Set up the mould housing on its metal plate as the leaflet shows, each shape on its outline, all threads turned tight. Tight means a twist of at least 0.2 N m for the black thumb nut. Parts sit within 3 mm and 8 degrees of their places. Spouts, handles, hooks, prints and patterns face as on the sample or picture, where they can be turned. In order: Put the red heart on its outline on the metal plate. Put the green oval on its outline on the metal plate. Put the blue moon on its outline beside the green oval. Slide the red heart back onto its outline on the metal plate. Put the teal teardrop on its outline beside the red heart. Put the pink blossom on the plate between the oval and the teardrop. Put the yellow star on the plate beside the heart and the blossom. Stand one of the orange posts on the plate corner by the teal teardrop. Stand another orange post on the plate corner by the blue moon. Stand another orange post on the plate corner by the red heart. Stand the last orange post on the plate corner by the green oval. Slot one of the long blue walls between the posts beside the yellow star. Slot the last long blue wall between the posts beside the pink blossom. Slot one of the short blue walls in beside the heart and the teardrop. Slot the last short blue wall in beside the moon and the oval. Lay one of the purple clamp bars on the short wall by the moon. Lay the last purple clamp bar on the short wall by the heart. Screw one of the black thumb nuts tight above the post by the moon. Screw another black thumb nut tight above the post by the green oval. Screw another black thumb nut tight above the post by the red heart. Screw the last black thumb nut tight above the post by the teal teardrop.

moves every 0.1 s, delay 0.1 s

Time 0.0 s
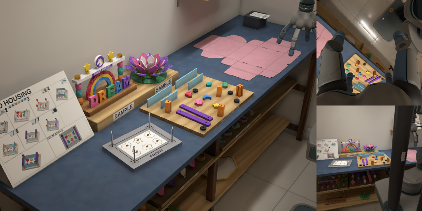C531 R652706715500600500440500420161t500407658i593500658m500593658r407500658e701650669

hold
B501500503
B504500509
B508500519
B512500529
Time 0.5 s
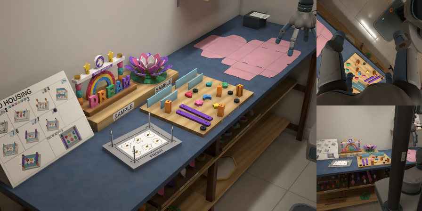C531 R650706715500600500442500419161t500407658i593500658m500593658r407500658e700650669

R499500500 B516501537
B520501545
B523501551
R499500500 B526501557
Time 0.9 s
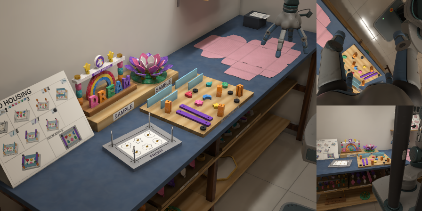C531 R632706712500600500452500412161t500407658i593500658m500593658r407500658e689650673

R499500499 B529502564
B531502570
B532502573
B534502575
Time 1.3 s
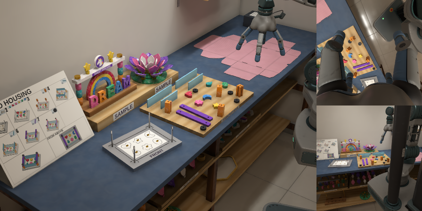C531 R604706703500600500471500404161t500407658i593500658m500593658r407500658e669650677

B535503578
B535503579
B535503578
B535503576
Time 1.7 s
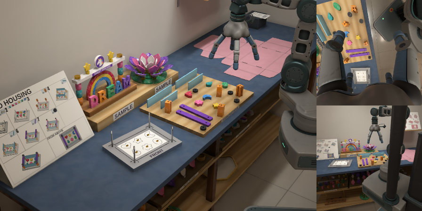C531 R574706686500600500495500400161t500407658i593500658m500593658r407500658e643650676

B534503574
B532502571
B530502566
B528502562
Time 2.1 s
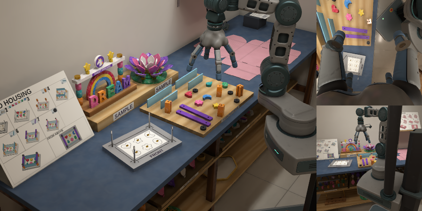C531 R550706663500600500518500402161t500407658i593500658m500593658r407500658e619650669

B526502557
B523501549
B519501541
B515501534
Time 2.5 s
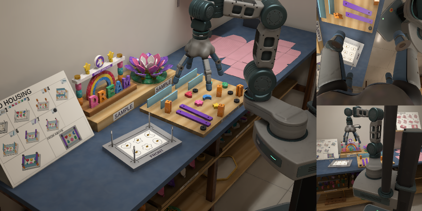C531 R535706643500600500535500406161t500407658i593500658m500593658r407500658e602650660

B511501527
R500500501 B507501518
B504501509
hold
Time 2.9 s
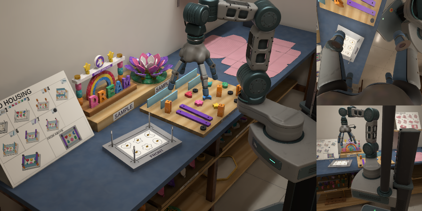C531 R531706634500600500541500409161t500407658i593500658m500593658r407500658e595650655

hold
hold
Ri501500500r499500500 B500500500
Ri507500497r493500497
Ri517500491r483500491
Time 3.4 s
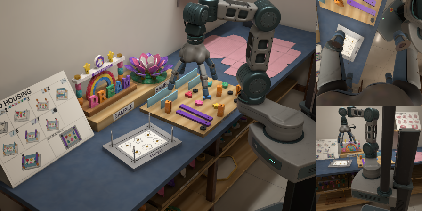C531 R531706634500600500541500409161t500407658i593500658m500593658r407500658e595650655

Ri521500488r479500488
Ri515500491r485500491
Ri516500488r484500488
Ri512500490r488500490
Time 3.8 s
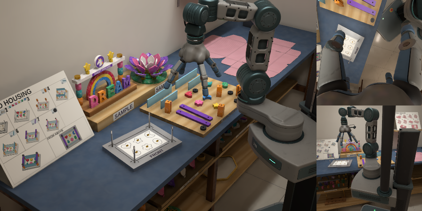C531 R531706634500600500541500409161t500407658i612500648m500593658r388500648e595650655

hold
hold
hold
Re502500503
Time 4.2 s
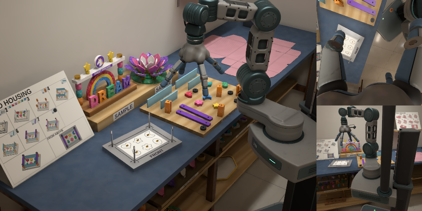C531 R531706634500600500541500409161t500407658i623500639m500593658r377500639e595650655

hold
Re505500506
hold
R500498500t500508500m500492500e505500506
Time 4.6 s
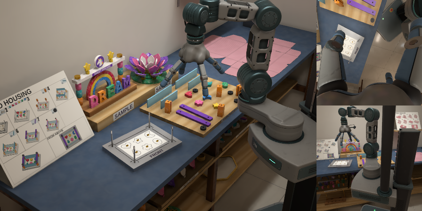C531 R531707634500600500541500409161t500407658i623500638m500593658r377500638e596650656

R498493500t500512500m500488500e505500506
R501490503t500511500
R501489509t500511499m500490499
R498491517500501500500t500511500m500489500
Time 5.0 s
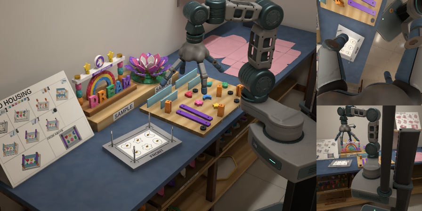C531 R531705635500600500542500409147t500418658i623500638m500583658r377500638e598650658

R497494527500504500500t500511500m500489500
R497496535500508500500t500512500m500488500
R496498543500513500500t500511500m500489500
R494499548500518500500t500511500m500489500
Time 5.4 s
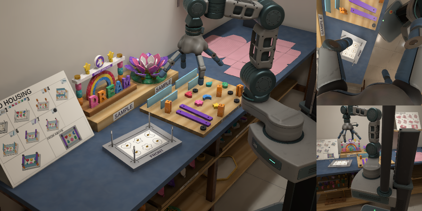C531 R530702645500600500536500407122t500431658i623500638m500571658r377500638e599650659

R494499551500523500500t500512500m500489500
R496500552501526500500t500512500m500489500
R498501553501530500500t500512500m500488500
R499501553501533501500t500512500m500488500
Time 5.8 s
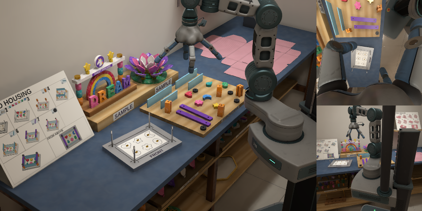C531 R528701666501600499506499400095t500445658i623500638m500559658r377500638e598650661

R500500552500534501500t500512500m500488500e494502513
R502499551500535500500t500512500m500488500
R504500549500535500500t500513500m500487500
R505501546501535500500t500506500m500487500
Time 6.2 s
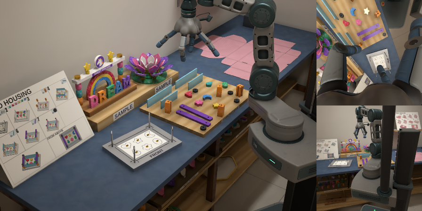C531 R528701688500600499457499410067t500459658i623500638m500545658r377500638e595651666

R507501543501534500500t500506500m500493500
R508501540501532500500m500494500
R506504535501528500500t500504499m500496499
R505508530501525500500t500501500m500498500
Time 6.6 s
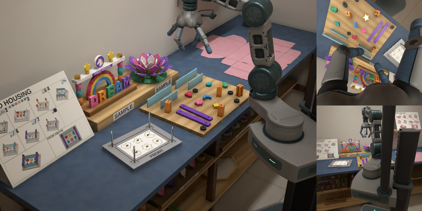C531 R531702707500600499419500442047t500468658i623500638m500534658r377500638e591652671

R505513527500523500500m500498500
R505517524500523500500
R504521521501523500500e505505515
R504524517501522500500e508505515
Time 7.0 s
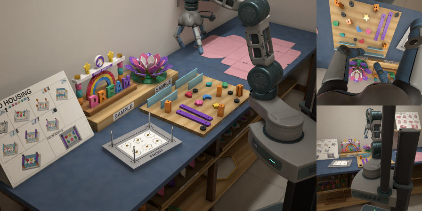C531 R533707719500600499403500474044t500469658i623500638m500532658r377500638e589653675

R505529516500524501500e504502509
R502536514500529501500e500501506
R501544513500531500500
R504548513500532500500
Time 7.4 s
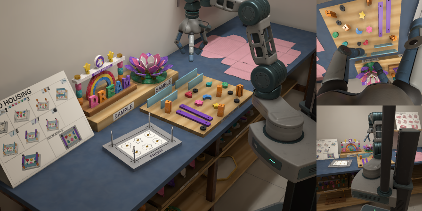C531 R535719726500600500401500512043t500469658i623500638m500531658r377500638e590655680

R503550510500531500500
R501550506501528500500
R501549504501524500500
R501546503501520501500
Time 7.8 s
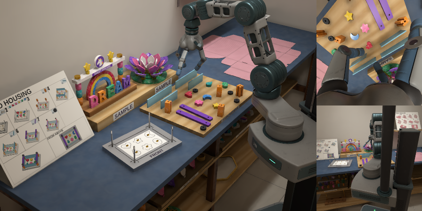C531 R536741730500600499416501554043t500469658i623500638m500531658r377500638e587657684

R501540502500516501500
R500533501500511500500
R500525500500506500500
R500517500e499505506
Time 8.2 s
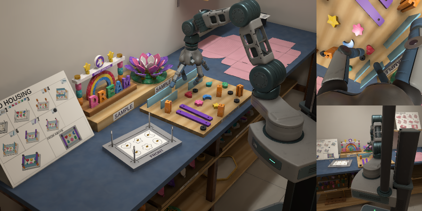C531 R536758731500600499431501573043t500469658i623500638m500531658r377500638e583660688

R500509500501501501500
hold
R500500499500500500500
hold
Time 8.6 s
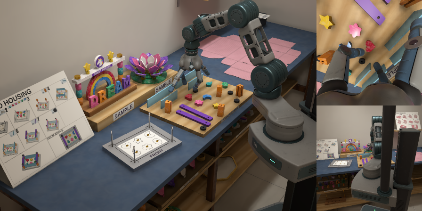C531 R536763731500600500433500575043t500469658i623500638m500531658r377500638e582661689

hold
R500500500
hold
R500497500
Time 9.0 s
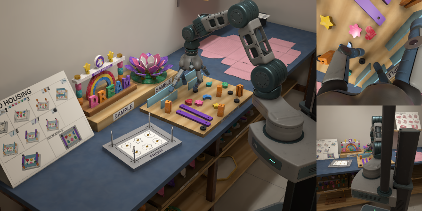C531 R536763731500600500433500575043t500469658i623500638m500531658r377500638e582661689

R500492500
R500492500
R500496500
hold
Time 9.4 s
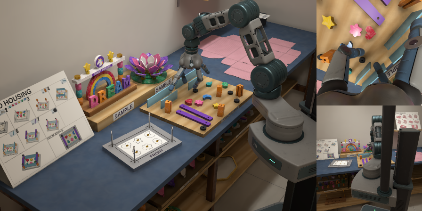C531 R536761731500600500433500574043t500469658i623500638m500531658r377500638e583660688

hold
Rt500499500m500501500
Rt500488504i495500505m500512504r505500505
Rt500470505i485500512m500534506r515500512
Rt500449502i475500517m500550502r525500517
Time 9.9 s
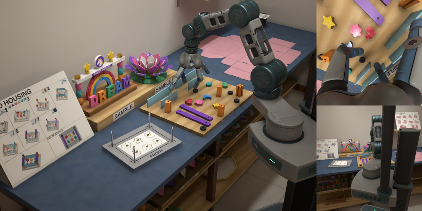C531 R536761731500600500433500574054t500463660i622500640m500536660r378500640e583660688

Rt500450496i474500515m500550497r526500515
Rm500536494
Rt500484496
Ri496500502r504500502
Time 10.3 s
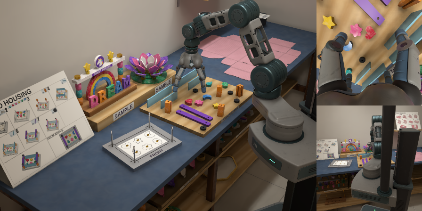C531 R536761731500600500433500574160t500410658i596500656m500588659r404500656e583660688

hold
Rt500508500i490500501m500493500r510500501
R500498500t500512499i487500500m500489499r513500500
R500497500m500489500
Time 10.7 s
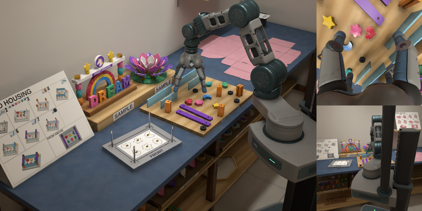C531 R536760731500600500433500574160t500411658i590500658m500590658r410500658e583660688

R500496500t500510499i490500499m500490499r510500499
R500495500t500512500i489500500m500489500r511500500
R499495499t500513501i488500500m500489500r512500500
R500495499t500513500i488500500m500489500r512500500
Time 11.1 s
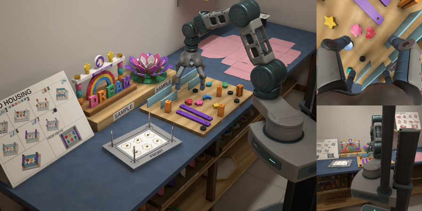C531 R536759731500600500433500574132t500425657i576500658m500576658r424500658e583660688

R500495498t500512500i488500500m500489500r512500500
R500496497t500511500i488500500m500489500r512500500
R499497495t500512500i488500500m500489500r512500500
R499497493t500512500i488500500m500489500r512500500
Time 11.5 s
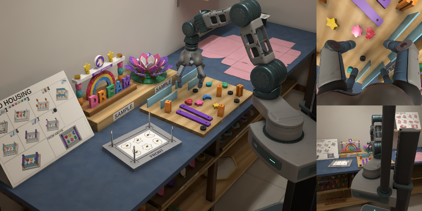C531 R536757730500600500433500575105t500440658i562500658m500564658r438500658e584659687

R500497492t500512500i488500500m500489500r512500500
R500498491t500512500i488500500m500488500r512500500
R499498491500501500500t500512500i488500500m500488500r512500500
R499499490500502500500t500512500i488500500m500488500r512500500
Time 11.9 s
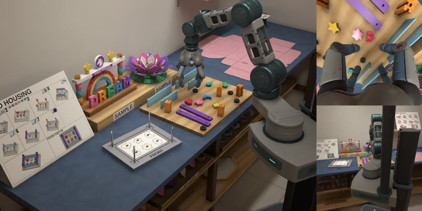C531 R536756727500600500433500575078t500455658i549500658m500551658r451500658e585658685

R500500489500503500500t500512500i488500500m500487500r513500500
R500500489500504500500t500505500i488500500m500487500r512500500
R500501490500505500500t500504500i494500500m500494500r506500500
R500502491500505500500i495500500m500494500r504500500
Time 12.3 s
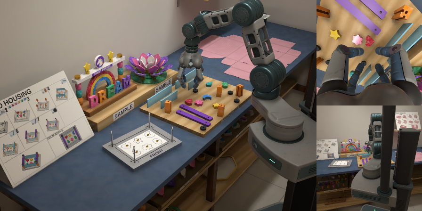C531 R536756722500600500437500578051t500466658i535500658m500537658r465500658e585657682

R499503492500505500500t500504499i496500499m500496499r504500499
R499504493499505500500t500501500i498500500m500498500r502500500
R499505494499506500500m500498500
R500506495500506500500m500499500
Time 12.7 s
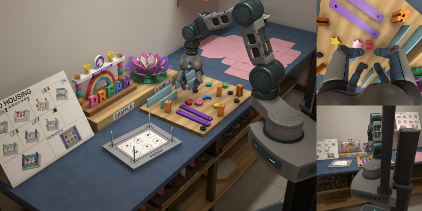C531 R535757719500600500443500582045t500469657i531500657m500533658r469500657e585656681

R500508495500506500500
R500509495500506500500
R500509497500506500500
R500509497500505500500
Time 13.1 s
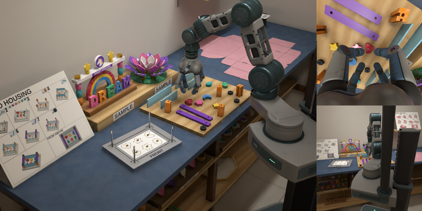C531 R535761717500600500451500587045t500468658i532500658m500532658r468500658e584656681

R500509498500504500500
R500508499500503500500
R500507499500502500500
R500506499500502500500
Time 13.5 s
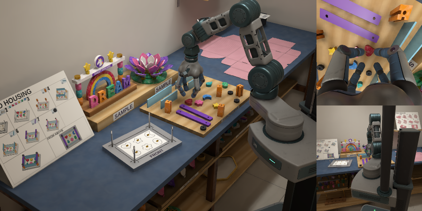C531 R535764717500600500456500590045t500468658i532500658m500532658r468500658e582657681

R500505500
R500504500
R500503500
hold
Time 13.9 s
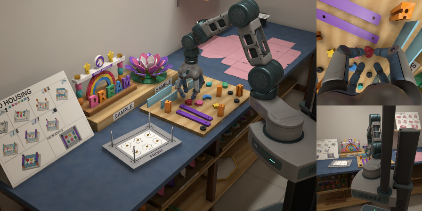C531 R535766716500600500457500591045t500468658i532500658m500532658r468500658e581658682

hold
R500506498500501500500
R501511496500502500500
R500515495500502500500
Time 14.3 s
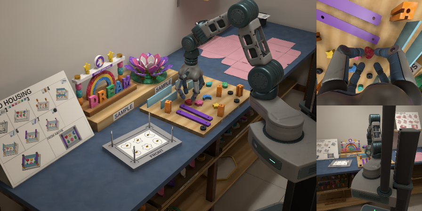C531 R535768716500600500458500591045t500468658i532500658m500532658r468500658e581658682

R500516497
R500515498
R500510500
R500505500
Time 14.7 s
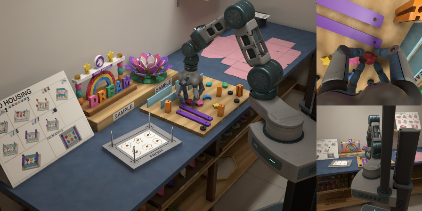C531 R535775715500600500460500591045t500468658i532500658m500532658r468500658e578660683

hold
hold
Rt500505500i495500500m500495500r505500500
hold
Rt500505500i494500500m500495500r505500500
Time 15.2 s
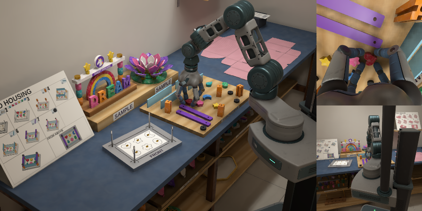C531 R535775715500600500460500591041t500470658i530500658m500530658r470500658e577660684

Rt500505500i494500500m500495500r505500500
Rt500505500i495500500m500495500r505500500
Rt500501500i494500500m500499500r505500500
Ri499500500r505500500
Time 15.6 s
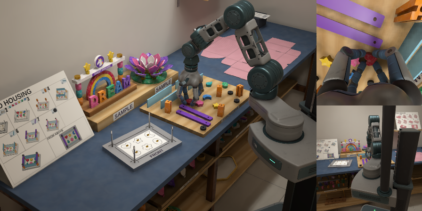C531 R535775715500600500460500591034t500474658i525500658m500527658r475500658e577660684

Rt500503499i498500499m500497499r501500499
Rt500507498i492500497m500491497r507500497
Rt500511496i486500494m500485494r512500494
Rt500512495i483500492m500481492r516500493
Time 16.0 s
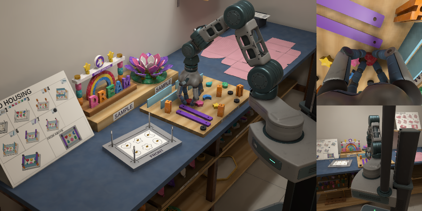C531 R535775715500600500460500591033t500475658i524500658m500527658r477500657e577660684

hold
R501500499m500482492r514500493
R501499499r513500494
R500493499
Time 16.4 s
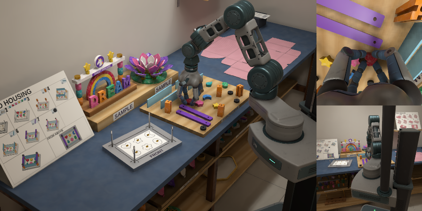C531 R535775715500600500460500591031t500476657i523500658m500527658r478500657e577660684

R499486499
R496479493500499500500
R492474484500496500500e510492486
R485474472500490500500e508492482
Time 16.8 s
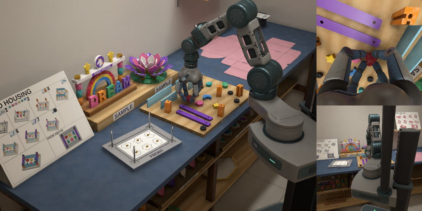C531 R534768713500600500458500591031t500476657i523500658m500527658r478500657e579658681

R479478461500482500500e502493479
R474484451500474500500e495495478
R471489445500466499500e490497478
R471494444500461499500
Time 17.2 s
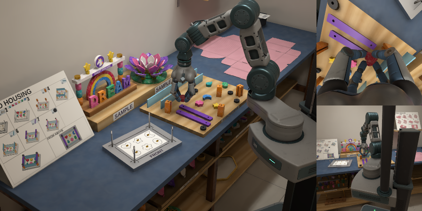C531 R525760695500600500433500574031t500476657i523500658m500527658r478500657e581655673

R470497445500458500500
R471499446499456500500
R471500448499455500500
R470500451500455500500
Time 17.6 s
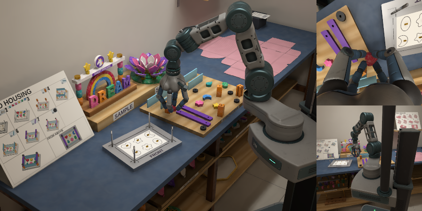C531 R512759672500600500402500520031t500476657i523500658m500527658r478500657e574655664

R469500453500456500500t500510496i484501492m501482492r513501494
R466500454500456500500
R463501454499455500500i484501492m501482492r513501494
R458501457499456500500i484501493m501482493r513501494
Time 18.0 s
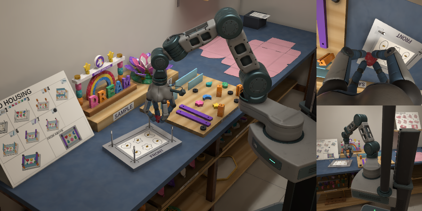C531 R498759652501600500410501456031t500476657i523500657m500527658r478500657e562658656

R453500461500458501500i484501493m501482493r513501494
R450503467500463501500i484501492m501482492r513502494e461525480
R451509472500468501500i484502492m501482492r513502494e460529481
R458516479500475501500i484502492m501482492r513502494e464529483
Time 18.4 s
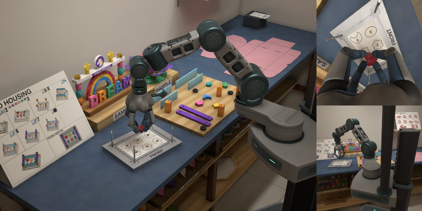C531 R478760636501600500450501414031t500476657i523500658m500527658r478500657e546666646

R470524485500483501500i484502492m501482492r513502494
R483526492500490501500i484502492m501482492r513502494
R492522498500495501500i484502492m501482492r513502494
R498514501500498501500i484502492m501482492r513502494
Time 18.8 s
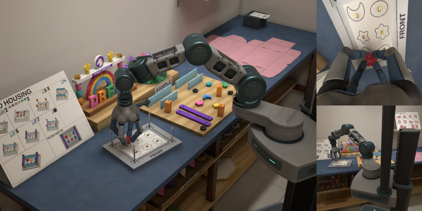C531 R467769631501600500471501404031t500476657i523500657m500527658r478500657e533677641

R500507500i484502492m501482492r513502494
Ri484502492m501482492r513502494
R500500499i484502492m501482492r513502494
Ri484502492m501482492r513502494
R500500500i484502492m501482492r513502494
R500500504500498500500i484502492m501482492r513502494
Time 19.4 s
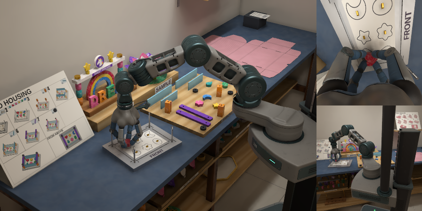C531 R466772631500600500472500404031t500476657i523500657m500527658r478500657e532678641

R500501508499496500500i484502492m501482492r513502494
R500501508i484502492m502482492r513502494
R500500504500499500500t500509496i484502492m502482492r513502494
Ri484502492m502482492r513502494
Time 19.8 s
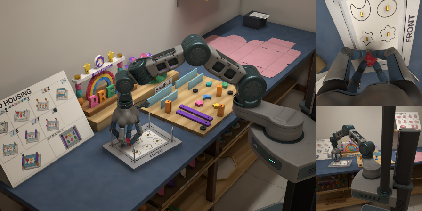C531 R466772633500600499475499403031t500476657i523500657m500527658r478500657e532679642

Ri484502492m502482492r513502494
Ri484502492m502482492r513502494
R500502500i484502492m502482492r513502494
R500505499i484502492m502482491r513502494
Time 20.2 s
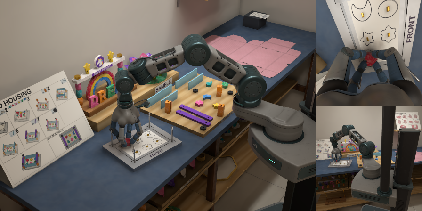C531 R466772633500600499475499403031t500476657i523500657m500527658r478500657e532679642

R500507499500500499500i484502492m502482491r513503494
R500508500i484503492m502482491r513503494
R500506500i484503492m502482492r513503494
Ri484503492m502482492r513503494
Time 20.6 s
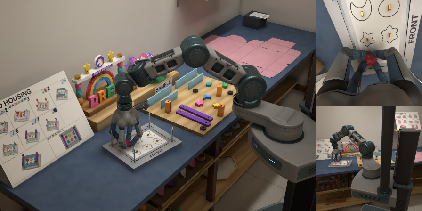C531 R466775633501600499475499403031t500476657i523500657m500526657r478500657e531680642

Ri484503492m502482492r513503494
Ri484503492m502482492r513503494
Ri484503492m502482492r513503494
Rt500507498i488502495m501486495r510502496
Rt500502499i496501498m500495498r503501498
Rt500499500i501500500m500501500r499500500
Rt500497500i503500500m500503500r497500500
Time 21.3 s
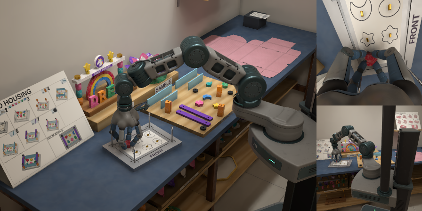C531 R466775633501600499475500403033t500476657i523500658m500527658r477500657e531680642

Rt500495500i505500500m500505500r495500500
Rt500490500i511500500m500509500r489500500
Rt500490500i509500500m500510500r488500500
Rt500491500i506500500m500509500r489500500
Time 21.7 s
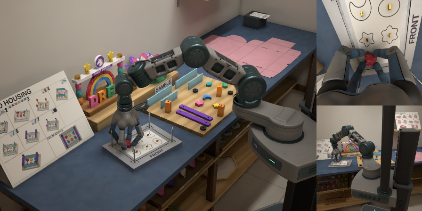C531 R466775633501600499475499403045t500469657i530500658m500533658r471500657e531680642

Rt500494500m500507499r492500500
Rm500502499r496500500
Rt500503499i495500498m500493498r506500499
Rt500509498i489500496m500486497r513500497
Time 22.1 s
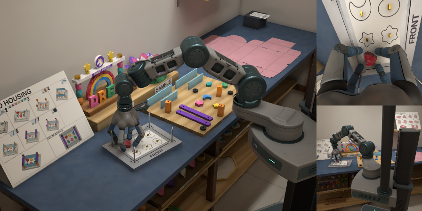C531 R466775633501600499475500403058t500462657i534500657m500540657r462500657e531680642

R500499500t500512497i484500494m500482495r518500495
R500492500m500486496
R501483501t500496502i509500503m500505503r493500503
R505474503t500493503i513500504m500510504r489500504
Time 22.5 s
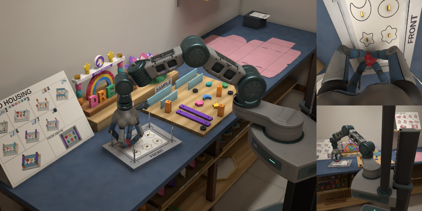C531 R467773633501600499475500403034t500473655i523500654m500526654r475500654e531680642

R511469507500501500500t500492503i515500504m500511504r488500504
R522470513500503500500t500497501i506500502m500505502r495500502
R534476519500505500500m500501500r499500500
R544485527500508500500t500501500i498500500
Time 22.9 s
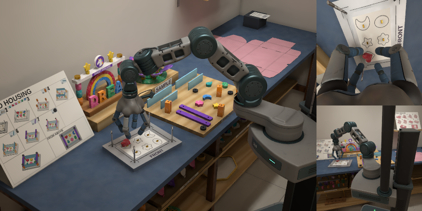C531 R473761637500600499473499404052t500465658i536500658m500536658r464500658e538672644

R551492531500510500500m500498500e544477525
R554497534500511499500m500499500r501500500
R553499537500513499500
R550500539500514499500
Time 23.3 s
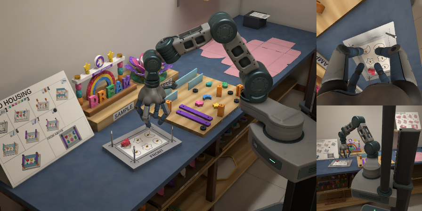C531 R495758651500600500459499409049t500466658i534500658m500534658r466500658e557661654

R548500542500515499500
R547500545500516499500
R545500546500517499500
R542500547500518499500
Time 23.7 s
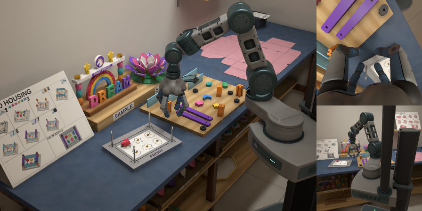C531 R516758668500600499439499421049t500466658i534500658m500534658r466500658e575655663

R541500549500518500500
R540500550500518500500
R539499551500518499500e528500516
R538500551500518499500e525501516
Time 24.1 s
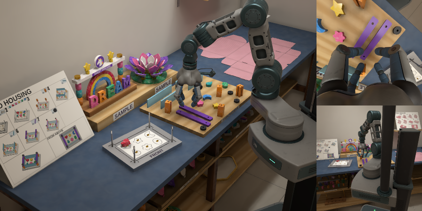C531 R533758689499600499420499440049t500466658i534500658m500534658r466500658e589653669

R538500552501518500500e521501515
R538500552501518500500e518500515
R537500552500517499500e516502517
R537500552500516499500
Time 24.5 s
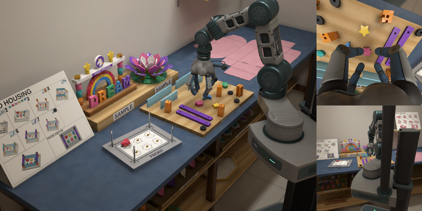C531 R550758711499600499407499463049t500466658i534500658m500534658r466500658e599653676

R537500552501515500500
R537500552501514500500
R537500552501513500500
R536502551501511500500
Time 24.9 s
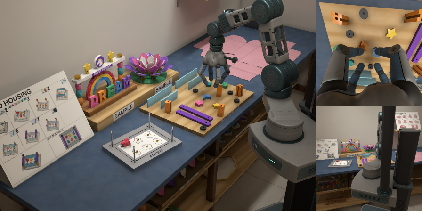C531 R566758733500600499401499484049t500466658i534500658m500534658r466500658e604655684

R535506548501510499500
R529511540501507499500
R521516530501505500500
R512517517501503500500
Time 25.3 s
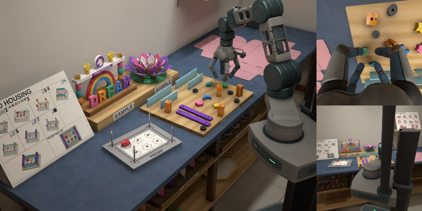C531 R579762752500600499400500496049t500466658i534500658m500534658r466500658e607659695

R505515507
R501509502
hold
hold
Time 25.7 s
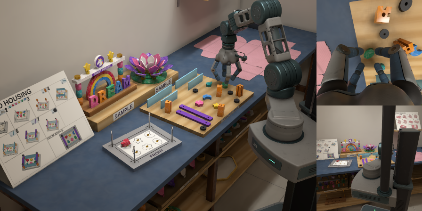C531 R582767755500600500400500499049t500466658i534500658m500534658r466500658e607662700

hold
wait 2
R500506500
R500512500
R500516501500499500500
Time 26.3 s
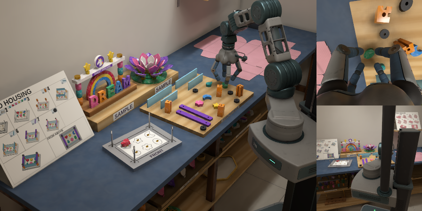C531 R582768755500600500400500498049t500466658i534500658m500534658r466500658e607662700

R500516501
R500513500
R499509500
R500505500
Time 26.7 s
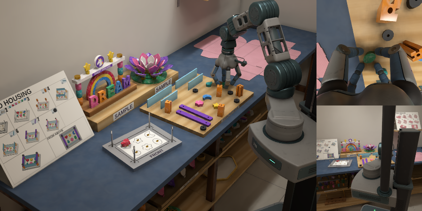C531 R582774755500600500400500498049t500466658i534500658m500534658r466500658e606665703

hold
R500501500
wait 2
Rt500505500i495500500m500495500r506500500
hold
Rt500505500i495500500m500495500
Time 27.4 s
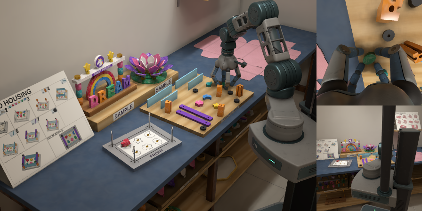C531 R582775755500600500400500498045t500468658i533500658m500532658r468500658e605665704

Rt500505500i495500500m500495500r506500500
Rt500505500i495500500m500495500r506500500
Rt500505500i498500500m500495500r501500500
Rt500505500i499500499m500495500
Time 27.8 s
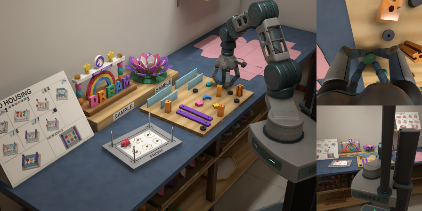C531 R582775755500600500400500498033t500474658i530500658m500527658r472500658e605665704

Rt500505500m500495500r500500499
Rt500501500m500495500
Rm500497500
Rt500505498i493500498m500494497r508500497
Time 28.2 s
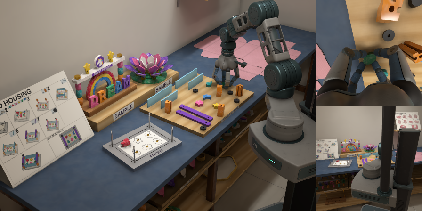C531 R582775755500600500400500498027t500477658i530500658m500522658r471500658e605665704

Rt500509496i487500496m500489495r514500495
Rt500512494i483500493m500485492r518500492
Rt500511495r516500493
R500500500
R500498500t500510496
R500493500
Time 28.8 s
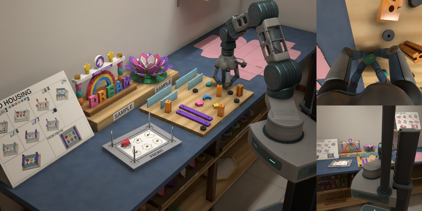C531 R582775755500600500400500498024t500479657i529500657m500521657r474500657e605665704

R500486499e506496495
R497479496500501500500
R493471491500503500500
R485468483500506500500
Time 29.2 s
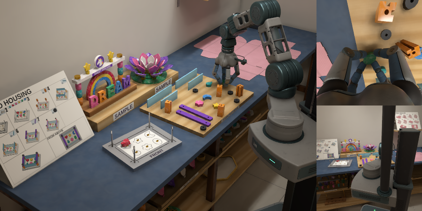C531 R581770755500600500400500498024t500478657i529500657m500521657r474500657e607663701

R479471475499509500500
R473477468499514500500
R467482461500518500500
R462487455500522500500
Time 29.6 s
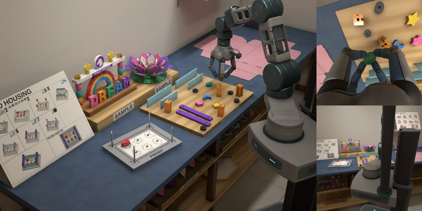C531 R573758745500600500401500512024t500478657i529500657m500521657r474500657e606657691

R460492452499526500500
R460497451499529500500
R460499451499532500500e485496480
R460499451499534501500
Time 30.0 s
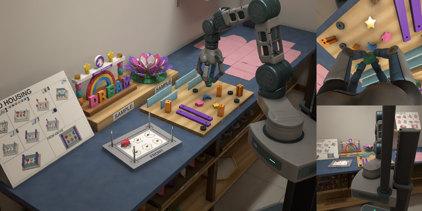C531 R556754726500600501412500547024t500478657i529500657m500521657r474500657e599653680

R460500451499535501500
R459500450499536500500
R460500450500537500500
R461500450500537500500
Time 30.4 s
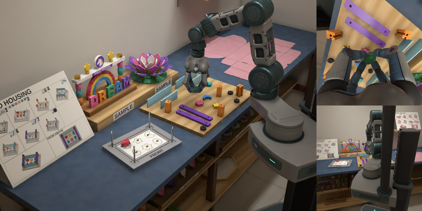C531 R539754705500600500446500584024t500478657i529500657m500521657r474500657e591652671

R462500449499537501500
R463500449499536501500e477501482
R464500448500535500500e476502481
R465500447500534500500
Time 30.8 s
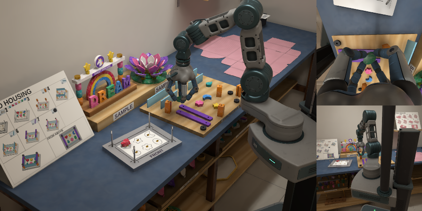C531 R522754683500600500497500600024t500478657i529500657m500521657r474500657e581652662

R466500446500532500500
R469501446499529501500
R472503447499526501500
R477510451500522500500i484499493m501486493r515499494
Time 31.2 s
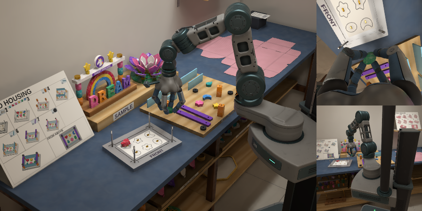C531 R508754661501600500542500591024t500478657i529500657m500521657r474500657e569653652

R480518459500518500500
R485526469500514501500
R490532480500511501500
R495530489500507501500i484499494r515499494
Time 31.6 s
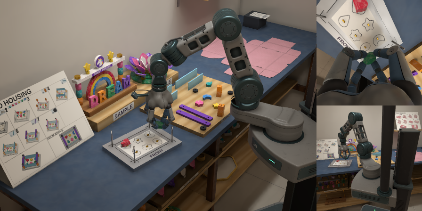C531 R499761643501600500565499576024t500478657i529500657m500521657r474500657e558655643

R498524495i484499494r515499494
R500514499499501501500i484499494r515499494
Ri484499493m501486493r515499493
R501501501500500500500i484499493m501486493r515499493
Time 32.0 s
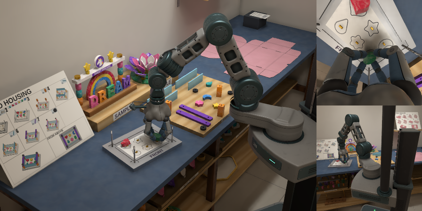C531 R497771640500600500570500571024t500478657i529500657m500521657r474500657e551658641

Ri484499493m501486493r515499493
Ri484499493m501486493r515499494
R500500500i484499493m501486493r515499494
R501502500500501500500i484498493m501486493r515498494
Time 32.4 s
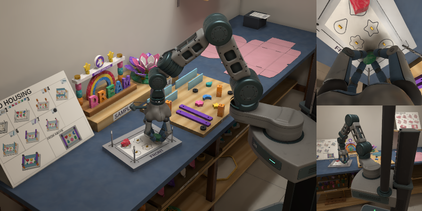C531 R498772640500600500570500571024t500478657i529500657m500521657r474500657e551658641

R501504500500502500500i484498493m501486493r515498494
R501506500500502500500i484498494m501486494r515498494
R501506500i484498493m501486493r515498493
R501506500i484498493m501486493r515498493
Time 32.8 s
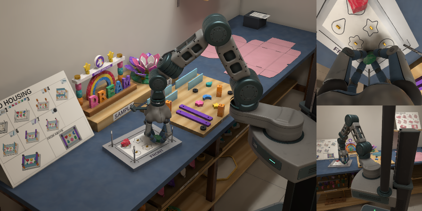C531 R498774640500600500572500570024t500478657i529500657m500521657r474500657e550658641

R500505500i484498494m501486493r515498494
R500504500i484498493m501486493r515498494
Ri484498493m501486493r515498494
Ri484498493m501486493r515498494
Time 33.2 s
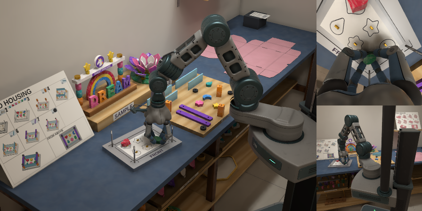C531 R498775640500600500572500570024t500478657i529500657m500521657r474500657e549659641

Ri484498493m501486493r515498494
Ri484498493m501486493r515498494
Rt500505498i492499497m501493497r507499497
Rt500501500i500500501m500501500r499500500
Rt500498500i502500500m500502500r498500500
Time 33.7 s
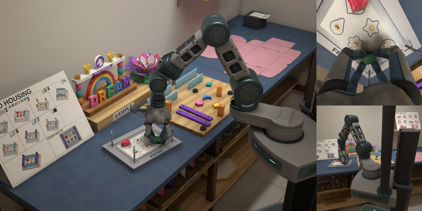C531 R498775640500600500572500570025t500478657i529500657m500522657r473500657e549659641

Rt500496500i504500500m500504500r496500500
Rt500487500i511500500m500512500r490500500
Rt500485500i513500500m500515500r488500500
Rt500485500i513500500m500516500r487500500
Rt500489500i510500500m500512500r490500500
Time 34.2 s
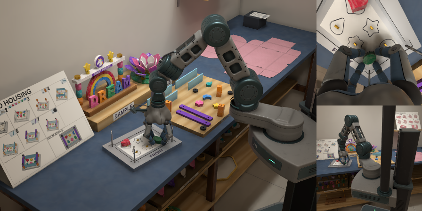C531 R498775640500600500572500570043t500468657i537500657m500530657r466500657e549659641

R500497500t500496500i500500501m500506500r501500500
R500489500t500502501m500499501
R500483500i496500500
R500482500t500504500i495500499r503500500
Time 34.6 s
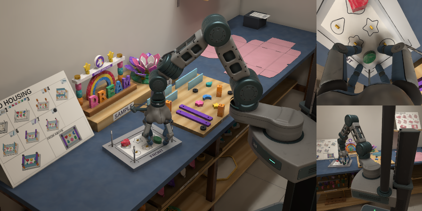C531 R498773640500600500572500570061t500460657i542500658m500540657r461500657e550658641

R500487500m500498499e509497504
Rt500506498i490500498m500493498r508500498
Rt500502500i499500500m500497500r501500500
Rt500505499i494500499m500493499r506500499
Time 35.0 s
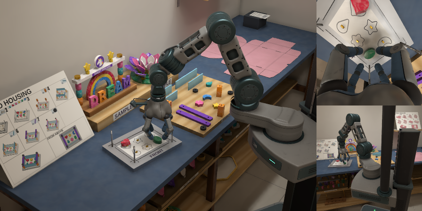C531 R498768640500600500572500570053t500464657i537500657m500536657r464500657e554657642

Rt500498501i501500501m500502501r497500501
Ri501500501m500503501r497500501
Rt500489504i512500503m500512504r486500503
Rt500475505i536500506m500529506r464500506
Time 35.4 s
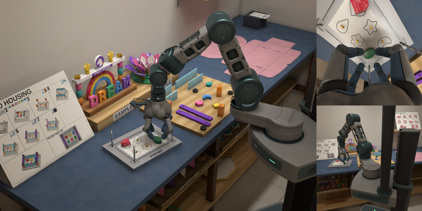C531 R498768640500600500572500570049t500466657i535500657m500533657r466500657e554657642

Rt500456503i568500495m500541503r435500496
Rt500455499i575500482m500550498r429500485
Rt500467496i558500476m500537495r446500481
Rt500482495m500523495
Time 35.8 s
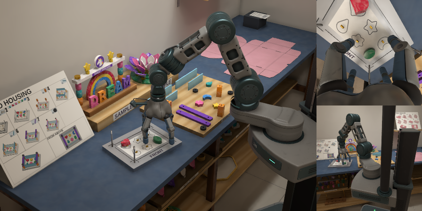C531 R498768640500600500572500570126t500425662i591500658m500571662r411500659e554657642

Rt500491497i513500490r486500490
Ri505500496r491500492
R500499500t500504500i503500498m500495500r493500494
R500496500t500512500m500488500
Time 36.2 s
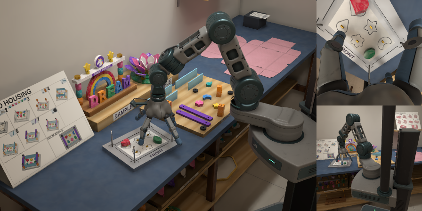C531 R498768640500600500572500570161t500407657i622500639m500593658r381500642e554657642

R500493500t500512500i501500499
R500489500t500511499m500490499
R501485501t500511500m500490500
R502482504t500512500m500489500
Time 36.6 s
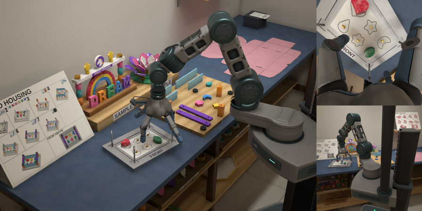C531 R498765640500600500572500570143t500420658i624500638m500581658r377500639e555656642

R503481507t500512500m500488500
R504482511500499500500t500511500m500489500
R505484515500497500500t500512500m500489500
R507487520500497500500t500512500m500489500
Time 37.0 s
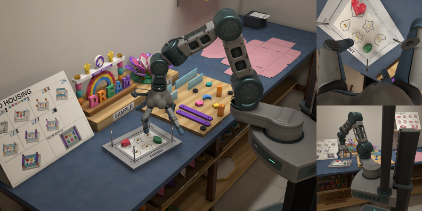C531 R499757643500600500571500570116t500434658i624500638m500569658r376500639e561654644

R509491524500496500500t500512500m500489500
R511495529500495500500t500512500m500489500
R512497532500494500500t500512500m500488500
R514499533500493500500t500512500m500488500
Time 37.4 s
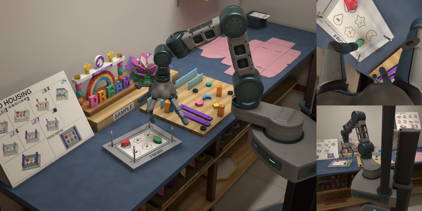C531 R503753652499600500567501574089t500448658i624500638m500556658r376500639e566653648

R516500533500492499500t500512500m500488500
R517500532500491499500t500512500m500487500
R518500532500491500500t500512500m500487500
R520500531500490500500t500513500m500487500
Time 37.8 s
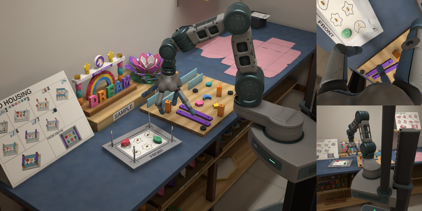C531 R509753666500600499557501582061t500463658i624500638m500543658r376500639e571652654

R520500531501490500500t500506500m500487500
R521500530501490500500t500506500m500489500e515499515
R521500530500490500500t500504499i499500501m500495498
R522500530500489500500t500503500i499500500m500496500
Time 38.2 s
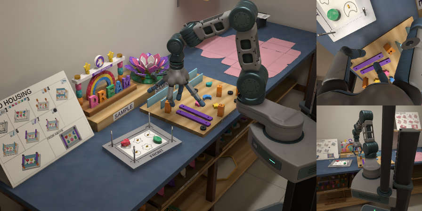C531 R518753679500600500545500590035t500474658i624500638m500528658r376500639e578652660

R522500529500489500500t500504499i499500501m500494498
R522500529501489500500t500499500i500500499m500498500
R523500529501490499500t500499500m500499500
R523500529500490499500
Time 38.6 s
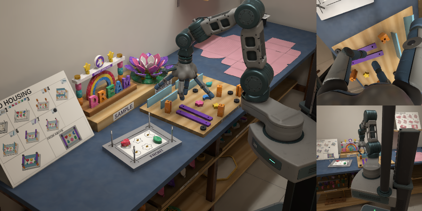C531 R528753692499600500529500596026t500478657i624500638m500523657r376500639e584651665

R523500529500490500500
R524501529500490500500
R523502528500490500500
R523503528500491500500
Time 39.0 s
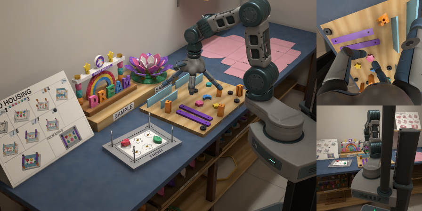C531 R538753704500600500514501599028t500476657i624500638m500523657r376500639e589651669

R523504528501492500500
R522506527501493500500
R521508526500493500500e508503516
R519509523500494500500e507504516
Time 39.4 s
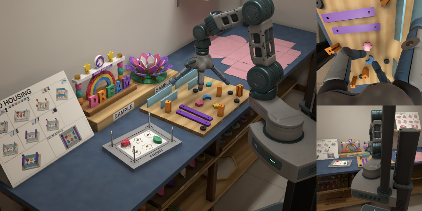C531 R548755716500600500502500600028t500476657i624500638m500523657r376500639e593652674

R517511520501496500500e504504514
R512513515501497500500
R509515512500497500500
R507515508
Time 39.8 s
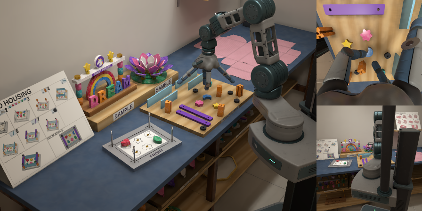C531 R555760725499600500494500600028t500476657i624500638m500523657r376500639e595654681

R504514505501499500500
R502511502
R501507501
R500503500500500500500
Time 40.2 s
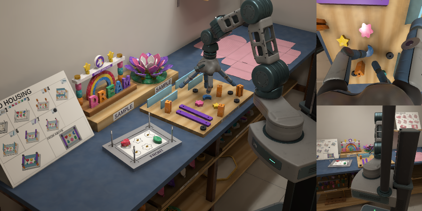C531 R557766727500600500492500600028t500476657i624500638m500523657r376500639e594655684

hold
hold
R500500500
hold
R500503500
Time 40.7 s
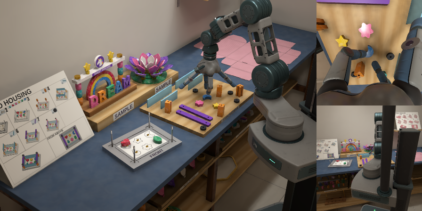C531 R557767727500600500492500600028t500476657i624500638m500523657r376500639e593656685

R501508500
R501514500
R501517500
R500515500
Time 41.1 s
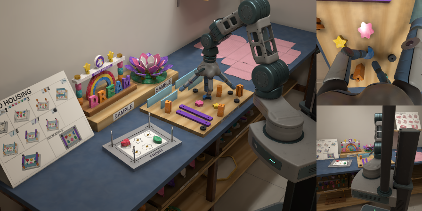C531 R557771727500600500492500600028t500476657i624500638m500523657r376500639e592656686

R500511500
R500507500
hold
hold
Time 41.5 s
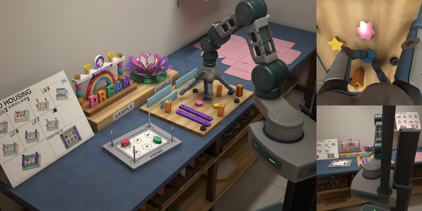C531 R557775727500600500492500600028t500477657i624500638m500523657r376500639e590658689

Rt500504500m500496500
hold
Rt500505500m500496500
Rt500505500m500496500
Rm500496500
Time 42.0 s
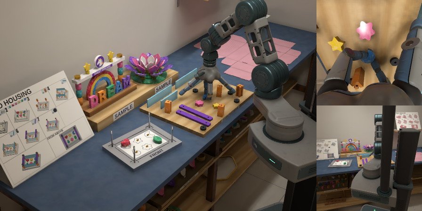C531 R557775727500600500492500600021t500481657i624500638m500520657r376500639e590658689

Rt500501500m500499500
Rt500503498i499500501m500493497r501500501
Rt500507496i495500504m500488494r504500504
Rt500509495i493500506m500485492r507500506
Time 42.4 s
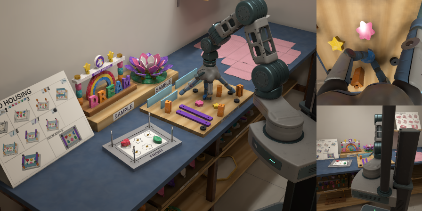C531 R557775727500600500492500600018t500482657i624500638m500519657r377500639e590658689

R500499500r507500506
R500496500t500509496i493500505m500485493r507500506
R499490499i493500505r507500505
R498483498i493500505r507500505
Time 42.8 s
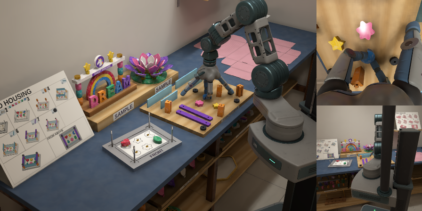C531 R557774727500600500492500600016t500483657i616500645m500518657r384500645e590658689

R495475494500498500500i493500505
R490469489500494500500i493500505r507500504
R482470480500489499500i493500504r506500504
R476474473500485499500i493500504r506500503
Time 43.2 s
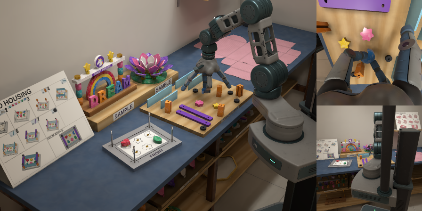C531 R554763724499600500486499599016t500483657i608500650m500518657r392500650e593655682

R469479466499479500500i494500503r505500503e498496483
R464484460499472500500i494500503e494498485
R461490456500466500500i494500503r504500502
R458494454500462500500
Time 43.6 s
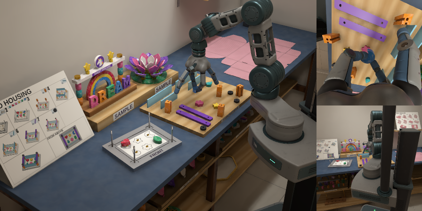C531 R540755709500600500453500588016t500483657i601500654m500518657r397500654e592653674

R458497454500460500500
R459500454500458500500r502500501
R459500454500458500500
R459500455499458500500
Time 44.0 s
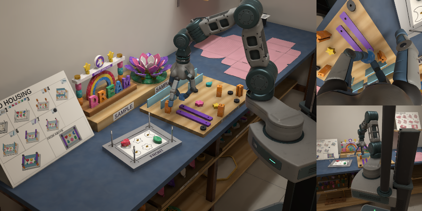C531 R522754689500600500411500546016t500483657i598500656m500518657r400500655e583653668

R459501455499458500500
R459503454500459500500
R459507454500462501500
R460510455500465501500
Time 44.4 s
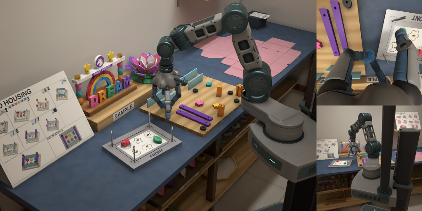C531 R504754670501600500401501486016t500483657i598500656m500518657r401500655e570656662

R464516461500471500500e466516485
R470521466500477500500
R478526476500484501500
R485528484500489501500
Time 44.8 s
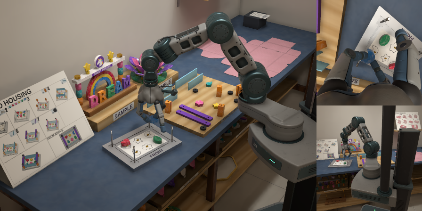C531 R490762654501600500414501448016t500483657i598500656m500518657r401500655e555662656

R492525493500494501500
R498518498500497501500
R501509500
hold
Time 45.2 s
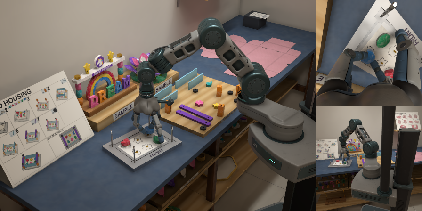C531 R487771651500600500419500441016t500483657i598500656m500518657r401500655e547667653

hold
hold
R500502501499503500500
R500505501498506500500
R500506502
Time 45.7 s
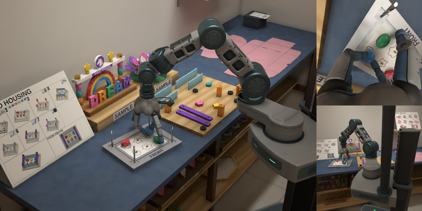C531 R487772651500600500418500442016t500483657i598500656m500518657r401500655e547667653

R501506501499502500500
R501506500
R500506500
hold
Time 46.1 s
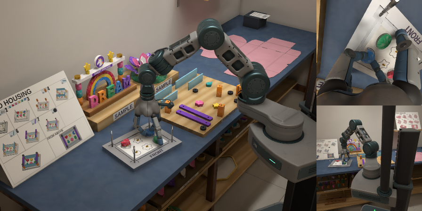C531 R487775652500600498416499446016t500483657i598500656m500518657r401500655e546668654

hold
Rt500506497m500489494r501500500
Rt500502499m500496498
Rt500499500m500501500r499500500
Rt500497500m500503500r499500500
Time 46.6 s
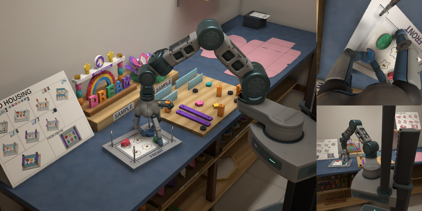C531 R487775652500600498416499446016t500483657i598500656m500518657r402500656e546668654

Rt500495500m500505500
Rt500493500i513500493m500507500r488500493
Rt500492501i515500491m500507501r486500491
Rt500493502i518500488m500506501r486500491
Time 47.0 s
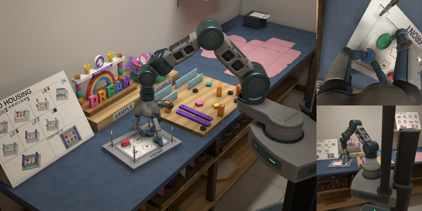C531 R487775652500600498416499446026t500478656i602500654m500523657r396500653e546668654

R500500500t500494502i514500490m500505501r487500491
R500493500t500496501i513500490m500502500r487500490
R500486500t500502499i507500495m500494498r492500494
R500482500t500508497i498500502m500488496r501500500
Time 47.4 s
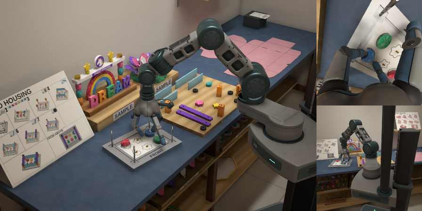C531 R487773652500600498416499446036t500472658i620500641m500527657r380500642e547668654

R500484500t500511496i493500505m500484494r505500504
R500490500t500500501i502500498m500500501r497500497
Rt500496502i506500495m500507503
Rt500494503m500510504
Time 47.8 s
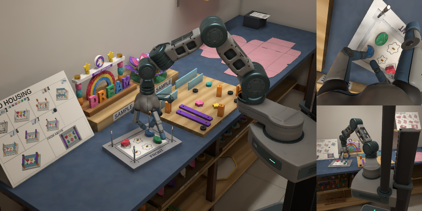C531 R487768652500600498416499446019t500479656i618500643m500517654r380500642e549665654

hold
hold
Rt500496501i499500501m500505502r501500501
Rt500480506i491500507m500520506r508500507
Rt500462507i483500513m500543506r519500514
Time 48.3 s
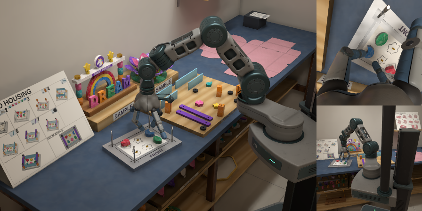C531 R487768652500600498416499446032t500474658i624500638m500525657r376500638e549665654

Rt500443501i474500517m500548503r526500517
Rt500452495i476500513m500546497r523500513
Rt500470494i483500509m500532494r516500508
Rt500486495m500522494
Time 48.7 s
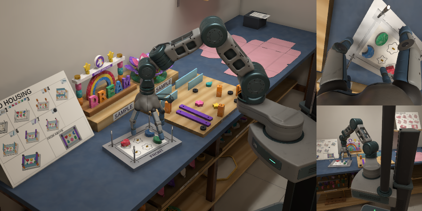C531 R487768652500600498416499446132t500421662i602500654m500571663r399500654e549665654

hold
hold
R500499500t500511500i488500500m500489499r512500500
R500497500t500512500m500488500r512500500
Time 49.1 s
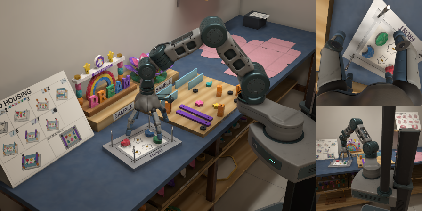C531 R487768652500600498416499446161t500407657i594500658m500592658r406500657e549665654

R500496499t500511500m500489500r511500500
R499496499t500510499i490500499m500489499r510500499
R498496498t500511500i489500500m500489500r511500500
R497495498t500511500i489500500m500489500r511500500
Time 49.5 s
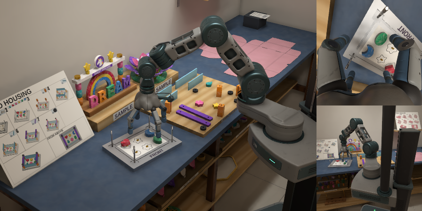C531 R487767652500600498416499446140t500421658i581500658m500579658r420500658e549665654

R496495497t500512500i489500500m500488500r512500500
R495496497t500512500i489500500m500488500r511500500
R494497496t500511500i489500500m500489500r511500500
R493497495t500512500i489500500m500488500r511500500
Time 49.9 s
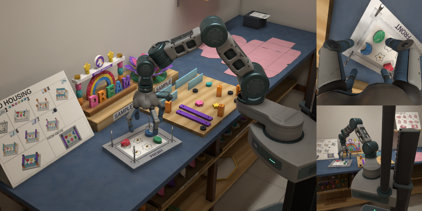C531 R485765650500600498416499446111t500436658i568500658m500565658r433500658e549665653

R491497493500498500500t500512500i489500500m500488500r512500500
R490498493499496500500t500512500i489500500m500488500r512500500
R490499494498494499500t500512500i488500500m500488500r512500500
R490499493497493499500t500512500i488500500m500488500r512500500
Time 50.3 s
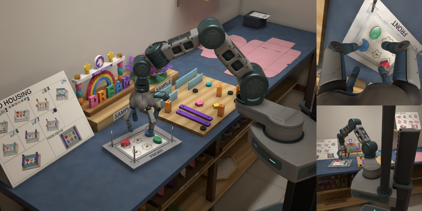C531 R482763648500600498417499444083t500450658i556500658m500552658r446500658e546666652

R490499493497492499500t500512500i488500500m500488500r512500500
R491499494497492499500t500506500i487500500m500488500r513500500
R491499494496492499500t500506500i488500500m500494500r507500500
R491500494496491499500i494500500m500495500r506500500
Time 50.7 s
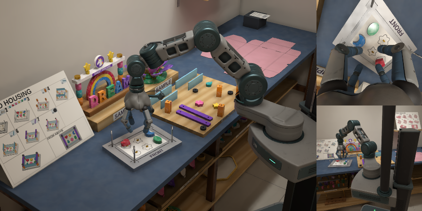C531 R478763645503600494424498435056t500463658i542500658m500538658r459500658e542669652

R492500495497491499500t500502499i498500499m500498499r502500499
R492501495497491499500t500505499i494500498m500492498r508500498
R492500495497492498500t500501500i498500500m500499500r502500500
R492500495497492498500
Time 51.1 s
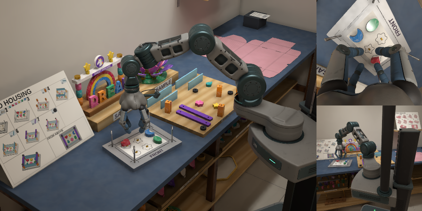C531 R474763643505599489433495426048t500467657i535500657m500533657r465500657e538672652

R492501494497492498500t500498501r499500501
R492501494497491498500
R491501494497491498500t500499500
R491501494497492498500
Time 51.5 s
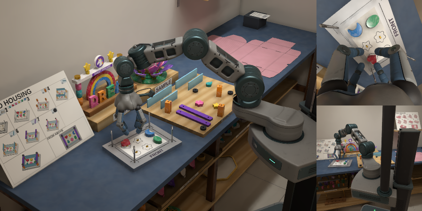C531 R471763640510598486443494418047t500467658i534500658m500533658r467500658e532677652

R491501494497494499500
R492501495498495499500
R493501496499496499500
R494502496499496499500
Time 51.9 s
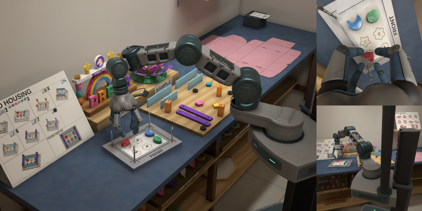C531 R467763638514598483451492413048t500467658i534500658m500533658r467500658e526683650

R495502496
R496502497
R497503498500499500500
R498503499
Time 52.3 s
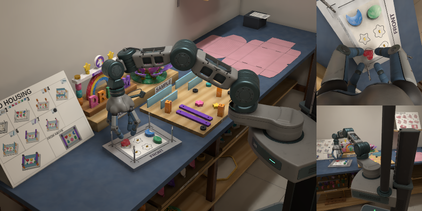C531 R465764636515597483454492411048t500467658i534500658m500533658r467500658e522686648

R499503499
hold
R500501500
hold
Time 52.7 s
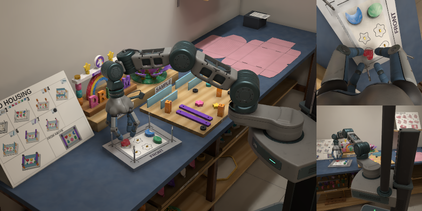C531 R465765636516597483455492411048t500467658i534500658m500533658r467500658e522687648

hold
hold
R501506498
R501513496
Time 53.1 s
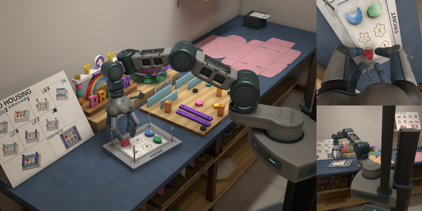C531 R464766636515597483455492411048t500467658i534500658m500533658r467500658e522687648

R502516496e501508504
R502515497
R502512498
R501509498
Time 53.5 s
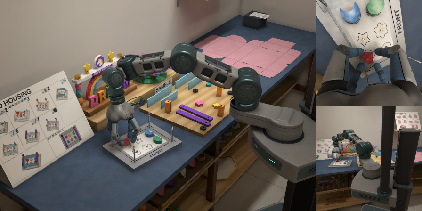C531 R465772634516597483455492411048t500467658i534500658m500533658r467500658e522690649

hold
R501502500
hold
Rr498500501
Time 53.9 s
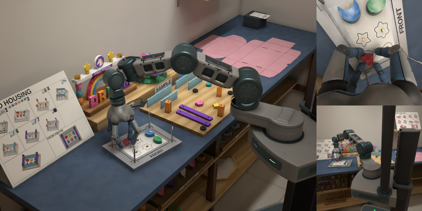C531 R465774634515597483455492411048t500467658i534500658m500533658r468500657e523691649

hold
Rt500505500i494500500m500495500r504500501
hold
Rt500505500i494500500m500495500
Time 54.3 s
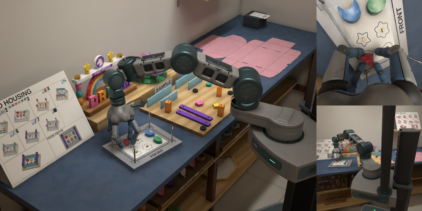C531 R465774634515597483455492411044t500469658i532500658m500532658r470500657e523690649

Rt500505500i494500500m500495500r505500500
Rt500505500i494500500m500495500r505500500
Rt500505500i494500500m500495500
Rt500499500i494500500m500500499r499500501
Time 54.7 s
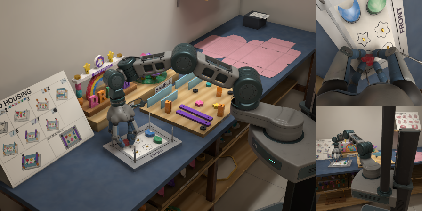C531 R465774634515597483455492411035t500474658i525500658m500527658r475500657e523691649

Rt500503499i497500499m500496498r502500499
Rt500507497i492500496m500490496r508500497
Rt500511496i487500493m500484494r514500494
R501499500500501500500t500511495i485500492m500482493r516500493
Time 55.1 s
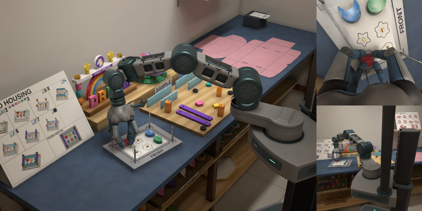C531 R465774634515597483455492411033t500475658i523500658m500526658r476500657e523691649

R501496499500502500500i486500493m500483493
R500494499502504501500i487500494
R500495498504507503500r516500492
R502497498505509504500
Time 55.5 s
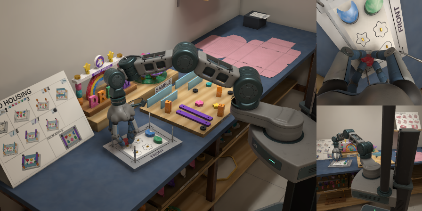C531 R465772634514598484451493413031t500476657i521500657m500526657r476500657e524689649

R502497499505509504500
R501498498505509504500
R501499497505509503500
R502498497506509503500
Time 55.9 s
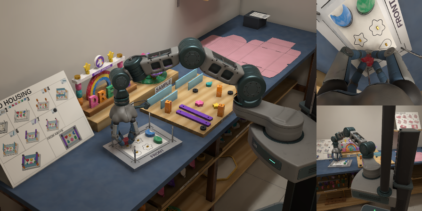C531 R466772633506599490440496420031t500476657i521500657m500526657r476500657e529684647

R502499498506510503500m499483492r515500493
R501499497506509503500m499483492
R501499497505509503500m498483492
R501498497504507502500i488500494m498484493r516500493
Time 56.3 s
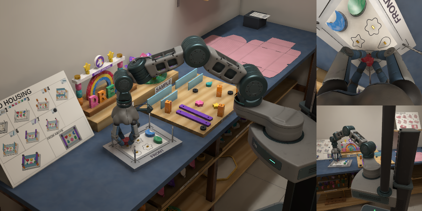C531 R466771632501600498430499429031t500476657i521500657m500526657r476500657e532681644

Rm498484493
Rm498484493
Rm498484493
Rm498484493
R501500499500499501500i488501495m498484493
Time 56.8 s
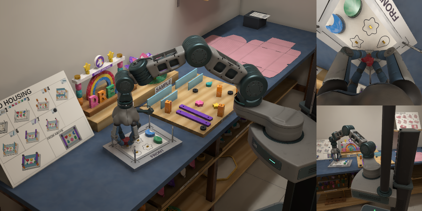C531 R467771632500600501426500432031t500476657i521500657m500526657r476500657e533679642

R504502499500495505500m497484493
R507503499500491509500i488501495m497484493r516501493
R506501500500493507500i488501495m497483493
R502500500m497483492r516501492
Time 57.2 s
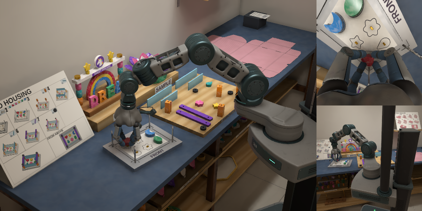C531 R468772632493600500431496427031t500476657i521500657m500526657r476500657e537677643

Rm497483492
Rm497483492r517501492
Ri488501495m497483493r516501493
R500502500i489501495m497484493r516501493
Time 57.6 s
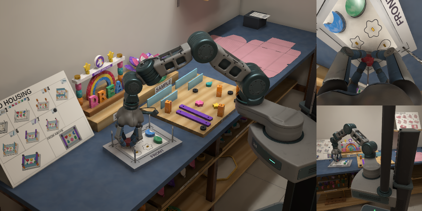C531 R468772632491600500433494426031t500476657i521500657m500526657r476500657e538676643

R499505500i489501495m497484493r516501493
R499507500i489501494m497483492r516501492
R500508500i489501494m497483492r516501492
R500507500i489501495m497483493r516501493
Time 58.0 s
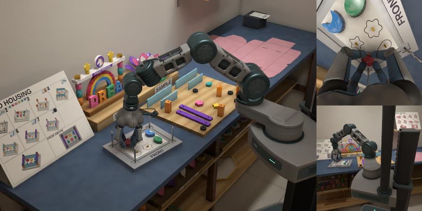C531 R468774632491600500433494426031t500476657i521500657m500526657r476500657e538677643

Ri489501495m497484493r516501493
Rt499509497m496484493r516501493
Ri489501495m496483492r516501492
Ri490501495m496483492r517501492
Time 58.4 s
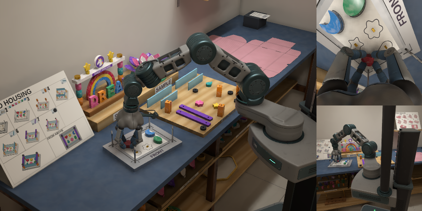C531 R468775632491600500433494426031t500476657i521500657m500526657r476500657e537677643

Rt500506498i492501497m497487495r513501495
R500501500t500502499i497500499m499496498r504500498
R500500500t500499500i501500500m500501500r499500500
Rt500497500i503500500m500503500r497500500
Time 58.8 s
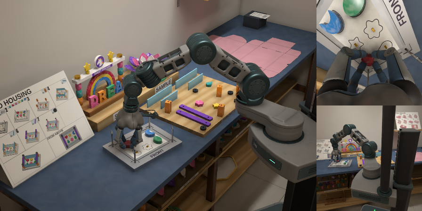C531 R468775632491600500433494426032t500476657i522500657m500526658r475500657e537677643

Rt500495500i505500500m500505500r495500500
Rt500491500i511500500m500508500r492500500
Rt500490500m500505500
R500498500t500491501i510500501r496500500
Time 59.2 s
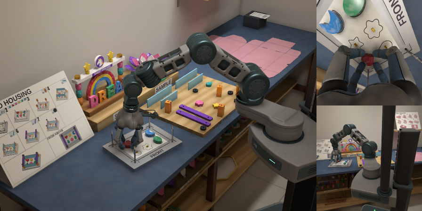C531 R468775632491600500433494426044t500470657i528500657m500532658r469500657e537677643

R500496500i508500501
R500491500t500500501i503500501
R501486500t500503500i499500500
R503477501
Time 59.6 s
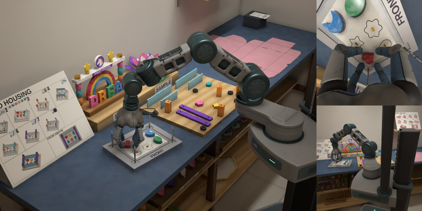C531 R468772632491600500433494426051t500463658i536500658m500534658r467500657e538676643

R506470504
R514468510500501499500t500501500
R522471516
R531477523500502499500
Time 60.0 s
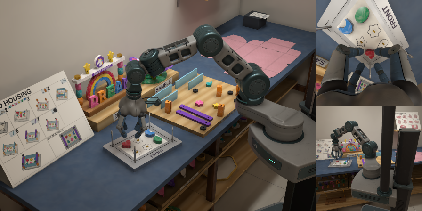C531 R472760634491600500433494426049t500466658i534500657m500534658r467500657e543670645

R539484529500504499500e537482522
R545491535500505499500
R548496538500505499500
R546499541499506498500
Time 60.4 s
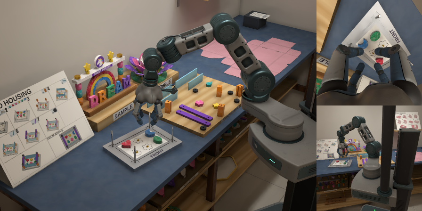C531 R490754648492600501428495430049t500466658i534500657m500534658r467500657e559662653

R544500544499507498500
R542501548500507498500
R539500549500507498500
R537500551500508498500
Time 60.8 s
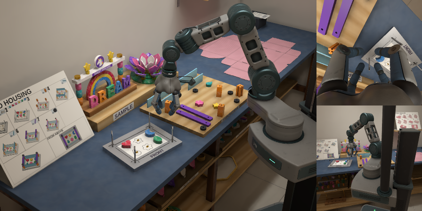C531 R508754666493600501422495438049t500466658i534500657m500534658r467500657e575656662

R535500552500509498500
R534500553500509498500
R533500554500508498500e521502519
R532500555500508498500
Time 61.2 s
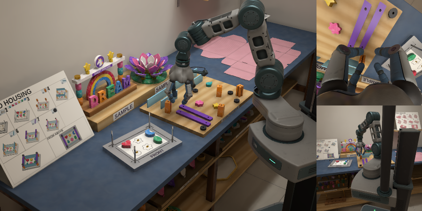C531 R523754688496600501415497448049t500466658i534500657m500534658r467500657e586654670

R531500555500508499500
R529500554500508499500
R530501555500508499500
R530500556500508499500
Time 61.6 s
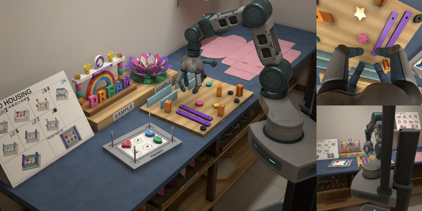C531 R537754712497600501409498458049t500466658i534500657m500534658r467500657e593655678

R530501555500507499500
R530502555500506499500
R530505555500506499500
R529509553500506499500e505515529
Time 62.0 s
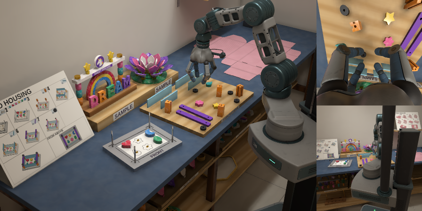C531 R550755735499600500405499468049t500466658i534500657m500534658r467500657e597658687

R526513549501505499500e505518529
R522517540501503499500e503516524
R516520529501502500500
R508520516
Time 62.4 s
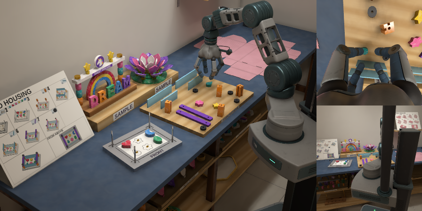C531 R561761754500600499404500473049t500466658i534500657m500534658r467500657e599665700

R503517507
R501509501
R499503500
hold
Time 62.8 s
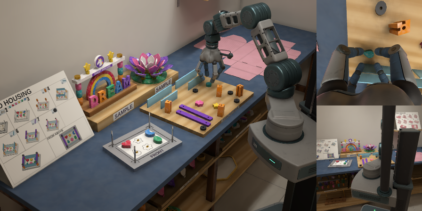C531 R562767757500600500403500474049t500466658i534500657m500534658r467500657e598668704

hold
hold
Rt500505500i495500500m500495500r504500500
Rt500504499i495500499m500494498r505500499
Rt500504500i496500500m500496500r504500500
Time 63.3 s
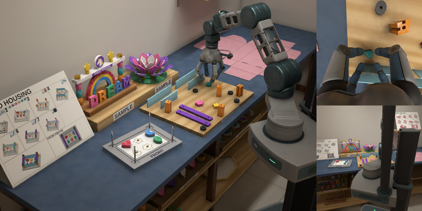C531 R562767757500600500403500474045t500468658i532500657m500532658r468500657e598668704

Rt500504498i495500498m500494498r505500498
Rt500499500i501500500m500501500r499500500
Rt500503499i495500499m500495499r505500499
Rt500499501i501500501m500502501r499500501
Rm500501501
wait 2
R500505500
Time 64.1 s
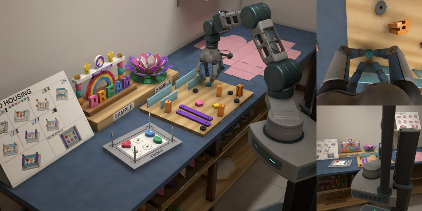C531 R562767757500600500403500474038t500471657i528500657m500528657r472500657e598668704

R500511500500501500500
R500516500
R499517500
R500513500
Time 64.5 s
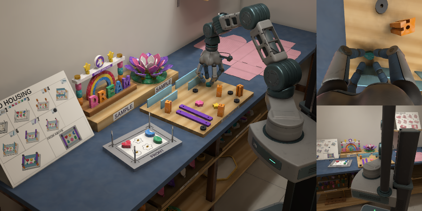C531 R562771757500600500403500475038t500471657i529500657m500528657r472500657e597670705

R500509499
R500505500500500500500
hold
hold
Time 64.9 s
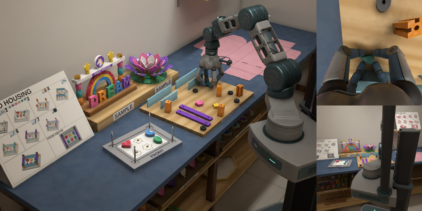C531 R562775757500600500403500475038t500471657i529500657m500528657r472500657e596672706

hold
Rt500505500i496500500m500495500r504500500
hold
Ri495500500r504500500
Rt500505500i495500500m500495500r504500500
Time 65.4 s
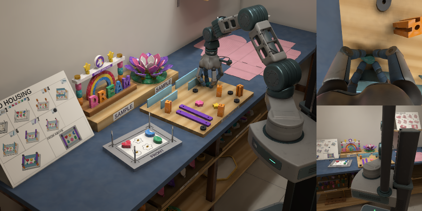C531 R562775757500600500403500475031t500475657i526500657m500525657r474500657e596672706

Rt500505500i495500500m500495500r504500500
Rt500505500i495500500m500495500r504500500
Rt500499500i495500500m500500499r499500500
Rt500503499i497500499m500495498r503500499
Rt500507497i492500496m500489495r510500496
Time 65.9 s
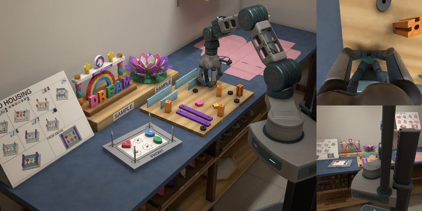C531 R562775757500600500403500475027t500477658i521500658m500524658r476500658e596672706

Rt500511495i487500493m500483493r516500493
R500500499t500511495i486500493m500483492r516500492
R500498499
R500493499
R499487498
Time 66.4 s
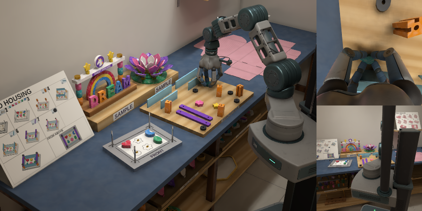C531 R562775757500600500403500475024t500479657i520500657m500522658r478500657e596671706

R495482491500499500500
R490479480500498500500
R484480467500496500500
R478484456500493500500
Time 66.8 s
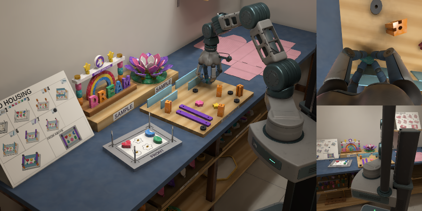C531 R560768753500600500404500473024t500479657i520500657m500522658r478500657e597667702

R474489448499489499500
R473493444499487499500
R473496443499485500500e496491475
R473498444500483500500
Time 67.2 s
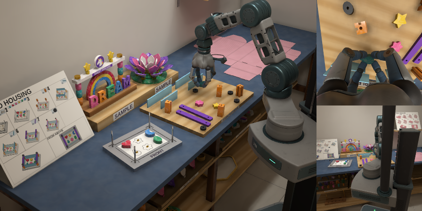C531 R550763732500600500408500460024t500479657i519500657m500522658r478500657e594660690

R472499444500481500500
R470500443499480500500
R470500444499480500500
R470500446499479500500m499484493
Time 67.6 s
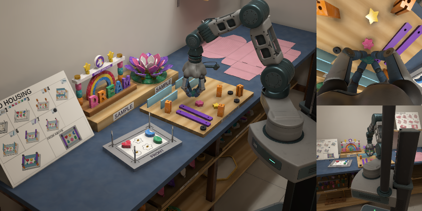C531 R537762708500600500422500437024t500479657i519500657m500522658r478500657e591657680

R469500446499478500500m499484493
R468500446500477500500m499484493
R467500446500477500500m499484493
R466500447499478500500m498484493e476507483
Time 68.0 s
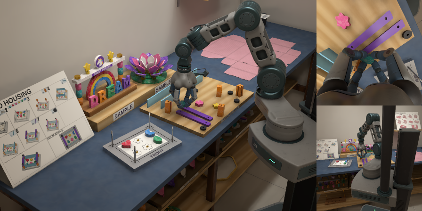C531 R524762686500600500447500415024t500479657i519500657m500522658r478500657e582657671

R465500448499478500500m498484492
R466500448500478500500m498484492
R464500448500479501500m498484492
R463500449500481501500m498484493
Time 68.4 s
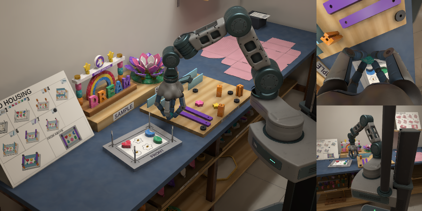C531 R509762663501600500477500403024t500479657i519500657m500522658r478500657e571660663

R463501450499482500500m498484493
R463502450500483500500m498484493
R463504450500485501500m498484492
R465506452500488501500m498484492
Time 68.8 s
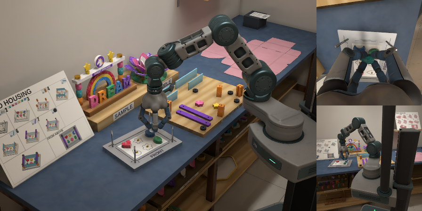C531 R493763642501600500504500400024t500479657i519500657m500522658r478500657e556665652

R469510458500490501500m498484492e471521475
R475514466500493501500m498484492
R484515478499496501500m498484493
R491515489m498484493
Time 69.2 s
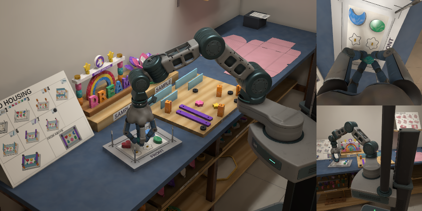C531 R480767624501600500520500402024t500479657i519500657m500522658r478500657e543673641

R496512497500499500500m497484492r516500492
Rm497484492
R500501500500500501500m497484492
Rm497484493
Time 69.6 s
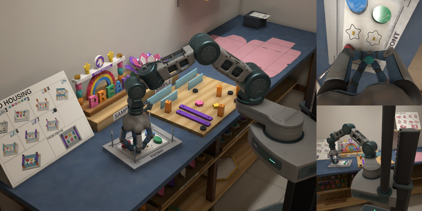C531 R477772621501600500522500402024t500479657i520500657m500522658r478500657e540676639

Rm497484493
R500500500500501500500i488500494m497484493
R501501500499506500500m497484493
R502501500498510500500m497484492
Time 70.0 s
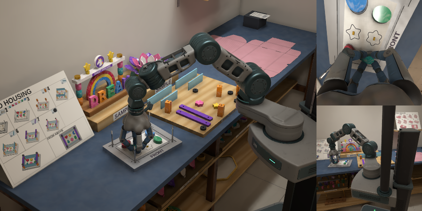C531 R477772621500600500521500402024t500479657i520500657m500522658r478500657e540676639

R502500500498508500500m497484492
Rm497484492
R500500500m497484493
Rm497484493
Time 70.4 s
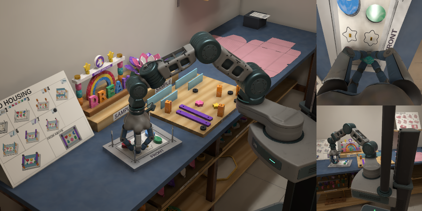C531 R478772621500600498511498401024t500479657i520500657m500522658r478500657e541675640

Rm497484493
R500502500m497484492
R500505499501501499500m497484492
R500508499m497484492
R500508499m497484492
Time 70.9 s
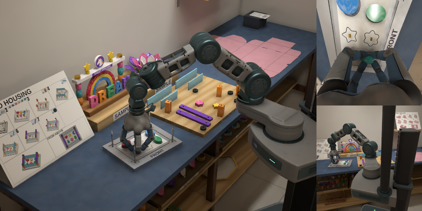C531 R478773621500600498510498401024t500479657i520500657m500522658r478500657e540676640

R500506501m497484492
Rm497484492
Rm497484492
Rt499509496m497484492
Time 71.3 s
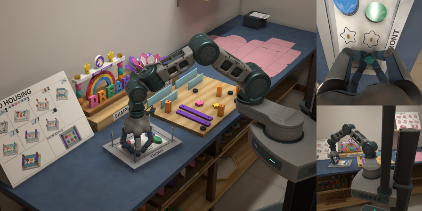C531 R478775621500600499510499401024t500479657i520500657m500522658r478500657e539677639

Rt499509496m497484492
Rt500507497i491500496m498488495r512500495
Rt500502499i497500498m499496498r504500498
R500500500t500499500i501500500m500501500r499500500
Rt500497500i503500500m500503500r497500500
Rt500495500i505500500m500505500r495500500
R500500500
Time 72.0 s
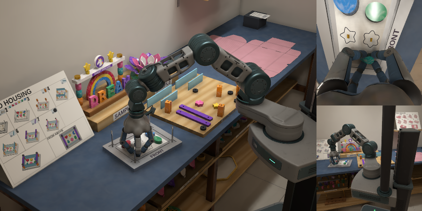C531 R478775621500600499510499401027t500478657i521500657m500524658r476500657e539677639

Rr498500500
R500498500t500498500r501500500
R500496500r501500500
R500491500
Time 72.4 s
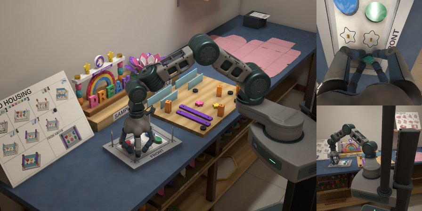C531 R478775621500600499510498401035t500474657i525500657m500528658r473500657e539676639

R501486502i501500500
R506483508i502500500
R513483518r499500500
R522485530500502500500
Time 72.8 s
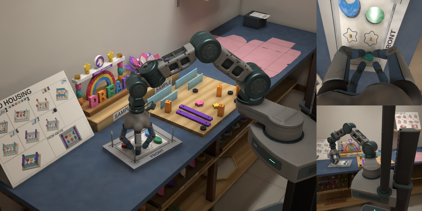C531 R479770622500600499510498401036t500473657i526500657m500528658r473500657e542674641

R530489540500503500500
R536493548500504500500
R539495552500506500500e536486531
R539497554500507499500
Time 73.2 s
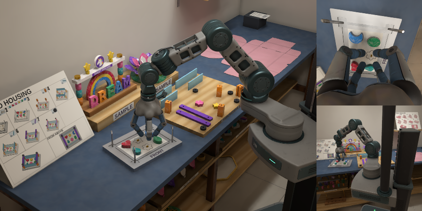C531 R491765638500600499506499400036t500473657i527500657m500528658r473500657e554666651

R540499554500508499500
R539500554501509499500
R540500554501509499500
R540500554501509500500
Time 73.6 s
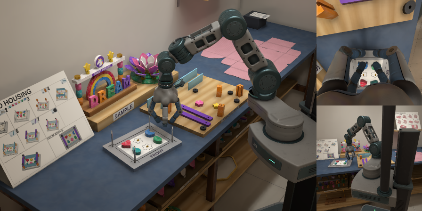C531 R508764661500600499494499400036t500473657i527500657m500528658r472500657e569661662

R540500553500508500500
R540500553500508499500
R539500554501508499500
R538501553501507499500e528500519
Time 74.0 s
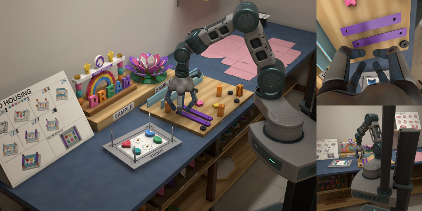C531 R525764683500600499482499402036t500473657i527500657m500528658r472500657e583657671

R538502551501506500500
R533502544500505500500
R526503536
R517505524501501499500
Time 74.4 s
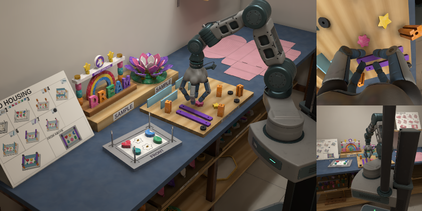C531 R541765704499600499473499404036t500473657i527500657m500528658r472500657e594657679

R511505514501501500500
R505503506
hold
hold
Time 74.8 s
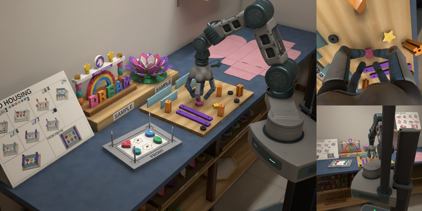C531 R546767712500600500472500404036t500473657i527500657m500528658r472500657e596658682

hold
hold
R500506499t500493500i507500500m500506499r494500500
R499512499
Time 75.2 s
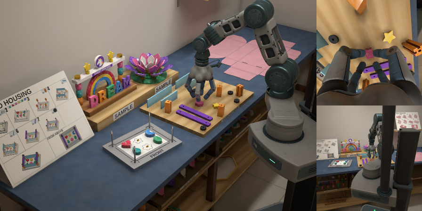C531 R546766712500600500472500404036t500473657i527500657m500528658r472500657e596658682

R499516499
R500516500
R501513500
R500509500
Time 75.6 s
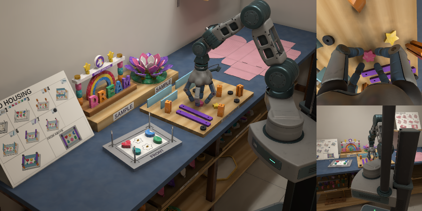C531 R546773711500600500472500404049t500466657i534500657m500533657r467500657e593660683

R500505500
hold
hold
Rt500504500i496500500m500496500r505500500
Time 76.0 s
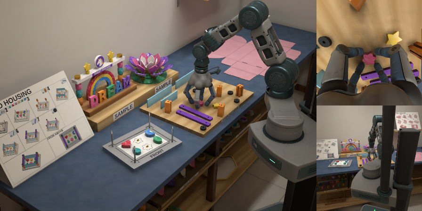C531 R546775711500600500472500404049t500466657i534500657m500534657r467500657e591660684

hold
Rt500504500
Rt500504500i496500500m500496500r505500500
Rt500504500i496500500m500496500r505500500
Rt500504500r505500500
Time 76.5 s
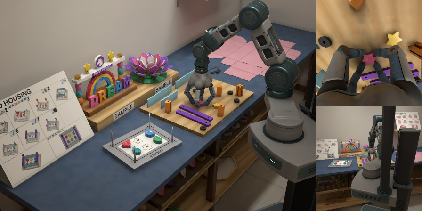C531 R546775711500600500472500404041t500470657i530500657m500530657r472500657e592660684

Rt500499500i496500500m500501500r505500500
Ri496500501r505500500
Rr501500500
Rt500501499i500500499m500498499r502500499
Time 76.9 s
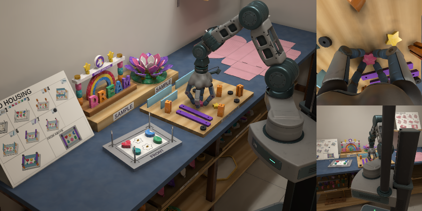C531 R546775711500600500472500404041t500471658i526500657m500530658r476500658e592660684

Rt500506498i494500497m500492497r507500496
Rt500509497i489500494m500486495r514500494
Rt500510496i485500493m500484494r516500493
R500498500t500508497i488500495m500488496r512500495
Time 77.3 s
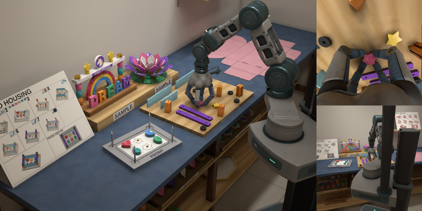C531 R546775711500600500472500404037t500472657i525500657m500528657r478500657e592660684

R500496500t500506498i491500496m500491497r509500496
R499490498
R496484495
R489480485500499500500
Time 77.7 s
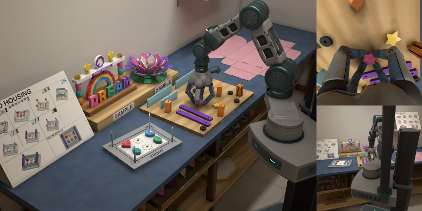C531 R546773711500600500472500404037t500472657i525500657m500528657r478500657e592660683

R481478474500497500500
R472482461500495499500
R466487452500493499500
R463492448500491500500
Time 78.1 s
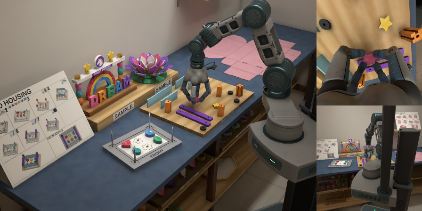C531 R539765701500600500475500403037t500472657i525500657m500528657r478500657e592657677

R462495446500490500500e478504482
R462498446499488500500
R462500446499487500500
R461500446500487500500
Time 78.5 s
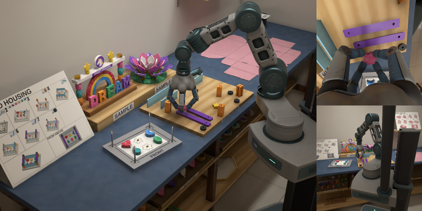C531 R523762679500600500490500401037t500472657i525500657m500528657r478500657e582658669

R462500446500487500500
R462501446499488501500m501490496
R462503447499489501500
R463505448500490501500
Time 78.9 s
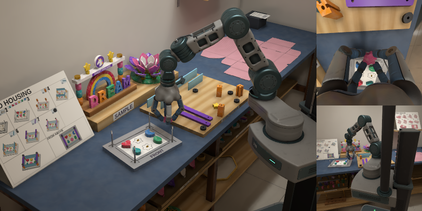C531 R506762656500600500509500400037t500472657i525500657m500528657r478500657e568660660

R465508450500491501500m501490497
R471511458500493500500t500507498i490500496m501489496e471517477
R477515468500496500500t500508497i488500495m501488495r511500495e477517482
R487516482500498501500t500509496i487500494m501486494r512500494
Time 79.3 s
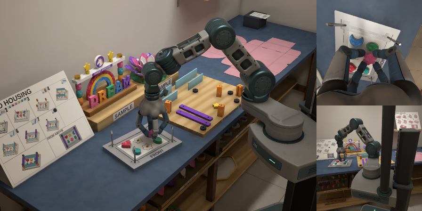C531 R491766635501600500522500402037t500472657i525500657m500528657r478500657e553667649

R494515491i486500494m502485494r513500494
R498508498t500508497i489500495m502488495r511500495
R500503500t500506498i491500497m502490496r508500497
Rm502490496
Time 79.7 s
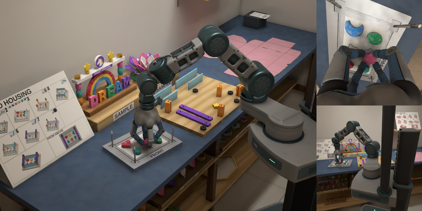C531 R487772630500600500524500403036t500473656i525500657m500528657r479500657e548671645

Rm502490496
Rm502490496
R499501500499500500500m502490496
R499503501499501500500m502490496
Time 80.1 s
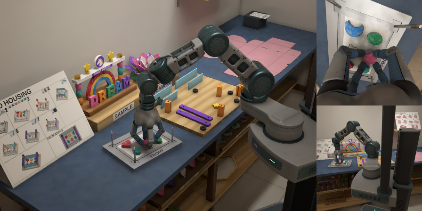C531 R487772630500600500524500403037t500472657i525500657m500528657r478500657e548671645

R499505501499502499500m502490496
R499506501m502490496
R500506500m502490496
R500506500m502490496
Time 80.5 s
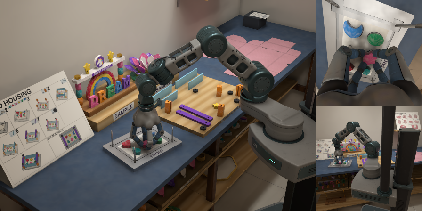C531 R487774630501600499522499402037t500472657i525500657m500528657r478500657e547672646

R500505500i490500496m502490496
R500502500m502490496
Rt500507498m502489496
Rt500508497i488500495m502487495r510500495
Rt500509496i487500494m503486494r512500494
Rt500507498i489500496m502489496r510500496
Rt500502500i497500499m501496499r503500499
Rt500499500i501500500m500501500r499500500
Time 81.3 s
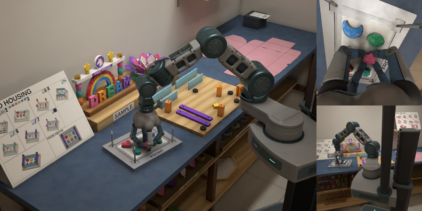C531 R487775630501600499522499402037t500472657i525500657m500528657r478500657e546672646

Rt500496500i503500500m500503500r497500500
Rt500495500i505500500m500505500r495500500
Rt500492500i510500500m500508500r486500500
Rt500491500i511500500m500505500r485500500
Rt500492501i510500500m500502500r485500500
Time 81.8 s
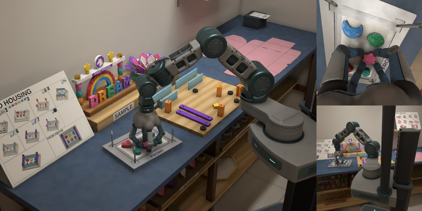C531 R487775630501600499522499402049t500466657i531500657m500534657r471500657e546672646

Rt500494501i507500500r490500500
R500499500t500499501i499500500m500498500r501500500
R500497500t500504499i490500498m500493498r511500498
R500492500t500509498i484500496m500488496r518500496
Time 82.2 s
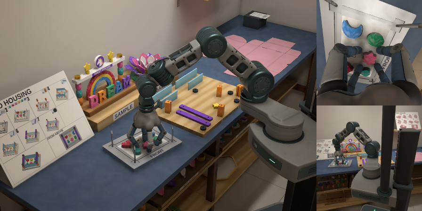C531 R487775630501600499522499402055t500461657i538500657m500535657r461500657e547672646

R500485500t500510497i484500495m500486495r517500495
R502478503t500500501i504500502m500505502r496500502
R504473507500502500500
R510475515500506500500
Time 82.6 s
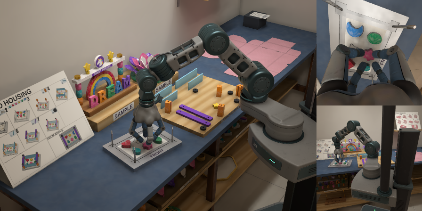C531 R488768631500600499522499402040t500468656i527500655m500527655r473500655e549670646

R516482523500511500500
R523490534500518500500
R529497542500526499500m500501500
R533500547500534499500
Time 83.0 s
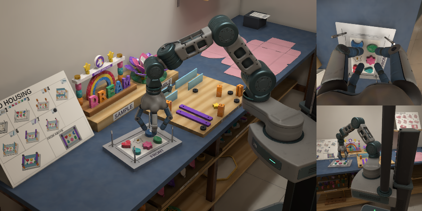C531 R495761642500600499501499400050t500465657i535500658m500535658r465500658e558664652

R534500549500540500500e532491525
R533499548500542500500
R532499546500543499500
R530501542500543499500
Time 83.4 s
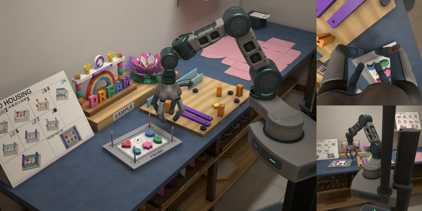C531 R510761663499600499445499416051t500465657i535500658m500535658r465500658e571659662

R530501541500543499500
R532499540500543499500
R533499539500543499500
R535500537500543499500
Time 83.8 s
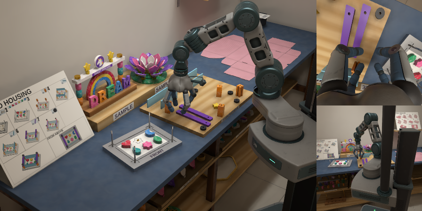C531 R523761680499600499406499465051t500465657i535500658m500535658r465500658e581656669

R538500536500543499500
R543500535501543499500e532497509
R548500533501542500500
R552500528500538500500
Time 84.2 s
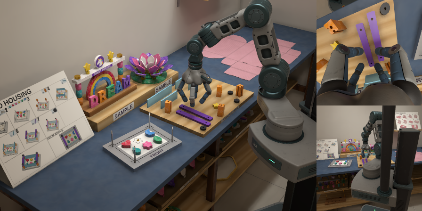C531 R541761695500600500404500528051t500465657i535500658m500535658r465500658e593654673

R552501522500532499500
R545505516500523499500
R535508512500515500500
R521512507500509500500
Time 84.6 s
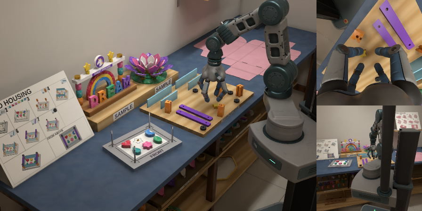C531 R561762704500600500424500565051t500465657i535500658m500535658r465500658e608652674

R509513503
R502509501500501499500
hold
hold
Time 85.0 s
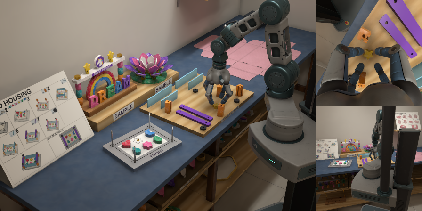C531 R565767705500600500428500570051t500465657i535500658m500535658r465500658e609652675

hold
R500505500
R501511501
R501516501
R500517500
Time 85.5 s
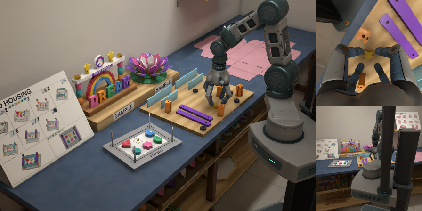C531 R565769705500600500428500569051t500465657i535500658m500535658r465500658e607653676

R500514500
R500509500
R500504500
hold
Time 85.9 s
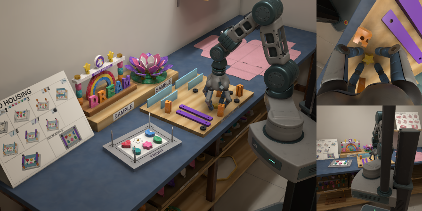C531 R565775705500600500428500569051t500465657i535500658m500535658r465500658e603654679

hold
Rt500504500i495500500m500495500r505500500
hold
Rt500505500i495500500m500495500r505500500
Rt500505500i495500500m500495500r505500500
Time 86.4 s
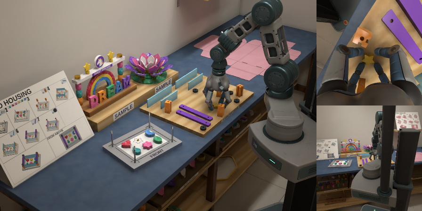C531 R565775705500600500428500569045t500468657i532500658m500532658r468500658e603654679

Rt500504500i495500500m500495500r505500500
Rt500505500i495500500m500495500r505500500
Rt500505500i495500500m500495500r505500500
Rt500505500i495500500m500495500r505500500
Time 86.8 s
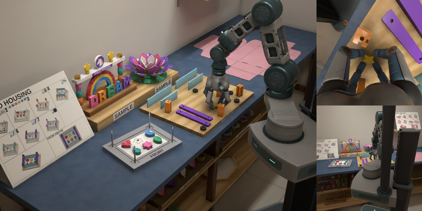C531 R565775705500600500428500569035t500473657i527500658m500527658r473500658e603654679

Rt500499500i494500500m500499500r505500500
Rt500501499i498500499m500498499r501500499
Rt500506498i493500497m500492497r506500497
Rt500510496i488500494m500486494r512500494
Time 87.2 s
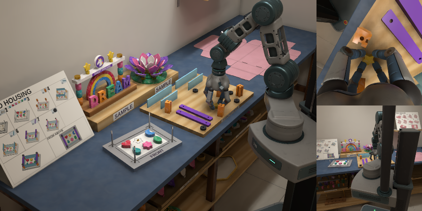C531 R565775705500600500428500569034t500474658i524500658m500526658r476500658e603654679

Rt500512495i483500492m500482492r516500493
hold
Rr514500494
R500498500
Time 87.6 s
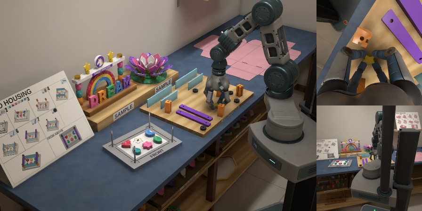C531 R565775705500600500428500569030t500476657i524500658m500525658r478500657e603654679

R500493500
R500486500
R498478498500499500500
R495470495500497500500
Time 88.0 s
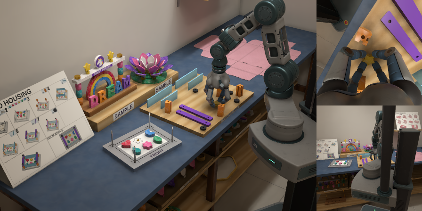C531 R565771705500600500428500569030t500476657i524500658m500525658r478500657e605653677

R490469490500494500500
R485475484500491500500
R477485477500487500500
R469493470500482499500
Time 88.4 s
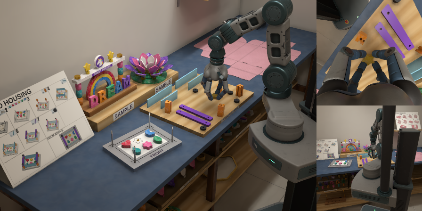C531 R560759700500600500421499562030t500476657i524500658m500525658r478500657e610651671

R463498464500476499500
R459500459499470500500e474503497
R455500457499465500500e470504496
R454500457500462500500
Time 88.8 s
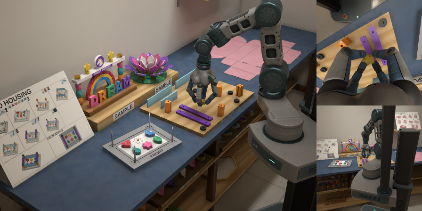C531 R544758685500600500404500527030t500476657i524500658m500525658r478500657e602651669

R452501458500460500500
R451501459499458501500
R450500462499458501500
R448500464500458501500t500509496i483501492m501482492r513501494
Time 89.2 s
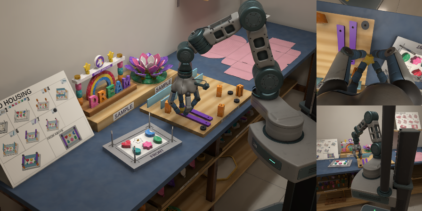C531 R523758667501600500405500468030t500476657i524500658m500525658r478500657e586654665

R447500465500459501500
R446500467500461500500
R447500469500464501500e456518483
R448500471500469501500e458520483
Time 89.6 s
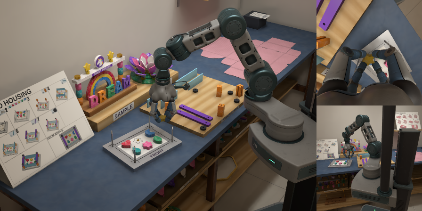C531 R500758653501600500439500421030t500476657i524500658m500525658r478500657e566659658

R455502475500475501500e463520484
R463508479500481501500i483501492m501482492r513501494e469519486
R473516485500486501500i483501492m501482492r513501494
R482524490500489501500i483501492m501482492r513501494
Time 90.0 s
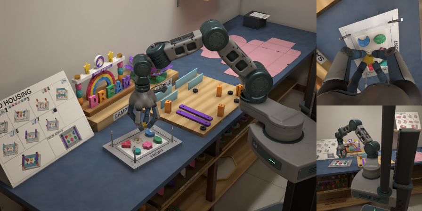C531 R482761643501600500470500405030t500476657i524500658m500525658r478500657e550668652

R490527495500493501500i483501492m501482492r513501494
R496522498500496501500i483501492m501482492r513501494
R499513500i483501492m502482492r513501494
R500506500i483501492m502482492r513501494
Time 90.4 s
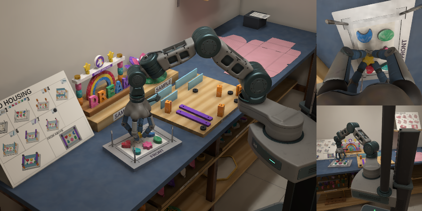C531 R478771641501600500480500402030t500476657i524500658m500525658r478500657e542674649

Ri483501492m502482492r513501494
Ri483501492m502482492r513501494
Ri483501492m502482492r513501494
R500500500i483501492m502482492r513501495
R500503501500499500500t500509497i483501492m502482492r513501495
R500507502499498499500i483501492m502482492r513501494
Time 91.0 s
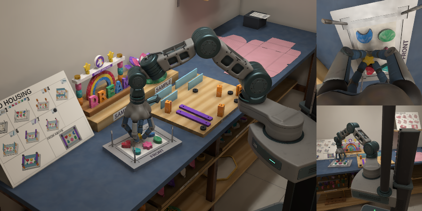C531 R478771641500600500479500402030t500476657i524500658m500525658r478500657e542674649

R500509502i483501492m502482492r513501494
R500508500i483501492m502482492r513501494
R501505499i483501492m502482492r513501494
Ri483501492m502482492r513501494
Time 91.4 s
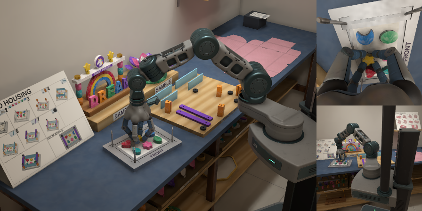C531 R478775641501600499481499402030t500476657i524500658m500525658r478500657e541676650

Ri483501492m502482492r513501494
Ri483501492m502482492r513501494
Ri483501492m502482492r513501494
Rt500505498i491501496m501491496r507501497
Rt500499500i501500500m500499500r501500500
Rt500498500i502500500m500502500r498500500
Rt500496500i504500500m500504500r496500500
Rt500492500i508500500m500508500r490500500
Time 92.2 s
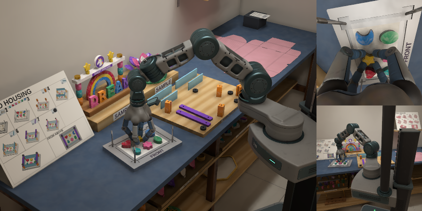C531 R478775641501600499481499402034t500474658i526500658m500527658r476500658e541676650

Rt500491500m500508500r489500500
Rt500492500m500508499
Rt500495500i502500500m500503500r494500500
R499499500t500497500m500499500r496500500
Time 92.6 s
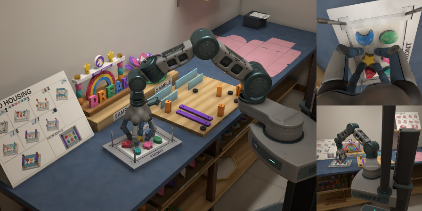C531 R478775641501600499481499402051t500465657i533500658m500535658r467500657e541676650

R499498500t500498500i499500499m500499500r498500500
R500494500t500504499i493500497m500494498r506500498
R500488500t500509498i488500496m500489496r514500496
R503481501t500501500i499500500m500497500r501500500
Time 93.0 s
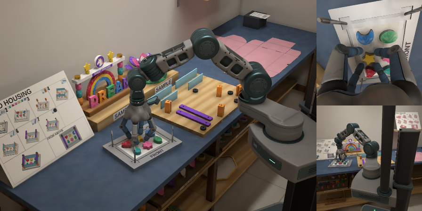C531 R478773641501600499481499402048t500465657i530500656m500532657r467500657e541675650

R506474503t500503499i497500499m500494498r504500499
R514470507t500498501i508500502m500505502r495500502
R523471513500501500500
R533476519500503500500
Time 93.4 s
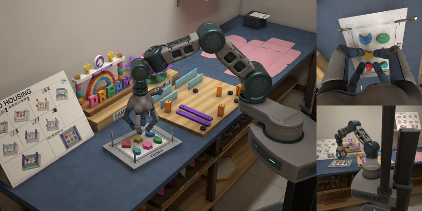C531 R482762643501600499481499402041t500468657i528500656m500528656r470500656e546670651

R542480523500503500500m500503501r498500501e542480518
R550486526500504499500e547482520
R555491529500505499500
R557495530500506499500
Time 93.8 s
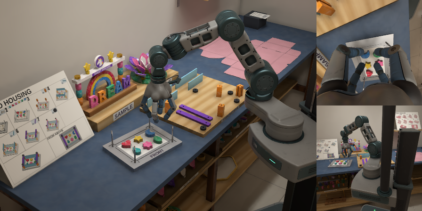C531 R501755653500600499476499403046t500467657i533500657m500532657r468500657e564661658

R557498531500506500500
R558499531500506500500
R558500531500506499500
R557500531500506499500
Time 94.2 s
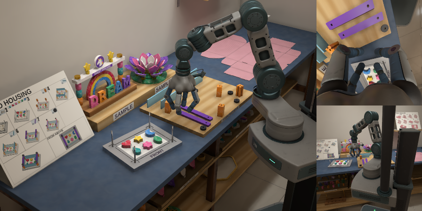C531 R526754666499600499467499406046t500467657i533500657m500532657r468500657e586654664

R556500531500506499500
R557501530500505499500
R556501529501505499500
R550502527501504499500
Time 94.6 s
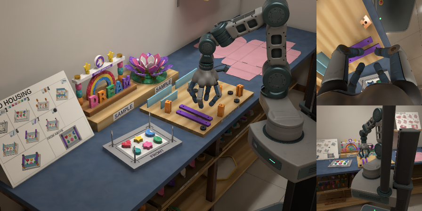C531 R550754679499600499460499409046t500467657i533500657m500532657r468500657e608651667

R542502523
R531504517500501499500
R519505511
R510505505
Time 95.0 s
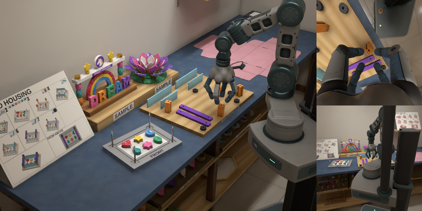C531 R567755688500600500457500410046t500467657i533500657m500532657r468500657e622650666

hold
hold
hold
hold
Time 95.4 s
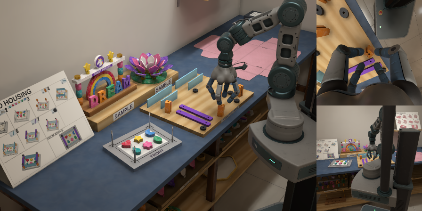C531 R568756688500600500457500410046t500467657i533500657m500532657r468500657e623650666

R500507500t500504500i496500500m500496500r504500500
R499515500t500502500i496500499m500495499r505500499
R499521500t500503500i497500500m500497500r503500500e488503509
R500523500t500503499i496500499m500495498r505500498
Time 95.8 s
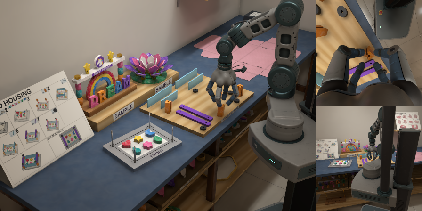C531 R568761688500600500457500410041t500470657i530500657m500529657r471500657e621650666

R502519500t500501501i499500501m500500501r500500501
R499513500t500503499i496500499m500495499r505500499
R499506500t500499501i502500501m500502501r498500501
Ri501500500
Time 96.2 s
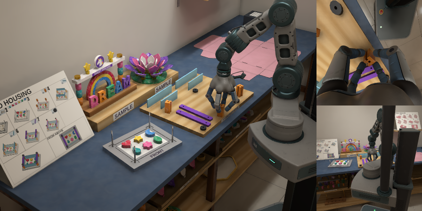C531 R568768688500600500457500410036t500472657i527500657m500526657r473500657e616651670

Rt500499501i502500501
R500500500
hold
Rt500506500i495500500m500495500r504500500
hold
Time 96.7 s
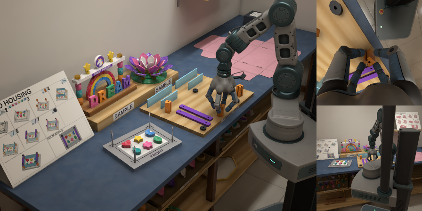C531 R568768688500600500457500410039t500471658i529500658m500529657r471500657e615651670

Rt500506500i495500500r505500500
Rt500506500i495500500m500495500r505500500
Rt500506500i495500500m500495500r505500500
Rt500506500i495500500m500495500r505500500
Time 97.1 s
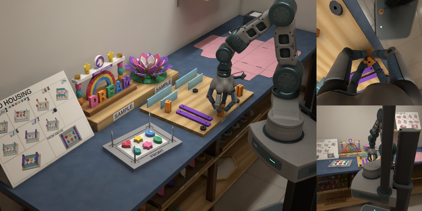C531 R568768688500600500457500410025t500479658i523500657m500523657r477500657e615651670

Rt500506499i495500500m500495500r505500500
Rt500501499i499500500m500500499r505500500
Rt500505497i495500497m500494497r505500498
Rt500512494i483500491m500482491r515500492
Rt500519490i473500484m500472485r525500485
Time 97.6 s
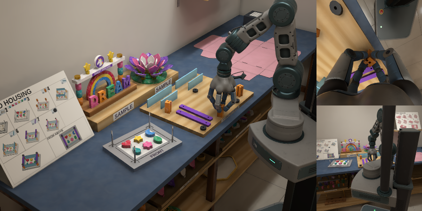C531 R568768688500600500457500410021t500482658i521500658m500522658r481500658e615651670

Rt500521488i471500482m500470482r528500482
R500496500
R500488499t500520489i472500483
R497478497500501500500
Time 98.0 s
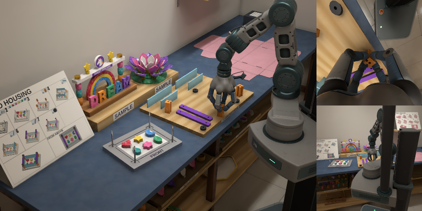C531 R568767688500600500457500410017t500483657i519500657m500520657r482500657e616651669

R494469494
R488466489500501500500
R481468483500501500500
R473473477500503500500
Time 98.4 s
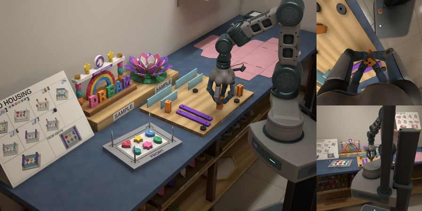C531 R565755686500600500456500410017t500483657i519500657m500520657r482500657e622650666

R467478471500503500500
R462484465499504499500
R457489460499505499500
R453494458500506500500
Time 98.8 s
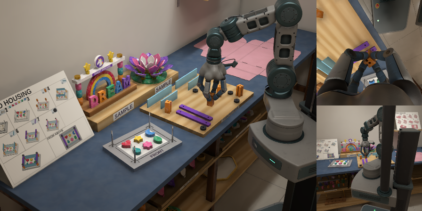C531 R552746674500600500451500413017t500483657i519500657m500520657r482500657e617650666

R452497457500506501500
R453499457499506500500e455507491
R453500457499507500500
R453500457500507501500
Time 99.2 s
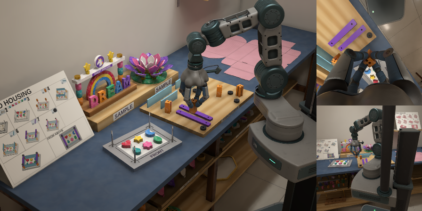C531 R532744656501600500444501417017t500483657i519500657m500520657r482500657e598651663

R451500457500507501500
R452500457499507501500
R453500457499507501500
R453500457500506501500
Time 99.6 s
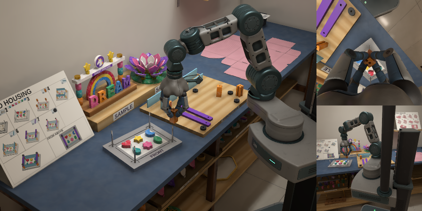C531 R511744638501600500435500424017t500483657i519500657m500520657r482500657e577655655

R452501457500505501500e454519473
R454501458500505501500e456522472
R456502460500504501500
R461503464500503501500
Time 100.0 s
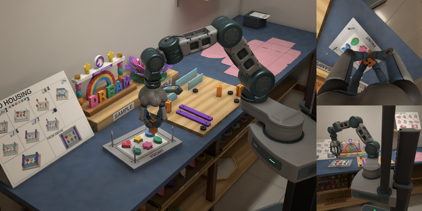C531 R491744620501600500429501430017t500483657i519500657m500520657r482500657e557663644

R468503471500502501500
R478503481
R487506489
R494506495
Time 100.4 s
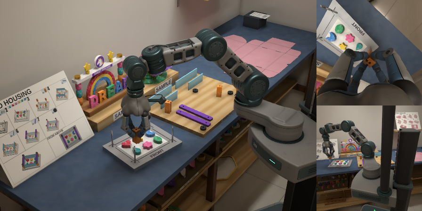C531 R477745607501600500427501432017t500483657i519500657m500520657r482500657e543670633

hold
hold
hold
R501503500500501501500
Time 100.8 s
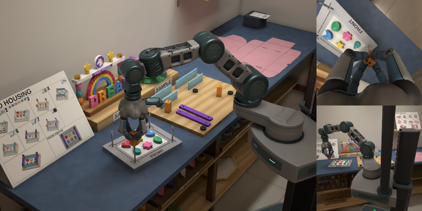C531 R475747606500600500427500432017t500483657i519500657m500520657r482500657e542671632

R501507501500502501500
R501509501
R500508500
hold
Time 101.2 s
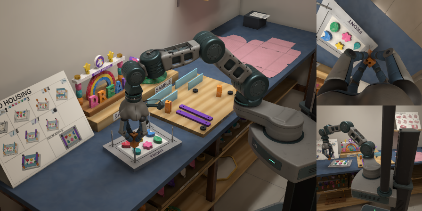C531 R476749606499600500426499433017t500483657i519500657m500520657r482500657e542671632

R500501500
hold
hold
R500507500t500519490m501471482r528500482
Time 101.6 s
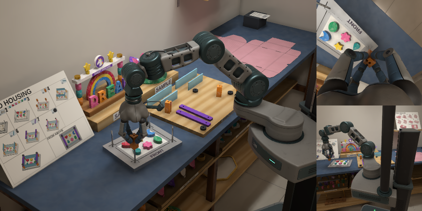C531 R476750606499600500426499433017t500483657i519500657m500520657r482500657e542671632

R500514500
R500519500
R500520500
R500521500
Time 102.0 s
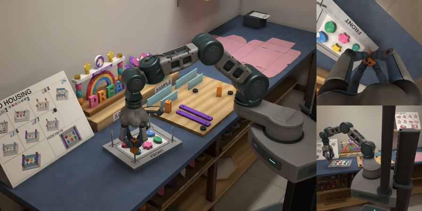C531 R476757606499600500426500433017t500483657i519500657m500519657r482500657e541673632

R500522500
R500521500
R501519500e498509501
R501515500
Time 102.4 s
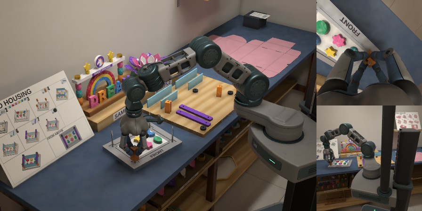C531 R476766606499600500426500433017t500483657i519500657m500519657r482500657e540675631

R500509500m501471482
R500504500m501471482
Rm501471482
R500501500m501471482
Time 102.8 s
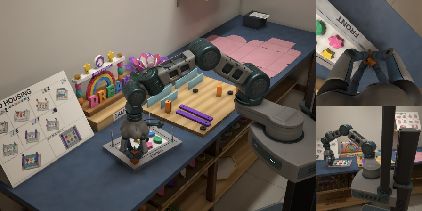C531 R476769606499600500426499433017t500483657i519500657m500519657r482500657e539678632

Rm501471482
Rm501471482
Rt500510495i485500492m501485492r515500492
Rt500501500i499500500m500499500r499500500
Rt500498500i502500500m500502500r498500500
Rt500496500i504500500m500504500r496500500
Rt500489500i509500500m500509500r491500500
Rt500488500i511500500m500510500r490500500
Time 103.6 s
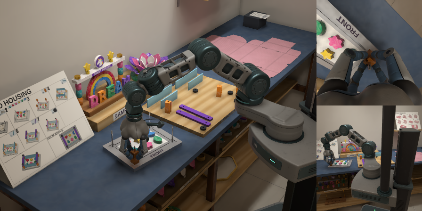C531 R476769606499600500426499433022t500481658i521500657m500522657r480500657e539678632

Rt500492500i506500500m500505500r494500500
Rt500498500i502500500
hold
Rm500499500e499493497
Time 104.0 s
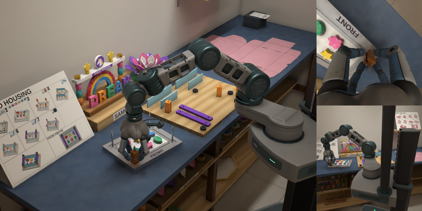C531 R476769606499600500426499433040t500470658i529500657m500530657r471500657e539678632

Re497488494
Re498488494
Re498490494
R500498501
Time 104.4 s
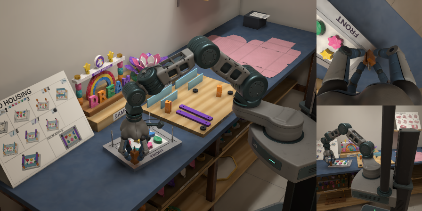C531 R476769606499600500426499433039t500471658i529500657m500529657r471500657e538674630

R500496500
R500491500
R501485501
R502477502
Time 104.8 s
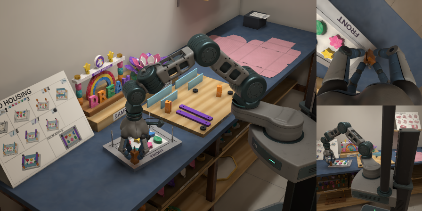C531 R476767606499600500426499433039t500471658i529500657m500529657r471500657e538672629

R506472506
R513471514
R523474524
R532481535
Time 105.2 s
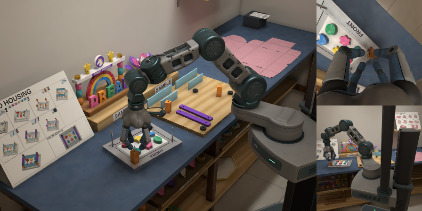C531 R479756609499600500426499433039t500471658i529500657m500529657r471500657e544667632

R540489543
R544495547
R545498548
R545500548
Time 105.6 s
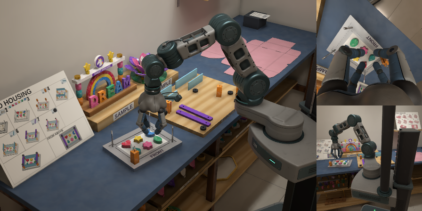C531 R495751626498600500426499433039t500471658i529500657m500529657r471500657e560658644

R545500548
R545500549
R545500549
R545500549
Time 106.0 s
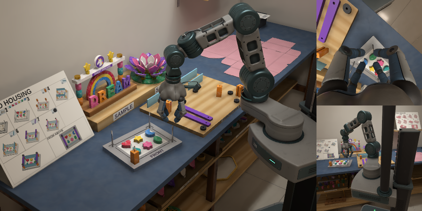C531 R514751647498600500426499433039t500471658i529500657m500529657r471500657e579652656

R545500548
R545500548
R545500548e539499514
R545500549
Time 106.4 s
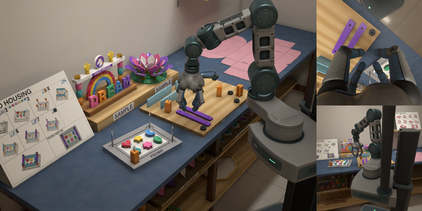C531 R533751667498600500426499433039t500471658i529500657m500529657r471500657e597650663

R545500549500500499500
R545500548
R545500548
R546500548
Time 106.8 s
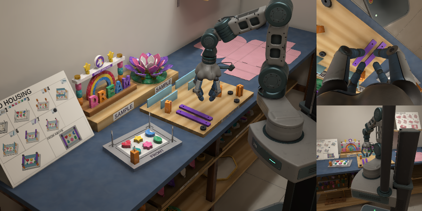C531 R553751688499600499426499433039t500471658i529500657m500529657r471500657e613650666

R545500548501500499500
R544499549
R544500549
R544501548
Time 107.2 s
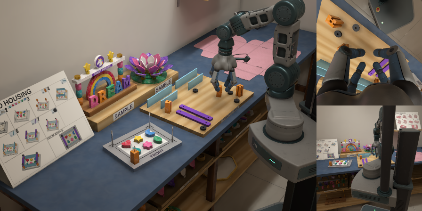C531 R572751708499600499426499433039t500471658i529500657m500529657r471500657e621650668

R543503545
R537506539
R529509531
R517511520
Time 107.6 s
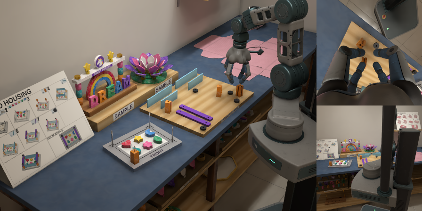C531 R591752727499600499426499433039t500471658i529500657m500529657r471500657e624651674

R508511510
R503507503
hold
hold
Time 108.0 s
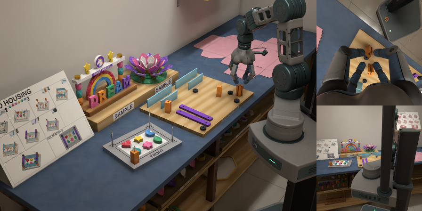C531 R596756733500600500426499433039t500471658i529500657m500529657r471500657e624652679

hold
hold
R500501500
R500507500
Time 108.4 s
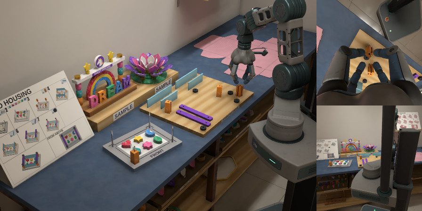C531 R596756732500600500426500433039t500471658i529500657m500529657r471500657e624652678

R500515499
R500521499
R500523500
R500519500
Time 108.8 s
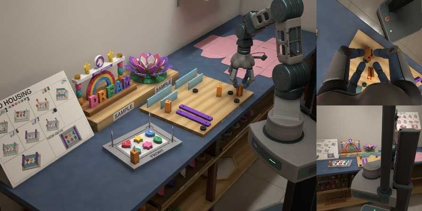C531 R596763732500600500426500433039t500471658i529500657m500529657r471500657e622653681

R499512500
R500505500
hold
hold
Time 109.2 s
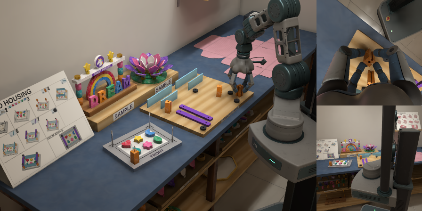C531 R596768732500600500426500433039t500471658i529500657m500529657r471500657e620654685

R500500499
hold
Rt500506500i496500500m500495500r504500500
hold
Ri496500500r504500500
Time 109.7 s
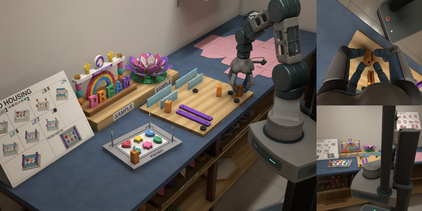C531 R596768732500600500426500433037t500472658i528500657m500528657r472500657e620654684

Rt500506499i496500500m500495500r504500500
Rt500506500i496500500m500495500r504500500
Ri496500500m500495500r504500500
Rt500505500i496500500m500495500r504500500
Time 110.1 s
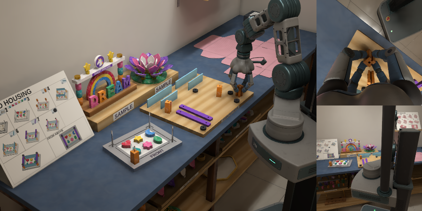C531 R596768732500600500426500433023t500480657i523500657m500522657r477500657e620654684

Rt500499499i496500500m500500499r504500500
Rt500499499i496500500m500500499r504500500
Rt500505498i496500498m500492497r504500498
Rt500514495i485500492m500481492r515500492
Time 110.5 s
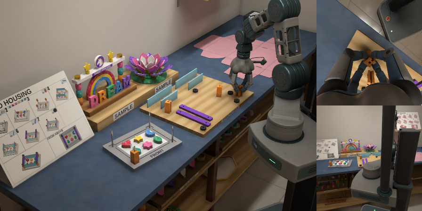C531 R596768732500600500426500433022t500480657i520500658m500522658r480500658e620654684

Rt500520490i474500484m500471484r525500484
R500496500t500521488i472500482m500469481r528500482
R499488500i473500483
R497478498r527500484
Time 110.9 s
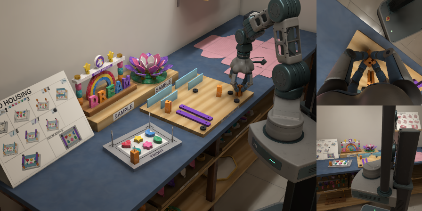C531 R596767732500600500426500433017t500483657i518500656m500519658r482500656e621654684

R492469495i474500484
R485465491
R478467486
R470473481
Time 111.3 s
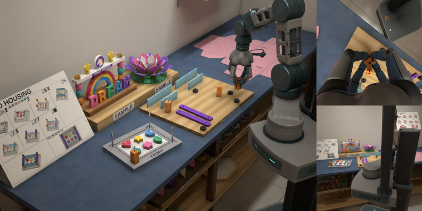C531 R592755730500600500426500433017t500483657i518500656m500519657r482500656e622652677

R462478476
R455484472
R450489468
R447494466
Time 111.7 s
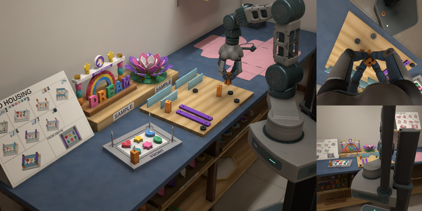C531 R577746721500600500426500433017t500483657i518500656m500519657r482500656e619650670

R445497465
R445499465
R445500465
R445500465
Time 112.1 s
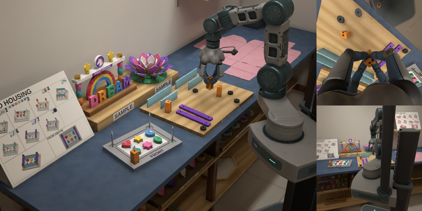C531 R554744706500600500426500433017t500483657i518500656m500519657r482500656e609650668

R445500465e465503500
R446500465
R446500466
R445500465
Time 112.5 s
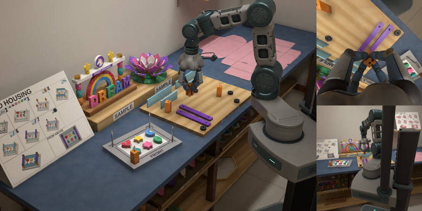C531 R530744691500600500426501433017t500483657i518500656m500519657r482500656e593651668

R445501465
R447501466i475500485m500469480r526500484
R449501467
R454502471
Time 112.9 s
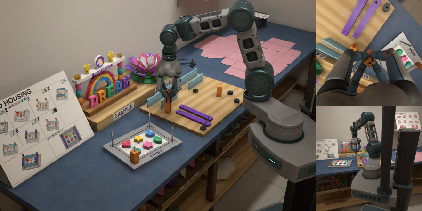C531 R507744677501600500426501433017t500483657i518500656m500519657r482500656e573655664

R463503477
R475504484
R486506491
R494506496
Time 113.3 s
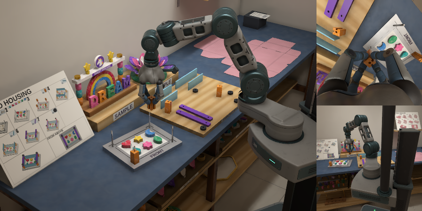C531 R491745667501600500426501433017t500483657i518500656m500519657r482500656e559659659

hold
R500500500
hold
hold
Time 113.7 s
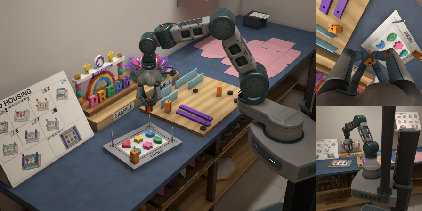C531 R489747666500600500426500433017t500483657i518500656m500519657r482500656e558660658

R500503500
R501506500500501500500
R501508500
R501508500
hold
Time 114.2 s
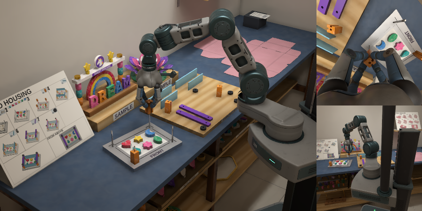C531 R489749666500600500425500434017t500483657i518500656m500519657r482500656e557660659

Rt500521488i476501486m500468480r525501485
hold
hold
R500507500
R500514500
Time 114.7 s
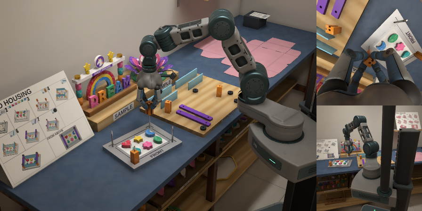C531 R489750666500600500425500434017t500483657i518500656m500519657r482500656e557660659

R500519500e495506503
R500520500e494508504
R500521500
R500522500
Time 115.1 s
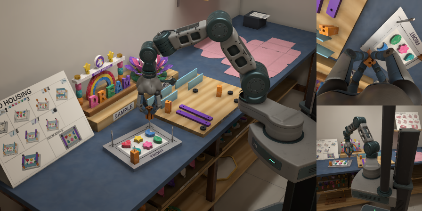C531 R489757666500600500425500434017t500483657i518500656m500519657r482500656e555662660

R500521500
R500519500
R500514500
R500510500
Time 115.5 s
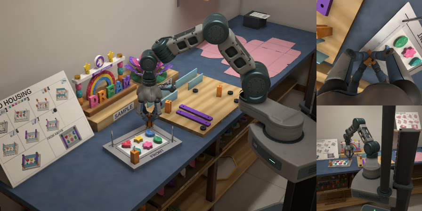C531 R489766666500600500425500434017t500483657i518500656m500519657r482500656e552665660

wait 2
R500501500t500516491i482501491m500475486r519501490
Rt500506497i494500497m500491496r507500497
Rt500499500i501500500m500501500r499500500
Rt500497500i503500500m500503500r497500500
Rt500495500i505500500m500505500r495500500
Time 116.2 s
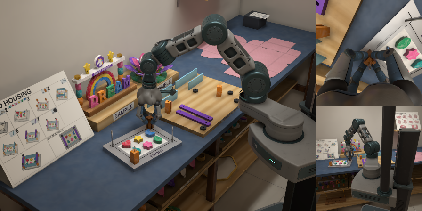C531 R489769666500600500425500434020t500482657i520500657m500521658r480500657e551666660

Rt500489500i510500500m500509499r490500500
hold
Rt500494500i505500501m500504500r495500501
hold
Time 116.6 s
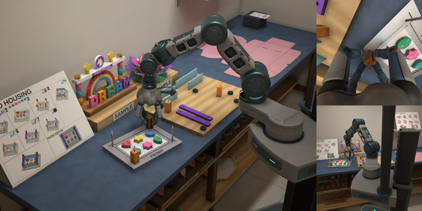C531 R489769666500600500425500434038t500472657i529500657m500529657r472500657e551666660

R500499500
R500496500
R500491500
R500487500
R501481501
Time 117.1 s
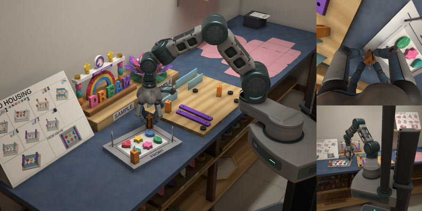C531 R489767666500600500425500434039t500471657i529500658m500529658r471500658e551665660

R502477503
R506473509500497500500
R512473517500494499500
R519478529500488499500
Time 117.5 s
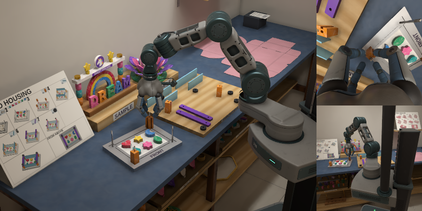C531 R491758667500600500426500432039t500471657i529500658m500529658r471500658e556662660

R525485538500483500500
R528493544500479500500
R529500544500479500500
R525506539500483500500
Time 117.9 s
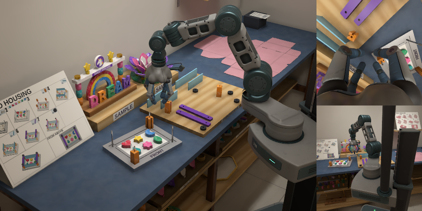C531 R500751682500600500444500417039t500471657i529500658m500529658r471500658e566659667

R520509531500488500500
R513511519500493500500
R507512508
R502508502
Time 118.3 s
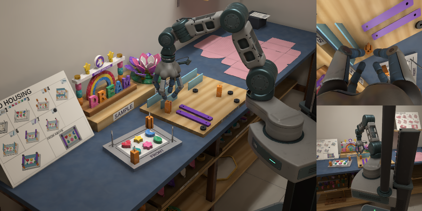C531 R509754696499600499461499408039t500471657i529500658m500529658r471500658e571659673

hold
hold
hold
R500507500
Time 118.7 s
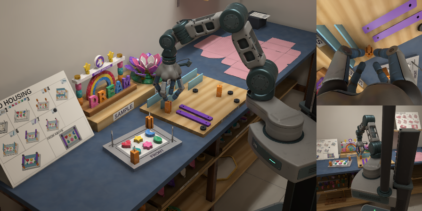C531 R510756696500600500461499408039t500471657i529500658m500529658r471500658e571659673

R500515501
R500521501
R500523500e492508505
R500519499e494507504
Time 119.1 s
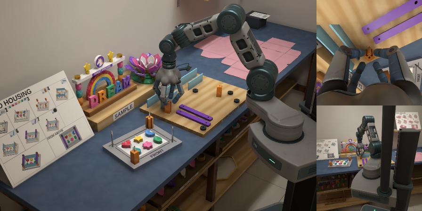C531 R510763696500600500461500408039t500471657i529500658m500529658r471500658e568661674

R500513500e496506503
R500506500
hold
hold
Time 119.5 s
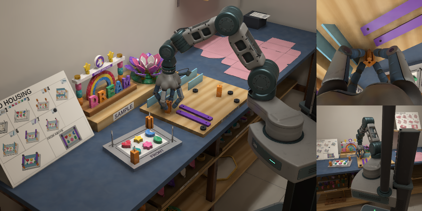C531 R510768696500600500461500408039t500471657i529500658m500529658r471500658e567663676

hold
Rt500505500i494500500m500495500r506500500
hold
Rm500495500r506500500
Rt500505500i494500500m500495500r506500500
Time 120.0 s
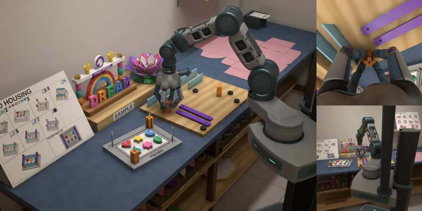C531 R510768696500600500461500408031t500475657i524500658m500525658r476500658e567663676

Rt500505500i494500500m500495500r506500500
Rt500505500i494500500m500495500r506500500
Rt500505500i497500500m500495500r506500500
Rt500501500i498500499m500499500r502500499
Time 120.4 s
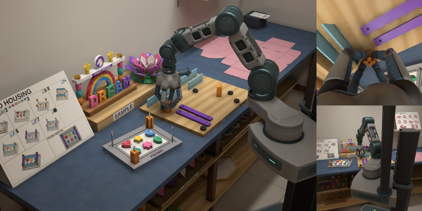C531 R510768696500600500461500408021t500480658i520500659m500520658r480500659e567663676

Rt500507496i486500493m500488494r513500493
Rt500514492i475500486m500478487r524500486
R500499500t500519488i469500480m500470481r531500480
R500492500t500518490i470500481m500472482
R499483499
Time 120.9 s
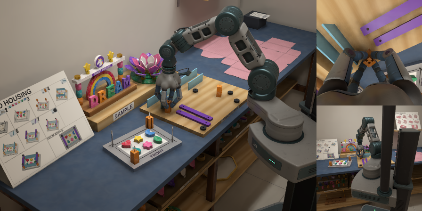C531 R510767696500600500461500408017t500482656i518500657m500518657r482500658e567663676

R496472495i471500482
R491466490500501499500
R485466483500503499500
R479470476500504500500
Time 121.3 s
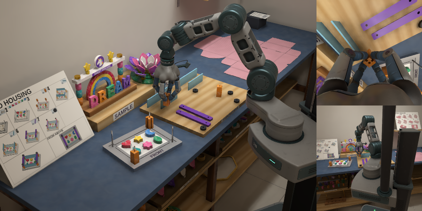C531 R507755693500600500460500408017t500482656i518500657m500518657r482500658e569660673

R472475468500506500500
R466481461500508500500
R460488455500510500500
R458492452500511500500
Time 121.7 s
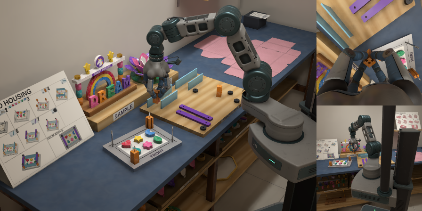C531 R494746679500600500451500413017t500482656i518500657m500518657r482500658e564659666

R457496451500511500500
R457499451500511500500e463516476
R457501451500511500500e463519475
R457501451500511501500
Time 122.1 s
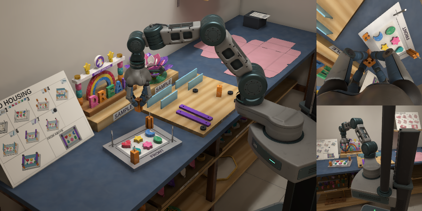C531 R476744659500600500437500423017t500482656i518500657m500518657r482500658e549664656

R458501452500509501500
R460502454500507501500
R467503463500506501500
R475503471500504501500
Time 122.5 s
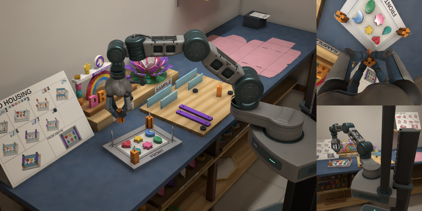C531 R458745639500600500427500431017t500482656i518500657m500518657r482500658e532674643

R484505482
R491506491
R496504497
hold
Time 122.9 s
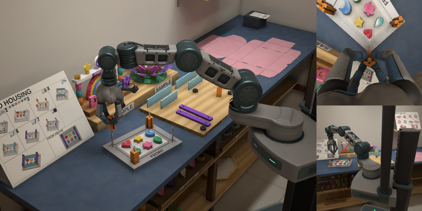C531 R452747632500600500426500433017t500482656i518500657m500518657r482500658e525681636

R500500500
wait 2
R500503500499500501500
R500507500499500502500
R500508500
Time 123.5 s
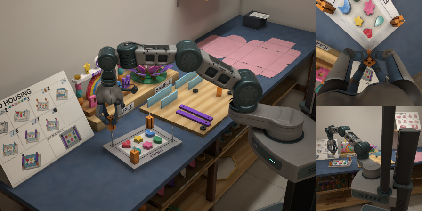C531 R452748632499600500426499433017t500482656i518500657m500518657r482500658e525681636

R500507499
R500505499
Rt500516492m500472482
hold
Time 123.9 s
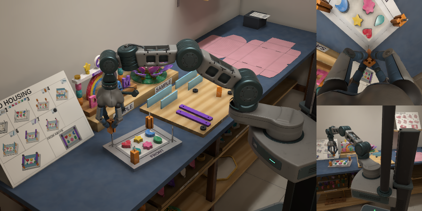C531 R452751632498600499426498433017t500482656i518500657m500518657r482500658e525681637

hold
R500506500
R500514500499500501500
R500519500
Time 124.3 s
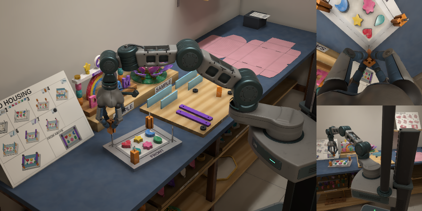C531 R452752632498600499426498433017t500482656i518500657m500518657r482500658e525681637

R500520500
R500521500
R500522500
R500521500
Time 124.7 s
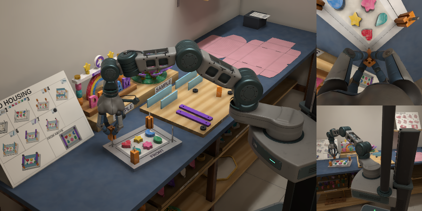C531 R452760632497600499426497433017t500482656i518500657m500518657r482500658e525682638

R500520500e497509502
R500515500e498509503
R500509500e499504501
R500504500
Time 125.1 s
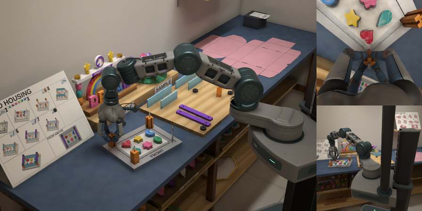C531 R452768632497600499426497433017t500482656i518500657m500518657r482500658e524686639

hold
R500502500
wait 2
Rt500508496i484500492m500485492r516500491
Rt500499500i501500500m500500501r499500500
Rt500498500i502500500m500502500r498500500
Rt500496500i504500500m500504500r496500500
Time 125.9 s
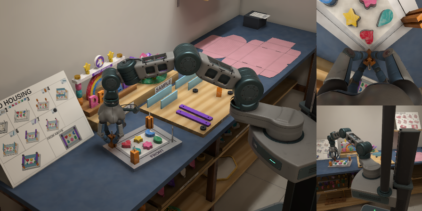C531 R452769632497600499426497433020t500481657i520500658m500519658r481500658e524686638

Rt500492500i509500499m500508499r490500499
Rt500490500i510500499m500509499r490500499
Rt500494501i506500500m500506500r493500500
Rr498500500
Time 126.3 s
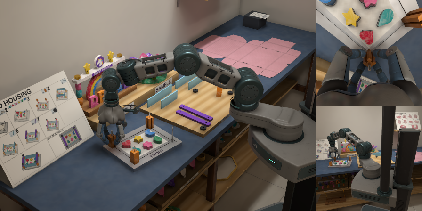C531 R452770632497600499426497433036t500472657i528500657m500527657r472500657e524686638

R500499500
R500497500
R500493500
R500489500
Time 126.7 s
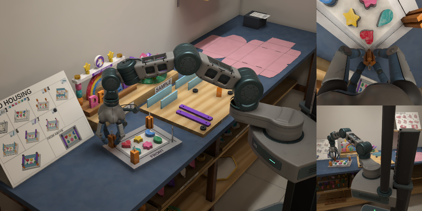C531 R452769632497600499426497433038t500471657i529500657m500528657r471500657e524686638

R501483501
R503476502
R511471506500502499500
R521471512500506499500
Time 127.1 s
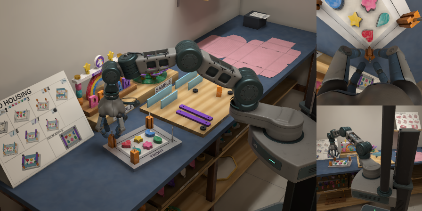C531 R453760633497600499426497433038t500471657i529500657m500528657r471500657e525683639

R532476520500511500500
R542483526500516500500
R550490531500520499500
R553496534500524499500e545473525
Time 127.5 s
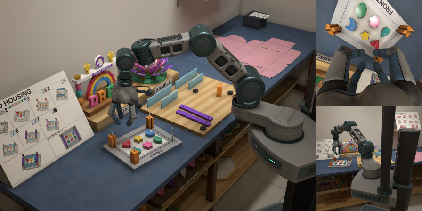C531 R468751642496600499415496448038t500471657i529500657m500528657r471500657e538670644

R554499537500528499500
R553499539499532499500
R551500539499534498500
R550500541500536498500
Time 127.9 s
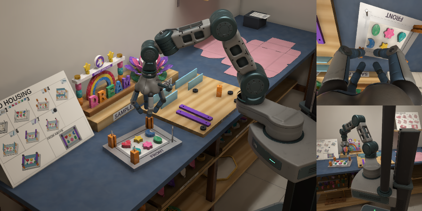C531 R491751657496600500401496489038t500471657i529500657m500528657r471500657e557659654

R549500543500537498500
R549500544499538499500
R548500544499539499500
R547500544500539499500e534495515
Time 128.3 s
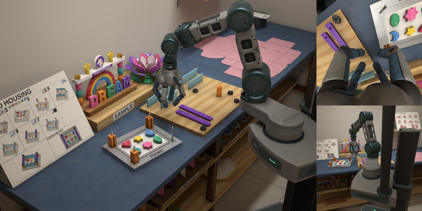C531 R512751675498600501410498543038t500471657i529500657m500528657r471500657e574653661

R547500544500539499500
R547500546499538499500
R546500546499537499500
R546500545499535499500
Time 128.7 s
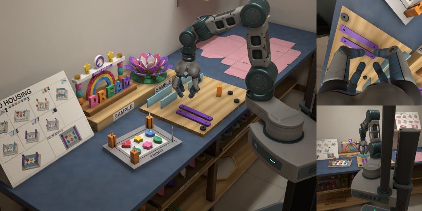C531 R532751694499600501447499585038t500471657i529500657m500528657r471500657e589651666

R547500545500533499500
R547501546500531499500
R546502545500527500500
R545503545500523500500e517502516
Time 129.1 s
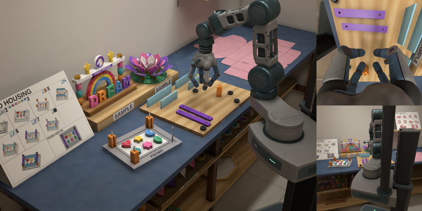C531 R552751713500600500493500600038t500471657i529500657m500528657r471500657e598651670

R541504540500519500500e514503518
R535507534500514499500
R525509524501508499500
R514510515501504500500
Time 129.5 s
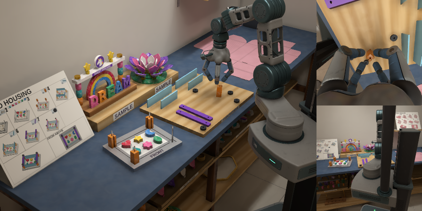C531 R569754729500600499518501598038t500471657i529500657m500528657r471500657e603652677

R507508507
R502504502
R500501500
hold
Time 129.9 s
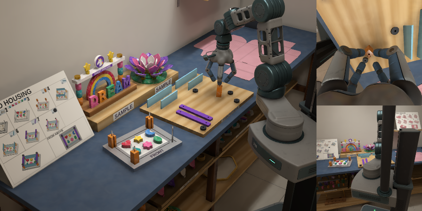C531 R571756732500600500520500598038t500471657i529500657m500528657r471500657e604653680

hold
R500507500
R500515500
R501521500
R501523500
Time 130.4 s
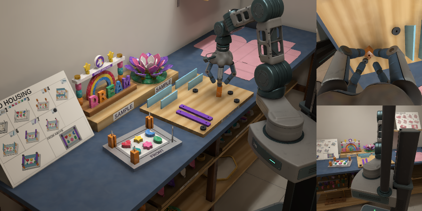C531 R571759732500600500520500598038t500471657i529500657m500528657r471500657e603653682

R500519499
R500513499
R500506500
hold
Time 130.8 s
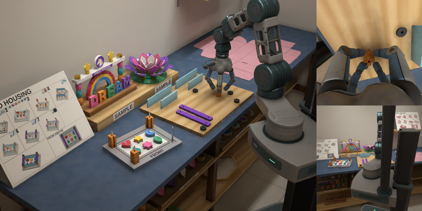C531 R572767732500600500520500598038t500471657i529500657m500528657r471500657e600655686

R500500500500501500500
hold
hold
Rt500505500i495500500m500496500r504500500
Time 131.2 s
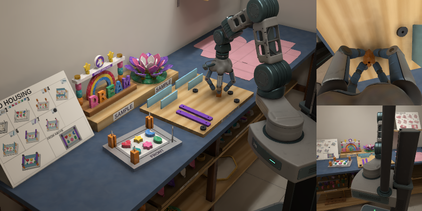C531 R572768732500600500521500598038t500471657i529500657m500528657r471500657e600655686

hold
Rt500505500i495500500m500496500r504500500
Rt500505500i495500500m500496500r504500500
Rt500505500i495500500m500496500r504500500
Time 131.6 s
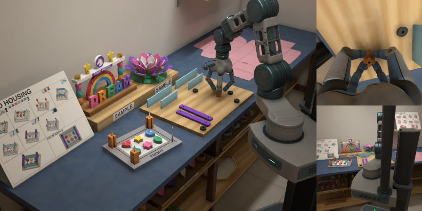C531 R572768732500600500521500598030t500476657i524500657m500525657r475500657e600655686

Rt500505500i495500500m500496500r504500500
Rt500505500i495500500m500496500r504500500
Rt500505500i495500500m500496500r504500500
Rt500501500i499500500m500499500r501500500
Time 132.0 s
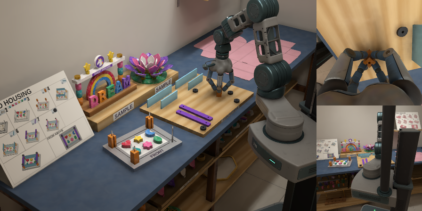C531 R572768732500600500521500598021t500481658i520500658m500521658r479500657e600655686

Rt500507496i488500494m500489495r511500495
R500500500t500515492i477500487m500478488r522500488
Rt500520488i470500481m500470482r529500482
R500496500r527500483
R500488500m500473483
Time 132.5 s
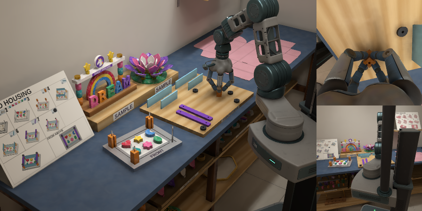C531 R572768732500600500521500598018t500483657i518500657m500519657r481500657e600655686

R498479497500498500500r526500484
R496471493500496500500
R492467487500493500500t500517491i474500484m500476486r523500487
R487468480500488500500t500518489i472500481m500473483r526500484e511494478
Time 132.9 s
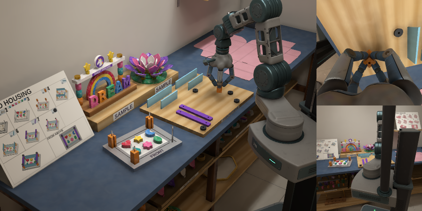C531 R571760731500600500518500598017t500483657i518500657m500519657r481500656e602653681

R482473472500481500500
R478478465500475499500t500519489i472500482
R474483458499469499500
R471488453499463500500
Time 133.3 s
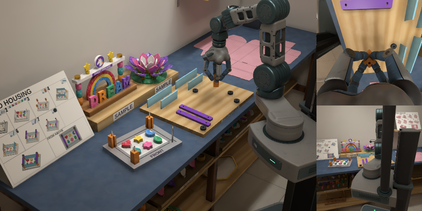C531 R564748720500600501492499600017t500483657i518500657m500519657r481500656e606650671

R470493452499460500500
R470496453500458500500
R471498455500458500500
R473500456499458500500
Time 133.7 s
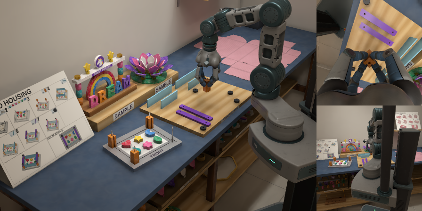C531 R551744700500600501439499579017t500483657i518500657m500519657r481500656e607650664

R474500456499458500500
R473500457499458500500
R473500456500458500500e484500500
R472500455500458500500
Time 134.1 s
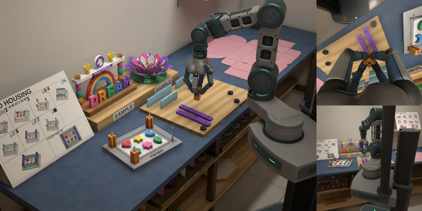C531 R539744681500600500404500528017t500483657i518500657m500519657r481500656e603650662

R471500453500458500500
R468500450499459500500
R468501449499463500500
R470502451500469500500
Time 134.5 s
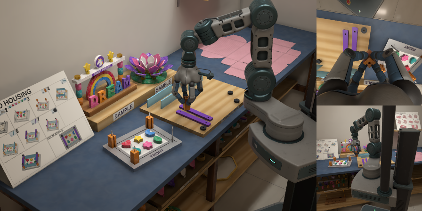C531 R527744661500600500406501467017t500483657i518500657m500519657r481500656e593650660

R474502457500476501500
R478503465500484501500
R485504477499491500500
R491506487
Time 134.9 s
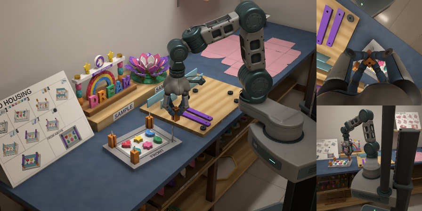C531 R515745643500600501424501435017t500483657i518500657m500519657r481500656e580651654

R496505494500499501500
R500502498500500501500
R501500500
R500500501
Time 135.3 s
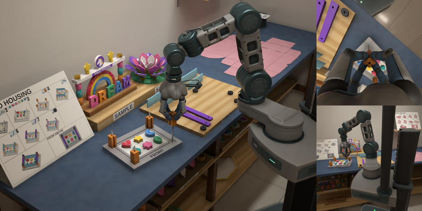C531 R513747639500600500426500432017t500483657i518500657m500519657r481500656e577652652

hold
hold
R500503501499500499500
R500506502
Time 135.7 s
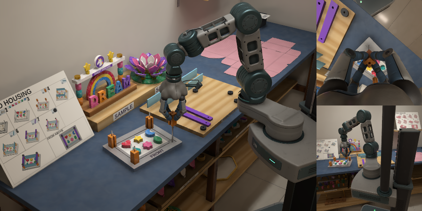C531 R513747639500600500426500432017t500483657i518500657m500519657r481500656e577652652

R500508502t500518490i472499482m501473483r526499484
R501507500499500500500
R501504500
R500504500
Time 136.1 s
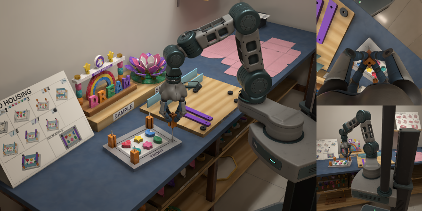C531 R513749640501600498426499433017t500483657i518500657m500519656r481500656e576652652

hold
Ri472499482m501474484r526499484
Ri472499482m501474484r526499484
R500501499i472499482m501474484r526499484
R501496499i472499482m501474484r526499484
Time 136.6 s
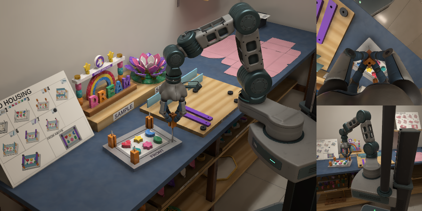C531 R513749640501600498426499433017t500483657i518500657m500519656r481500656e576652653

R500494500i472499482m501474484r526499484
R500495500i472498482m501474484r526498484
Ri472498482m501474484r526498484
Ri472498482m501474484r526498484
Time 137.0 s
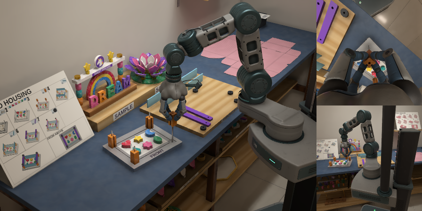C531 R513748640501600498426500433017t500483657i518500657m500519656r481500656e577652653

Ri472498482m501474484r526498484
Ri472498482m501474484r526498484
R500503500i472498482m501474484r526498484
R500505499501500499500i472498482m501474484r526498484
R500506499i472498482m501474484r526498484
R500506499i472498482m501474484r526498484
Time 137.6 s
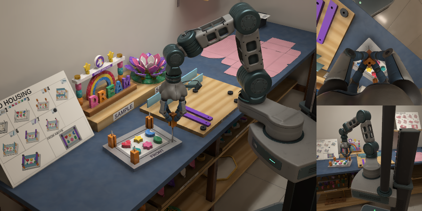C531 R513749640502600499426500433017t500483657i518500657m500519656r481500656e576652652

R500504500i472498482m501474484r526498484
Ri472498482m501474484r526498484
Ri472498482m501474484r526498484
Ri472498482m501474484r526498484
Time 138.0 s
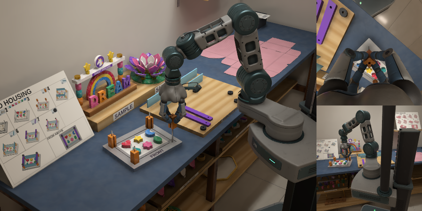C531 R513750640502600499426501433017t500483657i518500657m500519656r481500656e575652652

Ri472498482m501474484r526498484
R500503500i472498482m501474484r526498484
R500510500i472498482m502474484r526498484
R500516500i472498482m502474484r526498484
R500520500i472498482m502474484r526498484
R501521500i472498482m502474484r526498484
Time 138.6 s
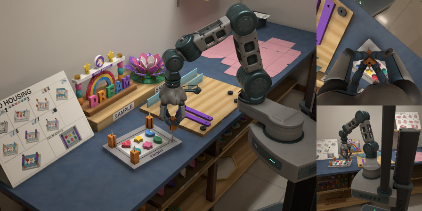C531 R513754640502600499426501433017t500483657i518500657m500519656r481500656e573653651

R500521500i472498482m502474484r526498484
R500521500i472498482m502474484r526498484
R500520500i471498482m502474484r526498484
R500517500i471498482m502474484r526497484e493506502
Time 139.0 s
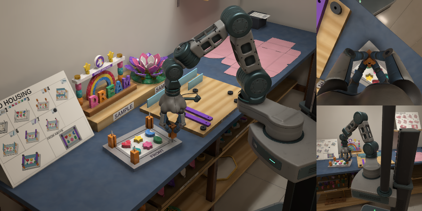C531 R513763640502600499426501433017t500483657i518500657m500519656r481500656e568654651

R500512500i472497482m502474484r526497484e495505502
R500507500i472497482m502474484r526497484
Ri471497482m502474484r526497484
Ri471497482m502474484r526497484
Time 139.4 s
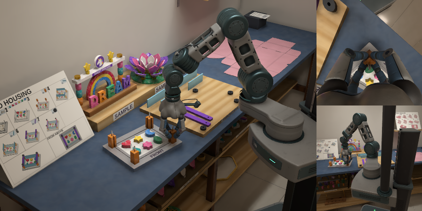C531 R513769640502600499426501433017t500483657i518500657m500519656r482500656e565656651

Ri471497482m502474484r526497484
Ri471497482m502474484r526497484
Rt500514493i478498487m501480488r520498488
Rt500505498i492499496m501493497r507499497
Rt500499500i501500500m500501500r499500500
Rt500497500i503500500m500503500r497500500
Rt500495500i505500500m500505500r495500500
Rt500490500i509500500m500509500r491500500
Ri509500500
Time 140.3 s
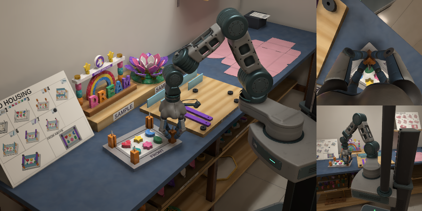C531 R513769640502600499426501433024t500479657i521500657m500522657r478500657e565656651

Rt500495500i506500500m500504500r495500500
Ri502500500
R500498500m500500501
R500496500r500500501
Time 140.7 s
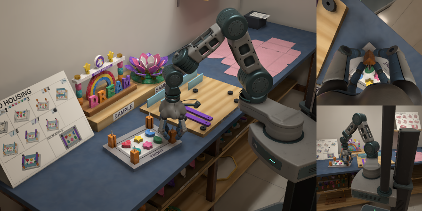C531 R513769640502600499426501432038t500471657i529500657m500529657r471500657e565656651

R500491500
R500486501
R500480503
R500476508500501500500
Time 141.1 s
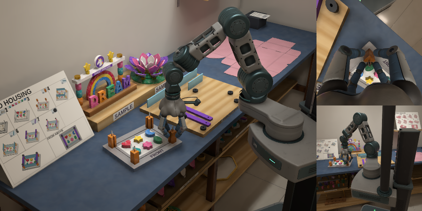C531 R513766640502600499426501433038t500472657i529500657m500529658r471500658e567655651

R500476520500507500500
R499480533500515500500
R499486546500526500500
R499493553500536500500
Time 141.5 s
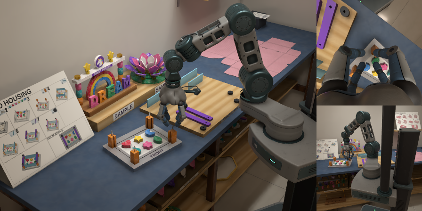C531 R513756648501600499419500441038t500472657i529500657m500529658r471500658e573653655

R497497553500541500500
R496499549501543500500
R495500545501544500500
R493500543501543500500
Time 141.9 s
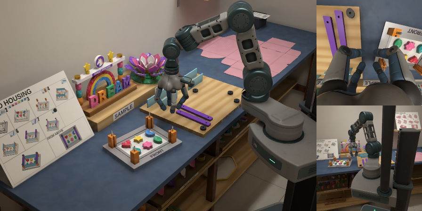C531 R512754670501600498400501494038t500472657i529500657m500529658r471500658e574654662

R491500542501543500500e490507515
R490500541501543500500
R488500542501544500500
R485500542501543500500
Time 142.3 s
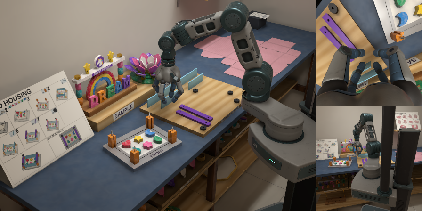C531 R509754688500600499417501555038t500472657i529500657m500529658r471500658e570656668

R482502545501542500500
R481503548501540501500
R482506545501533501500
R484508537501523500500
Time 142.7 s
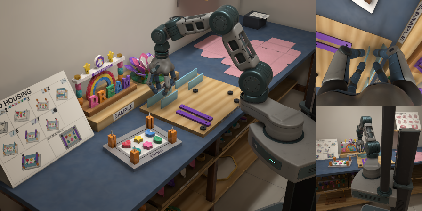C531 R502754707500600500465501594038t500472657i529500657m500529658r471500658e560662675

R489511524501513500500
R494512512501506501500
R498507504
R500502501
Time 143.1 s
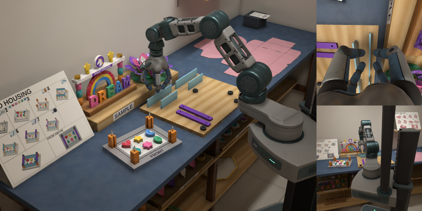C531 R497759718501600500488500599038t500472657i529500657m500529658r471500658e554669681

R500500500500500500500
R500500499
hold
R500504500t500504501i496500501m500495500r505500500
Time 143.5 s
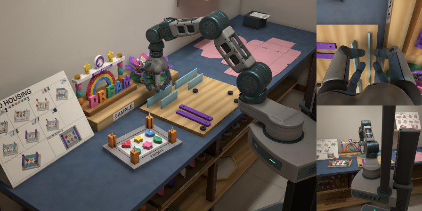C531 R497759719500600500488500599038t500472657i529500657m500529658r471500658e553670682

R501510500i496500501
R501517500t500499500i499500500m500498499r502500499
R501521500t500505498i492500497m500491497r509500497
R500520500t500501500i498500500m500499500r501500500
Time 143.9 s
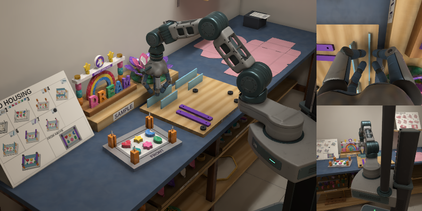C531 R497765719500600500488500599032t500474658i526500658m500525657r475500657e553671682

R500515500t500502500i499500500
R500509500
hold
hold
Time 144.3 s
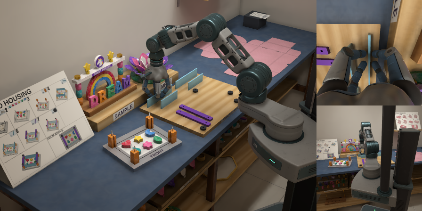C531 R497770719500600500488500599028t500476657i524500657m500523657r477500657e551673683

hold
Rt500504500i495500500m500495500r505500500
hold
Rt500505500i495500500m500495500r505500500
Rt500505500i495500500m500495500r505500500
Rt500505500i495500500m500495500r505500500
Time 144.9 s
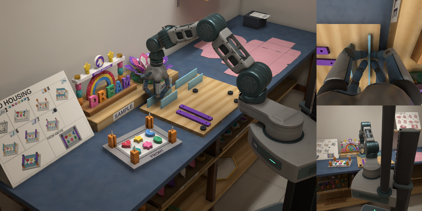C531 R497770719500600500488500599020t500480657i519500658m500519658r481500658e551673683

Rt500505500i495500500m500495500r505500500
Rt500505500i495500500m500495500r505500500
Rt500501500i499500500m500499500r501500500
Rt500506496i488500493m500488493r512500493
Rt500513492i478500486m500477486r522500486
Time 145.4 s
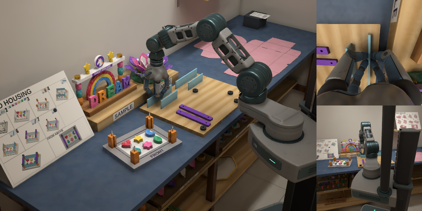C531 R497770719500600500488500599011t500485658i515500658m500515659r485500658e551673683

Rt500519488i471500480m500471480r529500480
Ri473500482
R500496500t500516490i474500483m500473482r527500482
R500490500
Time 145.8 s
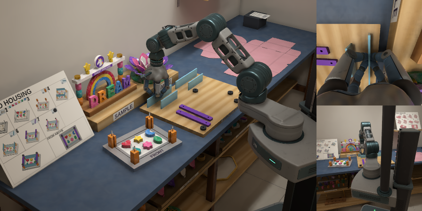C531 R497770719500600500488500599006t500487656i513500656m500513656r487500656e551673683

R500483499e507495499
R500477499
R502469497
R502460493
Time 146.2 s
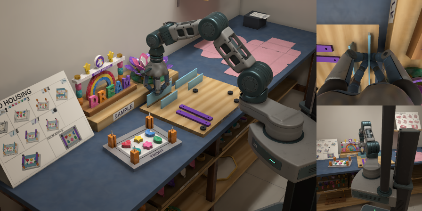C531 R497764719500600500488500599006t500487656i512500656m500513656r487500656e553671683

R504457486500501500500
R506459481
R508464473500501499500
R510470466500502499500
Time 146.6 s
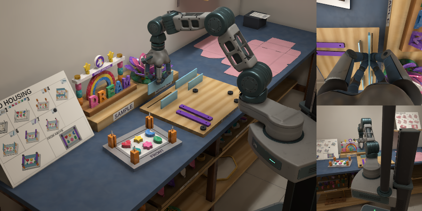C531 R499747714499600500489500599006t500487656i512500656m500513656r487500656e559664677

R512476459
R514482452500502499500e523484476
R515489447500503499500
R517494442500503499500
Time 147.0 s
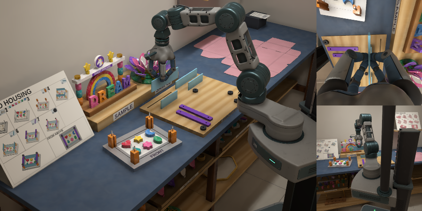C531 R503736697500600501492499600006t500487656i512500656m500513656r487500656e567656666

R515498439499503499500
R511499439499503499500
R503500444
R495500449500502499500
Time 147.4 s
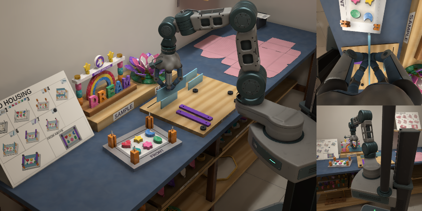C531 R509734672501600501496499600006t500487656i512500656m500513656r487500656e577651655

R487500457500503499500
R479500464
R469500472500502500500
R459500480500502500500
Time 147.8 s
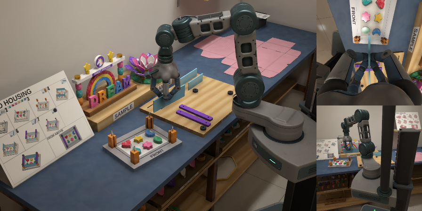C531 R504734653501600501499499600006t500487656i512500656m500513656r487500656e573651648

R451502487500502500500e454514493
R445505491500502500500
R445511494500502500500
R451518495
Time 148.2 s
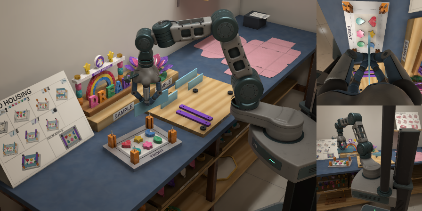C531 R484735647502600502503498600006t500487656i512500656m500513656r487500656e554657644

R462526496500501501500
R475531498
R486530499t500515491m500473481
R493524500
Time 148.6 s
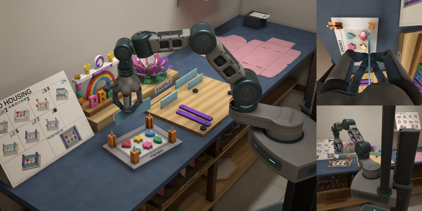C531 R468746645503600501505499600006t500487655i512500656m500513656r487500656e537667641

R498515500500501501500
hold
hold
hold
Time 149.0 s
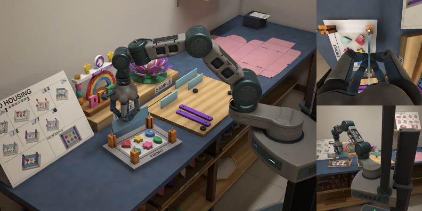C531 R466753644502600501505499600006t500487656i512500656m500512656r487500656e534669641

hold
R501503501501500500500
R502507501
R501508500
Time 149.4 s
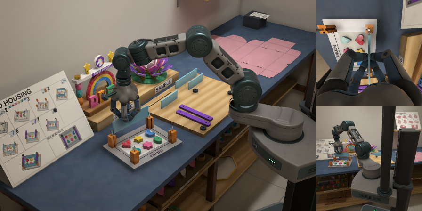C531 R466753645502600502506498600006t500487656i512500656m500512656r487500656e535669641

R500507500
R500505500
hold
hold
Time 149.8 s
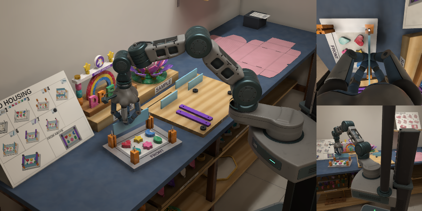C531 R466756645502600502505498600006t500487656i512500656m500512656r487500656e534670641

hold
R500506500
R500512500
R501517500
R500519500
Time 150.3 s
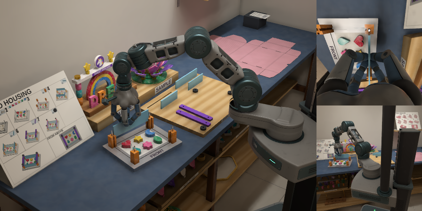C531 R466759645502600502505498600006t500487656i512500656m500512656r487500656e533671641

R500519500
R500518500
R500513500
R500508500
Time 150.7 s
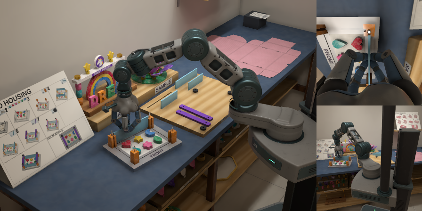C531 R466767645502600502505498600006t500487656i512500656m500512656r487500656e531673641

R500504500
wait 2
Rt500507497i487500493m500485492r515500492
Rt500500501i501500500m500500501r501500500
Rt500498500i502500500m500502500r498500500
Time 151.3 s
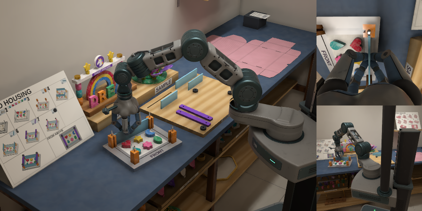C531 R466768645502600502506498600008t500487656i513500656m500513657r487500657e531673641

Rt500496500i504500500m500504500r496500500
Rt500492500i508500500m500509499r491500500
Rt500490501i510500501m500510500r490500500
Rr491500500
Rt500497501i504500501m500504501r496500501
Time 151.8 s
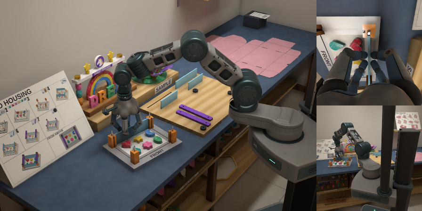C531 R466769645502600502505498600022t500479656i520500657m500520657r479500657e531674641

R500495500r499500500
R500488500
R503479502m500499500r501500500e509493505
R507472507500498500500
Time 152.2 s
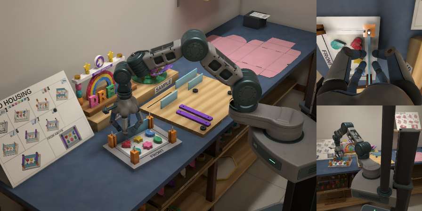C531 R466767645502600502505498600030t500476657i524500658m500525658r476500657e531673641

R514470517500494500500
R522474525500489500500
R531480535500482500500
R539485545499474500500
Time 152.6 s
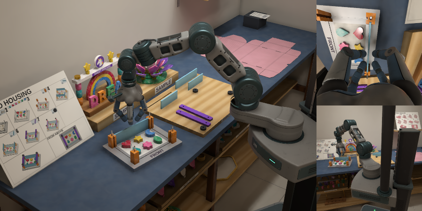C531 R472755651501600503497497600029t500476657i524500658m500524657r476500657e539666646

R543490549499466499500
R544495549500461499500
R543498548500458499500
R542499547500456499500
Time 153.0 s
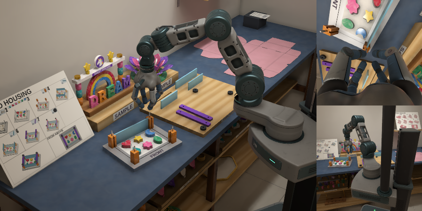C531 R490751671500600502452498588029t500476657i524500658m500524657r476500657e556659657

R539499545500455499500
R537500543500455499500
R535500543500455499500e528499524
R534500543500455499500
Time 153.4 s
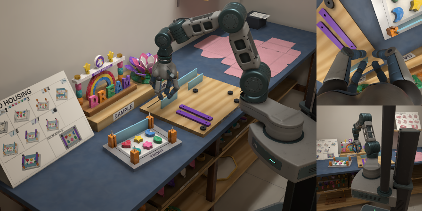C531 R507750690499600502409498541029t500476657i524500658m500524657r476500657e569656666

R533500544500455499500
R531500544500454499500
R530500546500454499500
R529500548500455500500
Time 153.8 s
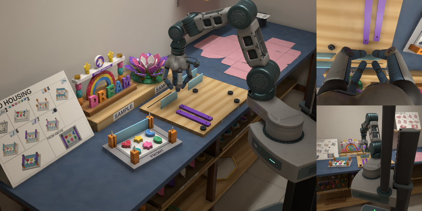C531 R521751708499600501403499475029t500476657i524500658m500524657r476500657e579656676

R527500551500455500500
R524500554500455499500
R519500558501456499500
R513500560501458500500
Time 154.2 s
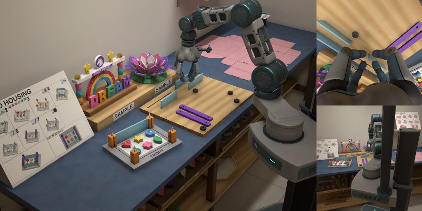C531 R533750730499600499439499421029t500476657i524500658m500524657r476500657e584659687

R508502562501462500500
R504504563501467500500
R502509557501473500500
R501514546501480500500
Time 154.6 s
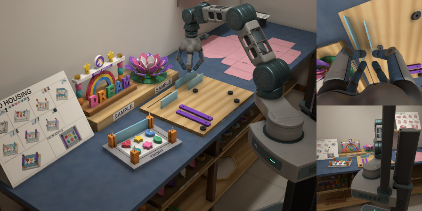C531 R537751756500600499490499401029t500476657i524500658m500524657r476500657e582670702

R499517531501487500500
R498517516501493500500
R498513506
hold
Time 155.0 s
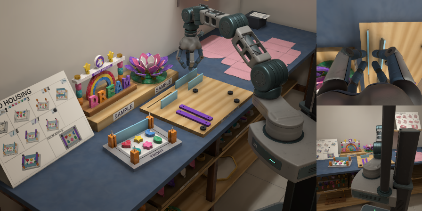C531 R538758770500600499511499401029t500476657i524500658m500524657r476500657e578683712

R500501500501500500500
hold
hold
hold
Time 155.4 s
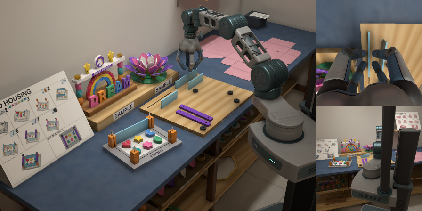C531 R538759771500600500512500401029t500476657i524500658m500524657r476500657e577683712

hold
R499507499t500502499i496500499m500496499r504500499e502504501
R499515499t500506498i491500497m500492497r508500497
R500520500t500501500i499500500m500499500r501500500
R500521500m500502501
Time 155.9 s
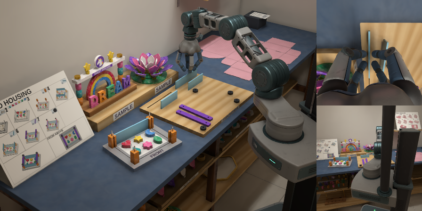C531 R538762771500600500512500401024t500478657i521500657m500521657r479500657e578685712

R500518499
R500512500
R500505500
hold
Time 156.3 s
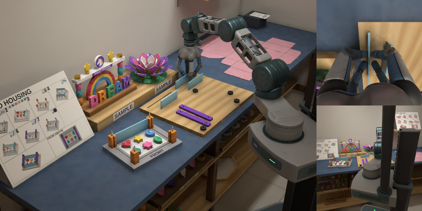C531 R538770771501600500512500401026t500478657i522500657m500522657r478500657e577687713

hold
R500500500
hold
Rt500505500i495500500m500495500r504500500
hold
Rm500495500r504500500
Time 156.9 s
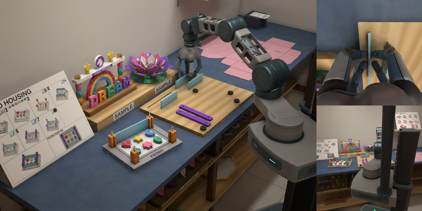C531 R538770771500600500512500401025t500478657i522500657m500522658r478500657e577687713

Rt500505500i495500500m500495500r505500500
Rt500505500i495500500m500495500
Rt500505500i495500500m500495500r505500500
Rt500500499i499500500m500497500r505500500
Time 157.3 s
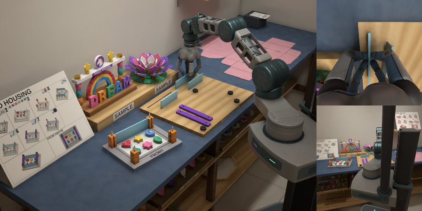C531 R538770771500600500512500401013t500485658i516500658m500516658r484500657e577687713

Rt500504498i495500497m500494497r505500498
Rt500511494i483500491m500483490r515500491
Rt500518490i473500483m500473483r524500484
R500496500t500519489i471500481m500471480r527500481
R500490500m500472481r526500482
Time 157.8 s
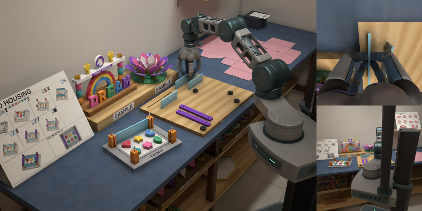C531 R538770771500600500512500401007t500487656i513500657m500513657r487500656e577687713

R500483500
R500477500r525500483
R500468499
R500458498
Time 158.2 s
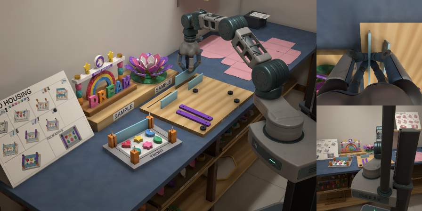C531 R538762771500600500512500401006t500488656i513500657m500513657r487500656e578685712

R500448497
R500441495
R501440492500501500500
R502444487
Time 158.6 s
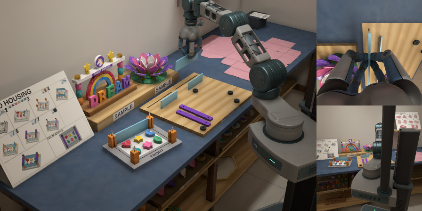C531 R537740769500600500512500401006t500488656i513500657m500513657r487500656e577679709

R503456483499501500500
R503471479
R502484473499501500500
R505493466e521473474
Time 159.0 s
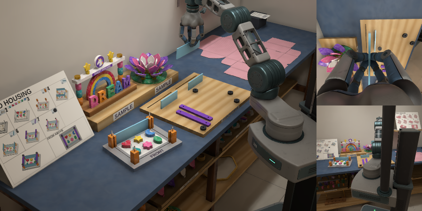C531 R538723762500600500510500401006t500488656i513500657m500513657r487500656e578672704

R506498456500501500500e528470470
R508500446499502500500
R507499438499502500500
R507500436
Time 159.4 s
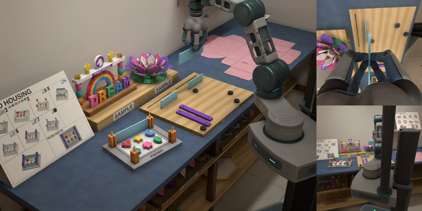C531 R541722742500600500508500400006t500488656i513500657m500513657r487500656e588660691

R506500436499502500500
R503500436
R499499435499502500500
R495499435499502500500
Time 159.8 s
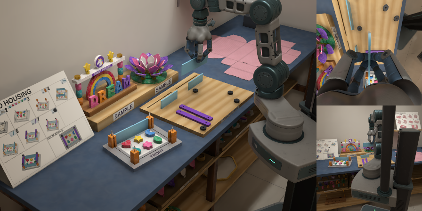C531 R543722715500600500506500400006t500488656i513500657m500513657r487500656e600652674

R490500436498502500500
R485500437498502500500
R480500438499502500500
R476500439499502500500e491500493
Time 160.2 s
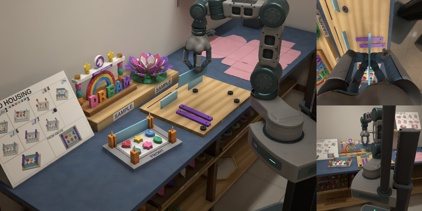C531 R538722688499600500502500400006t500488656i513500657m500513657r487500656e606650663

R472500441e482500495
R468499443499502500500e474500493
R465499444499502500500
R463500446499502500500
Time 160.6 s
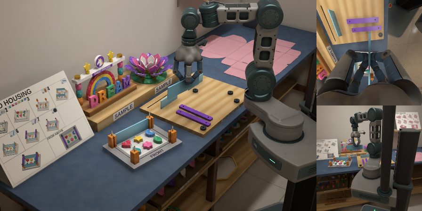C531 R526722663499600500499500400006t500488656i513500657m500513657r487500656e600650660

R462500449
R462500450499501500500
R466500454499501501500
R472501462499501501500
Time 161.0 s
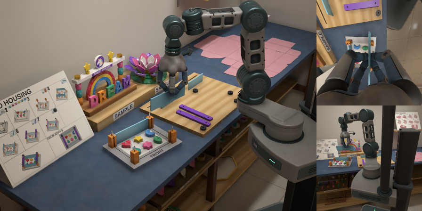C531 R510722642500600499497499400006t500488656i513500657m500513657r487500656e583650654

R478506470
R482517476500501501500
R486530482
R491543487
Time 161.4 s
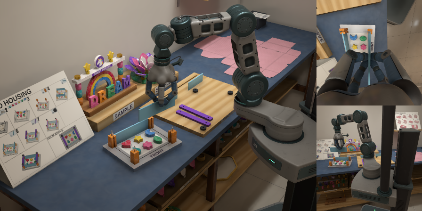C531 R500727629499600499496499400006t500488656i513500657m500513657r487500656e572652647

R494549492499501500500t500516490i473499481m501472481
R497547496
R499539498
R500527500
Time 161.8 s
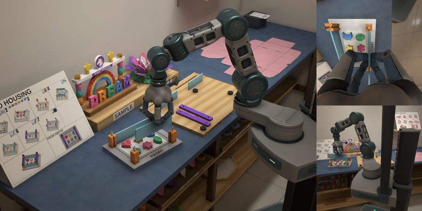C531 R498747626500600498495498400006t500488656i513500656m500513657r487500656e564655644

R500516501t500516491i473499482m501472481r526499483
Ri473499482m501472481r526499483
R501501500i473499482m501472481r526499483
Ri473499482m501472481r526499483
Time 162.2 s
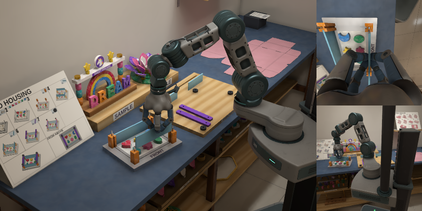C531 R498753626499600498495498400006t500488656i513500656m500513657r487500656e561656643

Ri473499482m501472481r526499483
Ri473499482m501472481r526499483
R500503501500500499500i473499482m501472481r526499483
R500506500501500498500i473499482m501472481r526499483
R500507500i473499482m501472481r526499483
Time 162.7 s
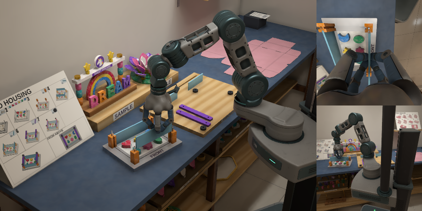C531 R498754626500600498495498400006t500488656i513500656m500513657r487500656e561656643

R500506500i473499482m501472481r526499483
R500504500i473499482m501472481r526499483e498504503
Ri473499482m501472481r526499483
Ri473499482m501472481r526499483
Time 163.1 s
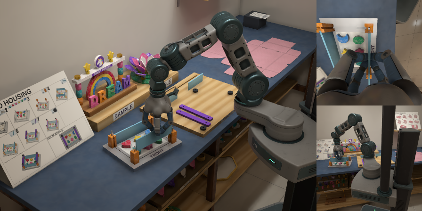C531 R498756626501600499495499400006t500488656i513500656m500513657r487500656e559657643

Ri473499482m502472481r526499483
Ri473499482m502472481r526499483
R500503500i473499481m502472481r526499482
R500508500500500499500i473499481m502472481r526499482
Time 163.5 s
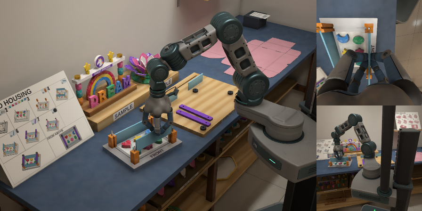C531 R498756626501600499495499400006t500488656i513500656m500513657r487500656e559657644

R500514500i473499482m502472481r526499483
R500518500i473499482m502472481r526499483
R500519500i473499481m502472481r526499482
R500518500i473499481m502472481r526499482
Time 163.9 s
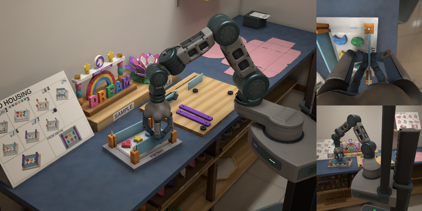C531 R498763626502600499495499400006t500488656i513500656m500513657r487500656e556659643

R500515500i473499482m502472481r526499483
R500511500i473499482m502472481r526499483
R500506500i473499481m502472480r526499482
Ri473499481m502472480r526499482
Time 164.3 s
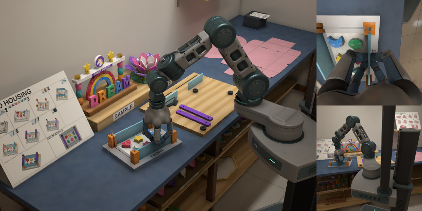C531 R498768626502600499495499400006t500488656i513500656m500513657r488500656e553661642

Ri473499481m502472481r526499482
Ri473499481m502472481r526499482
Ri473499481m502472481r526499482
Rt500513493i478499486m502477485r521499486
Rt500505498i491500496m501491496r508500496
Rt500499500i501500500m500501500r499500500
Rt500497500i503500500m500503500r497500500
Rt500495500i505500500m500505500r495500500
Rt500490500i509500500m500510500r491500500
R500501500t500489501i510500500m500511500r490500501
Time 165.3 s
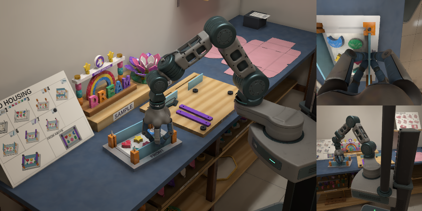C531 R498768626502600499495499400012t500484656i516500657m500516657r484500656e553661642

Rt500494501i507500500m500507500r493500501
R500499500i503500501m500502501r497500501
R500493500m500499500
R500486501m500499500
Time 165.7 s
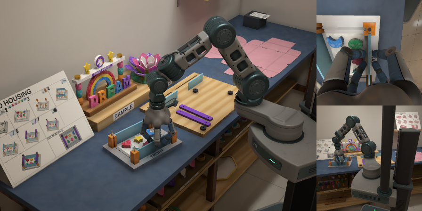C531 R498769626502600499495499400031t500475657i524500657m500525657r476500657e553661642

R501480506i499500500
R502478513
R504481527500499500500
R506486540
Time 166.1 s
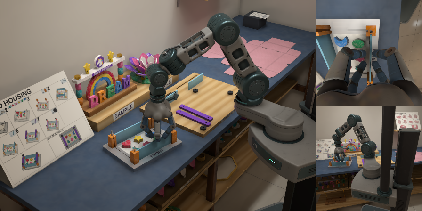C531 R498761629502600499495499400029t500476657i524500658m500524657r476500658e557658644

R507491552501498500500
R508495559501497500500
R509499561500496500500
R509500563500496500500
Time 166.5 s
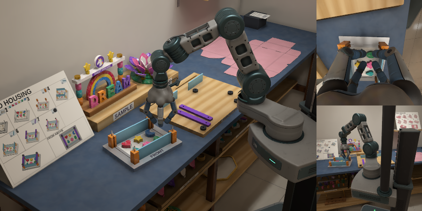C531 R501757649501600500498500400029t500476657i524500658m500524657r476500658e563657653

R509500563500496501500
R509500562501495501500
R509500562501495501500
R509500562501496500500
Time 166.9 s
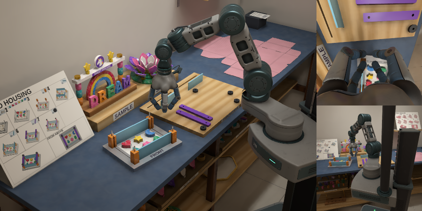C531 R505757676501600499505499400029t500476657i524500658m500524657r476500658e567657664

R509500561500497500500
R508501559500497500500e503510528
R507502551501498501500e502511525
R506503541501498501500
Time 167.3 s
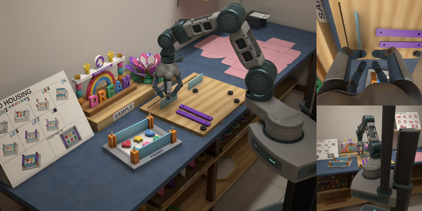C531 R509757702501600499511499401029t500476657i524500658m500524657r476500658e569661676

R504504527
R502506516
R501505507
hold
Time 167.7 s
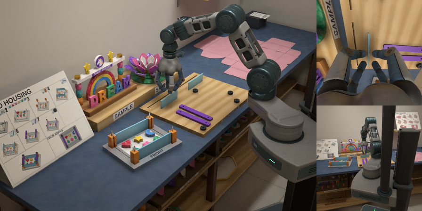C531 R511759715500600500512500401029t500476657i524500658m500524657r476500658e569664682

hold
hold
hold
hold
hold
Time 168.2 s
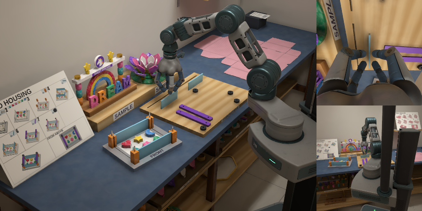C531 R511759715500600500512500401029t500476657i524500658m500524657r476500658e569664683

R500499499
hold
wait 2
R500507500t500502499i497500499m500497499r503500499
R500515499t500505498i492500497m500493497r508500497
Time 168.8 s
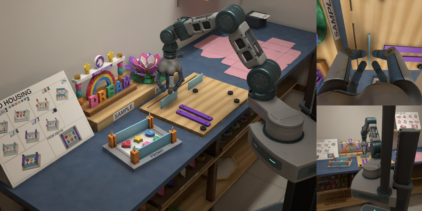C531 R511759715500600500512500401029t500476657i524500658m500524657r476500658e569664682

R500521499t500502499i497500499m500498499r503500499
R499522499t500503499i494500498m500495498r506500498
R499517500t500498502i504500502m500503502r497500502
R500512500
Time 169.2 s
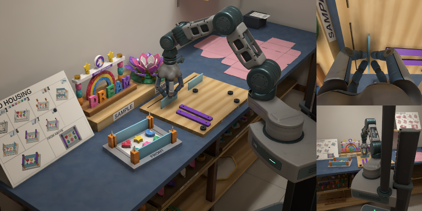C531 R511767715500600500512500401022t500479656i519500656m500520656r481500656e566666684

R501506500t500498501
hold
Ri501500500r499500500
hold
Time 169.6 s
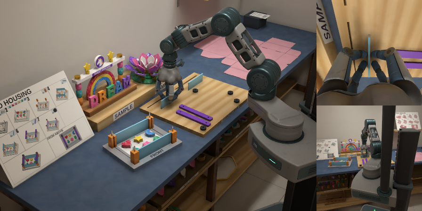C531 R511770715500600500512500401026t500477657i523500658m500522657r478500658e565667684

hold
Rt500505500i494500500m500495500r505500500
Ri495500500
Ri495500500m500495500r505500500
Rt500505500i494500500m500495500r506500500
Rt500505500i494500500m500495500r506500500
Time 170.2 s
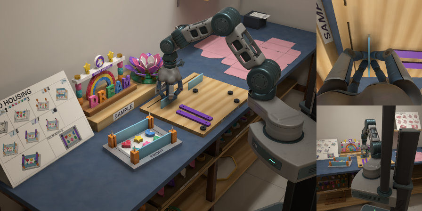C531 R511770715500600500512500401017t500482657i518500658m500518658r482500658e565667684

Rt500505500i494500500m500495500r506500500
Rt500501500i498500499m500498499r502500499
Rt500507496i487500493m500488493r512500493
Rt500514491i477500485m500477485r523500485
Rt500519488i470500480m500471481r529500480
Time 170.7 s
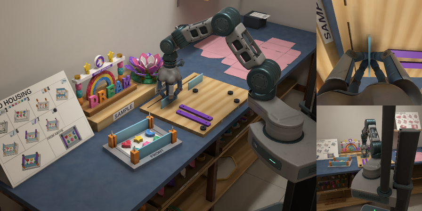C531 R511770715500600500512500401010t500485658i515500658m500515658r486500658e565667684

R500496500t500517489i472500481m500473482
R500490500t500516490r527500482
R499483500
R499478499
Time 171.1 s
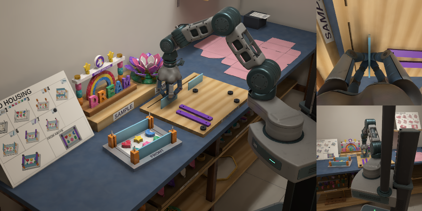C531 R511768715500600500512500401006t500488656i513500657m500513656r488500657e566666684

R499472496500502500500
R497464491500504500500
R495462483500508499500
R492466474500511499500
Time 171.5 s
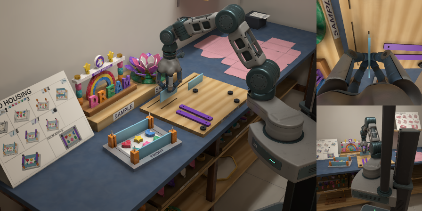C531 R511757713499600500510500400006t500488656i513500657m500513656r488500657e569662681

R488474464500515500500
R486481456499519500500
R483488449499524500500
R481495444500528500500
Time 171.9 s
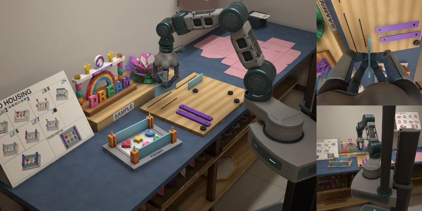C531 R506745699499600500488500401006t500488656i513500657m500513656r488500657e570658672

R479498441500531500500e488498477
R478500441499533499500
R476500443499535500500
R473500443499536500500
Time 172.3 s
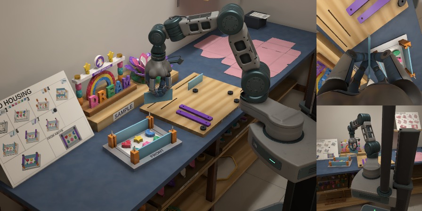C531 R497743675500600500446500416006t500488656i513500657m500513656r488500657e565657662

R471500444500535500500
R470500446500534500500
R468500446500533500500
R466501447500531501500
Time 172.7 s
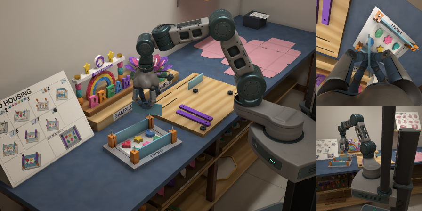C531 R485743651500600501412501453006t500488656i513500657m500513656r488500657e554658650

R466503449500527501500
R467506451499523501500
R472510458499518500500
R478514467500512500500
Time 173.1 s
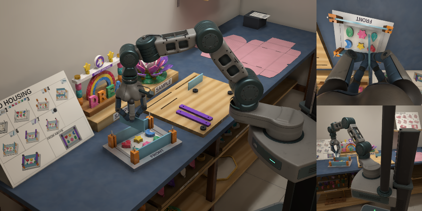C531 R470745629500600501400500492006t500488656i513500657m500513656r488500657e540664636

R486516479500507501500
R493516490500503501500
R498512497500501501500
hold
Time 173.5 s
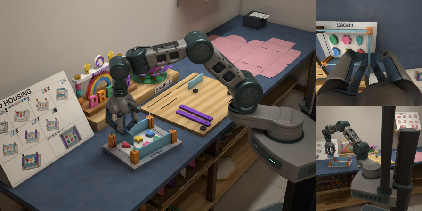C531 R464751619501600501400501504006t500488656i513500657m500513656r488500657e533670629

R500501500
hold
hold
hold
R501503501500501502500
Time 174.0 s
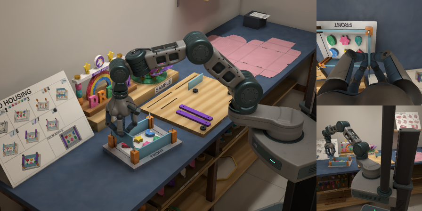C531 R463753619500600501400500504006t500488656i513500657m500513656r488500657e533670629

R501507502500501503500
R501508502
R500508501500500501500
hold
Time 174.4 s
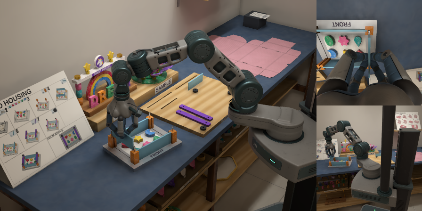C531 R464755620497600501400497505006t500488656i513500657m500513656r488500657e534669630

R500502500
hold
hold
R500498500
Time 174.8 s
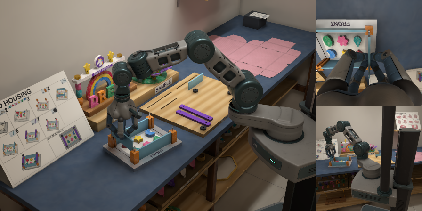C531 R463756620496600501400496505006t500487656i513500657m500513656r488500656e534669630

R500495500
R500493500e501501503
R500493500
R500496500
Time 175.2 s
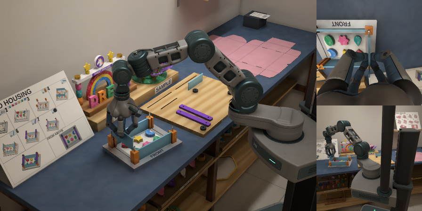C531 R464754619497600501400497505006t500488656i513500657m500513656r488500656e534669630

hold
hold
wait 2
R500499500
R500501500500501501500
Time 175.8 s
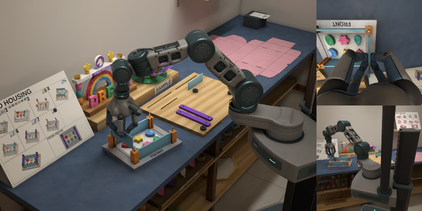C531 R463753619497600501400497505006t500488656i513500657m500513656r488500656e534669630

R500504500502501504500
R500506501502500504500
R500506500
R500505501501500501500
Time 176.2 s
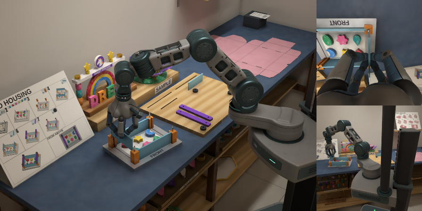C531 R463755620493600503400493506006t500488656i513500657m500513656r488500656e536668630

R500503500
hold
Rt500515491i472500481
hold
R499500501
R499497501
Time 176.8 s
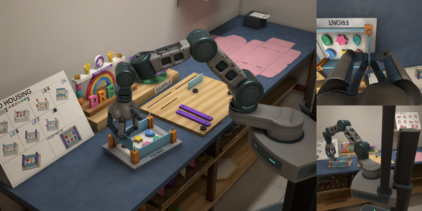C531 R463756619492600503400492506006t500487656i513500657m500513656r488500656e536668629

R499493501
R500491500
R500491500
hold
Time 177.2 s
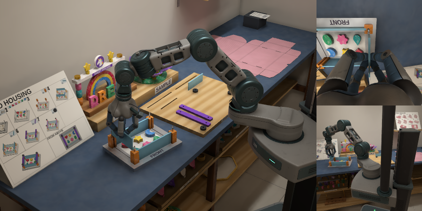C531 R463754620492600503400492506006t500487656i513500657m500513656r488500656e536668630

R500498500
hold
hold
hold
R500501499498500497500
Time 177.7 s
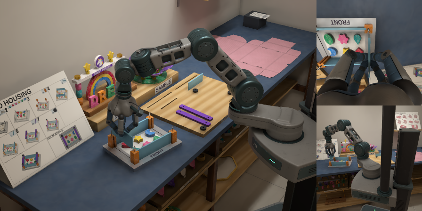C531 R463752620492600503400492506006t500487656i513500657m500513656r488500656e537667630

R500502499496499494500
R500502500497499495500
hold
hold
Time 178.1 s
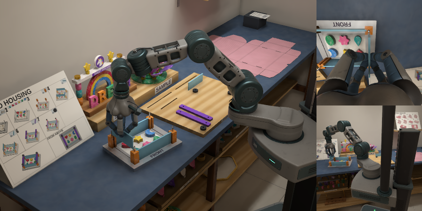C531 R463753619498600500400498505006t500487656i513500657m500513656r488500656e534670631

hold
hold
R500503500
R501506499500501500500
R501507499
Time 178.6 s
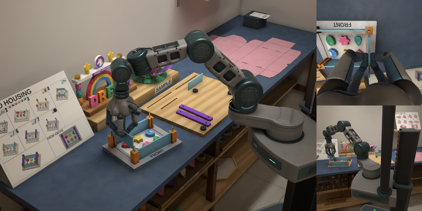C531 R464753619498600499400498505006t500487656i513500657m500513656r488500656e534670631

R500506500
R500504500
hold
hold
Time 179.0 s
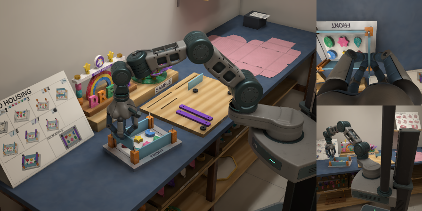C531 R464756619498600499400498506006t500487656i513500657m500513656r488500656e533670630

hold
R500506500
R500513501
R500517501
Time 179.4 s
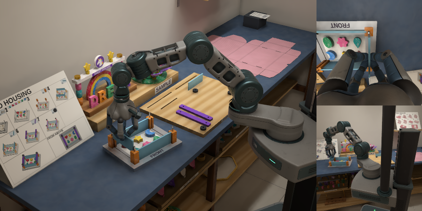C531 R464758619498600499400498506006t500487656i513500657m500513656r488500656e533671630

R500518500
R500519500
R499518500
R500513500
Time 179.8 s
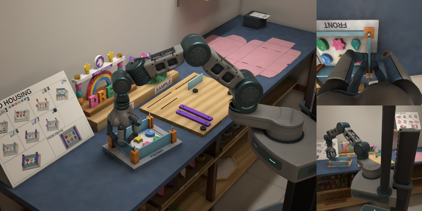C531 R464766619499600500400499506006t500487656i513500657m500513656r488500656e531673630

R500508500
R500504500
hold
hold
Rt500507496i485500491m500486492r514500492
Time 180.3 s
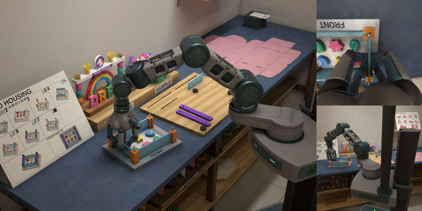C531 R464768619498600499400498506008t500487656i513500657m500513656r487500657e530674630

Rt500500501i500500501m500501500r499500500
Rt500498500i502500500m500502500r498500500
Rt500496500i504500500m500504500r496500500
Rt500491500i509500500m500508500r491500500
Rt500490500i510500499m500510500r490500500
Rt500492501i509500500m500508501r491500501
Rt500497501i504500500m500504501r496500501
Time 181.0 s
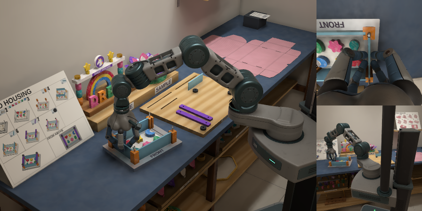C531 R463769619498600499400498506023t500479656i520500657m500520657r479500657e530674630

R500495500t500500501i501500501m500501501
R500488500r501500500
R503481503
R509478508
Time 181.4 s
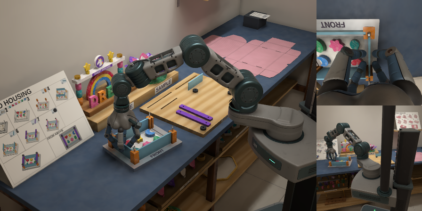C531 R463767619498600499400498506030t500476657i525500657m500524658r475500658e530674630

R518479516500501500500
R528483526500504500500
R537489535500507500500e533478527
R543494541500510499500
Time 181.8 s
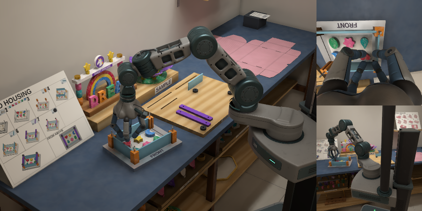C531 R471758626498600500400498508029t500476657i524500658m500524658r476500657e539666635

R545497546499513499500
R544499547499514499500
R541500550500516499500
R538500553500518499500
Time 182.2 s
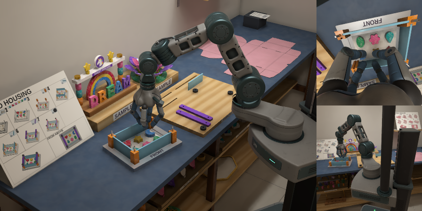C531 R489757644498600499403498525029t500476657i524500658m500524658r476500657e555658647

R535500554500519499500
R533500556500520499500
R530500557500521499500
R529500558500521499500
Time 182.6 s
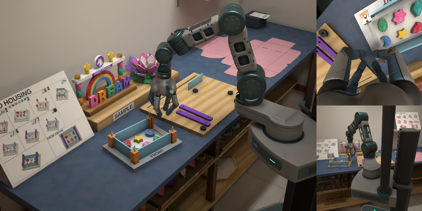C531 R505757667498600500414498551029t500476657i524500658m500524658r476500657e567654657

R528500558500521499500
R527500559500521499500e513502525
R525500560501521499500e511504526
R525500560501521499500
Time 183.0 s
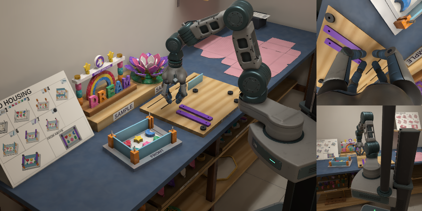C531 R517757692499600500434500575029t500476657i524500658m500524658r476500657e574654666

R525500559500520499500
R524500560500519500500
R525500561500518500500
R525500560501516500500
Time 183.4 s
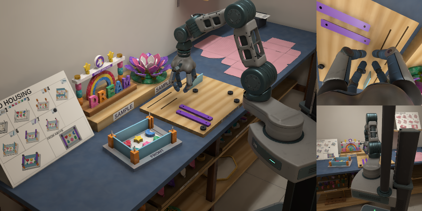C531 R528757717500600500459500591029t500476657i524500658m500524658r476500657e577656678

R524501559501514500500
R523501558501513500500
R522502553500511500500
R518503544500507500500
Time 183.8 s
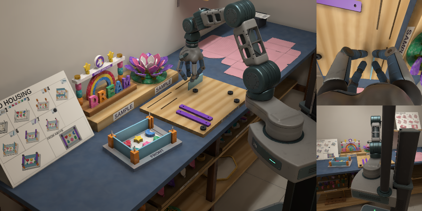C531 R539757743500600500480500598029t500476657i524500658m500524658r476500657e579662691

R514504532501504500500
R508505520501502500500
R504504510
R501502504
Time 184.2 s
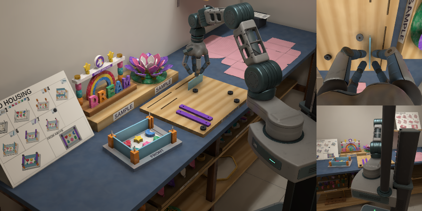C531 R545759757500600499488501599029t500476657i524500658m500524658r476500657e580667700

hold
hold
R500507500i498500499m500498499r502500499
R500515500t500504498i493500497m500493497r506500497
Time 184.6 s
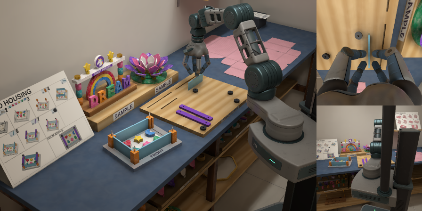C531 R545759758500600500488500599029t500476657i524500658m500524658r476500657e580668701

R500520500t500501500i499500500m500499500r501500500
R500521500t500503499i496500499m500496499r504500499
R500518500t500504498i493500497m500493497r507500497
R500512500t500499501i502500501m500502501r498500501
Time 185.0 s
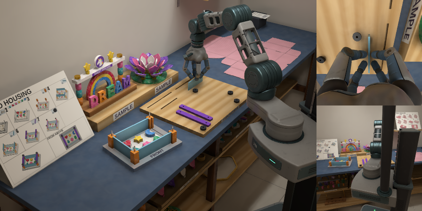C531 R545767759500600500488500599024t500478657i521500657m500521657r479500656e579670703

R500506500
hold
hold
hold
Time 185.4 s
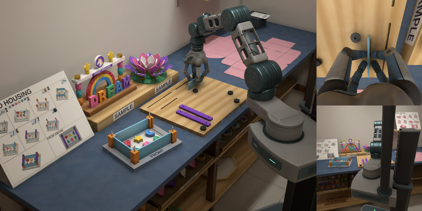C531 R545770759500600500488500599025t500478658i522500657m500522657r478500657e578671704

hold
Rt500505500i495500500m500495500r504500500
hold
Rt500506500i495500500m500495500r505500500
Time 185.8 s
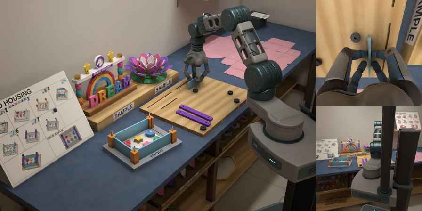C531 R545770759500600500488500599026t500478658i522500658m500522658r478500657e578671704

Rt500506500i495500500m500495500r505500500
Rt500506500i495500500m500495500r505500500
Rt500506500i495500500m500495500r505500500
Rt500501499i499500500m500499500r505500500
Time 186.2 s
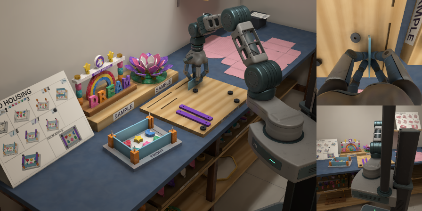C531 R545770759500600500488500599012t500485658i516500658m500516658r483500657e578671704

Rt500503499i498500499m500498499r501500500
Rt500510495i487500493m500487493r511500494
Rt500517491i476500486m500476486r521500487
Rt500521487i469500480m500469480r528500481
Ri471500481m500471481
R500496500
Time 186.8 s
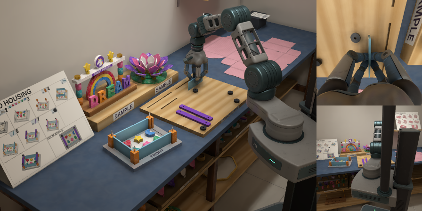C531 R545770759500600500488500599006t500488657i513500657m500513657r488500656e578671704

R500490500r525500483
R500484499
R500479498
R497475492500499500500e506490491
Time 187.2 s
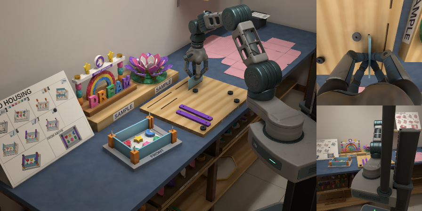C531 R545765758500600500488500599006t500488657i513500657m500513657r488500656e579670703

R493472484500497500500
R490474473500494500500
R484478463500491500500
R480483454500486499500
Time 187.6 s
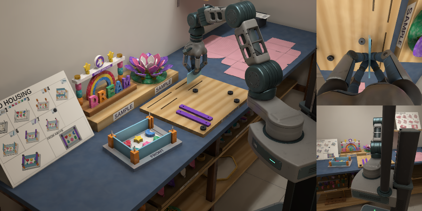C531 R542755750499600500482499598006t500488657i513500657m500513657r488500656e581664696

R479488447499482499500
R477492443499479500500
R476496443499476500500
R476498443500474500500
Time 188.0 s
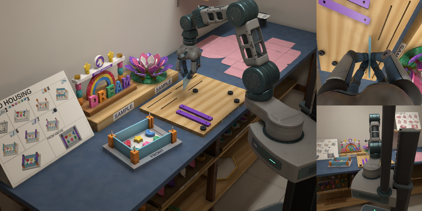C531 R532750728500600500455500589006t500488657i513500657m500513657r488500656e580657682

R476499443500473500500
R477500443499472500500
R477500442499471499500e496497481
R477500442499472499500
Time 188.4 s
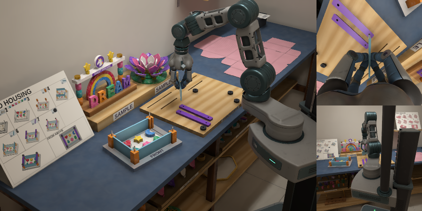C531 R522750703500600500424500564006t500488657i513500657m500513657r488500656e578654671

R477500443499473500500
R476500443499475500500
R476500443500477500500
R477501444500480500500
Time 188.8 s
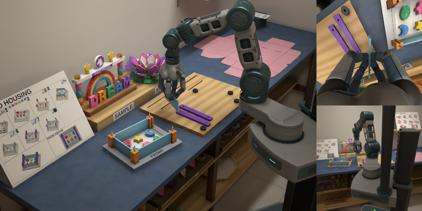C531 R512750679500600500405500531006t500488657i513500657m500513657r488500656e575653663

R478501447500483500500
R481502454499487500500
R485503463499491500500
R490504475499495501500
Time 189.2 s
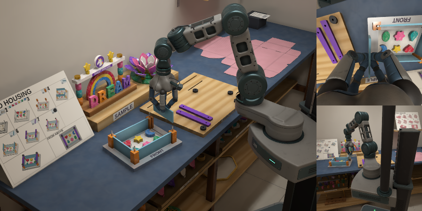C531 R503751658501600500400501508006t500488657i513500657m500513657r488500656e568654654

R494506486500498501500
R497505493
Rt500518489i472500481m501472481
Rm501472481
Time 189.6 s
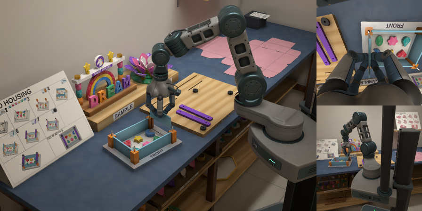C531 R500753652500600500400500505006t500488657i513500657m500513657r488500656e565654651

R501500501m501472481
Rm501472481
Rm501472481
Rm501472481
R500501500499500501500m501472481
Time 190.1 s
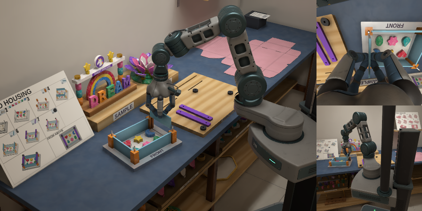C531 R501753652500600500400500505006t500488657i513500657m500513657r488500656e565654651

R501504501498499502500m502472481
R502507502498499502500m502472481
R502508501498500501500m502472481
R501506500m502472481
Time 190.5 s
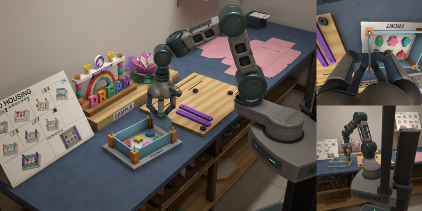C531 R501755653498600498400498504006t500488657i513500657m500513657r488500656e565654652

Rm502472482
Rm502472482
Rm502472482
Rm502472482
Rm502472482
R499497500m502472482
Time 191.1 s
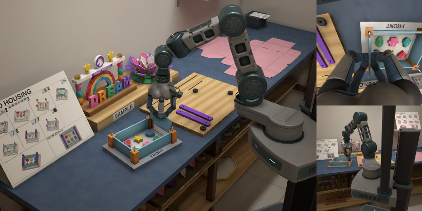C531 R501756653497600497400497504006t500488657i513500657m500513657r488500656e565654653

R499494500m502472482
R500492500m502472482
R501492500t501518489m502472481
R500494500t501518489m502472481
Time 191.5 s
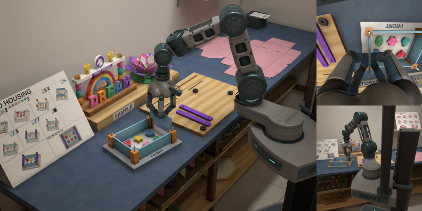C531 R501753653498600497400498504006t500488657i513500657m500513657r488500656e566654653

Rt501518489m502472481
Rt501518489m502472481
Rt501518489m502472481
Rt501518489i471500480m502472481
R500502500t501518489m502472481
R500506500499500498500t501518489m502472481
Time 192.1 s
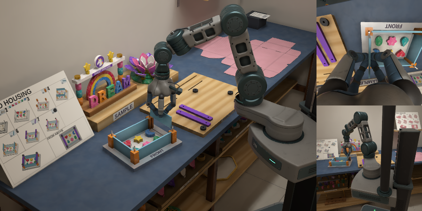C531 R501752653498600497400498504006t500488657i513500657m500513657r488500656e567654653

R500508500t501518489m502472481
R500508500t501518489m502472481
R501507499t501518489m502472481
Rt501518489m503472481
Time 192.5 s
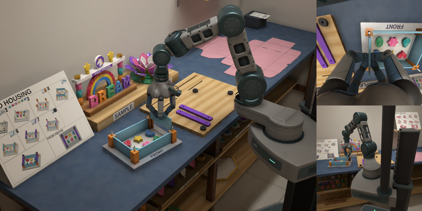C531 R501755653500600496400500504006t500488657i513500657m500513657r488500656e564655653

Rt501518489m503472481
Rt501518489m503472481
Rt501518489m503472481
R500501501t501518489m503472481
R500506501t501518489m503472481r524500484
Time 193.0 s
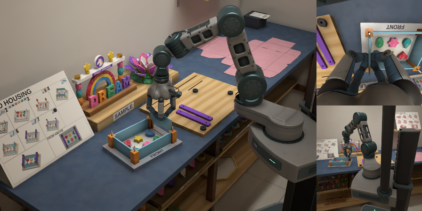C531 R501756652499600496400500504006t500488657i513500657m500513657r488500656e564655653

R500512500501500501500t501518489m503472481
R500516500t501518489m503472481
R500518499t501518489m503472481
R500518500t501518489m503472481
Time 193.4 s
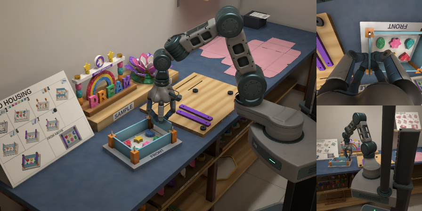C531 R501761653499600497400499504006t500488657i513500657m500513657r488500656e562655653

R500517500t501518489m503472481
R500513500t501518489m503472481
R500508500t501518489m503472481
R500504500t501518489m503472481
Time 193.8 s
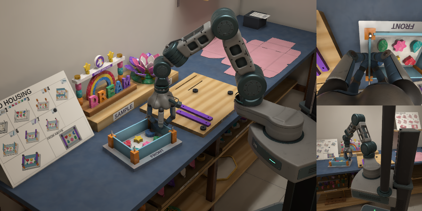C531 R501768653499600497400499504006t500488657i513500657m500513657r488500656e558657653

Rt501518489m503472481
Rt501518489m503472481
Rt501518489m503472481
Rt501518489m503472481
Rt500509495i485500492m502485492r513500493
Rt500500501i501500500m500500501r500500499
Rt500498500i502500500m500502500r498500500
Rt500496500i504500500m500504500r496500500
Rt500489499i510500499m500510499r489500500
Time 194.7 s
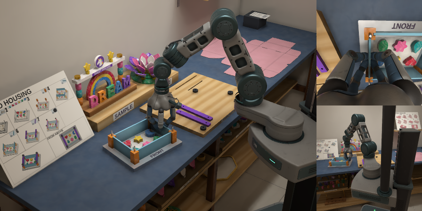C531 R501768653498600497400498504010t500486658i515500657m500515658r486500656e558657653

Rt500482499i520500499m500521499r478500500
Rt500481500i518500500m500518500
Rt500489500i510500500m500510500r490500500
Rt500497501i502500501r498500501
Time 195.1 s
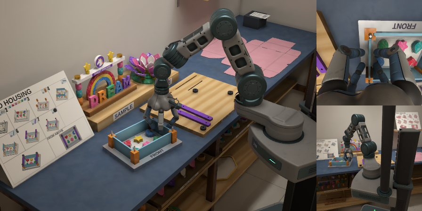C531 R501769653499600497400499504046t500468657i532500657m500532657r467500657e558658653

hold
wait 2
R500496500
R500488500e508498503
R503482501
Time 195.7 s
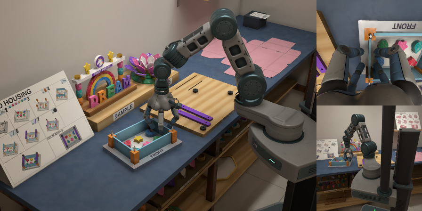C531 R501768653499600497400499504047t500468658i532500658m500533657r467500658e558657653

R508478504
R517482507
R529488513500499500500
R538494523501499499500
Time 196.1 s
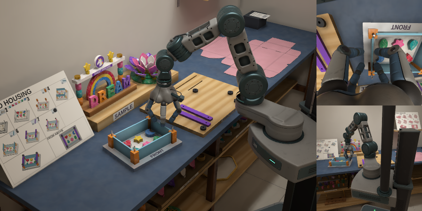C531 R505760654498600497400498504047t500468658i532500658m500533657r467500658e566655654

R543498534501498499500
R542500542501497499500
R539500548501497499500
R536501551501497499500
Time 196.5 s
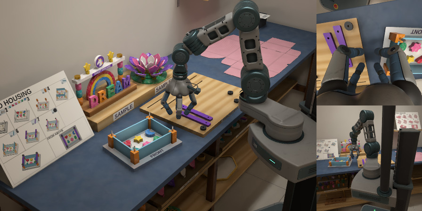C531 R522759667499600498400499501047t500468658i532500658m500533657r467500658e581651659

R533504550501497499500
R528509544501498499500
R521514535501499499500
R514517523
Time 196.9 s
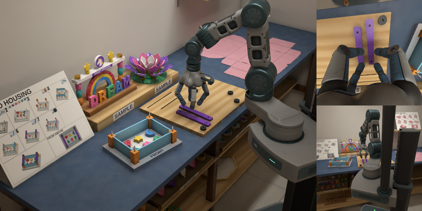C531 R536760688499600499400499497047t500468658i532500658m500533657r467500658e589651666

R507517511
R502513504501500500500
R500506501
hold
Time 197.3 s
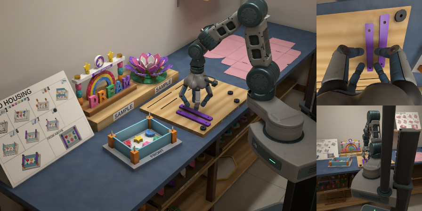C531 R540767694500600500400500497047t500468658i532500658m500533657r467500658e587652670

hold
R499505499500499500500
R499511499500498500500
R499515499500498500500
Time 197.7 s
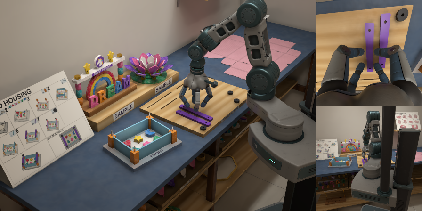C531 R540768694500600500400500496047t500468658i532500658m500533657r467500658e586653670

R500516499
R500514500
R500510500
hold
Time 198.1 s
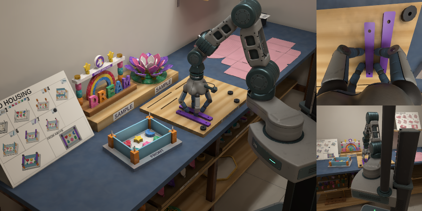C531 R540775694500600500400500494047t500468658i532500658m500533657r467500658e581654673

hold
Rt500505500i495500500m500496500r505500500
hold
Rt500505500i495500500m500496500r505500500
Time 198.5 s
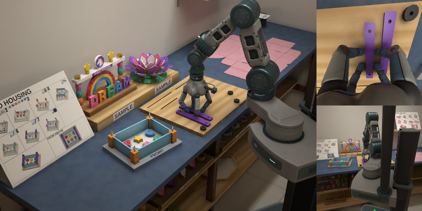C531 R540775694500600500400500494044t500469658i531500658m500532657r469500658e581655673

Rt500506500i495500500m500496500r505500500
Rt500501500i499500500m500496500r505500500
R499504500t500502499i497500499m500498499r503500499
R499504500t500505498i492500497m500494498r507500497
Rt500508496i487500494m500489495r511500495
Rt500508497i486500495m500488495r512500495
hold
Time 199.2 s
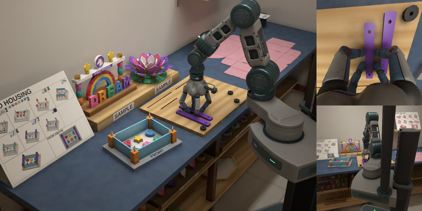C531 R540775694500600500400500494036t500473657i528500657m500528657r473500657e581655673

R500501500i488500496
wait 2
R500500500e503501502
hold
R500499500
R499498500
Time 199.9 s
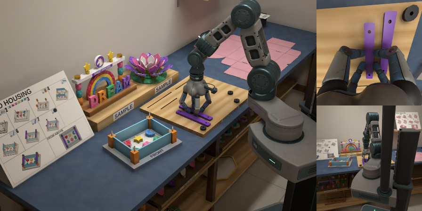C531 R540775694500600500400500494035t500474657i527500657m500528657r474500657e582655673

R499497500
R500495500
R500489499
R499482498
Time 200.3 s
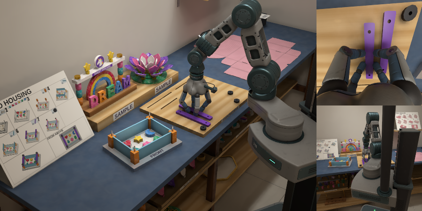C531 R540774694500600500400500494035t500474657i527500657m500528657r474500657e583654673

R496472496
R492465492
R485465485500501500500
R479469478500502500500
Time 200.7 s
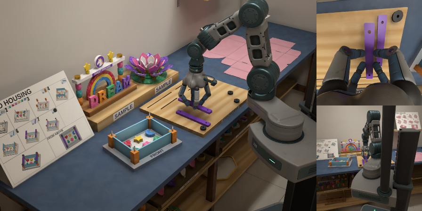C531 R538763692500600500400500494035t500474657i527500657m500528657r474500657e589652668

R471476470500503499500
R465483464500503499500
R459491458500504500500
R457497455499504500500
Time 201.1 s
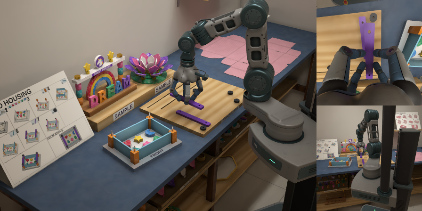C531 R526752680500600501400500498035t500474657i527500657m500528657r474500657e586651662

R457500455499504500500
R460501459500503501500e467506487
R467502465500502501500
R475503473
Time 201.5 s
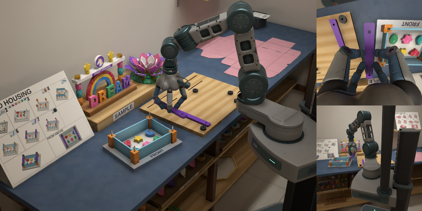C531 R508751662501600500400500504035t500474657i527500657m500528657r474500657e572653656

R483506483
R491507492
R497505498
hold
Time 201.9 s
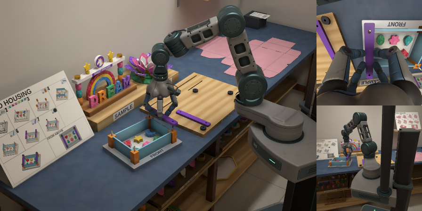C531 R500754654500600500400500505035t500474657i527500657m500528657r474500657e564655652

hold
hold
hold
hold
R501503500499501500500
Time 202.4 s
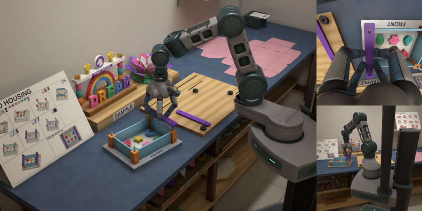C531 R500754654500600500400500505035t500474657i527500657m500528657r474500657e564655652

R501506499498501500500
R501507499
R501507500
hold
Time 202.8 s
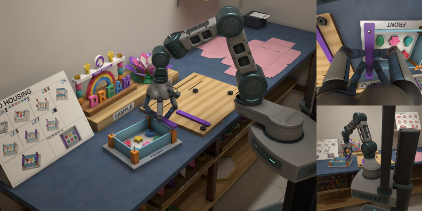C531 R500757653500600498400500506035t500474657i527500657m500528657r474500657e563655653

hold
R500500500
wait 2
R500506500
R500512500
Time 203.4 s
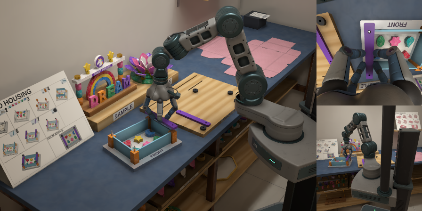C531 R500757653500600498400500506035t500474657i527500657m500528657r474500657e563655653

R500513500
R500509500
R500504500
hold
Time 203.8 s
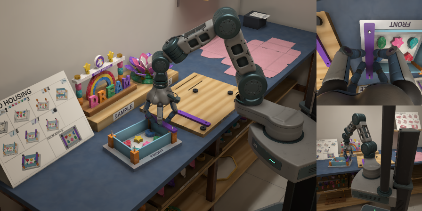C531 R500762654500600498400500506035t500474657i527500657m500528657r474500657e560656653

hold
Rt500503499i494500498m501494498r505500498
Rt500499500i499500500m500501500r501500500
Rt500498500i502500500m500502500r498500500
Rt500496500i504500500m500504500r496500500
Rt500491500i509500500m500509500r491500500
Rt500490500i510500499m500510500r489500500
Rt500493500i507500499m500506500r492500500
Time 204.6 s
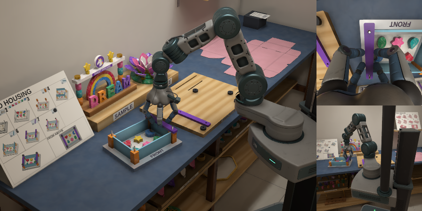C531 R500762654500600498400500506044t500469657i532500658m500532657r469500657e560656653

Rt500498500i502500500r497500500
hold
R500498500
R500494500
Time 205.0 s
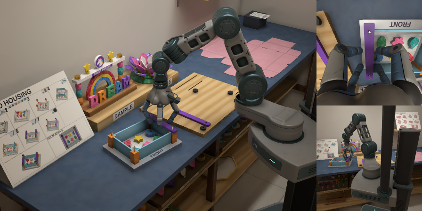C531 R500762654500600498400500506056t500463657i538500657m500538657r462500657e560656653

R500488500
R502486502
R508487506
R517490513
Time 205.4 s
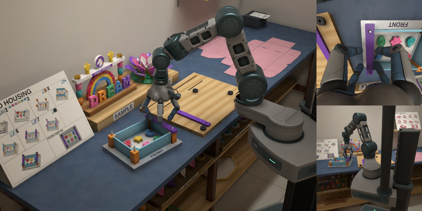C531 R501758654500600498400500505056t500463657i537500658m500538657r463500657e563655653

R528493521500499500500
R538495530501497500500
R546498536501495499500
R549502538501493499500
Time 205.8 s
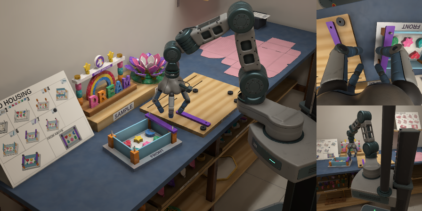C531 R514755664499600499400499503056t500463657i537500658m500538657r463500657e574652657

R548508538501493500500
R541515532500494500500e525499515
R531522524500496499500e510501514
R519525515e498503510
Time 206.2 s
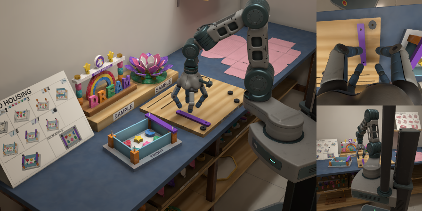C531 R533759679499600499400499493056t500463657i537500658m500538657r463500657e589651662

R508522506501499499500e491503506
R503514502
R501506501
hold
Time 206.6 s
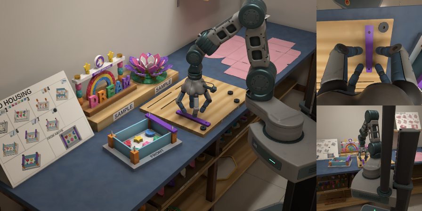C531 R537767681500600500400500491056t500463657i537500658m500538657r463500657e586652666

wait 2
Rt500503500i496500500m500496500r504500500
hold
Rt500503500i497500500
Rt500502499i496500498m500497499r503500499
Rt500499500i499500500m500501500r499500500
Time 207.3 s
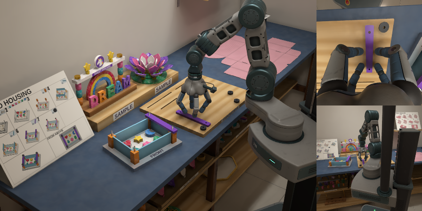C531 R537767682500600500400500492048t500466657i533500657m500534657r467500657e586652666

Rt500502499i495500498m500496499r504500499
Rt500505499i491500498m500492498r508500498
Rt500508498i488500496m500489497r512500496
Ri491500497r509500497
Rt500496501i508500502m500506502r493500502
Rt500494502
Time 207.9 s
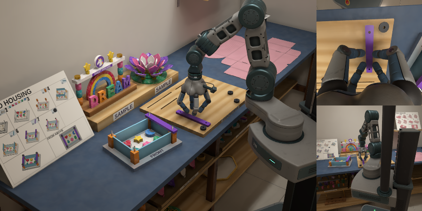C531 R537767682500600500400500492033t500473655i523500654m500525654r476500654e586652666

R500501500
R500506500i505500502
R500511500
R499515500
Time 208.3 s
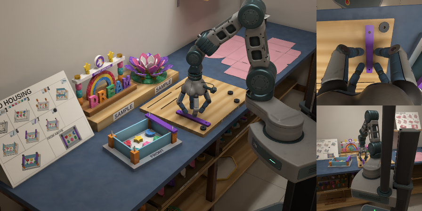C531 R537768682500600500400500492047t500467657i533500657m500533657r467500657e585652666

R499516500
R500514500
R501509500
R500504500
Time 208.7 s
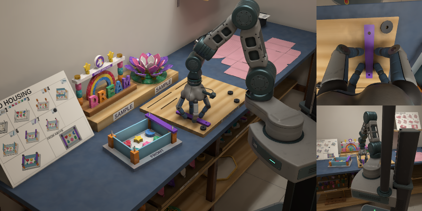C531 R537775682501600500400501492048t500467657i534500658m500533657r466500657e580654668

R500503500
hold
Rr500500501
Rt500499501m500500501
Rt500504500i496500500m500496500r504500500
Rr504500500
Rt500505500i495500500m500495500r505500500
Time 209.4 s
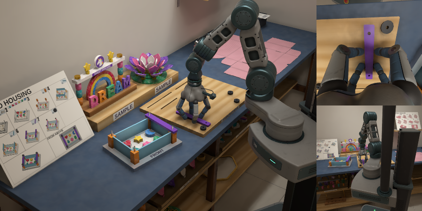C531 R537775681500600500400500492046t500468657i533500657m500532657r467500657e580654668

Rt500504500i495500500m500496500r505500500
Rt500504500m500496500
Rt500505500i495500500m500495500r505500500
Rt500501500i499500500m500499500r501500500
Rt500503499i494500498m500495498r506500498
Rt500506497i489500496m500490496r510500496
Rt500508497i487500495m500487495r513500495
Rt500507497r511500495
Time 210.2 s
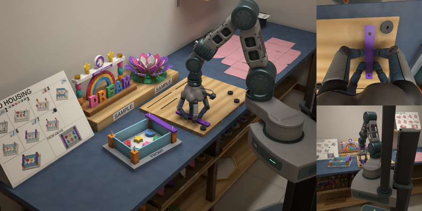C531 R537775681500600500400500492036t500473657i528500657m500528657r473500657e580654668

hold
R501502500
R501501500500500500500
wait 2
R500500500
R500499500
R500498500
R500496500
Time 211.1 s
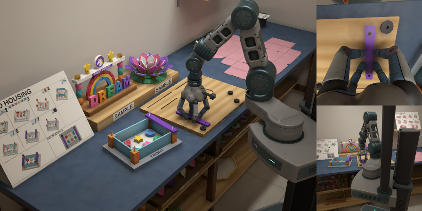C531 R537775681500600500400500492034t500474657i528500657m500527657r473500657e580654668

R500492500
R500486500
R497479498
R493471494
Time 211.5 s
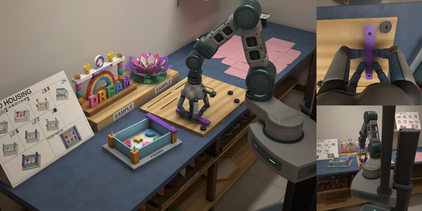C531 R537772681500600500400500492034t500474657i528500657m500527657r473500657e583653667

R486468488
R480469481500501500500
R472474475
R465480469500502500500
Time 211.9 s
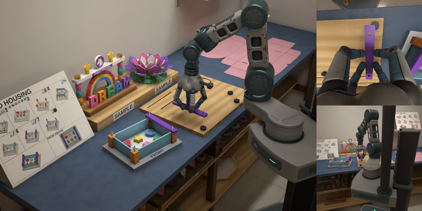C531 R531759677500600500400500492034t500474657i528500657m500527657r473500657e588651662

R459485465500503500500
R455490461500503500500
R453495459499503500500
R453498458499503500500
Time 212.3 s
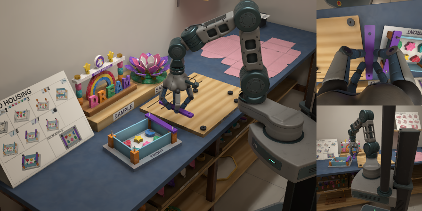C531 R514752663500600500400500496034t500474657i528500657m500527657r473500657e577652656

R453499459500503500500
R453500459500503500500e459513481
R452501458500503501500
R453501459500502501500
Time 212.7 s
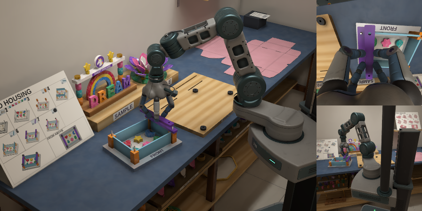C531 R494751645501600500400501501034t500474657i528500657m500527657r473500657e559656648

R454501459500502501500
R456502461500502501500
R461502467500502501500
R469503473
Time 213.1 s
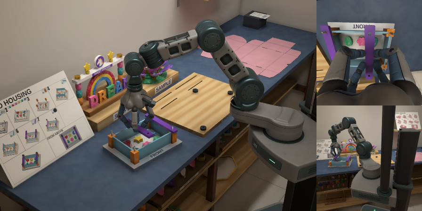C531 R474752628501600500400501504034t500474657i528500657m500527657r473500657e542664637

R478504481
R488506490
R494505496
hold
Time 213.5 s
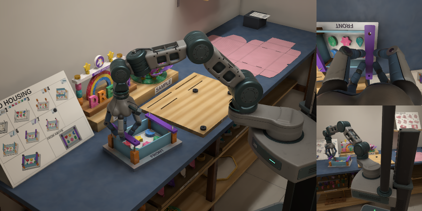C531 R464754619501600500400501505034t500474657i528500657m500527657r473500657e533671630

hold
hold
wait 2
R501503500499500501500m501488495r509501497
R501506500498499502500
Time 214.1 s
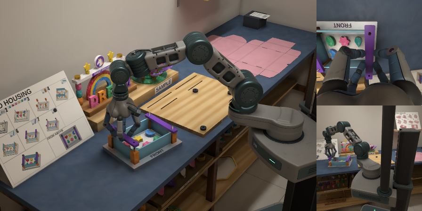C531 R464754619500600500400500505034t500474657i528500657m500527657r473500657e533671630

R501507501
R501506500
R500504499
hold
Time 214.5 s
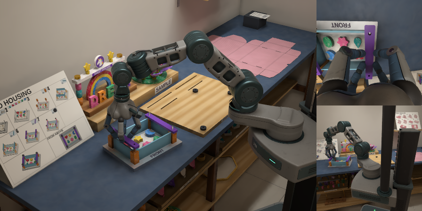C531 R464757619498600498400498504034t500474657i528500657m500527657r473500657e533671631

hold
hold
R500506500
R500512500501500500500
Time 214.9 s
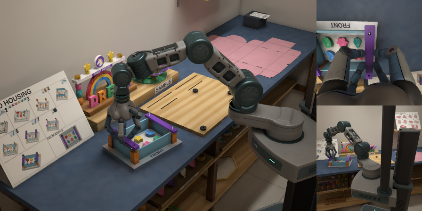C531 R464758619498600498400498504034t500474657i528500657m500527657r473500657e533671631

R500513500
R500509499
hold
R500501500
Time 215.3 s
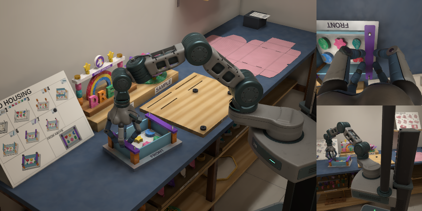C531 R464762619498600499400499504034t500474657i528500657m500527657r473500657e532672631

Rm501489495r510501496
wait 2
Rt500503499i494500498m501494498r505500498
Rt500499500i499500500m500500501r499500500
Rt500498500i502500500m500502500r498500500
Rt500496500i504500500m500504500r496500500
Rt500491500i509500500m500509500r492500500
Rt500490500i510500500m500510500r490500500
Ri506500500m500507500r493500500
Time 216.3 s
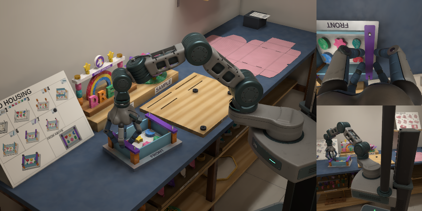C531 R464762619498600499400499504043t500469657i532500657m500531657r469500657e532672631

Rt500498500i502500500m500503500r497500500
R500499500
R500498500
R500494500
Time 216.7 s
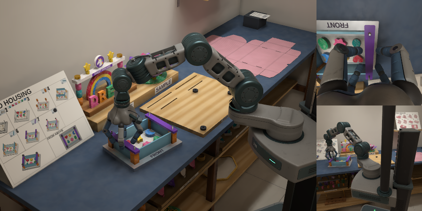C531 R464762619498600499400498504056t500463657i538500657m500538657r462500657e532672631

R500488500
R502486503
R505488509
R509491519500499499500
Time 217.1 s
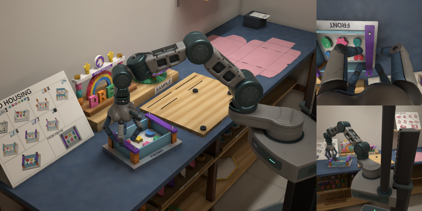C531 R464758619498600499400498504056t500463657i538500657m500538657r462500657e533671631

R515493530
R521495542500498500500e520488529
R526497552500496500500
R529498558500494500500
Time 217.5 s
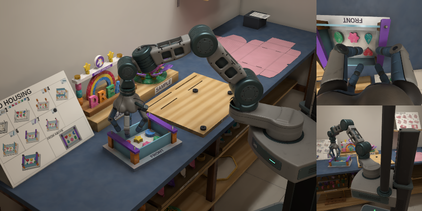C531 R470755631499600499400499502056t500463657i538500657m500538657r462500657e539666639

R529499558500493499500
R530499558500492499500
R531500559500491499500
R532500558501491500500
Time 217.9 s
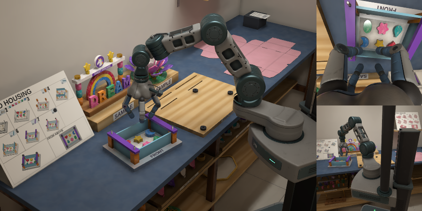C531 R483755656499600499400499492056t500463657i538500657m500538657r462500657e550661652

R533500557501491500500
R534500556501490499500
R535500556500489499500
R536500555500489499500
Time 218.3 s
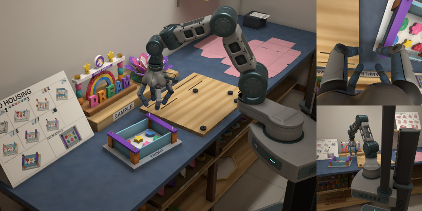C531 R497755680499600499403499478056t500463657i537500657m500538657r462500657e561658664

R537499555501490500500
R538499554501490500500e526500525
R539500552501490499500
R541501552500491499500
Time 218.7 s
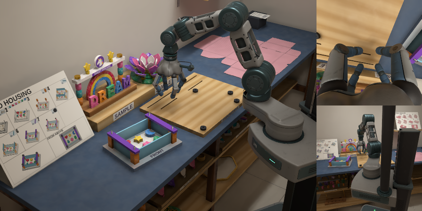C531 R513755703499600500407499463056t500463657i537500657m500538657r462500657e572658674

R540502551500491500500
R540505551501492500500
R540508550501493500500
R535514544501495500500
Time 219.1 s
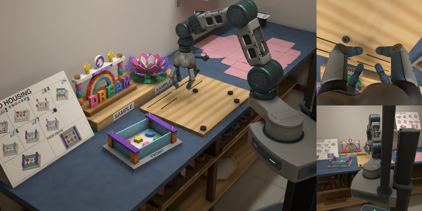C531 R531756725500600500413499451056t500463657i537500657m500538657r462500657e581659684

R528519536501497500500
R518521523500498499500
R509520511
R503514504501499500500
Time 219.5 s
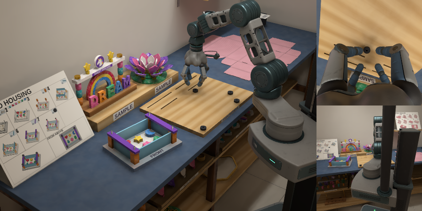C531 R543763741500600499416500446056t500463657i537500657m500538657r462500657e584662693

R501506501
hold
hold
R499505499t500504500i496500500m500496500r504500500
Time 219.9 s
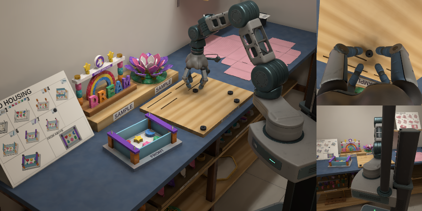C531 R544767742500600500417500445056t500463657i537500657m500538657r462500657e584663695

R500511499
R500515500i496500500m500495500
R500515500t500504500i496500500m500496500r504500500
R500513500i496500500m500496500r504500500
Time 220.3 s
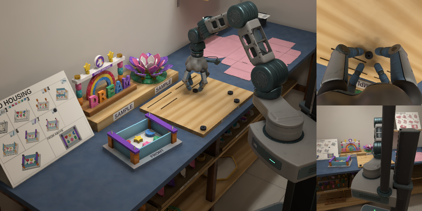C531 R544771742500600500417500445049t500467657i534500657m500534657r466500657e583665696

R500509500m500497500
Ri496500499m500495499r504500499
Ri499500500m500499500r501500500
R500500500t500502500i496500499m500496499r503500499
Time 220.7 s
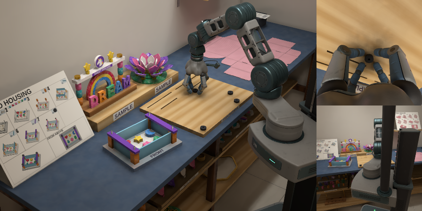C531 R544775742500600500417500445042t500470657i530500657m500530657r469500657e581666697

Rt500499501i501500501m500501501r498500501
Rt500502499i496500499m500496499r503500499
Rt500504501i497500501m500497501r503500501
Rt500504500i496500500m500496500
Rt500503501i497500501m500497501r503500501
Rt500505500i496500500m500496500r504500500
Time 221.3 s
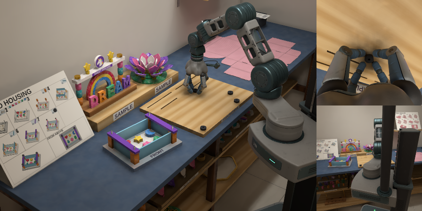C531 R544775742500600500417500445034t500473657i526500657m500526657r473500657e581666697

Rt500505500i496500500m500496500r505500500
Rt500505500i495500500m500495500r505500500
Rt500505500i495500500m500495500r505500500
Rt500505500i495500500m500498500r505500500
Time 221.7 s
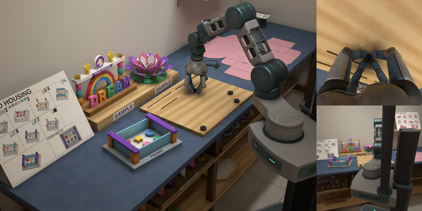C531 R544775742500600500417500445025t500478658i522500657m500522657r477500657e581666697

Rt500502499i498500499m500498499r501500499
Rt500505497i493500496m500492496r507500496
Rt500508495i487500493m500486493r513500493
Rt500510495i485500492m500483492r515500493
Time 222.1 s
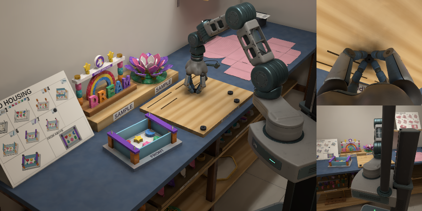C531 R544775742500600500417500445022t500480658i520500658m500521658r479500657e581666697

R500499500m500484492
R500497500
R500493500
R500486499
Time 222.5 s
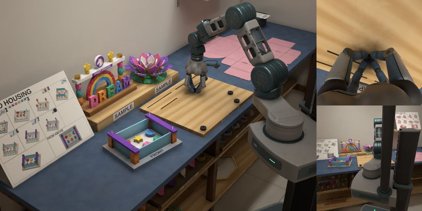C531 R544774742500600500417500445020t500481657i519500657m500520657r480500657e582666697

R498478496500498500500
R494470492500495500500e509490488
R489467485500490500500
R484468477500485500500
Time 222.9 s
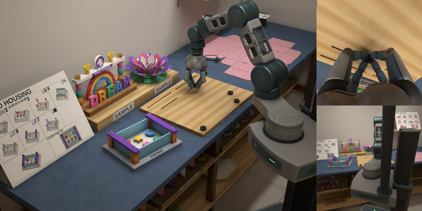C531 R543766740500600500418500442020t500481657i519500657m500520657r480500657e584663694

R478473468499478500500
R472479461499471499500
R469485457500465499500
R467490453500460500500
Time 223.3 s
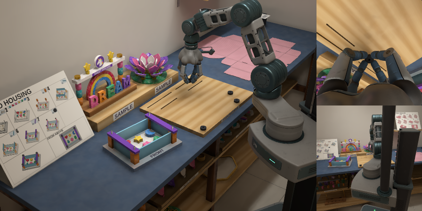C531 R534754728500600500440500420020t500481657i519500657m500520657r480500657e584658685

R467494453500457500500
R467498454500456500500
R467500454500456500500
R468500454499456500500
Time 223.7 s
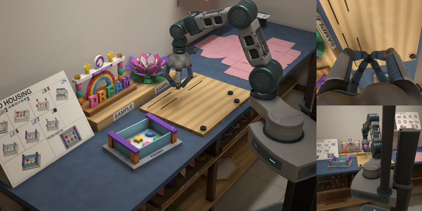C531 R520751708500600501498501400020t500481657i519500657m500520657r480500657e578657677

R467500453499457500500
R465500451500457500500
R464501450500460501500e477508483
R465501451500466501500e476509483
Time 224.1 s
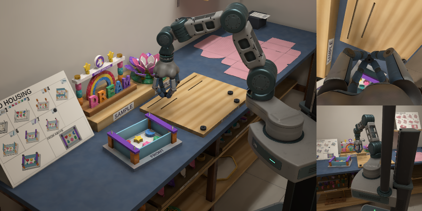C531 R505751688500600500558500419020t500481657i519500657m500520657r480500657e569659670

R470502457500474500500e477509484
R475503464500482500500
R483505475499490500500
R490506486499496501500
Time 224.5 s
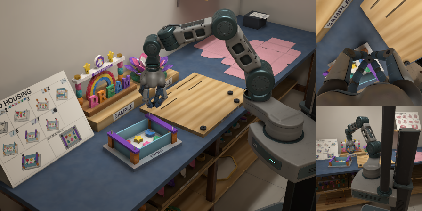C531 R492752669500600500586500449020t500481657i519500657m500520657r480500657e559662663

R495505494
R499503498
R500501500500500500500
hold
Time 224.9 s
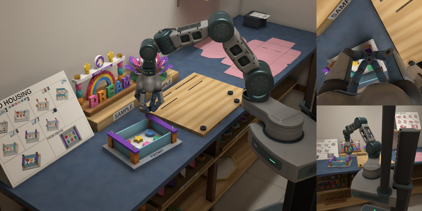C531 R489754666500600500588500452020t500481657i519500657m500520657r480500657e557664661

hold
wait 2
R500503501
R499506501
R499508501
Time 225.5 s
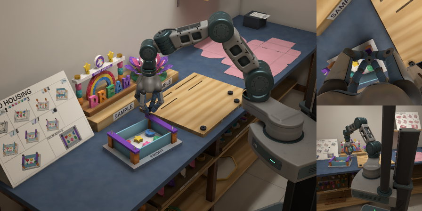C531 R489755666500600500588500452020t500481657i519500657m500520657r480500657e557664662

R499508500
R500505500
hold
hold
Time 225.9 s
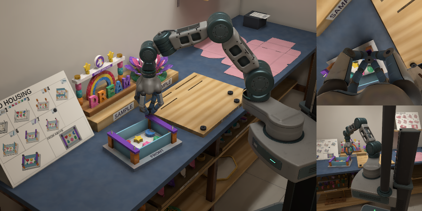C531 R489756666500600500588500452020t500481657i519500657m500519657r480500657e556664662

R501499500
R501495500
R500495500
R500496500
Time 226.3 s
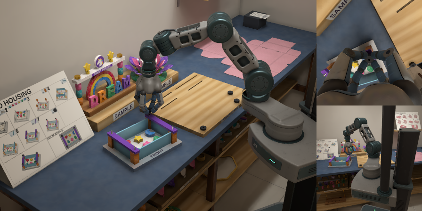C531 R489755666500600500588500452020t500481657i519500657m500519657r480500657e556664662

hold
hold
hold
R500503500501500500500
R500505500
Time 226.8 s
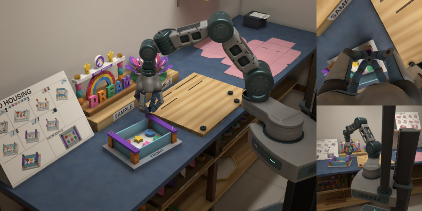C531 R489755666500600500588500452020t500481657i519500657m500519657r480500657e556664662

R500506499501500501500
R500506500
hold
R500505500
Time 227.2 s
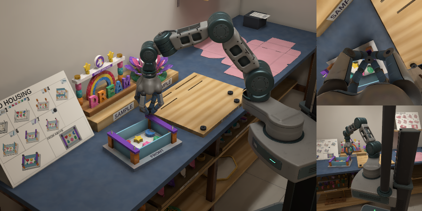C531 R489756666499600501588502452020t500481657i519500657m500519657r480500657e556664661

hold
hold
R500501500
R500498500
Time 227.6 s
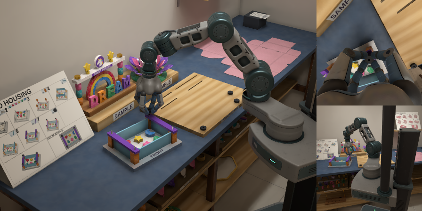C531 R489756666499600501588502452020t500481657i519500657m500519657r480500657e556664661

R500496500
R501494500i487501494r514501493
R501495500
hold
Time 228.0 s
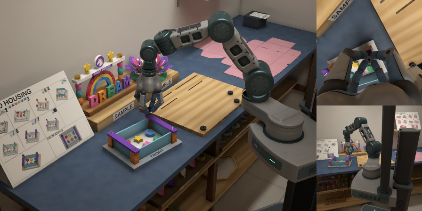C531 R489754666499600501588501452020t500481657i519500657m500519657r480500657e557663661

hold
hold
R499503499
R499505499i486501494r514501494
R499506500i486501494r514501494
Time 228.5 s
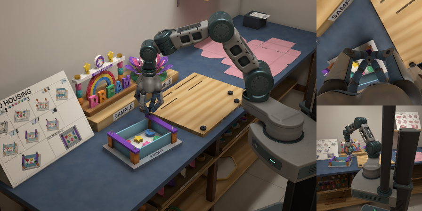C531 R489755666499600501588501452020t500481657i519500657m500519657r480500657e557663661

R500506500i486501493r514501493
R500504500
hold
hold
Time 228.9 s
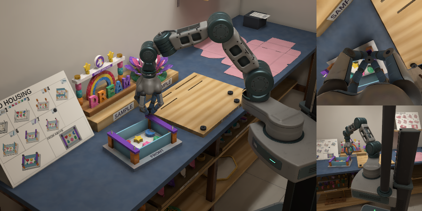C531 R489756666499600501588501452020t500481657i519500657m500519657r480500657e556664661

R500498500
R500493500
R500493500
hold
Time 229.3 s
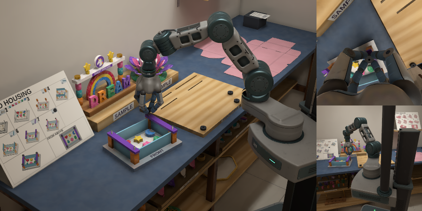C531 R488755666499600501588501452020t500481657i519500657m500519657r480500657e556664661

hold
hold
R501503500
R502505500
R501507500
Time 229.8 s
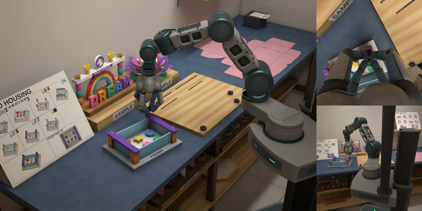C531 R489755666499600501588501452020t500481657i519500657m500519657r480500657e557663661

R500506500i486501493r514501493
R500504500i486501493r514501493
Ri486501493r513501493
Ri486501493r513501494
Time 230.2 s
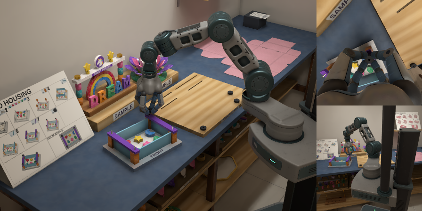C531 R489756666499600501588501452020t500481657i519500657m500519657r480500657e556664661

Ri486501493r513501494
Ri486501493r513501494
R500504500501500500500i486501493r513501494
R499506500i486501493r513501494
R498507500501512500500i486501493r513501494
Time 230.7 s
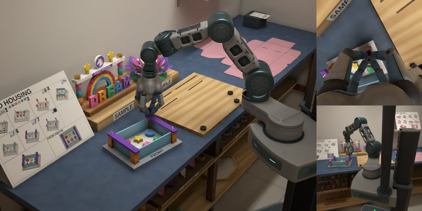C531 R489756666499600502588502452020t500481657i519500657m500519657r480500656e556664661

R499507500501533500500i486501493r513501494
R499507500500549500500i486501493r513501494
R500507499500554499500i486501493r513501494
R500506500500555499500i486501494r513501494e495503499
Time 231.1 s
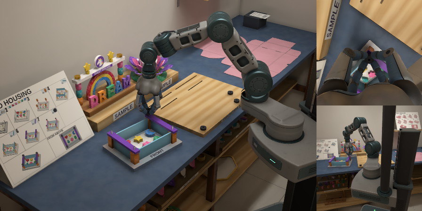C531 R489757666499600503553503415020t500481657i519500657m500519656r480500656e555663660

R500506500500555499500i486501494r513501494
R501507500500555500500i487501494r513501494
R501507499500555499500i486501494r513501494
R501506499499555499500i486501494r513501494
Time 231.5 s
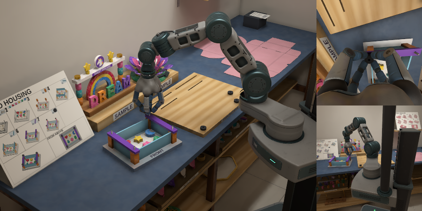C531 R489757666501600502477503403020t500481657i519500657m500519656r480500656e554663659

R500506500499555500500i486501494r513501494
R500506500500555500500i486501494r514501494
R500507499500555499500i486501494r514501494
R500507499499555499500i487501494r514501494
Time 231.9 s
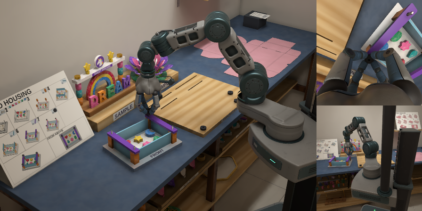C531 R489757666502600500414502449020t500481657i519500657m500519656r480500657e553662658

R501506500499555499500i487501493r514501493e499501501
R501506500500555500500e500501501
R501506499500555500500
R500506498499555500500i487501494r514501493
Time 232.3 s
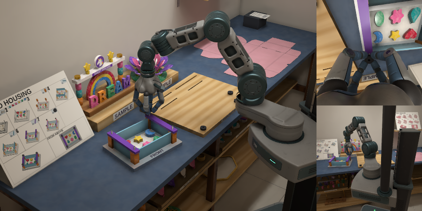C531 R489757666501600499403501526020t500481657i519500656m500519657r480500657e553662658

R500506499499555499500
R500506499499555499500
R500506499500555500500i487501494r514501494
R500506499500555500500i487501494r514501494
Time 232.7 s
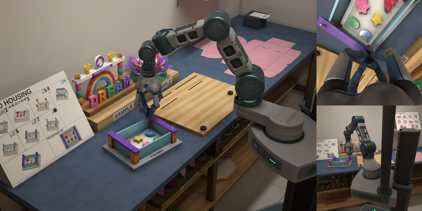C531 R489757667500600497451502587020t500481657i519500656m500519657r480500656e552660657

R500506499500555500500i487501494r514501494
R500506499500555500500i487501494r514501494
R500506499499555499500i486501494r513501494e499499496
R500506498499555499500i486501494r513501494e498500497
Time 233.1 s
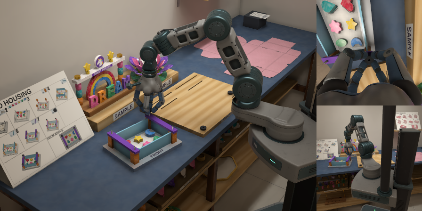C531 R489757666497600499529502596020t500481657i519500656m500519657r480500656e553659654

R501506500500555500500i486501493r513501494
R501506499500555500500i486501493r513501494
R500506499500555500500i486501493r513501494
R500506499500543499500i486501493r513501494
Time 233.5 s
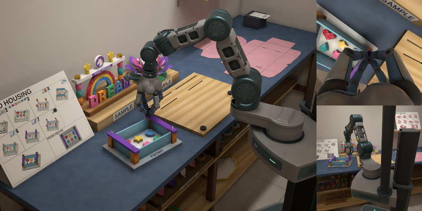C531 R489757666497600500589503546020t500481657i519500657m500519657r481500656e553658651

R500506499500522499500i486501493r513501494
Ri486501493r513501494
R501506500500501500500i486501493r513501494
Ri486501493r513501494
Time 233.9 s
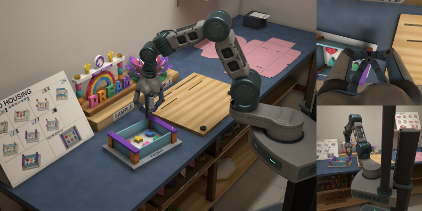C531 R488757666497600501598503519020t500481657i519500657m500519657r481500656e552658649

Ri486501493r513501494
Rt500507497i489501495m500489495r510501496
Rt500502499i496500499m500496499r503500499
Rt500499500i501500500m500501500r499500500
Rt500497500i503500500m500503500r497500500
hold
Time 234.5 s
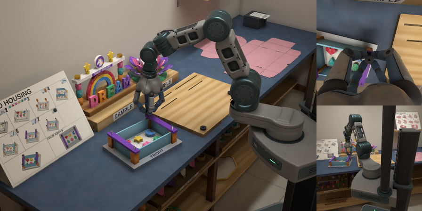C531 R489757666497600501598503519021t500480657i520500657m500520657r480500656e552658649

hold
R500500500500496500500r500500499
R500500500500477499500t500499500i501500500m500501500r499500500
R500500500500456499500i502500501m500502501r499500501
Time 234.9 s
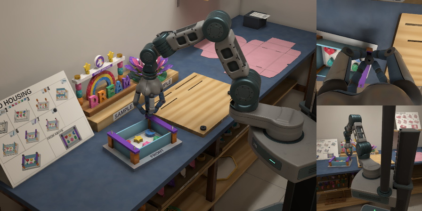C531 R489758666497600501598502521026t500477657i522500657m500522657r478500656e551658649

R500500500500445499500t500498500r498500501
R500500500500442499500r498500501e501503510
R499500500501442499500i501500500
R500500500501442499500m500501500
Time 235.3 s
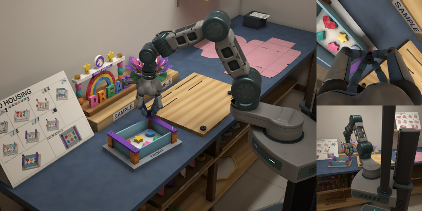C531 R489758666499600500559501581029t500476657i524500658m500524657r476500657e551659652

R500500499500442499500
R500500500500442500500
R500500501500443500500
R500500500500443500500
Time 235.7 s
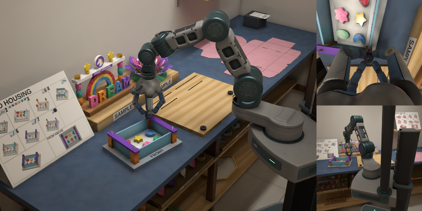C531 R489758666500600500478500598030t500475657i524500657m500524657r476500657e552660654

R500500500500442500500t500501500e503503508
R500500500500442500500
R501500501500442500500
R500500500500442500500
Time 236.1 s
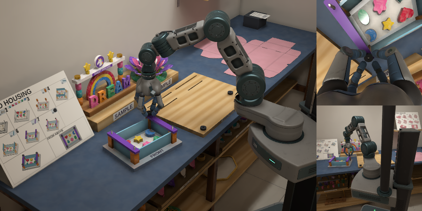C531 R489758666500600500412500548031t500475657i524500657m500525657r476500657e553661657

R500501499500442500500
R500500500500443500500
R500500500500443500500
R500500500501442500500
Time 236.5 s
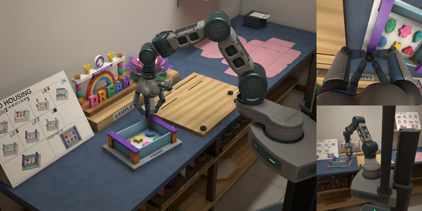C531 R489758666500600500406500466030t500476657i525500658m500525657r476500657e553662658

R500500500501442500500
R500500500500442500500e502505505
R500500500500442500500
R500500501500443500500
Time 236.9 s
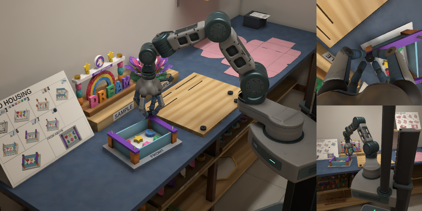C531 R489758666500600500464500407030t500476657i525500658m500525657r476500657e554663660

R500500499500443500500
R500500499500442500500
R500500501500442500500
R500500500500446500500
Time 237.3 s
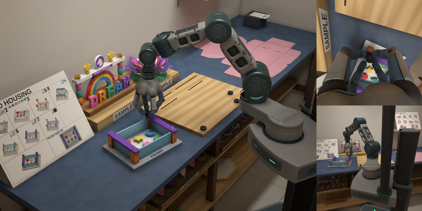C531 R489758666500600500545500411030t500476657i525500658m500525657r476500657e554664661

R500500500500466500500
R500500500500487501500
R500500500
hold
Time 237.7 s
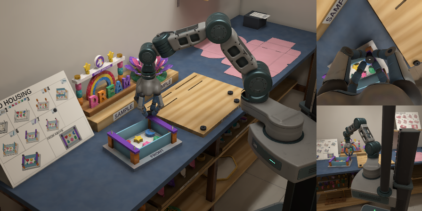C531 R489758666500600500584500445031t500476657i525500658m500525658r476500657e555664661

Rm500499500
Rt500504500i495500500r504500500
hold
Rt500504500i495500500r504500500
Rt500504500i495500500m500500499r501500500
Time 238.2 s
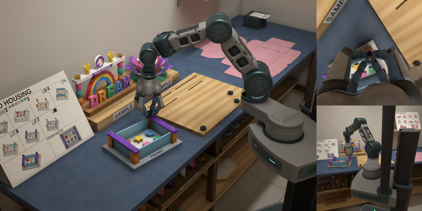C531 R489758666500600500584500445028t500478657i522500658m500525658r478500657e555664661

Rt500504500i499500500r499500500
Rt500504501
Rt500501499i495500498m500496499r504500498
Rt500506497i486500494m500488496r512500495
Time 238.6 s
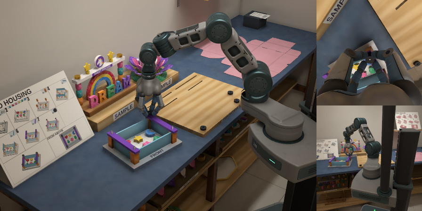C531 R489758666500600500584500445025t500482658i521500658m500526657r477500658e555664661

Rt500511493i479500489m500480491r520500490
Rt500513493i478500488m500479490r521500490
R500500500500513500500t500510495i482500490m500482492r517500492
R500499499500535500500t500507497i485500493m500485494r514500494e500500500
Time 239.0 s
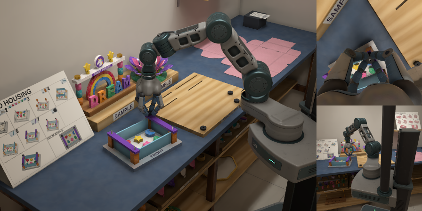C531 R489758666500600500583500444021t500484656i518500657m500524657r480500657e555664661

R500499499500552500500t500506497
R500500499500557500500t500508496i483500491m500483492r516500492
R499500499500558500500t500509495i480500490m500481491r518500491
R498500499500558500500t500511494i478500488m500479489r519500490
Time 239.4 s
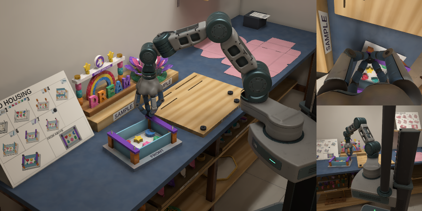C531 R489758666500600500524500403022t500484656i519500658m500524657r480500657e555664661

R498500499500558500500
R497499499500558500500e498500499
R496499499500559501500
R496500500500559501500
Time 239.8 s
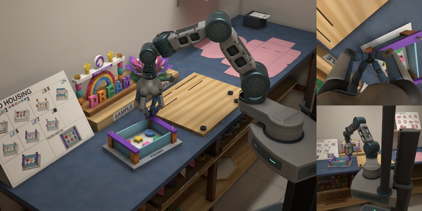C531 R490758666501600500443501418021t500484656i519500658m500524657r481500657e554663660

R495500500500558501500
R495499501500558501500
R495499501500559501500
R494499502501559501500
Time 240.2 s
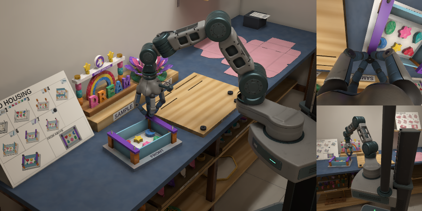C531 R490758666501600500401501489021t500483656i519500658m500523657r480500657e553661658

R495500502501558501500i478501488m501480490r519501490
R495499503500559501500e499499499
R496499504500559501500e499499500
R496499504500559501500i479501488m501480490r519501490e499499498
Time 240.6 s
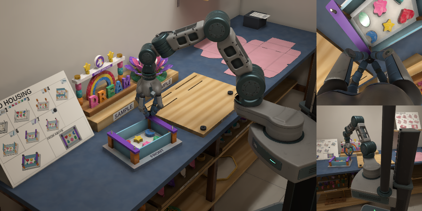C531 R490758665501600500426501567021t500483656i518500658m500523657r480500657e552660656

R497499505501559501500i478501488m501480490r519501490e499498496
R498499505501559501500i478501488m501480490r520501490e499498496
R498499505501559501500i478501488m501480490r520501490
R499499505500559501500t500510495i479501488m502480490r520501489
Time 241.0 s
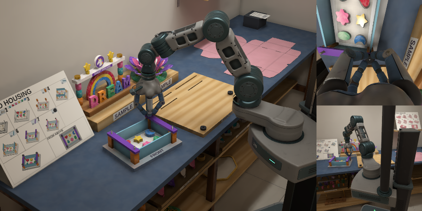C531 R489758665501600500501500600021t500484656i518500657m500523657r480500657e552660654

R500500505500559501500i479501488m502480490r520501489
R501499504501559500500i479501488m502480490r520501489
R501499504501559500500i479501488m502480490r520501489
R502499504500559500500i479501488m502480490r520501489
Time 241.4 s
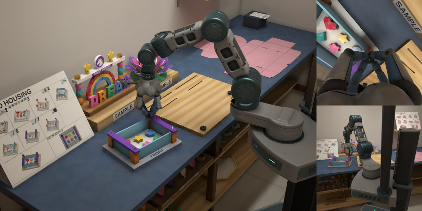C531 R488758665500600500576500565021t500484656i518500657m500523657r480500657e550659651

R502499503500546500500i479501488m502480490r520501489e500499498
R502500502500524500500i479501488m502480490r520501489
Ri479501488m502480490r520501489
R502499502i479501488m502480490r521501489
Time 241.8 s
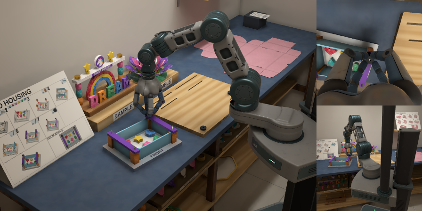C531 R488758666499600500598501518021t500484656i518500657m500523657r480500657e550659650

Ri479501488m502480490r521501489
Rt500507496i484501491m501485493r516501492
Rt500503499i494500498m500495498r505500498
Rt500499500i501500500m500501500r499500500
Rt500497500i503500500m500503500r497500500
Rt500497500i503500500m500503500r497500500
hold
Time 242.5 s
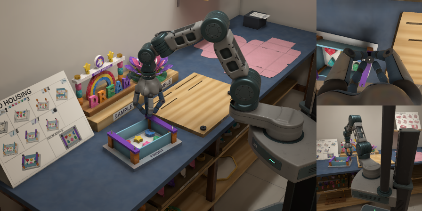C531 R488758666500600500598501518026t500481656i520500658m500526657r477500657e550659650

Ri501500500m500499500
Rm500496500
R500500500500496500500
R500500500501476500500
R500500500501455500500r500500499
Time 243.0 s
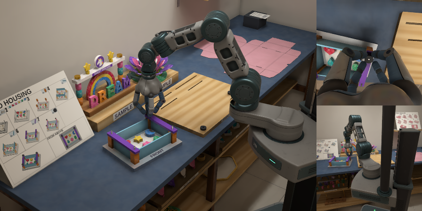C531 R489758666500600500598500520026t500480657i522500658m500524657r475500658e550659650

R500500500500445500500
R500500500500442499500
R500500500500442500500t500500499r501500500
R501500500500442500500e503502509
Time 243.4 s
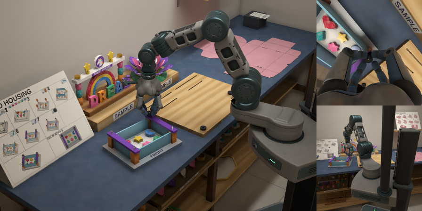C531 R489758666500600500559500581025t500479657i522500658m500523657r475500657e551659652

R501500501500442500500r502500500
R500500501500442500500
R500500500500442500500t500502499
R501500501500442500500
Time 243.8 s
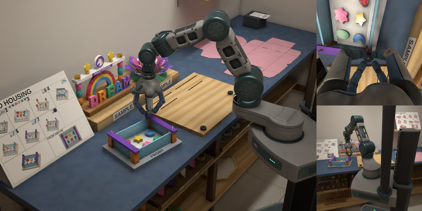C531 R488758666500600500478500598026t500478656i522500658m500523657r476500657e552660655

R501500501500442500500
R500500501500442500500t500503500
R500500501501442500500e502504506
R500500501501442500500
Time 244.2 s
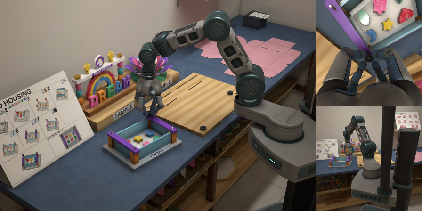C531 R489758666500600500412500548026t500478656i522500658m500523657r476500657e553660656

R499501501500442500500t500503499
R498501501500442500500i500500499
R499500501500442500500
R499500500500442500500i499500499
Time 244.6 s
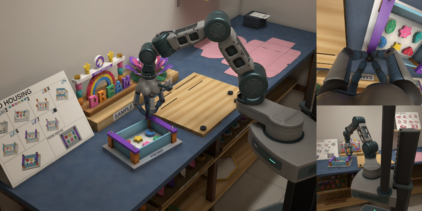C531 R489758666500600500406500465024t500480656i523500658m500523657r477500657e553662658

R499501500500442500500t500501499
R499500500500442500500i498500499
R499500500500442501500e503504505
R500500500500442501500
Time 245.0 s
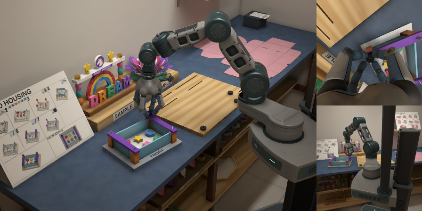C531 R489758666501600500464500407024t500481655i523500658m500523657r477500657e554663660

R500500500500442500500i497500499
R500500500501442500500t500499500m500499499
R500500500500442500500t500499501i499500500
R501500501500446500500
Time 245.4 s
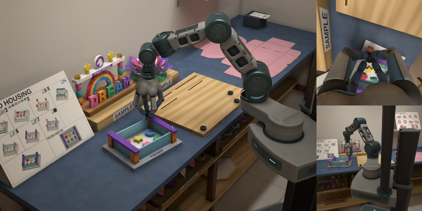C531 R489758666500600500547500412024t500481655i522500657m500524657r477500657e554664661

R500500500500466500500
R499500500500487500500
R500500500i501500501
hold
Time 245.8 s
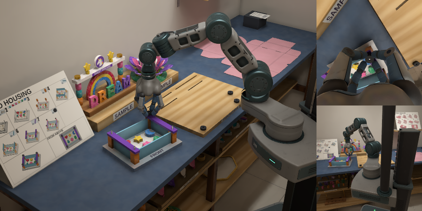C531 R489758666500600500585500447025t500480656i521500657m500524657r477500657e555664661

Rm500498500
Rt500502502i495500500m500502501r504500501
hold
Rt500503501i494500500
Rt500502499i496500498m500497499r504500498
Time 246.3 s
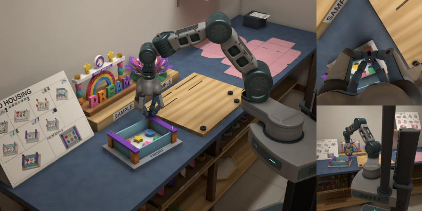C531 R489758666500600500585500447025t500481658i520500658m500524657r478500658e555664661

Rt500507496i488500494m500488495r512500494
Rt500512493i481500489m500480491r520500489
R500500500500513500500t500509495i485500492m500486494r516500492
R500500500500535500500i485500492e501500500
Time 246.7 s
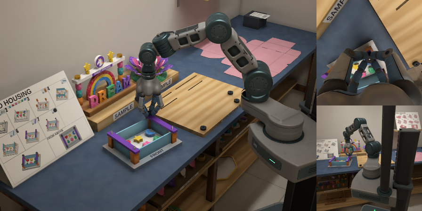C531 R489758666500600500583500445020t500483657i518500657m500522656r479500657e555664661

R500500500500552500500t500508496i484500492m500487494r516500492
R500500500500557500500t500510495i482500490m500485493r518500491
R499500500500558500500t500511494i480500489m500482491r520500489
R499500500500558500500t500512494i479500488r521500489
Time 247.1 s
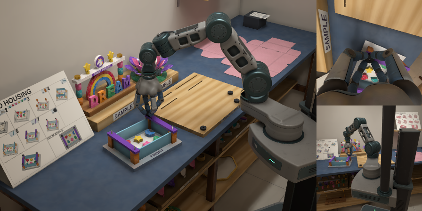C531 R489758666500600500525500403020t500483656i518500657m500522656r479500657e555664661

R498500500500558500500
R498500500501558500500e499499498
R498500500501558500500
R497500500500558501500
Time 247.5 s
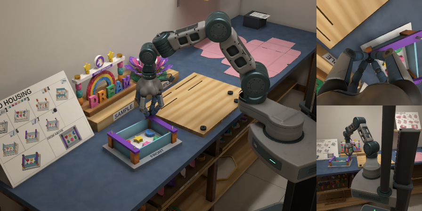C531 R489758666501600500444501417019t500483656i519500657m500522656r480500657e554663660

R497500501500559501500
R497500501500559501500
R497500501500558500500
R496500502500558500500
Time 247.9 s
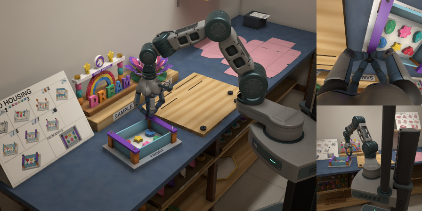C531 R490758666500600500401500488019t500483656i519500657m500521656r480500657e553661658

R497500502500558501500e499499498
R497500502501559501500
R497500503501559501500
R497500503500559501500
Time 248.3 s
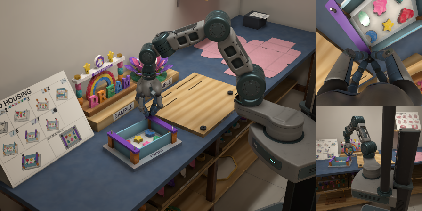C531 R489758665501600500426500567019t500483656i519500657m500521656r480500657e553661656

R498500503500558501500
R498500504500558500500
R498500504500559500500i478499488r520499489e498499498
R499500504501559501500i479499488r520499489e499499498
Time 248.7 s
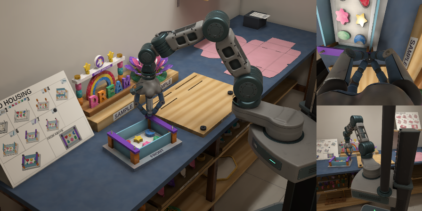C531 R489758665501600500501500600019t500483656i518500657m500521656r480500657e551660654

R499500504501558501500i479499488r520499489
R500500503500559500500i479499488r520499489
R500500503500559500500i479499488r520499489
R500500503500558500500i479498488r521498489
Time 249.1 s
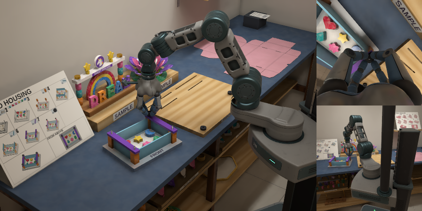C531 R489758665500600499576500565019t500483656i518500657m500521656r480500657e551659652

R500500503501546500500i479498488r521498489
R501500502501523500500t500511494i479498488r521498489
Ri479498488r521498489
R501500502500501500500i479498488r521498489
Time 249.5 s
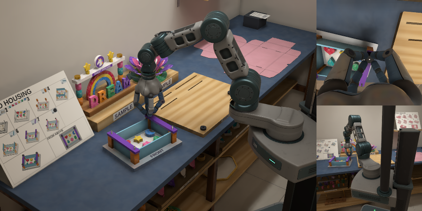C531 R489758666500600500598500518019t500483656i518500657m500521656r480500657e550659650

Ri479498488m500484492r521498489
Ri479498488r521498489
Rt500508496i484498491m500488494r516498492
Rt500503499i494499498m500496499r506499498
Rt500499500i501500500m500501500r499500500
Rt500497500i503500500m500503500r497500500
Rt500497499i503500499m500503499r497500499
R500500501
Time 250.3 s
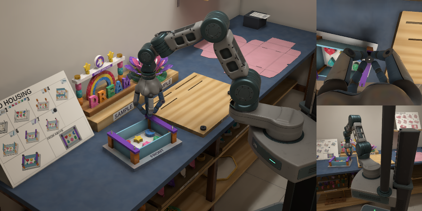C531 R489758666500600500598500517023t500481657i520500658m500523657r477500658e550659650

Rt500499500i502500500m500499500
Rm500498500
R500500500500496500500
R500500500500476500500
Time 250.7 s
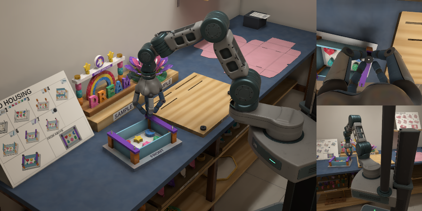C531 R489758666500600500598500518026t500479656i522500657m500523656r475500657e550659650

R500500500500455500500m500499500e503501508
R500500500500444500500t500499500i502500500m500500501
R501500501500442500500
R500500500500442500500t500499500
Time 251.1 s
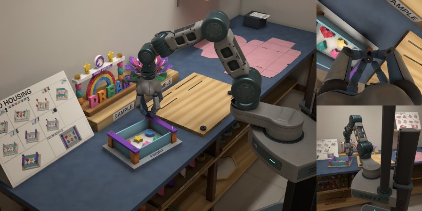C531 R489758666500600500575500566025t500478657i522500657m500522656r475500657e551659652

R500500500500442500500
R500499500500442500500
R500500500500442500500
R501500500500442500500e503503508
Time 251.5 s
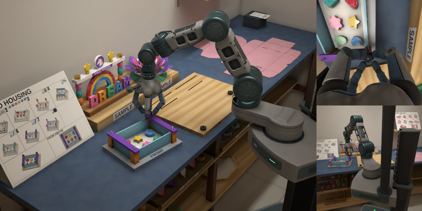C531 R488758666500600500499500600027t500477657i524500657m500523657r475500657e551660654

R500500500500442500500
R500500501500442500500
R500500500500443500500
R500500500500443500500
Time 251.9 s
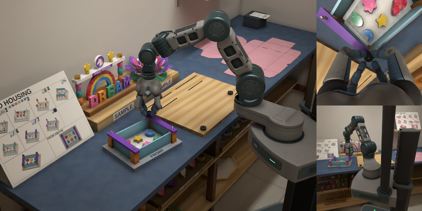C531 R489758666500600500424500565027t500476657i524500657m500523657r475500657e552661656

R500500500500442500500
R500500500500442500500t500501500
R500500501500442500500
R500500500501442500500e502505505
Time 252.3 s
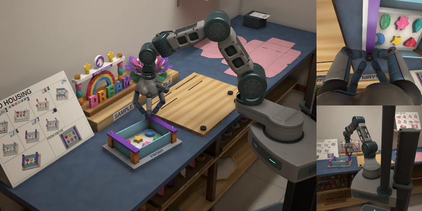C531 R489758666500600500401500486027t500477657i524500657m500523657r475500657e553661658

R500500499501442500500
R500500500500442500500
R500500500500442500500
R500500500500442500500
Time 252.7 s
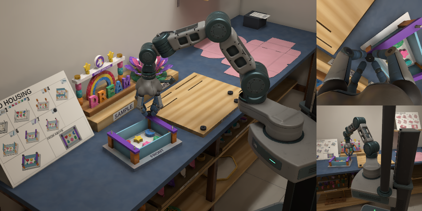C531 R489758666500600500445500416026t500478657i524500657m500523657r475500657e554663660

R500500500500442500500
R500500500500442500500
R501500500501442500500m500499499
R500500500501442500500
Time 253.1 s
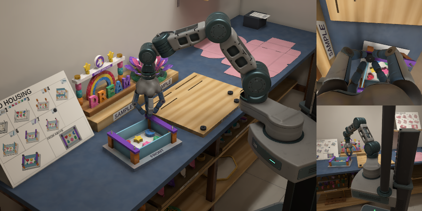C531 R489758666500600500527500404027t500478657i524500657m500523657r475500657e554664661

R500500500500446500500e502505504
R500500501500466500500
hold
R499500499500498500500
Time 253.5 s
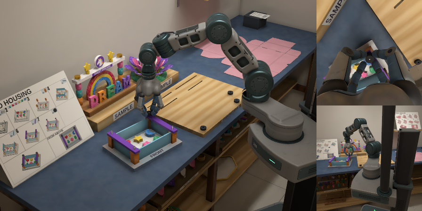C531 R489758666500600500583500445027t500478657i524500657m500523657r475500657e555665662

hold
Rm500498499
Rt500503501i496500501m500502501r503500501
R500500500i496500500
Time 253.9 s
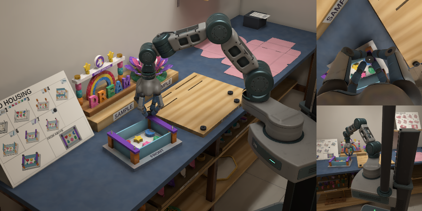C531 R489758666500600500584500446027t500478657i524500657m500523657r475500657e555665662

Rt500504501i495500500r504500501
Rt500505500i494500500r505500500
Rt500506500i495500500r501500500
Rt500502499i499500499m500499499r502500499
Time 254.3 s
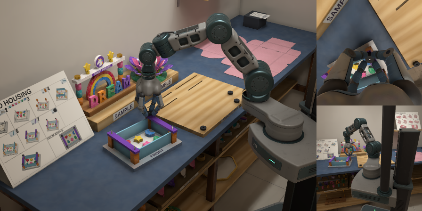C531 R489758666500600500584500446025t500481658i520500658m500525657r478500658e555665662

Rt500506496i491500495m500491496r511500495
Rt500510494i484500491m500483493r519500491
Rt500512494i482500490m500482492r520500490
Rm500484493
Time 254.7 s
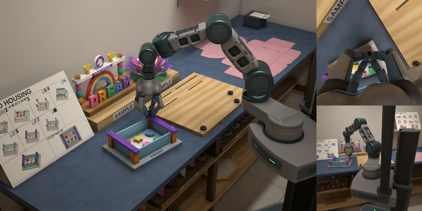C531 R489758666500600500584500446020t500483657i518500657m500522656r480500658e555665662

R500500500500512500500m500485493
R500500500500533500500t500509496i486500493m500488495r516500492
R500500500500548500500
R500500500500552500500t500510495i484500492m500486494r518500491
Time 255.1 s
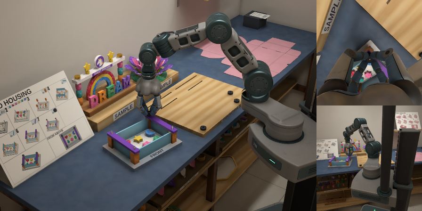C531 R489758666500600500564500423019t500484657i518500657m500522656r480500657e555665661

R500500499500553500500t500511494i482500491m500484492r520500490
R499500499500554500500t500513493i480500489m500481491r521500488
R499500499500554500500
R498500499500553500500m500482491e500499499
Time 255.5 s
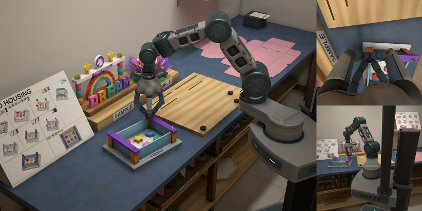C531 R489758666500600500491500400018t500484657i518500657m500522656r481500657e554663660

R498500500500553501500r520500489
R497500500500553501500
R497500500500554500500
R497500500500554500500
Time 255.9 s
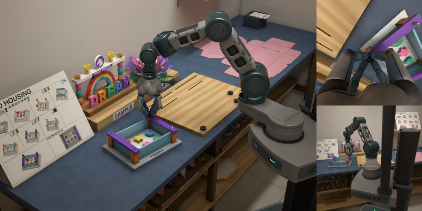C531 R490758666500600500424500436018t500484657i518500657m500521656r481500657e554662659

R496500501501553501500
R496500501501553501500
R496500502500554501500e499500499
R496500502500554501500t500510495i483499491m500487494r516499492e499500500
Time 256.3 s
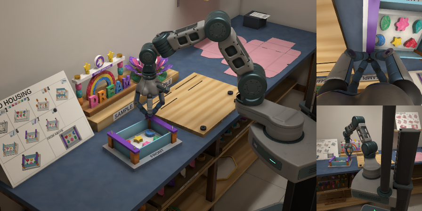C531 R490758666501600500400501508018t500484657i518500657m500521656r481500657e553661657

R496500503500554501500t500506497i489499494m500493497r510499495
R497500503500554501500t500504499i493499497m501497499r506499498
R497500503500554501500t500504498i492499496r506499497
R497500503501554501500i492499496r507499497
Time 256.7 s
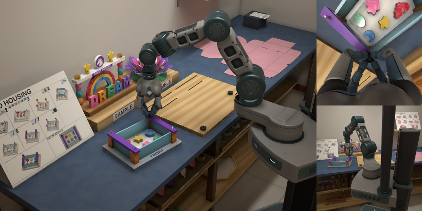C531 R489758665500600500435501576020t500482658i519500657m500521656r480500657e553660656

R498500503501554500500i492499497r507499497
R498500504500554500500i493498497r507498497
R499500504500554501500i493498497r508498497
R499500503501554501500t500506498i493498497r508498497e500499498
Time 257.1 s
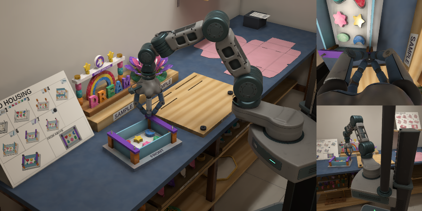C531 R489758665501600499508501600020t500482657i518500657m500521657r479500657e551660654

R500500503501542500500i493498497r508498497
R500500504500521500500i493498497r508498497
Ri493498496r508498496
Ri493498496m500497498r508498496
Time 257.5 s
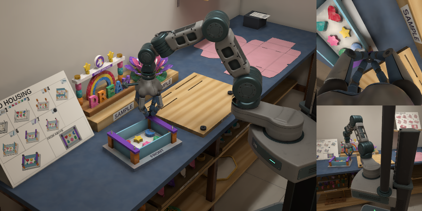C531 R489758665500600500553500585020t500483658i518500657m500522657r479500658e551659653

Ri493498496r508498496
Rt500504498i495498498m500498499r506498498
Rt500501500i498499500m500499500r502499500
Rt500499500i501500500m500501500r499500500
Rt500497500i503500500m500503500r497500500
Rt500495499i505500499m500505500r495500499
Rt500483499i517500500m500515501r485500499
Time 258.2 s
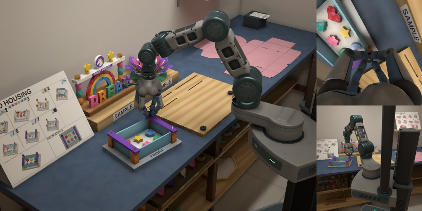C531 R489758666500600500553500585025t500479658i520500657m500523656r477500658e551659653

Rt500482499i514500501m500511501r488500500
Rt500486499m500507501r492500500
Rt500497500m500502500
Rt500502500
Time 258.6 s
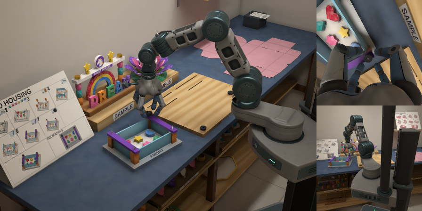C531 R489758666500600500553500585053t500462657i533500657m500534657r465500658e551659653

R500500499t500503501
hold
R500500500t500501500
hold
hold
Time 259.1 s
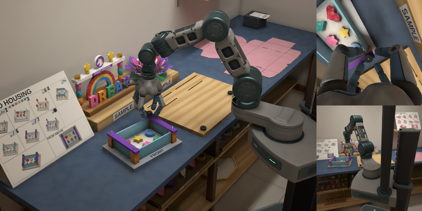C531 R489758666500600500553500585050t500465657i534500657m500534657r465500657e551659653

hold
R501502499
R502504498
R502503499
hold
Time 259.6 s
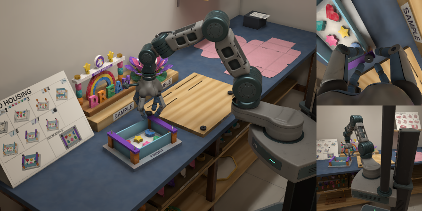C531 R489759666500600500553500585050t500465657i534500657m500534657r465500657e551659653

hold
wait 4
Rt500510500i495500500m500490500r505500500
hold
Rt500505500i495500500m500495500r505500500
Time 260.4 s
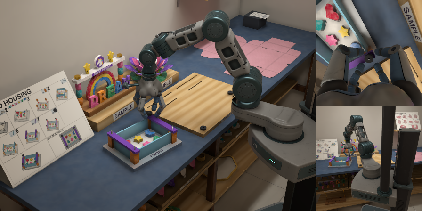C531 R489759666500600500553500585042t500470657i532500658m500531657r467500657e551659653

Rt500503500i495500500m500496500r505500500
Ri495500500r505500500
Ri498500499m500498499r502500499
Rt500506498i492500497m500491497r508500497
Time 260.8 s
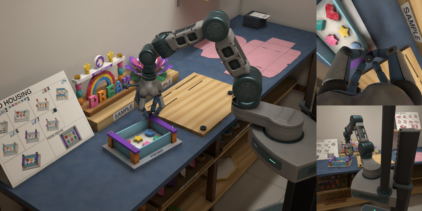C531 R489759666500600500553500585032t500475657i527500657m500525657r473500657e551659653

Rt500502499i497500499m500497499r503500499
R501500500500492500500t500505498i492500497m500493497r508500497
R501500500500476500500t500498501i502500502m500504502r498500502
R500500500500465500500t500497502
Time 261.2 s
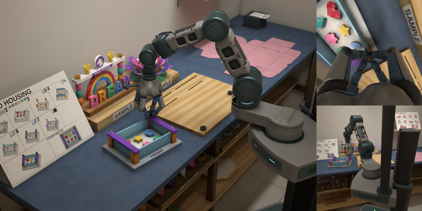C531 R489759666500600500545500589023t500478656i522500656m500520655r479500655e551659653

R500500500500461500500i504500502
R500500500500460500500i502500501
R500500500500460500500t500500499
R500500500500469500500t500501499
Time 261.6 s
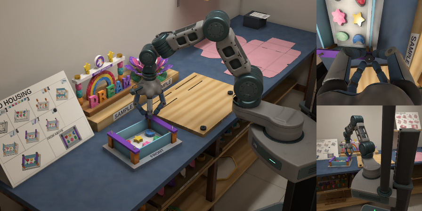C531 R489759666500600500489500599031t500474658i525500658m500524658r475500658e552660654

R500500500500485500500
R500500500500496500500
hold
hold
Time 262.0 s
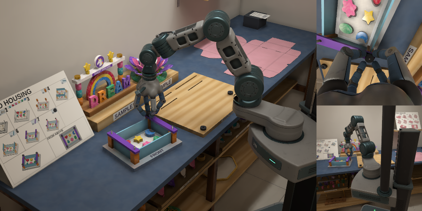C531 R489759666500600500469500595030t500475657i525500658m500524658r475500658e552660655

Rt500505500i494500500m500495500r505500500
hold
Rt500505500m500495500r506500500
Rt500499500i500500499m500495500r506500500
Rm500499500r506500500
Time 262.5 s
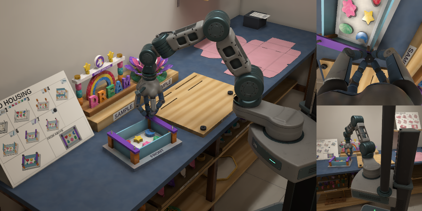C531 R489759666500600500469500595023t500479658i522500659m500520658r480500658e552660655

Rt500502499i496500498m500498499r502500499
Rt500508497i488500495m500491495r508500495
Rt500512495i482500493m500485492r514500492
R500500500500510500500i482500492m500484492r515500492
R500499500500529500500r515500492
R500499500500543500500t500510495i482500492
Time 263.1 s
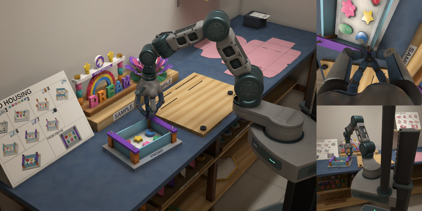C531 R489759666500600500474500597020t500480657i521500658m500519657r482500657e552660655

R500499500500547500500t500512495i480500491m500483491r517500491e500499498
R500499500500537500500t500513494i478500489m500481490r519500489
R500499501500519500500t500514494i477500488m500479489r521500489
Rt500514493
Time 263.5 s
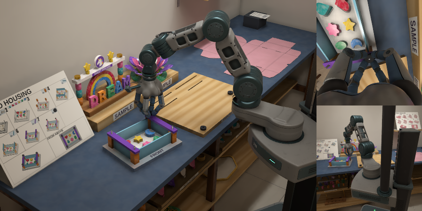C531 R490759666500600500533500594020t500480657i521500658m500518657r482500657e552659654

hold
Rm499480489
R500499501500502500500
R500499501500519500500
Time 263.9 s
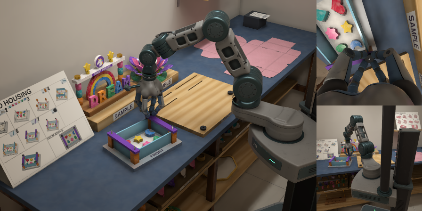C531 R490759666500600500538500593019t500480657i520500658m500518657r482500657e551659653

R500499501500537500500
R500499501500545500500
R500499501500544500500
R500499501501529500500m499480489
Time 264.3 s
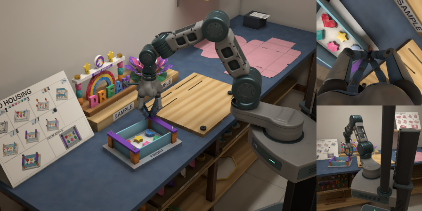C531 R490759666500600500573500568019t500480657i520500658m500518657r482500657e551659652

Rm499480489
R500499502500502500500m498480489
Ri477501487m498480489r520501488
Ri477501487m498480489r520501488
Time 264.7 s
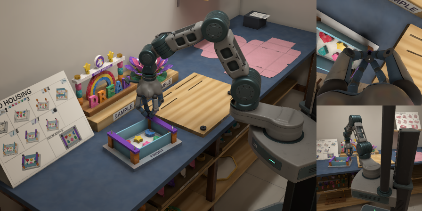C531 R489759665500600500588500547019t500480657i520500658m500518657r482500657e551659651

Rt500507497i488500495m499490495r511500495
Rt500500501i500500501m500501500r500500501
Rt500498500i502500500m500502500r498500500
Rt500496500i504500500m500504500r496500500
Rt500497499r497500499
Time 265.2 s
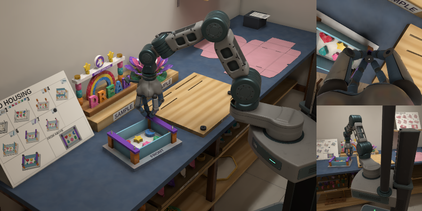C531 R489759666500600500588500547024t500478658i522500658m500520658r480500658e551659651

hold
Rt500500499
hold
R500500499500489500500
R500500499500471500500
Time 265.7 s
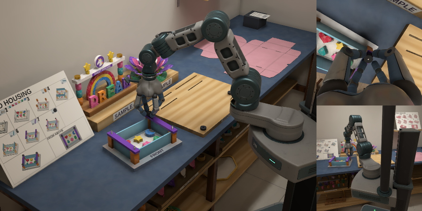C531 R489759666500600500588500547028t500476657i525500658m500523657r477500658e551659651

R500500500500458500500t500500501m500501500r499500500
R500500500500454500500r498500500e503502508
R500500500500454500500
R501500500500454500500m500501500
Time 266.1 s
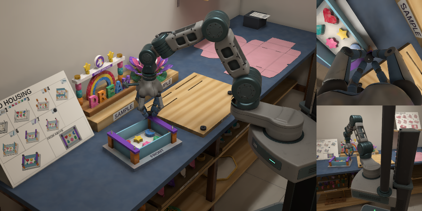C531 R489759666500600500553500585029t500476657i525500658m500523657r477500658e551659653

R500500499500454500500
R500500500500453500500i500500499
R500500501500463500500t500499500
R500500500500482500500
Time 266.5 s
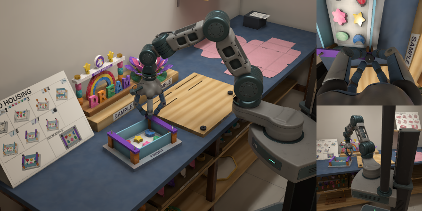C531 R490759666500600500487500599029t500476658i525500658m500524657r475500658e552660655

hold
hold
hold
Rt500505500i496500500m500495500r505500500
hold
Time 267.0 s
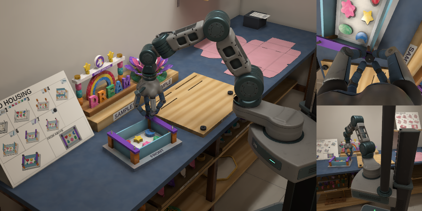C531 R490759666500600500472500596030t500475658i525500657m500524657r475500658e552660655

Rt500505500i496500500m500495500r505500500
Rt500501500i501500500m500499500r505500500
Rr505500500
Rt500502499i497500499m500497499r502500499
Rt500507497i489500496m500489496r508500496
Rt500511495i483500493m500484493r513500493
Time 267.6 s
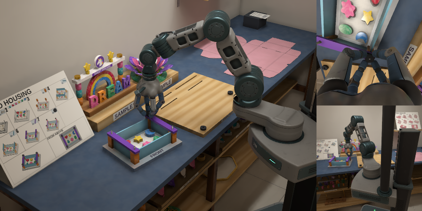C531 R490759666500600500472500596024t500479658i524500658m500521658r481500658e552660655

R500500500500510500500t500511495i483500492m500483492r514500492
R500500500500529500500
R500499500500543500500r514500493
R500499500500547500500t500512494i482500491m500482490r516500491e500499498
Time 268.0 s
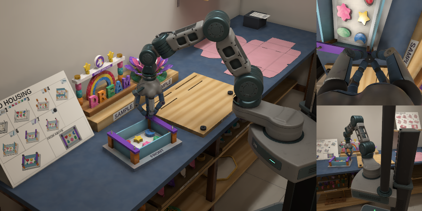C531 R490759666500600500490500600020t500480657i522500657m500519658r482500657e552660654

R500499501500537500500t500513493i480500490m500480489r518500490
R500499501500519500500t500514493i479500489m500479488r520500489
hold
hold
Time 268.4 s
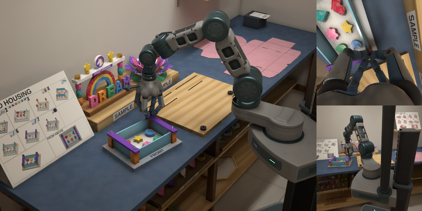C531 R489760666500600500540500592020t500480657i521500657m500519657r482500657e551659653

R500499501500519500500
R500499501500538500500
R500499501500547501500
R500499501500544501500
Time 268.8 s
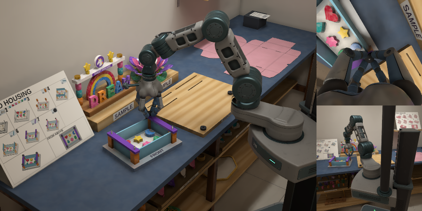C531 R489760666500600500563500578020t500480657i521500657m500519657r482500657e551659652

R500499501500528500500
R500499502500511500500
hold
hold
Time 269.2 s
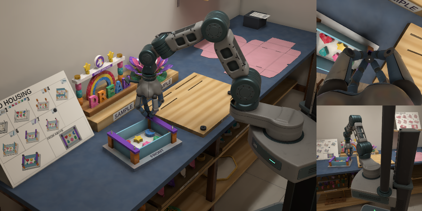C531 R489760665500600500589500545020t500480657i521500657m500519657r482500657e551659651

Rt500510495i485500493m500484492r515500492
Rt500504499i495500498m500495498r505500498
Rt500499500i501500500m500501500r499500500
Rt500497500i503500500m500503500r497500500
Rt500497500i503500500m500503500r497500500
Rt500498499r498500499
Ri500500499
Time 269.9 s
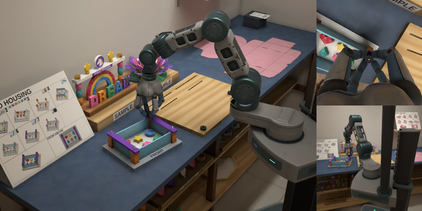C531 R489759666500600500590501544026t500477657i523500657m500522657r478500658e551659651

Ri499500499
R500500500500497499500i499500500
R500500499500481500500
R500500499500463500500
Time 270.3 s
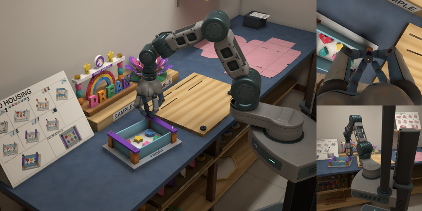C531 R489759666500600500589500546028t500476657i523500656m500523658r477500657e551659651

R501500500500454500500m500501499r499500500
R500500500500453500500t500500501i501500501m500502500r498500501e503502508
R500500500500453500500i501500500
R501499501500452500500
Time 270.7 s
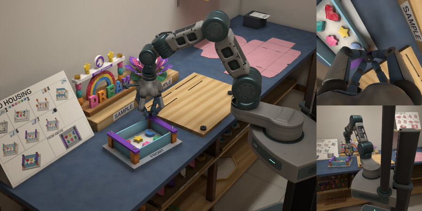C531 R489759666500600500547500588029t500476657i524500657m500523657r477500657e551659653

R500499499500452500500
R499500499500456500500t500499500
R500500500500472500500
hold
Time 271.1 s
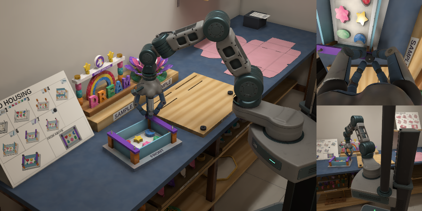C531 R489759666500600500481500598030t500476658i524500657m500525658r476500658e552660655

R500500500
hold
hold
Rt500505500i496500500m500495500r505500500
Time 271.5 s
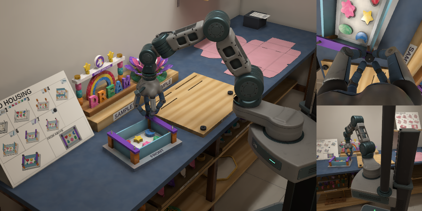C531 R489759666500600500472500596031t500475658i525500657m500525658r476500658e552660655

hold
Rt500505500i496500500m500495500r505500500
Rt500500499i501500500m500495500r506500500
Rt500504498i495500498m500495498r504500498
Rt500509496i487500494m500488494r512500494
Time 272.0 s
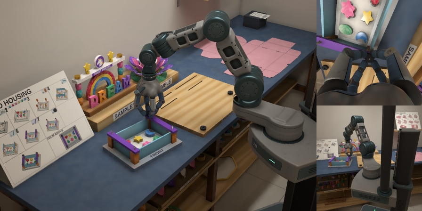C531 R489759666500600500472500596024t500478658i524500658m500520658r481500658e552660655

Rt500512495i483500492m500485492r515500492
hold
R500500500500510500500
R500500500500529500500r513500493
R500500500500542500500
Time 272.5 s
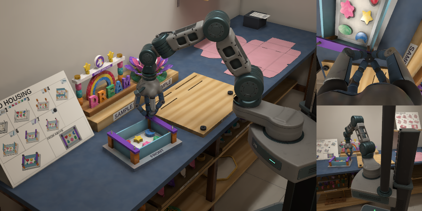C531 R490759666500600500477500597021t500479657i522500657m500519657r482500657e552660655

R500500500500547500500t500512495i482500492m500484492r515500492e500499498
R500499500500537500500t500513494i480500490m501482490r517500491
R500499501500519500500t500514493i478500489m501480489r519500489
Rm501480489
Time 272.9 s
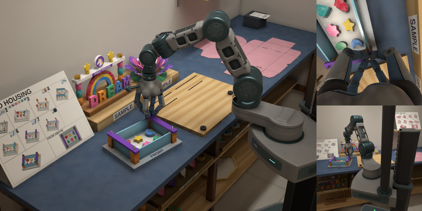C531 R490759666500600500536500593021t500479657i522500657m500519657r482500657e552660654

Rm501480489
Rm501480489
R499499500501503500500
R499499500500519500500
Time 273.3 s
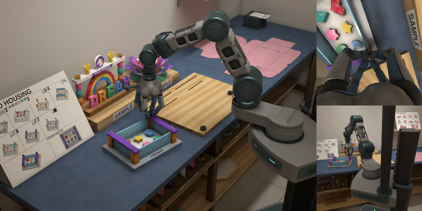C531 R490759666500600500540500591021t500479657i522500657m500519657r482500657e552659653

R500499501500536500500
R500499501500545500500
R500499501500545500500
R500499501500529500500
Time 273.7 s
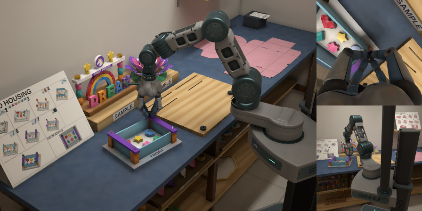C531 R490759665500600500575500566021t500479657i522500657m500519657r482500657e551659652

Ri479499489m501480489r519499490
R500499502501502500500i479499489m501480489r519499490
Ri479499489m501480489r519499490
Ri479499489m501480489r519499489
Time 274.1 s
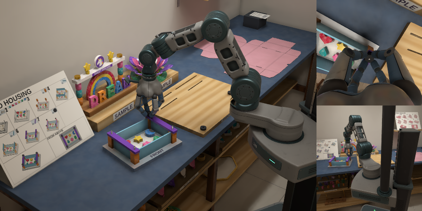C531 R490759665500600500590500544021t500480657i522500657m500519657r482500657e551659651

Rt500507497i489500495m501490495r510500495
Rt500499500i501500500m500499500r500500501
Rt500498500i502500500m500502500r498500500
Rt500497500i503500500m500503500r497500500
Rr498500499
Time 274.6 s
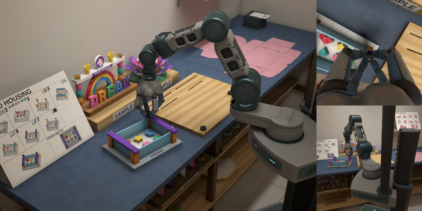C531 R490759666500600500590500544025t500477658i524500657m500521658r479500658e551659650

Ri501500500
Ri499500500
Ri499500500
R500500500500489500500
R500500500500471500500
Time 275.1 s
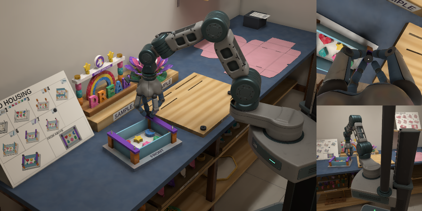C531 R489759666500600500590500544028t500475657i524500657m500522657r477500657e551659651

R500500500500457500500
R500500499500453500500e503502508
R500500500500453500500m500502500r498500500
R500500500500453500500i501500500
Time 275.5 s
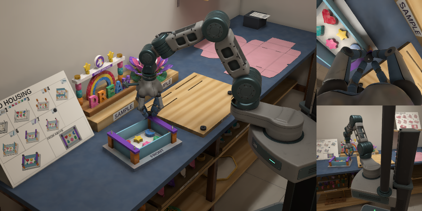C531 R489759666500600501555500584028t500476657i524500657m500523657r478500657e551659652

R500500499500452500500
R500500500500452500500
R500500501500463500500
R500500500500482500500
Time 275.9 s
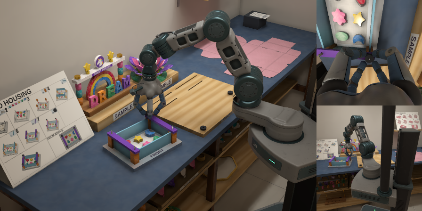C531 R489759666500600500488499599030t500475657i525500657m500524657r476500657e552660654

hold
hold
hold
Rt500505500i495500500m500495500r504500500
hold
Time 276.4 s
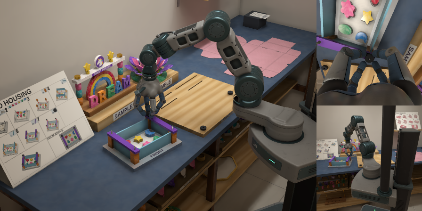C531 R489759666500600500472500596030t500476657i525500657m500524657r476500657e552660655

Rt500505500r504500500
Rt500499500i501500500r504500500
Rm500500499r505500500
Rt500504498i495500498m500496498r503500499
Rt500510496i486500494m500489495r509500495
Rt500513495i482500492m500484493r514500492
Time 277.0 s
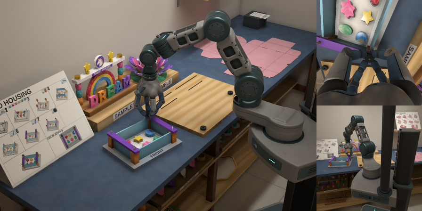C531 R490759666500600500472500596024t500478658i523500658m500521657r481500658e552660655

R500500500500510500500
R500500500500529500500m500485493
R500499500500542500500
R500499501500547500500t500512494i482500491m500483491r515500492
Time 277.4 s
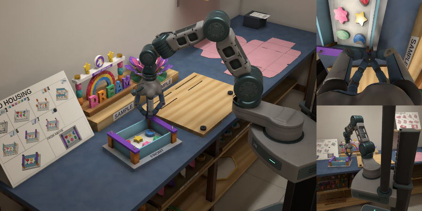C531 R489759666500600500499500600021t500480657i521500657m500519657r482500657e552660654

R500500501500537500500t500513494i480500490m500481490r517500491e499500500
R500499501500519500500t500515493i478500489m500479489r519500490
Ri479500489
hold
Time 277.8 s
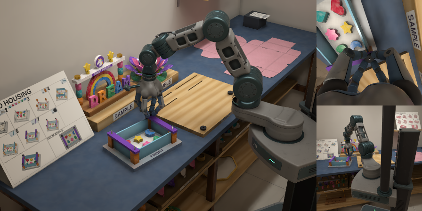C531 R489759666500600500540500591020t500480657i521500657m500519657r482500657e552659653

hold
R500499501500519500500t500511495i484500493m499485493r514500493
R500499501500539500500t500512494i482500491m499483491r516500492
R500499501500547500500t500514493i480500490m499481490r518500490
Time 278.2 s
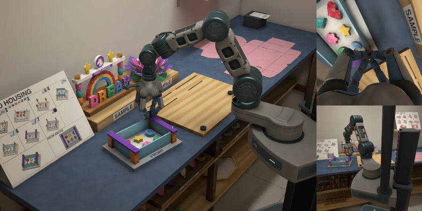C531 R489759666500600500556500583020t500480657i521500657m500519657r481500657e551659653

R500499501500544500500i479500489m499479489r519500490
R500499501500528500500m499479489
R501499502500511500500m499479489
Rm499480489
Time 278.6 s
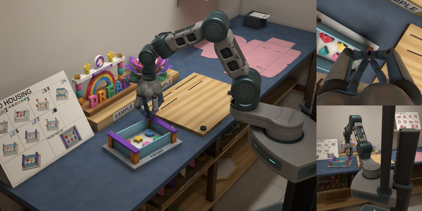C531 R489759665500600500589500545020t500480657i521500657m500519657r481500657e550659651

Rm499480489
Rm498480489
Rt500507497i489500495m499489495r510500495
Rt500499500i501500500m500499500r501500500
Rt500498500i502500500m500502500r498500500
Rt500497500i504500500m500504500r497500500
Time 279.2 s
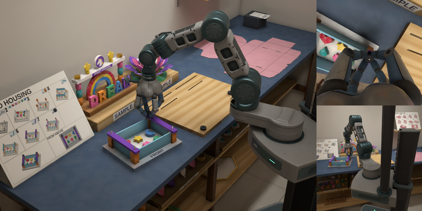C531 R489759665500600500590500545021t500479658i521500657m500519657r481500657e551659651

R500500501
Ri502500500
Rr500500499
hold
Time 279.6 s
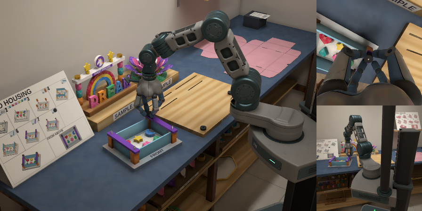C531 R489759666500600500590500544028t500476658i525500657m500523657r477500657e551659651

R500500500500490500500
R500500500500471500500
R500500500500457500500
R500500500500453500500
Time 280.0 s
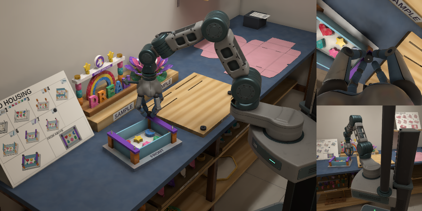C531 R489759666500600500574500567029t500476658i525500657m500523657r477500657e551659652

R500500500500453500500e503501507
R500500500500453500500m500501500r499500501
R501500500500453500500
R500500499500452500500
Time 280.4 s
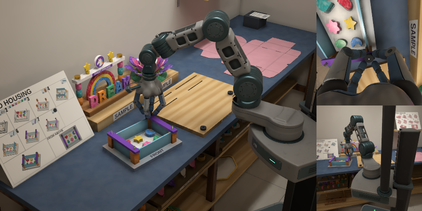C531 R489759666500600500514500599029t500476658i525500657m500523657r477500657e551660654

R500500500500463500500
R500500500500482500500
R500500500r499500500
Rt500499500m500501500
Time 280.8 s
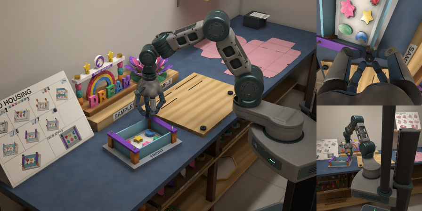C531 R489759666500600500472500596029t500476658i525500657m500524657r476500658e552660655

R500500500500500500500
hold
Rt500505500i495500500m500495500r505500500
Rm500495500
Rt500505500i495500500r505500500
Rt500501500i501500500m500495500r505500500
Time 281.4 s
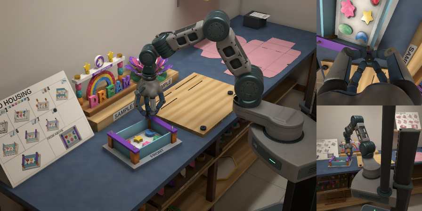C531 R489759666500600500472500596025t500478658i522500658m500522657r478500658e552660655

Ri501500499m500498500r505500500
Rm500500499r503500500
R500500500t500507497i489500496m500493496r507500496
Rt500511495i482500493m500486493r513500493
R500500500500503500500t500512495i482500493m500485493r514500492
R500499500500519500500
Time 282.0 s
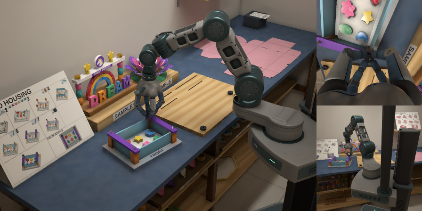C531 R489759666500600500472500596021t500480657i521500657m500519657r482500657e552660655

R500499500500537500500r514500492
R500500500500546500500t500511495i483500492m500484493r515500492e500499498
R500499500500544500500t500513493i481500490m500482491r517500490
R500499501500528500500t500514493i479500489m500480490r520500489
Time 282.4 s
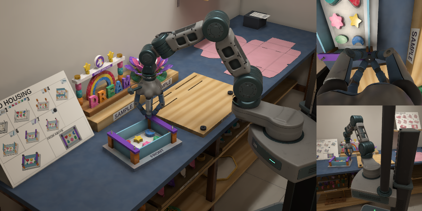C531 R489760666500600500516500599020t500480657i521500658m500519657r482500657e551660654

R500500501500511500500i478500488
R500499501m501480489
hold
hold
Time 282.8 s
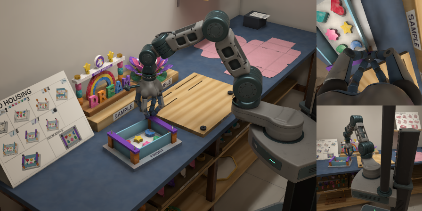C531 R489760666500600500540500592019t500480657i520500657m500519657r482500657e551659653

R500499501500519500500
R500499501500539500500
R500499501500547500500
R500499501500544500500
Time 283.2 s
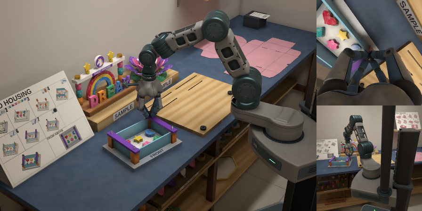C531 R489760666500600500570500572019t500480657i520500657m500519657r482500657e551659652

R500499501500529500500
hold
hold
hold
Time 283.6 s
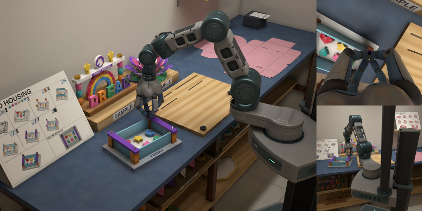C531 R489759665500600500590500545020t500480657i521500657m500519657r482500657e550659651

Rt500507497i489500495m500490495r510500495
Rt500499500i499500500m500499500r499500500
Rt500498500i502500500m500502500r498500500
Rt500496500i504500500m500504500r496500500
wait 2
Ri501500500
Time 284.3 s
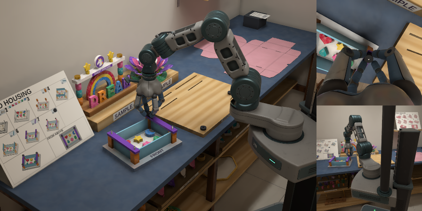C531 R489759666500600500590500544027t500476658i524500658m500522657r478500657e550659651

Rm500501500r498500500
R500500500501489500500m500501500
R500500500501468500500e503501506
R500500500500453500500m500501500
R501500500499449500500
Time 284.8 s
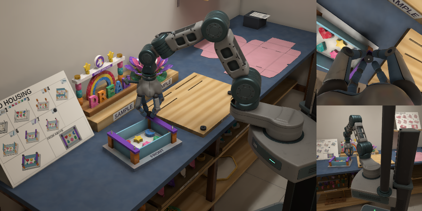C531 R489759666500600501579500562029t500476658i525500658m500524657r476500657e551659652

R500500499500448500500
R500500500500448500500
R500500501500448500500
R500500500500448500500
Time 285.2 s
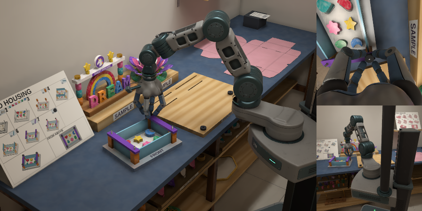C531 R489759666500600500514500599030t500475658i525500658m500524657r476500657e552660654

R500500499500460500500
R500500500500480500500
hold
hold
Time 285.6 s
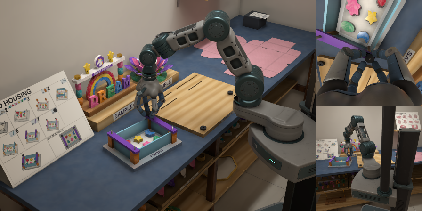C531 R489759666500600500460500591030t500475658i525500658m500524657r476500657e552660655

hold
Rt500505500i495500500m500496500r505500500
hold
Rt500505500i495500500m500496500r505500500
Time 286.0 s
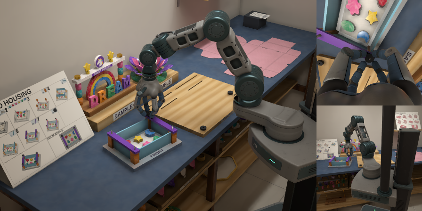C531 R489759666500600500460500591026t500478658i523500658m500523657r477500658e552660655

Rt500501500i500500499m500496500r505500500
Ri500500499m500500501r505500500
Rt500504498i494500497m500496498r504500498
Rt500510495i485500494m500489494r511500494
Rt500512494i481500492m500485492r514500492
R500499500500512500500t500511495
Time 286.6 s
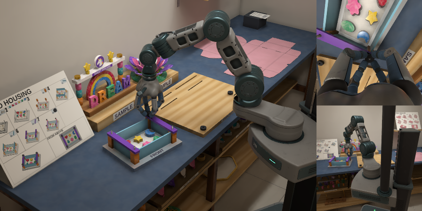C531 R489759666500600500460500591021t500480657i521500657m500520657r482500657e552660655

R500499500500534500500i484500493
R500499500500551500500t500511495i483500492m500485493r515500492e499499498
R500499500500556500500t500510496i484500493m500486494r514500493
R500499501500545500500
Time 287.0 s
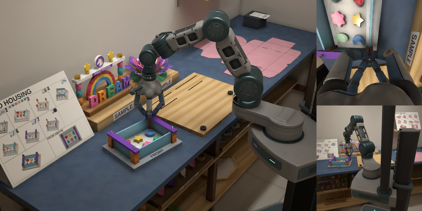C531 R489759666500600500511500599020t500481657i521500658m500519657r482500657e552660654

R500499501500523500500t500511495i483500492m501485493r515500492
Rt500512494i481500490m501483491r517500491
Rt500514493i479500489m501481489r519500489
Ri478500488m501480489r520500489
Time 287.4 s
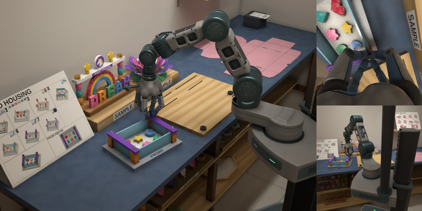C531 R489759666500600500540500592020t500480657i521500658m500519657r482500657e551659653

R500499501500504500500
R500499501500522500500m501481489
R500499501500540500500
R500499501500550500500
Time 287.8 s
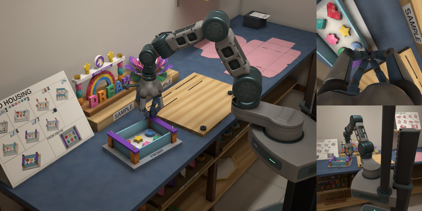C531 R489759666500600500558500582020t500481657i520500657m500519657r482500657e551659653

R500499501500549500500
R500499501501532500500
hold
hold
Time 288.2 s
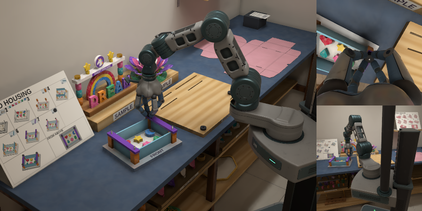C531 R489759665500600500591500541020t500481657i520500657m500519657r482500657e550659651

hold
Rt500507497i489500495m500490495r511500495
Rt500499500i501500500m500500501r500500501
Rt500498500i502500500m500502500r498500500
Rt500496500i504500500m500504500r496500500
Rr497500499
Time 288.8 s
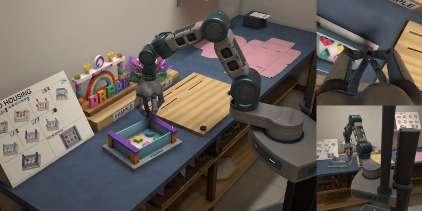C531 R489759666500600500592500540024t500478658i522500658m500521658r480500658e550659650

Rm500502500
Ri501500500
hold
R500497500
R500492500
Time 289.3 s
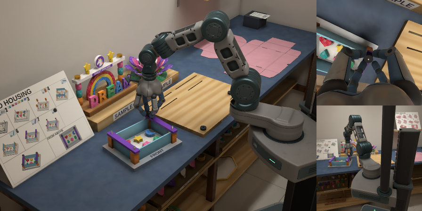C531 R489759666500600500592500539029t500476658i525500658m500523657r477500658e550659650

R501488500
R500486499r499500500
R500488499m500501500e506499503
R500494500e503500504
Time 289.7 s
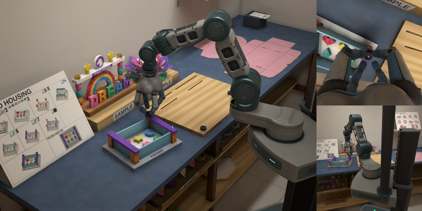C531 R489755666500600500592500540029t500476658i525500658m500523657r477500657e552657650

Rr499500500e501500502
hold
Rt500499500
R501499500
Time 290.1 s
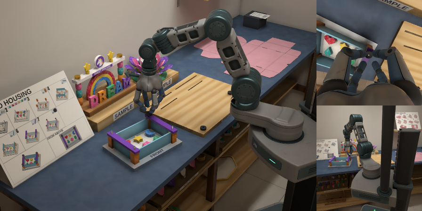C531 R489753666500600501592500540030t500476658i525500658m500524657r476500658e553657651

R505496500
R512493499500499500500
R526492498500491500500
R536494497500481500500
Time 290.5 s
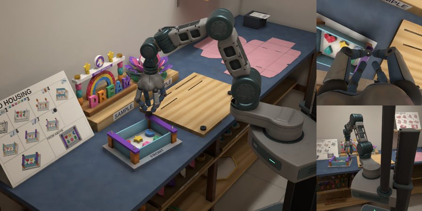C531 R492752666500600500592500540031t500475658i525500658m500524657r475500658e556656650

R539496496500469500500
R537498497500460499500
R533499497500455499500
R530499498499454499500
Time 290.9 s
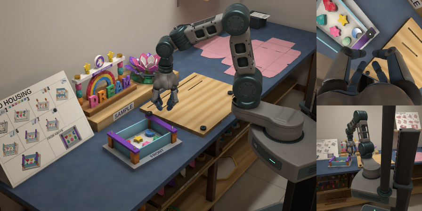C531 R507750664499600501567500574031t500475658i525500658m500524657r475500658e570652650

R528499498499454499500
R526500498500454499500e525498508
R525501497500454500500e524499509
R524501498500454500500e523499508
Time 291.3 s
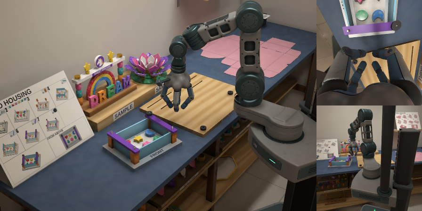C531 R519750663500600500506500600031t500475658i525500658m500524657r475500658e582650652

R524502498500454499500e522500506
R524504498500454499500e521500506
R525505498500455499500e522500507
R525507498500455500500
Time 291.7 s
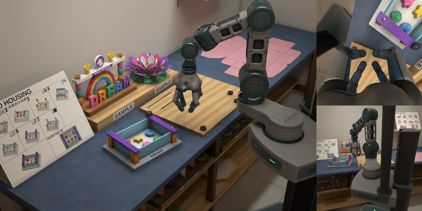C531 R530751662500600500442500581031t500475658i525500658m500524657r475500658e592650655

R526511498500454500500e519500511
R525515498500454499500e515500516
R523522499500457499500e506500517
R519528498500462500500e498501512
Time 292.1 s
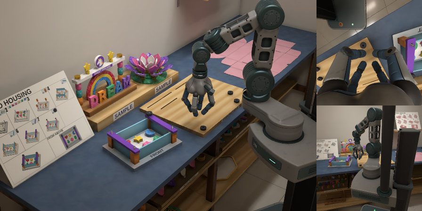C531 R541755661500600501404500527031t500475658i525500658m500524657r475500658e601650660

R512526498500474500500e492502507
R506520499499487500500e490503503
R502510500499495500500e493502501
R500503500e498501500
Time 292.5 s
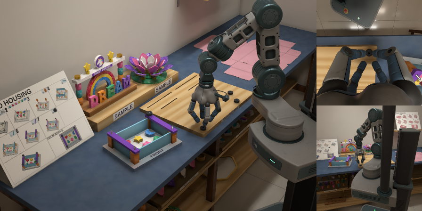C531 R546766661500600500401500488031t500475658i525500658m500524657r475500658e598651663

Re500501500
hold
hold
R500505500t500499500i501500500m500502500r498500500
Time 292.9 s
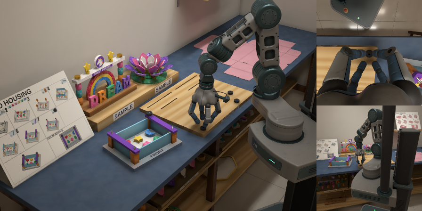C531 R546767661500600500401500486031t500475658i525500658m500524657r475500658e598651663

R500511500
R500515500r499500500
R500515500e489506501
R500513500e493507502
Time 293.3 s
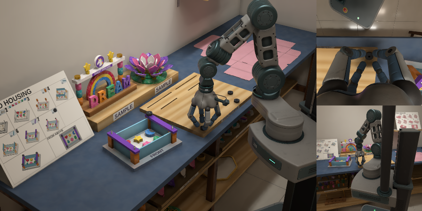C531 R546772661500600500401500486033t500474658i526500658m500526657r474500658e594652663

R501509500
hold
hold
R500500500
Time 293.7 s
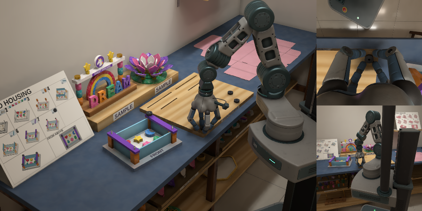C531 R546775661500600500401500487033t500474658i526500658m500526657r474500658e592653664

hold
hold
Rt500505500i494500500m500495500r505500500
hold
Rt500505500r505500500
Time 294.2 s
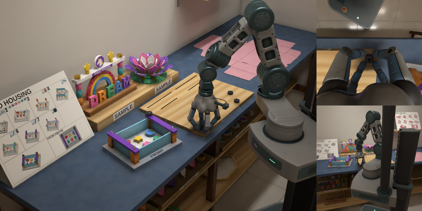C531 R546775661500600500401500487030t500476658i524500658m500525657r476500658e592654664

Rt500506500i494500500m500495500r505500500
Rt500501499i498500499m500499499r502500499
Rt500504497i492500496m500493497r507500496
Rt500508496i487500493m500487494r513500494
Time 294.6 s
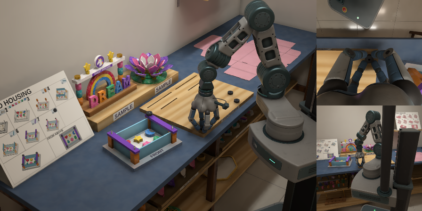C531 R546775661500600500401500487024t500479658i521500658m500522658r478500658e592653664

Rt500510495i483500491m500484492r516500492
R500499500i484500492m500485493
R500498500m500486493
R500493500i485500493
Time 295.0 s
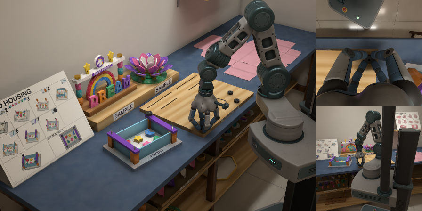C531 R546775661500600500401500487021t500480657i519500657m500520657r479500657e592653664

R500486500
R498477499500494500500
R496469497500484500500
R492466495500473500500
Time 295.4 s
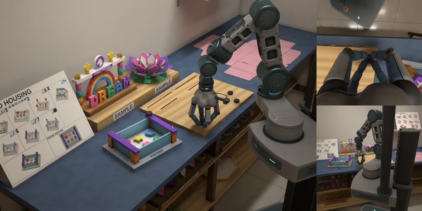C531 R546767660500600500402500480021t500480657i519500657m500520657r479500657e597652664

R490470493501463500500
R487477492501457499500
R485483491500456499500
R485487490500456500500
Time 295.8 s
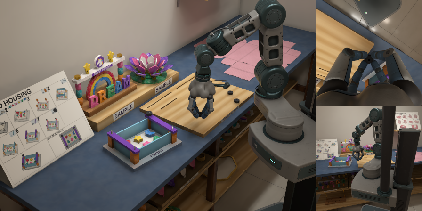C531 R541755657500600500427500432021t500480657i519500657m500520657r479500657e602651664

R485490490500456500500
R484493489500455500500
R483496490500455500500
R483497490500456500500
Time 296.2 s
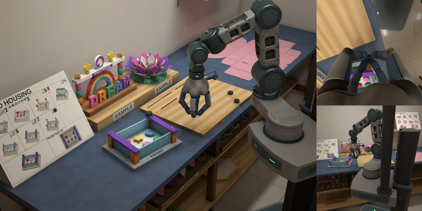C531 R534752653500600500483500401021t500480657i519500657m500520657r479500657e597651662

R484498489500456500500
R483499488500456501500
R482500488500456501500
R481501488501456500500e484506495
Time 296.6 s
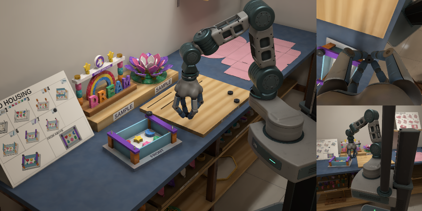C531 R527751649500600500546499411021t500480657i519500657m500520657r479500657e591652660

R480501487501455500500
R478501486500457500500
R475502484500461501500
R478505486500471501500
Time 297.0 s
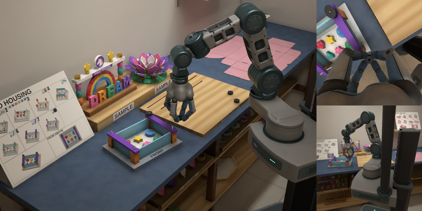C531 R518751643501600500590499456021t500480657i519500657m500520657r479500657e582654658

R487507491500485501500
R494507496500495500500
hold
hold
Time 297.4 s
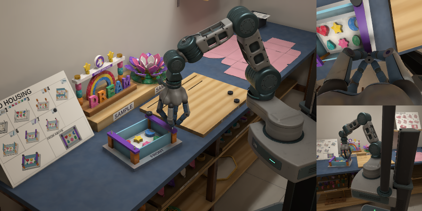C531 R513754640501600501597499476021t500480657i519500657m500520657r479500657e575656655

hold
R499503501
R499507501499500500500
R499508501
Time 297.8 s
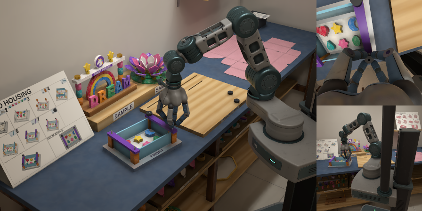C531 R513755640500600500597500476021t500480657i519500657m500520657r479500657e575656655

R500507501
R500505500
hold
hold
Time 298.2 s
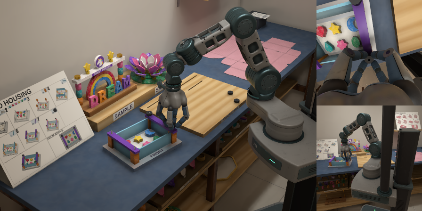C531 R513758640501600500597499476021t500480657i519500657m500520657r479500657e574657655

hold
R500503500
R500506500500504499500t500508497m500485493
R500505500500524499500
R500502500500545500500
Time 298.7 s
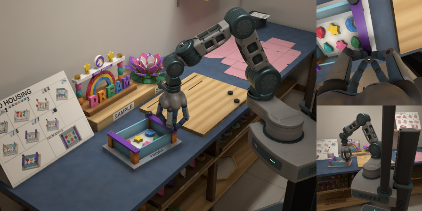C531 R513759640501600500595499470021t500480657i519500657m500520657r480500657e573657655

R500501500500556500500
R500501500500559500500
R500501500500559500500e502501501
R500501500500559500500
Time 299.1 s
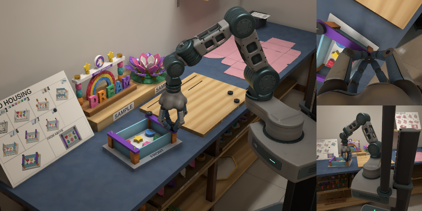C531 R513759640500600499545499411021t500480657i519500657m500520657r480500657e573656655

R500501500500559500500
R500501500499558500500
R500501500499558500500
R500501500500558500500
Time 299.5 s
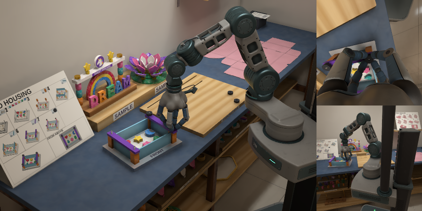C531 R513759640499600499462499408021t500480657i519500657m500520657r480500657e573656655

R500501500500558500500
R500501500500558500500e501501500
R500501500499558500500
R500501500499558500500
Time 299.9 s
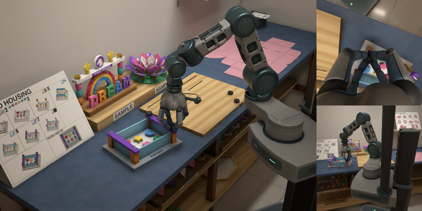C531 R513759640498600500405499468021t500480657i519500657m500520657r480500657e573656654

R500501500500558500500
R500501500500558500500
R500501500500558500500
R500501500499559500500
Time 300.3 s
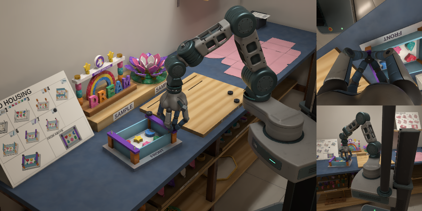C531 R513759640498600501413498550021t500480657i519500657m500520657r480500657e573655653

R500501500499559500500e499501500
R500501500500558500500
R500501500500557500500
R500501500500558500500
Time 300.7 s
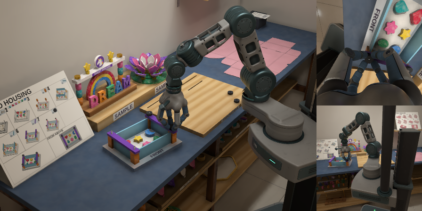C531 R513759640499600501481498598021t500480657i519500657m500520657r480500657e572655653

R500500501500558500500
R500501501500558500500e498501501
R500501501500558500500
R500500501499554500500
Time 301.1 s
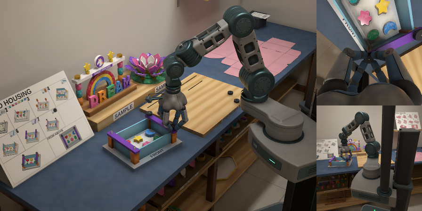C531 R513759640501600501561499579021t500480657i519500657m500520657r480500657e571655652

R500501500500535500500
hold
R500500500500502500500
hold
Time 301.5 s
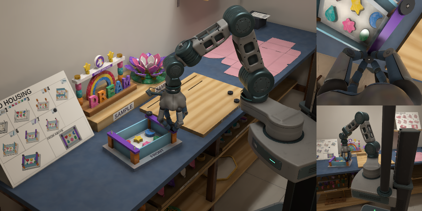C531 R513759640501600501588499548021t500480657i519500657m500520657r480500657e571654652

hold
Rt500504499i492500497m500493497r507500497
Rt500501500i501500500m500501500r501500500
Rt500498500i502500500m500502500r498500500
Rt500497500i503500500m500503500r497500500
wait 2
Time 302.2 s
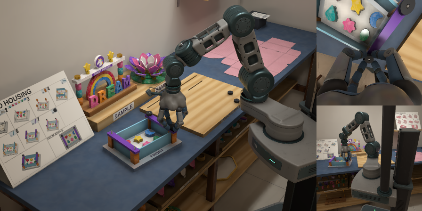C531 R513759640501600501588499548026t500478657i522500658m500523657r477500657e571654652

Rt500499500i502500500
R500500500t500499500
R500500500500488500500t500499500m500501500r499500500
R500500500500467500500t500499500i501500500
R500500500500451501500
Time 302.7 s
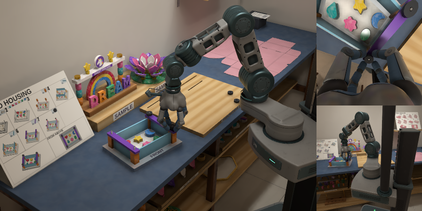C531 R513759640501600501581499559029t500476658i524500658m500524657r476500657e571654652

R500501500499445501500
R501501500499445500500
R500500499500445500500
R500500499500445500500e502503503
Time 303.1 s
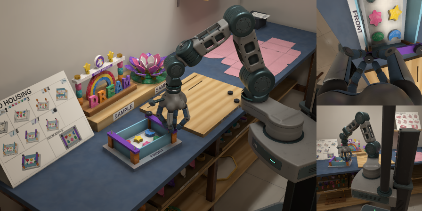C531 R513760640500600500515500599030t500475658i524500658m500524657r475500657e572655653

R500500500500445500500
R501501501500445500500
R500500500500444500500
R500500500500444500500
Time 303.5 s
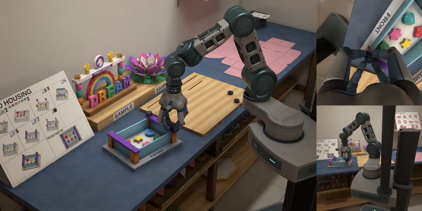C531 R513760640500600500439500579030t500475658i524500658m500524657r475500657e572655653

R500500500500445500500
R500500500500445500500
R500500500501445500500
R500500500501445500500e501504501
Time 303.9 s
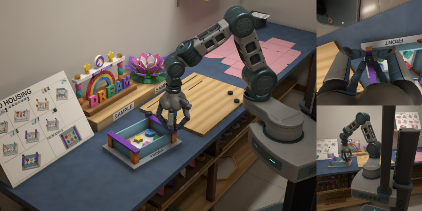C531 R513760640500600500400500509030t500475658i524500658m500524657r475500657e572655654

R500500500500445500500
R500500500500445500500
R499500499500445500500
R500500499500445500500
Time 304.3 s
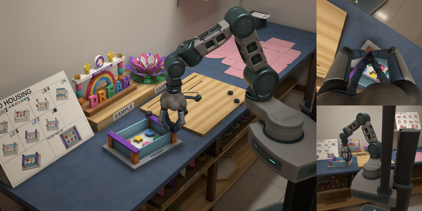C531 R513760640500600500424500435030t500475658i524500658m500524657r475500657e573656654

R500500500500445500500
R500500500501445500500
R500500500501445500500
R500500499500445500500
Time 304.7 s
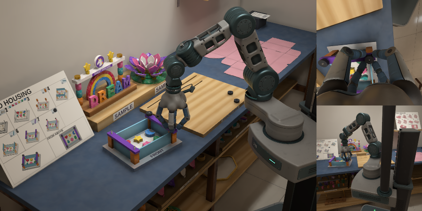C531 R513760640500600500495500400030t500475658i524500658m500524657r475500657e572657654

R500500500500445500500
R497499499500444501500e501503501
R494499495499443502500
R492499492498442502500r510500498
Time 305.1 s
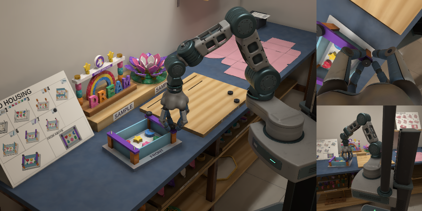C531 R515760642502600501567499426030t500476658i524500658m500524657r464500660e573657655

R493500491499441502500r517500496
R499501497501455500500r516500496
R502500502500477500500r511500496
hold
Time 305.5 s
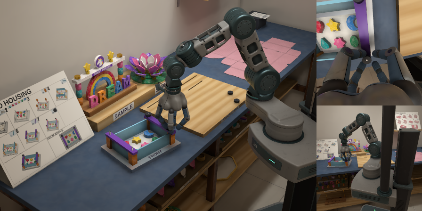C531 R512759639500600500599500488030t500475658i525500658m500524657r473500658e572657654

R501500502500500500500
R501500503r510500496
Ri495500500m500496501r507500498
Rr503500499
Ri495500500m500496500
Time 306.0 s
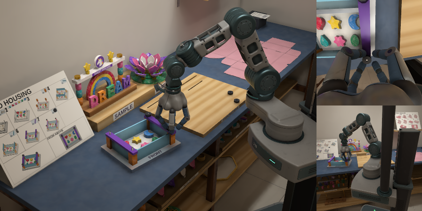C531 R512759639500600500600500490030t500475658i524500658m500524657r473500658e573657654

R501501502i495500500m500494500r503500499
Ri495500500m500494500
Ri495500500
Ri495500500m500494500
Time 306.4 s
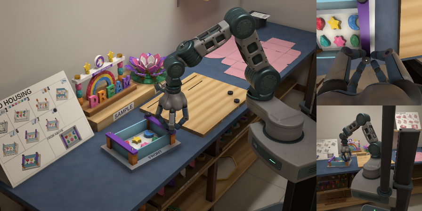C531 R512759640500600500599500490024t500475658i518500658m500518658r472500659e573657654

Ri495500500m500494500
Ri495500500m500499500
Rt500503499i496500498m500495497r508500497
Rt500508496i489500493m500487492r517500493
Rt500513494i482500488m500480488r524500489
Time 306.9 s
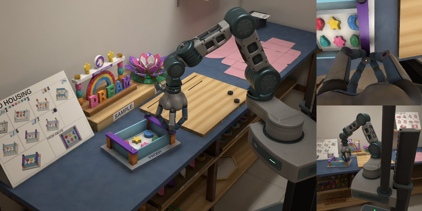C531 R513760640500600500599500489020t500476657i513500658m500514658r471500659e573657654

R500500501500504500500t500514494i480500487m500478487r527500487
R500500501500523500500t500513494i481500488m500479488
R499500501501543500500i482500489m500481488
R499499501501553500500e501502500
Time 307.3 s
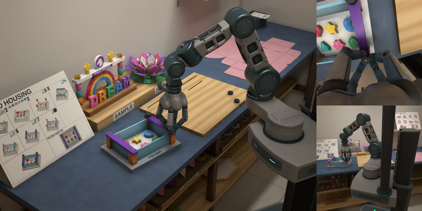C531 R513760640500600499595499468016t500478656i511500656m500512657r472500659e573657655

R497499502501556500500t500511495i484500490
R497499502500557501500
R496499503501558501500
R496499503501558501500
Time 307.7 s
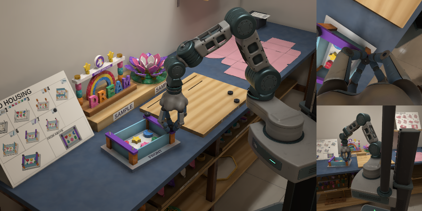C531 R513760639500600500544500410015t500479656i510500656m500512657r472500659e573657654

R497499504500557500500
R498499504500557500500
R499499504500557500500i485500491m499481489
R500499505501558500500e501501501
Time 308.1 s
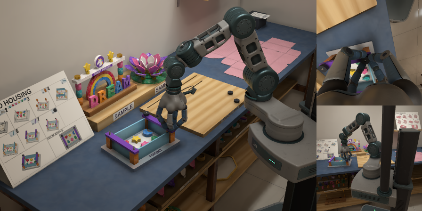C531 R512760638499600499466499406016t500475657i509500655m500510656r472500659e572656654

R503500508501559499500t500516493i487500492m500487492
R505500508500559499500t500519492i486500491m500486491r525500487
R505501507500559498500
R505501501500558498500
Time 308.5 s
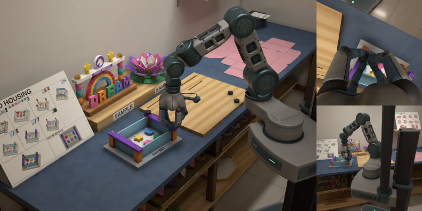C531 R511759641499600499408499460018t500471658i508500655m500508655r476500658e573656654

R506500498500558499500
R506500495500557500500
R505500494500556500500e502500499
R505500493499556499500e501501500
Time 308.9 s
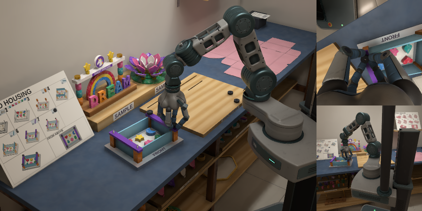C531 R512759642499600501409499541016t500474657i510500655m500509655r475500658e572655654

R505500493499556500500
R504500493499556500500
R503500493499555500500
R502500493499555500500
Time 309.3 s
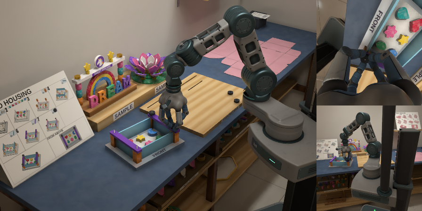C531 R513760642500600500467500594016t500474657i509500655m500509655r475500657e572655654

R500500493500556500500
R499500494500556500500
R497500494499556501500e500501500
R495500494499556502500
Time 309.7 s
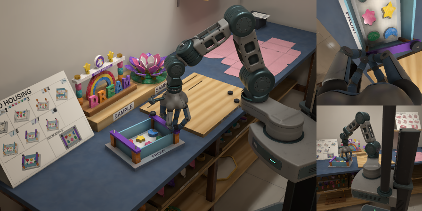C531 R514760642502600501546499589015t500474657i508500655m500508655r475500658e572654653

R493499493500553502500
R493500495500535501500
hold
R495500499500505502500
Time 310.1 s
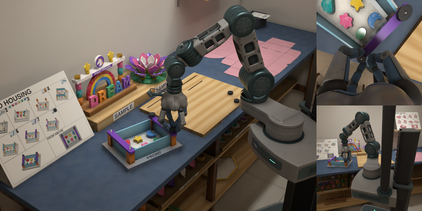C531 R514760640501600500586499550017t500470658i510500655m500506653r475500658e572654652

R495500500
hold
hold
Rt500515495i487500493m500490495r516500493
Rt500504498i496500498m500497498r505500498
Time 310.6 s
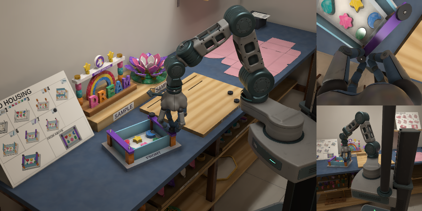C531 R514760640501600500587499549018t500470658i511500656m500506654r475500657e572654652

Rt500499500i501500500m500501500r498500500
R497500500t500496500i503500500m500503500r496500500
Rt500495500i506500500m500506500r495500500
Rt500489499i519500500m500522502r488500500
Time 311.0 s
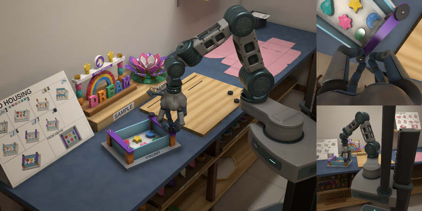C531 R513760640501600500588499548023t500467659i514500657m500509655r472500658e572654652

Rt500495499i519500500m500523502r488500499
Rt500501499m500519502r488500499
Rt500505500i508500500m500510501r491500500
Rm500505501r501500501
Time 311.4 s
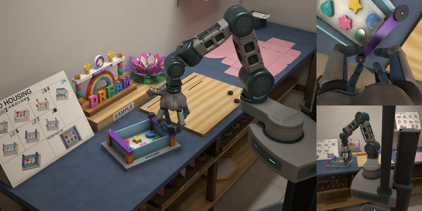C531 R513760640500600500588500547050t500462658i532500657m500531657r461500657e572654652

Rt500502500r505500501
hold
Rr504500500
hold
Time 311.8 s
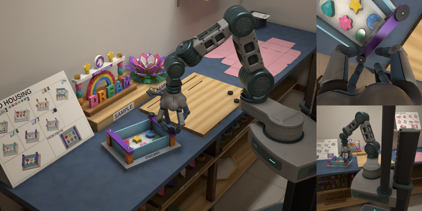C531 R513760640500600500588500547050t500465658i534500657m500534657r464500658e572654652

hold
R499500496
R498500493
R498500491
R498500491
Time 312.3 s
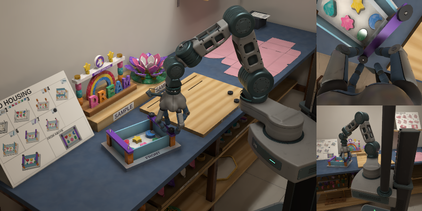C531 R512760638500600500588500547050t500465658i534500657m500534657r465500658e571654652

R498499492
R498499492
R498500495
hold
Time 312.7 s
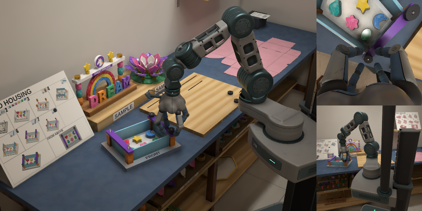C531 R511759635500600500588500547050t500465658i534500657m500534657r465500658e570655650

hold
hold
Rt500505500i495500500m500495500r505500500
Ri490500500
Rt500505500i494500500m500495500r505500500
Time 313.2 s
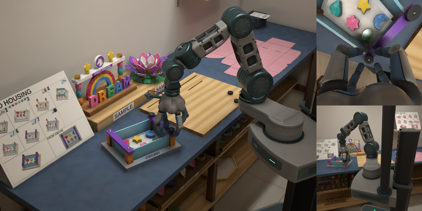C531 R511760635500600500588500547046t500467658i533500657m500532658r467500658e570655650

Rt500505500i496500500m500495500r505500500
Rt500505500i497500500m500495500r505500500
Rt500502499i498500499m500497499r503500499
Rt500506497i490500496m500491496r510500496
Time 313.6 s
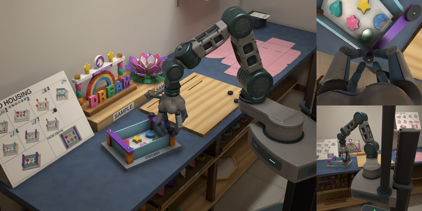C531 R511760635500600500588500547034t500474658i526500657m500526657r473500658e570655650

Rt500502499i497500499m500497499r504500499
Rt500506498i492500497m500491497r509500497
Rt500509497i489500495m500487495r513500495
R500500500500497500500t500510496i486500494m500485493r515500493
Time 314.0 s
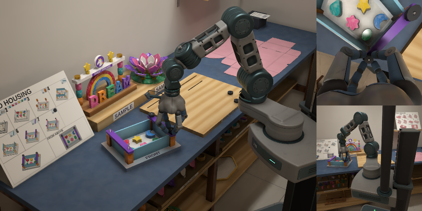C531 R511760635500600500588500547024t500478655i520500655m500520655r479500656e570655650

R500500500500481500500t500504498i493500497m500492496r509500496
R500499500500465500500t500498501i502500501m500502500r499500500
R500499500500457500500t500497501i503500501m500502501
R500500500500455500500t500498501i502500501
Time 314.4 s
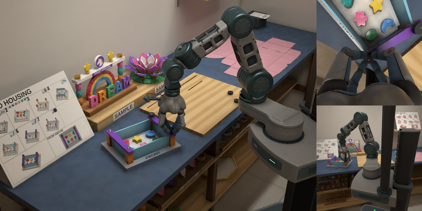C531 R511760635500600500567500574023t500479655i520500655m500520655r479500656e570655650

R500500500500454500500t500501500i499500500m500499500r501500499
R500500500500454500500i497500499m500496499r504500499
R500500500500455500500t500503499i496500498m500496498r505500498e501503503
R500500500500458500500m500496498
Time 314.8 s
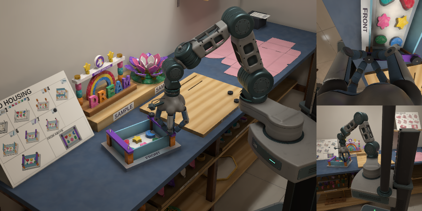C531 R511759634500600500507500600024t500478656i521500656m500521656r478500656e570655650

R501500500500473500500i497500499m500497499r503500499
Rt500501500i498500500m500498500
Ri499500500m500499500r501500500
R500500500500500500500i499500500m500499500
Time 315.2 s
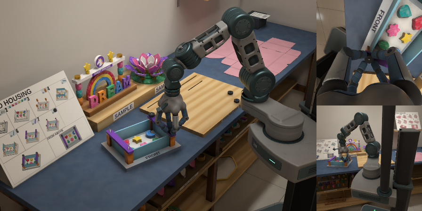C531 R511759635500600500475500597024t500478656i522500656m500521656r479500656e570656651

R500500500
Rt500499500i501500500m500501500r499500500
Rt500502499i496500498m500496498r504500498
Rt500506498i491500496m500491496r509500496
Rt500504498i493500497m500494497r506500497
Rt500505498i492500497m500492497r507500497
R500500500500506500500t500506497i490500495m500491495r509500496
R500500500500517500500i489500495m500490495r510500496
R500500500500519500500
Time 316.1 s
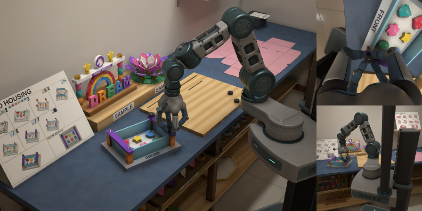C531 R511760635500600500478500598023t500479656i521500656m500520656r479500655e570656651

R500499500500511500500t500507497i489500495m500489495r511500495
Rt500508497i488500495r512500495
hold
Ri488500494
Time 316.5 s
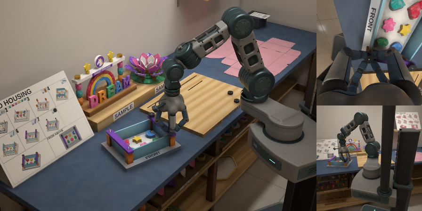C531 R511760635500600500495500600022t500479656i520500655m500520655r480500656e570655651

R500500500500503500500t500506497i490500495m500490495r510500495
R500500500500520500500
R500500500500538500500
R500500500500548500500i489500495m500489495r511500495
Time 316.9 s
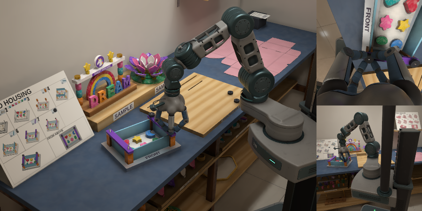C531 R511760635500600500515500599022t500479656i520500655m500520655r480500656e570655650

R500500500500550500500t500508497i487500494m500487494r513500494
R500499500500549500500t500509496i485500493m500485493r515500493e501501501
R500499500500546500500t500510495i484500491m500485492r516500491
R500499500500529500500i484500492r516500492
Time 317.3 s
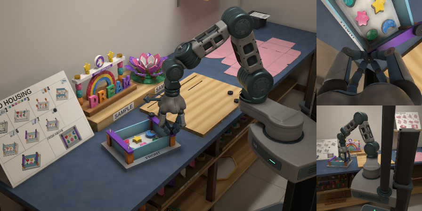C531 R511760634500600500576500565021t500479656i520500655m500519655r480500656e570655650

R500500500500511500500
Rt500507497i488500494m500488494r513500494
Rt500505498i491500496m500491496r510500496
hold
Rt500503499i495500498m500495498r505500498
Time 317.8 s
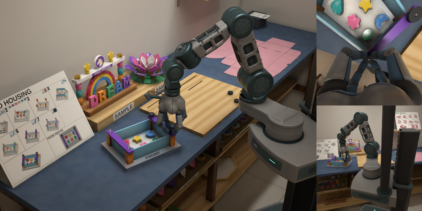C531 R511760634500600500586500551022t500479656i520500656m500520656r480500656e570655650

Rt500501500i499500500m500499500r500500499
R500500500500488500500i499500500m500500499
R500500500500467500500t500501499i499500499m500499499r501500499
R500500500500451500500t500501499i499500499
R500500500500445500500r502500500
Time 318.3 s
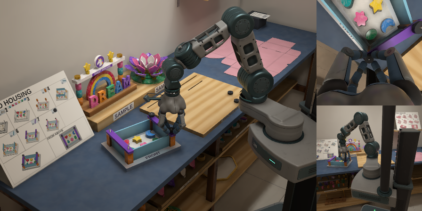C531 R511759635500600500566500575024t500478656i521500656m500521656r478500656e570655650

R500500500500444500500i498500499
R500500500500444500500t500502499
R500500500500445500500i497500499m500497499r503500499
R500500500500445500500
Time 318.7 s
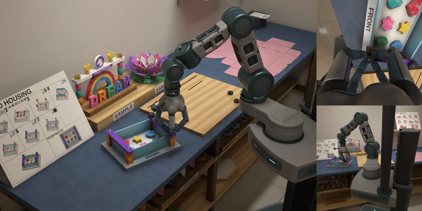C531 R511759635500600500491500600024t500478656i521500656m500521656r478500656e570655650

R500500500500444500500t500503499r503500499e501503503
R500500500500444500500i496500499m500496499r503500499
R501500500500445500500
R500500500500445500500r503500499
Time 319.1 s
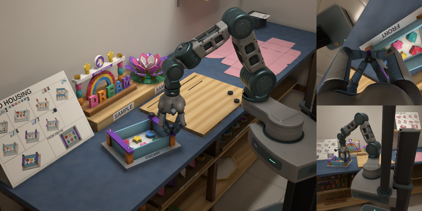C531 R511759635500600500421500562024t500478656i521500656m500521656r479500656e570656651

R500500500500444500500i496500498r504500498
R501500500500444500500t500503498m500495498
R501500500501445500500t500504498i495500497
R500500500501445500500
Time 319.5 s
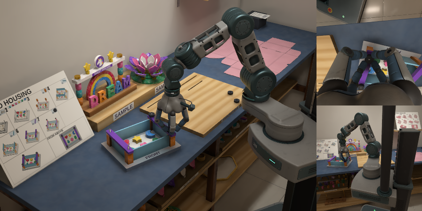C531 R511759634500600500401500485023t500479656i521500656m500521656r479500656e570656651

R500500500500445500500r504500498e500504502
R500500500500444500500i495500498
R501500501500444500500i494500498m500494497r505500498
R500500500500445500500
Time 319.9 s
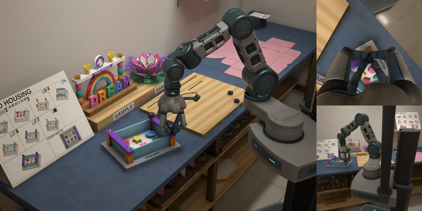C531 R511759634500600500443500418023t500479655i521500655m500521656r479500656e571657652

R500500500500445500500t500504499
R500500501501445500500
R500500500501444500500
R500500500500444500500i494500497m500493497
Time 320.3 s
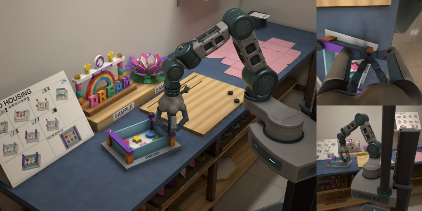C531 R511759634500600500520500402023t500479656i521500656m500521656r479500656e571657652

R500500501500445500500r506500498e502503502
R500500501500445501500i493500497
R500500500500445501500t500504498
R500501500500444500500
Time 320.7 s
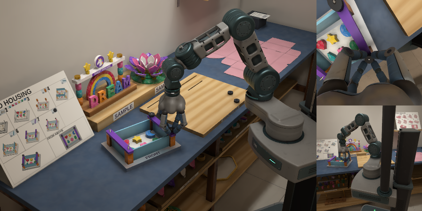C531 R511759634500600500585500447023t500479656i520500655m500520656r479500656e571658652

R500500500500456500500m500492497r506500497
R500500500500478500500
Ri493500497m500492496r507500497
Rt500505498
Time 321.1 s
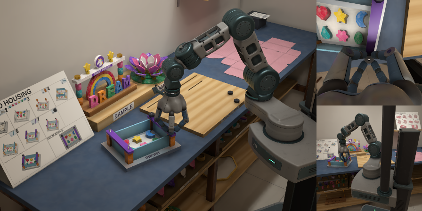C531 R511759634500600500600500495022t500479656i520500655m500520656r479500656e571658652

hold
Rt500500501i498500500m500498499r502500499
Rt500502499i496500498m500495498r505500498
Rt500505498i491500496m500490496r510500496
Rt500507497i488500495m500488495r512500495
R500500500500504500500i489500495
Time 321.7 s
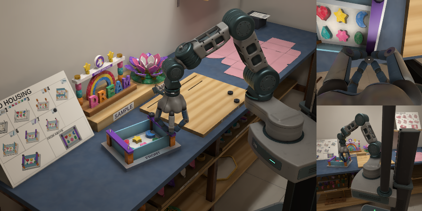C531 R511759634500600500600500495022t500479656i520500656m500520656r479500656e571658652

R500500500500522500500
R500500500500543500500
R500500500500553500500t500507497i488500495m500488495r512500495
R500500500500555500500t500508496i486500493m500486493r514500493e501502501
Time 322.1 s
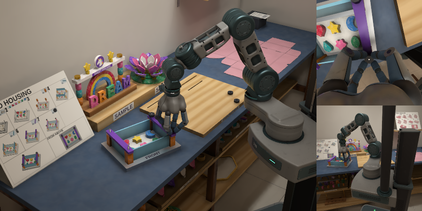C531 R511759634500600500589500454021t500479656i520500656m500520656r480500656e571657652

R500500500500555500500t500509495i484500492m500484492r516500492
R500500501500556500500t500510495i483500491m500483491r517500491
R500500501500556500500
R500500501500555500500
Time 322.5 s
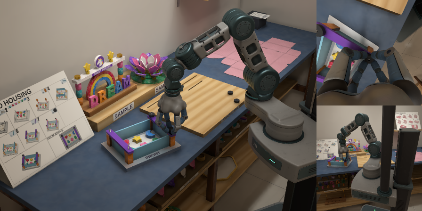C531 R511759634500600500528500404021t500480655i519500656m500519656r480500656e571657652

R500500501500555500500
R500500500499556500500
R500500501499556500500
R500500501500555499500e500502501
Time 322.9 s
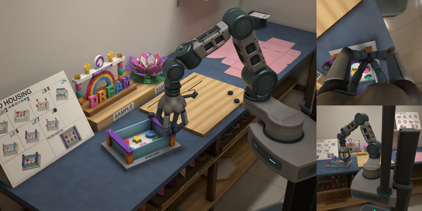C531 R511759634499600500450500414020t500480655i519500655m500519656r480500656e571656652

R500500500500555499500
R500500501500555500500
R500500501500555500500
R500500500500556500500
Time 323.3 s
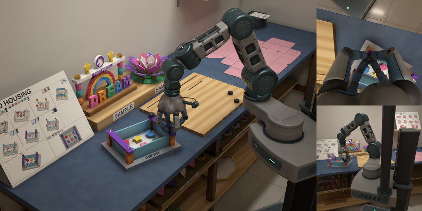C531 R511760634500600500403500476020t500480655i520500656m500519656r480500656e570657651

R500500500500556500500
R500500500500555500500
R501500500500555500500
R501500500499555500500e501501502
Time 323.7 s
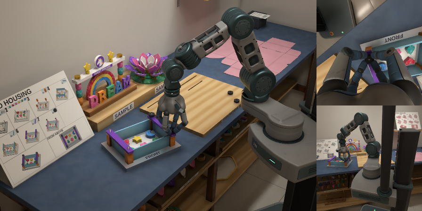C531 R511760634500600500416500555020t500480655i519500655m500519656r480500656e570656651

R500500500499555500500
R500500500500555500500
R500500500500556500500
R500499500500556500500
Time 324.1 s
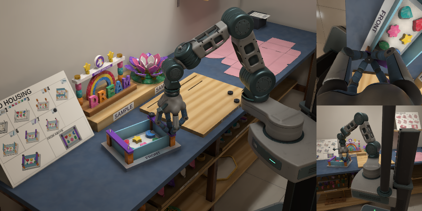C531 R511760634500600500482500598020t500480655i519500655m500519656r480500656e570656651

R500500500500555500500
R500500500500555500500
R500499500500555500500e501500501
R500500500500552500500
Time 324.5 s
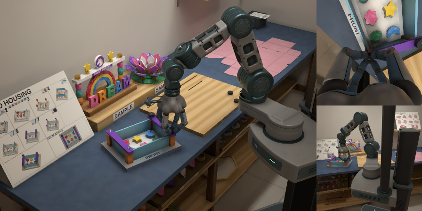C531 R511760634500600500559500581020t500480655i519500655m500519656r480500656e570655650

R500500500500533501500
hold
R500499500500502500500t500507497i486500493m500486493r513500493
Rt500505498i490500495m500489495r510500495
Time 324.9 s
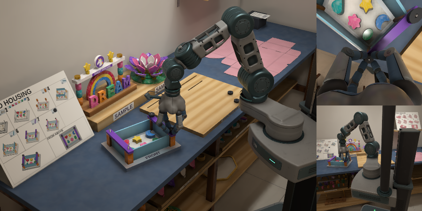C531 R511760634500600500586500552020t500480655i519500655m500519656r480500656e570655650

hold
Rt500503499i495500498m500494498r506500498
Rt500501500i499500500m500499500r501500500
R500500500500487500500t500500499i501500500m500500499r500500499
R500500500500464500500t500500499i500500499m500500499r500500499
R500500500500448500500i499500499m500499499r501500499
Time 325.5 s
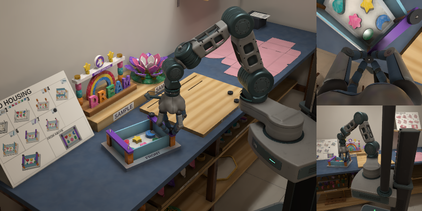C531 R511759634500600500582500557023t500479656i521500656m500521656r479500656e570655650

R500500500500443500500
R500500500500442500500
R500500500500442500500t500502500i498500500r502500500
R500500500500441500500m500498500e501504503
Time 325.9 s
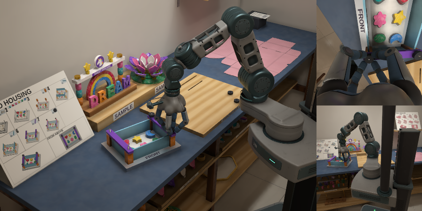C531 R511759635500600500516500599024t500478656i521500656m500521656r478500656e570655650

R500500500500441500500i497500499m500497499
R501500500500442500500r503500499
R500501500500442500500t500502499
R500500500500442500500t500502499m500497499
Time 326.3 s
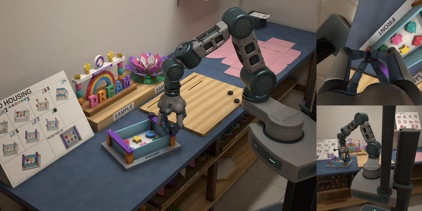C531 R511759634500600500436500577024t500478656i521500656m500521656r479500656e570656651

R500500500500442500500i497500499
R500500500501442500500t500503499r503500499
R500500500501442500500m500496499
R500500500500441500500i496500498m500496498r503500498
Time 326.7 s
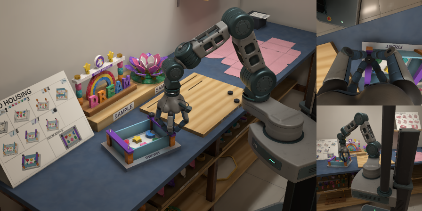C531 R511759634500600500400500502023t500479656i521500656m500521656r479500656e570656651

R500500500500441500500e502504503
R500501500500442500500r504500498
R501500500500442500500t500503498i496500498m500496498
R500500500500442500500
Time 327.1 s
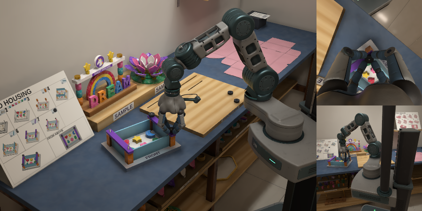C531 R511759634500600500433500426023t500479656i521500656m500521656r479500656e571657652

R500500500500442500500i496500498m500495498
R500500500501454500500
R500500500501477500500
Ri495500498
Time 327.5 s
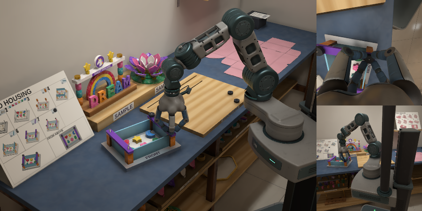C531 R511759634500600500505500400023t500479655i521500656m500521656r479500656e570657652

Rm500495498
Rr505500498
Rt500498501i500500501m500499500r501500500
Rt500501500i496500498m500495498r505500498
Rt500504499i491500496m500490496r510500496
Rt500507498i488500495m500488495r512500495
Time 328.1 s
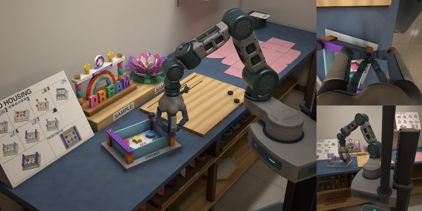C531 R511759634500600500510500401023t500478656i521500656m500520656r479500656e571657652

R500500501500503500500t500506497i489500495
R500500501500522500500m500489495
R500500501500542500500t500506497i488500494m500488494r512500494
R500500501500552500500t500507497i486500493m500486493r514500493
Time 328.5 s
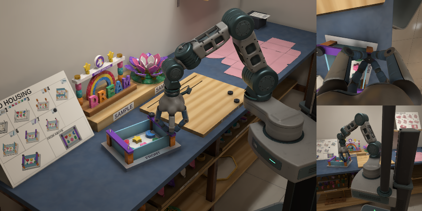C531 R511759634500600500489500401021t500480655i520500656m500520656r480500656e570657652

R500500501500554500500t500508496i484500492m500484492r516500492e501501501
R500500501500554500500t500509496m500483492
R501500501500554500500
R500500500500554500500m500483491
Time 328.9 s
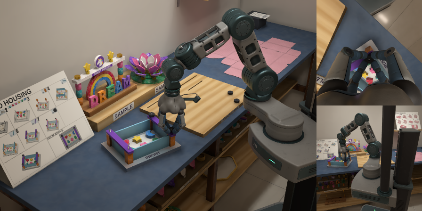C531 R511760634500600500422500437020t500480655i520500655m500519656r480500656e570657652

R501500500500554500500
R501500500500554500500
R501500500500554500500e501501501
R501500500500554500500
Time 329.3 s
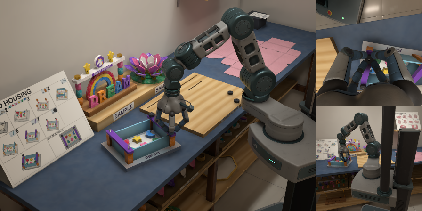C531 R511760634500600500401500511020t500480655i519500655m500519656r480500656e570656651

R501500500499554500500
R500500500499554500500
R500500500500553500500
R500500500500553500500
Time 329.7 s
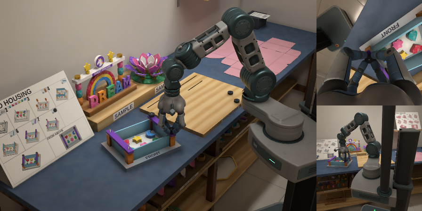C531 R511760635500600500438500579020t500480655i520500656m500519656r480500656e570656651

R500500500500550500500
R500500500500532500500
R500500500500512500500
hold
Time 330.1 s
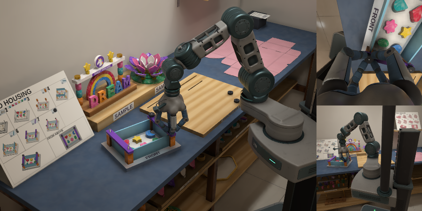C531 R511760635500600500491500600020t500480655i519500655m500519656r480500656e570655650

hold
R500500500500519500500
R500500500500539500500e502501502
R500500500500547500500
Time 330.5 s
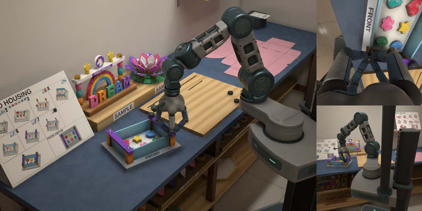C531 R511760635500600500510500600020t500480655i519500655m500519656r480500656e570655650

R500499500500544500500
R500500500500528500500
R500500500500511500500
hold
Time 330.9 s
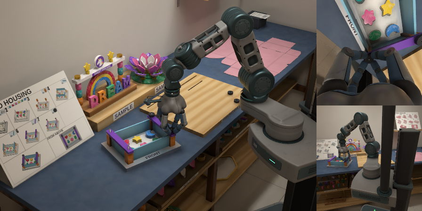C531 R511760635500600500557500582020t500480655i519500655m500519656r480500656e570655650

hold
Rt500507497i488499494m500488494r512499494
Rt500502499i496500498m500496498r504500498
R500499500500497501500t500499500i501500500m500501500r499500500
R500500500500480500500
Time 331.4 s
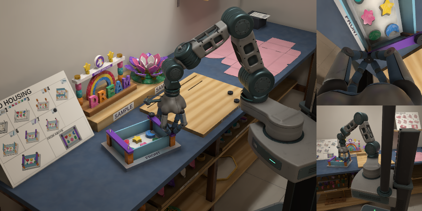C531 R511760634500600500557500582022t500479655i520500656m500520656r480500656e570655650

R500500500500463500500m500499500r501500500
R500500500500454500500t500501500
R500500500500452500500i498500500
R500500500500452500500m500498499r502500499
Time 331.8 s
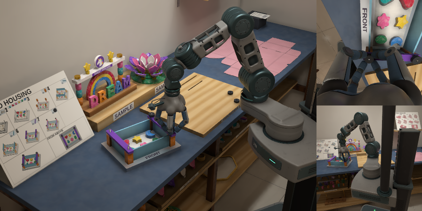C531 R511759634500600500507500600024t500478656i522500656m500521656r479500656e570655650

R500500500500453500500t500502499i498500499
R500500500500453500500i498500499m500497499
R500500500500455500500i497500499m500497499r502500499
R500500500500471500500t500502499i497500499
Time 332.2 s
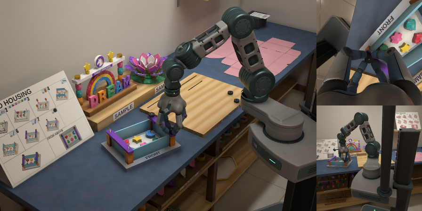C531 R511759634500600500442500581023t500479656i521500656m500521656r479500656e570655651

Rr503500499e501503502
Ri497500498m500497498
Rt500502499
Rm500496498
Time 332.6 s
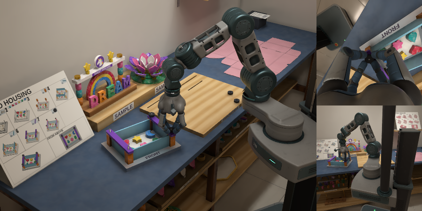C531 R511759634500600500429500570023t500479655i521500656m500521656r479500656e570656651

Rt500500501i497500499m500496499
Rt500503499i492500497m500491497r508500497
Rt500506498i488500495m500488495r512500495
Rt500506497
R501500500500510500500
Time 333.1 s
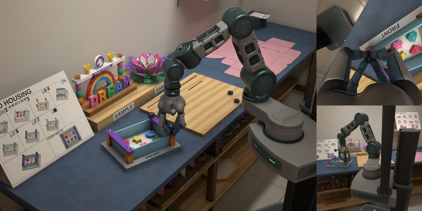C531 R511759635500600500429500570022t500479656i520500656m500519656r480500656e570656651

R500500500500529500500
R500500500500542500500
R500500500500547500500t500507497i487500494m500487494r513500494
R500500500500537500500t500508496i485500493m500485492r515500492
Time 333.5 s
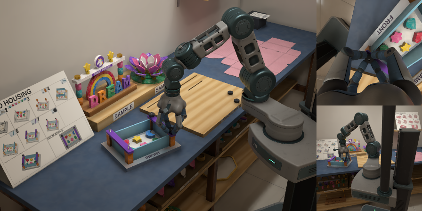C531 R511760635500600500458500591021t500479655i520500656m500519656r480500656e570656651

R500500500500519500500t500509496i483500492m500483491r517500491
hold
Rt500507497i487500494m500486493r514500493
Rt500505498i490500495m500490495r511500495
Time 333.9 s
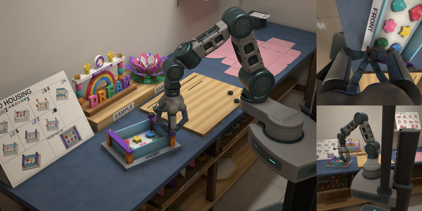C531 R511760635500600500491500600020t500480655i519500656m500519656r480500656e570655650

R500500500500503500500
R500500500500519500500
R500500500500536500500
R500500500500545500500t500506497i489499494m500488494r512499494e500501501
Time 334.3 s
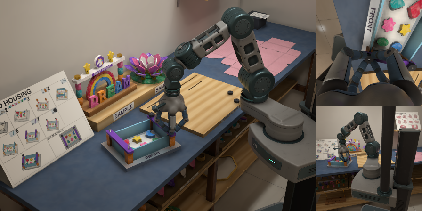C531 R511760635500600500502500600021t500479655i520500656m500519656r480500656e570655650

R500500500500544500500t500508496i487499493m500486493r514499492
R500500500500529500500t500509496i485499493m500484492r516499492
Rt500510495i484499492m500484491r517499491
Ri484499492r517499491
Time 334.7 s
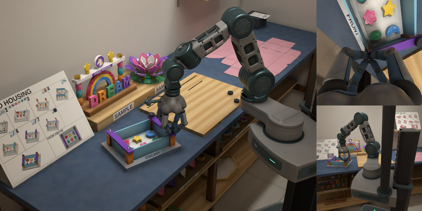C531 R511760635500600500556500583020t500480655i519500656m500519656r480500656e570655650

Ri484499492r517499491
Rt500509496i484499492r517499491
Rt500505498i492500496m500492496r509500496
Rt500499500i501500500m500499500r500500501
R500499500500490500500m500501500r499500500
R500500500500471500500m500499500
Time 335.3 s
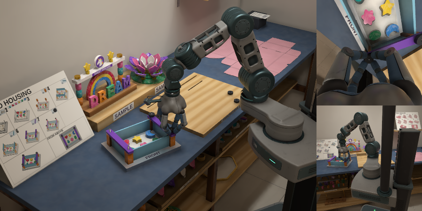C531 R511760635500600500557500582021t500479655i520500656m500519656r480500656e570655650

R500500500500458500500m500499499r501500499
R500500500500453500500
R500500500500453500500t500502499i498500499
R500500500500453500500m500498499r502500499
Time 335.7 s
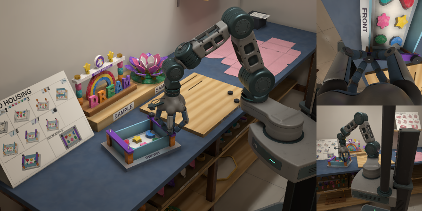C531 R511759635500600500507500600024t500478655i521500656m500521656r479500656e570655650

R500500500500452500500
R500500500500452500500i497500499m500497499r503500499
R500500500500463500500t500502499
R500500500500482500500
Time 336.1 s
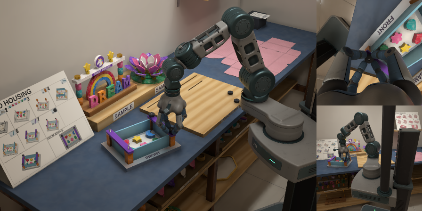C531 R511760635500600500441500581023t500478655i521500656m500520656r479500656e570655651

Rt500503499m500497499r503500499
Rt500503500i497500499
Ri496500499m500496499
Rt500498501i499500500m500499500r501500500
Rt500501500i495500498m500494498r506500498
Rt500504498i490500495m500489495r511500495
Rt500506496i488500494m500488494r512500494
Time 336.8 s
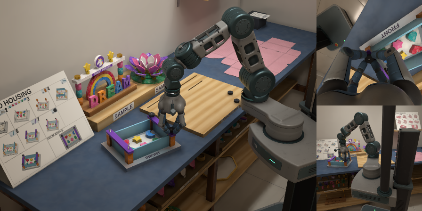C531 R511759635500600500429500571024t500478656i521500656m500520656r479500656e570655651

R500500500500503500500t500506497i489500495r511500495
R501500500500519500500e501503502
R501500500500536500500t500505498m500490495
R501500500500545500500t500506498i489500495m500489495r512500495
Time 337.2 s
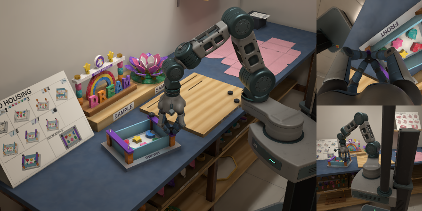C531 R511760635500600500438500578021t500479655i520500656m500519656r480500656e570656651

R500500499500544499500t500507496i486500493m500487493r513500493
R500500499500528500500t500508496i484500492m500485492r515500492
R500500500500511500500t500509495i483500491m500484491r516500491
Rt500509496
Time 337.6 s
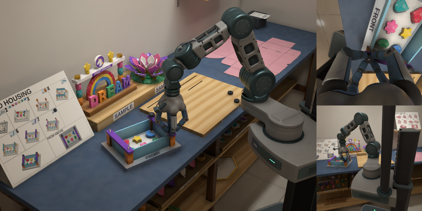C531 R511760635500600500489500599020t500479655i520500655m500519656r481500656e570656651

Rt500506497i487500493m500487493r513500493
Rt500504498i490500495m500490495r510500495
R500499500500510500500
R500499499500529500500
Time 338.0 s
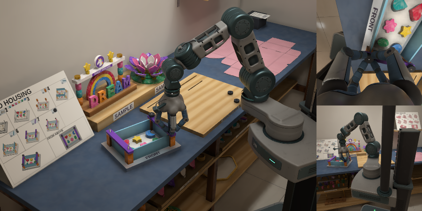C531 R511760635500600500493500600021t500479655i520500655m500519656r480500656e570656651

R500500499500542500500t500505498r510499495
R500500499500547501500t500506497i488499494m500488494r512499494
R500499500500537501500t500508497i486499493m500486493r515499493
R500499500499519500500t500509496i484499492m500484492r517499492
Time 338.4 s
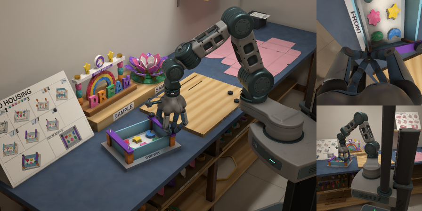C531 R511760635500600501549500587021t500479655i520500655m500519656r480500656e570655650

Ri484499492r517499492
R500500500500500500500i484499492r516499492
Ri484499492r516499491
Ri484499492r516499491
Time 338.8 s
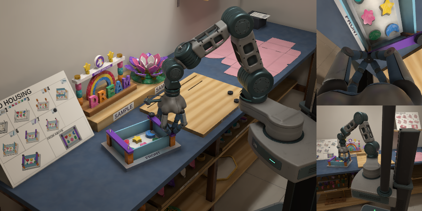C531 R511760635500600500557500582020t500480655i520500655m500519656r481500656e570655650

Rt500506497i488499494m500488494r512499494
Rt500502499i496500498m500496498r504500498
R500499500500497500500t500500499i500500499m500501500r500500501
R500499500500481500500t500501500i499500500m500499500r501500500
R500500500500463500500t500501500i499500500m500499500r501500500e501503503
R500500500500454500500
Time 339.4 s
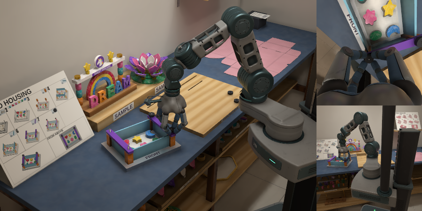C531 R511759634500600500548500588023t500478655i521500656m500520656r479500657e570655650

R500500500500453500500m500498499
R500501499500453500500i498500499r502500499
R500500500500453500500t500502499i497500499m500497499
R500500500500452500500
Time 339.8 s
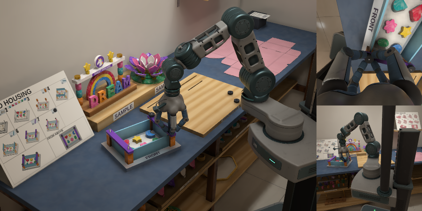C531 R511759634500600500482500598023t500478655i521500656m500521656r479500657e570656651

R500500500500455500500r503500499
R500500500500472500500t500502499i497500498m500496498
R500500500500490500500i496500498r503500498
Rr503500498
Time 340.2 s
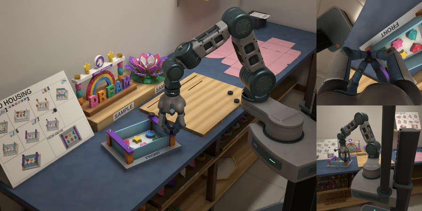C531 R511759635500600500430500572023t500479655i521500656m500520656r479500656e570656651

Rm500495498
Ri496500498r504500498
Rt500499501i498500499m500497499r503500499
Rt500502499i493500497m500492497r508500497
Rt500505498i488500495m500488494r512500495
hold
R500500499500510500500i489500495
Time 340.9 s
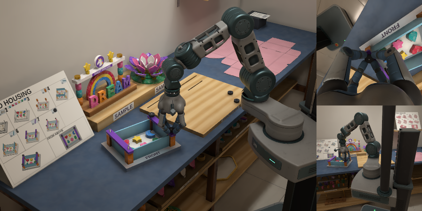C531 R511760635500600500429500571022t500479655i520500656m500519656r480500656e570656651

R501500499500529500500t500505498m500489495
R501500499500542500500i489500494m500488494r512500494e501501501
R501500499500547500500t500507497i486500493m500486493r514500493
R500500500500537500500t500508496i484500492m500484492r516500492
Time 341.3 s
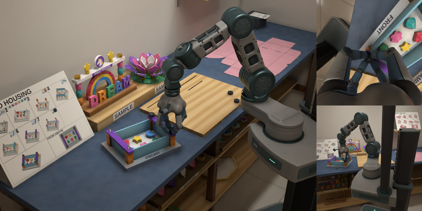C531 R511760635500600500459500591021t500479655i520500656m500519656r480500656e570656651

R500500499500518500500t500509496m500483491r517500491
hold
Rt500507497i486500493m500485493r515500493
R500500500500500500500t500505498i488500494m500487494r513500494
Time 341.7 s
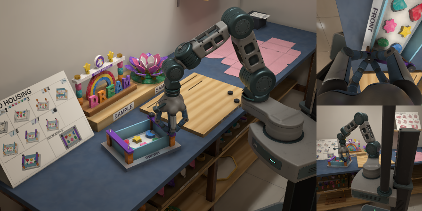C531 R511760635500600500491500600020t500480655i520500655m500519656r481500656e570656651

R500500500500503500500t500507497i485500492m500484492r516500492
R500500500500519500500t500508496i484500492m500483491r517500491
R500500499500537500500t500504498i490500495m500489495r511500495
R500500499500546500500t500505498i489500495
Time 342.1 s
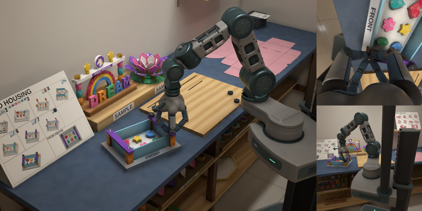C531 R511760635500600500502500600020t500480655i520500655m500519656r481500656e570655651

R500500499500544500500t500506497i487500493m500486493r514500493
R500500500500528500500t500508496i484500492m500484491r516500491
R500500500500511500500t500509496m500483491r517500491
hold
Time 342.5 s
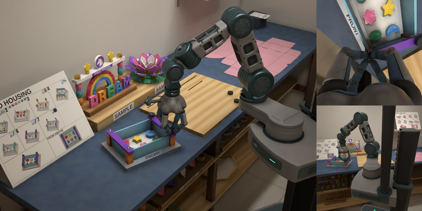C531 R511760634500600500556499583020t500480655i520500655m500519656r481500656e570655650

Rt500506497i487499493m500487493r513499493
hold
Rt500503499i493500497m500493497r507500497
Rt500501500i500500501m500499500r501500500
R500500500500489500500t500501500i501500500m500500499r501500500
R500500500500471500500t500501500i499500500m500499500r501500500
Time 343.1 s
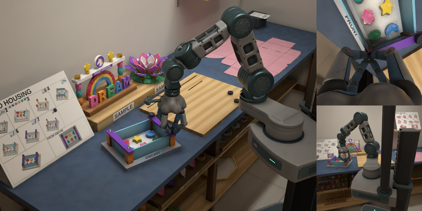C531 R511760634500600500557500582021t500479655i520500656m500519656r480500656e570655650

R500500500500458500500i499500499m500499499r501500499e502503503
R500500500500453500500t500501499
R500500500500452500500i498500499m500498499
R500501499500452500500r502500499
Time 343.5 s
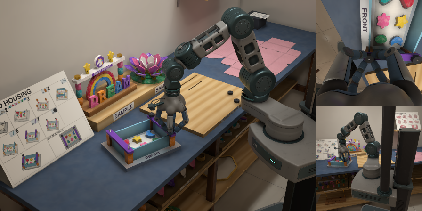C531 R511759635500600500508500600023t500478656i522500656m500520656r479500656e570656651

R500500499500452500500m500497499
R500500500500452500500i497500499r503500499
R500500500500463500500t500502499
R500500500500481500500m500496499
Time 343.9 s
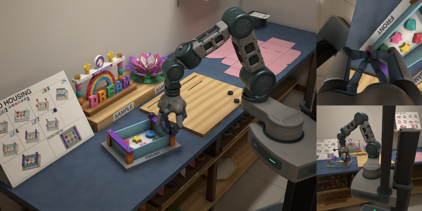C531 R511760635500600500441499581023t500479655i521500656m500520656r479500656e570656651

Rr503500499
Ri497500499
Rm500496498r504500498
Rt500497502i499500500m500498500r501500500
Rt500500501i495500498m500493497r506500498
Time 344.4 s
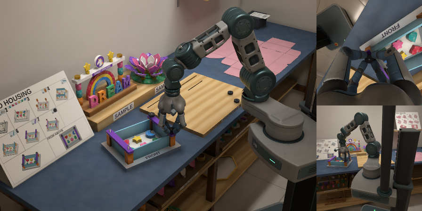C531 R511759635500600500429499570024t500478656i521500656m500520657r479500656e570656651

Rt500504499i489500496m500488495r511500496
Rt500508496i486500493m500485492r515500493
R501500499500503500500i485500493m500484492r515500492
R501500499500519500500
R501500499499537500500t500507497i484500492m500484492r516500492
R500500499499546500500t500508496i483500491m500482490r517500491e500502501
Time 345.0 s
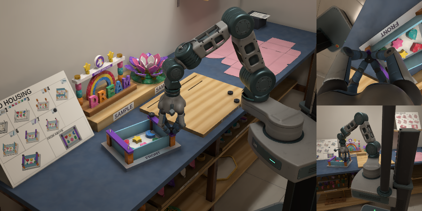C531 R511760635500600500437499578020t500479655i520500656m500519656r481500656e570655651

R500500499500545500500
R500500499500529500500
hold
Rt500507497
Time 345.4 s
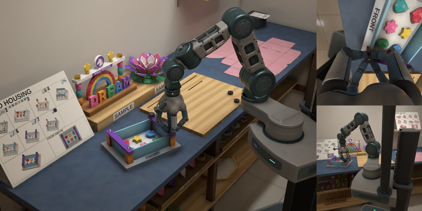C531 R511760635500600500489499599020t500479655i520500656m500518656r481500656e570656651

R500499499500500500500
hold
hold
R500500499499519500500
R500500499499539500500
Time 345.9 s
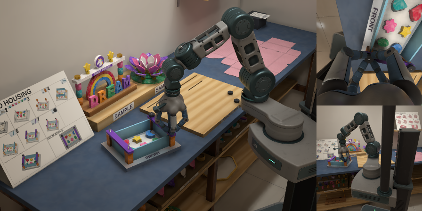C531 R511760635500600501491499600020t500479655i520500656m500518656r481500656e570656651

R500499499500547500500
R500499499500544500500
R500500499500528500500
R500500499500511500500
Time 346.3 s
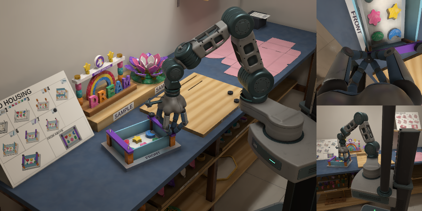C531 R512760635500600500549500587020t500479655i520500656m500518656r481500656e570655650

hold
hold
Rt500505497i487500493m500487493r513500493
Rt500502499i495500498m500495498r505500498
R499499499500496500500t500499500i501500500m500501500r499500500
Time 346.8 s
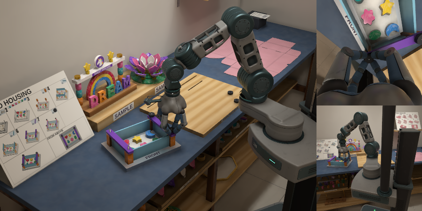C531 R512760634500600500557500582020t500479655i520500656m500518656r481500656e570655650

R499499499500480500500
R500500500500463500500
R500500500500454500500t500501500m500498499
R500500500500453500500i498500499r502500499e502503504
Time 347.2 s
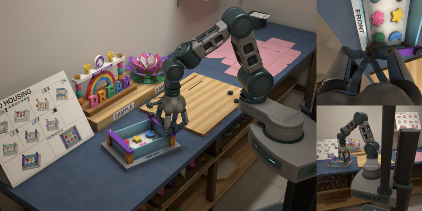C531 R511759634500600500524500597024t500478655i522500656m500521657r479500656e570655650

R500500500500453500500m500497499
R500500500499452500500
R499501499500452500500i497500499r502500499
R500500500500456500500m500496498r503500499
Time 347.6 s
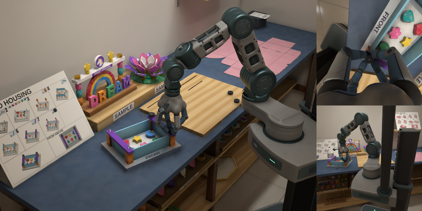C531 R511760634500600500456500590023t500478655i522500656m500521657r479500656e570656651

R500500499500472500500i497500499
Rt500501499m500495498
R500500499500498500500i496500499
hold
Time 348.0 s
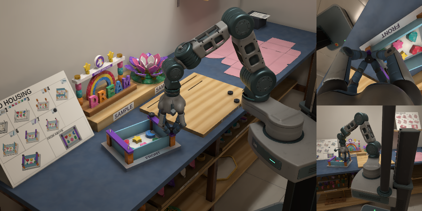C531 R511759634500600500429500570023t500478655i521500656m500520656r479500656e570656651

Rm500495498r504500499
Rt500500501i495500498m500494498r505500498
Rt500504498i488500494m500487494r512500494
Rt500509496i482500490m500481490r518500490
Ri482500491
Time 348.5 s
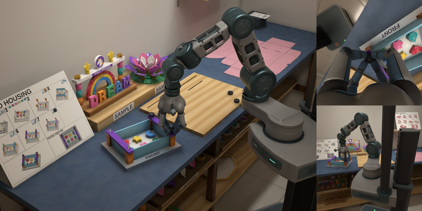C531 R511760635500600500429500570022t500479655i520500656m500519656r480500656e570656651

R501500499500511500500r517500491
R501500499500529500500
R500500499500543500500
R500500499500548500500
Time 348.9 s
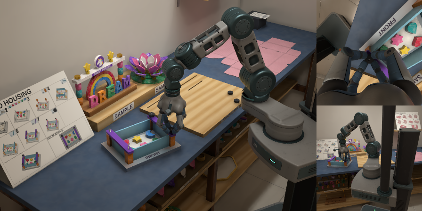C531 R511760634500600500450500587020t500480654i520500656m500519656r481500655e570656651

R500500499500538500500i484500492
R500499499500519500500
R500499499500506500500
hold
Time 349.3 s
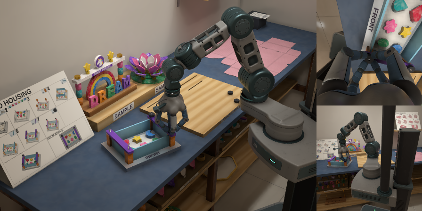C531 R511760634500600500490500600020t500480655i520500656m500519656r481500655e570655650

hold
R500500499499520500500e502502503
R500500499499539500500
R500499499500547500500
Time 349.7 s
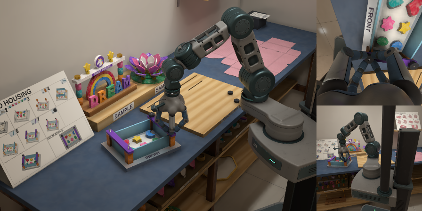C531 R511760634500600500509500600020t500480655i520500656m500519656r481500655e570655651

R500500499500545500500
R500499500500529500500
hold
Rt500505498i486500493m500486493r514500494
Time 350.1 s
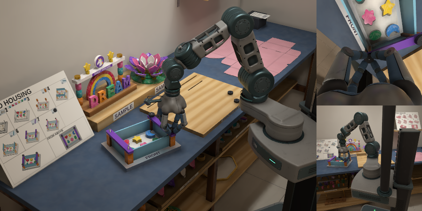C531 R511760634500600500557500582020t500480655i520500656m500519656r481500655e570655650

Rt500503499i489500495m500489495r511500496
hold
R500500499r511500495
Rt500503499i492500496m500491496r508500496
Rt500501500i497500499m500497499r503500499
R500500500500497500500t500499500i501500500m500501500r499500500
R500500500500481500500i500500499m500500499
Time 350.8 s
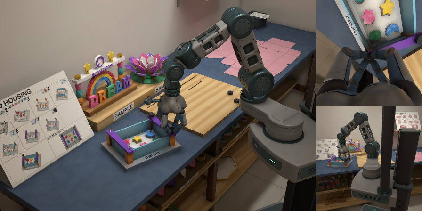C531 R511759634500600500556500583022t500479655i521500656m500520656r480500656e570655650

R500500500500463500500i499500500m500499500
R500500500500455500500t500501500
R500500500500453500500m500498500r501500500
R500500500500452500500i498500499m500498499
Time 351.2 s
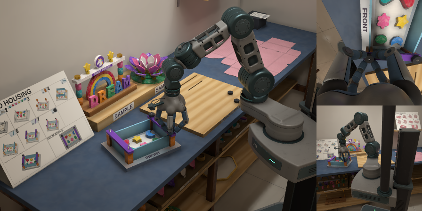C531 R511759634500600500508500600024t500478655i522500657m500521657r479500657e570655650

R500501500500452500500r502500500e501503503
R500501499500453500500t500501499r502500499
R500500500500456500500i498500499m500497499
R500500499500472500500t500501499r502500499
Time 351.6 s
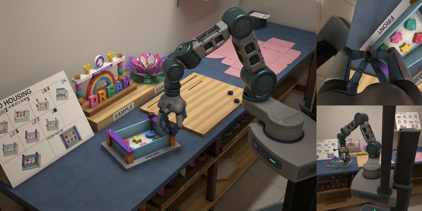C531 R511759634500600500442500582023t500479655i522500656m500521657r479500657e570656651

Ri497500499
Rm500497499r503500499
R500500500500500500500m500496498
hold
Ri497500499
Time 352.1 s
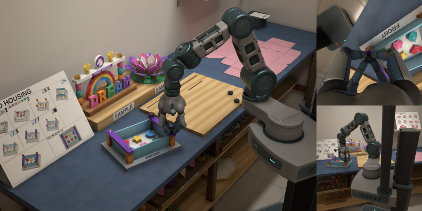C531 R511759634500600500429500571023t500479655i521500656m500520656r479500657e570656651

Rt500498501r504500498
Rt500501500i492500497m500491497r509500496
Rt500505498i487500494m500487494r513500494
Rm500487494r513500494
R500500499500510500500t500506498i486500494m500486493r515500493
R500500499500529500500t500506497i484500492m500484491r517500491
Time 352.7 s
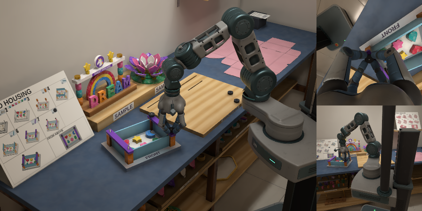C531 R511760635500600500429500571021t500479655i520500656m500519656r481500656e570656651

R500500499500542500500t500508497i482500491m500482490r519500490
R500500499500547500500
R500500499500537500500
R500500499500519500500
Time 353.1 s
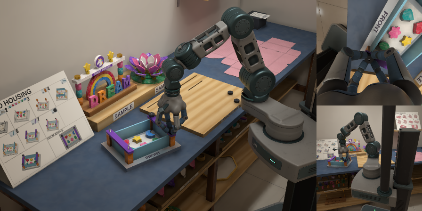C531 R511760635500600500475500597020t500480655i520500656m500519656r481500656e570655651

hold
hold
R500500499500518500500
R500500499500538500500e501502501
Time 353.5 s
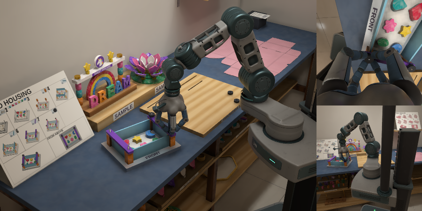C531 R511760635500600500492500600020t500480655i520500656m500519656r481500656e570655650

R500500499500547500500
R500500500500544500500
R500500499500528500500
hold
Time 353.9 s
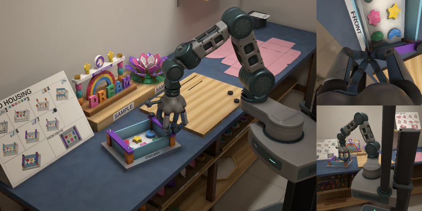C531 R511760634500600500549499587020t500480655i520500656m500519656r481500656e570655650

hold
R500500500500500500500
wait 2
Rt500504498i491500496m500491496r509500496
Rt500501500i501500500m500501500r501500500
R500500499500489500500t500499500r499500500
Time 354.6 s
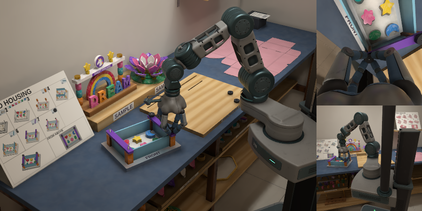C531 R511760634500600500557500582021t500480655i520500656m500519656r481500656e570655650

R500500500500471500500
R500500500500458500500
R500500500500453500500
R500500500500452500500
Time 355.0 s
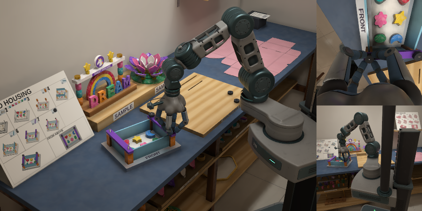C531 R511759634500600500516500599024t500478655i522500656m500521657r479500657e570655650

R500500500500452500500i498500499m500498499r502500499
R500500500500452500500t500501500
R500500499500452500500
R500500499500463500500i498500499m500497499e502503503
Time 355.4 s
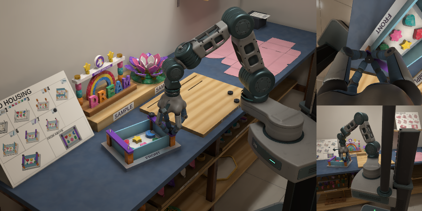C531 R511759634500600500449500586024t500478655i522500656m500521656r479500656e570655651

R500500500500481500500
R500500500t500501499i498500499
Ri497500499r503500499
hold
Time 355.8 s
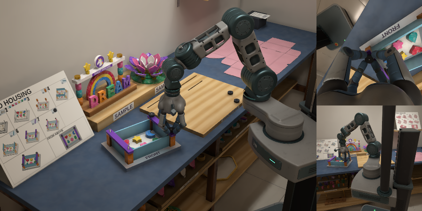C531 R511760634500600500428500570023t500479655i521500656m500521656r479500656e570656651

Rt500497502i499500500m500498500r501500500
Rt500501500i494500497m500493497r506500497
Rt500505498i489500495m500488494r512500494
Rt500508496i486500493m500485492r515500492
R500500499500503500500t500508496i484500492m500484492r516500492
R500500499500519500500i484500492m500483492r517500492
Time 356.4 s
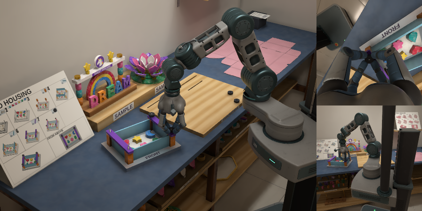C531 R511760635500600500429500571021t500479655i520500656m500519656r481500656e570656651

R500499499500537500500t500508496i483500491m500483491r517500491
R500499499500546500500
R500500499500545500500t500508497m500483491
R500499499500529500500
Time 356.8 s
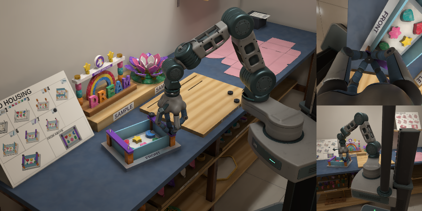C531 R511760635500600500474500596020t500480655i520500655m500519656r481500656e570656651

hold
hold
hold
R500499499500519500500
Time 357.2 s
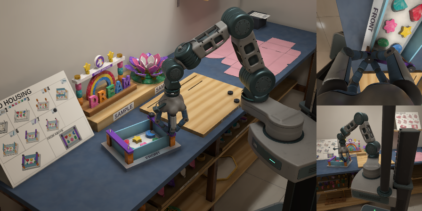C531 R511760634500600500491500600020t500480655i520500655m500519656r481500656e570656651

R500499499499539500500
R500500499500547500500
R500499500500544500500
R500499499500528500500
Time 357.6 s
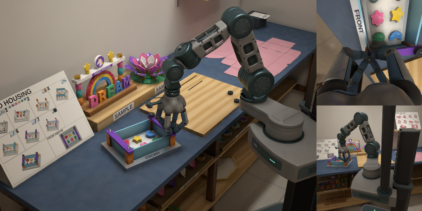C531 R511760634500600500542500591020t500480655i520500655m500519656r481500656e570655650

hold
hold
R500499500500500501500
hold
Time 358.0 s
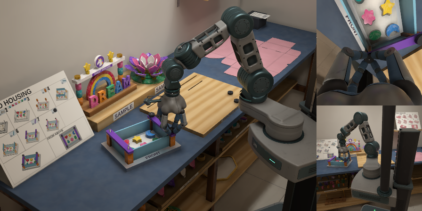C531 R511760634500600500557500582020t500480655i520500655m500519656r481500656e569655650

R500499500500500500500
Rt500504498i491500496m500491496r509500496
Rt500501500i499500500m500501500r499500500
R500499499500490500500t500499500i501500500e501503502
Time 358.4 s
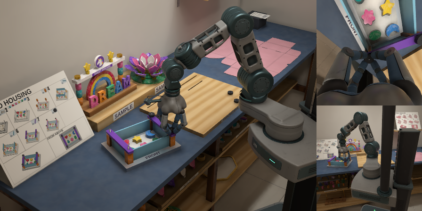C531 R511760634500600500557500582021t500480655i520500656m500519656r481500656e570655650

R500500499500471500500
R500500500500457500500i499500499
R500500500500453500500
R500500500500453500500t500501499m500498499r502500499
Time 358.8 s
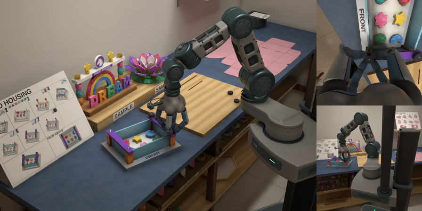C531 R511760634500600500516500599024t500478655i522500656m500521656r479500656e570655651

R500500500500453500500i498500499m500497499
R500500500500453500500
R500500500500453500500t500502500m500497499
R500500500500463500500i497500499m500497499r503500499
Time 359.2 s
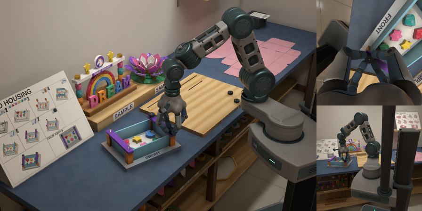C531 R511760634500600500449500586023t500479655i521500656m500521656r479500656e570656651

R500500499500481500500
Rm500496499
hold
R500500500i497500499
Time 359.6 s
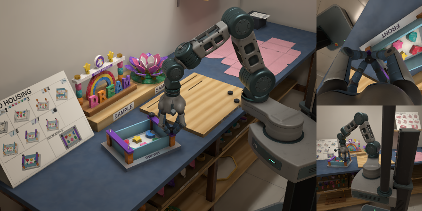C531 R511760634500600500429500571023t500479656i521500656m500521657r479500656e570656651

Rt500498501i499500500m500498499r501500500
Rt500503499i493500497m500491496r507500497
Rt500508496i486500493m500485492r514500493
Rt500510495i483500492m500482491r517500491
R500500499500503500500r516500492
R500499499500519500500
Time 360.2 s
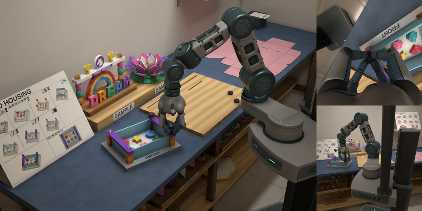C531 R511760634500600500429500571020t500480655i520500655m500519656r481500655e570656651

R500499500500537500500t500507497i487500494m500486493r514500494e500502501
R500500500500546500500t500508496i485500492m500484491r516500492
R500499500500544500500t500509496i484500492m500483491r517500491
R500500499500528500500
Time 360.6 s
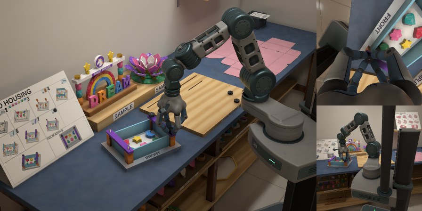C531 R511760634500600500467500594020t500480655i520500656m500519656r481500656e570656651

R500500499500511500500
hold
Rt500507497i487500493m500486493r513500493
Rt500505498i489500495m500488495r511500495
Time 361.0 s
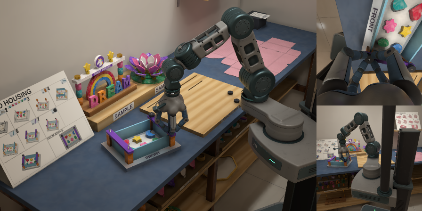C531 R511760634500600500492500600020t500480655i520500656m500519656r481500656e570656651

R500499500500510500500t500507497i486500493m500485493r514500493
R500499500500529500500t500509496i484500491m500483491r517500491
R500500500500542500500t500507497i487500493m500486493r514500493
R500500500500547500500t500508496i485500492m500484492r516500492
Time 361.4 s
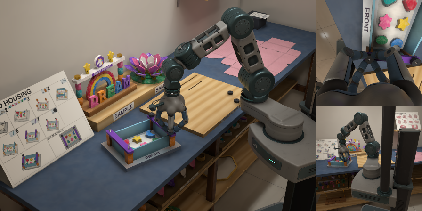C531 R511760634500600500519500598020t500480655i520500655m500519656r481500656e570655650

R500500500500537500500t500509496i484499492m500483491r517499491
R500500500500519500500
hold
Rt500505498i490499495m500489495r510499495
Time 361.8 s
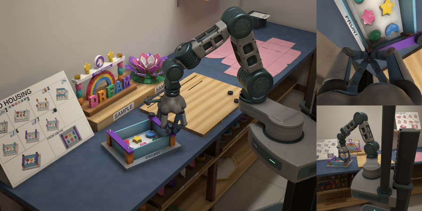C531 R511760634500600500558500582020t500480655i520500655m500519656r481500656e569655650

Ri490499495r510499495
Rt500504498i492499496m500492496r508499496
Rt500502499i497500499m500497499r503500499
R500500500500497500500t500499500i501500500m500501500r499500500
R500500500500480500500e501503503
R500500500500463500500
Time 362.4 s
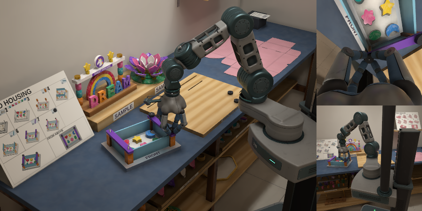C531 R511760634500600500556500583022t500479656i521500656m500520656r480500656e570655650

R500500500500454500500
R500500499500453500500t500501499i499500499m500499499r501500499
R500500500500452500500i498500499m500498499r502500499
R500500500500452500500t500502499
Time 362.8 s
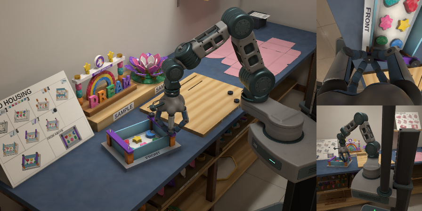C531 R511760634500600500499500600024t500478656i522500656m500521657r479500656e570656651

R500500500500453500500
R500500500500456500500t500502500
R500500500500472500500i497500499m500497499r503500499
R500500500500489500500
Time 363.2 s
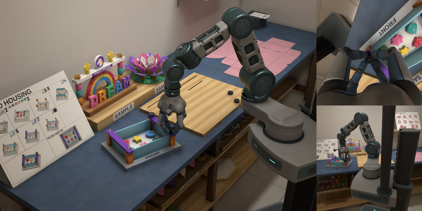C531 R511760634500600500436500577023t500479655i522500656m500521656r479500656e570656651

hold
Rm500497499
Rt500502499i497500499m500496499
Rt500500501i498500500m500497499r502500500
Rt500503499i493500497m500492496r507500497
Rt500506498i488500495m500487494r512500495
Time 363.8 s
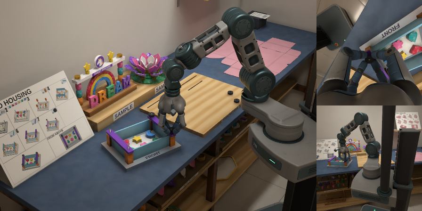C531 R511760634500600500429500570023t500479656i521500656m500521656r479500656e570656651

Rt500506497i489500495
R500500499500510500500m500488495
R500500499500529500500m500489495
R500500499500543500500e501501501
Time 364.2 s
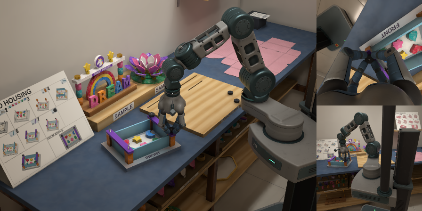C531 R511760634500600500433500574021t500480656i520500656m500520656r480500656e570656651

R500500500500547500500t500507497i488500494m500487494r512500494
R500499500499537500500t500508496i486500493m500485492r515500492
R500500499500518500500t500509495i484500491m500483491r516500491
R500500500500505500500
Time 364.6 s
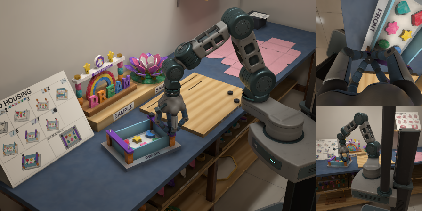C531 R511760634500600500487500599021t500480655i520500655m500519656r481500656e570656651

Rt500507497i487500494m500486493r513500494
R500499500t500505499i490500496m500489495r510500496
Rt500505498r510500495
hold
R500500500500510500500
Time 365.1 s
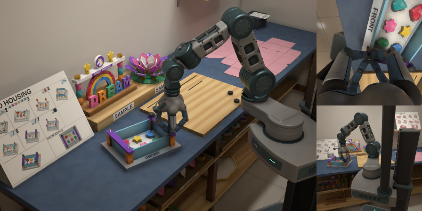C531 R511760634500600500491500600021t500480656i520500656m500519656r480500656e570656651

R500500500500529500500
R500500499500542500500
R500500499500547500500t500507497i488500494m500487494r512500494
R500499500500537500500t500508496i486500492m500485492r514500492
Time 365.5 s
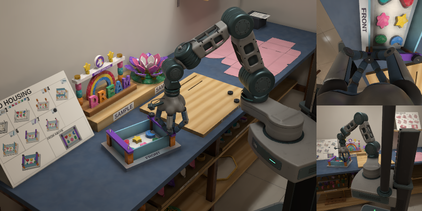C531 R511760634500600500527500596021t500480655i520500656m500519656r481500656e570655650

R500500500500519500500t500509495i484499491m500483491r516499491
hold
R500499500t500505498i490499495m500489495r510499495
Rr510499495
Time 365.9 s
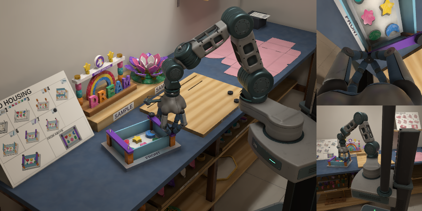C531 R511760634500600500558500582020t500480655i520500655m500519656r481500655e570655650

Rr510499495
Ri490499495r510499495
Rt500503499i495500498m500495498r505500498
Rt500500499i499500500m500499500r501500500
R500499500500489500500t500499500i501500500m500501500r499500500
R500500500500471500500m500500499r500500499
R500500500500458500500t500501500i499500499m500499499r501500499e502503503
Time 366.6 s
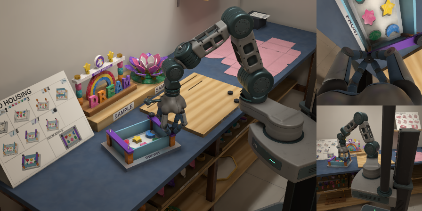C531 R511759634500600500552500585023t500478655i521500656m500521657r479500656e570655650

R500500500500453500500
R500500500500452500500
R500500499500453500500
R500500500500453500500i498500499m500498499
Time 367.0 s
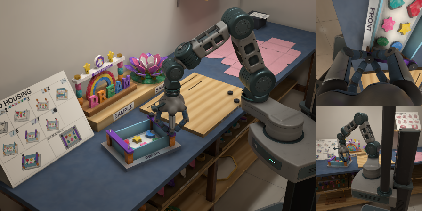C531 R511760634500600500490500599024t500478656i522500656m500521656r479500656e570656651

R500500500500452500500r502500499
R500500500500463500500t500501499i497500499m500497499r503500499
R500500500500482500500t500502499
R500500500500495500500
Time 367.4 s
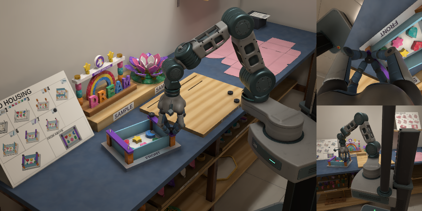C531 R511760634500600500432500574023t500479656i521500656m500521656r479500656e570656651

Rm500497499
Ri497500499m500496499
Rt500497501i501500501m500499500r499500501
Rt500501500i496500499m500495498r504500499
Rt500505498i490500496m500490495r510500496
Rt500507497i488500494m500487494r512500494
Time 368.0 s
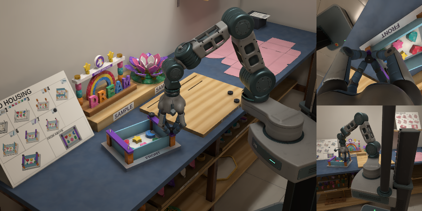C531 R511760634500600500429500571024t500478656i521500656m500520656r479500656e570656651

R500500499500503500500i489500495r511500495
R500500499500519500500t500505498
R500499499500537500500
R500499499500546500500t500506498i488500494m500487494r512500494e502501502
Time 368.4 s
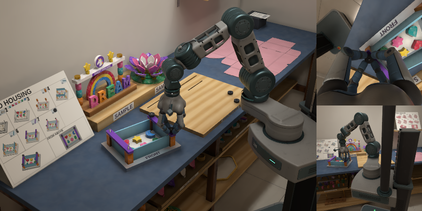C531 R511760634500600500444500583021t500479655i520500656m500519656r480500656e570656651

R500500500500544500500t500507497i486500493m500485492r514500493
R500500500499528501500t500509496i484500492m500483491r517500491
hold
R500499500500501500500
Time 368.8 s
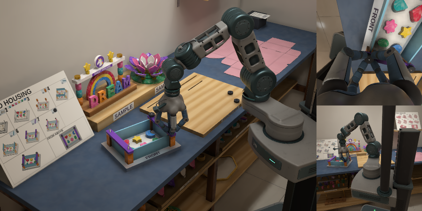C531 R511760634500600500491500600020t500480655i520500655m500519656r481500655e570656651

Rt500508496
Rt500504498i490500495m500489495r510500495
R500499499500511500500
R500499499500529500500
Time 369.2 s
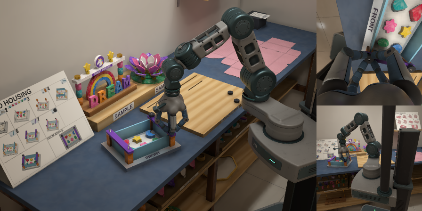C531 R511760634500600500493500600021t500480655i520500655m500519656r480500656e570656651

R500500499500542500500
R500500499500547500500t500506497i488500494m500487493r512500494
R500499500500537500500t500507497i486500493m500485492r514500493
R500499500500518500500t500509496i484500492m500483491r516500492
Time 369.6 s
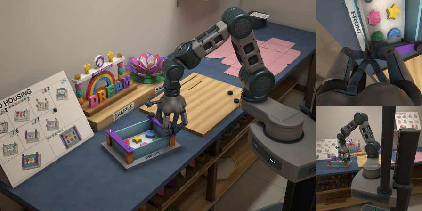C531 R511760634500600500549500587021t500480655i520500655m500519656r480500655e570655650

R500499500500505500500
Rt500504498i490500495m500489495r510500495
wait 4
R500499499
hold
hold
Rt500502499i495500498m500494498r505500498
Rt500499500i499500500m500499500r499500500
R500499500500490500500i501500500m500500499
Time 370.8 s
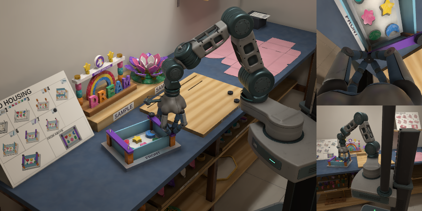C531 R511760634500600500557500582021t500479655i520500656m500519656r480500656e570655650

R500499500500471500500i499500500m500500499
R500499500500458500500i499500499m500499499r501500499
R500500500500453500500t500501500
R500500500500452500500r502500500
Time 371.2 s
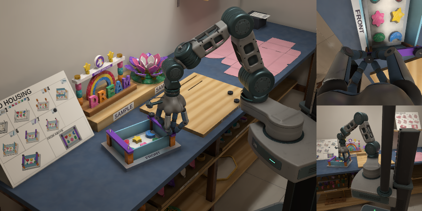C531 R511759634500600500525500597024t500478655i522500656m500521656r479500656e570655650

R500500500500452500500t500502500i498500499m500497500r502500500
R500500500500453500500m500497499e502503503
R500500500500453500500i497500499r503500499
R500500500500463500500t500501499m500497499
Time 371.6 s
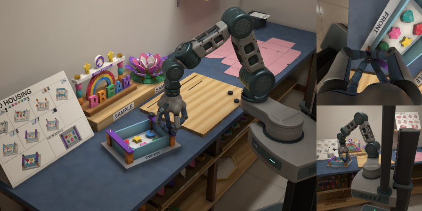C531 R511759634500600500457500590023t500479656i522500656m500521657r479500656e570656651

R500500499500481500500
Ri497500499m500496499
Rt500502499r503500498
Rm500496498
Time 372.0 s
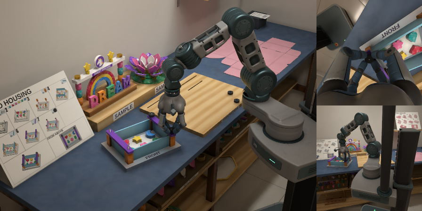C531 R511759634500600500429500570023t500479655i521500656m500521657r479500656e570656651

Rt500497501i499500500m500498499r501500500
Rt500501500i495500498m500493497r506500498
Rt500505498i489500495m500487494r512500495
Rt500509496i484500492m500482491r517500492
R500500500500503500500t500509496i483500491m500481490r518500491
R500500499500519500500i483500491
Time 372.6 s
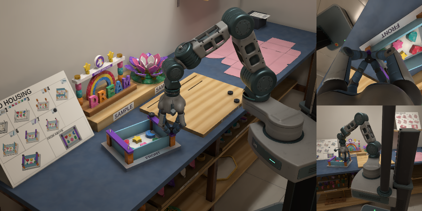C531 R511759634500600500429500571021t500479655i520500656m500519656r480500656e570656651

R500499499500537500500
R500499499500546500500
R500499499500544500500
R500499499499528500500
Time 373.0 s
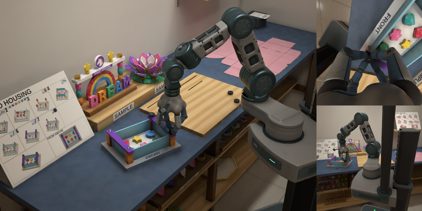C531 R511759634500600501467500594020t500480655i520500655m500519656r481500656e570656651

hold
R500499499500502500500
hold
hold
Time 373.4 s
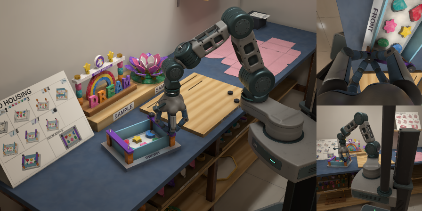C531 R511759634500600500491500600020t500480655i520500655m500519656r481500656e570655651

R500499499500518501500
R500499499500538501500e502501501
R500499499500547500500
R500499500499544500500
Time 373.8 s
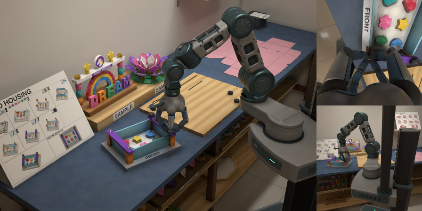C531 R511759634500600500518500598020t500480655i520500655m500519656r481500656e570655651

R500499500500528500500
hold
R500499499500502500500
Rt500504498i490500495m500488494r511500494
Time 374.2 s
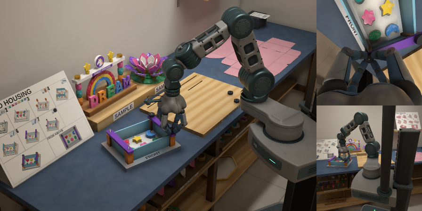C531 R511759634500600500557500582020t500480655i520500655m500519656r481500656e570655650

Ri488500494m500487493r512500494
Rt500502499i494500497m500493497r506500497
Rt500501500i499500500m500499500r501500500
R500499500500489500500t500500499i501500500m500501500r499500500
R500500500500470500500t500501500i499500500r501500500
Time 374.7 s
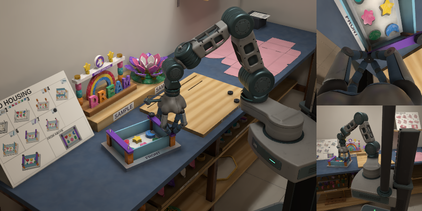C531 R511759634500600500557500582022t500479655i521500656m500520657r480500656e570655650

R500500500500457500500t500501499i499500499m500499499r501500499
R500500500500453500500t500501500
R500500500500453500500m500498499
R500500500500453500500i498500499r502500499
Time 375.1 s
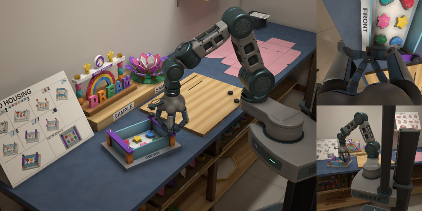C531 R511759634500600500507500600024t500479655i522500656m500521657r479500656e570655650

R500500500500452500500m500497499
R500500500500452500500e501504503
R500500499500463500500i497500499r503500499
R500500500500481500500t500502499m500496499
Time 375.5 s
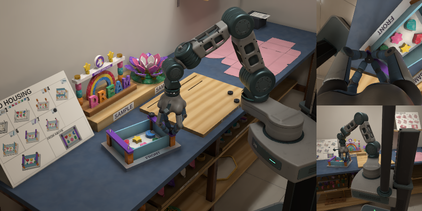C531 R511759634500600500441500581023t500479655i522500656m500521657r479500656e570656651

Rr503500499
Ri497500499
Rr504500499
Rm500496498
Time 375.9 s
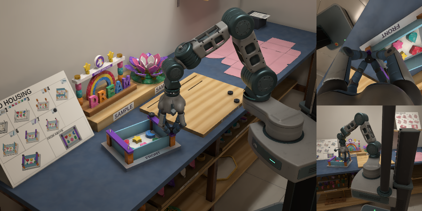C531 R511759634500600500428500570023t500479655i521500656m500521657r479500656e570656651

hold
Ri496500499
R500501499m500495498r504500498
Rt500502499
Ri496500498
hold
Rr505500498
Rt500497502i499500500m500497499r502500500
Rt500501500i493500497m500491496r508500497
Rt500507497i486500493m500484492r515500493
Rt500510495i482500491m500480490r519500490
R500500499500503500500m500481490
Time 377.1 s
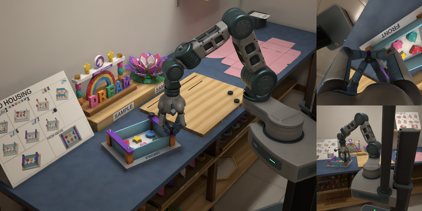C531 R511759634500600500429500570022t500479655i520500656m500520656r480500656e570656651

R500500499500519500500
R500500499500537500500
R500500499500546500500
R500500499499545500500
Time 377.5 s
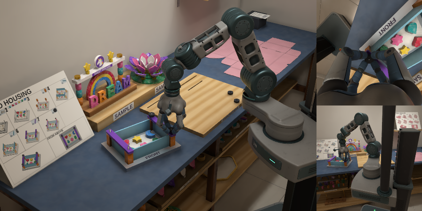C531 R511760634500600500450500587020t500480655i519500655m500519656r481500656e570656651

R500500499499529500500
R500500499500511500500
hold
hold
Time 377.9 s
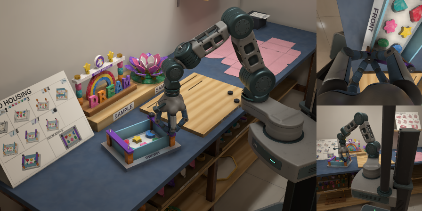C531 R511760634500600500490500600020t500480655i519500655m500519656r481500656e570656651

R500500499500519500500
R500500499500539500500
R500500499500547501500
R500500499500545501500
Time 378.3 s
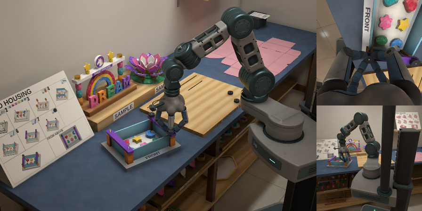C531 R511760634501600500517500598020t500480655i519500655m500519656r481500656e570655650

R500500499500529500500e501502502
hold
hold
Rt500505498i486501493m500485492r515501493
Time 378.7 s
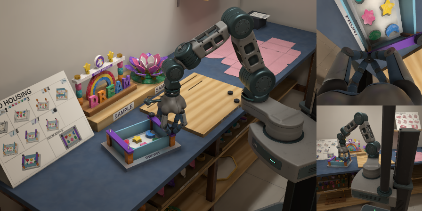C531 R511760634500600500557500582020t500480655i520500655m500519656r481500656e570656651

Rt500504499i488501495m500487494r513501494
Rt500502499i494500497m500493497r506500497
Rt500501500i499500500m500499500r501500500
R500500500500490500500t500500499i500500499m500500499r499500500
R500500500500471500500m500500499r501500500
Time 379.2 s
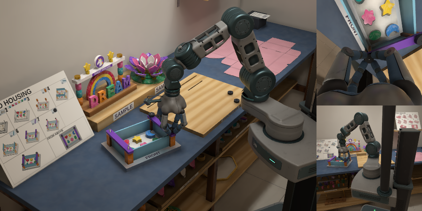C531 R511760634500600500556500583022t500479655i520500656m500520657r480500656e570656651

R500500500500458500500i499500499m500499499r501500499
R500500500500453500500
R500500500500452500500t500501500i498500500m500498500
R500500500500452500500r502500499
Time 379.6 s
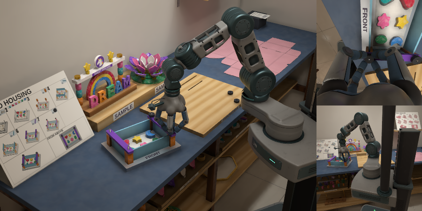C531 R511759634500600500507500600024t500479655i522500656m500521656r479500656e570656651

R500500500500453500500t500497502i500500501r501500500
R500501499500453500500t500499500i496500498m500494497r505500498
R500501499500463500500t500499500i497500499m500496498r504500499
R500500499500481499500t500498501i503500501m500504501r496500501
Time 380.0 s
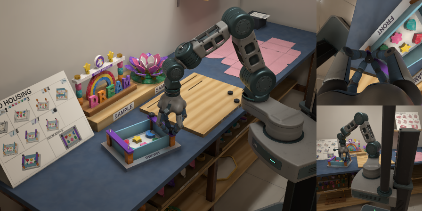C531 R511759634500600500441500581025t500477656i522500656m500521657r479500656e570656651

R500500499t500498502i505500502m500506502r495500502
Ri505500502r494500502
Ri502500501r497500501
Rt500505500i495500500m500496500r505500500
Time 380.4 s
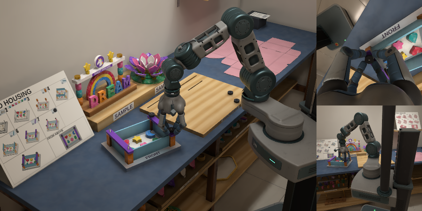C531 R511760634500600500428500570030t500475657i525500658m500524657r476500658e570656651

Rm500495500
Rt500505500i494500500m500495500
Rt500505500i494500500
Rt500503499i496500498m500495498r505500498
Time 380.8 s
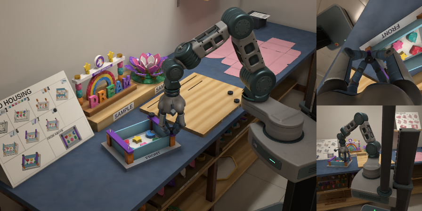C531 R511759634500600500429500570024t500479658i521500658m500522658r478500658e570656651

Rt500507496i488500494m500487494r513500494
Rt500512493i481500489m500479489r521500489
Rt500509495i485500492m500484492r516500492
R500500500500503500500
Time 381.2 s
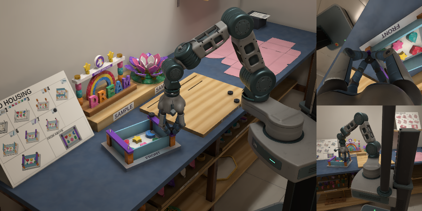C531 R511760634500600500429500570020t500481657i519500657m500520657r480500657e570656651

R500500500500519500500
R500500500500537500500e502502502
R500500500500546500500t500509496i485500492r516500492
R500500500499544500500t500510495i483500491m500483491r518500491
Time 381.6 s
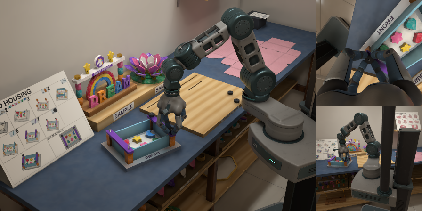C531 R511760634500600501458500591020t500481657i519500657m500520657r480500657e570656651

R500500500500528500500t500512494i481500489m500480489r520500489
Ri480500489r521500489
hold
R500500500499500500500t500512494
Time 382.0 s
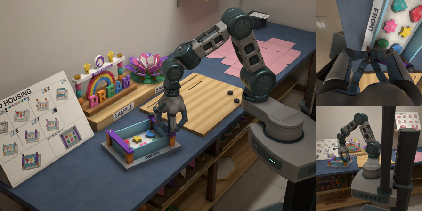C531 R511760634500600501490499600020t500481657i519500657m500520657r480500657e570656651

hold
hold
R500500500500519500500
R500500500500539500500
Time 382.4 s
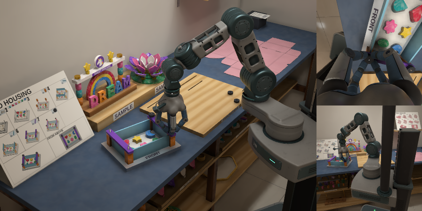C531 R511760634500600500493500600020t500481657i519500657m500520657r480500657e570656651

R500500500500547500500
R500500499500544500500
R499500497500529501500i481500490m500486493r522500488
hold
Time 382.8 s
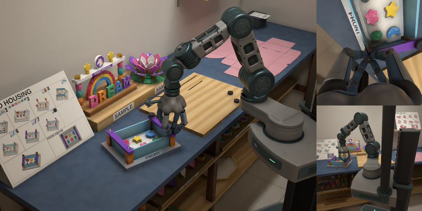C531 R511760635501600500553499585020t500479657i519500657m500518656r479500658e569655650

Rt500515493i481499490m499484492r523499487
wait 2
Rt500507497i490499495m500492496r512499494
Rt500499500i499500500m500499500r501500500
Rt500498500i502500500m500502500r498500500
Rt500497500i503500500m500503500r496500500
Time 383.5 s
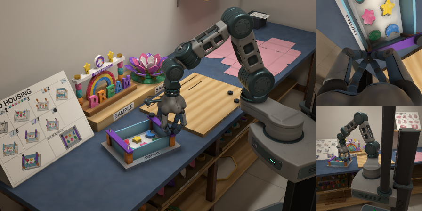C531 R511760634500600500556500583021t500479657i519500657m500518657r479500658e570655650

hold
hold
Ri502500500m500502500r498500500
Ri502500500m500502500
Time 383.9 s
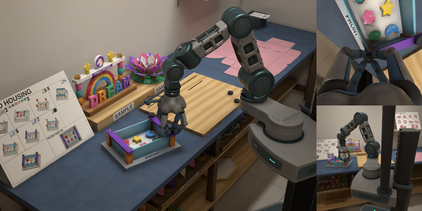C531 R511760634500600500556500583027t500476657i522500657m500521657r475500658e570655650

R500500500500490500500i502500500m500503500r500500499
R500500500500472500500m500502500
R500500500500458500500m500502500
R500500500500453500500m500501501
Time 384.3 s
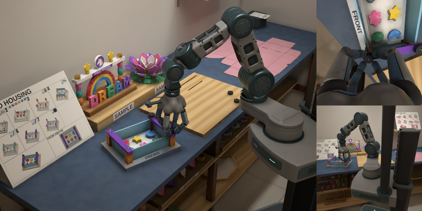C531 R511760634500600500532500595029t500476657i524500657m500524657r475500657e570655650

R500500500500453500500
R500500500500453500500e502504503
R500500500500453500500
R501500501500453500500
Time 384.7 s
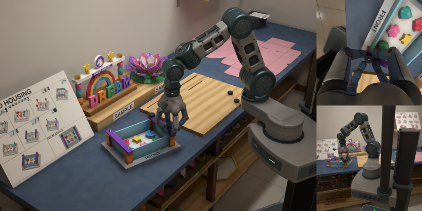C531 R511760634500600500464500593030t500476657i524500657m500524657r475500657e570656651

R500500500500463500500
R500500500500482500500
hold
R500500500500500500500
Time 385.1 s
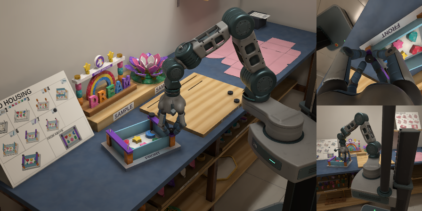C531 R511760634500600500429500571030t500476657i524500657m500525658r475500657e571656651

hold
Rt500504500i496500500m500495500r504500500
hold
Rt500504500i496500500m500495500r504500500
Rt500499500i501500500m500495500r504500500
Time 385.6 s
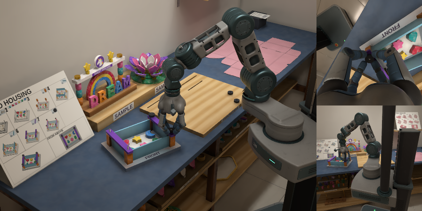C531 R511759634500600500429500571024t500478657i522500658m500521658r478500657e571656651

Rt500499500m500499500r504500500
Rr504500501
Rr505500500
Rt500505498i492500497m500491496r507500497
Rt500509496i485500494m500484493r512500493
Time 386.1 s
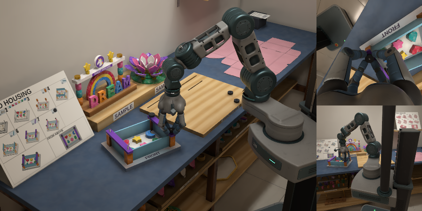C531 R511759634500600500429500571023t500478657i523500657m500520658r482500658e571656651

Ri486500494m500485493
R500500499500503500500t500509496i485500493m500484492r513500492
R500500499500519500500
R500500500500537500500
R500500500500546500500i485500493m500484492r514500493
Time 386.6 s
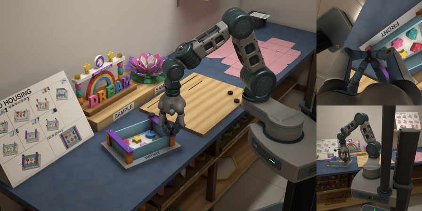C531 R511760634500600500438500578020t500480657i521500657m500518657r482500657e570656651

R500500500500544500500t500510495i483500492m500482491r516500492
R500500500500528500500t500512494i481500490m500480489r518500490
R499500500500511500500i480500490m500479489r519500490
Rr519500489
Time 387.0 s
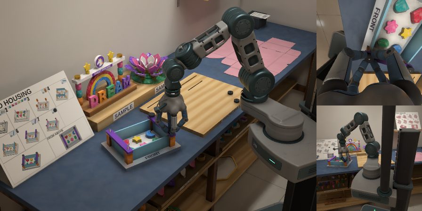C531 R511760634500600501489499599020t500480656i521500657m500518657r482500657e570655650

hold
hold
R499500500499519500500
R499500500499538500500e500501502
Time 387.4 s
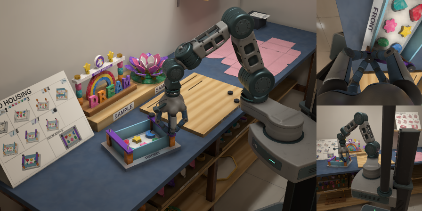C531 R511760634500600501494499600019t500480656i521500657m500518657r482500657e570655650

R499500500500547500500
R499500501500545500500m499479489r519500490
R499499501500529500500m499479488
Rm499479488
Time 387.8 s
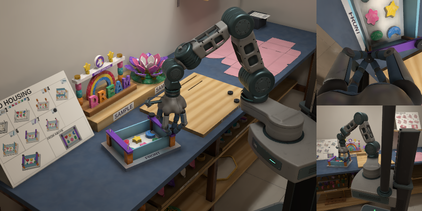C531 R512760634500600500553500585019t500480656i521500657m500518657r482500657e570655650

Rm498479488
Rm498479488
Rm498479488
Rt500506497i490500495m499489494r510500495
Rt500501500i501500500m500501500r501500500
Rt500498500i502500500m500502500r498500500
Rt500497500i503500500m500503500r497500500
hold
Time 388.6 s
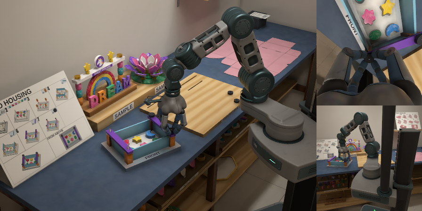C531 R511759634500600500557500582023t500478657i523500657m500520658r480500657e570655650

Ri501500500
R500500500500490500500
R500500500500471500500i499500500r501500499
R500500500500457500500
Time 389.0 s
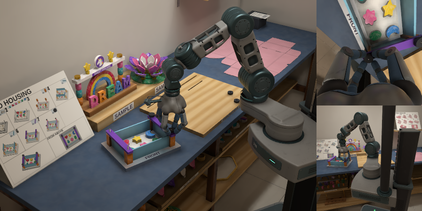C531 R511759634500600500548500588027t500476657i524500657m500522657r478500657e570655650

R500500500500453500500t500501500
R500500500500453500500
R500500500500453500500t500502500
R500500500500453500500e501503503
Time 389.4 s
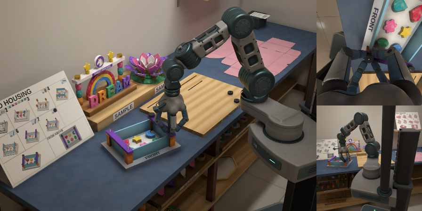C531 R511760634500600500481500598026t500477657i523500657m500522657r479500657e570655650

R500500500500452500500
R501500500500463500500
R500500500500481500500
R500500500
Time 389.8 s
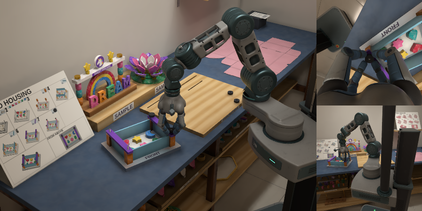C531 R511760634500600500430500572026t500477657i524500657m500522657r479500657e570656651

hold
hold
Rt500504500i501500500m500495500r503500501
hold
Rt500499500m500498500r503500501
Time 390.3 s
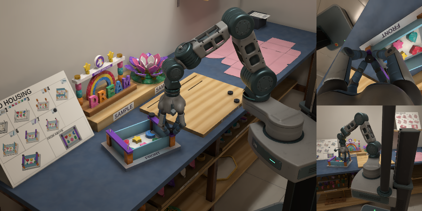C531 R511759634500600500429500570024t500478657i524500657m500521658r480500657e570656651

Rt500501500i499500500m500498499r501500500
Rt500506497i491500497m500490495r508500496
Rt500512494i483500492m500482491r516500491
Rt500515493i480500490m500478488r520500489
hold
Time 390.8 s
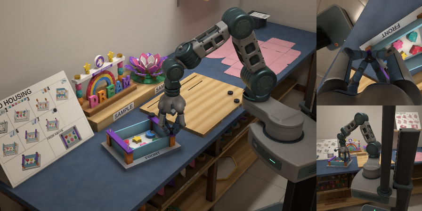C531 R511760634500600500429500570021t500479657i522500657m500520657r482500657e570656651

R500500500500511500500t500509497i488500495m500485493r512500494
R500500500500529500500t500509496
R500500500500542500500
R500500500500547500500t500510495i486500493m500483491r514500492
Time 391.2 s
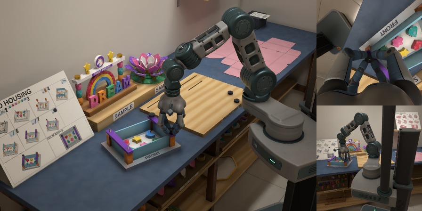C531 R511760634500600500444500583020t500480657i522500657m500519657r482500657e570656651

R500500500500538500500t500512494i484500492m500481490r517500491
R499500500500519500500t500513494i482500491m500479489r519500490
hold
Rt500512494i484500492m500482490r517500491
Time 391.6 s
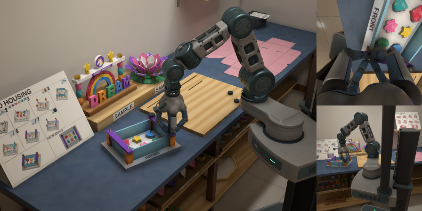C531 R511760634500600500491500600020t500480657i521500656m500519657r482500657e570655650

Rt500513493i483500491m500480489r519500489
R500500501500503500500
R500500501500519500500
R499499500500537500500t500513494e501502502
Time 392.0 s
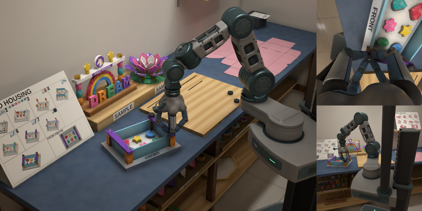C531 R511760634500600500496500600020t500480656i521500656m500519657r482500656e570655650

R499499501500546500500
R499499501499544500500
R499500501500528500500
R499499501500511501500
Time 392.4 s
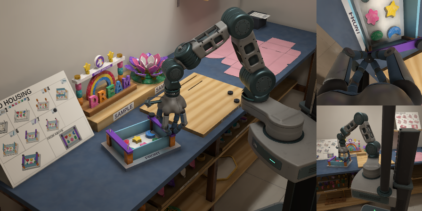C531 R511760634501600500553500585020t500480657i521500656m500519657r482500656e570656651

hold
R499499501500500500500
hold
hold
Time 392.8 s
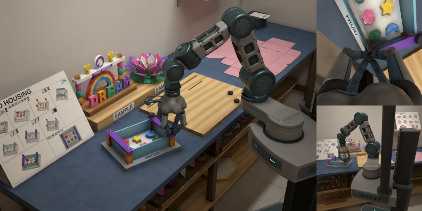C531 R512760634500600500557500582020t500480657i521500656m500519657r482500656e570655651

Rt500507497i491500496m500490495r510500495
Rt500501500i501500500m500501500r501500500
Rt500498500i502500500m500502500r498500500
Rt500497500i503500500m500502500r498500500
hold
R500500501i500500499
R500500500500489500500i498500500
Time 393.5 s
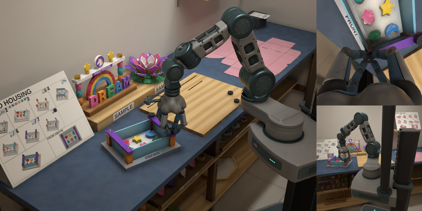C531 R511759634500600500557500582026t500477657i524500656m500521657r478500657e570655651

R500500500500470500500r501500499
R500500500500457500500
R500500500500453500500t500501500r501500499
R500500500500452500500
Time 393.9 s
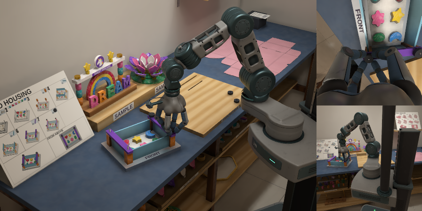C531 R511759634500600500524500597026t500476657i522500656m500521657r478500657e570655651

R500500500500452500500
R500500500500452500500
R500500500500452500500
R500500500500463500500
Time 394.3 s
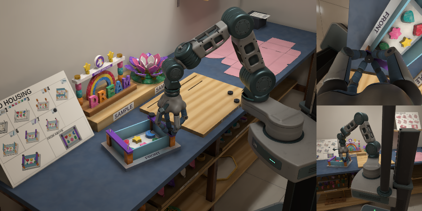C531 R511760634500600500456500590026t500477657i522500657m500521657r479500656e570656651

R501500500500481500500
hold
Rt500500499
R500500500i498500499
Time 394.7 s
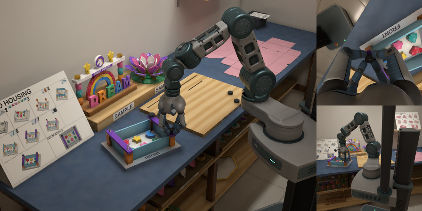C531 R511760634500600500428500569026t500477657i523500657m500522657r479500656e570656651

Rt500504500i501500500m500495500r502500501
Rt500503501
Rt500498501m500501500r500500501
Rt500502498i492500497m500493496r506500497
Rt500508495i485500494m500485492r513500493
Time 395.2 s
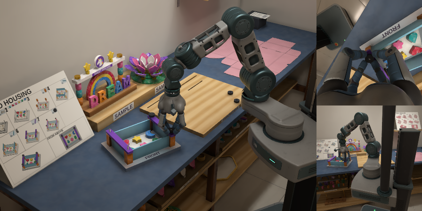C531 R511759634500600500428500569024t500478658i524500657m500521658r479500657e570656651

hold
R500500500500503500500t500507497e501503502
R500500500500519500500
R500499500500537500500
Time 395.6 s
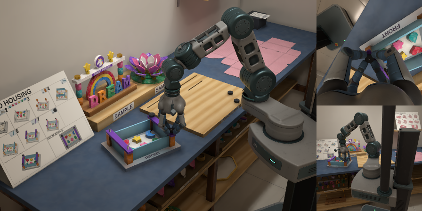C531 R511760634500600500429500571022t500479656i521500656m500519657r481500656e570656651

R500500500500546500500t500507497i486500494r512500494
R500500500500544500500t500509496i485500492m500484492r514500492
R500499500500528500500t500510495i483500491m500482490r516500491
R500499500500511500500t500511495i482500491r517500491
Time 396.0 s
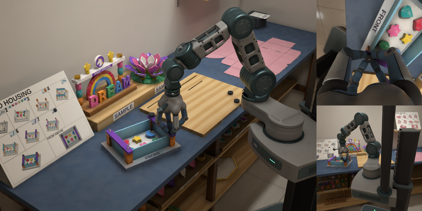C531 R511760634500600500480500598021t500479656i521500656m500519657r481500656e570656651

hold
Rt500510495m500482490
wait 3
R499498501
hold
hold
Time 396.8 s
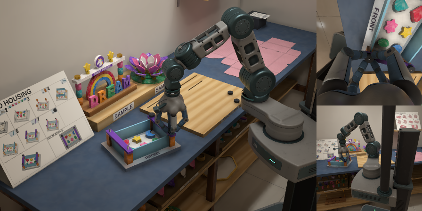C531 R511760634500600500489500599021t500479656i521500656m500518656r481500656e570656651

R500498501500520500500
R500498501500539500500
R499498501500547500500
R499498501500545500500e501501501
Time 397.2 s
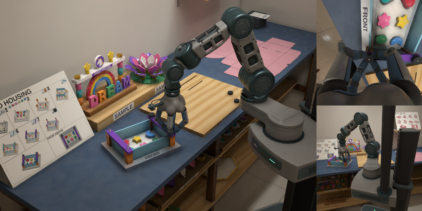C531 R511760634500600500524500597021t500479656i521500656m500518656r481500656e570655650

R499498501500529500500
R499498501500512501500
hold
hold
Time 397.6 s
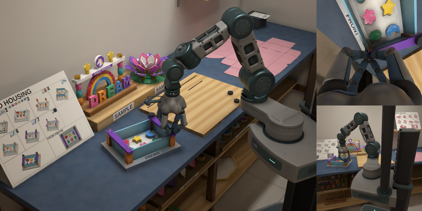C531 R511760634500600500556500583021t500479656i520500656m500518656r481500656e570656651

R499498501500500500500t500507497i487500493m499486493r514500493
Rt500503499i495500498m500495498r505500498
R499498502500497500500t500499500i501500500m500501500r499500500
R499498502500481500500
R500499501500463500500
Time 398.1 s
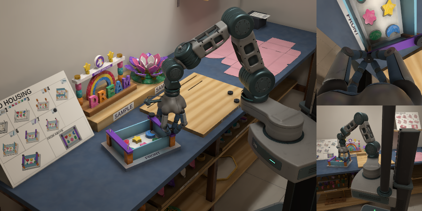C531 R511759634500600500552500586024t500477656i521500656m500520657r479500657e570656651

R500500500500454500500
R500500500500453500500
R501500500500453500500t500502499r502500499
R501500500500452500500r502500499
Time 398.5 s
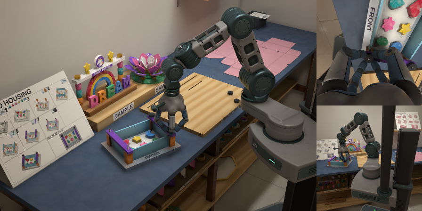C531 R511759635500600500489500599025t500476656i522500656m500520657r479500657e570656651

R500500500500452500500t500502499
R500500500500456500500t500502499i498500499
R500500500500472500500
hold
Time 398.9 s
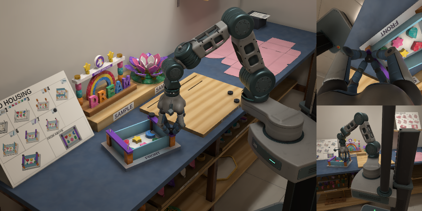C531 R511759634500600500431500573024t500478656i522500656m500520657r480500656e570656651

hold
Ri498500499
hold
Rt500502500
Ri497500499
R501500500m500499499
hold
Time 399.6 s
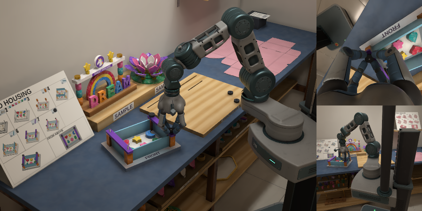C531 R511759634500600500429500570023t500478656i522500656m500520657r480500656e570656651

hold
Rt500497501i502500501m500502501r502500501
Ri503500501
Rm500502501
Rt500498501r504500501
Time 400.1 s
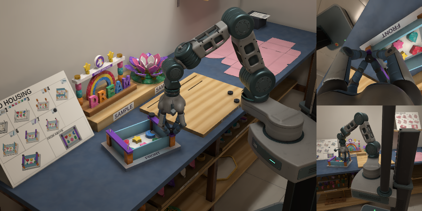C531 R511759634500600500429500570026t500476657i524500657m500521657r480500657e570656651

Rr504500500
Rt500501500i497500499m500497499r503500499
Rt500507497i489500496m500489495r510500494
Rt500512494i481500491m500481490r518500489
Rt500512494i480500490m500481490r520500488
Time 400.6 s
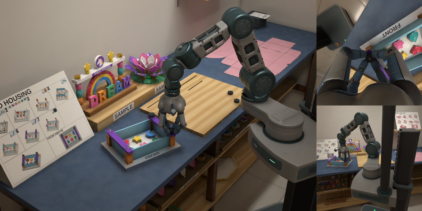C531 R511759635500600500429500570022t500478656i523500657m500519656r483500657e570656651

Rt500505498i488500494m500488495r513500493
R500500500500503500500m500489495
R500500500500519500500e501502502
R500500500500537500500
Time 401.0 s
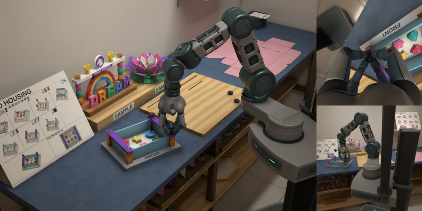C531 R511760635500600500432500574021t500479656i522500656m500519656r483500657e570656651

R500500500500545500500t500506498i487500494m500488494r514500493
R499500500500544500500t500507497i485500493m500486493r516500492
R499499500500528501500t500509496i483500492m500484492r518500490
R499499500500511501500i482500491m500483491r519500489
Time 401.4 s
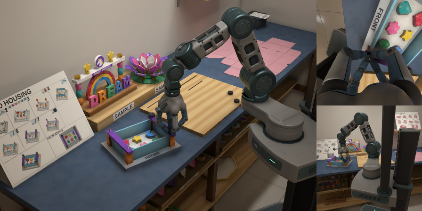C531 R512760634500600500486500599020t500479656i522500656m500518656r483500657e570656651

hold
hold
R499500501500519500500
R499500501500538500500
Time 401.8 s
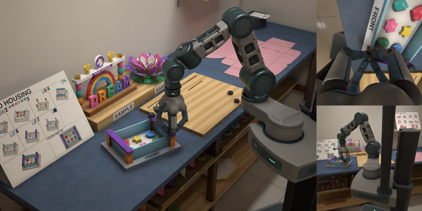C531 R512760634500600500493500600020t500479656i522500656m500518656r483500657e570656651

R499499501500547500500
R498499501500545500500
R498499501500529500500
R499499502
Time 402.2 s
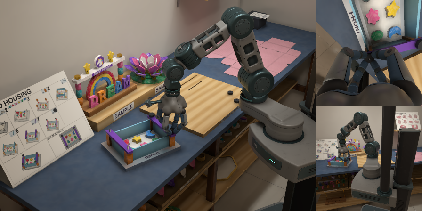C531 R512760634501600500553500585020t500479656i521500656m500518656r483500657e570655650

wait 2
Rt500504498i491500496m500491496r510500495
Rt500501500i499500500m500501500r499500500
Rt500498500i502500500m500502500r498500500
R499500502t500496500i504500500m500504500r496500500
Rt500493500i507500500m500508500r491500499
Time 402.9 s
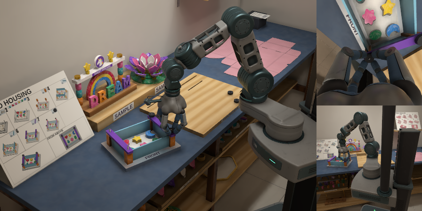C531 R511759634500600500556500583024t500477656i523500656m500520656r480500657e570655650

Rt500492501i505500501m500508501r489500500
Rt500496501i504500501m500507501r491500500
Rt500499501r496500501
hold
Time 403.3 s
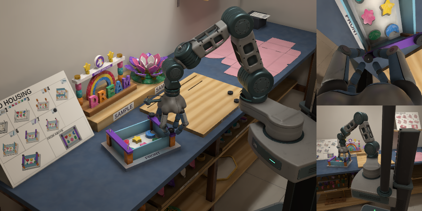C531 R511760635500600500556500583039t500470657i528500657m500528657r470500657e570655650

Rr501500500
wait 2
R500500500500477500500e502503503
R500499499500454500500
R500499499500445500500
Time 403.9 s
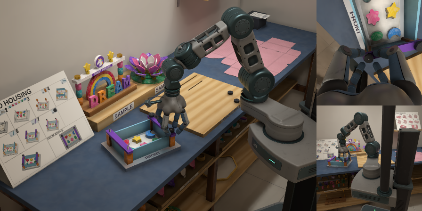C531 R511760634500600500536500593039t500471657i529500657m500529657r470500657e570655651

R499500499500444500500
R499500499500444500500
R500500500500444500500
R500500500500443500500
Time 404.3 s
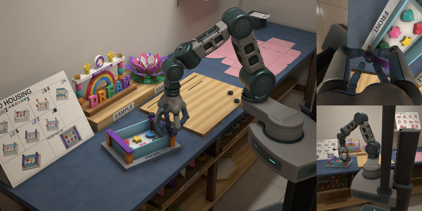C531 R511759634500600500457500590039t500471657i529500657m500529657r470500657e570656651

R499500500500443500500
R499500500500444500500e502503503
R500500500500444500500
R501500500500444500500
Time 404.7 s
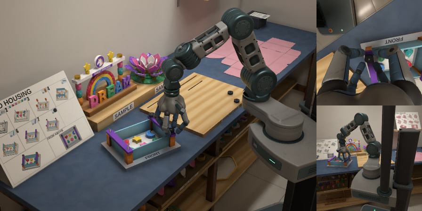C531 R511760634500600500404500529039t500471657i529500657m500529657r470500657e570656651

R500500499500443500500
R500500499500443500500
R500500500500444500500
R500500500500444500500
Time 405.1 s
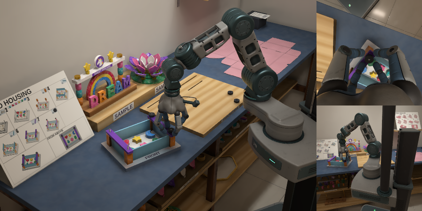C531 R511759634500600500414500449039t500471657i529500657m500529657r470500657e570657651

R500500500501444500500
R500500500501444500500e502503501
R500500500500443500500
R501499500500443500500
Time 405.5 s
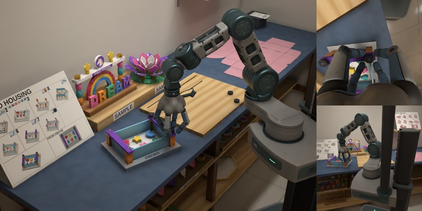C531 R511760634500600500480500402039t500471657i529500657m500529657r470500657e570657652

R500500500500444500500
R500500499500444500500
R500500500500444500500
R500500500500444501500
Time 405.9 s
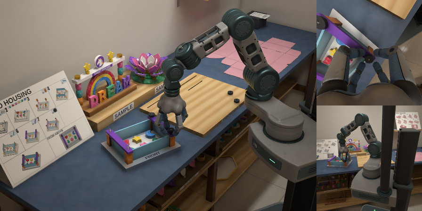C531 R511759634500600500558500419039t500471657i529500657m500529657r470500657e571657652

R500500500500447501500
R500500500500466500500
hold
hold
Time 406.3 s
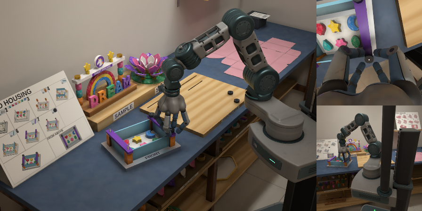C531 R511759634500600500594500467039t500471657i529500657m500529657r470500657e571657652

hold
R500499500500500500500t500504500i496500500m500496500r505500500
hold
R500500500t500504500i496500500
Rt500504500i496500500m500496500r505500500
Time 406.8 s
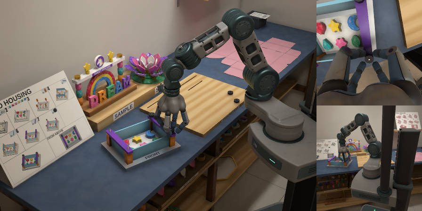C531 R511759634500600500594500467033t500474657i526500657m500526657r474500657e571657652

Rt500504500i496500500m500496500r505500500
Rt500504500i496500500m500496500r505500500
Rt500504500i496500500m500496500r505500500
Rt500499500i498500500m500496500r500500499
Rt500503498i496500498m500496498r505500497
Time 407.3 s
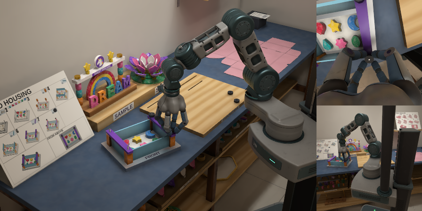C531 R511759634500600500594500467025t500479658i522500658m500522657r478500658e571657652

Rt500508496i488500494m500489494r513500493
Rt500514494i481500490m500482490r521500490
Rt500513493i480500489m500481489r521500489
R500499500500504500500t500513494m500481490
R500499500500522500500t500512494r520500490e501503501
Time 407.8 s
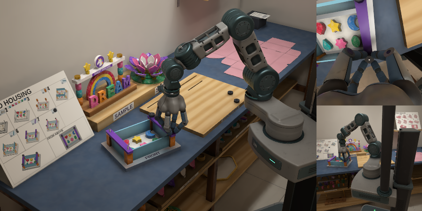C531 R511760634500600500594500467021t500480656i520500657m500520656r480500657e570657652

R500499500500541500500i481500490
R500499500500551500500
R500499500500553500500
R500499500500554500500
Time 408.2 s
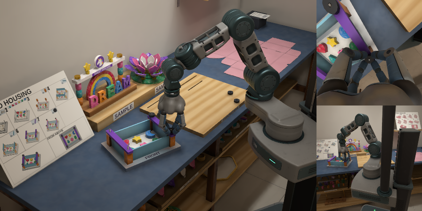C531 R511760634500600500567500426021t500480656i520500656m500520656r480500657e571658652

R500499500500554500500
R500499500500553500500
R500499500500553500500e502501501
R500499500500554500500
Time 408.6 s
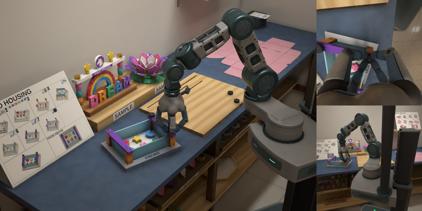C531 R511760634500600500495500400021t500480656i520500656m500520656r480500657e571657651

R500499500500554500500
R500499500500553499500
R500499500499553500500
R500499500499554500500
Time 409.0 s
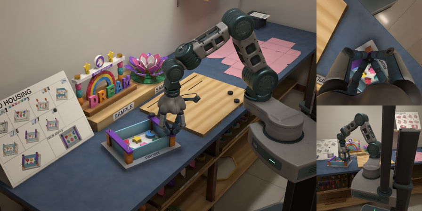C531 R511760634500600500426500433021t500480656i520500656m500520656r480500657e570657651

R500499500500554500500
R500499500500553500500e501501501
R500499500500550500500
R500499500499532500500
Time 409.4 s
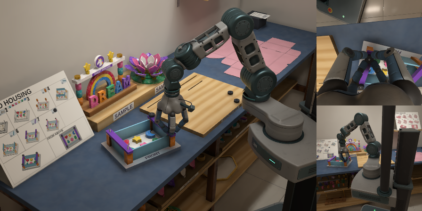C531 R511760634500600501400500505021t500480656i520500656m500520656r480500657e570657651

R500499500
hold
R500499500500500500500
hold
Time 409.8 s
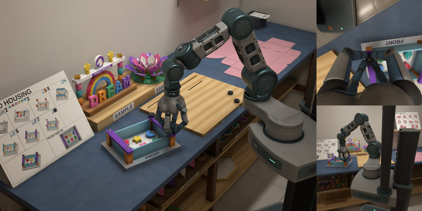C531 R511760634500600500406500533021t500480656i520500656m500520656r480500657e570657651

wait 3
R500498500
hold
hold
R500498500500522500500
R500498500500544500500
R500498500500553500500
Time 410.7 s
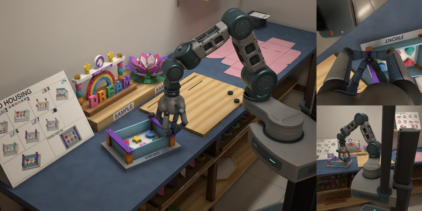C531 R511760634500600500415500552021t500480656i520500656m500520656r480500657e570657651

R500498500500550500500
R500498500500532500500
hold
hold
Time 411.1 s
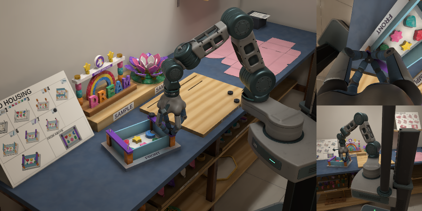C531 R511760634501600500457500590021t500480656i520500656m500520656r480500657e570656651

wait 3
R500497500
hold
hold
R500497500500522501500
R500497500500544501500
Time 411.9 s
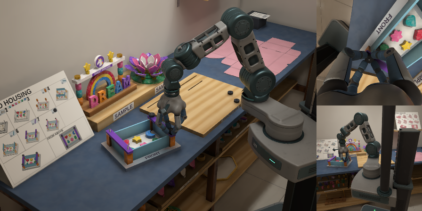C531 R511760634500600500459500591021t500480656i520500656m500520656r480500657e570656651

R500497500500553500500e502501501
R500497500500550500500
R500497500500532500500
R500497500500513500500
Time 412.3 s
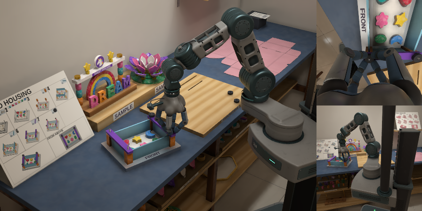C531 R511760634500600500528500596020t500480656i520500656m500519656r481500657e570656651

hold
hold
R500497500500519501500
R500497500500537501500
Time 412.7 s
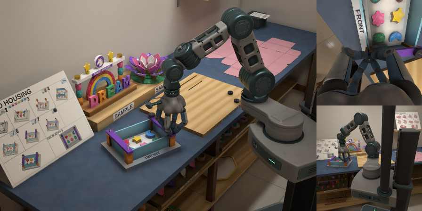C531 R511760634500600500536500593020t500480656i519500656m500519656r481500657e570656650

R500497500500545500500
R500498500500543500500
R500498500500528500500
Rt500510495i482499490r520499489
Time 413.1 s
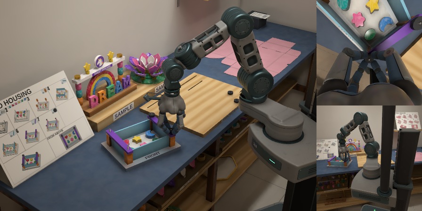C531 R511759634500600500582500557020t500481656i519500656m500519656r481500657e570655650

R500498500500503500500
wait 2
Rt500505498i491499496m500491496r510499495
Rt500500501i499500500m500501500r499500500
Rt500498500i502500500m500502500r498500500
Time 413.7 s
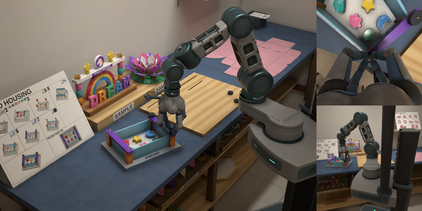C531 R511759634500600500584500554020t500481656i519500656m500519656r481500657e570655650

Rt500496500i504500500m500504500r496500500
Rt500496499i504500499
hold
Rt500498500i503500500m500503500r497500500
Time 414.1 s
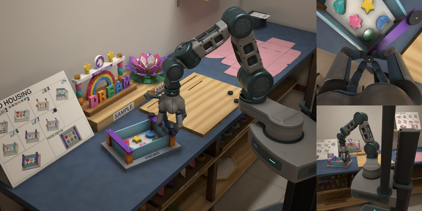C531 R511759634500600500585500553027t500477656i523500656m500523656r477500657e570655650

Rt500498501i503500501m500503501r497500500
Rt500498501r497500500
Rt500498501i502500501m500502501
hold
R500498500e500496497
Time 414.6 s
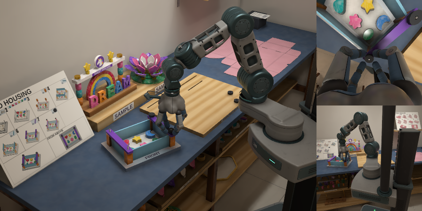C531 R511759634500600500585500553033t500474657i526500657m500526657r473500657e570655650

R500492500t500499500m500501500e502494496
R502488502i501500500
R509489509
R516492518500498500500
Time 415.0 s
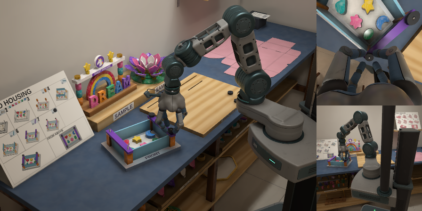C531 R511756634500600500585500553035t500473657i527500657m500527657r473500657e571653649

R525494527500491500500
R533495535500483500500
R540497542500473500500
R542498545500464499500
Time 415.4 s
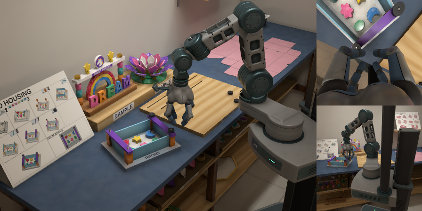C531 R521753645499600500577501564036t500473657i527500657m500527657r473500657e583651655

R541499544501459499500
R539500542501457499500
R537500539500455500500
R534500537500455500500
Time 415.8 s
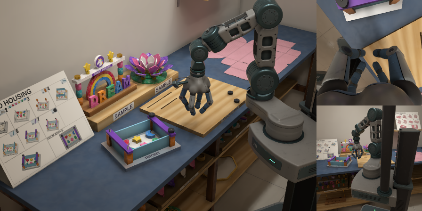C531 R539753663500600500531500595036t500473657i527500657m500527657r473500657e601650662

R533500535501455499500
R533500534501455499500e526500507
R532500535501455499500e525500506
R533500536500456500500
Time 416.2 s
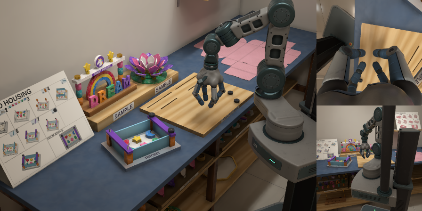C531 R554753678500600500466500594036t500473657i527500657m500527657r473500657e614650665

R532500535500456500500
R534500536501455499500
R537502539501455499500
R500500500500500500500
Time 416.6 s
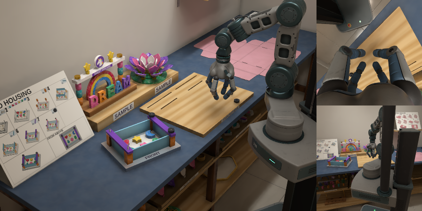C531 R568753693500600500416500554036t500473657i527500657m500527657r473500657e623650665

hold
hold
hold
hold
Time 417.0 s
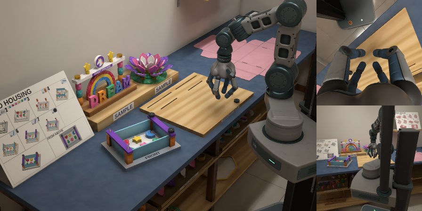C531 R568753693500600500416500554036t500473657i527500657m500527657r473500657e623650665

R498499499m500499500
R500494500t500502499i497500499m500496499r503500499
R503490502t500505498i492500497m500491497r508500497
R508489508t500501500i497500499m500497499r502500499
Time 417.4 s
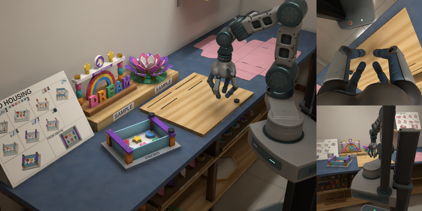C531 R568752694500600500416500554035t500473657i527500657m500527657r473500657e623650665

R513491515500498500500t500504499i493500498m500493497r507500498
R522495524500491500500t500497502i504500502m500504502r496500502
R528498531500483500500t500501500i499500500m500499500r501500500
R500500500500500500500t500498501i505500502m500506502r495500502
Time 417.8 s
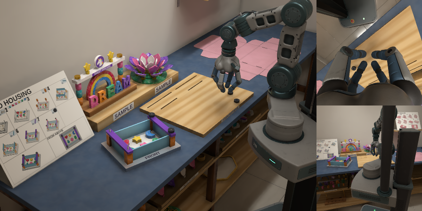C531 R574749700499600500413500549025t500476656i521500655m500521655r479500655e627650664

Rm500504501
hold
hold
hold
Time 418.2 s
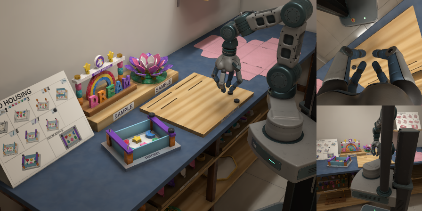C531 R574749699500600500413500549032t500475657i526500657m500525657r475500657e627650664

R499499499
R501493501
R504488504
R511488512500498500500
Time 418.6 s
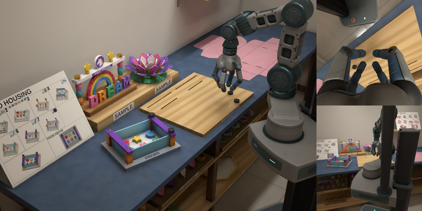C531 R574747700499600500413500549033t500474657i526500657m500526657r474500657e628650663

R519492520500495500500
R525498527500487500500
R527506529500478499500e498500503
R523519526501471499500e492500509
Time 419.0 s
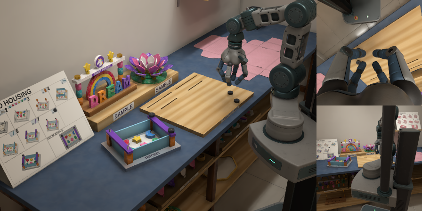C531 R581744707499600499409499541033t500474657i526500657m500526657r474500657e630650663

R518532520501466499500e489500515
R513541513501467500500
R507543507501472500500
R502535502501482500500
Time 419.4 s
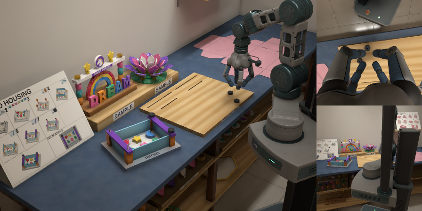C531 R590756716500600499400500496033t500474657i526500657m500526657r474500657e626650669

R500523500501491500500
R500511499
R500504500
hold
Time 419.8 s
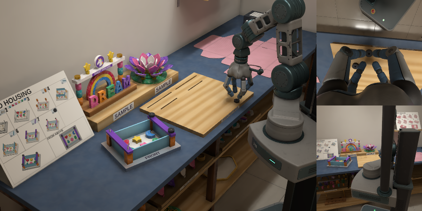C531 R590767717500600500402500479033t500474657i526500657m500526657r474500657e622652675

R500500500
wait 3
R500501500
hold
R500501500
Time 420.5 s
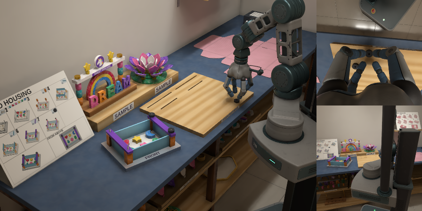C531 R590767717500600500402500479033t500474657i526500657m500526657r474500657e622652675

hold
hold
hold
R500505500
R500510500
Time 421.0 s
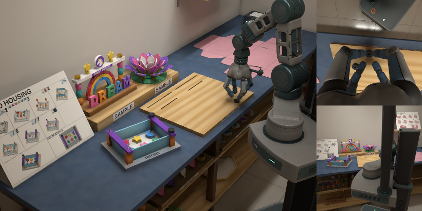C531 R590767717500600500402500479033t500474657i526500657m500526657r474500657e621652676

R501514500
R501515499
R501512499
R500508500
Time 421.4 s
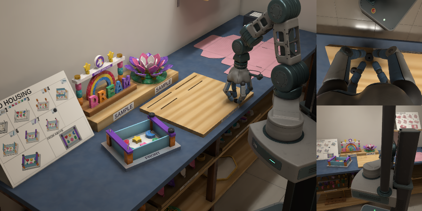C531 R591773717500600500402500479033t500474657i526500657m500526657r474500657e619653679

R500505500
R500502500
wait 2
Rt500504500i496500500m500496500r504500500
hold
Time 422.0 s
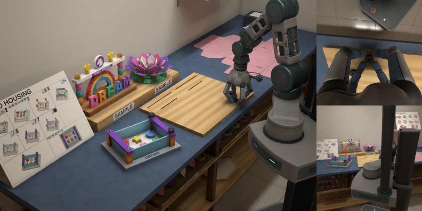C531 R591775717500600500402500479033t500474657i526500657m500526657r474500657e618653681

Rt500504500i496500500m500496500r504500500
Rt500504500i496500500m500496500r504500500
Rt500504500i496500500m500496500r504500500
Rt500499500i495500500m500501500r499500500
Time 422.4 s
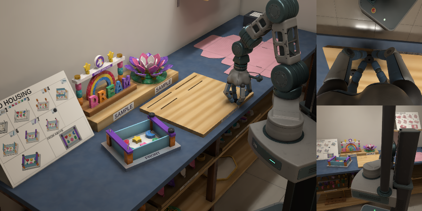C531 R591775717500600500402500479025t500479658i522500657m500522658r478500657e618653681

Rt500503499i495500498m500495498r505500498
Rt500507497i490500495m500489495r511500495
Rt500509495i488500493m500486493r514500493
Rt500506497i491500495m500489495r511500495
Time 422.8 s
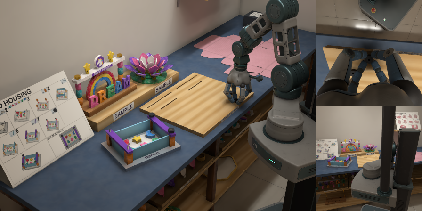C531 R591775717500600500402500479022t500480657i520500657m500521657r479500657e618653681

R500499500
R500498500
R500494500
R499487499
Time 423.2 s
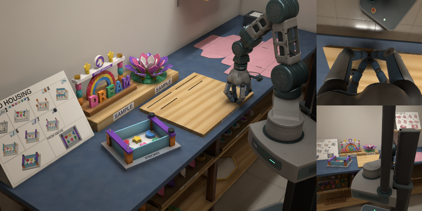C531 R591774717500600500402500479022t500480657i520500657m500521657r479500657e618653681

R497479497500499499500t500506497i490500495r511500495
R492471495500497499500m500489495
R485468491500495500500t500507497i489500495m500488494r512500494
R477469487500492500500t500508496i488500494m500486493r514500493
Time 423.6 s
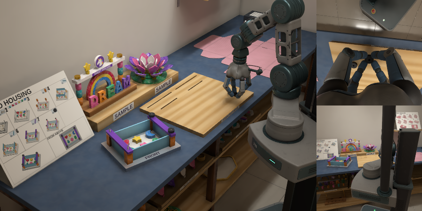C531 R588764716500600500403500476022t500480656i520500657m500521657r479500657e621651674

R469473482500488500500i487500494
R461478477499484500500
R454485473499480500500t500508497r514500493
R449490470500476500500
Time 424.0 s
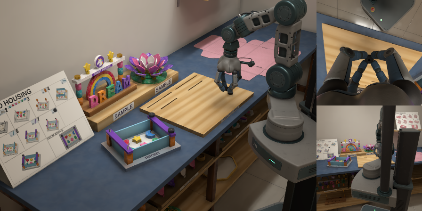C531 R574754707500600500409500458021t500480656i520500657m500521657r480500657e622650668

R446494468500473500500
R446497468500470500500
R446499468499468500500
R446500467499466500500
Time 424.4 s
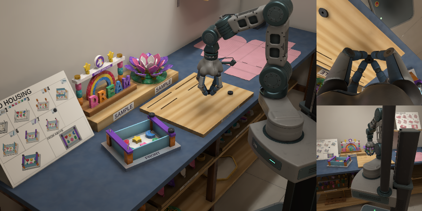C531 R551751694501600501434501425021t500480657i520500657m500520657r480500657e610650668

R446501467500465500500
R446501468500465501500
R446500468500464501500
R446500468500464501500
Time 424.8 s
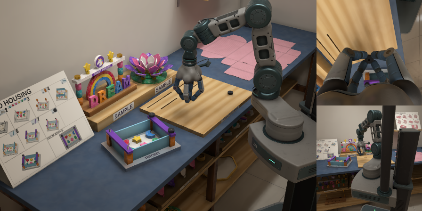C531 R528752681501600500480500402021t500480657i520500657m500520657r480500657e592652667

R446500468500464500500e456513492
R446500468500464500500
R447500468500465501500
R446500468500466501500
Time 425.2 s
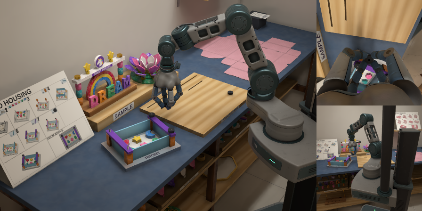C531 R505751667501600500533500406021t500480657i520500657m500520657r480500657e573657664

R446501468500467501500
R446501468499469501500
R446500468500472501500
R446500469500475501500
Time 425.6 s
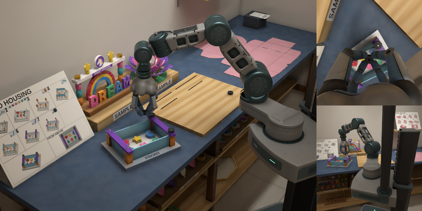C531 R482752654501600500573499431021t500480657i520500657m500520657r480500657e553665656

R447501469500478501500
R449502470500481501500
R455503474500485501500
R464503479500490501500
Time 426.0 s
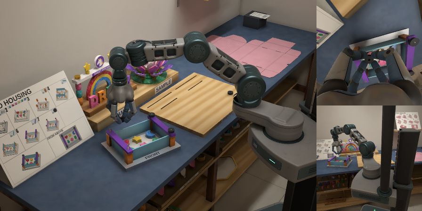C531 R460752641501600500590499457021t500480657i520500657m500520657r480500657e533677646

R475504486500495501500
R486505492500498501500
R493505496m499486493
Rm499486493
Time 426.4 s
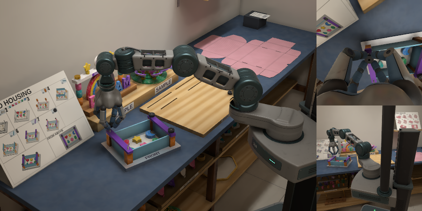C531 R450754636501600500593499464021t500480657i520500657m500520657r480500657e522688639

Rm499486493
Rm499486493
Rm499486493
R500501500m499486493
R500503500m499486493
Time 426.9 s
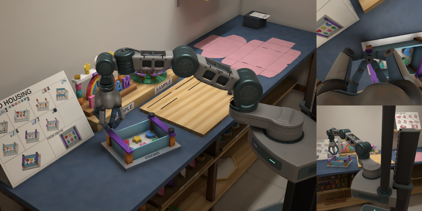C531 R450755635501600500593499464021t500480657i520500657m500520657r480500657e522688639

R500505500m499486493
R500506500m498486493
R501506500m498486493e499503502
Rm498486493e500504503
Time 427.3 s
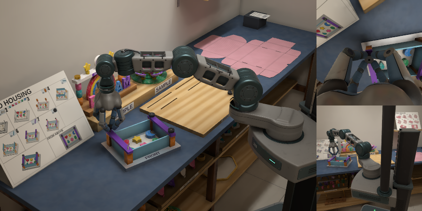C531 R450757635500600500593500464021t500480657i520500657m500520657r480500657e522689639

R500501501m498486493
Rm498486493
R500500500m498486493
Rm498486493
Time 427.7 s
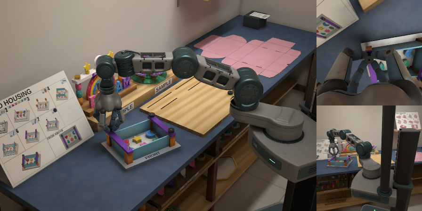C531 R450758636500600500593500464021t500480657i520500657m500520657r480500657e522690639

R500502500m498486493
R500505500m498486493
R500506500500512500500m498486493
R500503500500533500500m498486493
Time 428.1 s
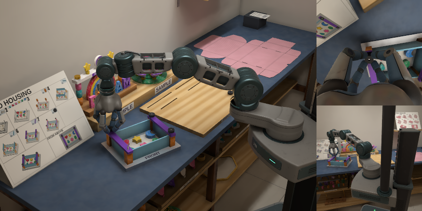C531 R450759635501600500592499462021t500480657i520500656m500520657r480500657e522690640

R500501500500548500500i488500494m498486493
R500501500500554500500m498486493
R500501500500555500500m498486493
R499501500500555500500m498486493
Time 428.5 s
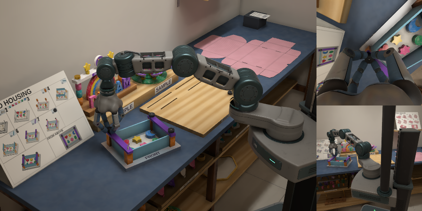C531 R450759635500600500547500412021t500480657i520500656m500520657r480500657e522688639

R499501500500554500500m498486493e500500499
R500501500500554500500m498486493
R500501500500554500500i487500494m498486493
R499501500500555500500m498486493
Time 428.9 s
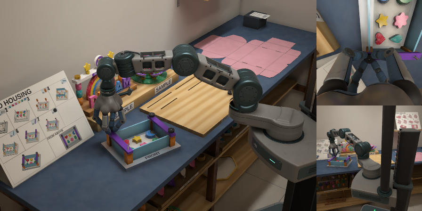C531 R450759635500600500470500405021t500481657i520500656m500520657r480500656e522686638

R499500500500555500500m498486493
R499500500499554500500m498487493
R499501500499554501500m498487493
R499500501500554501500m498487494
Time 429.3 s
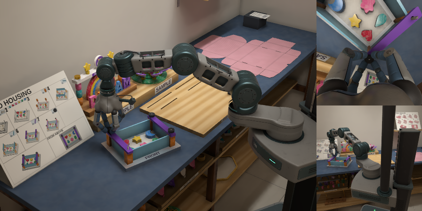C531 R450759635500600500411500455021t500480657i520500657m500520656r480500656e522685636

R499500501500555500500m498487494
R499500501500555500500m498487494
R499500501500554500500m498487494
R499500501500554500500m498487494
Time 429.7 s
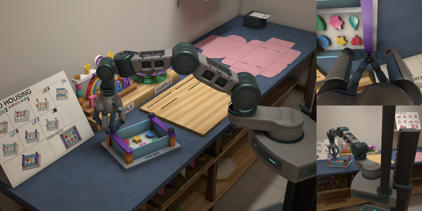C531 R450759635500600500406499533021t500480657i520500657m500520656r480500656e522683634

R499500501500555501500m498487494e500499499
R500500501500555501500m498487494
R500500501500554501500m498487494
R500500501500554500500m498487494
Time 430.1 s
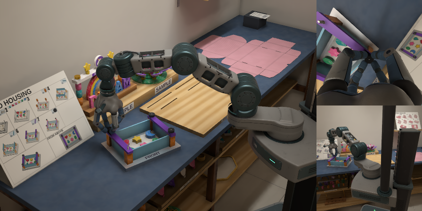C531 R450759635499600501458499591021t500480657i520500657m500520656r480500656e522682632

R500500501500555500500m498487494
R500500501500555500500m498487494
R500500501500554500500m498487494
R500500501500554500500m498487494
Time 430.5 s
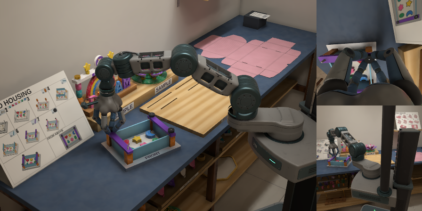C531 R450759635500600501535499594021t500480657i520500657m500520656r480500656e521683630

R500500501500555501500m498487494
R500500500500555501500m498487494
R500500500500542500500m498487494
R500500500500521500500m498487494
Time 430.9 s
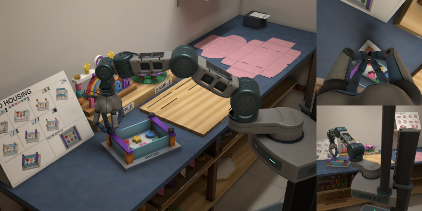C531 R450759635500600500591500541021t500480657i520500657m500520656r480500656e521683628

Rm498487494
Rm498487494
Rm498487494
Rt500506497i491500495m498490495r511500495
Rt500502499i497500499m499497499r504500499
Rt500499500i501500500m500501500r499500500
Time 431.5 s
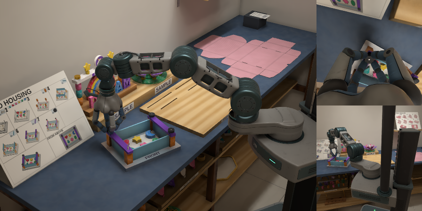C531 R450759635500600500595500532023t500479657i521500657m500521657r479500657e521683627

Rt500497500i503500500m500503500r497500500
Rt500496500i503500500m500504500r496500500
Rm500503500
Ri502500500m500501500r499500500
R500500500t500498500i502500500m500501500r499500500
R500500500500496500500i502500500r499500500
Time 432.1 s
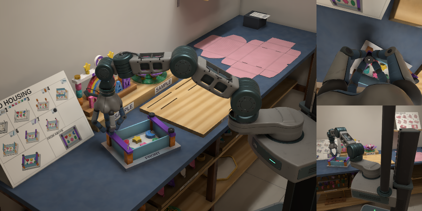C531 R450759635500600500595500532030t500476657i524500657m500525657r475500657e521683627

R500500500500477500500m500501500
R500500500500455500500t500499501i502500501
R500500500500444500500
R500500500500442500500r499500500
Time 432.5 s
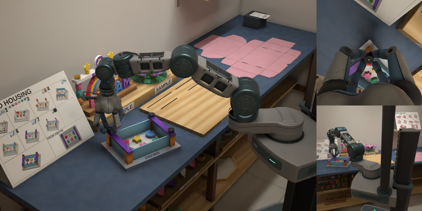C531 R450759635500600500572500569033t500474657i526500657m500525657r475500657e521683628

R500500500500442500500
R500500500500442500500m500501501
R500500500500442500500
R500500500500442500500e500501509
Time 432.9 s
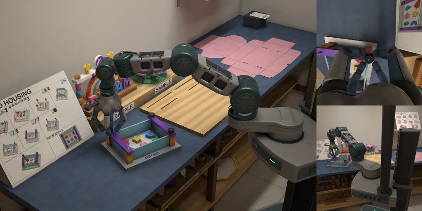C531 R450759635499600500496500600034t500473658i526500658m500526657r474500657e521683630

R501500500500442499500
R501500501500442499500
R500500499500442500500
R500500499500442500500
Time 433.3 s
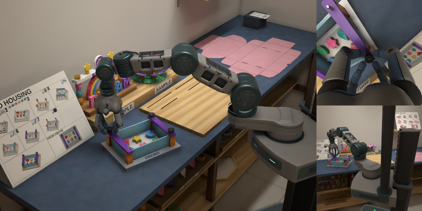C531 R450759635500600500422500563034t500474658i526500658m500527658r474500657e521683633

R500500501500443500500
R500500500500443500500
R500500500500442500500
R500500500500442500500
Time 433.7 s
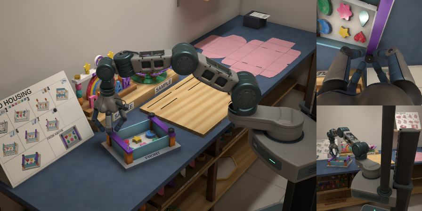C531 R450759635500600500401500483034t500474658i526500658m500527658r474500657e522684635

R500500500501442500500e500506505
R500500500501442500500
R500500500500442500500
R500500500500442500500
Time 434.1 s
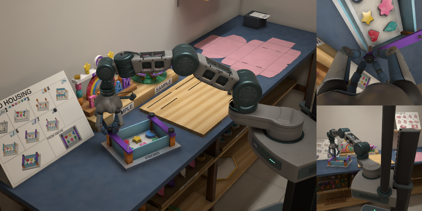C531 R450759636500600500448500415034t500474658i526500658m500527658r474500657e522686637

R500500499500442500500
R500500500500442500500
R500500500500442500500
R500500500501442500500
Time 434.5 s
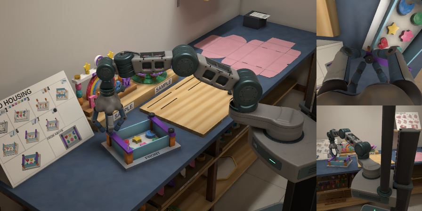C531 R450759635500600500530500405034t500474658i526500658m500527658r474500657e522687638

R500500500501443500500e501507502
R500500500500447500500
R500500500500466500500
R500500500500486500500
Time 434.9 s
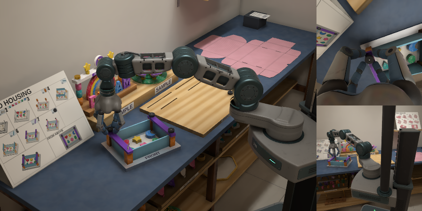C531 R450759636500600500589500454034t500474658i526500658m500527658r474500657e522689639

R500500499
hold
hold
Rt500506500i494500500m500494500r504500501
hold
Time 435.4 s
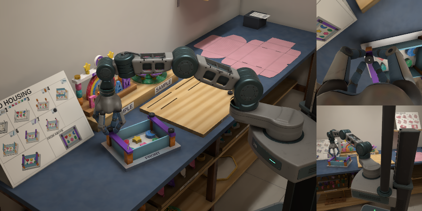C531 R450759635500600500591500459034t500474658i526500658m500526658r474500657e522689639

Rt500506500m500494500r505500501
Rt500506500i494500500m500494500r506500500
Rt500501499i499500499m500499499r506500499
Rt500503498i496500498m500496498r504500498
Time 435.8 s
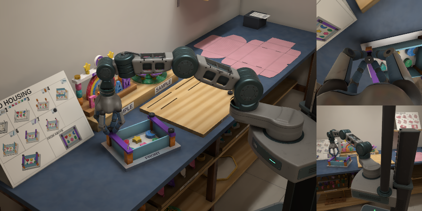C531 R450759635500600500591500459024t500479658i521500658m500522658r478500658e522689639

Rt500507496i491500495m500489495r509500495
Rt500510496i485500493m500484493r514500493
R500500500500513500500t500511495i483500492m500482492r516500492
R500500500500536500500m500483492
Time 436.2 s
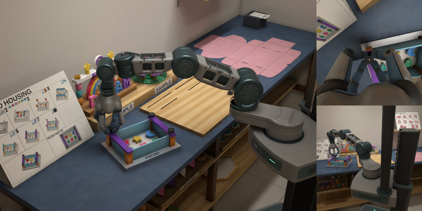C531 R450759635500600500591500459021t500480657i520500657m500521658r480500658e522689639

R500500500500552500500i485500493
R500500500500557500500
R500500500500558500500e500497498
R500500500500559500500
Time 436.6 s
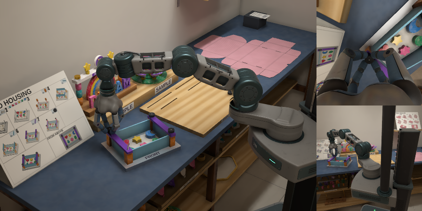C531 R450760635500600500547500412020t500481657i520500657m500520658r480500657e522688638

R499500500500559500500
R499500500500558500500
R499499500500558500500e500497498
R499499500501558500500
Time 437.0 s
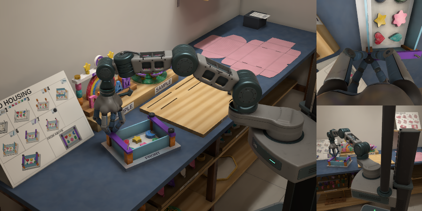C531 R450760635500600500464500407020t500481657i520500657m500520658r480500657e522686637

R499499500500558500500
R499499501500559501500
R499499501500559501500
R499499501500559500500
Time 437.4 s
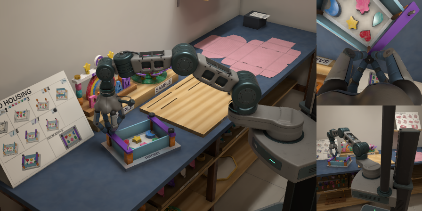C531 R450760635500600500406500465020t500481657i520500657m500520658r480500657e522684635

R499499501500558500500e500499498
R499499501500558500500
R500499501500559501500
R500499501500559500500
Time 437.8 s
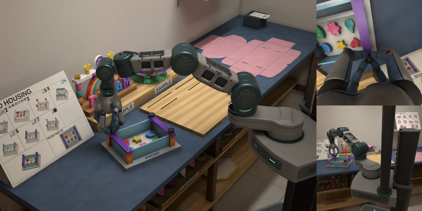C531 R450760635500600500412500548020t500481657i520500657m500520658r480500657e521683634

R500499501500558500500
R500499501500558500500
R500499501500559501500
R500499501500559500500
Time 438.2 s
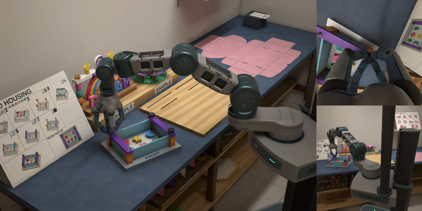C531 R450760635500600500478500598020t500481657i520500657m500520658r480500657e521683631

R500499501500558500500
R500499501500558500500
R500499501500559500500
R500499501500559500500
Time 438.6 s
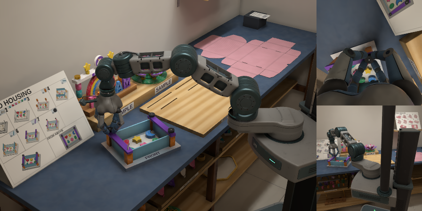C531 R450760635500600500560500580020t500481657i519500657m500520658r480500657e521683629

R500499500500546501500
R500499500500523501500
hold
hold
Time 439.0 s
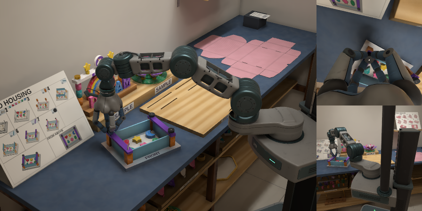C531 R450760635500600500596500529020t500481657i519500657m500520658r480500657e521683627

hold
Rt500505498i492500497m500492497r507500497
Rt500499500i499500500m500499500r501500500
Rt500498500i502500500m500502500r498500500
Rt500496500i504500500m500504500r496500500
Rt500495499i506500499m500505499r495500499
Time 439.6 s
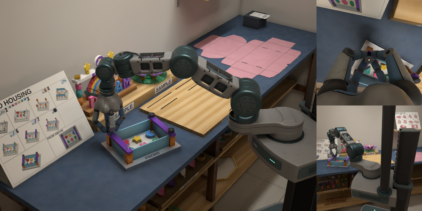C531 R450759635500600500596500529024t500479658i521500658m500522658r478500658e521683627

Rt500495500m500505499r495500499
Rt500497500m500503499r497500500
Ri501500500m500501500r499500500
R500500500500488500500
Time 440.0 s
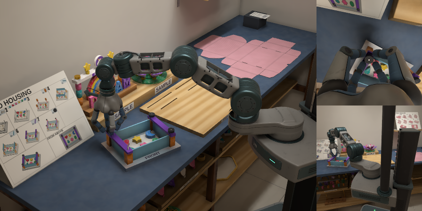C531 R450759635500600500596500529034t500474657i526500657m500527657r473500657e521683627

R500500500501467500500e500498506
R500500500501452500500
R501500501500447499500
R500500500500446499500
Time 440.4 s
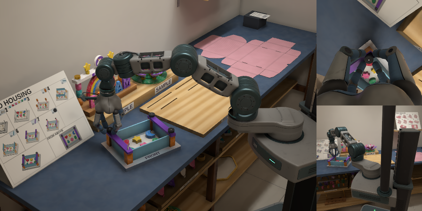C531 R450759636500600501569500572034t500474657i526500657m500527658r473500657e521683629

R500500499500445500500
R500500500500446500500
R501499500500446500500
R500500500500446500500
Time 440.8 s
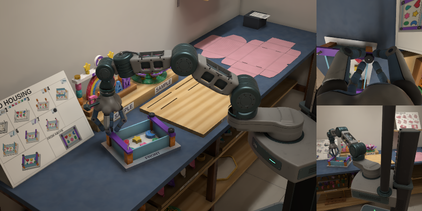C531 R450759635500600501497499600034t500474657i526500657m500527658r473500657e521683631

R500500500500446500500
R500500500500446499500
R500500500500446499500
R500500500500446500500
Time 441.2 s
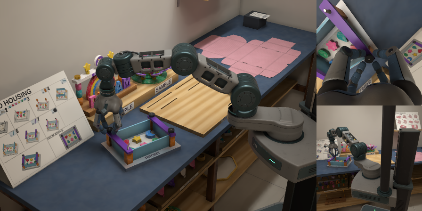C531 R450759635500600500426500568034t500474657i526500657m500527658r473500657e521683633

R500500500500446500500
R500500500500446500500
R500500500500446500500
R500500501500446500500e501504507
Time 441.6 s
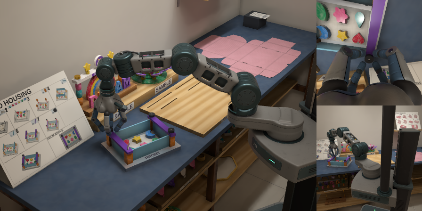C531 R450759635500600500400500495034t500474657i526500657m500527658r473500657e521684634

R500500500500446500500
R500500500500446500500
R500500499501446500500
R500500500501446500500
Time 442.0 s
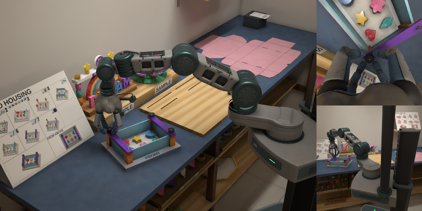C531 R450759635500600500434500425034t500474657i526500657m500527658r473500657e522685637

R500500500500446500500
R500500500500446500500
R500499500500446500500e501505504
R500499499501446500500
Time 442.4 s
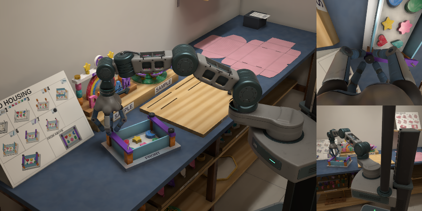C531 R450759635500600500507500400034t500474657i526500657m500527658r473500657e522686637

R501500501501446500500
R500500500500446500500
R500500500500446500500e500506504
R500500500500458500500
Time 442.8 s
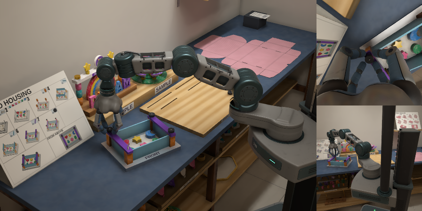C531 R450759636500600500576500435034t500474657i526500657m500527658r473500657e522688638

R500500500500479500500
hold
hold
hold
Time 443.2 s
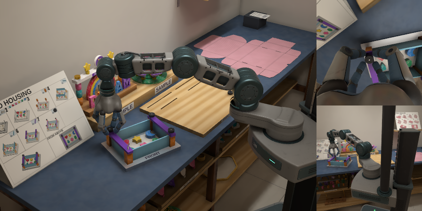C531 R450759635500600500591500460034t500474657i526500657m500527658r473500657e522689639

Rt500504500i496500500m500495500r505500500
hold
Rt500505500i495500500m500495500
Rt500505500i495500500m500495500r505500500
Rt500505500i495500500m500499500r505500500
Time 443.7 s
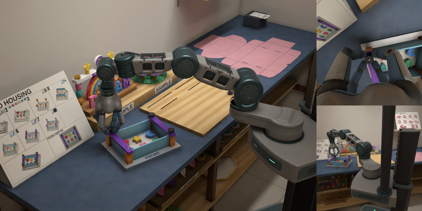C531 R450759635500600500591500459026t500478657i523500657m500523658r477500657e522689639

Rt500500501i498500500r499500500
Rt500503498i495500497m500493496r506500497
Rt500507496i489500494m500486493r511500494
R500500500500503500500t500508495i487500493m500485493r514500493
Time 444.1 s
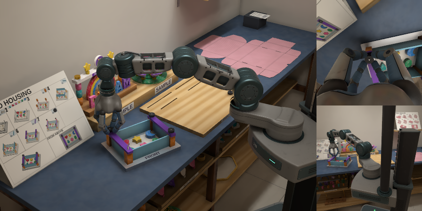C531 R450759635500600500591500459023t500480658i520500657m500522658r478500657e522689639

R500500500500523500500i488500494r513500494
R500499500500545500500t500508496i488500494m500486494r513500494
R500499500500556500500i487500494m500485493r514500494
R500499500500558500500r514500493
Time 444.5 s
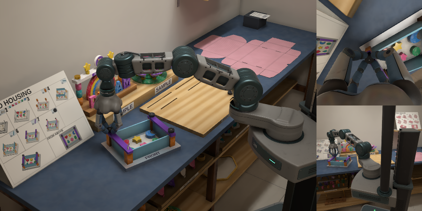C531 R450760635500600500566500425021t500481656i520500657m500521657r480500657e522688639

R500499500500559500500e500498499
R500499500500559500500
R500499500500558500500
R500499500500558500500
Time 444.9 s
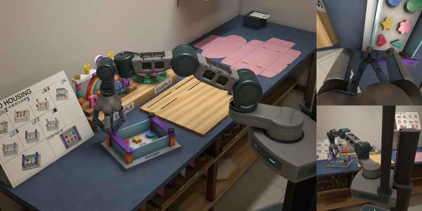C531 R450760635500600500486500401021t500481656i520500657m500520657r480500657e522687638

R500499500500558500500
R500499500500559501500
R500499500500559500500e500498498
R500499500500558500500
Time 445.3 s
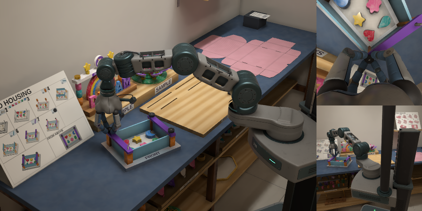C531 R450760635500600500416500446021t500481656i520500657m500520657r480500657e522684636

R499499500500558500500
R500499500500558500500
R500499501500558500500
R500499501500558500500
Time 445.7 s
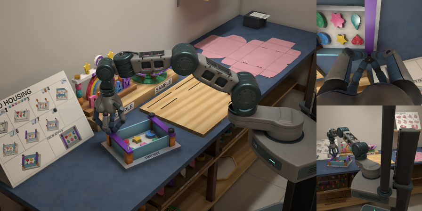C531 R450760635500600500404500527021t500481656i520500657m500520657r480500657e521684634

R500499501500559500500
R500499501500559501500
R500499501500558501500
R500499501500558500500e500500498
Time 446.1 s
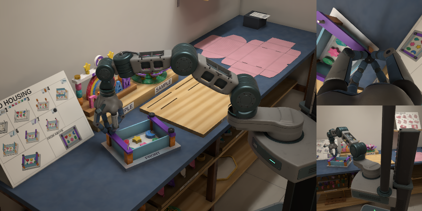C531 R450760635500600500458500591021t500481656i520500657m500520657r480500657e521683632

R500499501500558500500
R500499501500559500500
R500499500500559500500
R500499500500558500500
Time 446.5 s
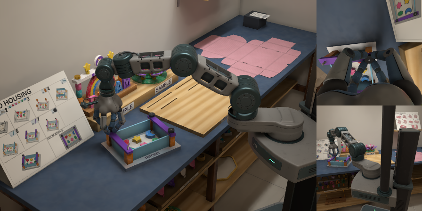C531 R450760635500600500541500591021t500481656i519500657m500520657r480500657e521683630

R500499501500558501500
R500499501500554501500
R500499500500535500500
hold
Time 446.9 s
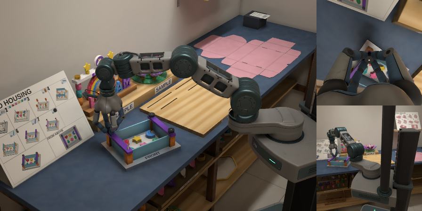C531 R450760635500600500594500535021t500481656i519500657m500520657r480500657e521683628

R500499500500502500500
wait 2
Rt500504498i493500497m500493497r507500497
Rt500499500i501500500m500499500r501500500
Rt500498500i502500500m500502500r498500500
Rt500496500i504500500m500504500r496500500
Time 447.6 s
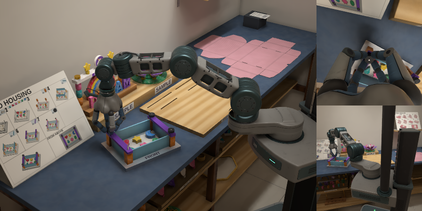C531 R450760635500600500595500530023t500479657i521500657m500521658r479500657e521684628

hold
hold
Rt500498500i502500500m500502500
Ri502500500r499500500
R500500500500487500500t500498501
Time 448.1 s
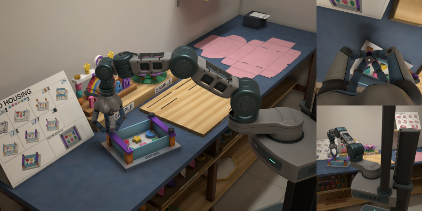C531 R450759635500600500595500530031t500476657i524500657m500525657r475500657e521683628

R500500500500465500500m500501500r498500501
R500500500500448500500
R501499500500443500500i501500500
R501499500500442500500
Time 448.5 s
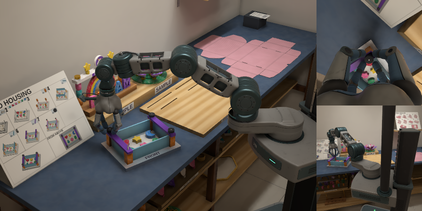C531 R450759635500600500566500575033t500474658i525500657m500526658r474500658e521683629

R500500500500442500500
R500500500500442500500
R500500500500442500500e501501509
R500500500500441500500
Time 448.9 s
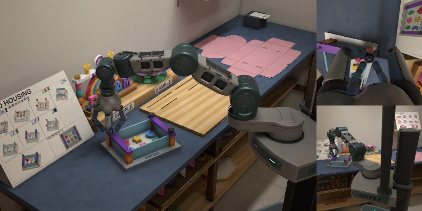C531 R450759635500600500487500599033t500474658i526500657m500526658r474500658e521683630

R500500501500442500500
R500500500500442500500
R500500499500442500500
R500500500500442500500
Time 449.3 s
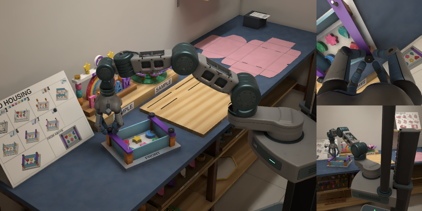C531 R450759635500600500416500555033t500474658i526500657m500526658r474500658e522683633

R500500500501442500500
R500500500501442500500
R500500500500442499500
R500500500500442499500
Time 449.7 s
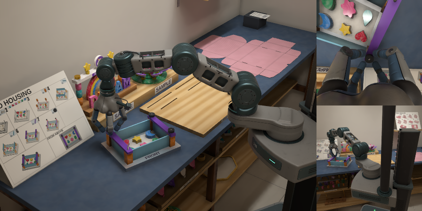C531 R450759635500600500404500473033t500474658i526500657m500526658r474500658e522684635

R500500500500442500500e501504506
R501499500500442500500
R500500501500442500500
R500500500500442500500
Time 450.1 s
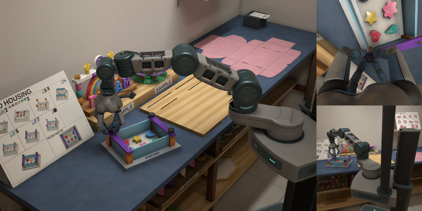C531 R450759636500600500457500410033t500474658i526500657m500526658r474500658e522686637

R500500499500442500500
R500499500500442500500
R500500500500442500500
R500500499500442501500e502504504
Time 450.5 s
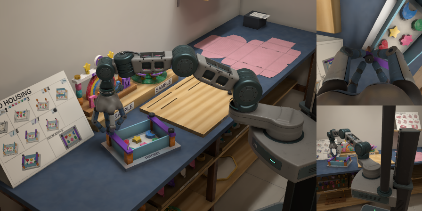C531 R450759636500600500540500408033t500474658i526500657m500526658r474500658e522687638

R500500500500442501500
R500500501501454500500
R500500500501477500500
R500500499500494500500
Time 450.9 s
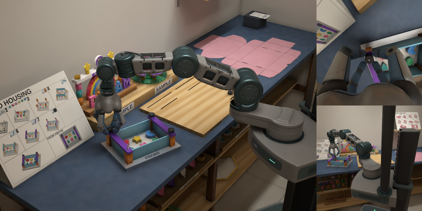C531 R450759636500600500590500457033t500474658i526500657m500526658r474500658e522689639

hold
R500500500
Rt500505500i496500501m500495500r506500500
hold
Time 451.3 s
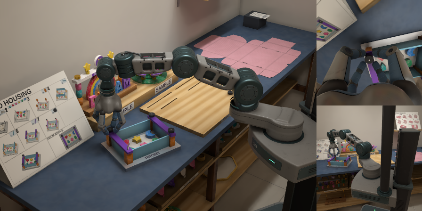C531 R450759635500600500591500459033t500474658i526500657m500526658r474500658e522689639

Rt500505500i496500500m500495500r506500500
Rt500506500i494500500m500495500r506500500
Ri494500500m500499500r501500500
Rt500500499i497500500r501500499
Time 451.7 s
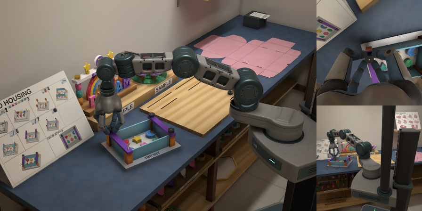C531 R450759635500600500591500459023t500480658i522500658m500522658r479500659e522689639

Rt500506497i492500496m500490496r511500495
Rt500510494i486500492m500483492r518500491
R500500500500504500500t500511495i485500492m500483492r518500491
R500500500500523500500
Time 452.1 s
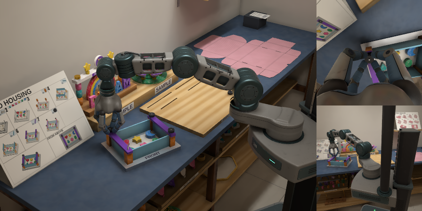C531 R450759635500600500591500458021t500481657i520500657m500520658r480500658e522689639

R500500500500544500500
R500499500500555500500i485500492r517500491e500498499
R500499500500558500500t500511494i483500491m500482490r519500490
R500499500500558500500t500513494i481500490m500480489r521500489
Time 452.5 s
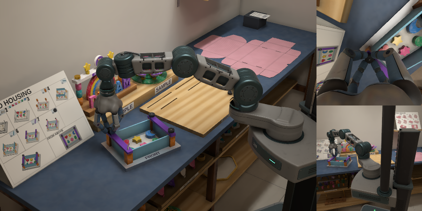C531 R450759635500600500548500412020t500481657i520500657m500520658r480500658e522688638

R500499500500558500500t500513493i480500489m500479488r522500488
R500499500500558500500
R500499500500558500500
R500499500500558500500e501498499
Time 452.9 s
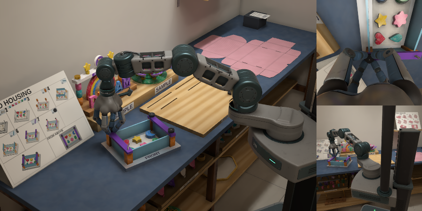C531 R450760635500600500466500406020t500481657i519500657m500520657r481500657e522686637

R500499500500558501500
R500499500500557500500
R500499500500558500500
R500499500500558500500
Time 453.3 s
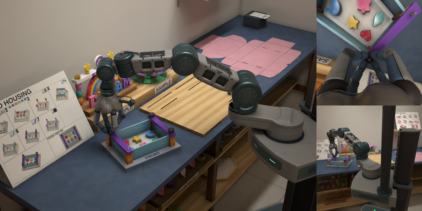C531 R450760635500600500407500463020t500481657i519500657m500520657r481500657e522685636

R500499500500558500500
R500499500500558500500
R500499500500558500500
R500499500500558501500t500511495i483500491m499482491r519500491
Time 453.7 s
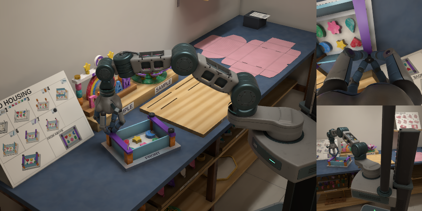C531 R450760635500600500411500546020t500481657i519500657m500520657r481500657e521683633

R500499500500557501500t500512494i481500489m499480489r521500489
R500499500500558500500t500513494i480500489m499479489r522500488e500500500
R499499501499558500500t500509497i486500493m499485493r516500493
R500499501499558501500m499485493r516500492
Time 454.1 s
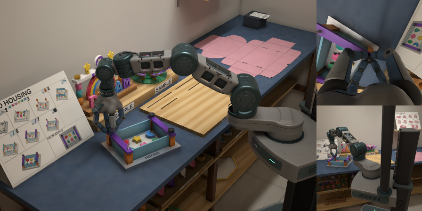C531 R450760635500600500475500597020t500481657i519500657m500520657r481500658e521683632

R500499500500555501500t500510496m499485493r517500492
R500499500500535500500t500512494i483500491m499483491r519500490
R500500500500514500500t500513493i481500489m499481490r521500489
Rt500514493i480500489m499480489r522500488
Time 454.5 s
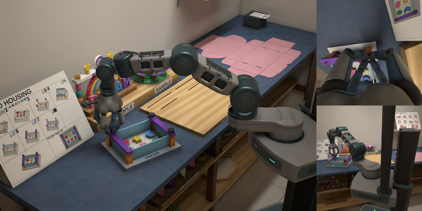C531 R450759635500600500535500594020t500480658i520500657m500520657r480500658e521682631

Rm499480489
Rm499480489
Rt500507497i489500495m499489495r511500495
Rt500499500i501500500m500500501r499500500
Rt500498500i502500500m500502500r498500500
Rt500496500i504500500m500504500r496500500
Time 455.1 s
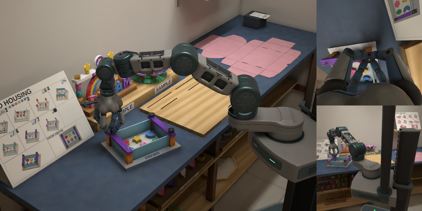C531 R450759635500600500535500594021t500480658i520500657m500520658r480500658e521682631

Rt500494499i507500499m500507499r493500499
Rt500493499i507500499m500507499r492500499
Rt500496500i504500500m500504500r494500500
Rr498500500
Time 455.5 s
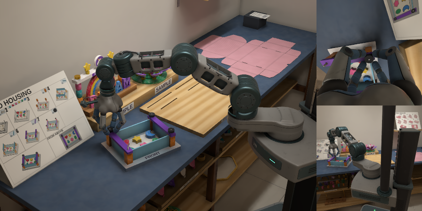C531 R450760635500600500536500593034t500474657i526500657m500526657r474500657e521682631

R500496500
R500490500r501500500
R504487504
R510490511
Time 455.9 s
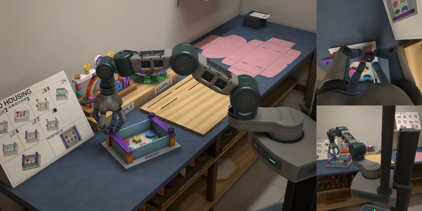C531 R450758635500600500536500593037t500472657i528500657m500528658r472500657e522682631

R518493520500498500500
R527495529500495500500
R534496537500491500500
R540497544500486499500
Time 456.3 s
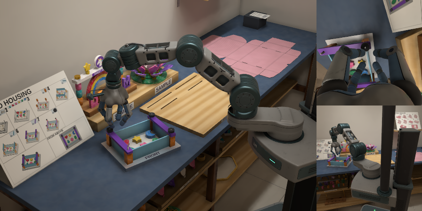C531 R457754643499600500533500594037t500472658i528500657m500528658r472500657e528674635

R543498546500482499500
R544498547500479499500
R544499546500476499500
R545500546500474499500
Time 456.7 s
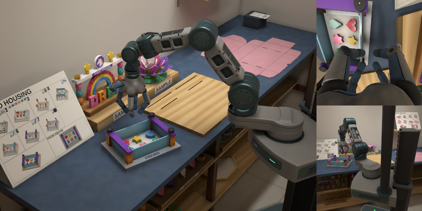C531 R475753662499600500509500600037t500472658i528500657m500528658r472500657e541663644

R546500545500472499500
R546500544501470500500
R547500543501468500500
R549500541500467499500
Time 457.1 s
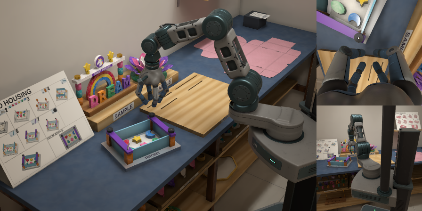C531 R495753681499600500468500595037t500472657i528500657m500528658r472500657e554657653

R550499540500466499500e534493522
R551500539500466499500
R552500538500466499500
R553500535500466499500
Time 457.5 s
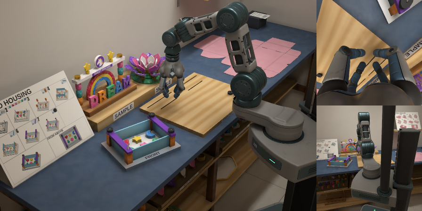C531 R516753698499600500427499568037t500472658i528500657m500528658r472500657e569654662

R554499533501467499500
R555499532501468499500
R556500531500469499500
R557501530500471499500
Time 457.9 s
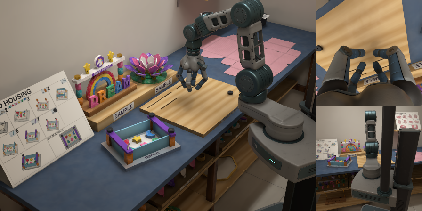C531 R539753712500600501404499526037t500472657i528500657m500528658r472500657e583652667

R557502530500473500500
R557503529500474500500
R555507528500477499500
R552511527501481499500e525502519
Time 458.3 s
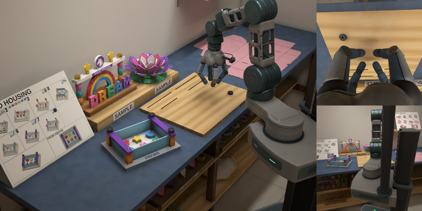C531 R564754725499600500401499486037t500472658i528500657m500528658r472500657e596651673

R545517523501485499500
R536521518500489500500
R522522511500493500500
R510520505
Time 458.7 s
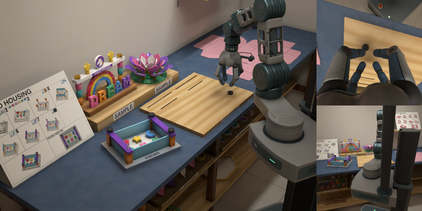C531 R583761735500600500407499463037t500472658i528500657m500528658r472500657e605652681

R503514501501498499500
hold
R500501500500500500500
hold
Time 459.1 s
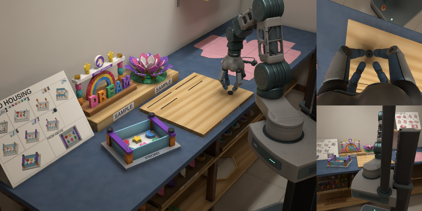C531 R586767736500600500408500460037t500472658i528500657m500528658r472500657e605654685

hold
R500505500
R500510499
R500514500
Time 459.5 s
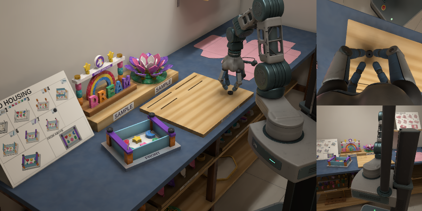C531 R586768736500600500408500460037t500472658i528500657m500528658r472500657e605654686

R500515500
R500513500
R500509499
R500504499
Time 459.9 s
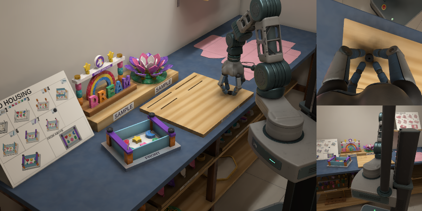C531 R586774736500600500408500460037t500472658i528500657m500528658r472500657e603656690

hold
R500500500
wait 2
Rt500505500i496500500m500495500r505500500
hold
Rt500505500i496500500m500495500r505500500
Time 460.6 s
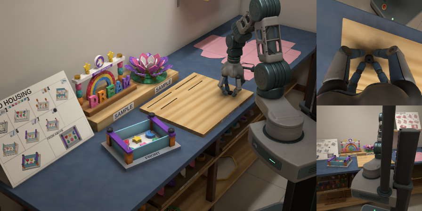C531 R586775736500600500408500460035t500473658i527500657m500527658r473500657e603656691

Rt500505500i496500500m500495500r505500500
Rt500505500i496500500m500495500r505500500
Rt500505500i496500500m500497500r505500500
Rt500500499i495500500m500500499r500500499
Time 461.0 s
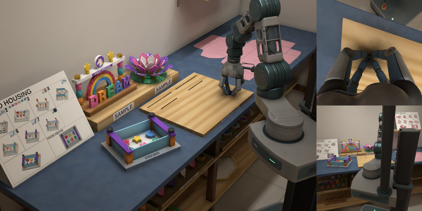C531 R586775736500600500408500460024t500479658i523500657m500522658r478500658e603656691

Rt500504498i496500498m500494497r505500497
Rt500508496i491500495m500487494r511500494
Rt500510495i488500493m500484493r515500493
R500499500t500508496i491500495m500487494r512500495
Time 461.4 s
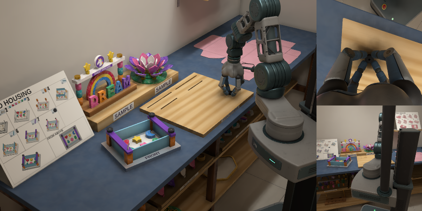C531 R586775736500600500408500460023t500480657i521500657m500521658r479500657e603656691

R500497500t500507497i491500496m500488495
R499493500
R499486499
R497477496500498500500
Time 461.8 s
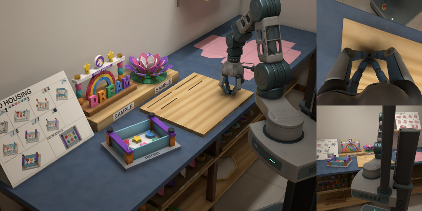C531 R586773736500600500408500460022t500480657i521500657m500521658r479500657e603655690

R493469492500496500500
R487466485500494500500t500508497i490500496m500487494
R480468477500491500500t500509496i489500495m500485493r513500494
R473473469500487500500t500510496i487500494m500484493r515500494
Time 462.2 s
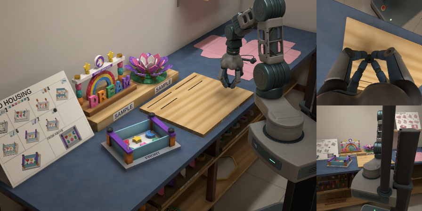C531 R583761732500600500410500455022t500480657i521500657m500521658r479500657e605652680

R466479462499484500500t500510495i486500493m500483492r515500493
R462486457499480499500
R458491453500476499500
R456495451500472500500t500508497i489500495m500486494r513500494
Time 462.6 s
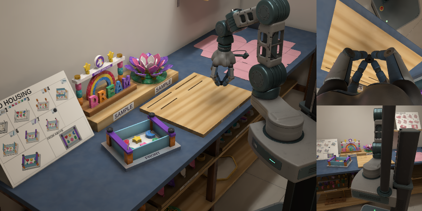C531 R569752717500600501423500436022t500480657i520500657m500521658r480500657e605650666

R456498450499470500500t500507497i491500496m500488494r511500495
R456500450499468500500t500508497i490500495m500486493r512500494
R456501450499467500500t500507497i491500496m499487494r511500495
R456500450499466500500t500508497i490500496
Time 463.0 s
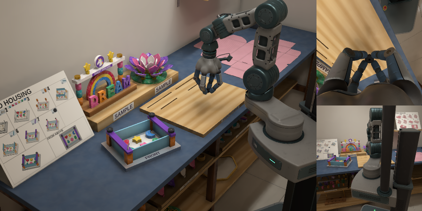C531 R550751696501600501457501410022t500480657i521500657m500521658r480500657e601650659

R456500451499465500500
R456500450499464501500t500509496i489500495m499485493r513500494
R456500450500464501500t500510496i487500494m499484493r515500493
R456500450500464500500t500510495i486500493m499483492
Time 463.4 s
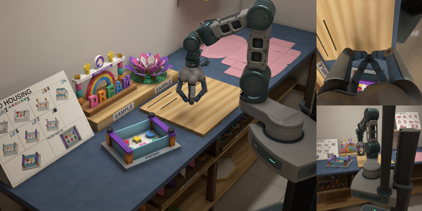C531 R531751675501600500508500400022t500480657i521500657m500521658r480500657e591650657

R456500450500464500500
R456500451499465501500
R457500451499467501500m499483492
R456500450500468500500
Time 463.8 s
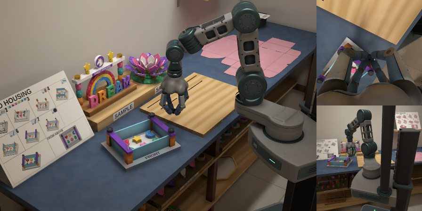C531 R512751654501600500558500418022t500480657i520500657m500521658r480500657e575651652

R456500450500469500500
R456500450500472501500
R457500451499475501500
R457501452499478501500
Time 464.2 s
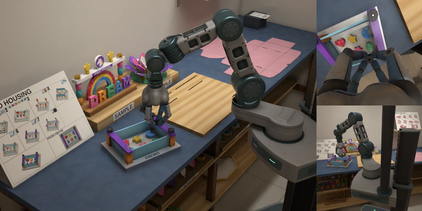C531 R493751633501600501588499452022t500480657i520500657m500521658r480500657e558656642

R458502453500481501500
R463502458500485501500
R470503466500490501500
R479504477500494501500e482517486
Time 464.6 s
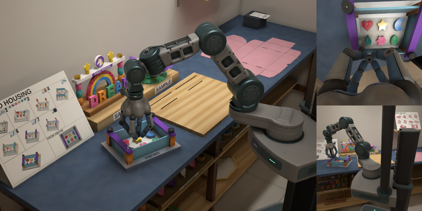C531 R476752613501600501598499479022t500480657i520500657m500521658r480500657e542664630

R487506487500497501500
R494506495t500506497i491501496m499488494r511501495
R498503498i491501496m499488494r511501495
Ri491501496m499487494r511501495
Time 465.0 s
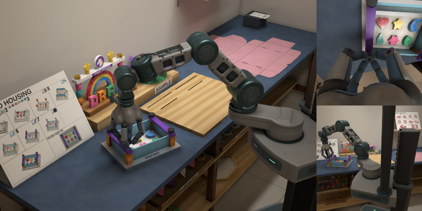C531 R469754607500600501599500485022t500480657i520500657m500521658r480500657e536669625

Ri491501496m499487494r511501495
hold
hold
R500503499499500500500
R500506499499500499500
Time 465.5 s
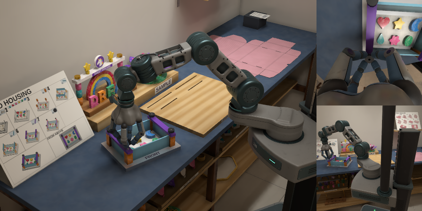C531 R469754606500600501599500485022t500480657i521500657m500521658r480500657e536669625

R500507500499500499500
R500507500i491501496m499488495r511501495
hold
Ri491501496m499488495r511501495
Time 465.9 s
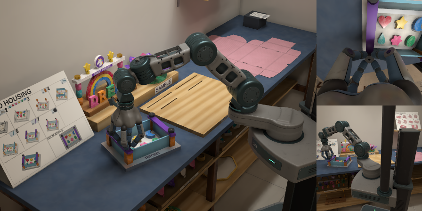C531 R469757606501600499599499485022t500480657i521500657m500521658r480500657e535670626

Rt500507498i491501496m499487494r511501495
hold
hold
R500503500
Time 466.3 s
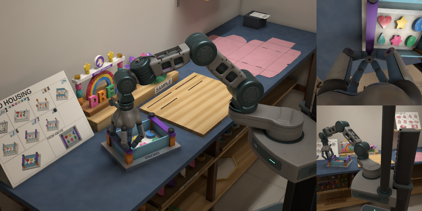C531 R469757606501600499599499485022t500480658i521500657m500521658r480500657e535670626

R500506500499504499500
R500505500499522499500
R500501500500542500500
R500501500500552500500t500507497i490501496m499486494r512501495
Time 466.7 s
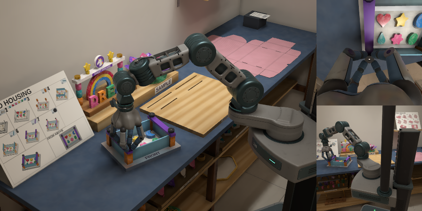C531 R469759606502600498596498473022t500480658i521500657m500521658r480500657e534670626

R500501500500554500500t500508496i489501495m499485493r514501494
R500500500500555500500t500509496i487501494m499483492r515501493
R500501500500555500500t500510495i486501493m499483491r516501492
R500501500500554500500i486501493m499483491r515501492
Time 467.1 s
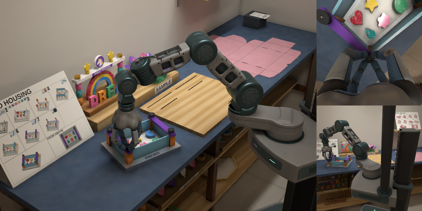C531 R469759606500600498549498413022t500480657i521500657m500521658r480500657e535668624

R500500500499554500500i486501493m499483491r515501492
R500500500499554500500i486501494m499483492
R500500500500554500500
R500500500500555499500
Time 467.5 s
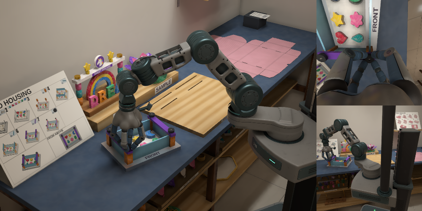C531 R470759606498600498472498404021t500480657i521500657m500521657r480500657e536666622

R500500500500555500500
R500500500500554500500
R500500499500554500500
R500500500500554500500
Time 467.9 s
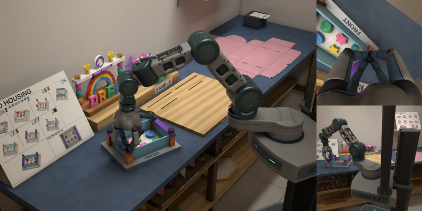C531 R470759606498600500412498453021t500480657i521500657m500521658r480500657e536666619

R500500500500554500500e499500496
R500500500500554500500
R500500500500554500500
R500500500500555500500
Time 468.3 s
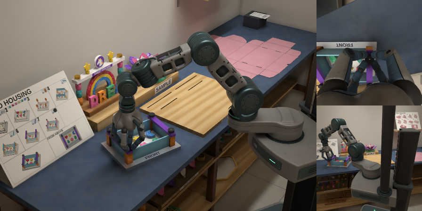C531 R470759606499600502405498530021t500480657i521500657m500521658r480500657e536666616

R499500500500555501500
R499500500500554501500
R500500500500554500500
R500500500500554500500
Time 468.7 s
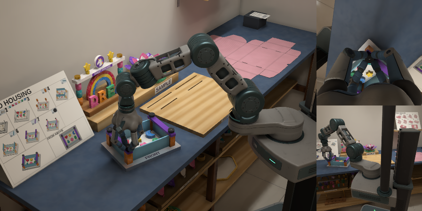C531 R470759606500600502455498589021t500480657i520500657m500521658r480500657e536666613

R500500500500554500500t500509496i486501493m499483492r515501493
R500500500500554500500
R500500500500554500500
R500500500500554500500
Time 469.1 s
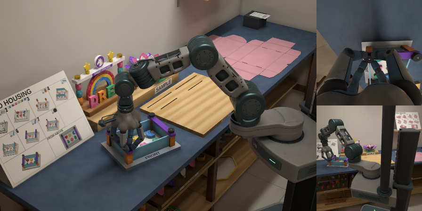C531 R469759606502600501532498595021t500480657i520500657m500521658r480500657e535667611

R500500501500551500500
R500500500500532500500
R500500500500512500500
Rt500508497i489501494m499485493r513501494
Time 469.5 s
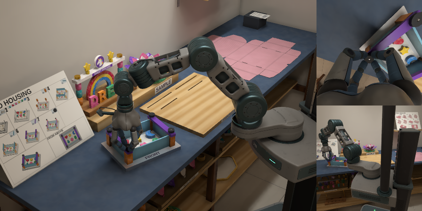C531 R469759606502600500584498554021t500480657i520500657m500521658r480500657e535667610

Rt500506498i491501496m499488495r511501495
Ri491501496m499488495r511501495
Rt500503498i495501498m499494497r506501497
Rt500500499i499500500m500499500r501500500
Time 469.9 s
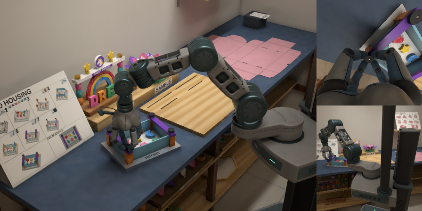C531 R469759606502600500585498553022t500480658i521500657m500521658r480500657e535667610

Rt500498500i502500500m500502500r498500500
Rt500496500i504500500m500504500r496500500
Rt500496500i504500500m500504500r496500500
hold
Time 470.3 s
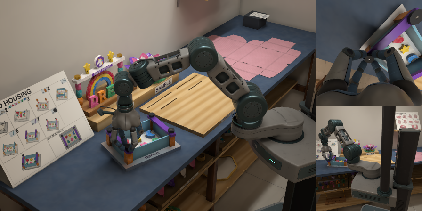C531 R469759606502600500585498553026t500478658i523500657m500523658r478500658e535667610

Rt500498500m500502500r498500500
hold
R500500500500488500500t500499500r499500500
R500500500500466501500
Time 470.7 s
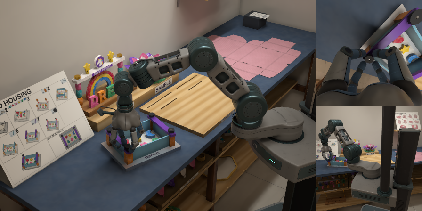C531 R469759606502600500584498555033t500474657i526500657m500526658r475500658e535667610

R500500501500449501500
R500500501500443501500e501497509
R500501500499443501500
R501501500499443500500i501500500
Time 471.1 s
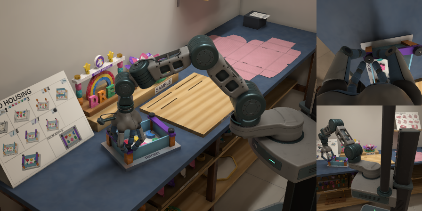C531 R469759606501600501526499596034t500474657i526500657m500526658r474500658e535666611

R501500500499443500500
R500500500500443500500
R500500501500443500500
R500500500500442500500
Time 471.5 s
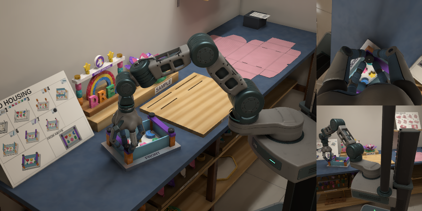C531 R470759606500600500446500584034t500474657i526500657m500526658r474500658e535666615

R500500499500442500500
R500500500500443500500
R500500500500443500500
R500500500500443500500
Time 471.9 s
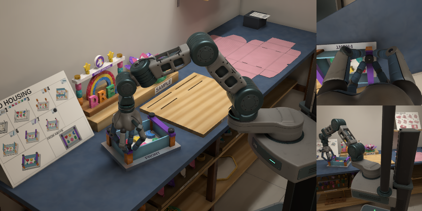C531 R470759606500600500401500515034t500474657i527500657m500526658r474500658e535666617

R500500500500443500500
R500500500500443500500
R500500500501443500500
R500500500501443500500
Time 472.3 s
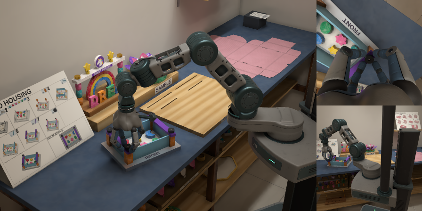C531 R470759606500600500423500437034t500474657i527500657m500526658r474500658e535667619

R500500500500443500500
R500500500500443500500
R500500500500443500500
R500500500501443500500e499505507
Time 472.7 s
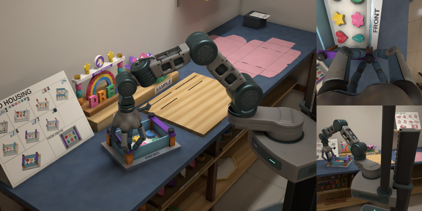C531 R469759606500600500495500400034t500474657i527500657m500526658r474500658e535667621

R500500500501443500500
R500499501500443500500
R500500499500442500500
R500500500500442500500
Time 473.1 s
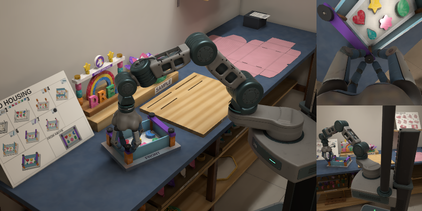C531 R469759606500600500571500430034t500474657i527500657m500526658r474500658e535669624

R500500500500455500500
R500500500500478500500
hold
hold
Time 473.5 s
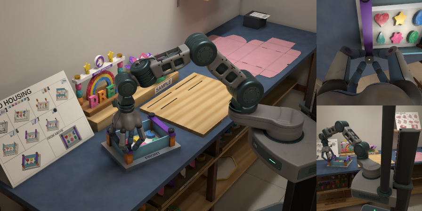C531 R469759606500600500597500475034t500474657i527500657m500526658r474500658e535670625

hold
Rt500505500i495500500m500494499r506500500
hold
Rt500505500m500494500
Rt500505500i495500500m500495500r506500500
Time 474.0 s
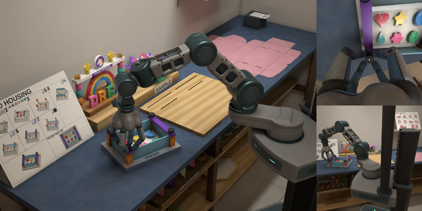C531 R469759606500600500597500474027t500477658i524500657m500523657r477500658e535670625

Rt500501500i495500500m500501500r501500500
Rt500502499i496500499m500495498r505500498
Rt500506496i491500495m500489494r511500494
Rt500507496i490500494m500487494r513500494
R500500500500512500500r512500494
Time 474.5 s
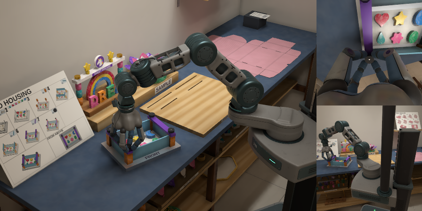C531 R469759606500600500597500474023t500479657i521500658m500521658r480500658e535670625

R500499500500535500500m500489495r511500495
R500499500500551500500
R500499500500557500500t500507497i489500495m500488494r512500494
R500499500500558500500t500508497i487500494m500486494r514500493
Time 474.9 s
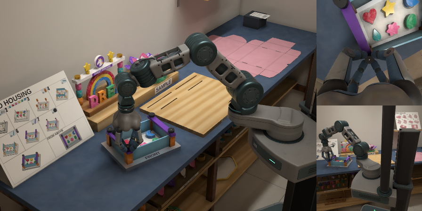C531 R469760606500600500577500436021t500480657i521500657m500520657r480500657e535669624

R500499500500558500500t500509496i486500493m500485493r515500492
R500499500500557500500
R500499500500557500500
R500499500500558500500
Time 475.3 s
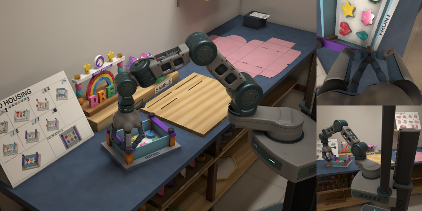C531 R469760606500600500503500400021t500480657i521500657m500520657r481500657e535668622

R500499500500558500500e500499498
R500499500500557500500
R500499500500557500500
R500499500500558500500
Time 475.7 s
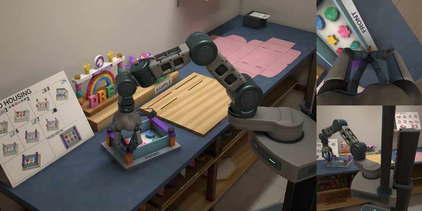C531 R469760606500600500428500431021t500480657i521500657m500520657r481500657e535667620

R500499500499558500500
R500499500499558500500
R500499500500557500500
R500499500500557500500
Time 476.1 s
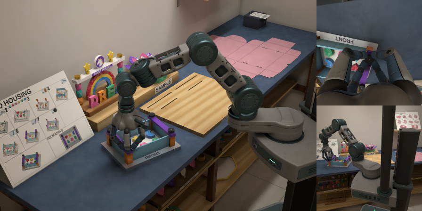C531 R470760606500600500400500509021t500480657i520500657m500520657r481500657e535666618

R500499500500558500500
R500499500500558500500
R500499500500558500500
R500499500500557500500
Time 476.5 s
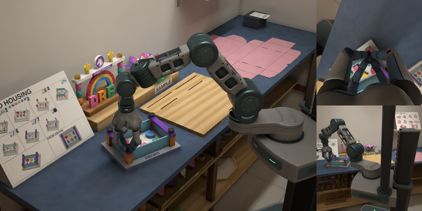C531 R470760606500600500440500580021t500480657i520500657m500520657r481500657e535666615

R500499500500557500500
R500499500500558500500
R500499500500558501500
R500499500500558501500
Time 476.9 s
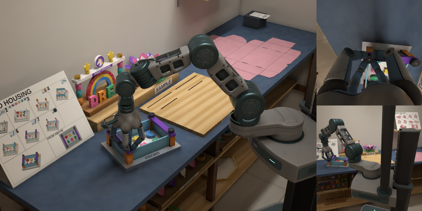C531 R470760606500600500520500598021t500480657i520500657m500520657r481500657e536666612

R500499500500557500500
R500499501500545500500
R500498501500523500500
Re500498504
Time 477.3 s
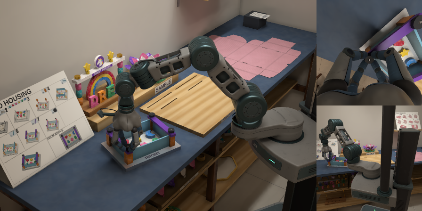C531 R470760606500600500583500555021t500480657i520500657m500520657r481500657e536667609

hold
hold
hold
Rt500506497i490500495m500489495r511500495
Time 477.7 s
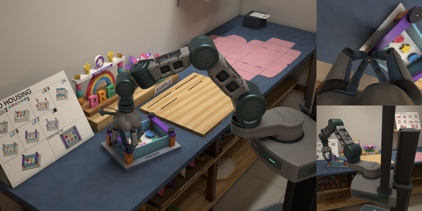C531 R470760606500600500586500551021t500480657i520500657m500520657r481500657e536666610

Rt500502499i497500498m500496498r504500498
Rt500499500i501500500m500501500r499500500
Rt500497500i503500500m500503500r497500500
R500499500t500496500i504500500m500504500r496500500
hold
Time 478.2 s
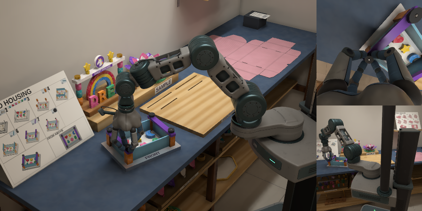C531 R470759606500600500586500551025t500478657i522500657m500522657r478500658e536666610

Ri501500500
Rt500499500i501500500m500502500r498500500
R500500500500496500500t500499500
R500500500500477500500i502500501
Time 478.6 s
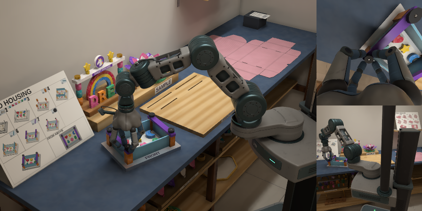C531 R469759606500600500586500551031t500475657i524500657m500525657r475500657e536666610

R500500500500455500500m500501500r499500500
R500500500500444500500
R500500500500443500500
R500500500500443500500
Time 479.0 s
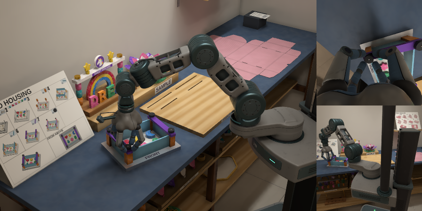C531 R469759606500600500538500592033t500474657i526500657m500526657r474500657e536666612

R500500500500442500500
R500500500500442500500
R500500500500442500500
R501500500500443500500
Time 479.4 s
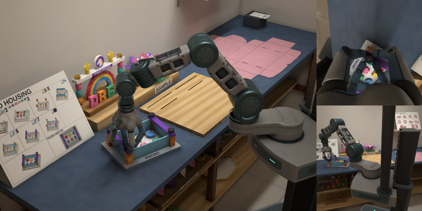C531 R469759606500600500456499590033t500474657i526500657m500526657r474500657e535666614

R501500500500443500500
R500499500500442499500
R499499500500442499500
R500500500500443500500
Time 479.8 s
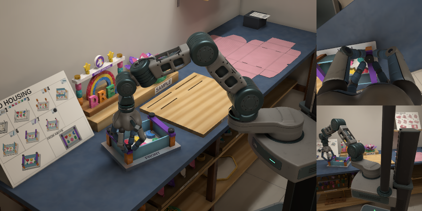C531 R469759606500600500404500526033t500474657i526500657m500526657r474500657e535666617

R500500500500443500500
R500500500500442500500
R500500500500442500500e500503508
R500500500500443500500
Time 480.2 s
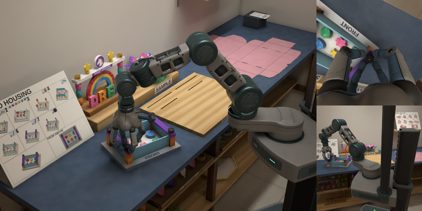C531 R469759606500600500416500445033t500474657i526500657m500526657r474500657e535666619

R500500500500443500500
R500500499500442500500
R500500500500442500500
R500500501500443500500
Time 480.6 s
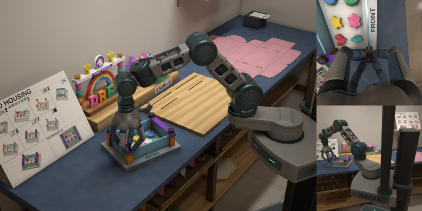C531 R469759606500600500486500401033t500474657i526500657m500526657r474500657e535668622

R500500500500443500500
R500500500500443501500
R501500500500442501500
R501500500500442500500
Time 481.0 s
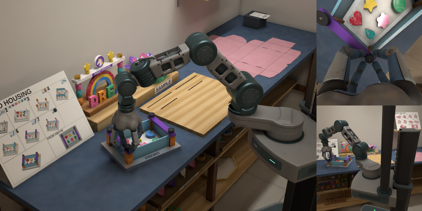C531 R469759606500600500564500423033t500474657i526500657m500526657r474500657e535669623

R500500500501446500500
R499500500500466500500
R500499500
R500499500500498500500
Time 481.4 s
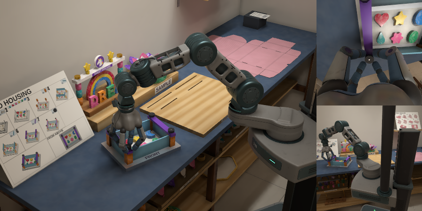C531 R469759606500600500597500475033t500474657i526500657m500526657r474500657e535670624

hold
hold
Rt500504500i495500500m500495500r505500500
hold
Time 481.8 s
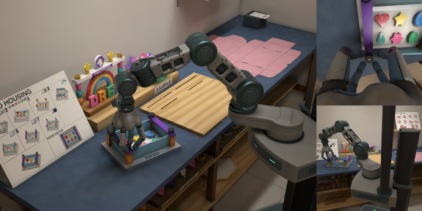C531 R469759606500600500597500476033t500474657i526500658m500526657r474500657e535670624

Ri495500500m500495500r505500500
Rt500504500i495500500m500495500r505500500
Rt500504501i495500500m500495500r505500500
Rt500502501i499500500m500500499r501500500
Rt500502499i494500497m500494497r506500497
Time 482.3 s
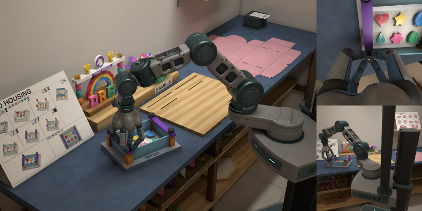C531 R469759606500600500597500476023t500479658i521500658m500521658r479500658e535670624

R500501500t500506496i488500494m500488494r512500494
Rt500509494i483500491m500483492r517500491
Ri484500492r516500492
R500500500500513500500t500508496r515500492
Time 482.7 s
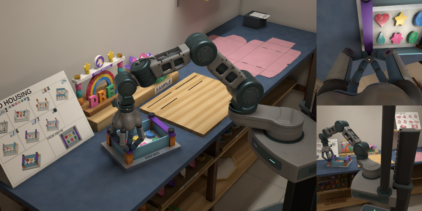C531 R469759606500600500597500475021t500480657i520500658m500520657r480500657e535670624

R500500500500535500500m500485493
R500500500500551500500e500499499
R500500500500557500500
R500500500500558500500
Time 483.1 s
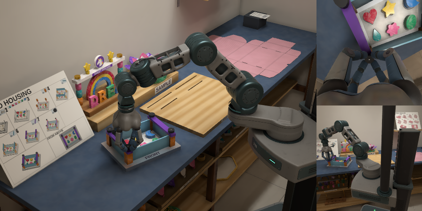C531 R469759606500600500578500437020t500480656i520500657m500520657r481500657e535669624

R500500500500558500500
R500500500500558500500
R500499500500558500500
R500499500500558500500
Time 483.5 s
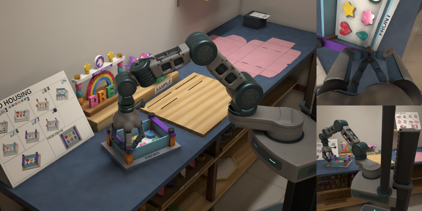C531 R469759606500600500504500400020t500480656i520500657m500520657r481500657e535668622

R500500500500557500500
R500500500500557500500
R500499500500558500500
R500499500500558500500
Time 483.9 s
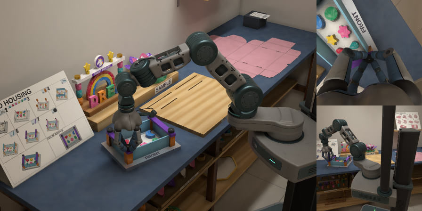C531 R470759606500600500428500431020t500480656i520500657m500520657r481500657e535667620

R500499500500558500500
R500499500500558500500e500500497
R500499500500557500500
R500499500500557500500
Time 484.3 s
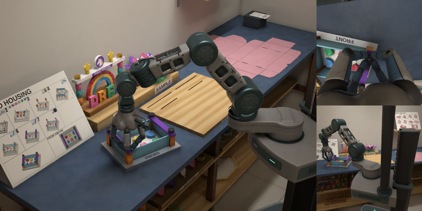C531 R470759606500600500400500509020t500480656i520500657m500520657r480500657e535666618

R500499500500558500500
R500499500500558500500
R500499500500558500500
R500499500500558500500
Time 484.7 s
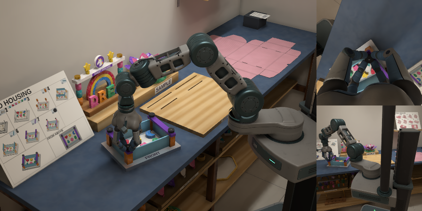C531 R470759606500600500440500580020t500480656i520500657m500520657r480500657e535666615

R500499500500557501500
R500499500500557501500
R500499500500558500500
R500499500500558500500
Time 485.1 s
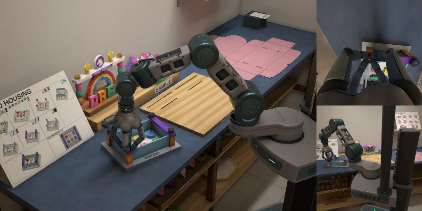C531 R470759606500600500520500598020t500480656i520500657m500520657r480500657e536666612

R500499500500557500500
R500499500500545500500
R500499500500523500500
hold
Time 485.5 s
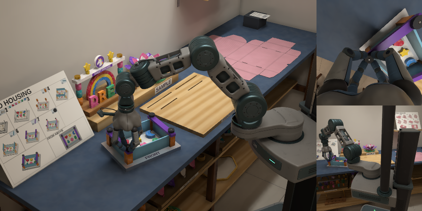C531 R469760606500600500583500555020t500480656i520500657m500520657r480500657e536667610

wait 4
R500498500
hold
hold
Rt500504499i492500497m500492497r507500497
Rt500499500i501500500m500499500r501500500
Rt500498500i502500500m500502500r498500500
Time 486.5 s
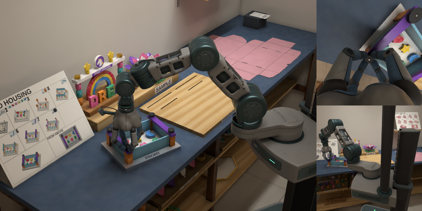C531 R469759606500600500586500551021t500480657i520500657m500520657r480500657e536667610

Rt500496500i504500500m500504500r496500500
hold
Rt500498500
Rt500499500i503500500m500503500r497500500
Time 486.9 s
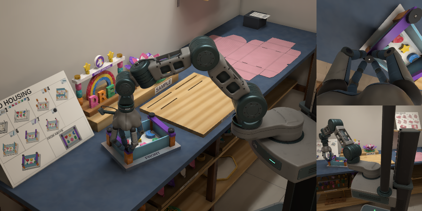C531 R469759606500600500586500551028t500477657i523500658m500523658r477500657e536667610

Rt500498500
R500500500500487500500
R500500500500465500500
R500500501500449500500e499498509
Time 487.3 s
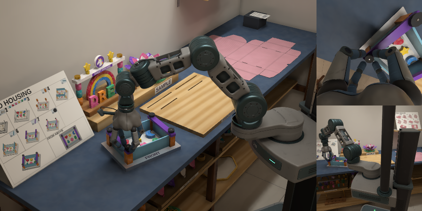C531 R469759606500600500578500562033t500474657i526500658m500526658r474500658e536667610

R500500501500444500500
R501500501500443500500t500500501
R501500499500442500500
R500500499500442500500
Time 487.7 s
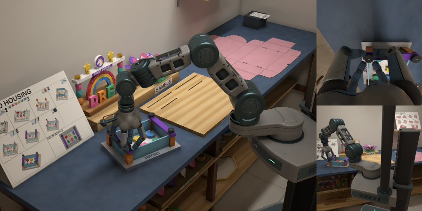C531 R470759606500600500508500600033t500474657i526500658m500526658r474500658e536666613

R499500501500443500500
R500500501500443500500
R500500500500443500500
R500500499500442500500
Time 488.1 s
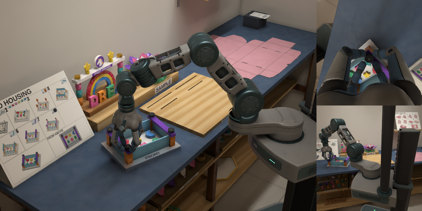C531 R470759606500600500431500572033t500474658i526500658m500526658r474500658e536666615

R500500500500442500500
R500500500500443500500
R500500500501443500500
R500500500501443500500
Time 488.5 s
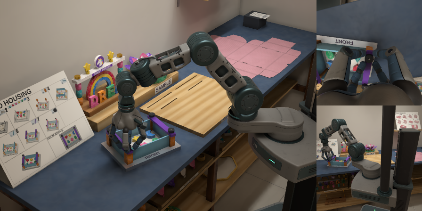C531 R469759606500600500400499496033t500474658i526500658m500526658r474500658e535666618

R500500500500443499500
R500500500500442499500
R500500500500442500500
R501500500500443500500e500503508
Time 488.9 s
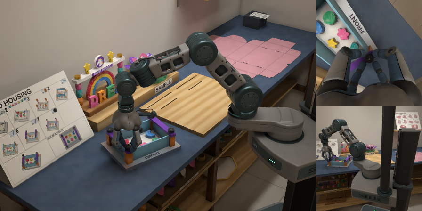C531 R469759606500600500437500422033t500474658i526500658m500526658r474500658e535667620

R500500500500443500500
R500500501500443500500
R500500500500443500500
R500499500500443501500
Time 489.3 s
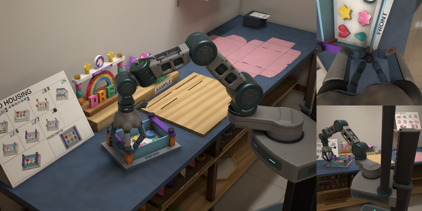C531 R470759606500600500515500401033t500474658i526500658m500526658r474500658e535668622

R500500500500442501500
R500500500500442500500
R500500500500443500500
R500500500500456500500
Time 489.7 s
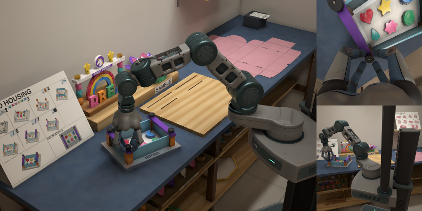C531 R469759606500600500584500446033t500474658i526500658m500526658r474500658e535669624

R500500500500478500500
hold
R500500500500499500500
hold
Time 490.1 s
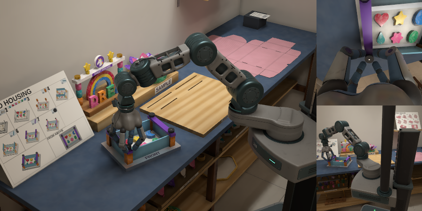C531 R469759606500600500596500474033t500474658i526500658m500526658r474500658e535670625

hold
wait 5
Rt500506500i494500500m500494500r505500500
hold
Rt500506500r505500500
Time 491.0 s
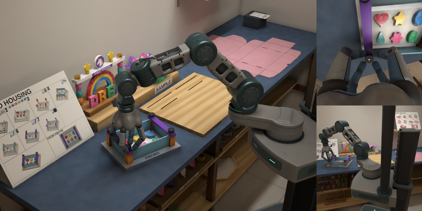C531 R470759606500600500597500474029t500477658i524500658m500524658r476500658e535670625

Rt500506500i494500500m500494500r505500500
Rt500501500i494500500m500499500r505500500
Rt500504497i494500497m500494497r505500497
R500501499t500510494i487500492m500486492r513500493
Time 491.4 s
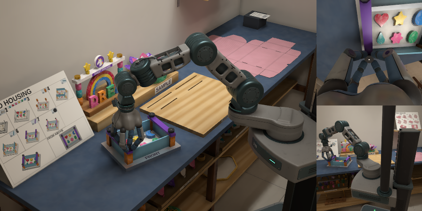C531 R469759606500600500597500474023t500480659i520500659m500521659r479500659e535670625

Rt500515492i480500488m500478488r520500488
R500500500500512500500t500515493i479500488m500478488r521500489
R500500500500533500500
R500499500500549500500
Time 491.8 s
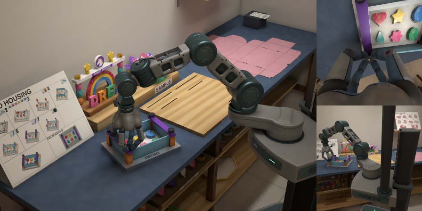C531 R469759606500600500592500462019t500481657i519500657m500520657r480500657e535670625

R500499500500554500500
R500499500500554500500
R500499499500554500500e500499498
R500499499500554500500
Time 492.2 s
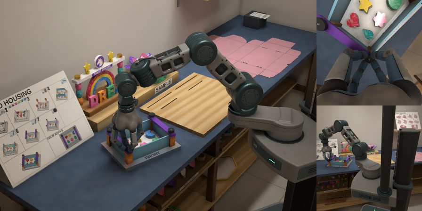C531 R470759606500600500539500408019t500481657i519500657m500520657r480500657e535668623

R500499500500554500500
R500499500500555500500
R500499500500555500500
R500499500500554500500
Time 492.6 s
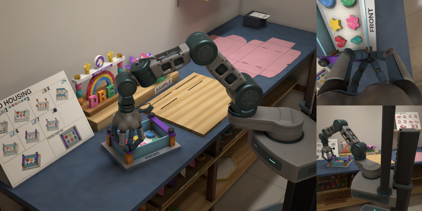C531 R470759606500600500461500408019t500481657i519500657m500520657r480500657e535668622

R500499500500554500500
R500499500500554500500
R500499500500555500500
R500499500500555500500
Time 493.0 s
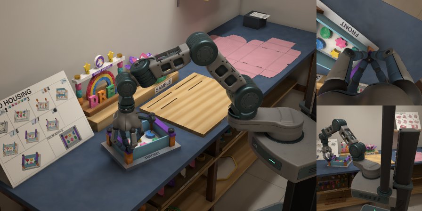C531 R470760606500600500407500463019t500481657i519500657m500520657r480500657e535667619

R500499500500554500500
R500499500500554500500
R500499500500554500500
R500499500500554500500e501499499
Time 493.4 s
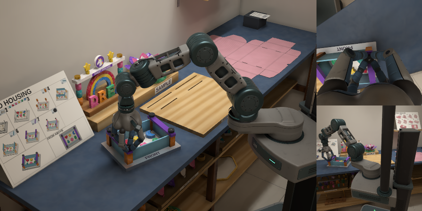C531 R470760606500600500409500541019t500481657i519500657m500520657r480500657e535666616

R500499500500555501500
R500499501500555501500
R500499500500555500500
R500499500499555500500
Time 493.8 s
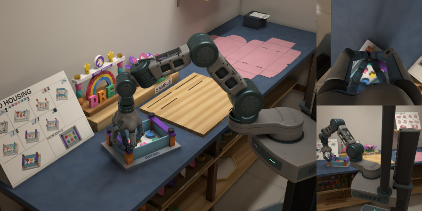C531 R469760606500600500466500594019t500481657i519500657m500519657r481500657e535666615

R500499501500555500500
R500499500500543500500
R500499500500522500500
hold
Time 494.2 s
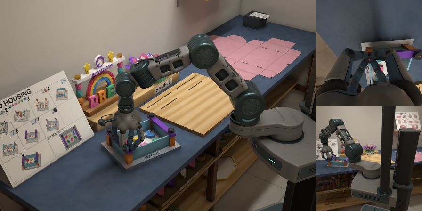C531 R469760606500600500531500595019t500481657i519500657m500520657r481500657e535666613

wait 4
R501498501
hold
hold
R500498500500518500500
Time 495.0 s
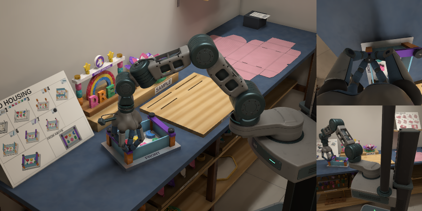C531 R469760606500600500532500595019t500481657i519500657m500520657r481500657e536666612

R500498500500532500500
R500498500500525500500
hold
hold
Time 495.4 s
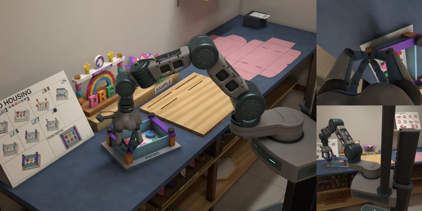C531 R469759606500600500557500582020t500481657i519500657m500520657r480500657e536666612

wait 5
Rt500507497i489500495m500489495r510500495
Rt500501500i501500500m500501500r501500500
Rt500498500i502500500m500502500r498500500
R501498501t500496500i504500500m500504500r496500500
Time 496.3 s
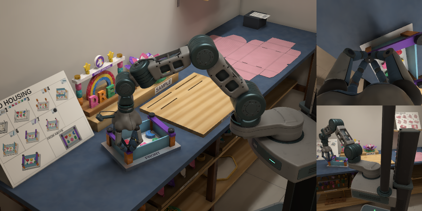C531 R469759606500600500558500582021t500481658i520500657m500521658r480500657e536666612

R501499501500502500500t500489499i510500499m500509499r490500499
Rt500482499i516500499m500515499r483500499
Rt500486500i513500500m500512500r487500500
Rt500493500r493500500
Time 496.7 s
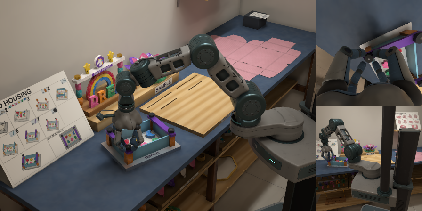C531 R470759606500600500559500580040t500470657i528500657m500529657r471500657e536666612

hold
hold
R500496500
R500488500
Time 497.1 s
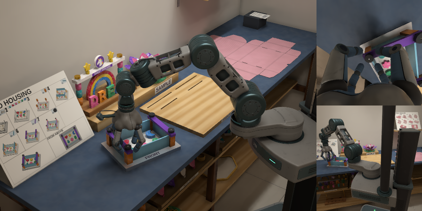C531 R470759606500600500560500580054t500463657i536500657m500536657r464500657e536666612

R502476500
R504465500
R512460501
R524460503
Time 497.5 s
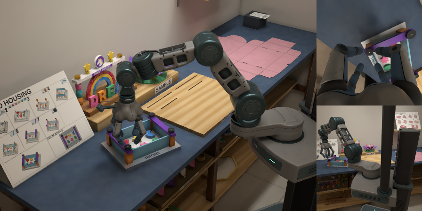C531 R471747606500600500560500580054t500463657i536500657m500536657r464500657e539663612

R533465504
R536472505
R532481504
R524488503
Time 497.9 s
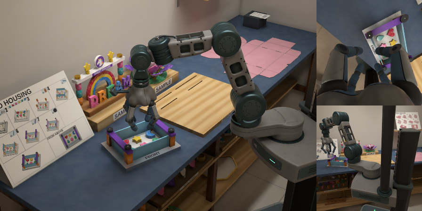C531 R484734608499600500560501580054t500463657i536500657m500536657r464500657e553655613

R514494501
R506498500
hold
hold
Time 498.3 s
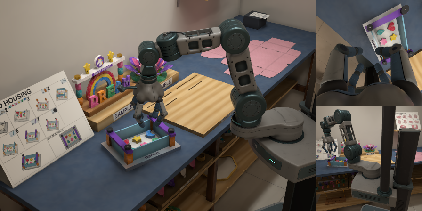C531 R490731608500600500560500580054t500463657i536500657m500536657r464500657e560653613

hold
hold
hold
R499501500
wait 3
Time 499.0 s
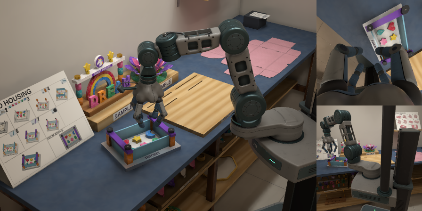C531 R489732608500600500560500580054t500463657i536500657m500536657r464500657e560653613

hold
hold
hold
hold
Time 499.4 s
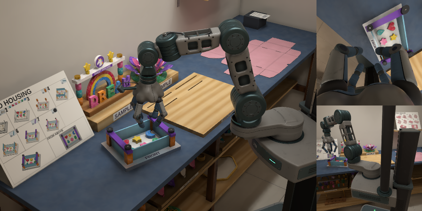C531 R489732608500600500560500580054t500463657i536500657m500536658r464500657e560653613

hold
hold
hold
hold
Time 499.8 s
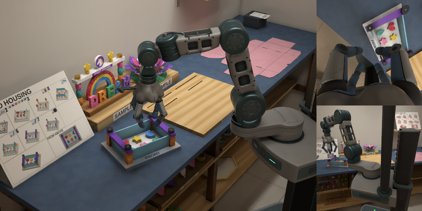C531 R489732608500600500560500580054t500463657i536500657m500536657r464500657e560653613

done
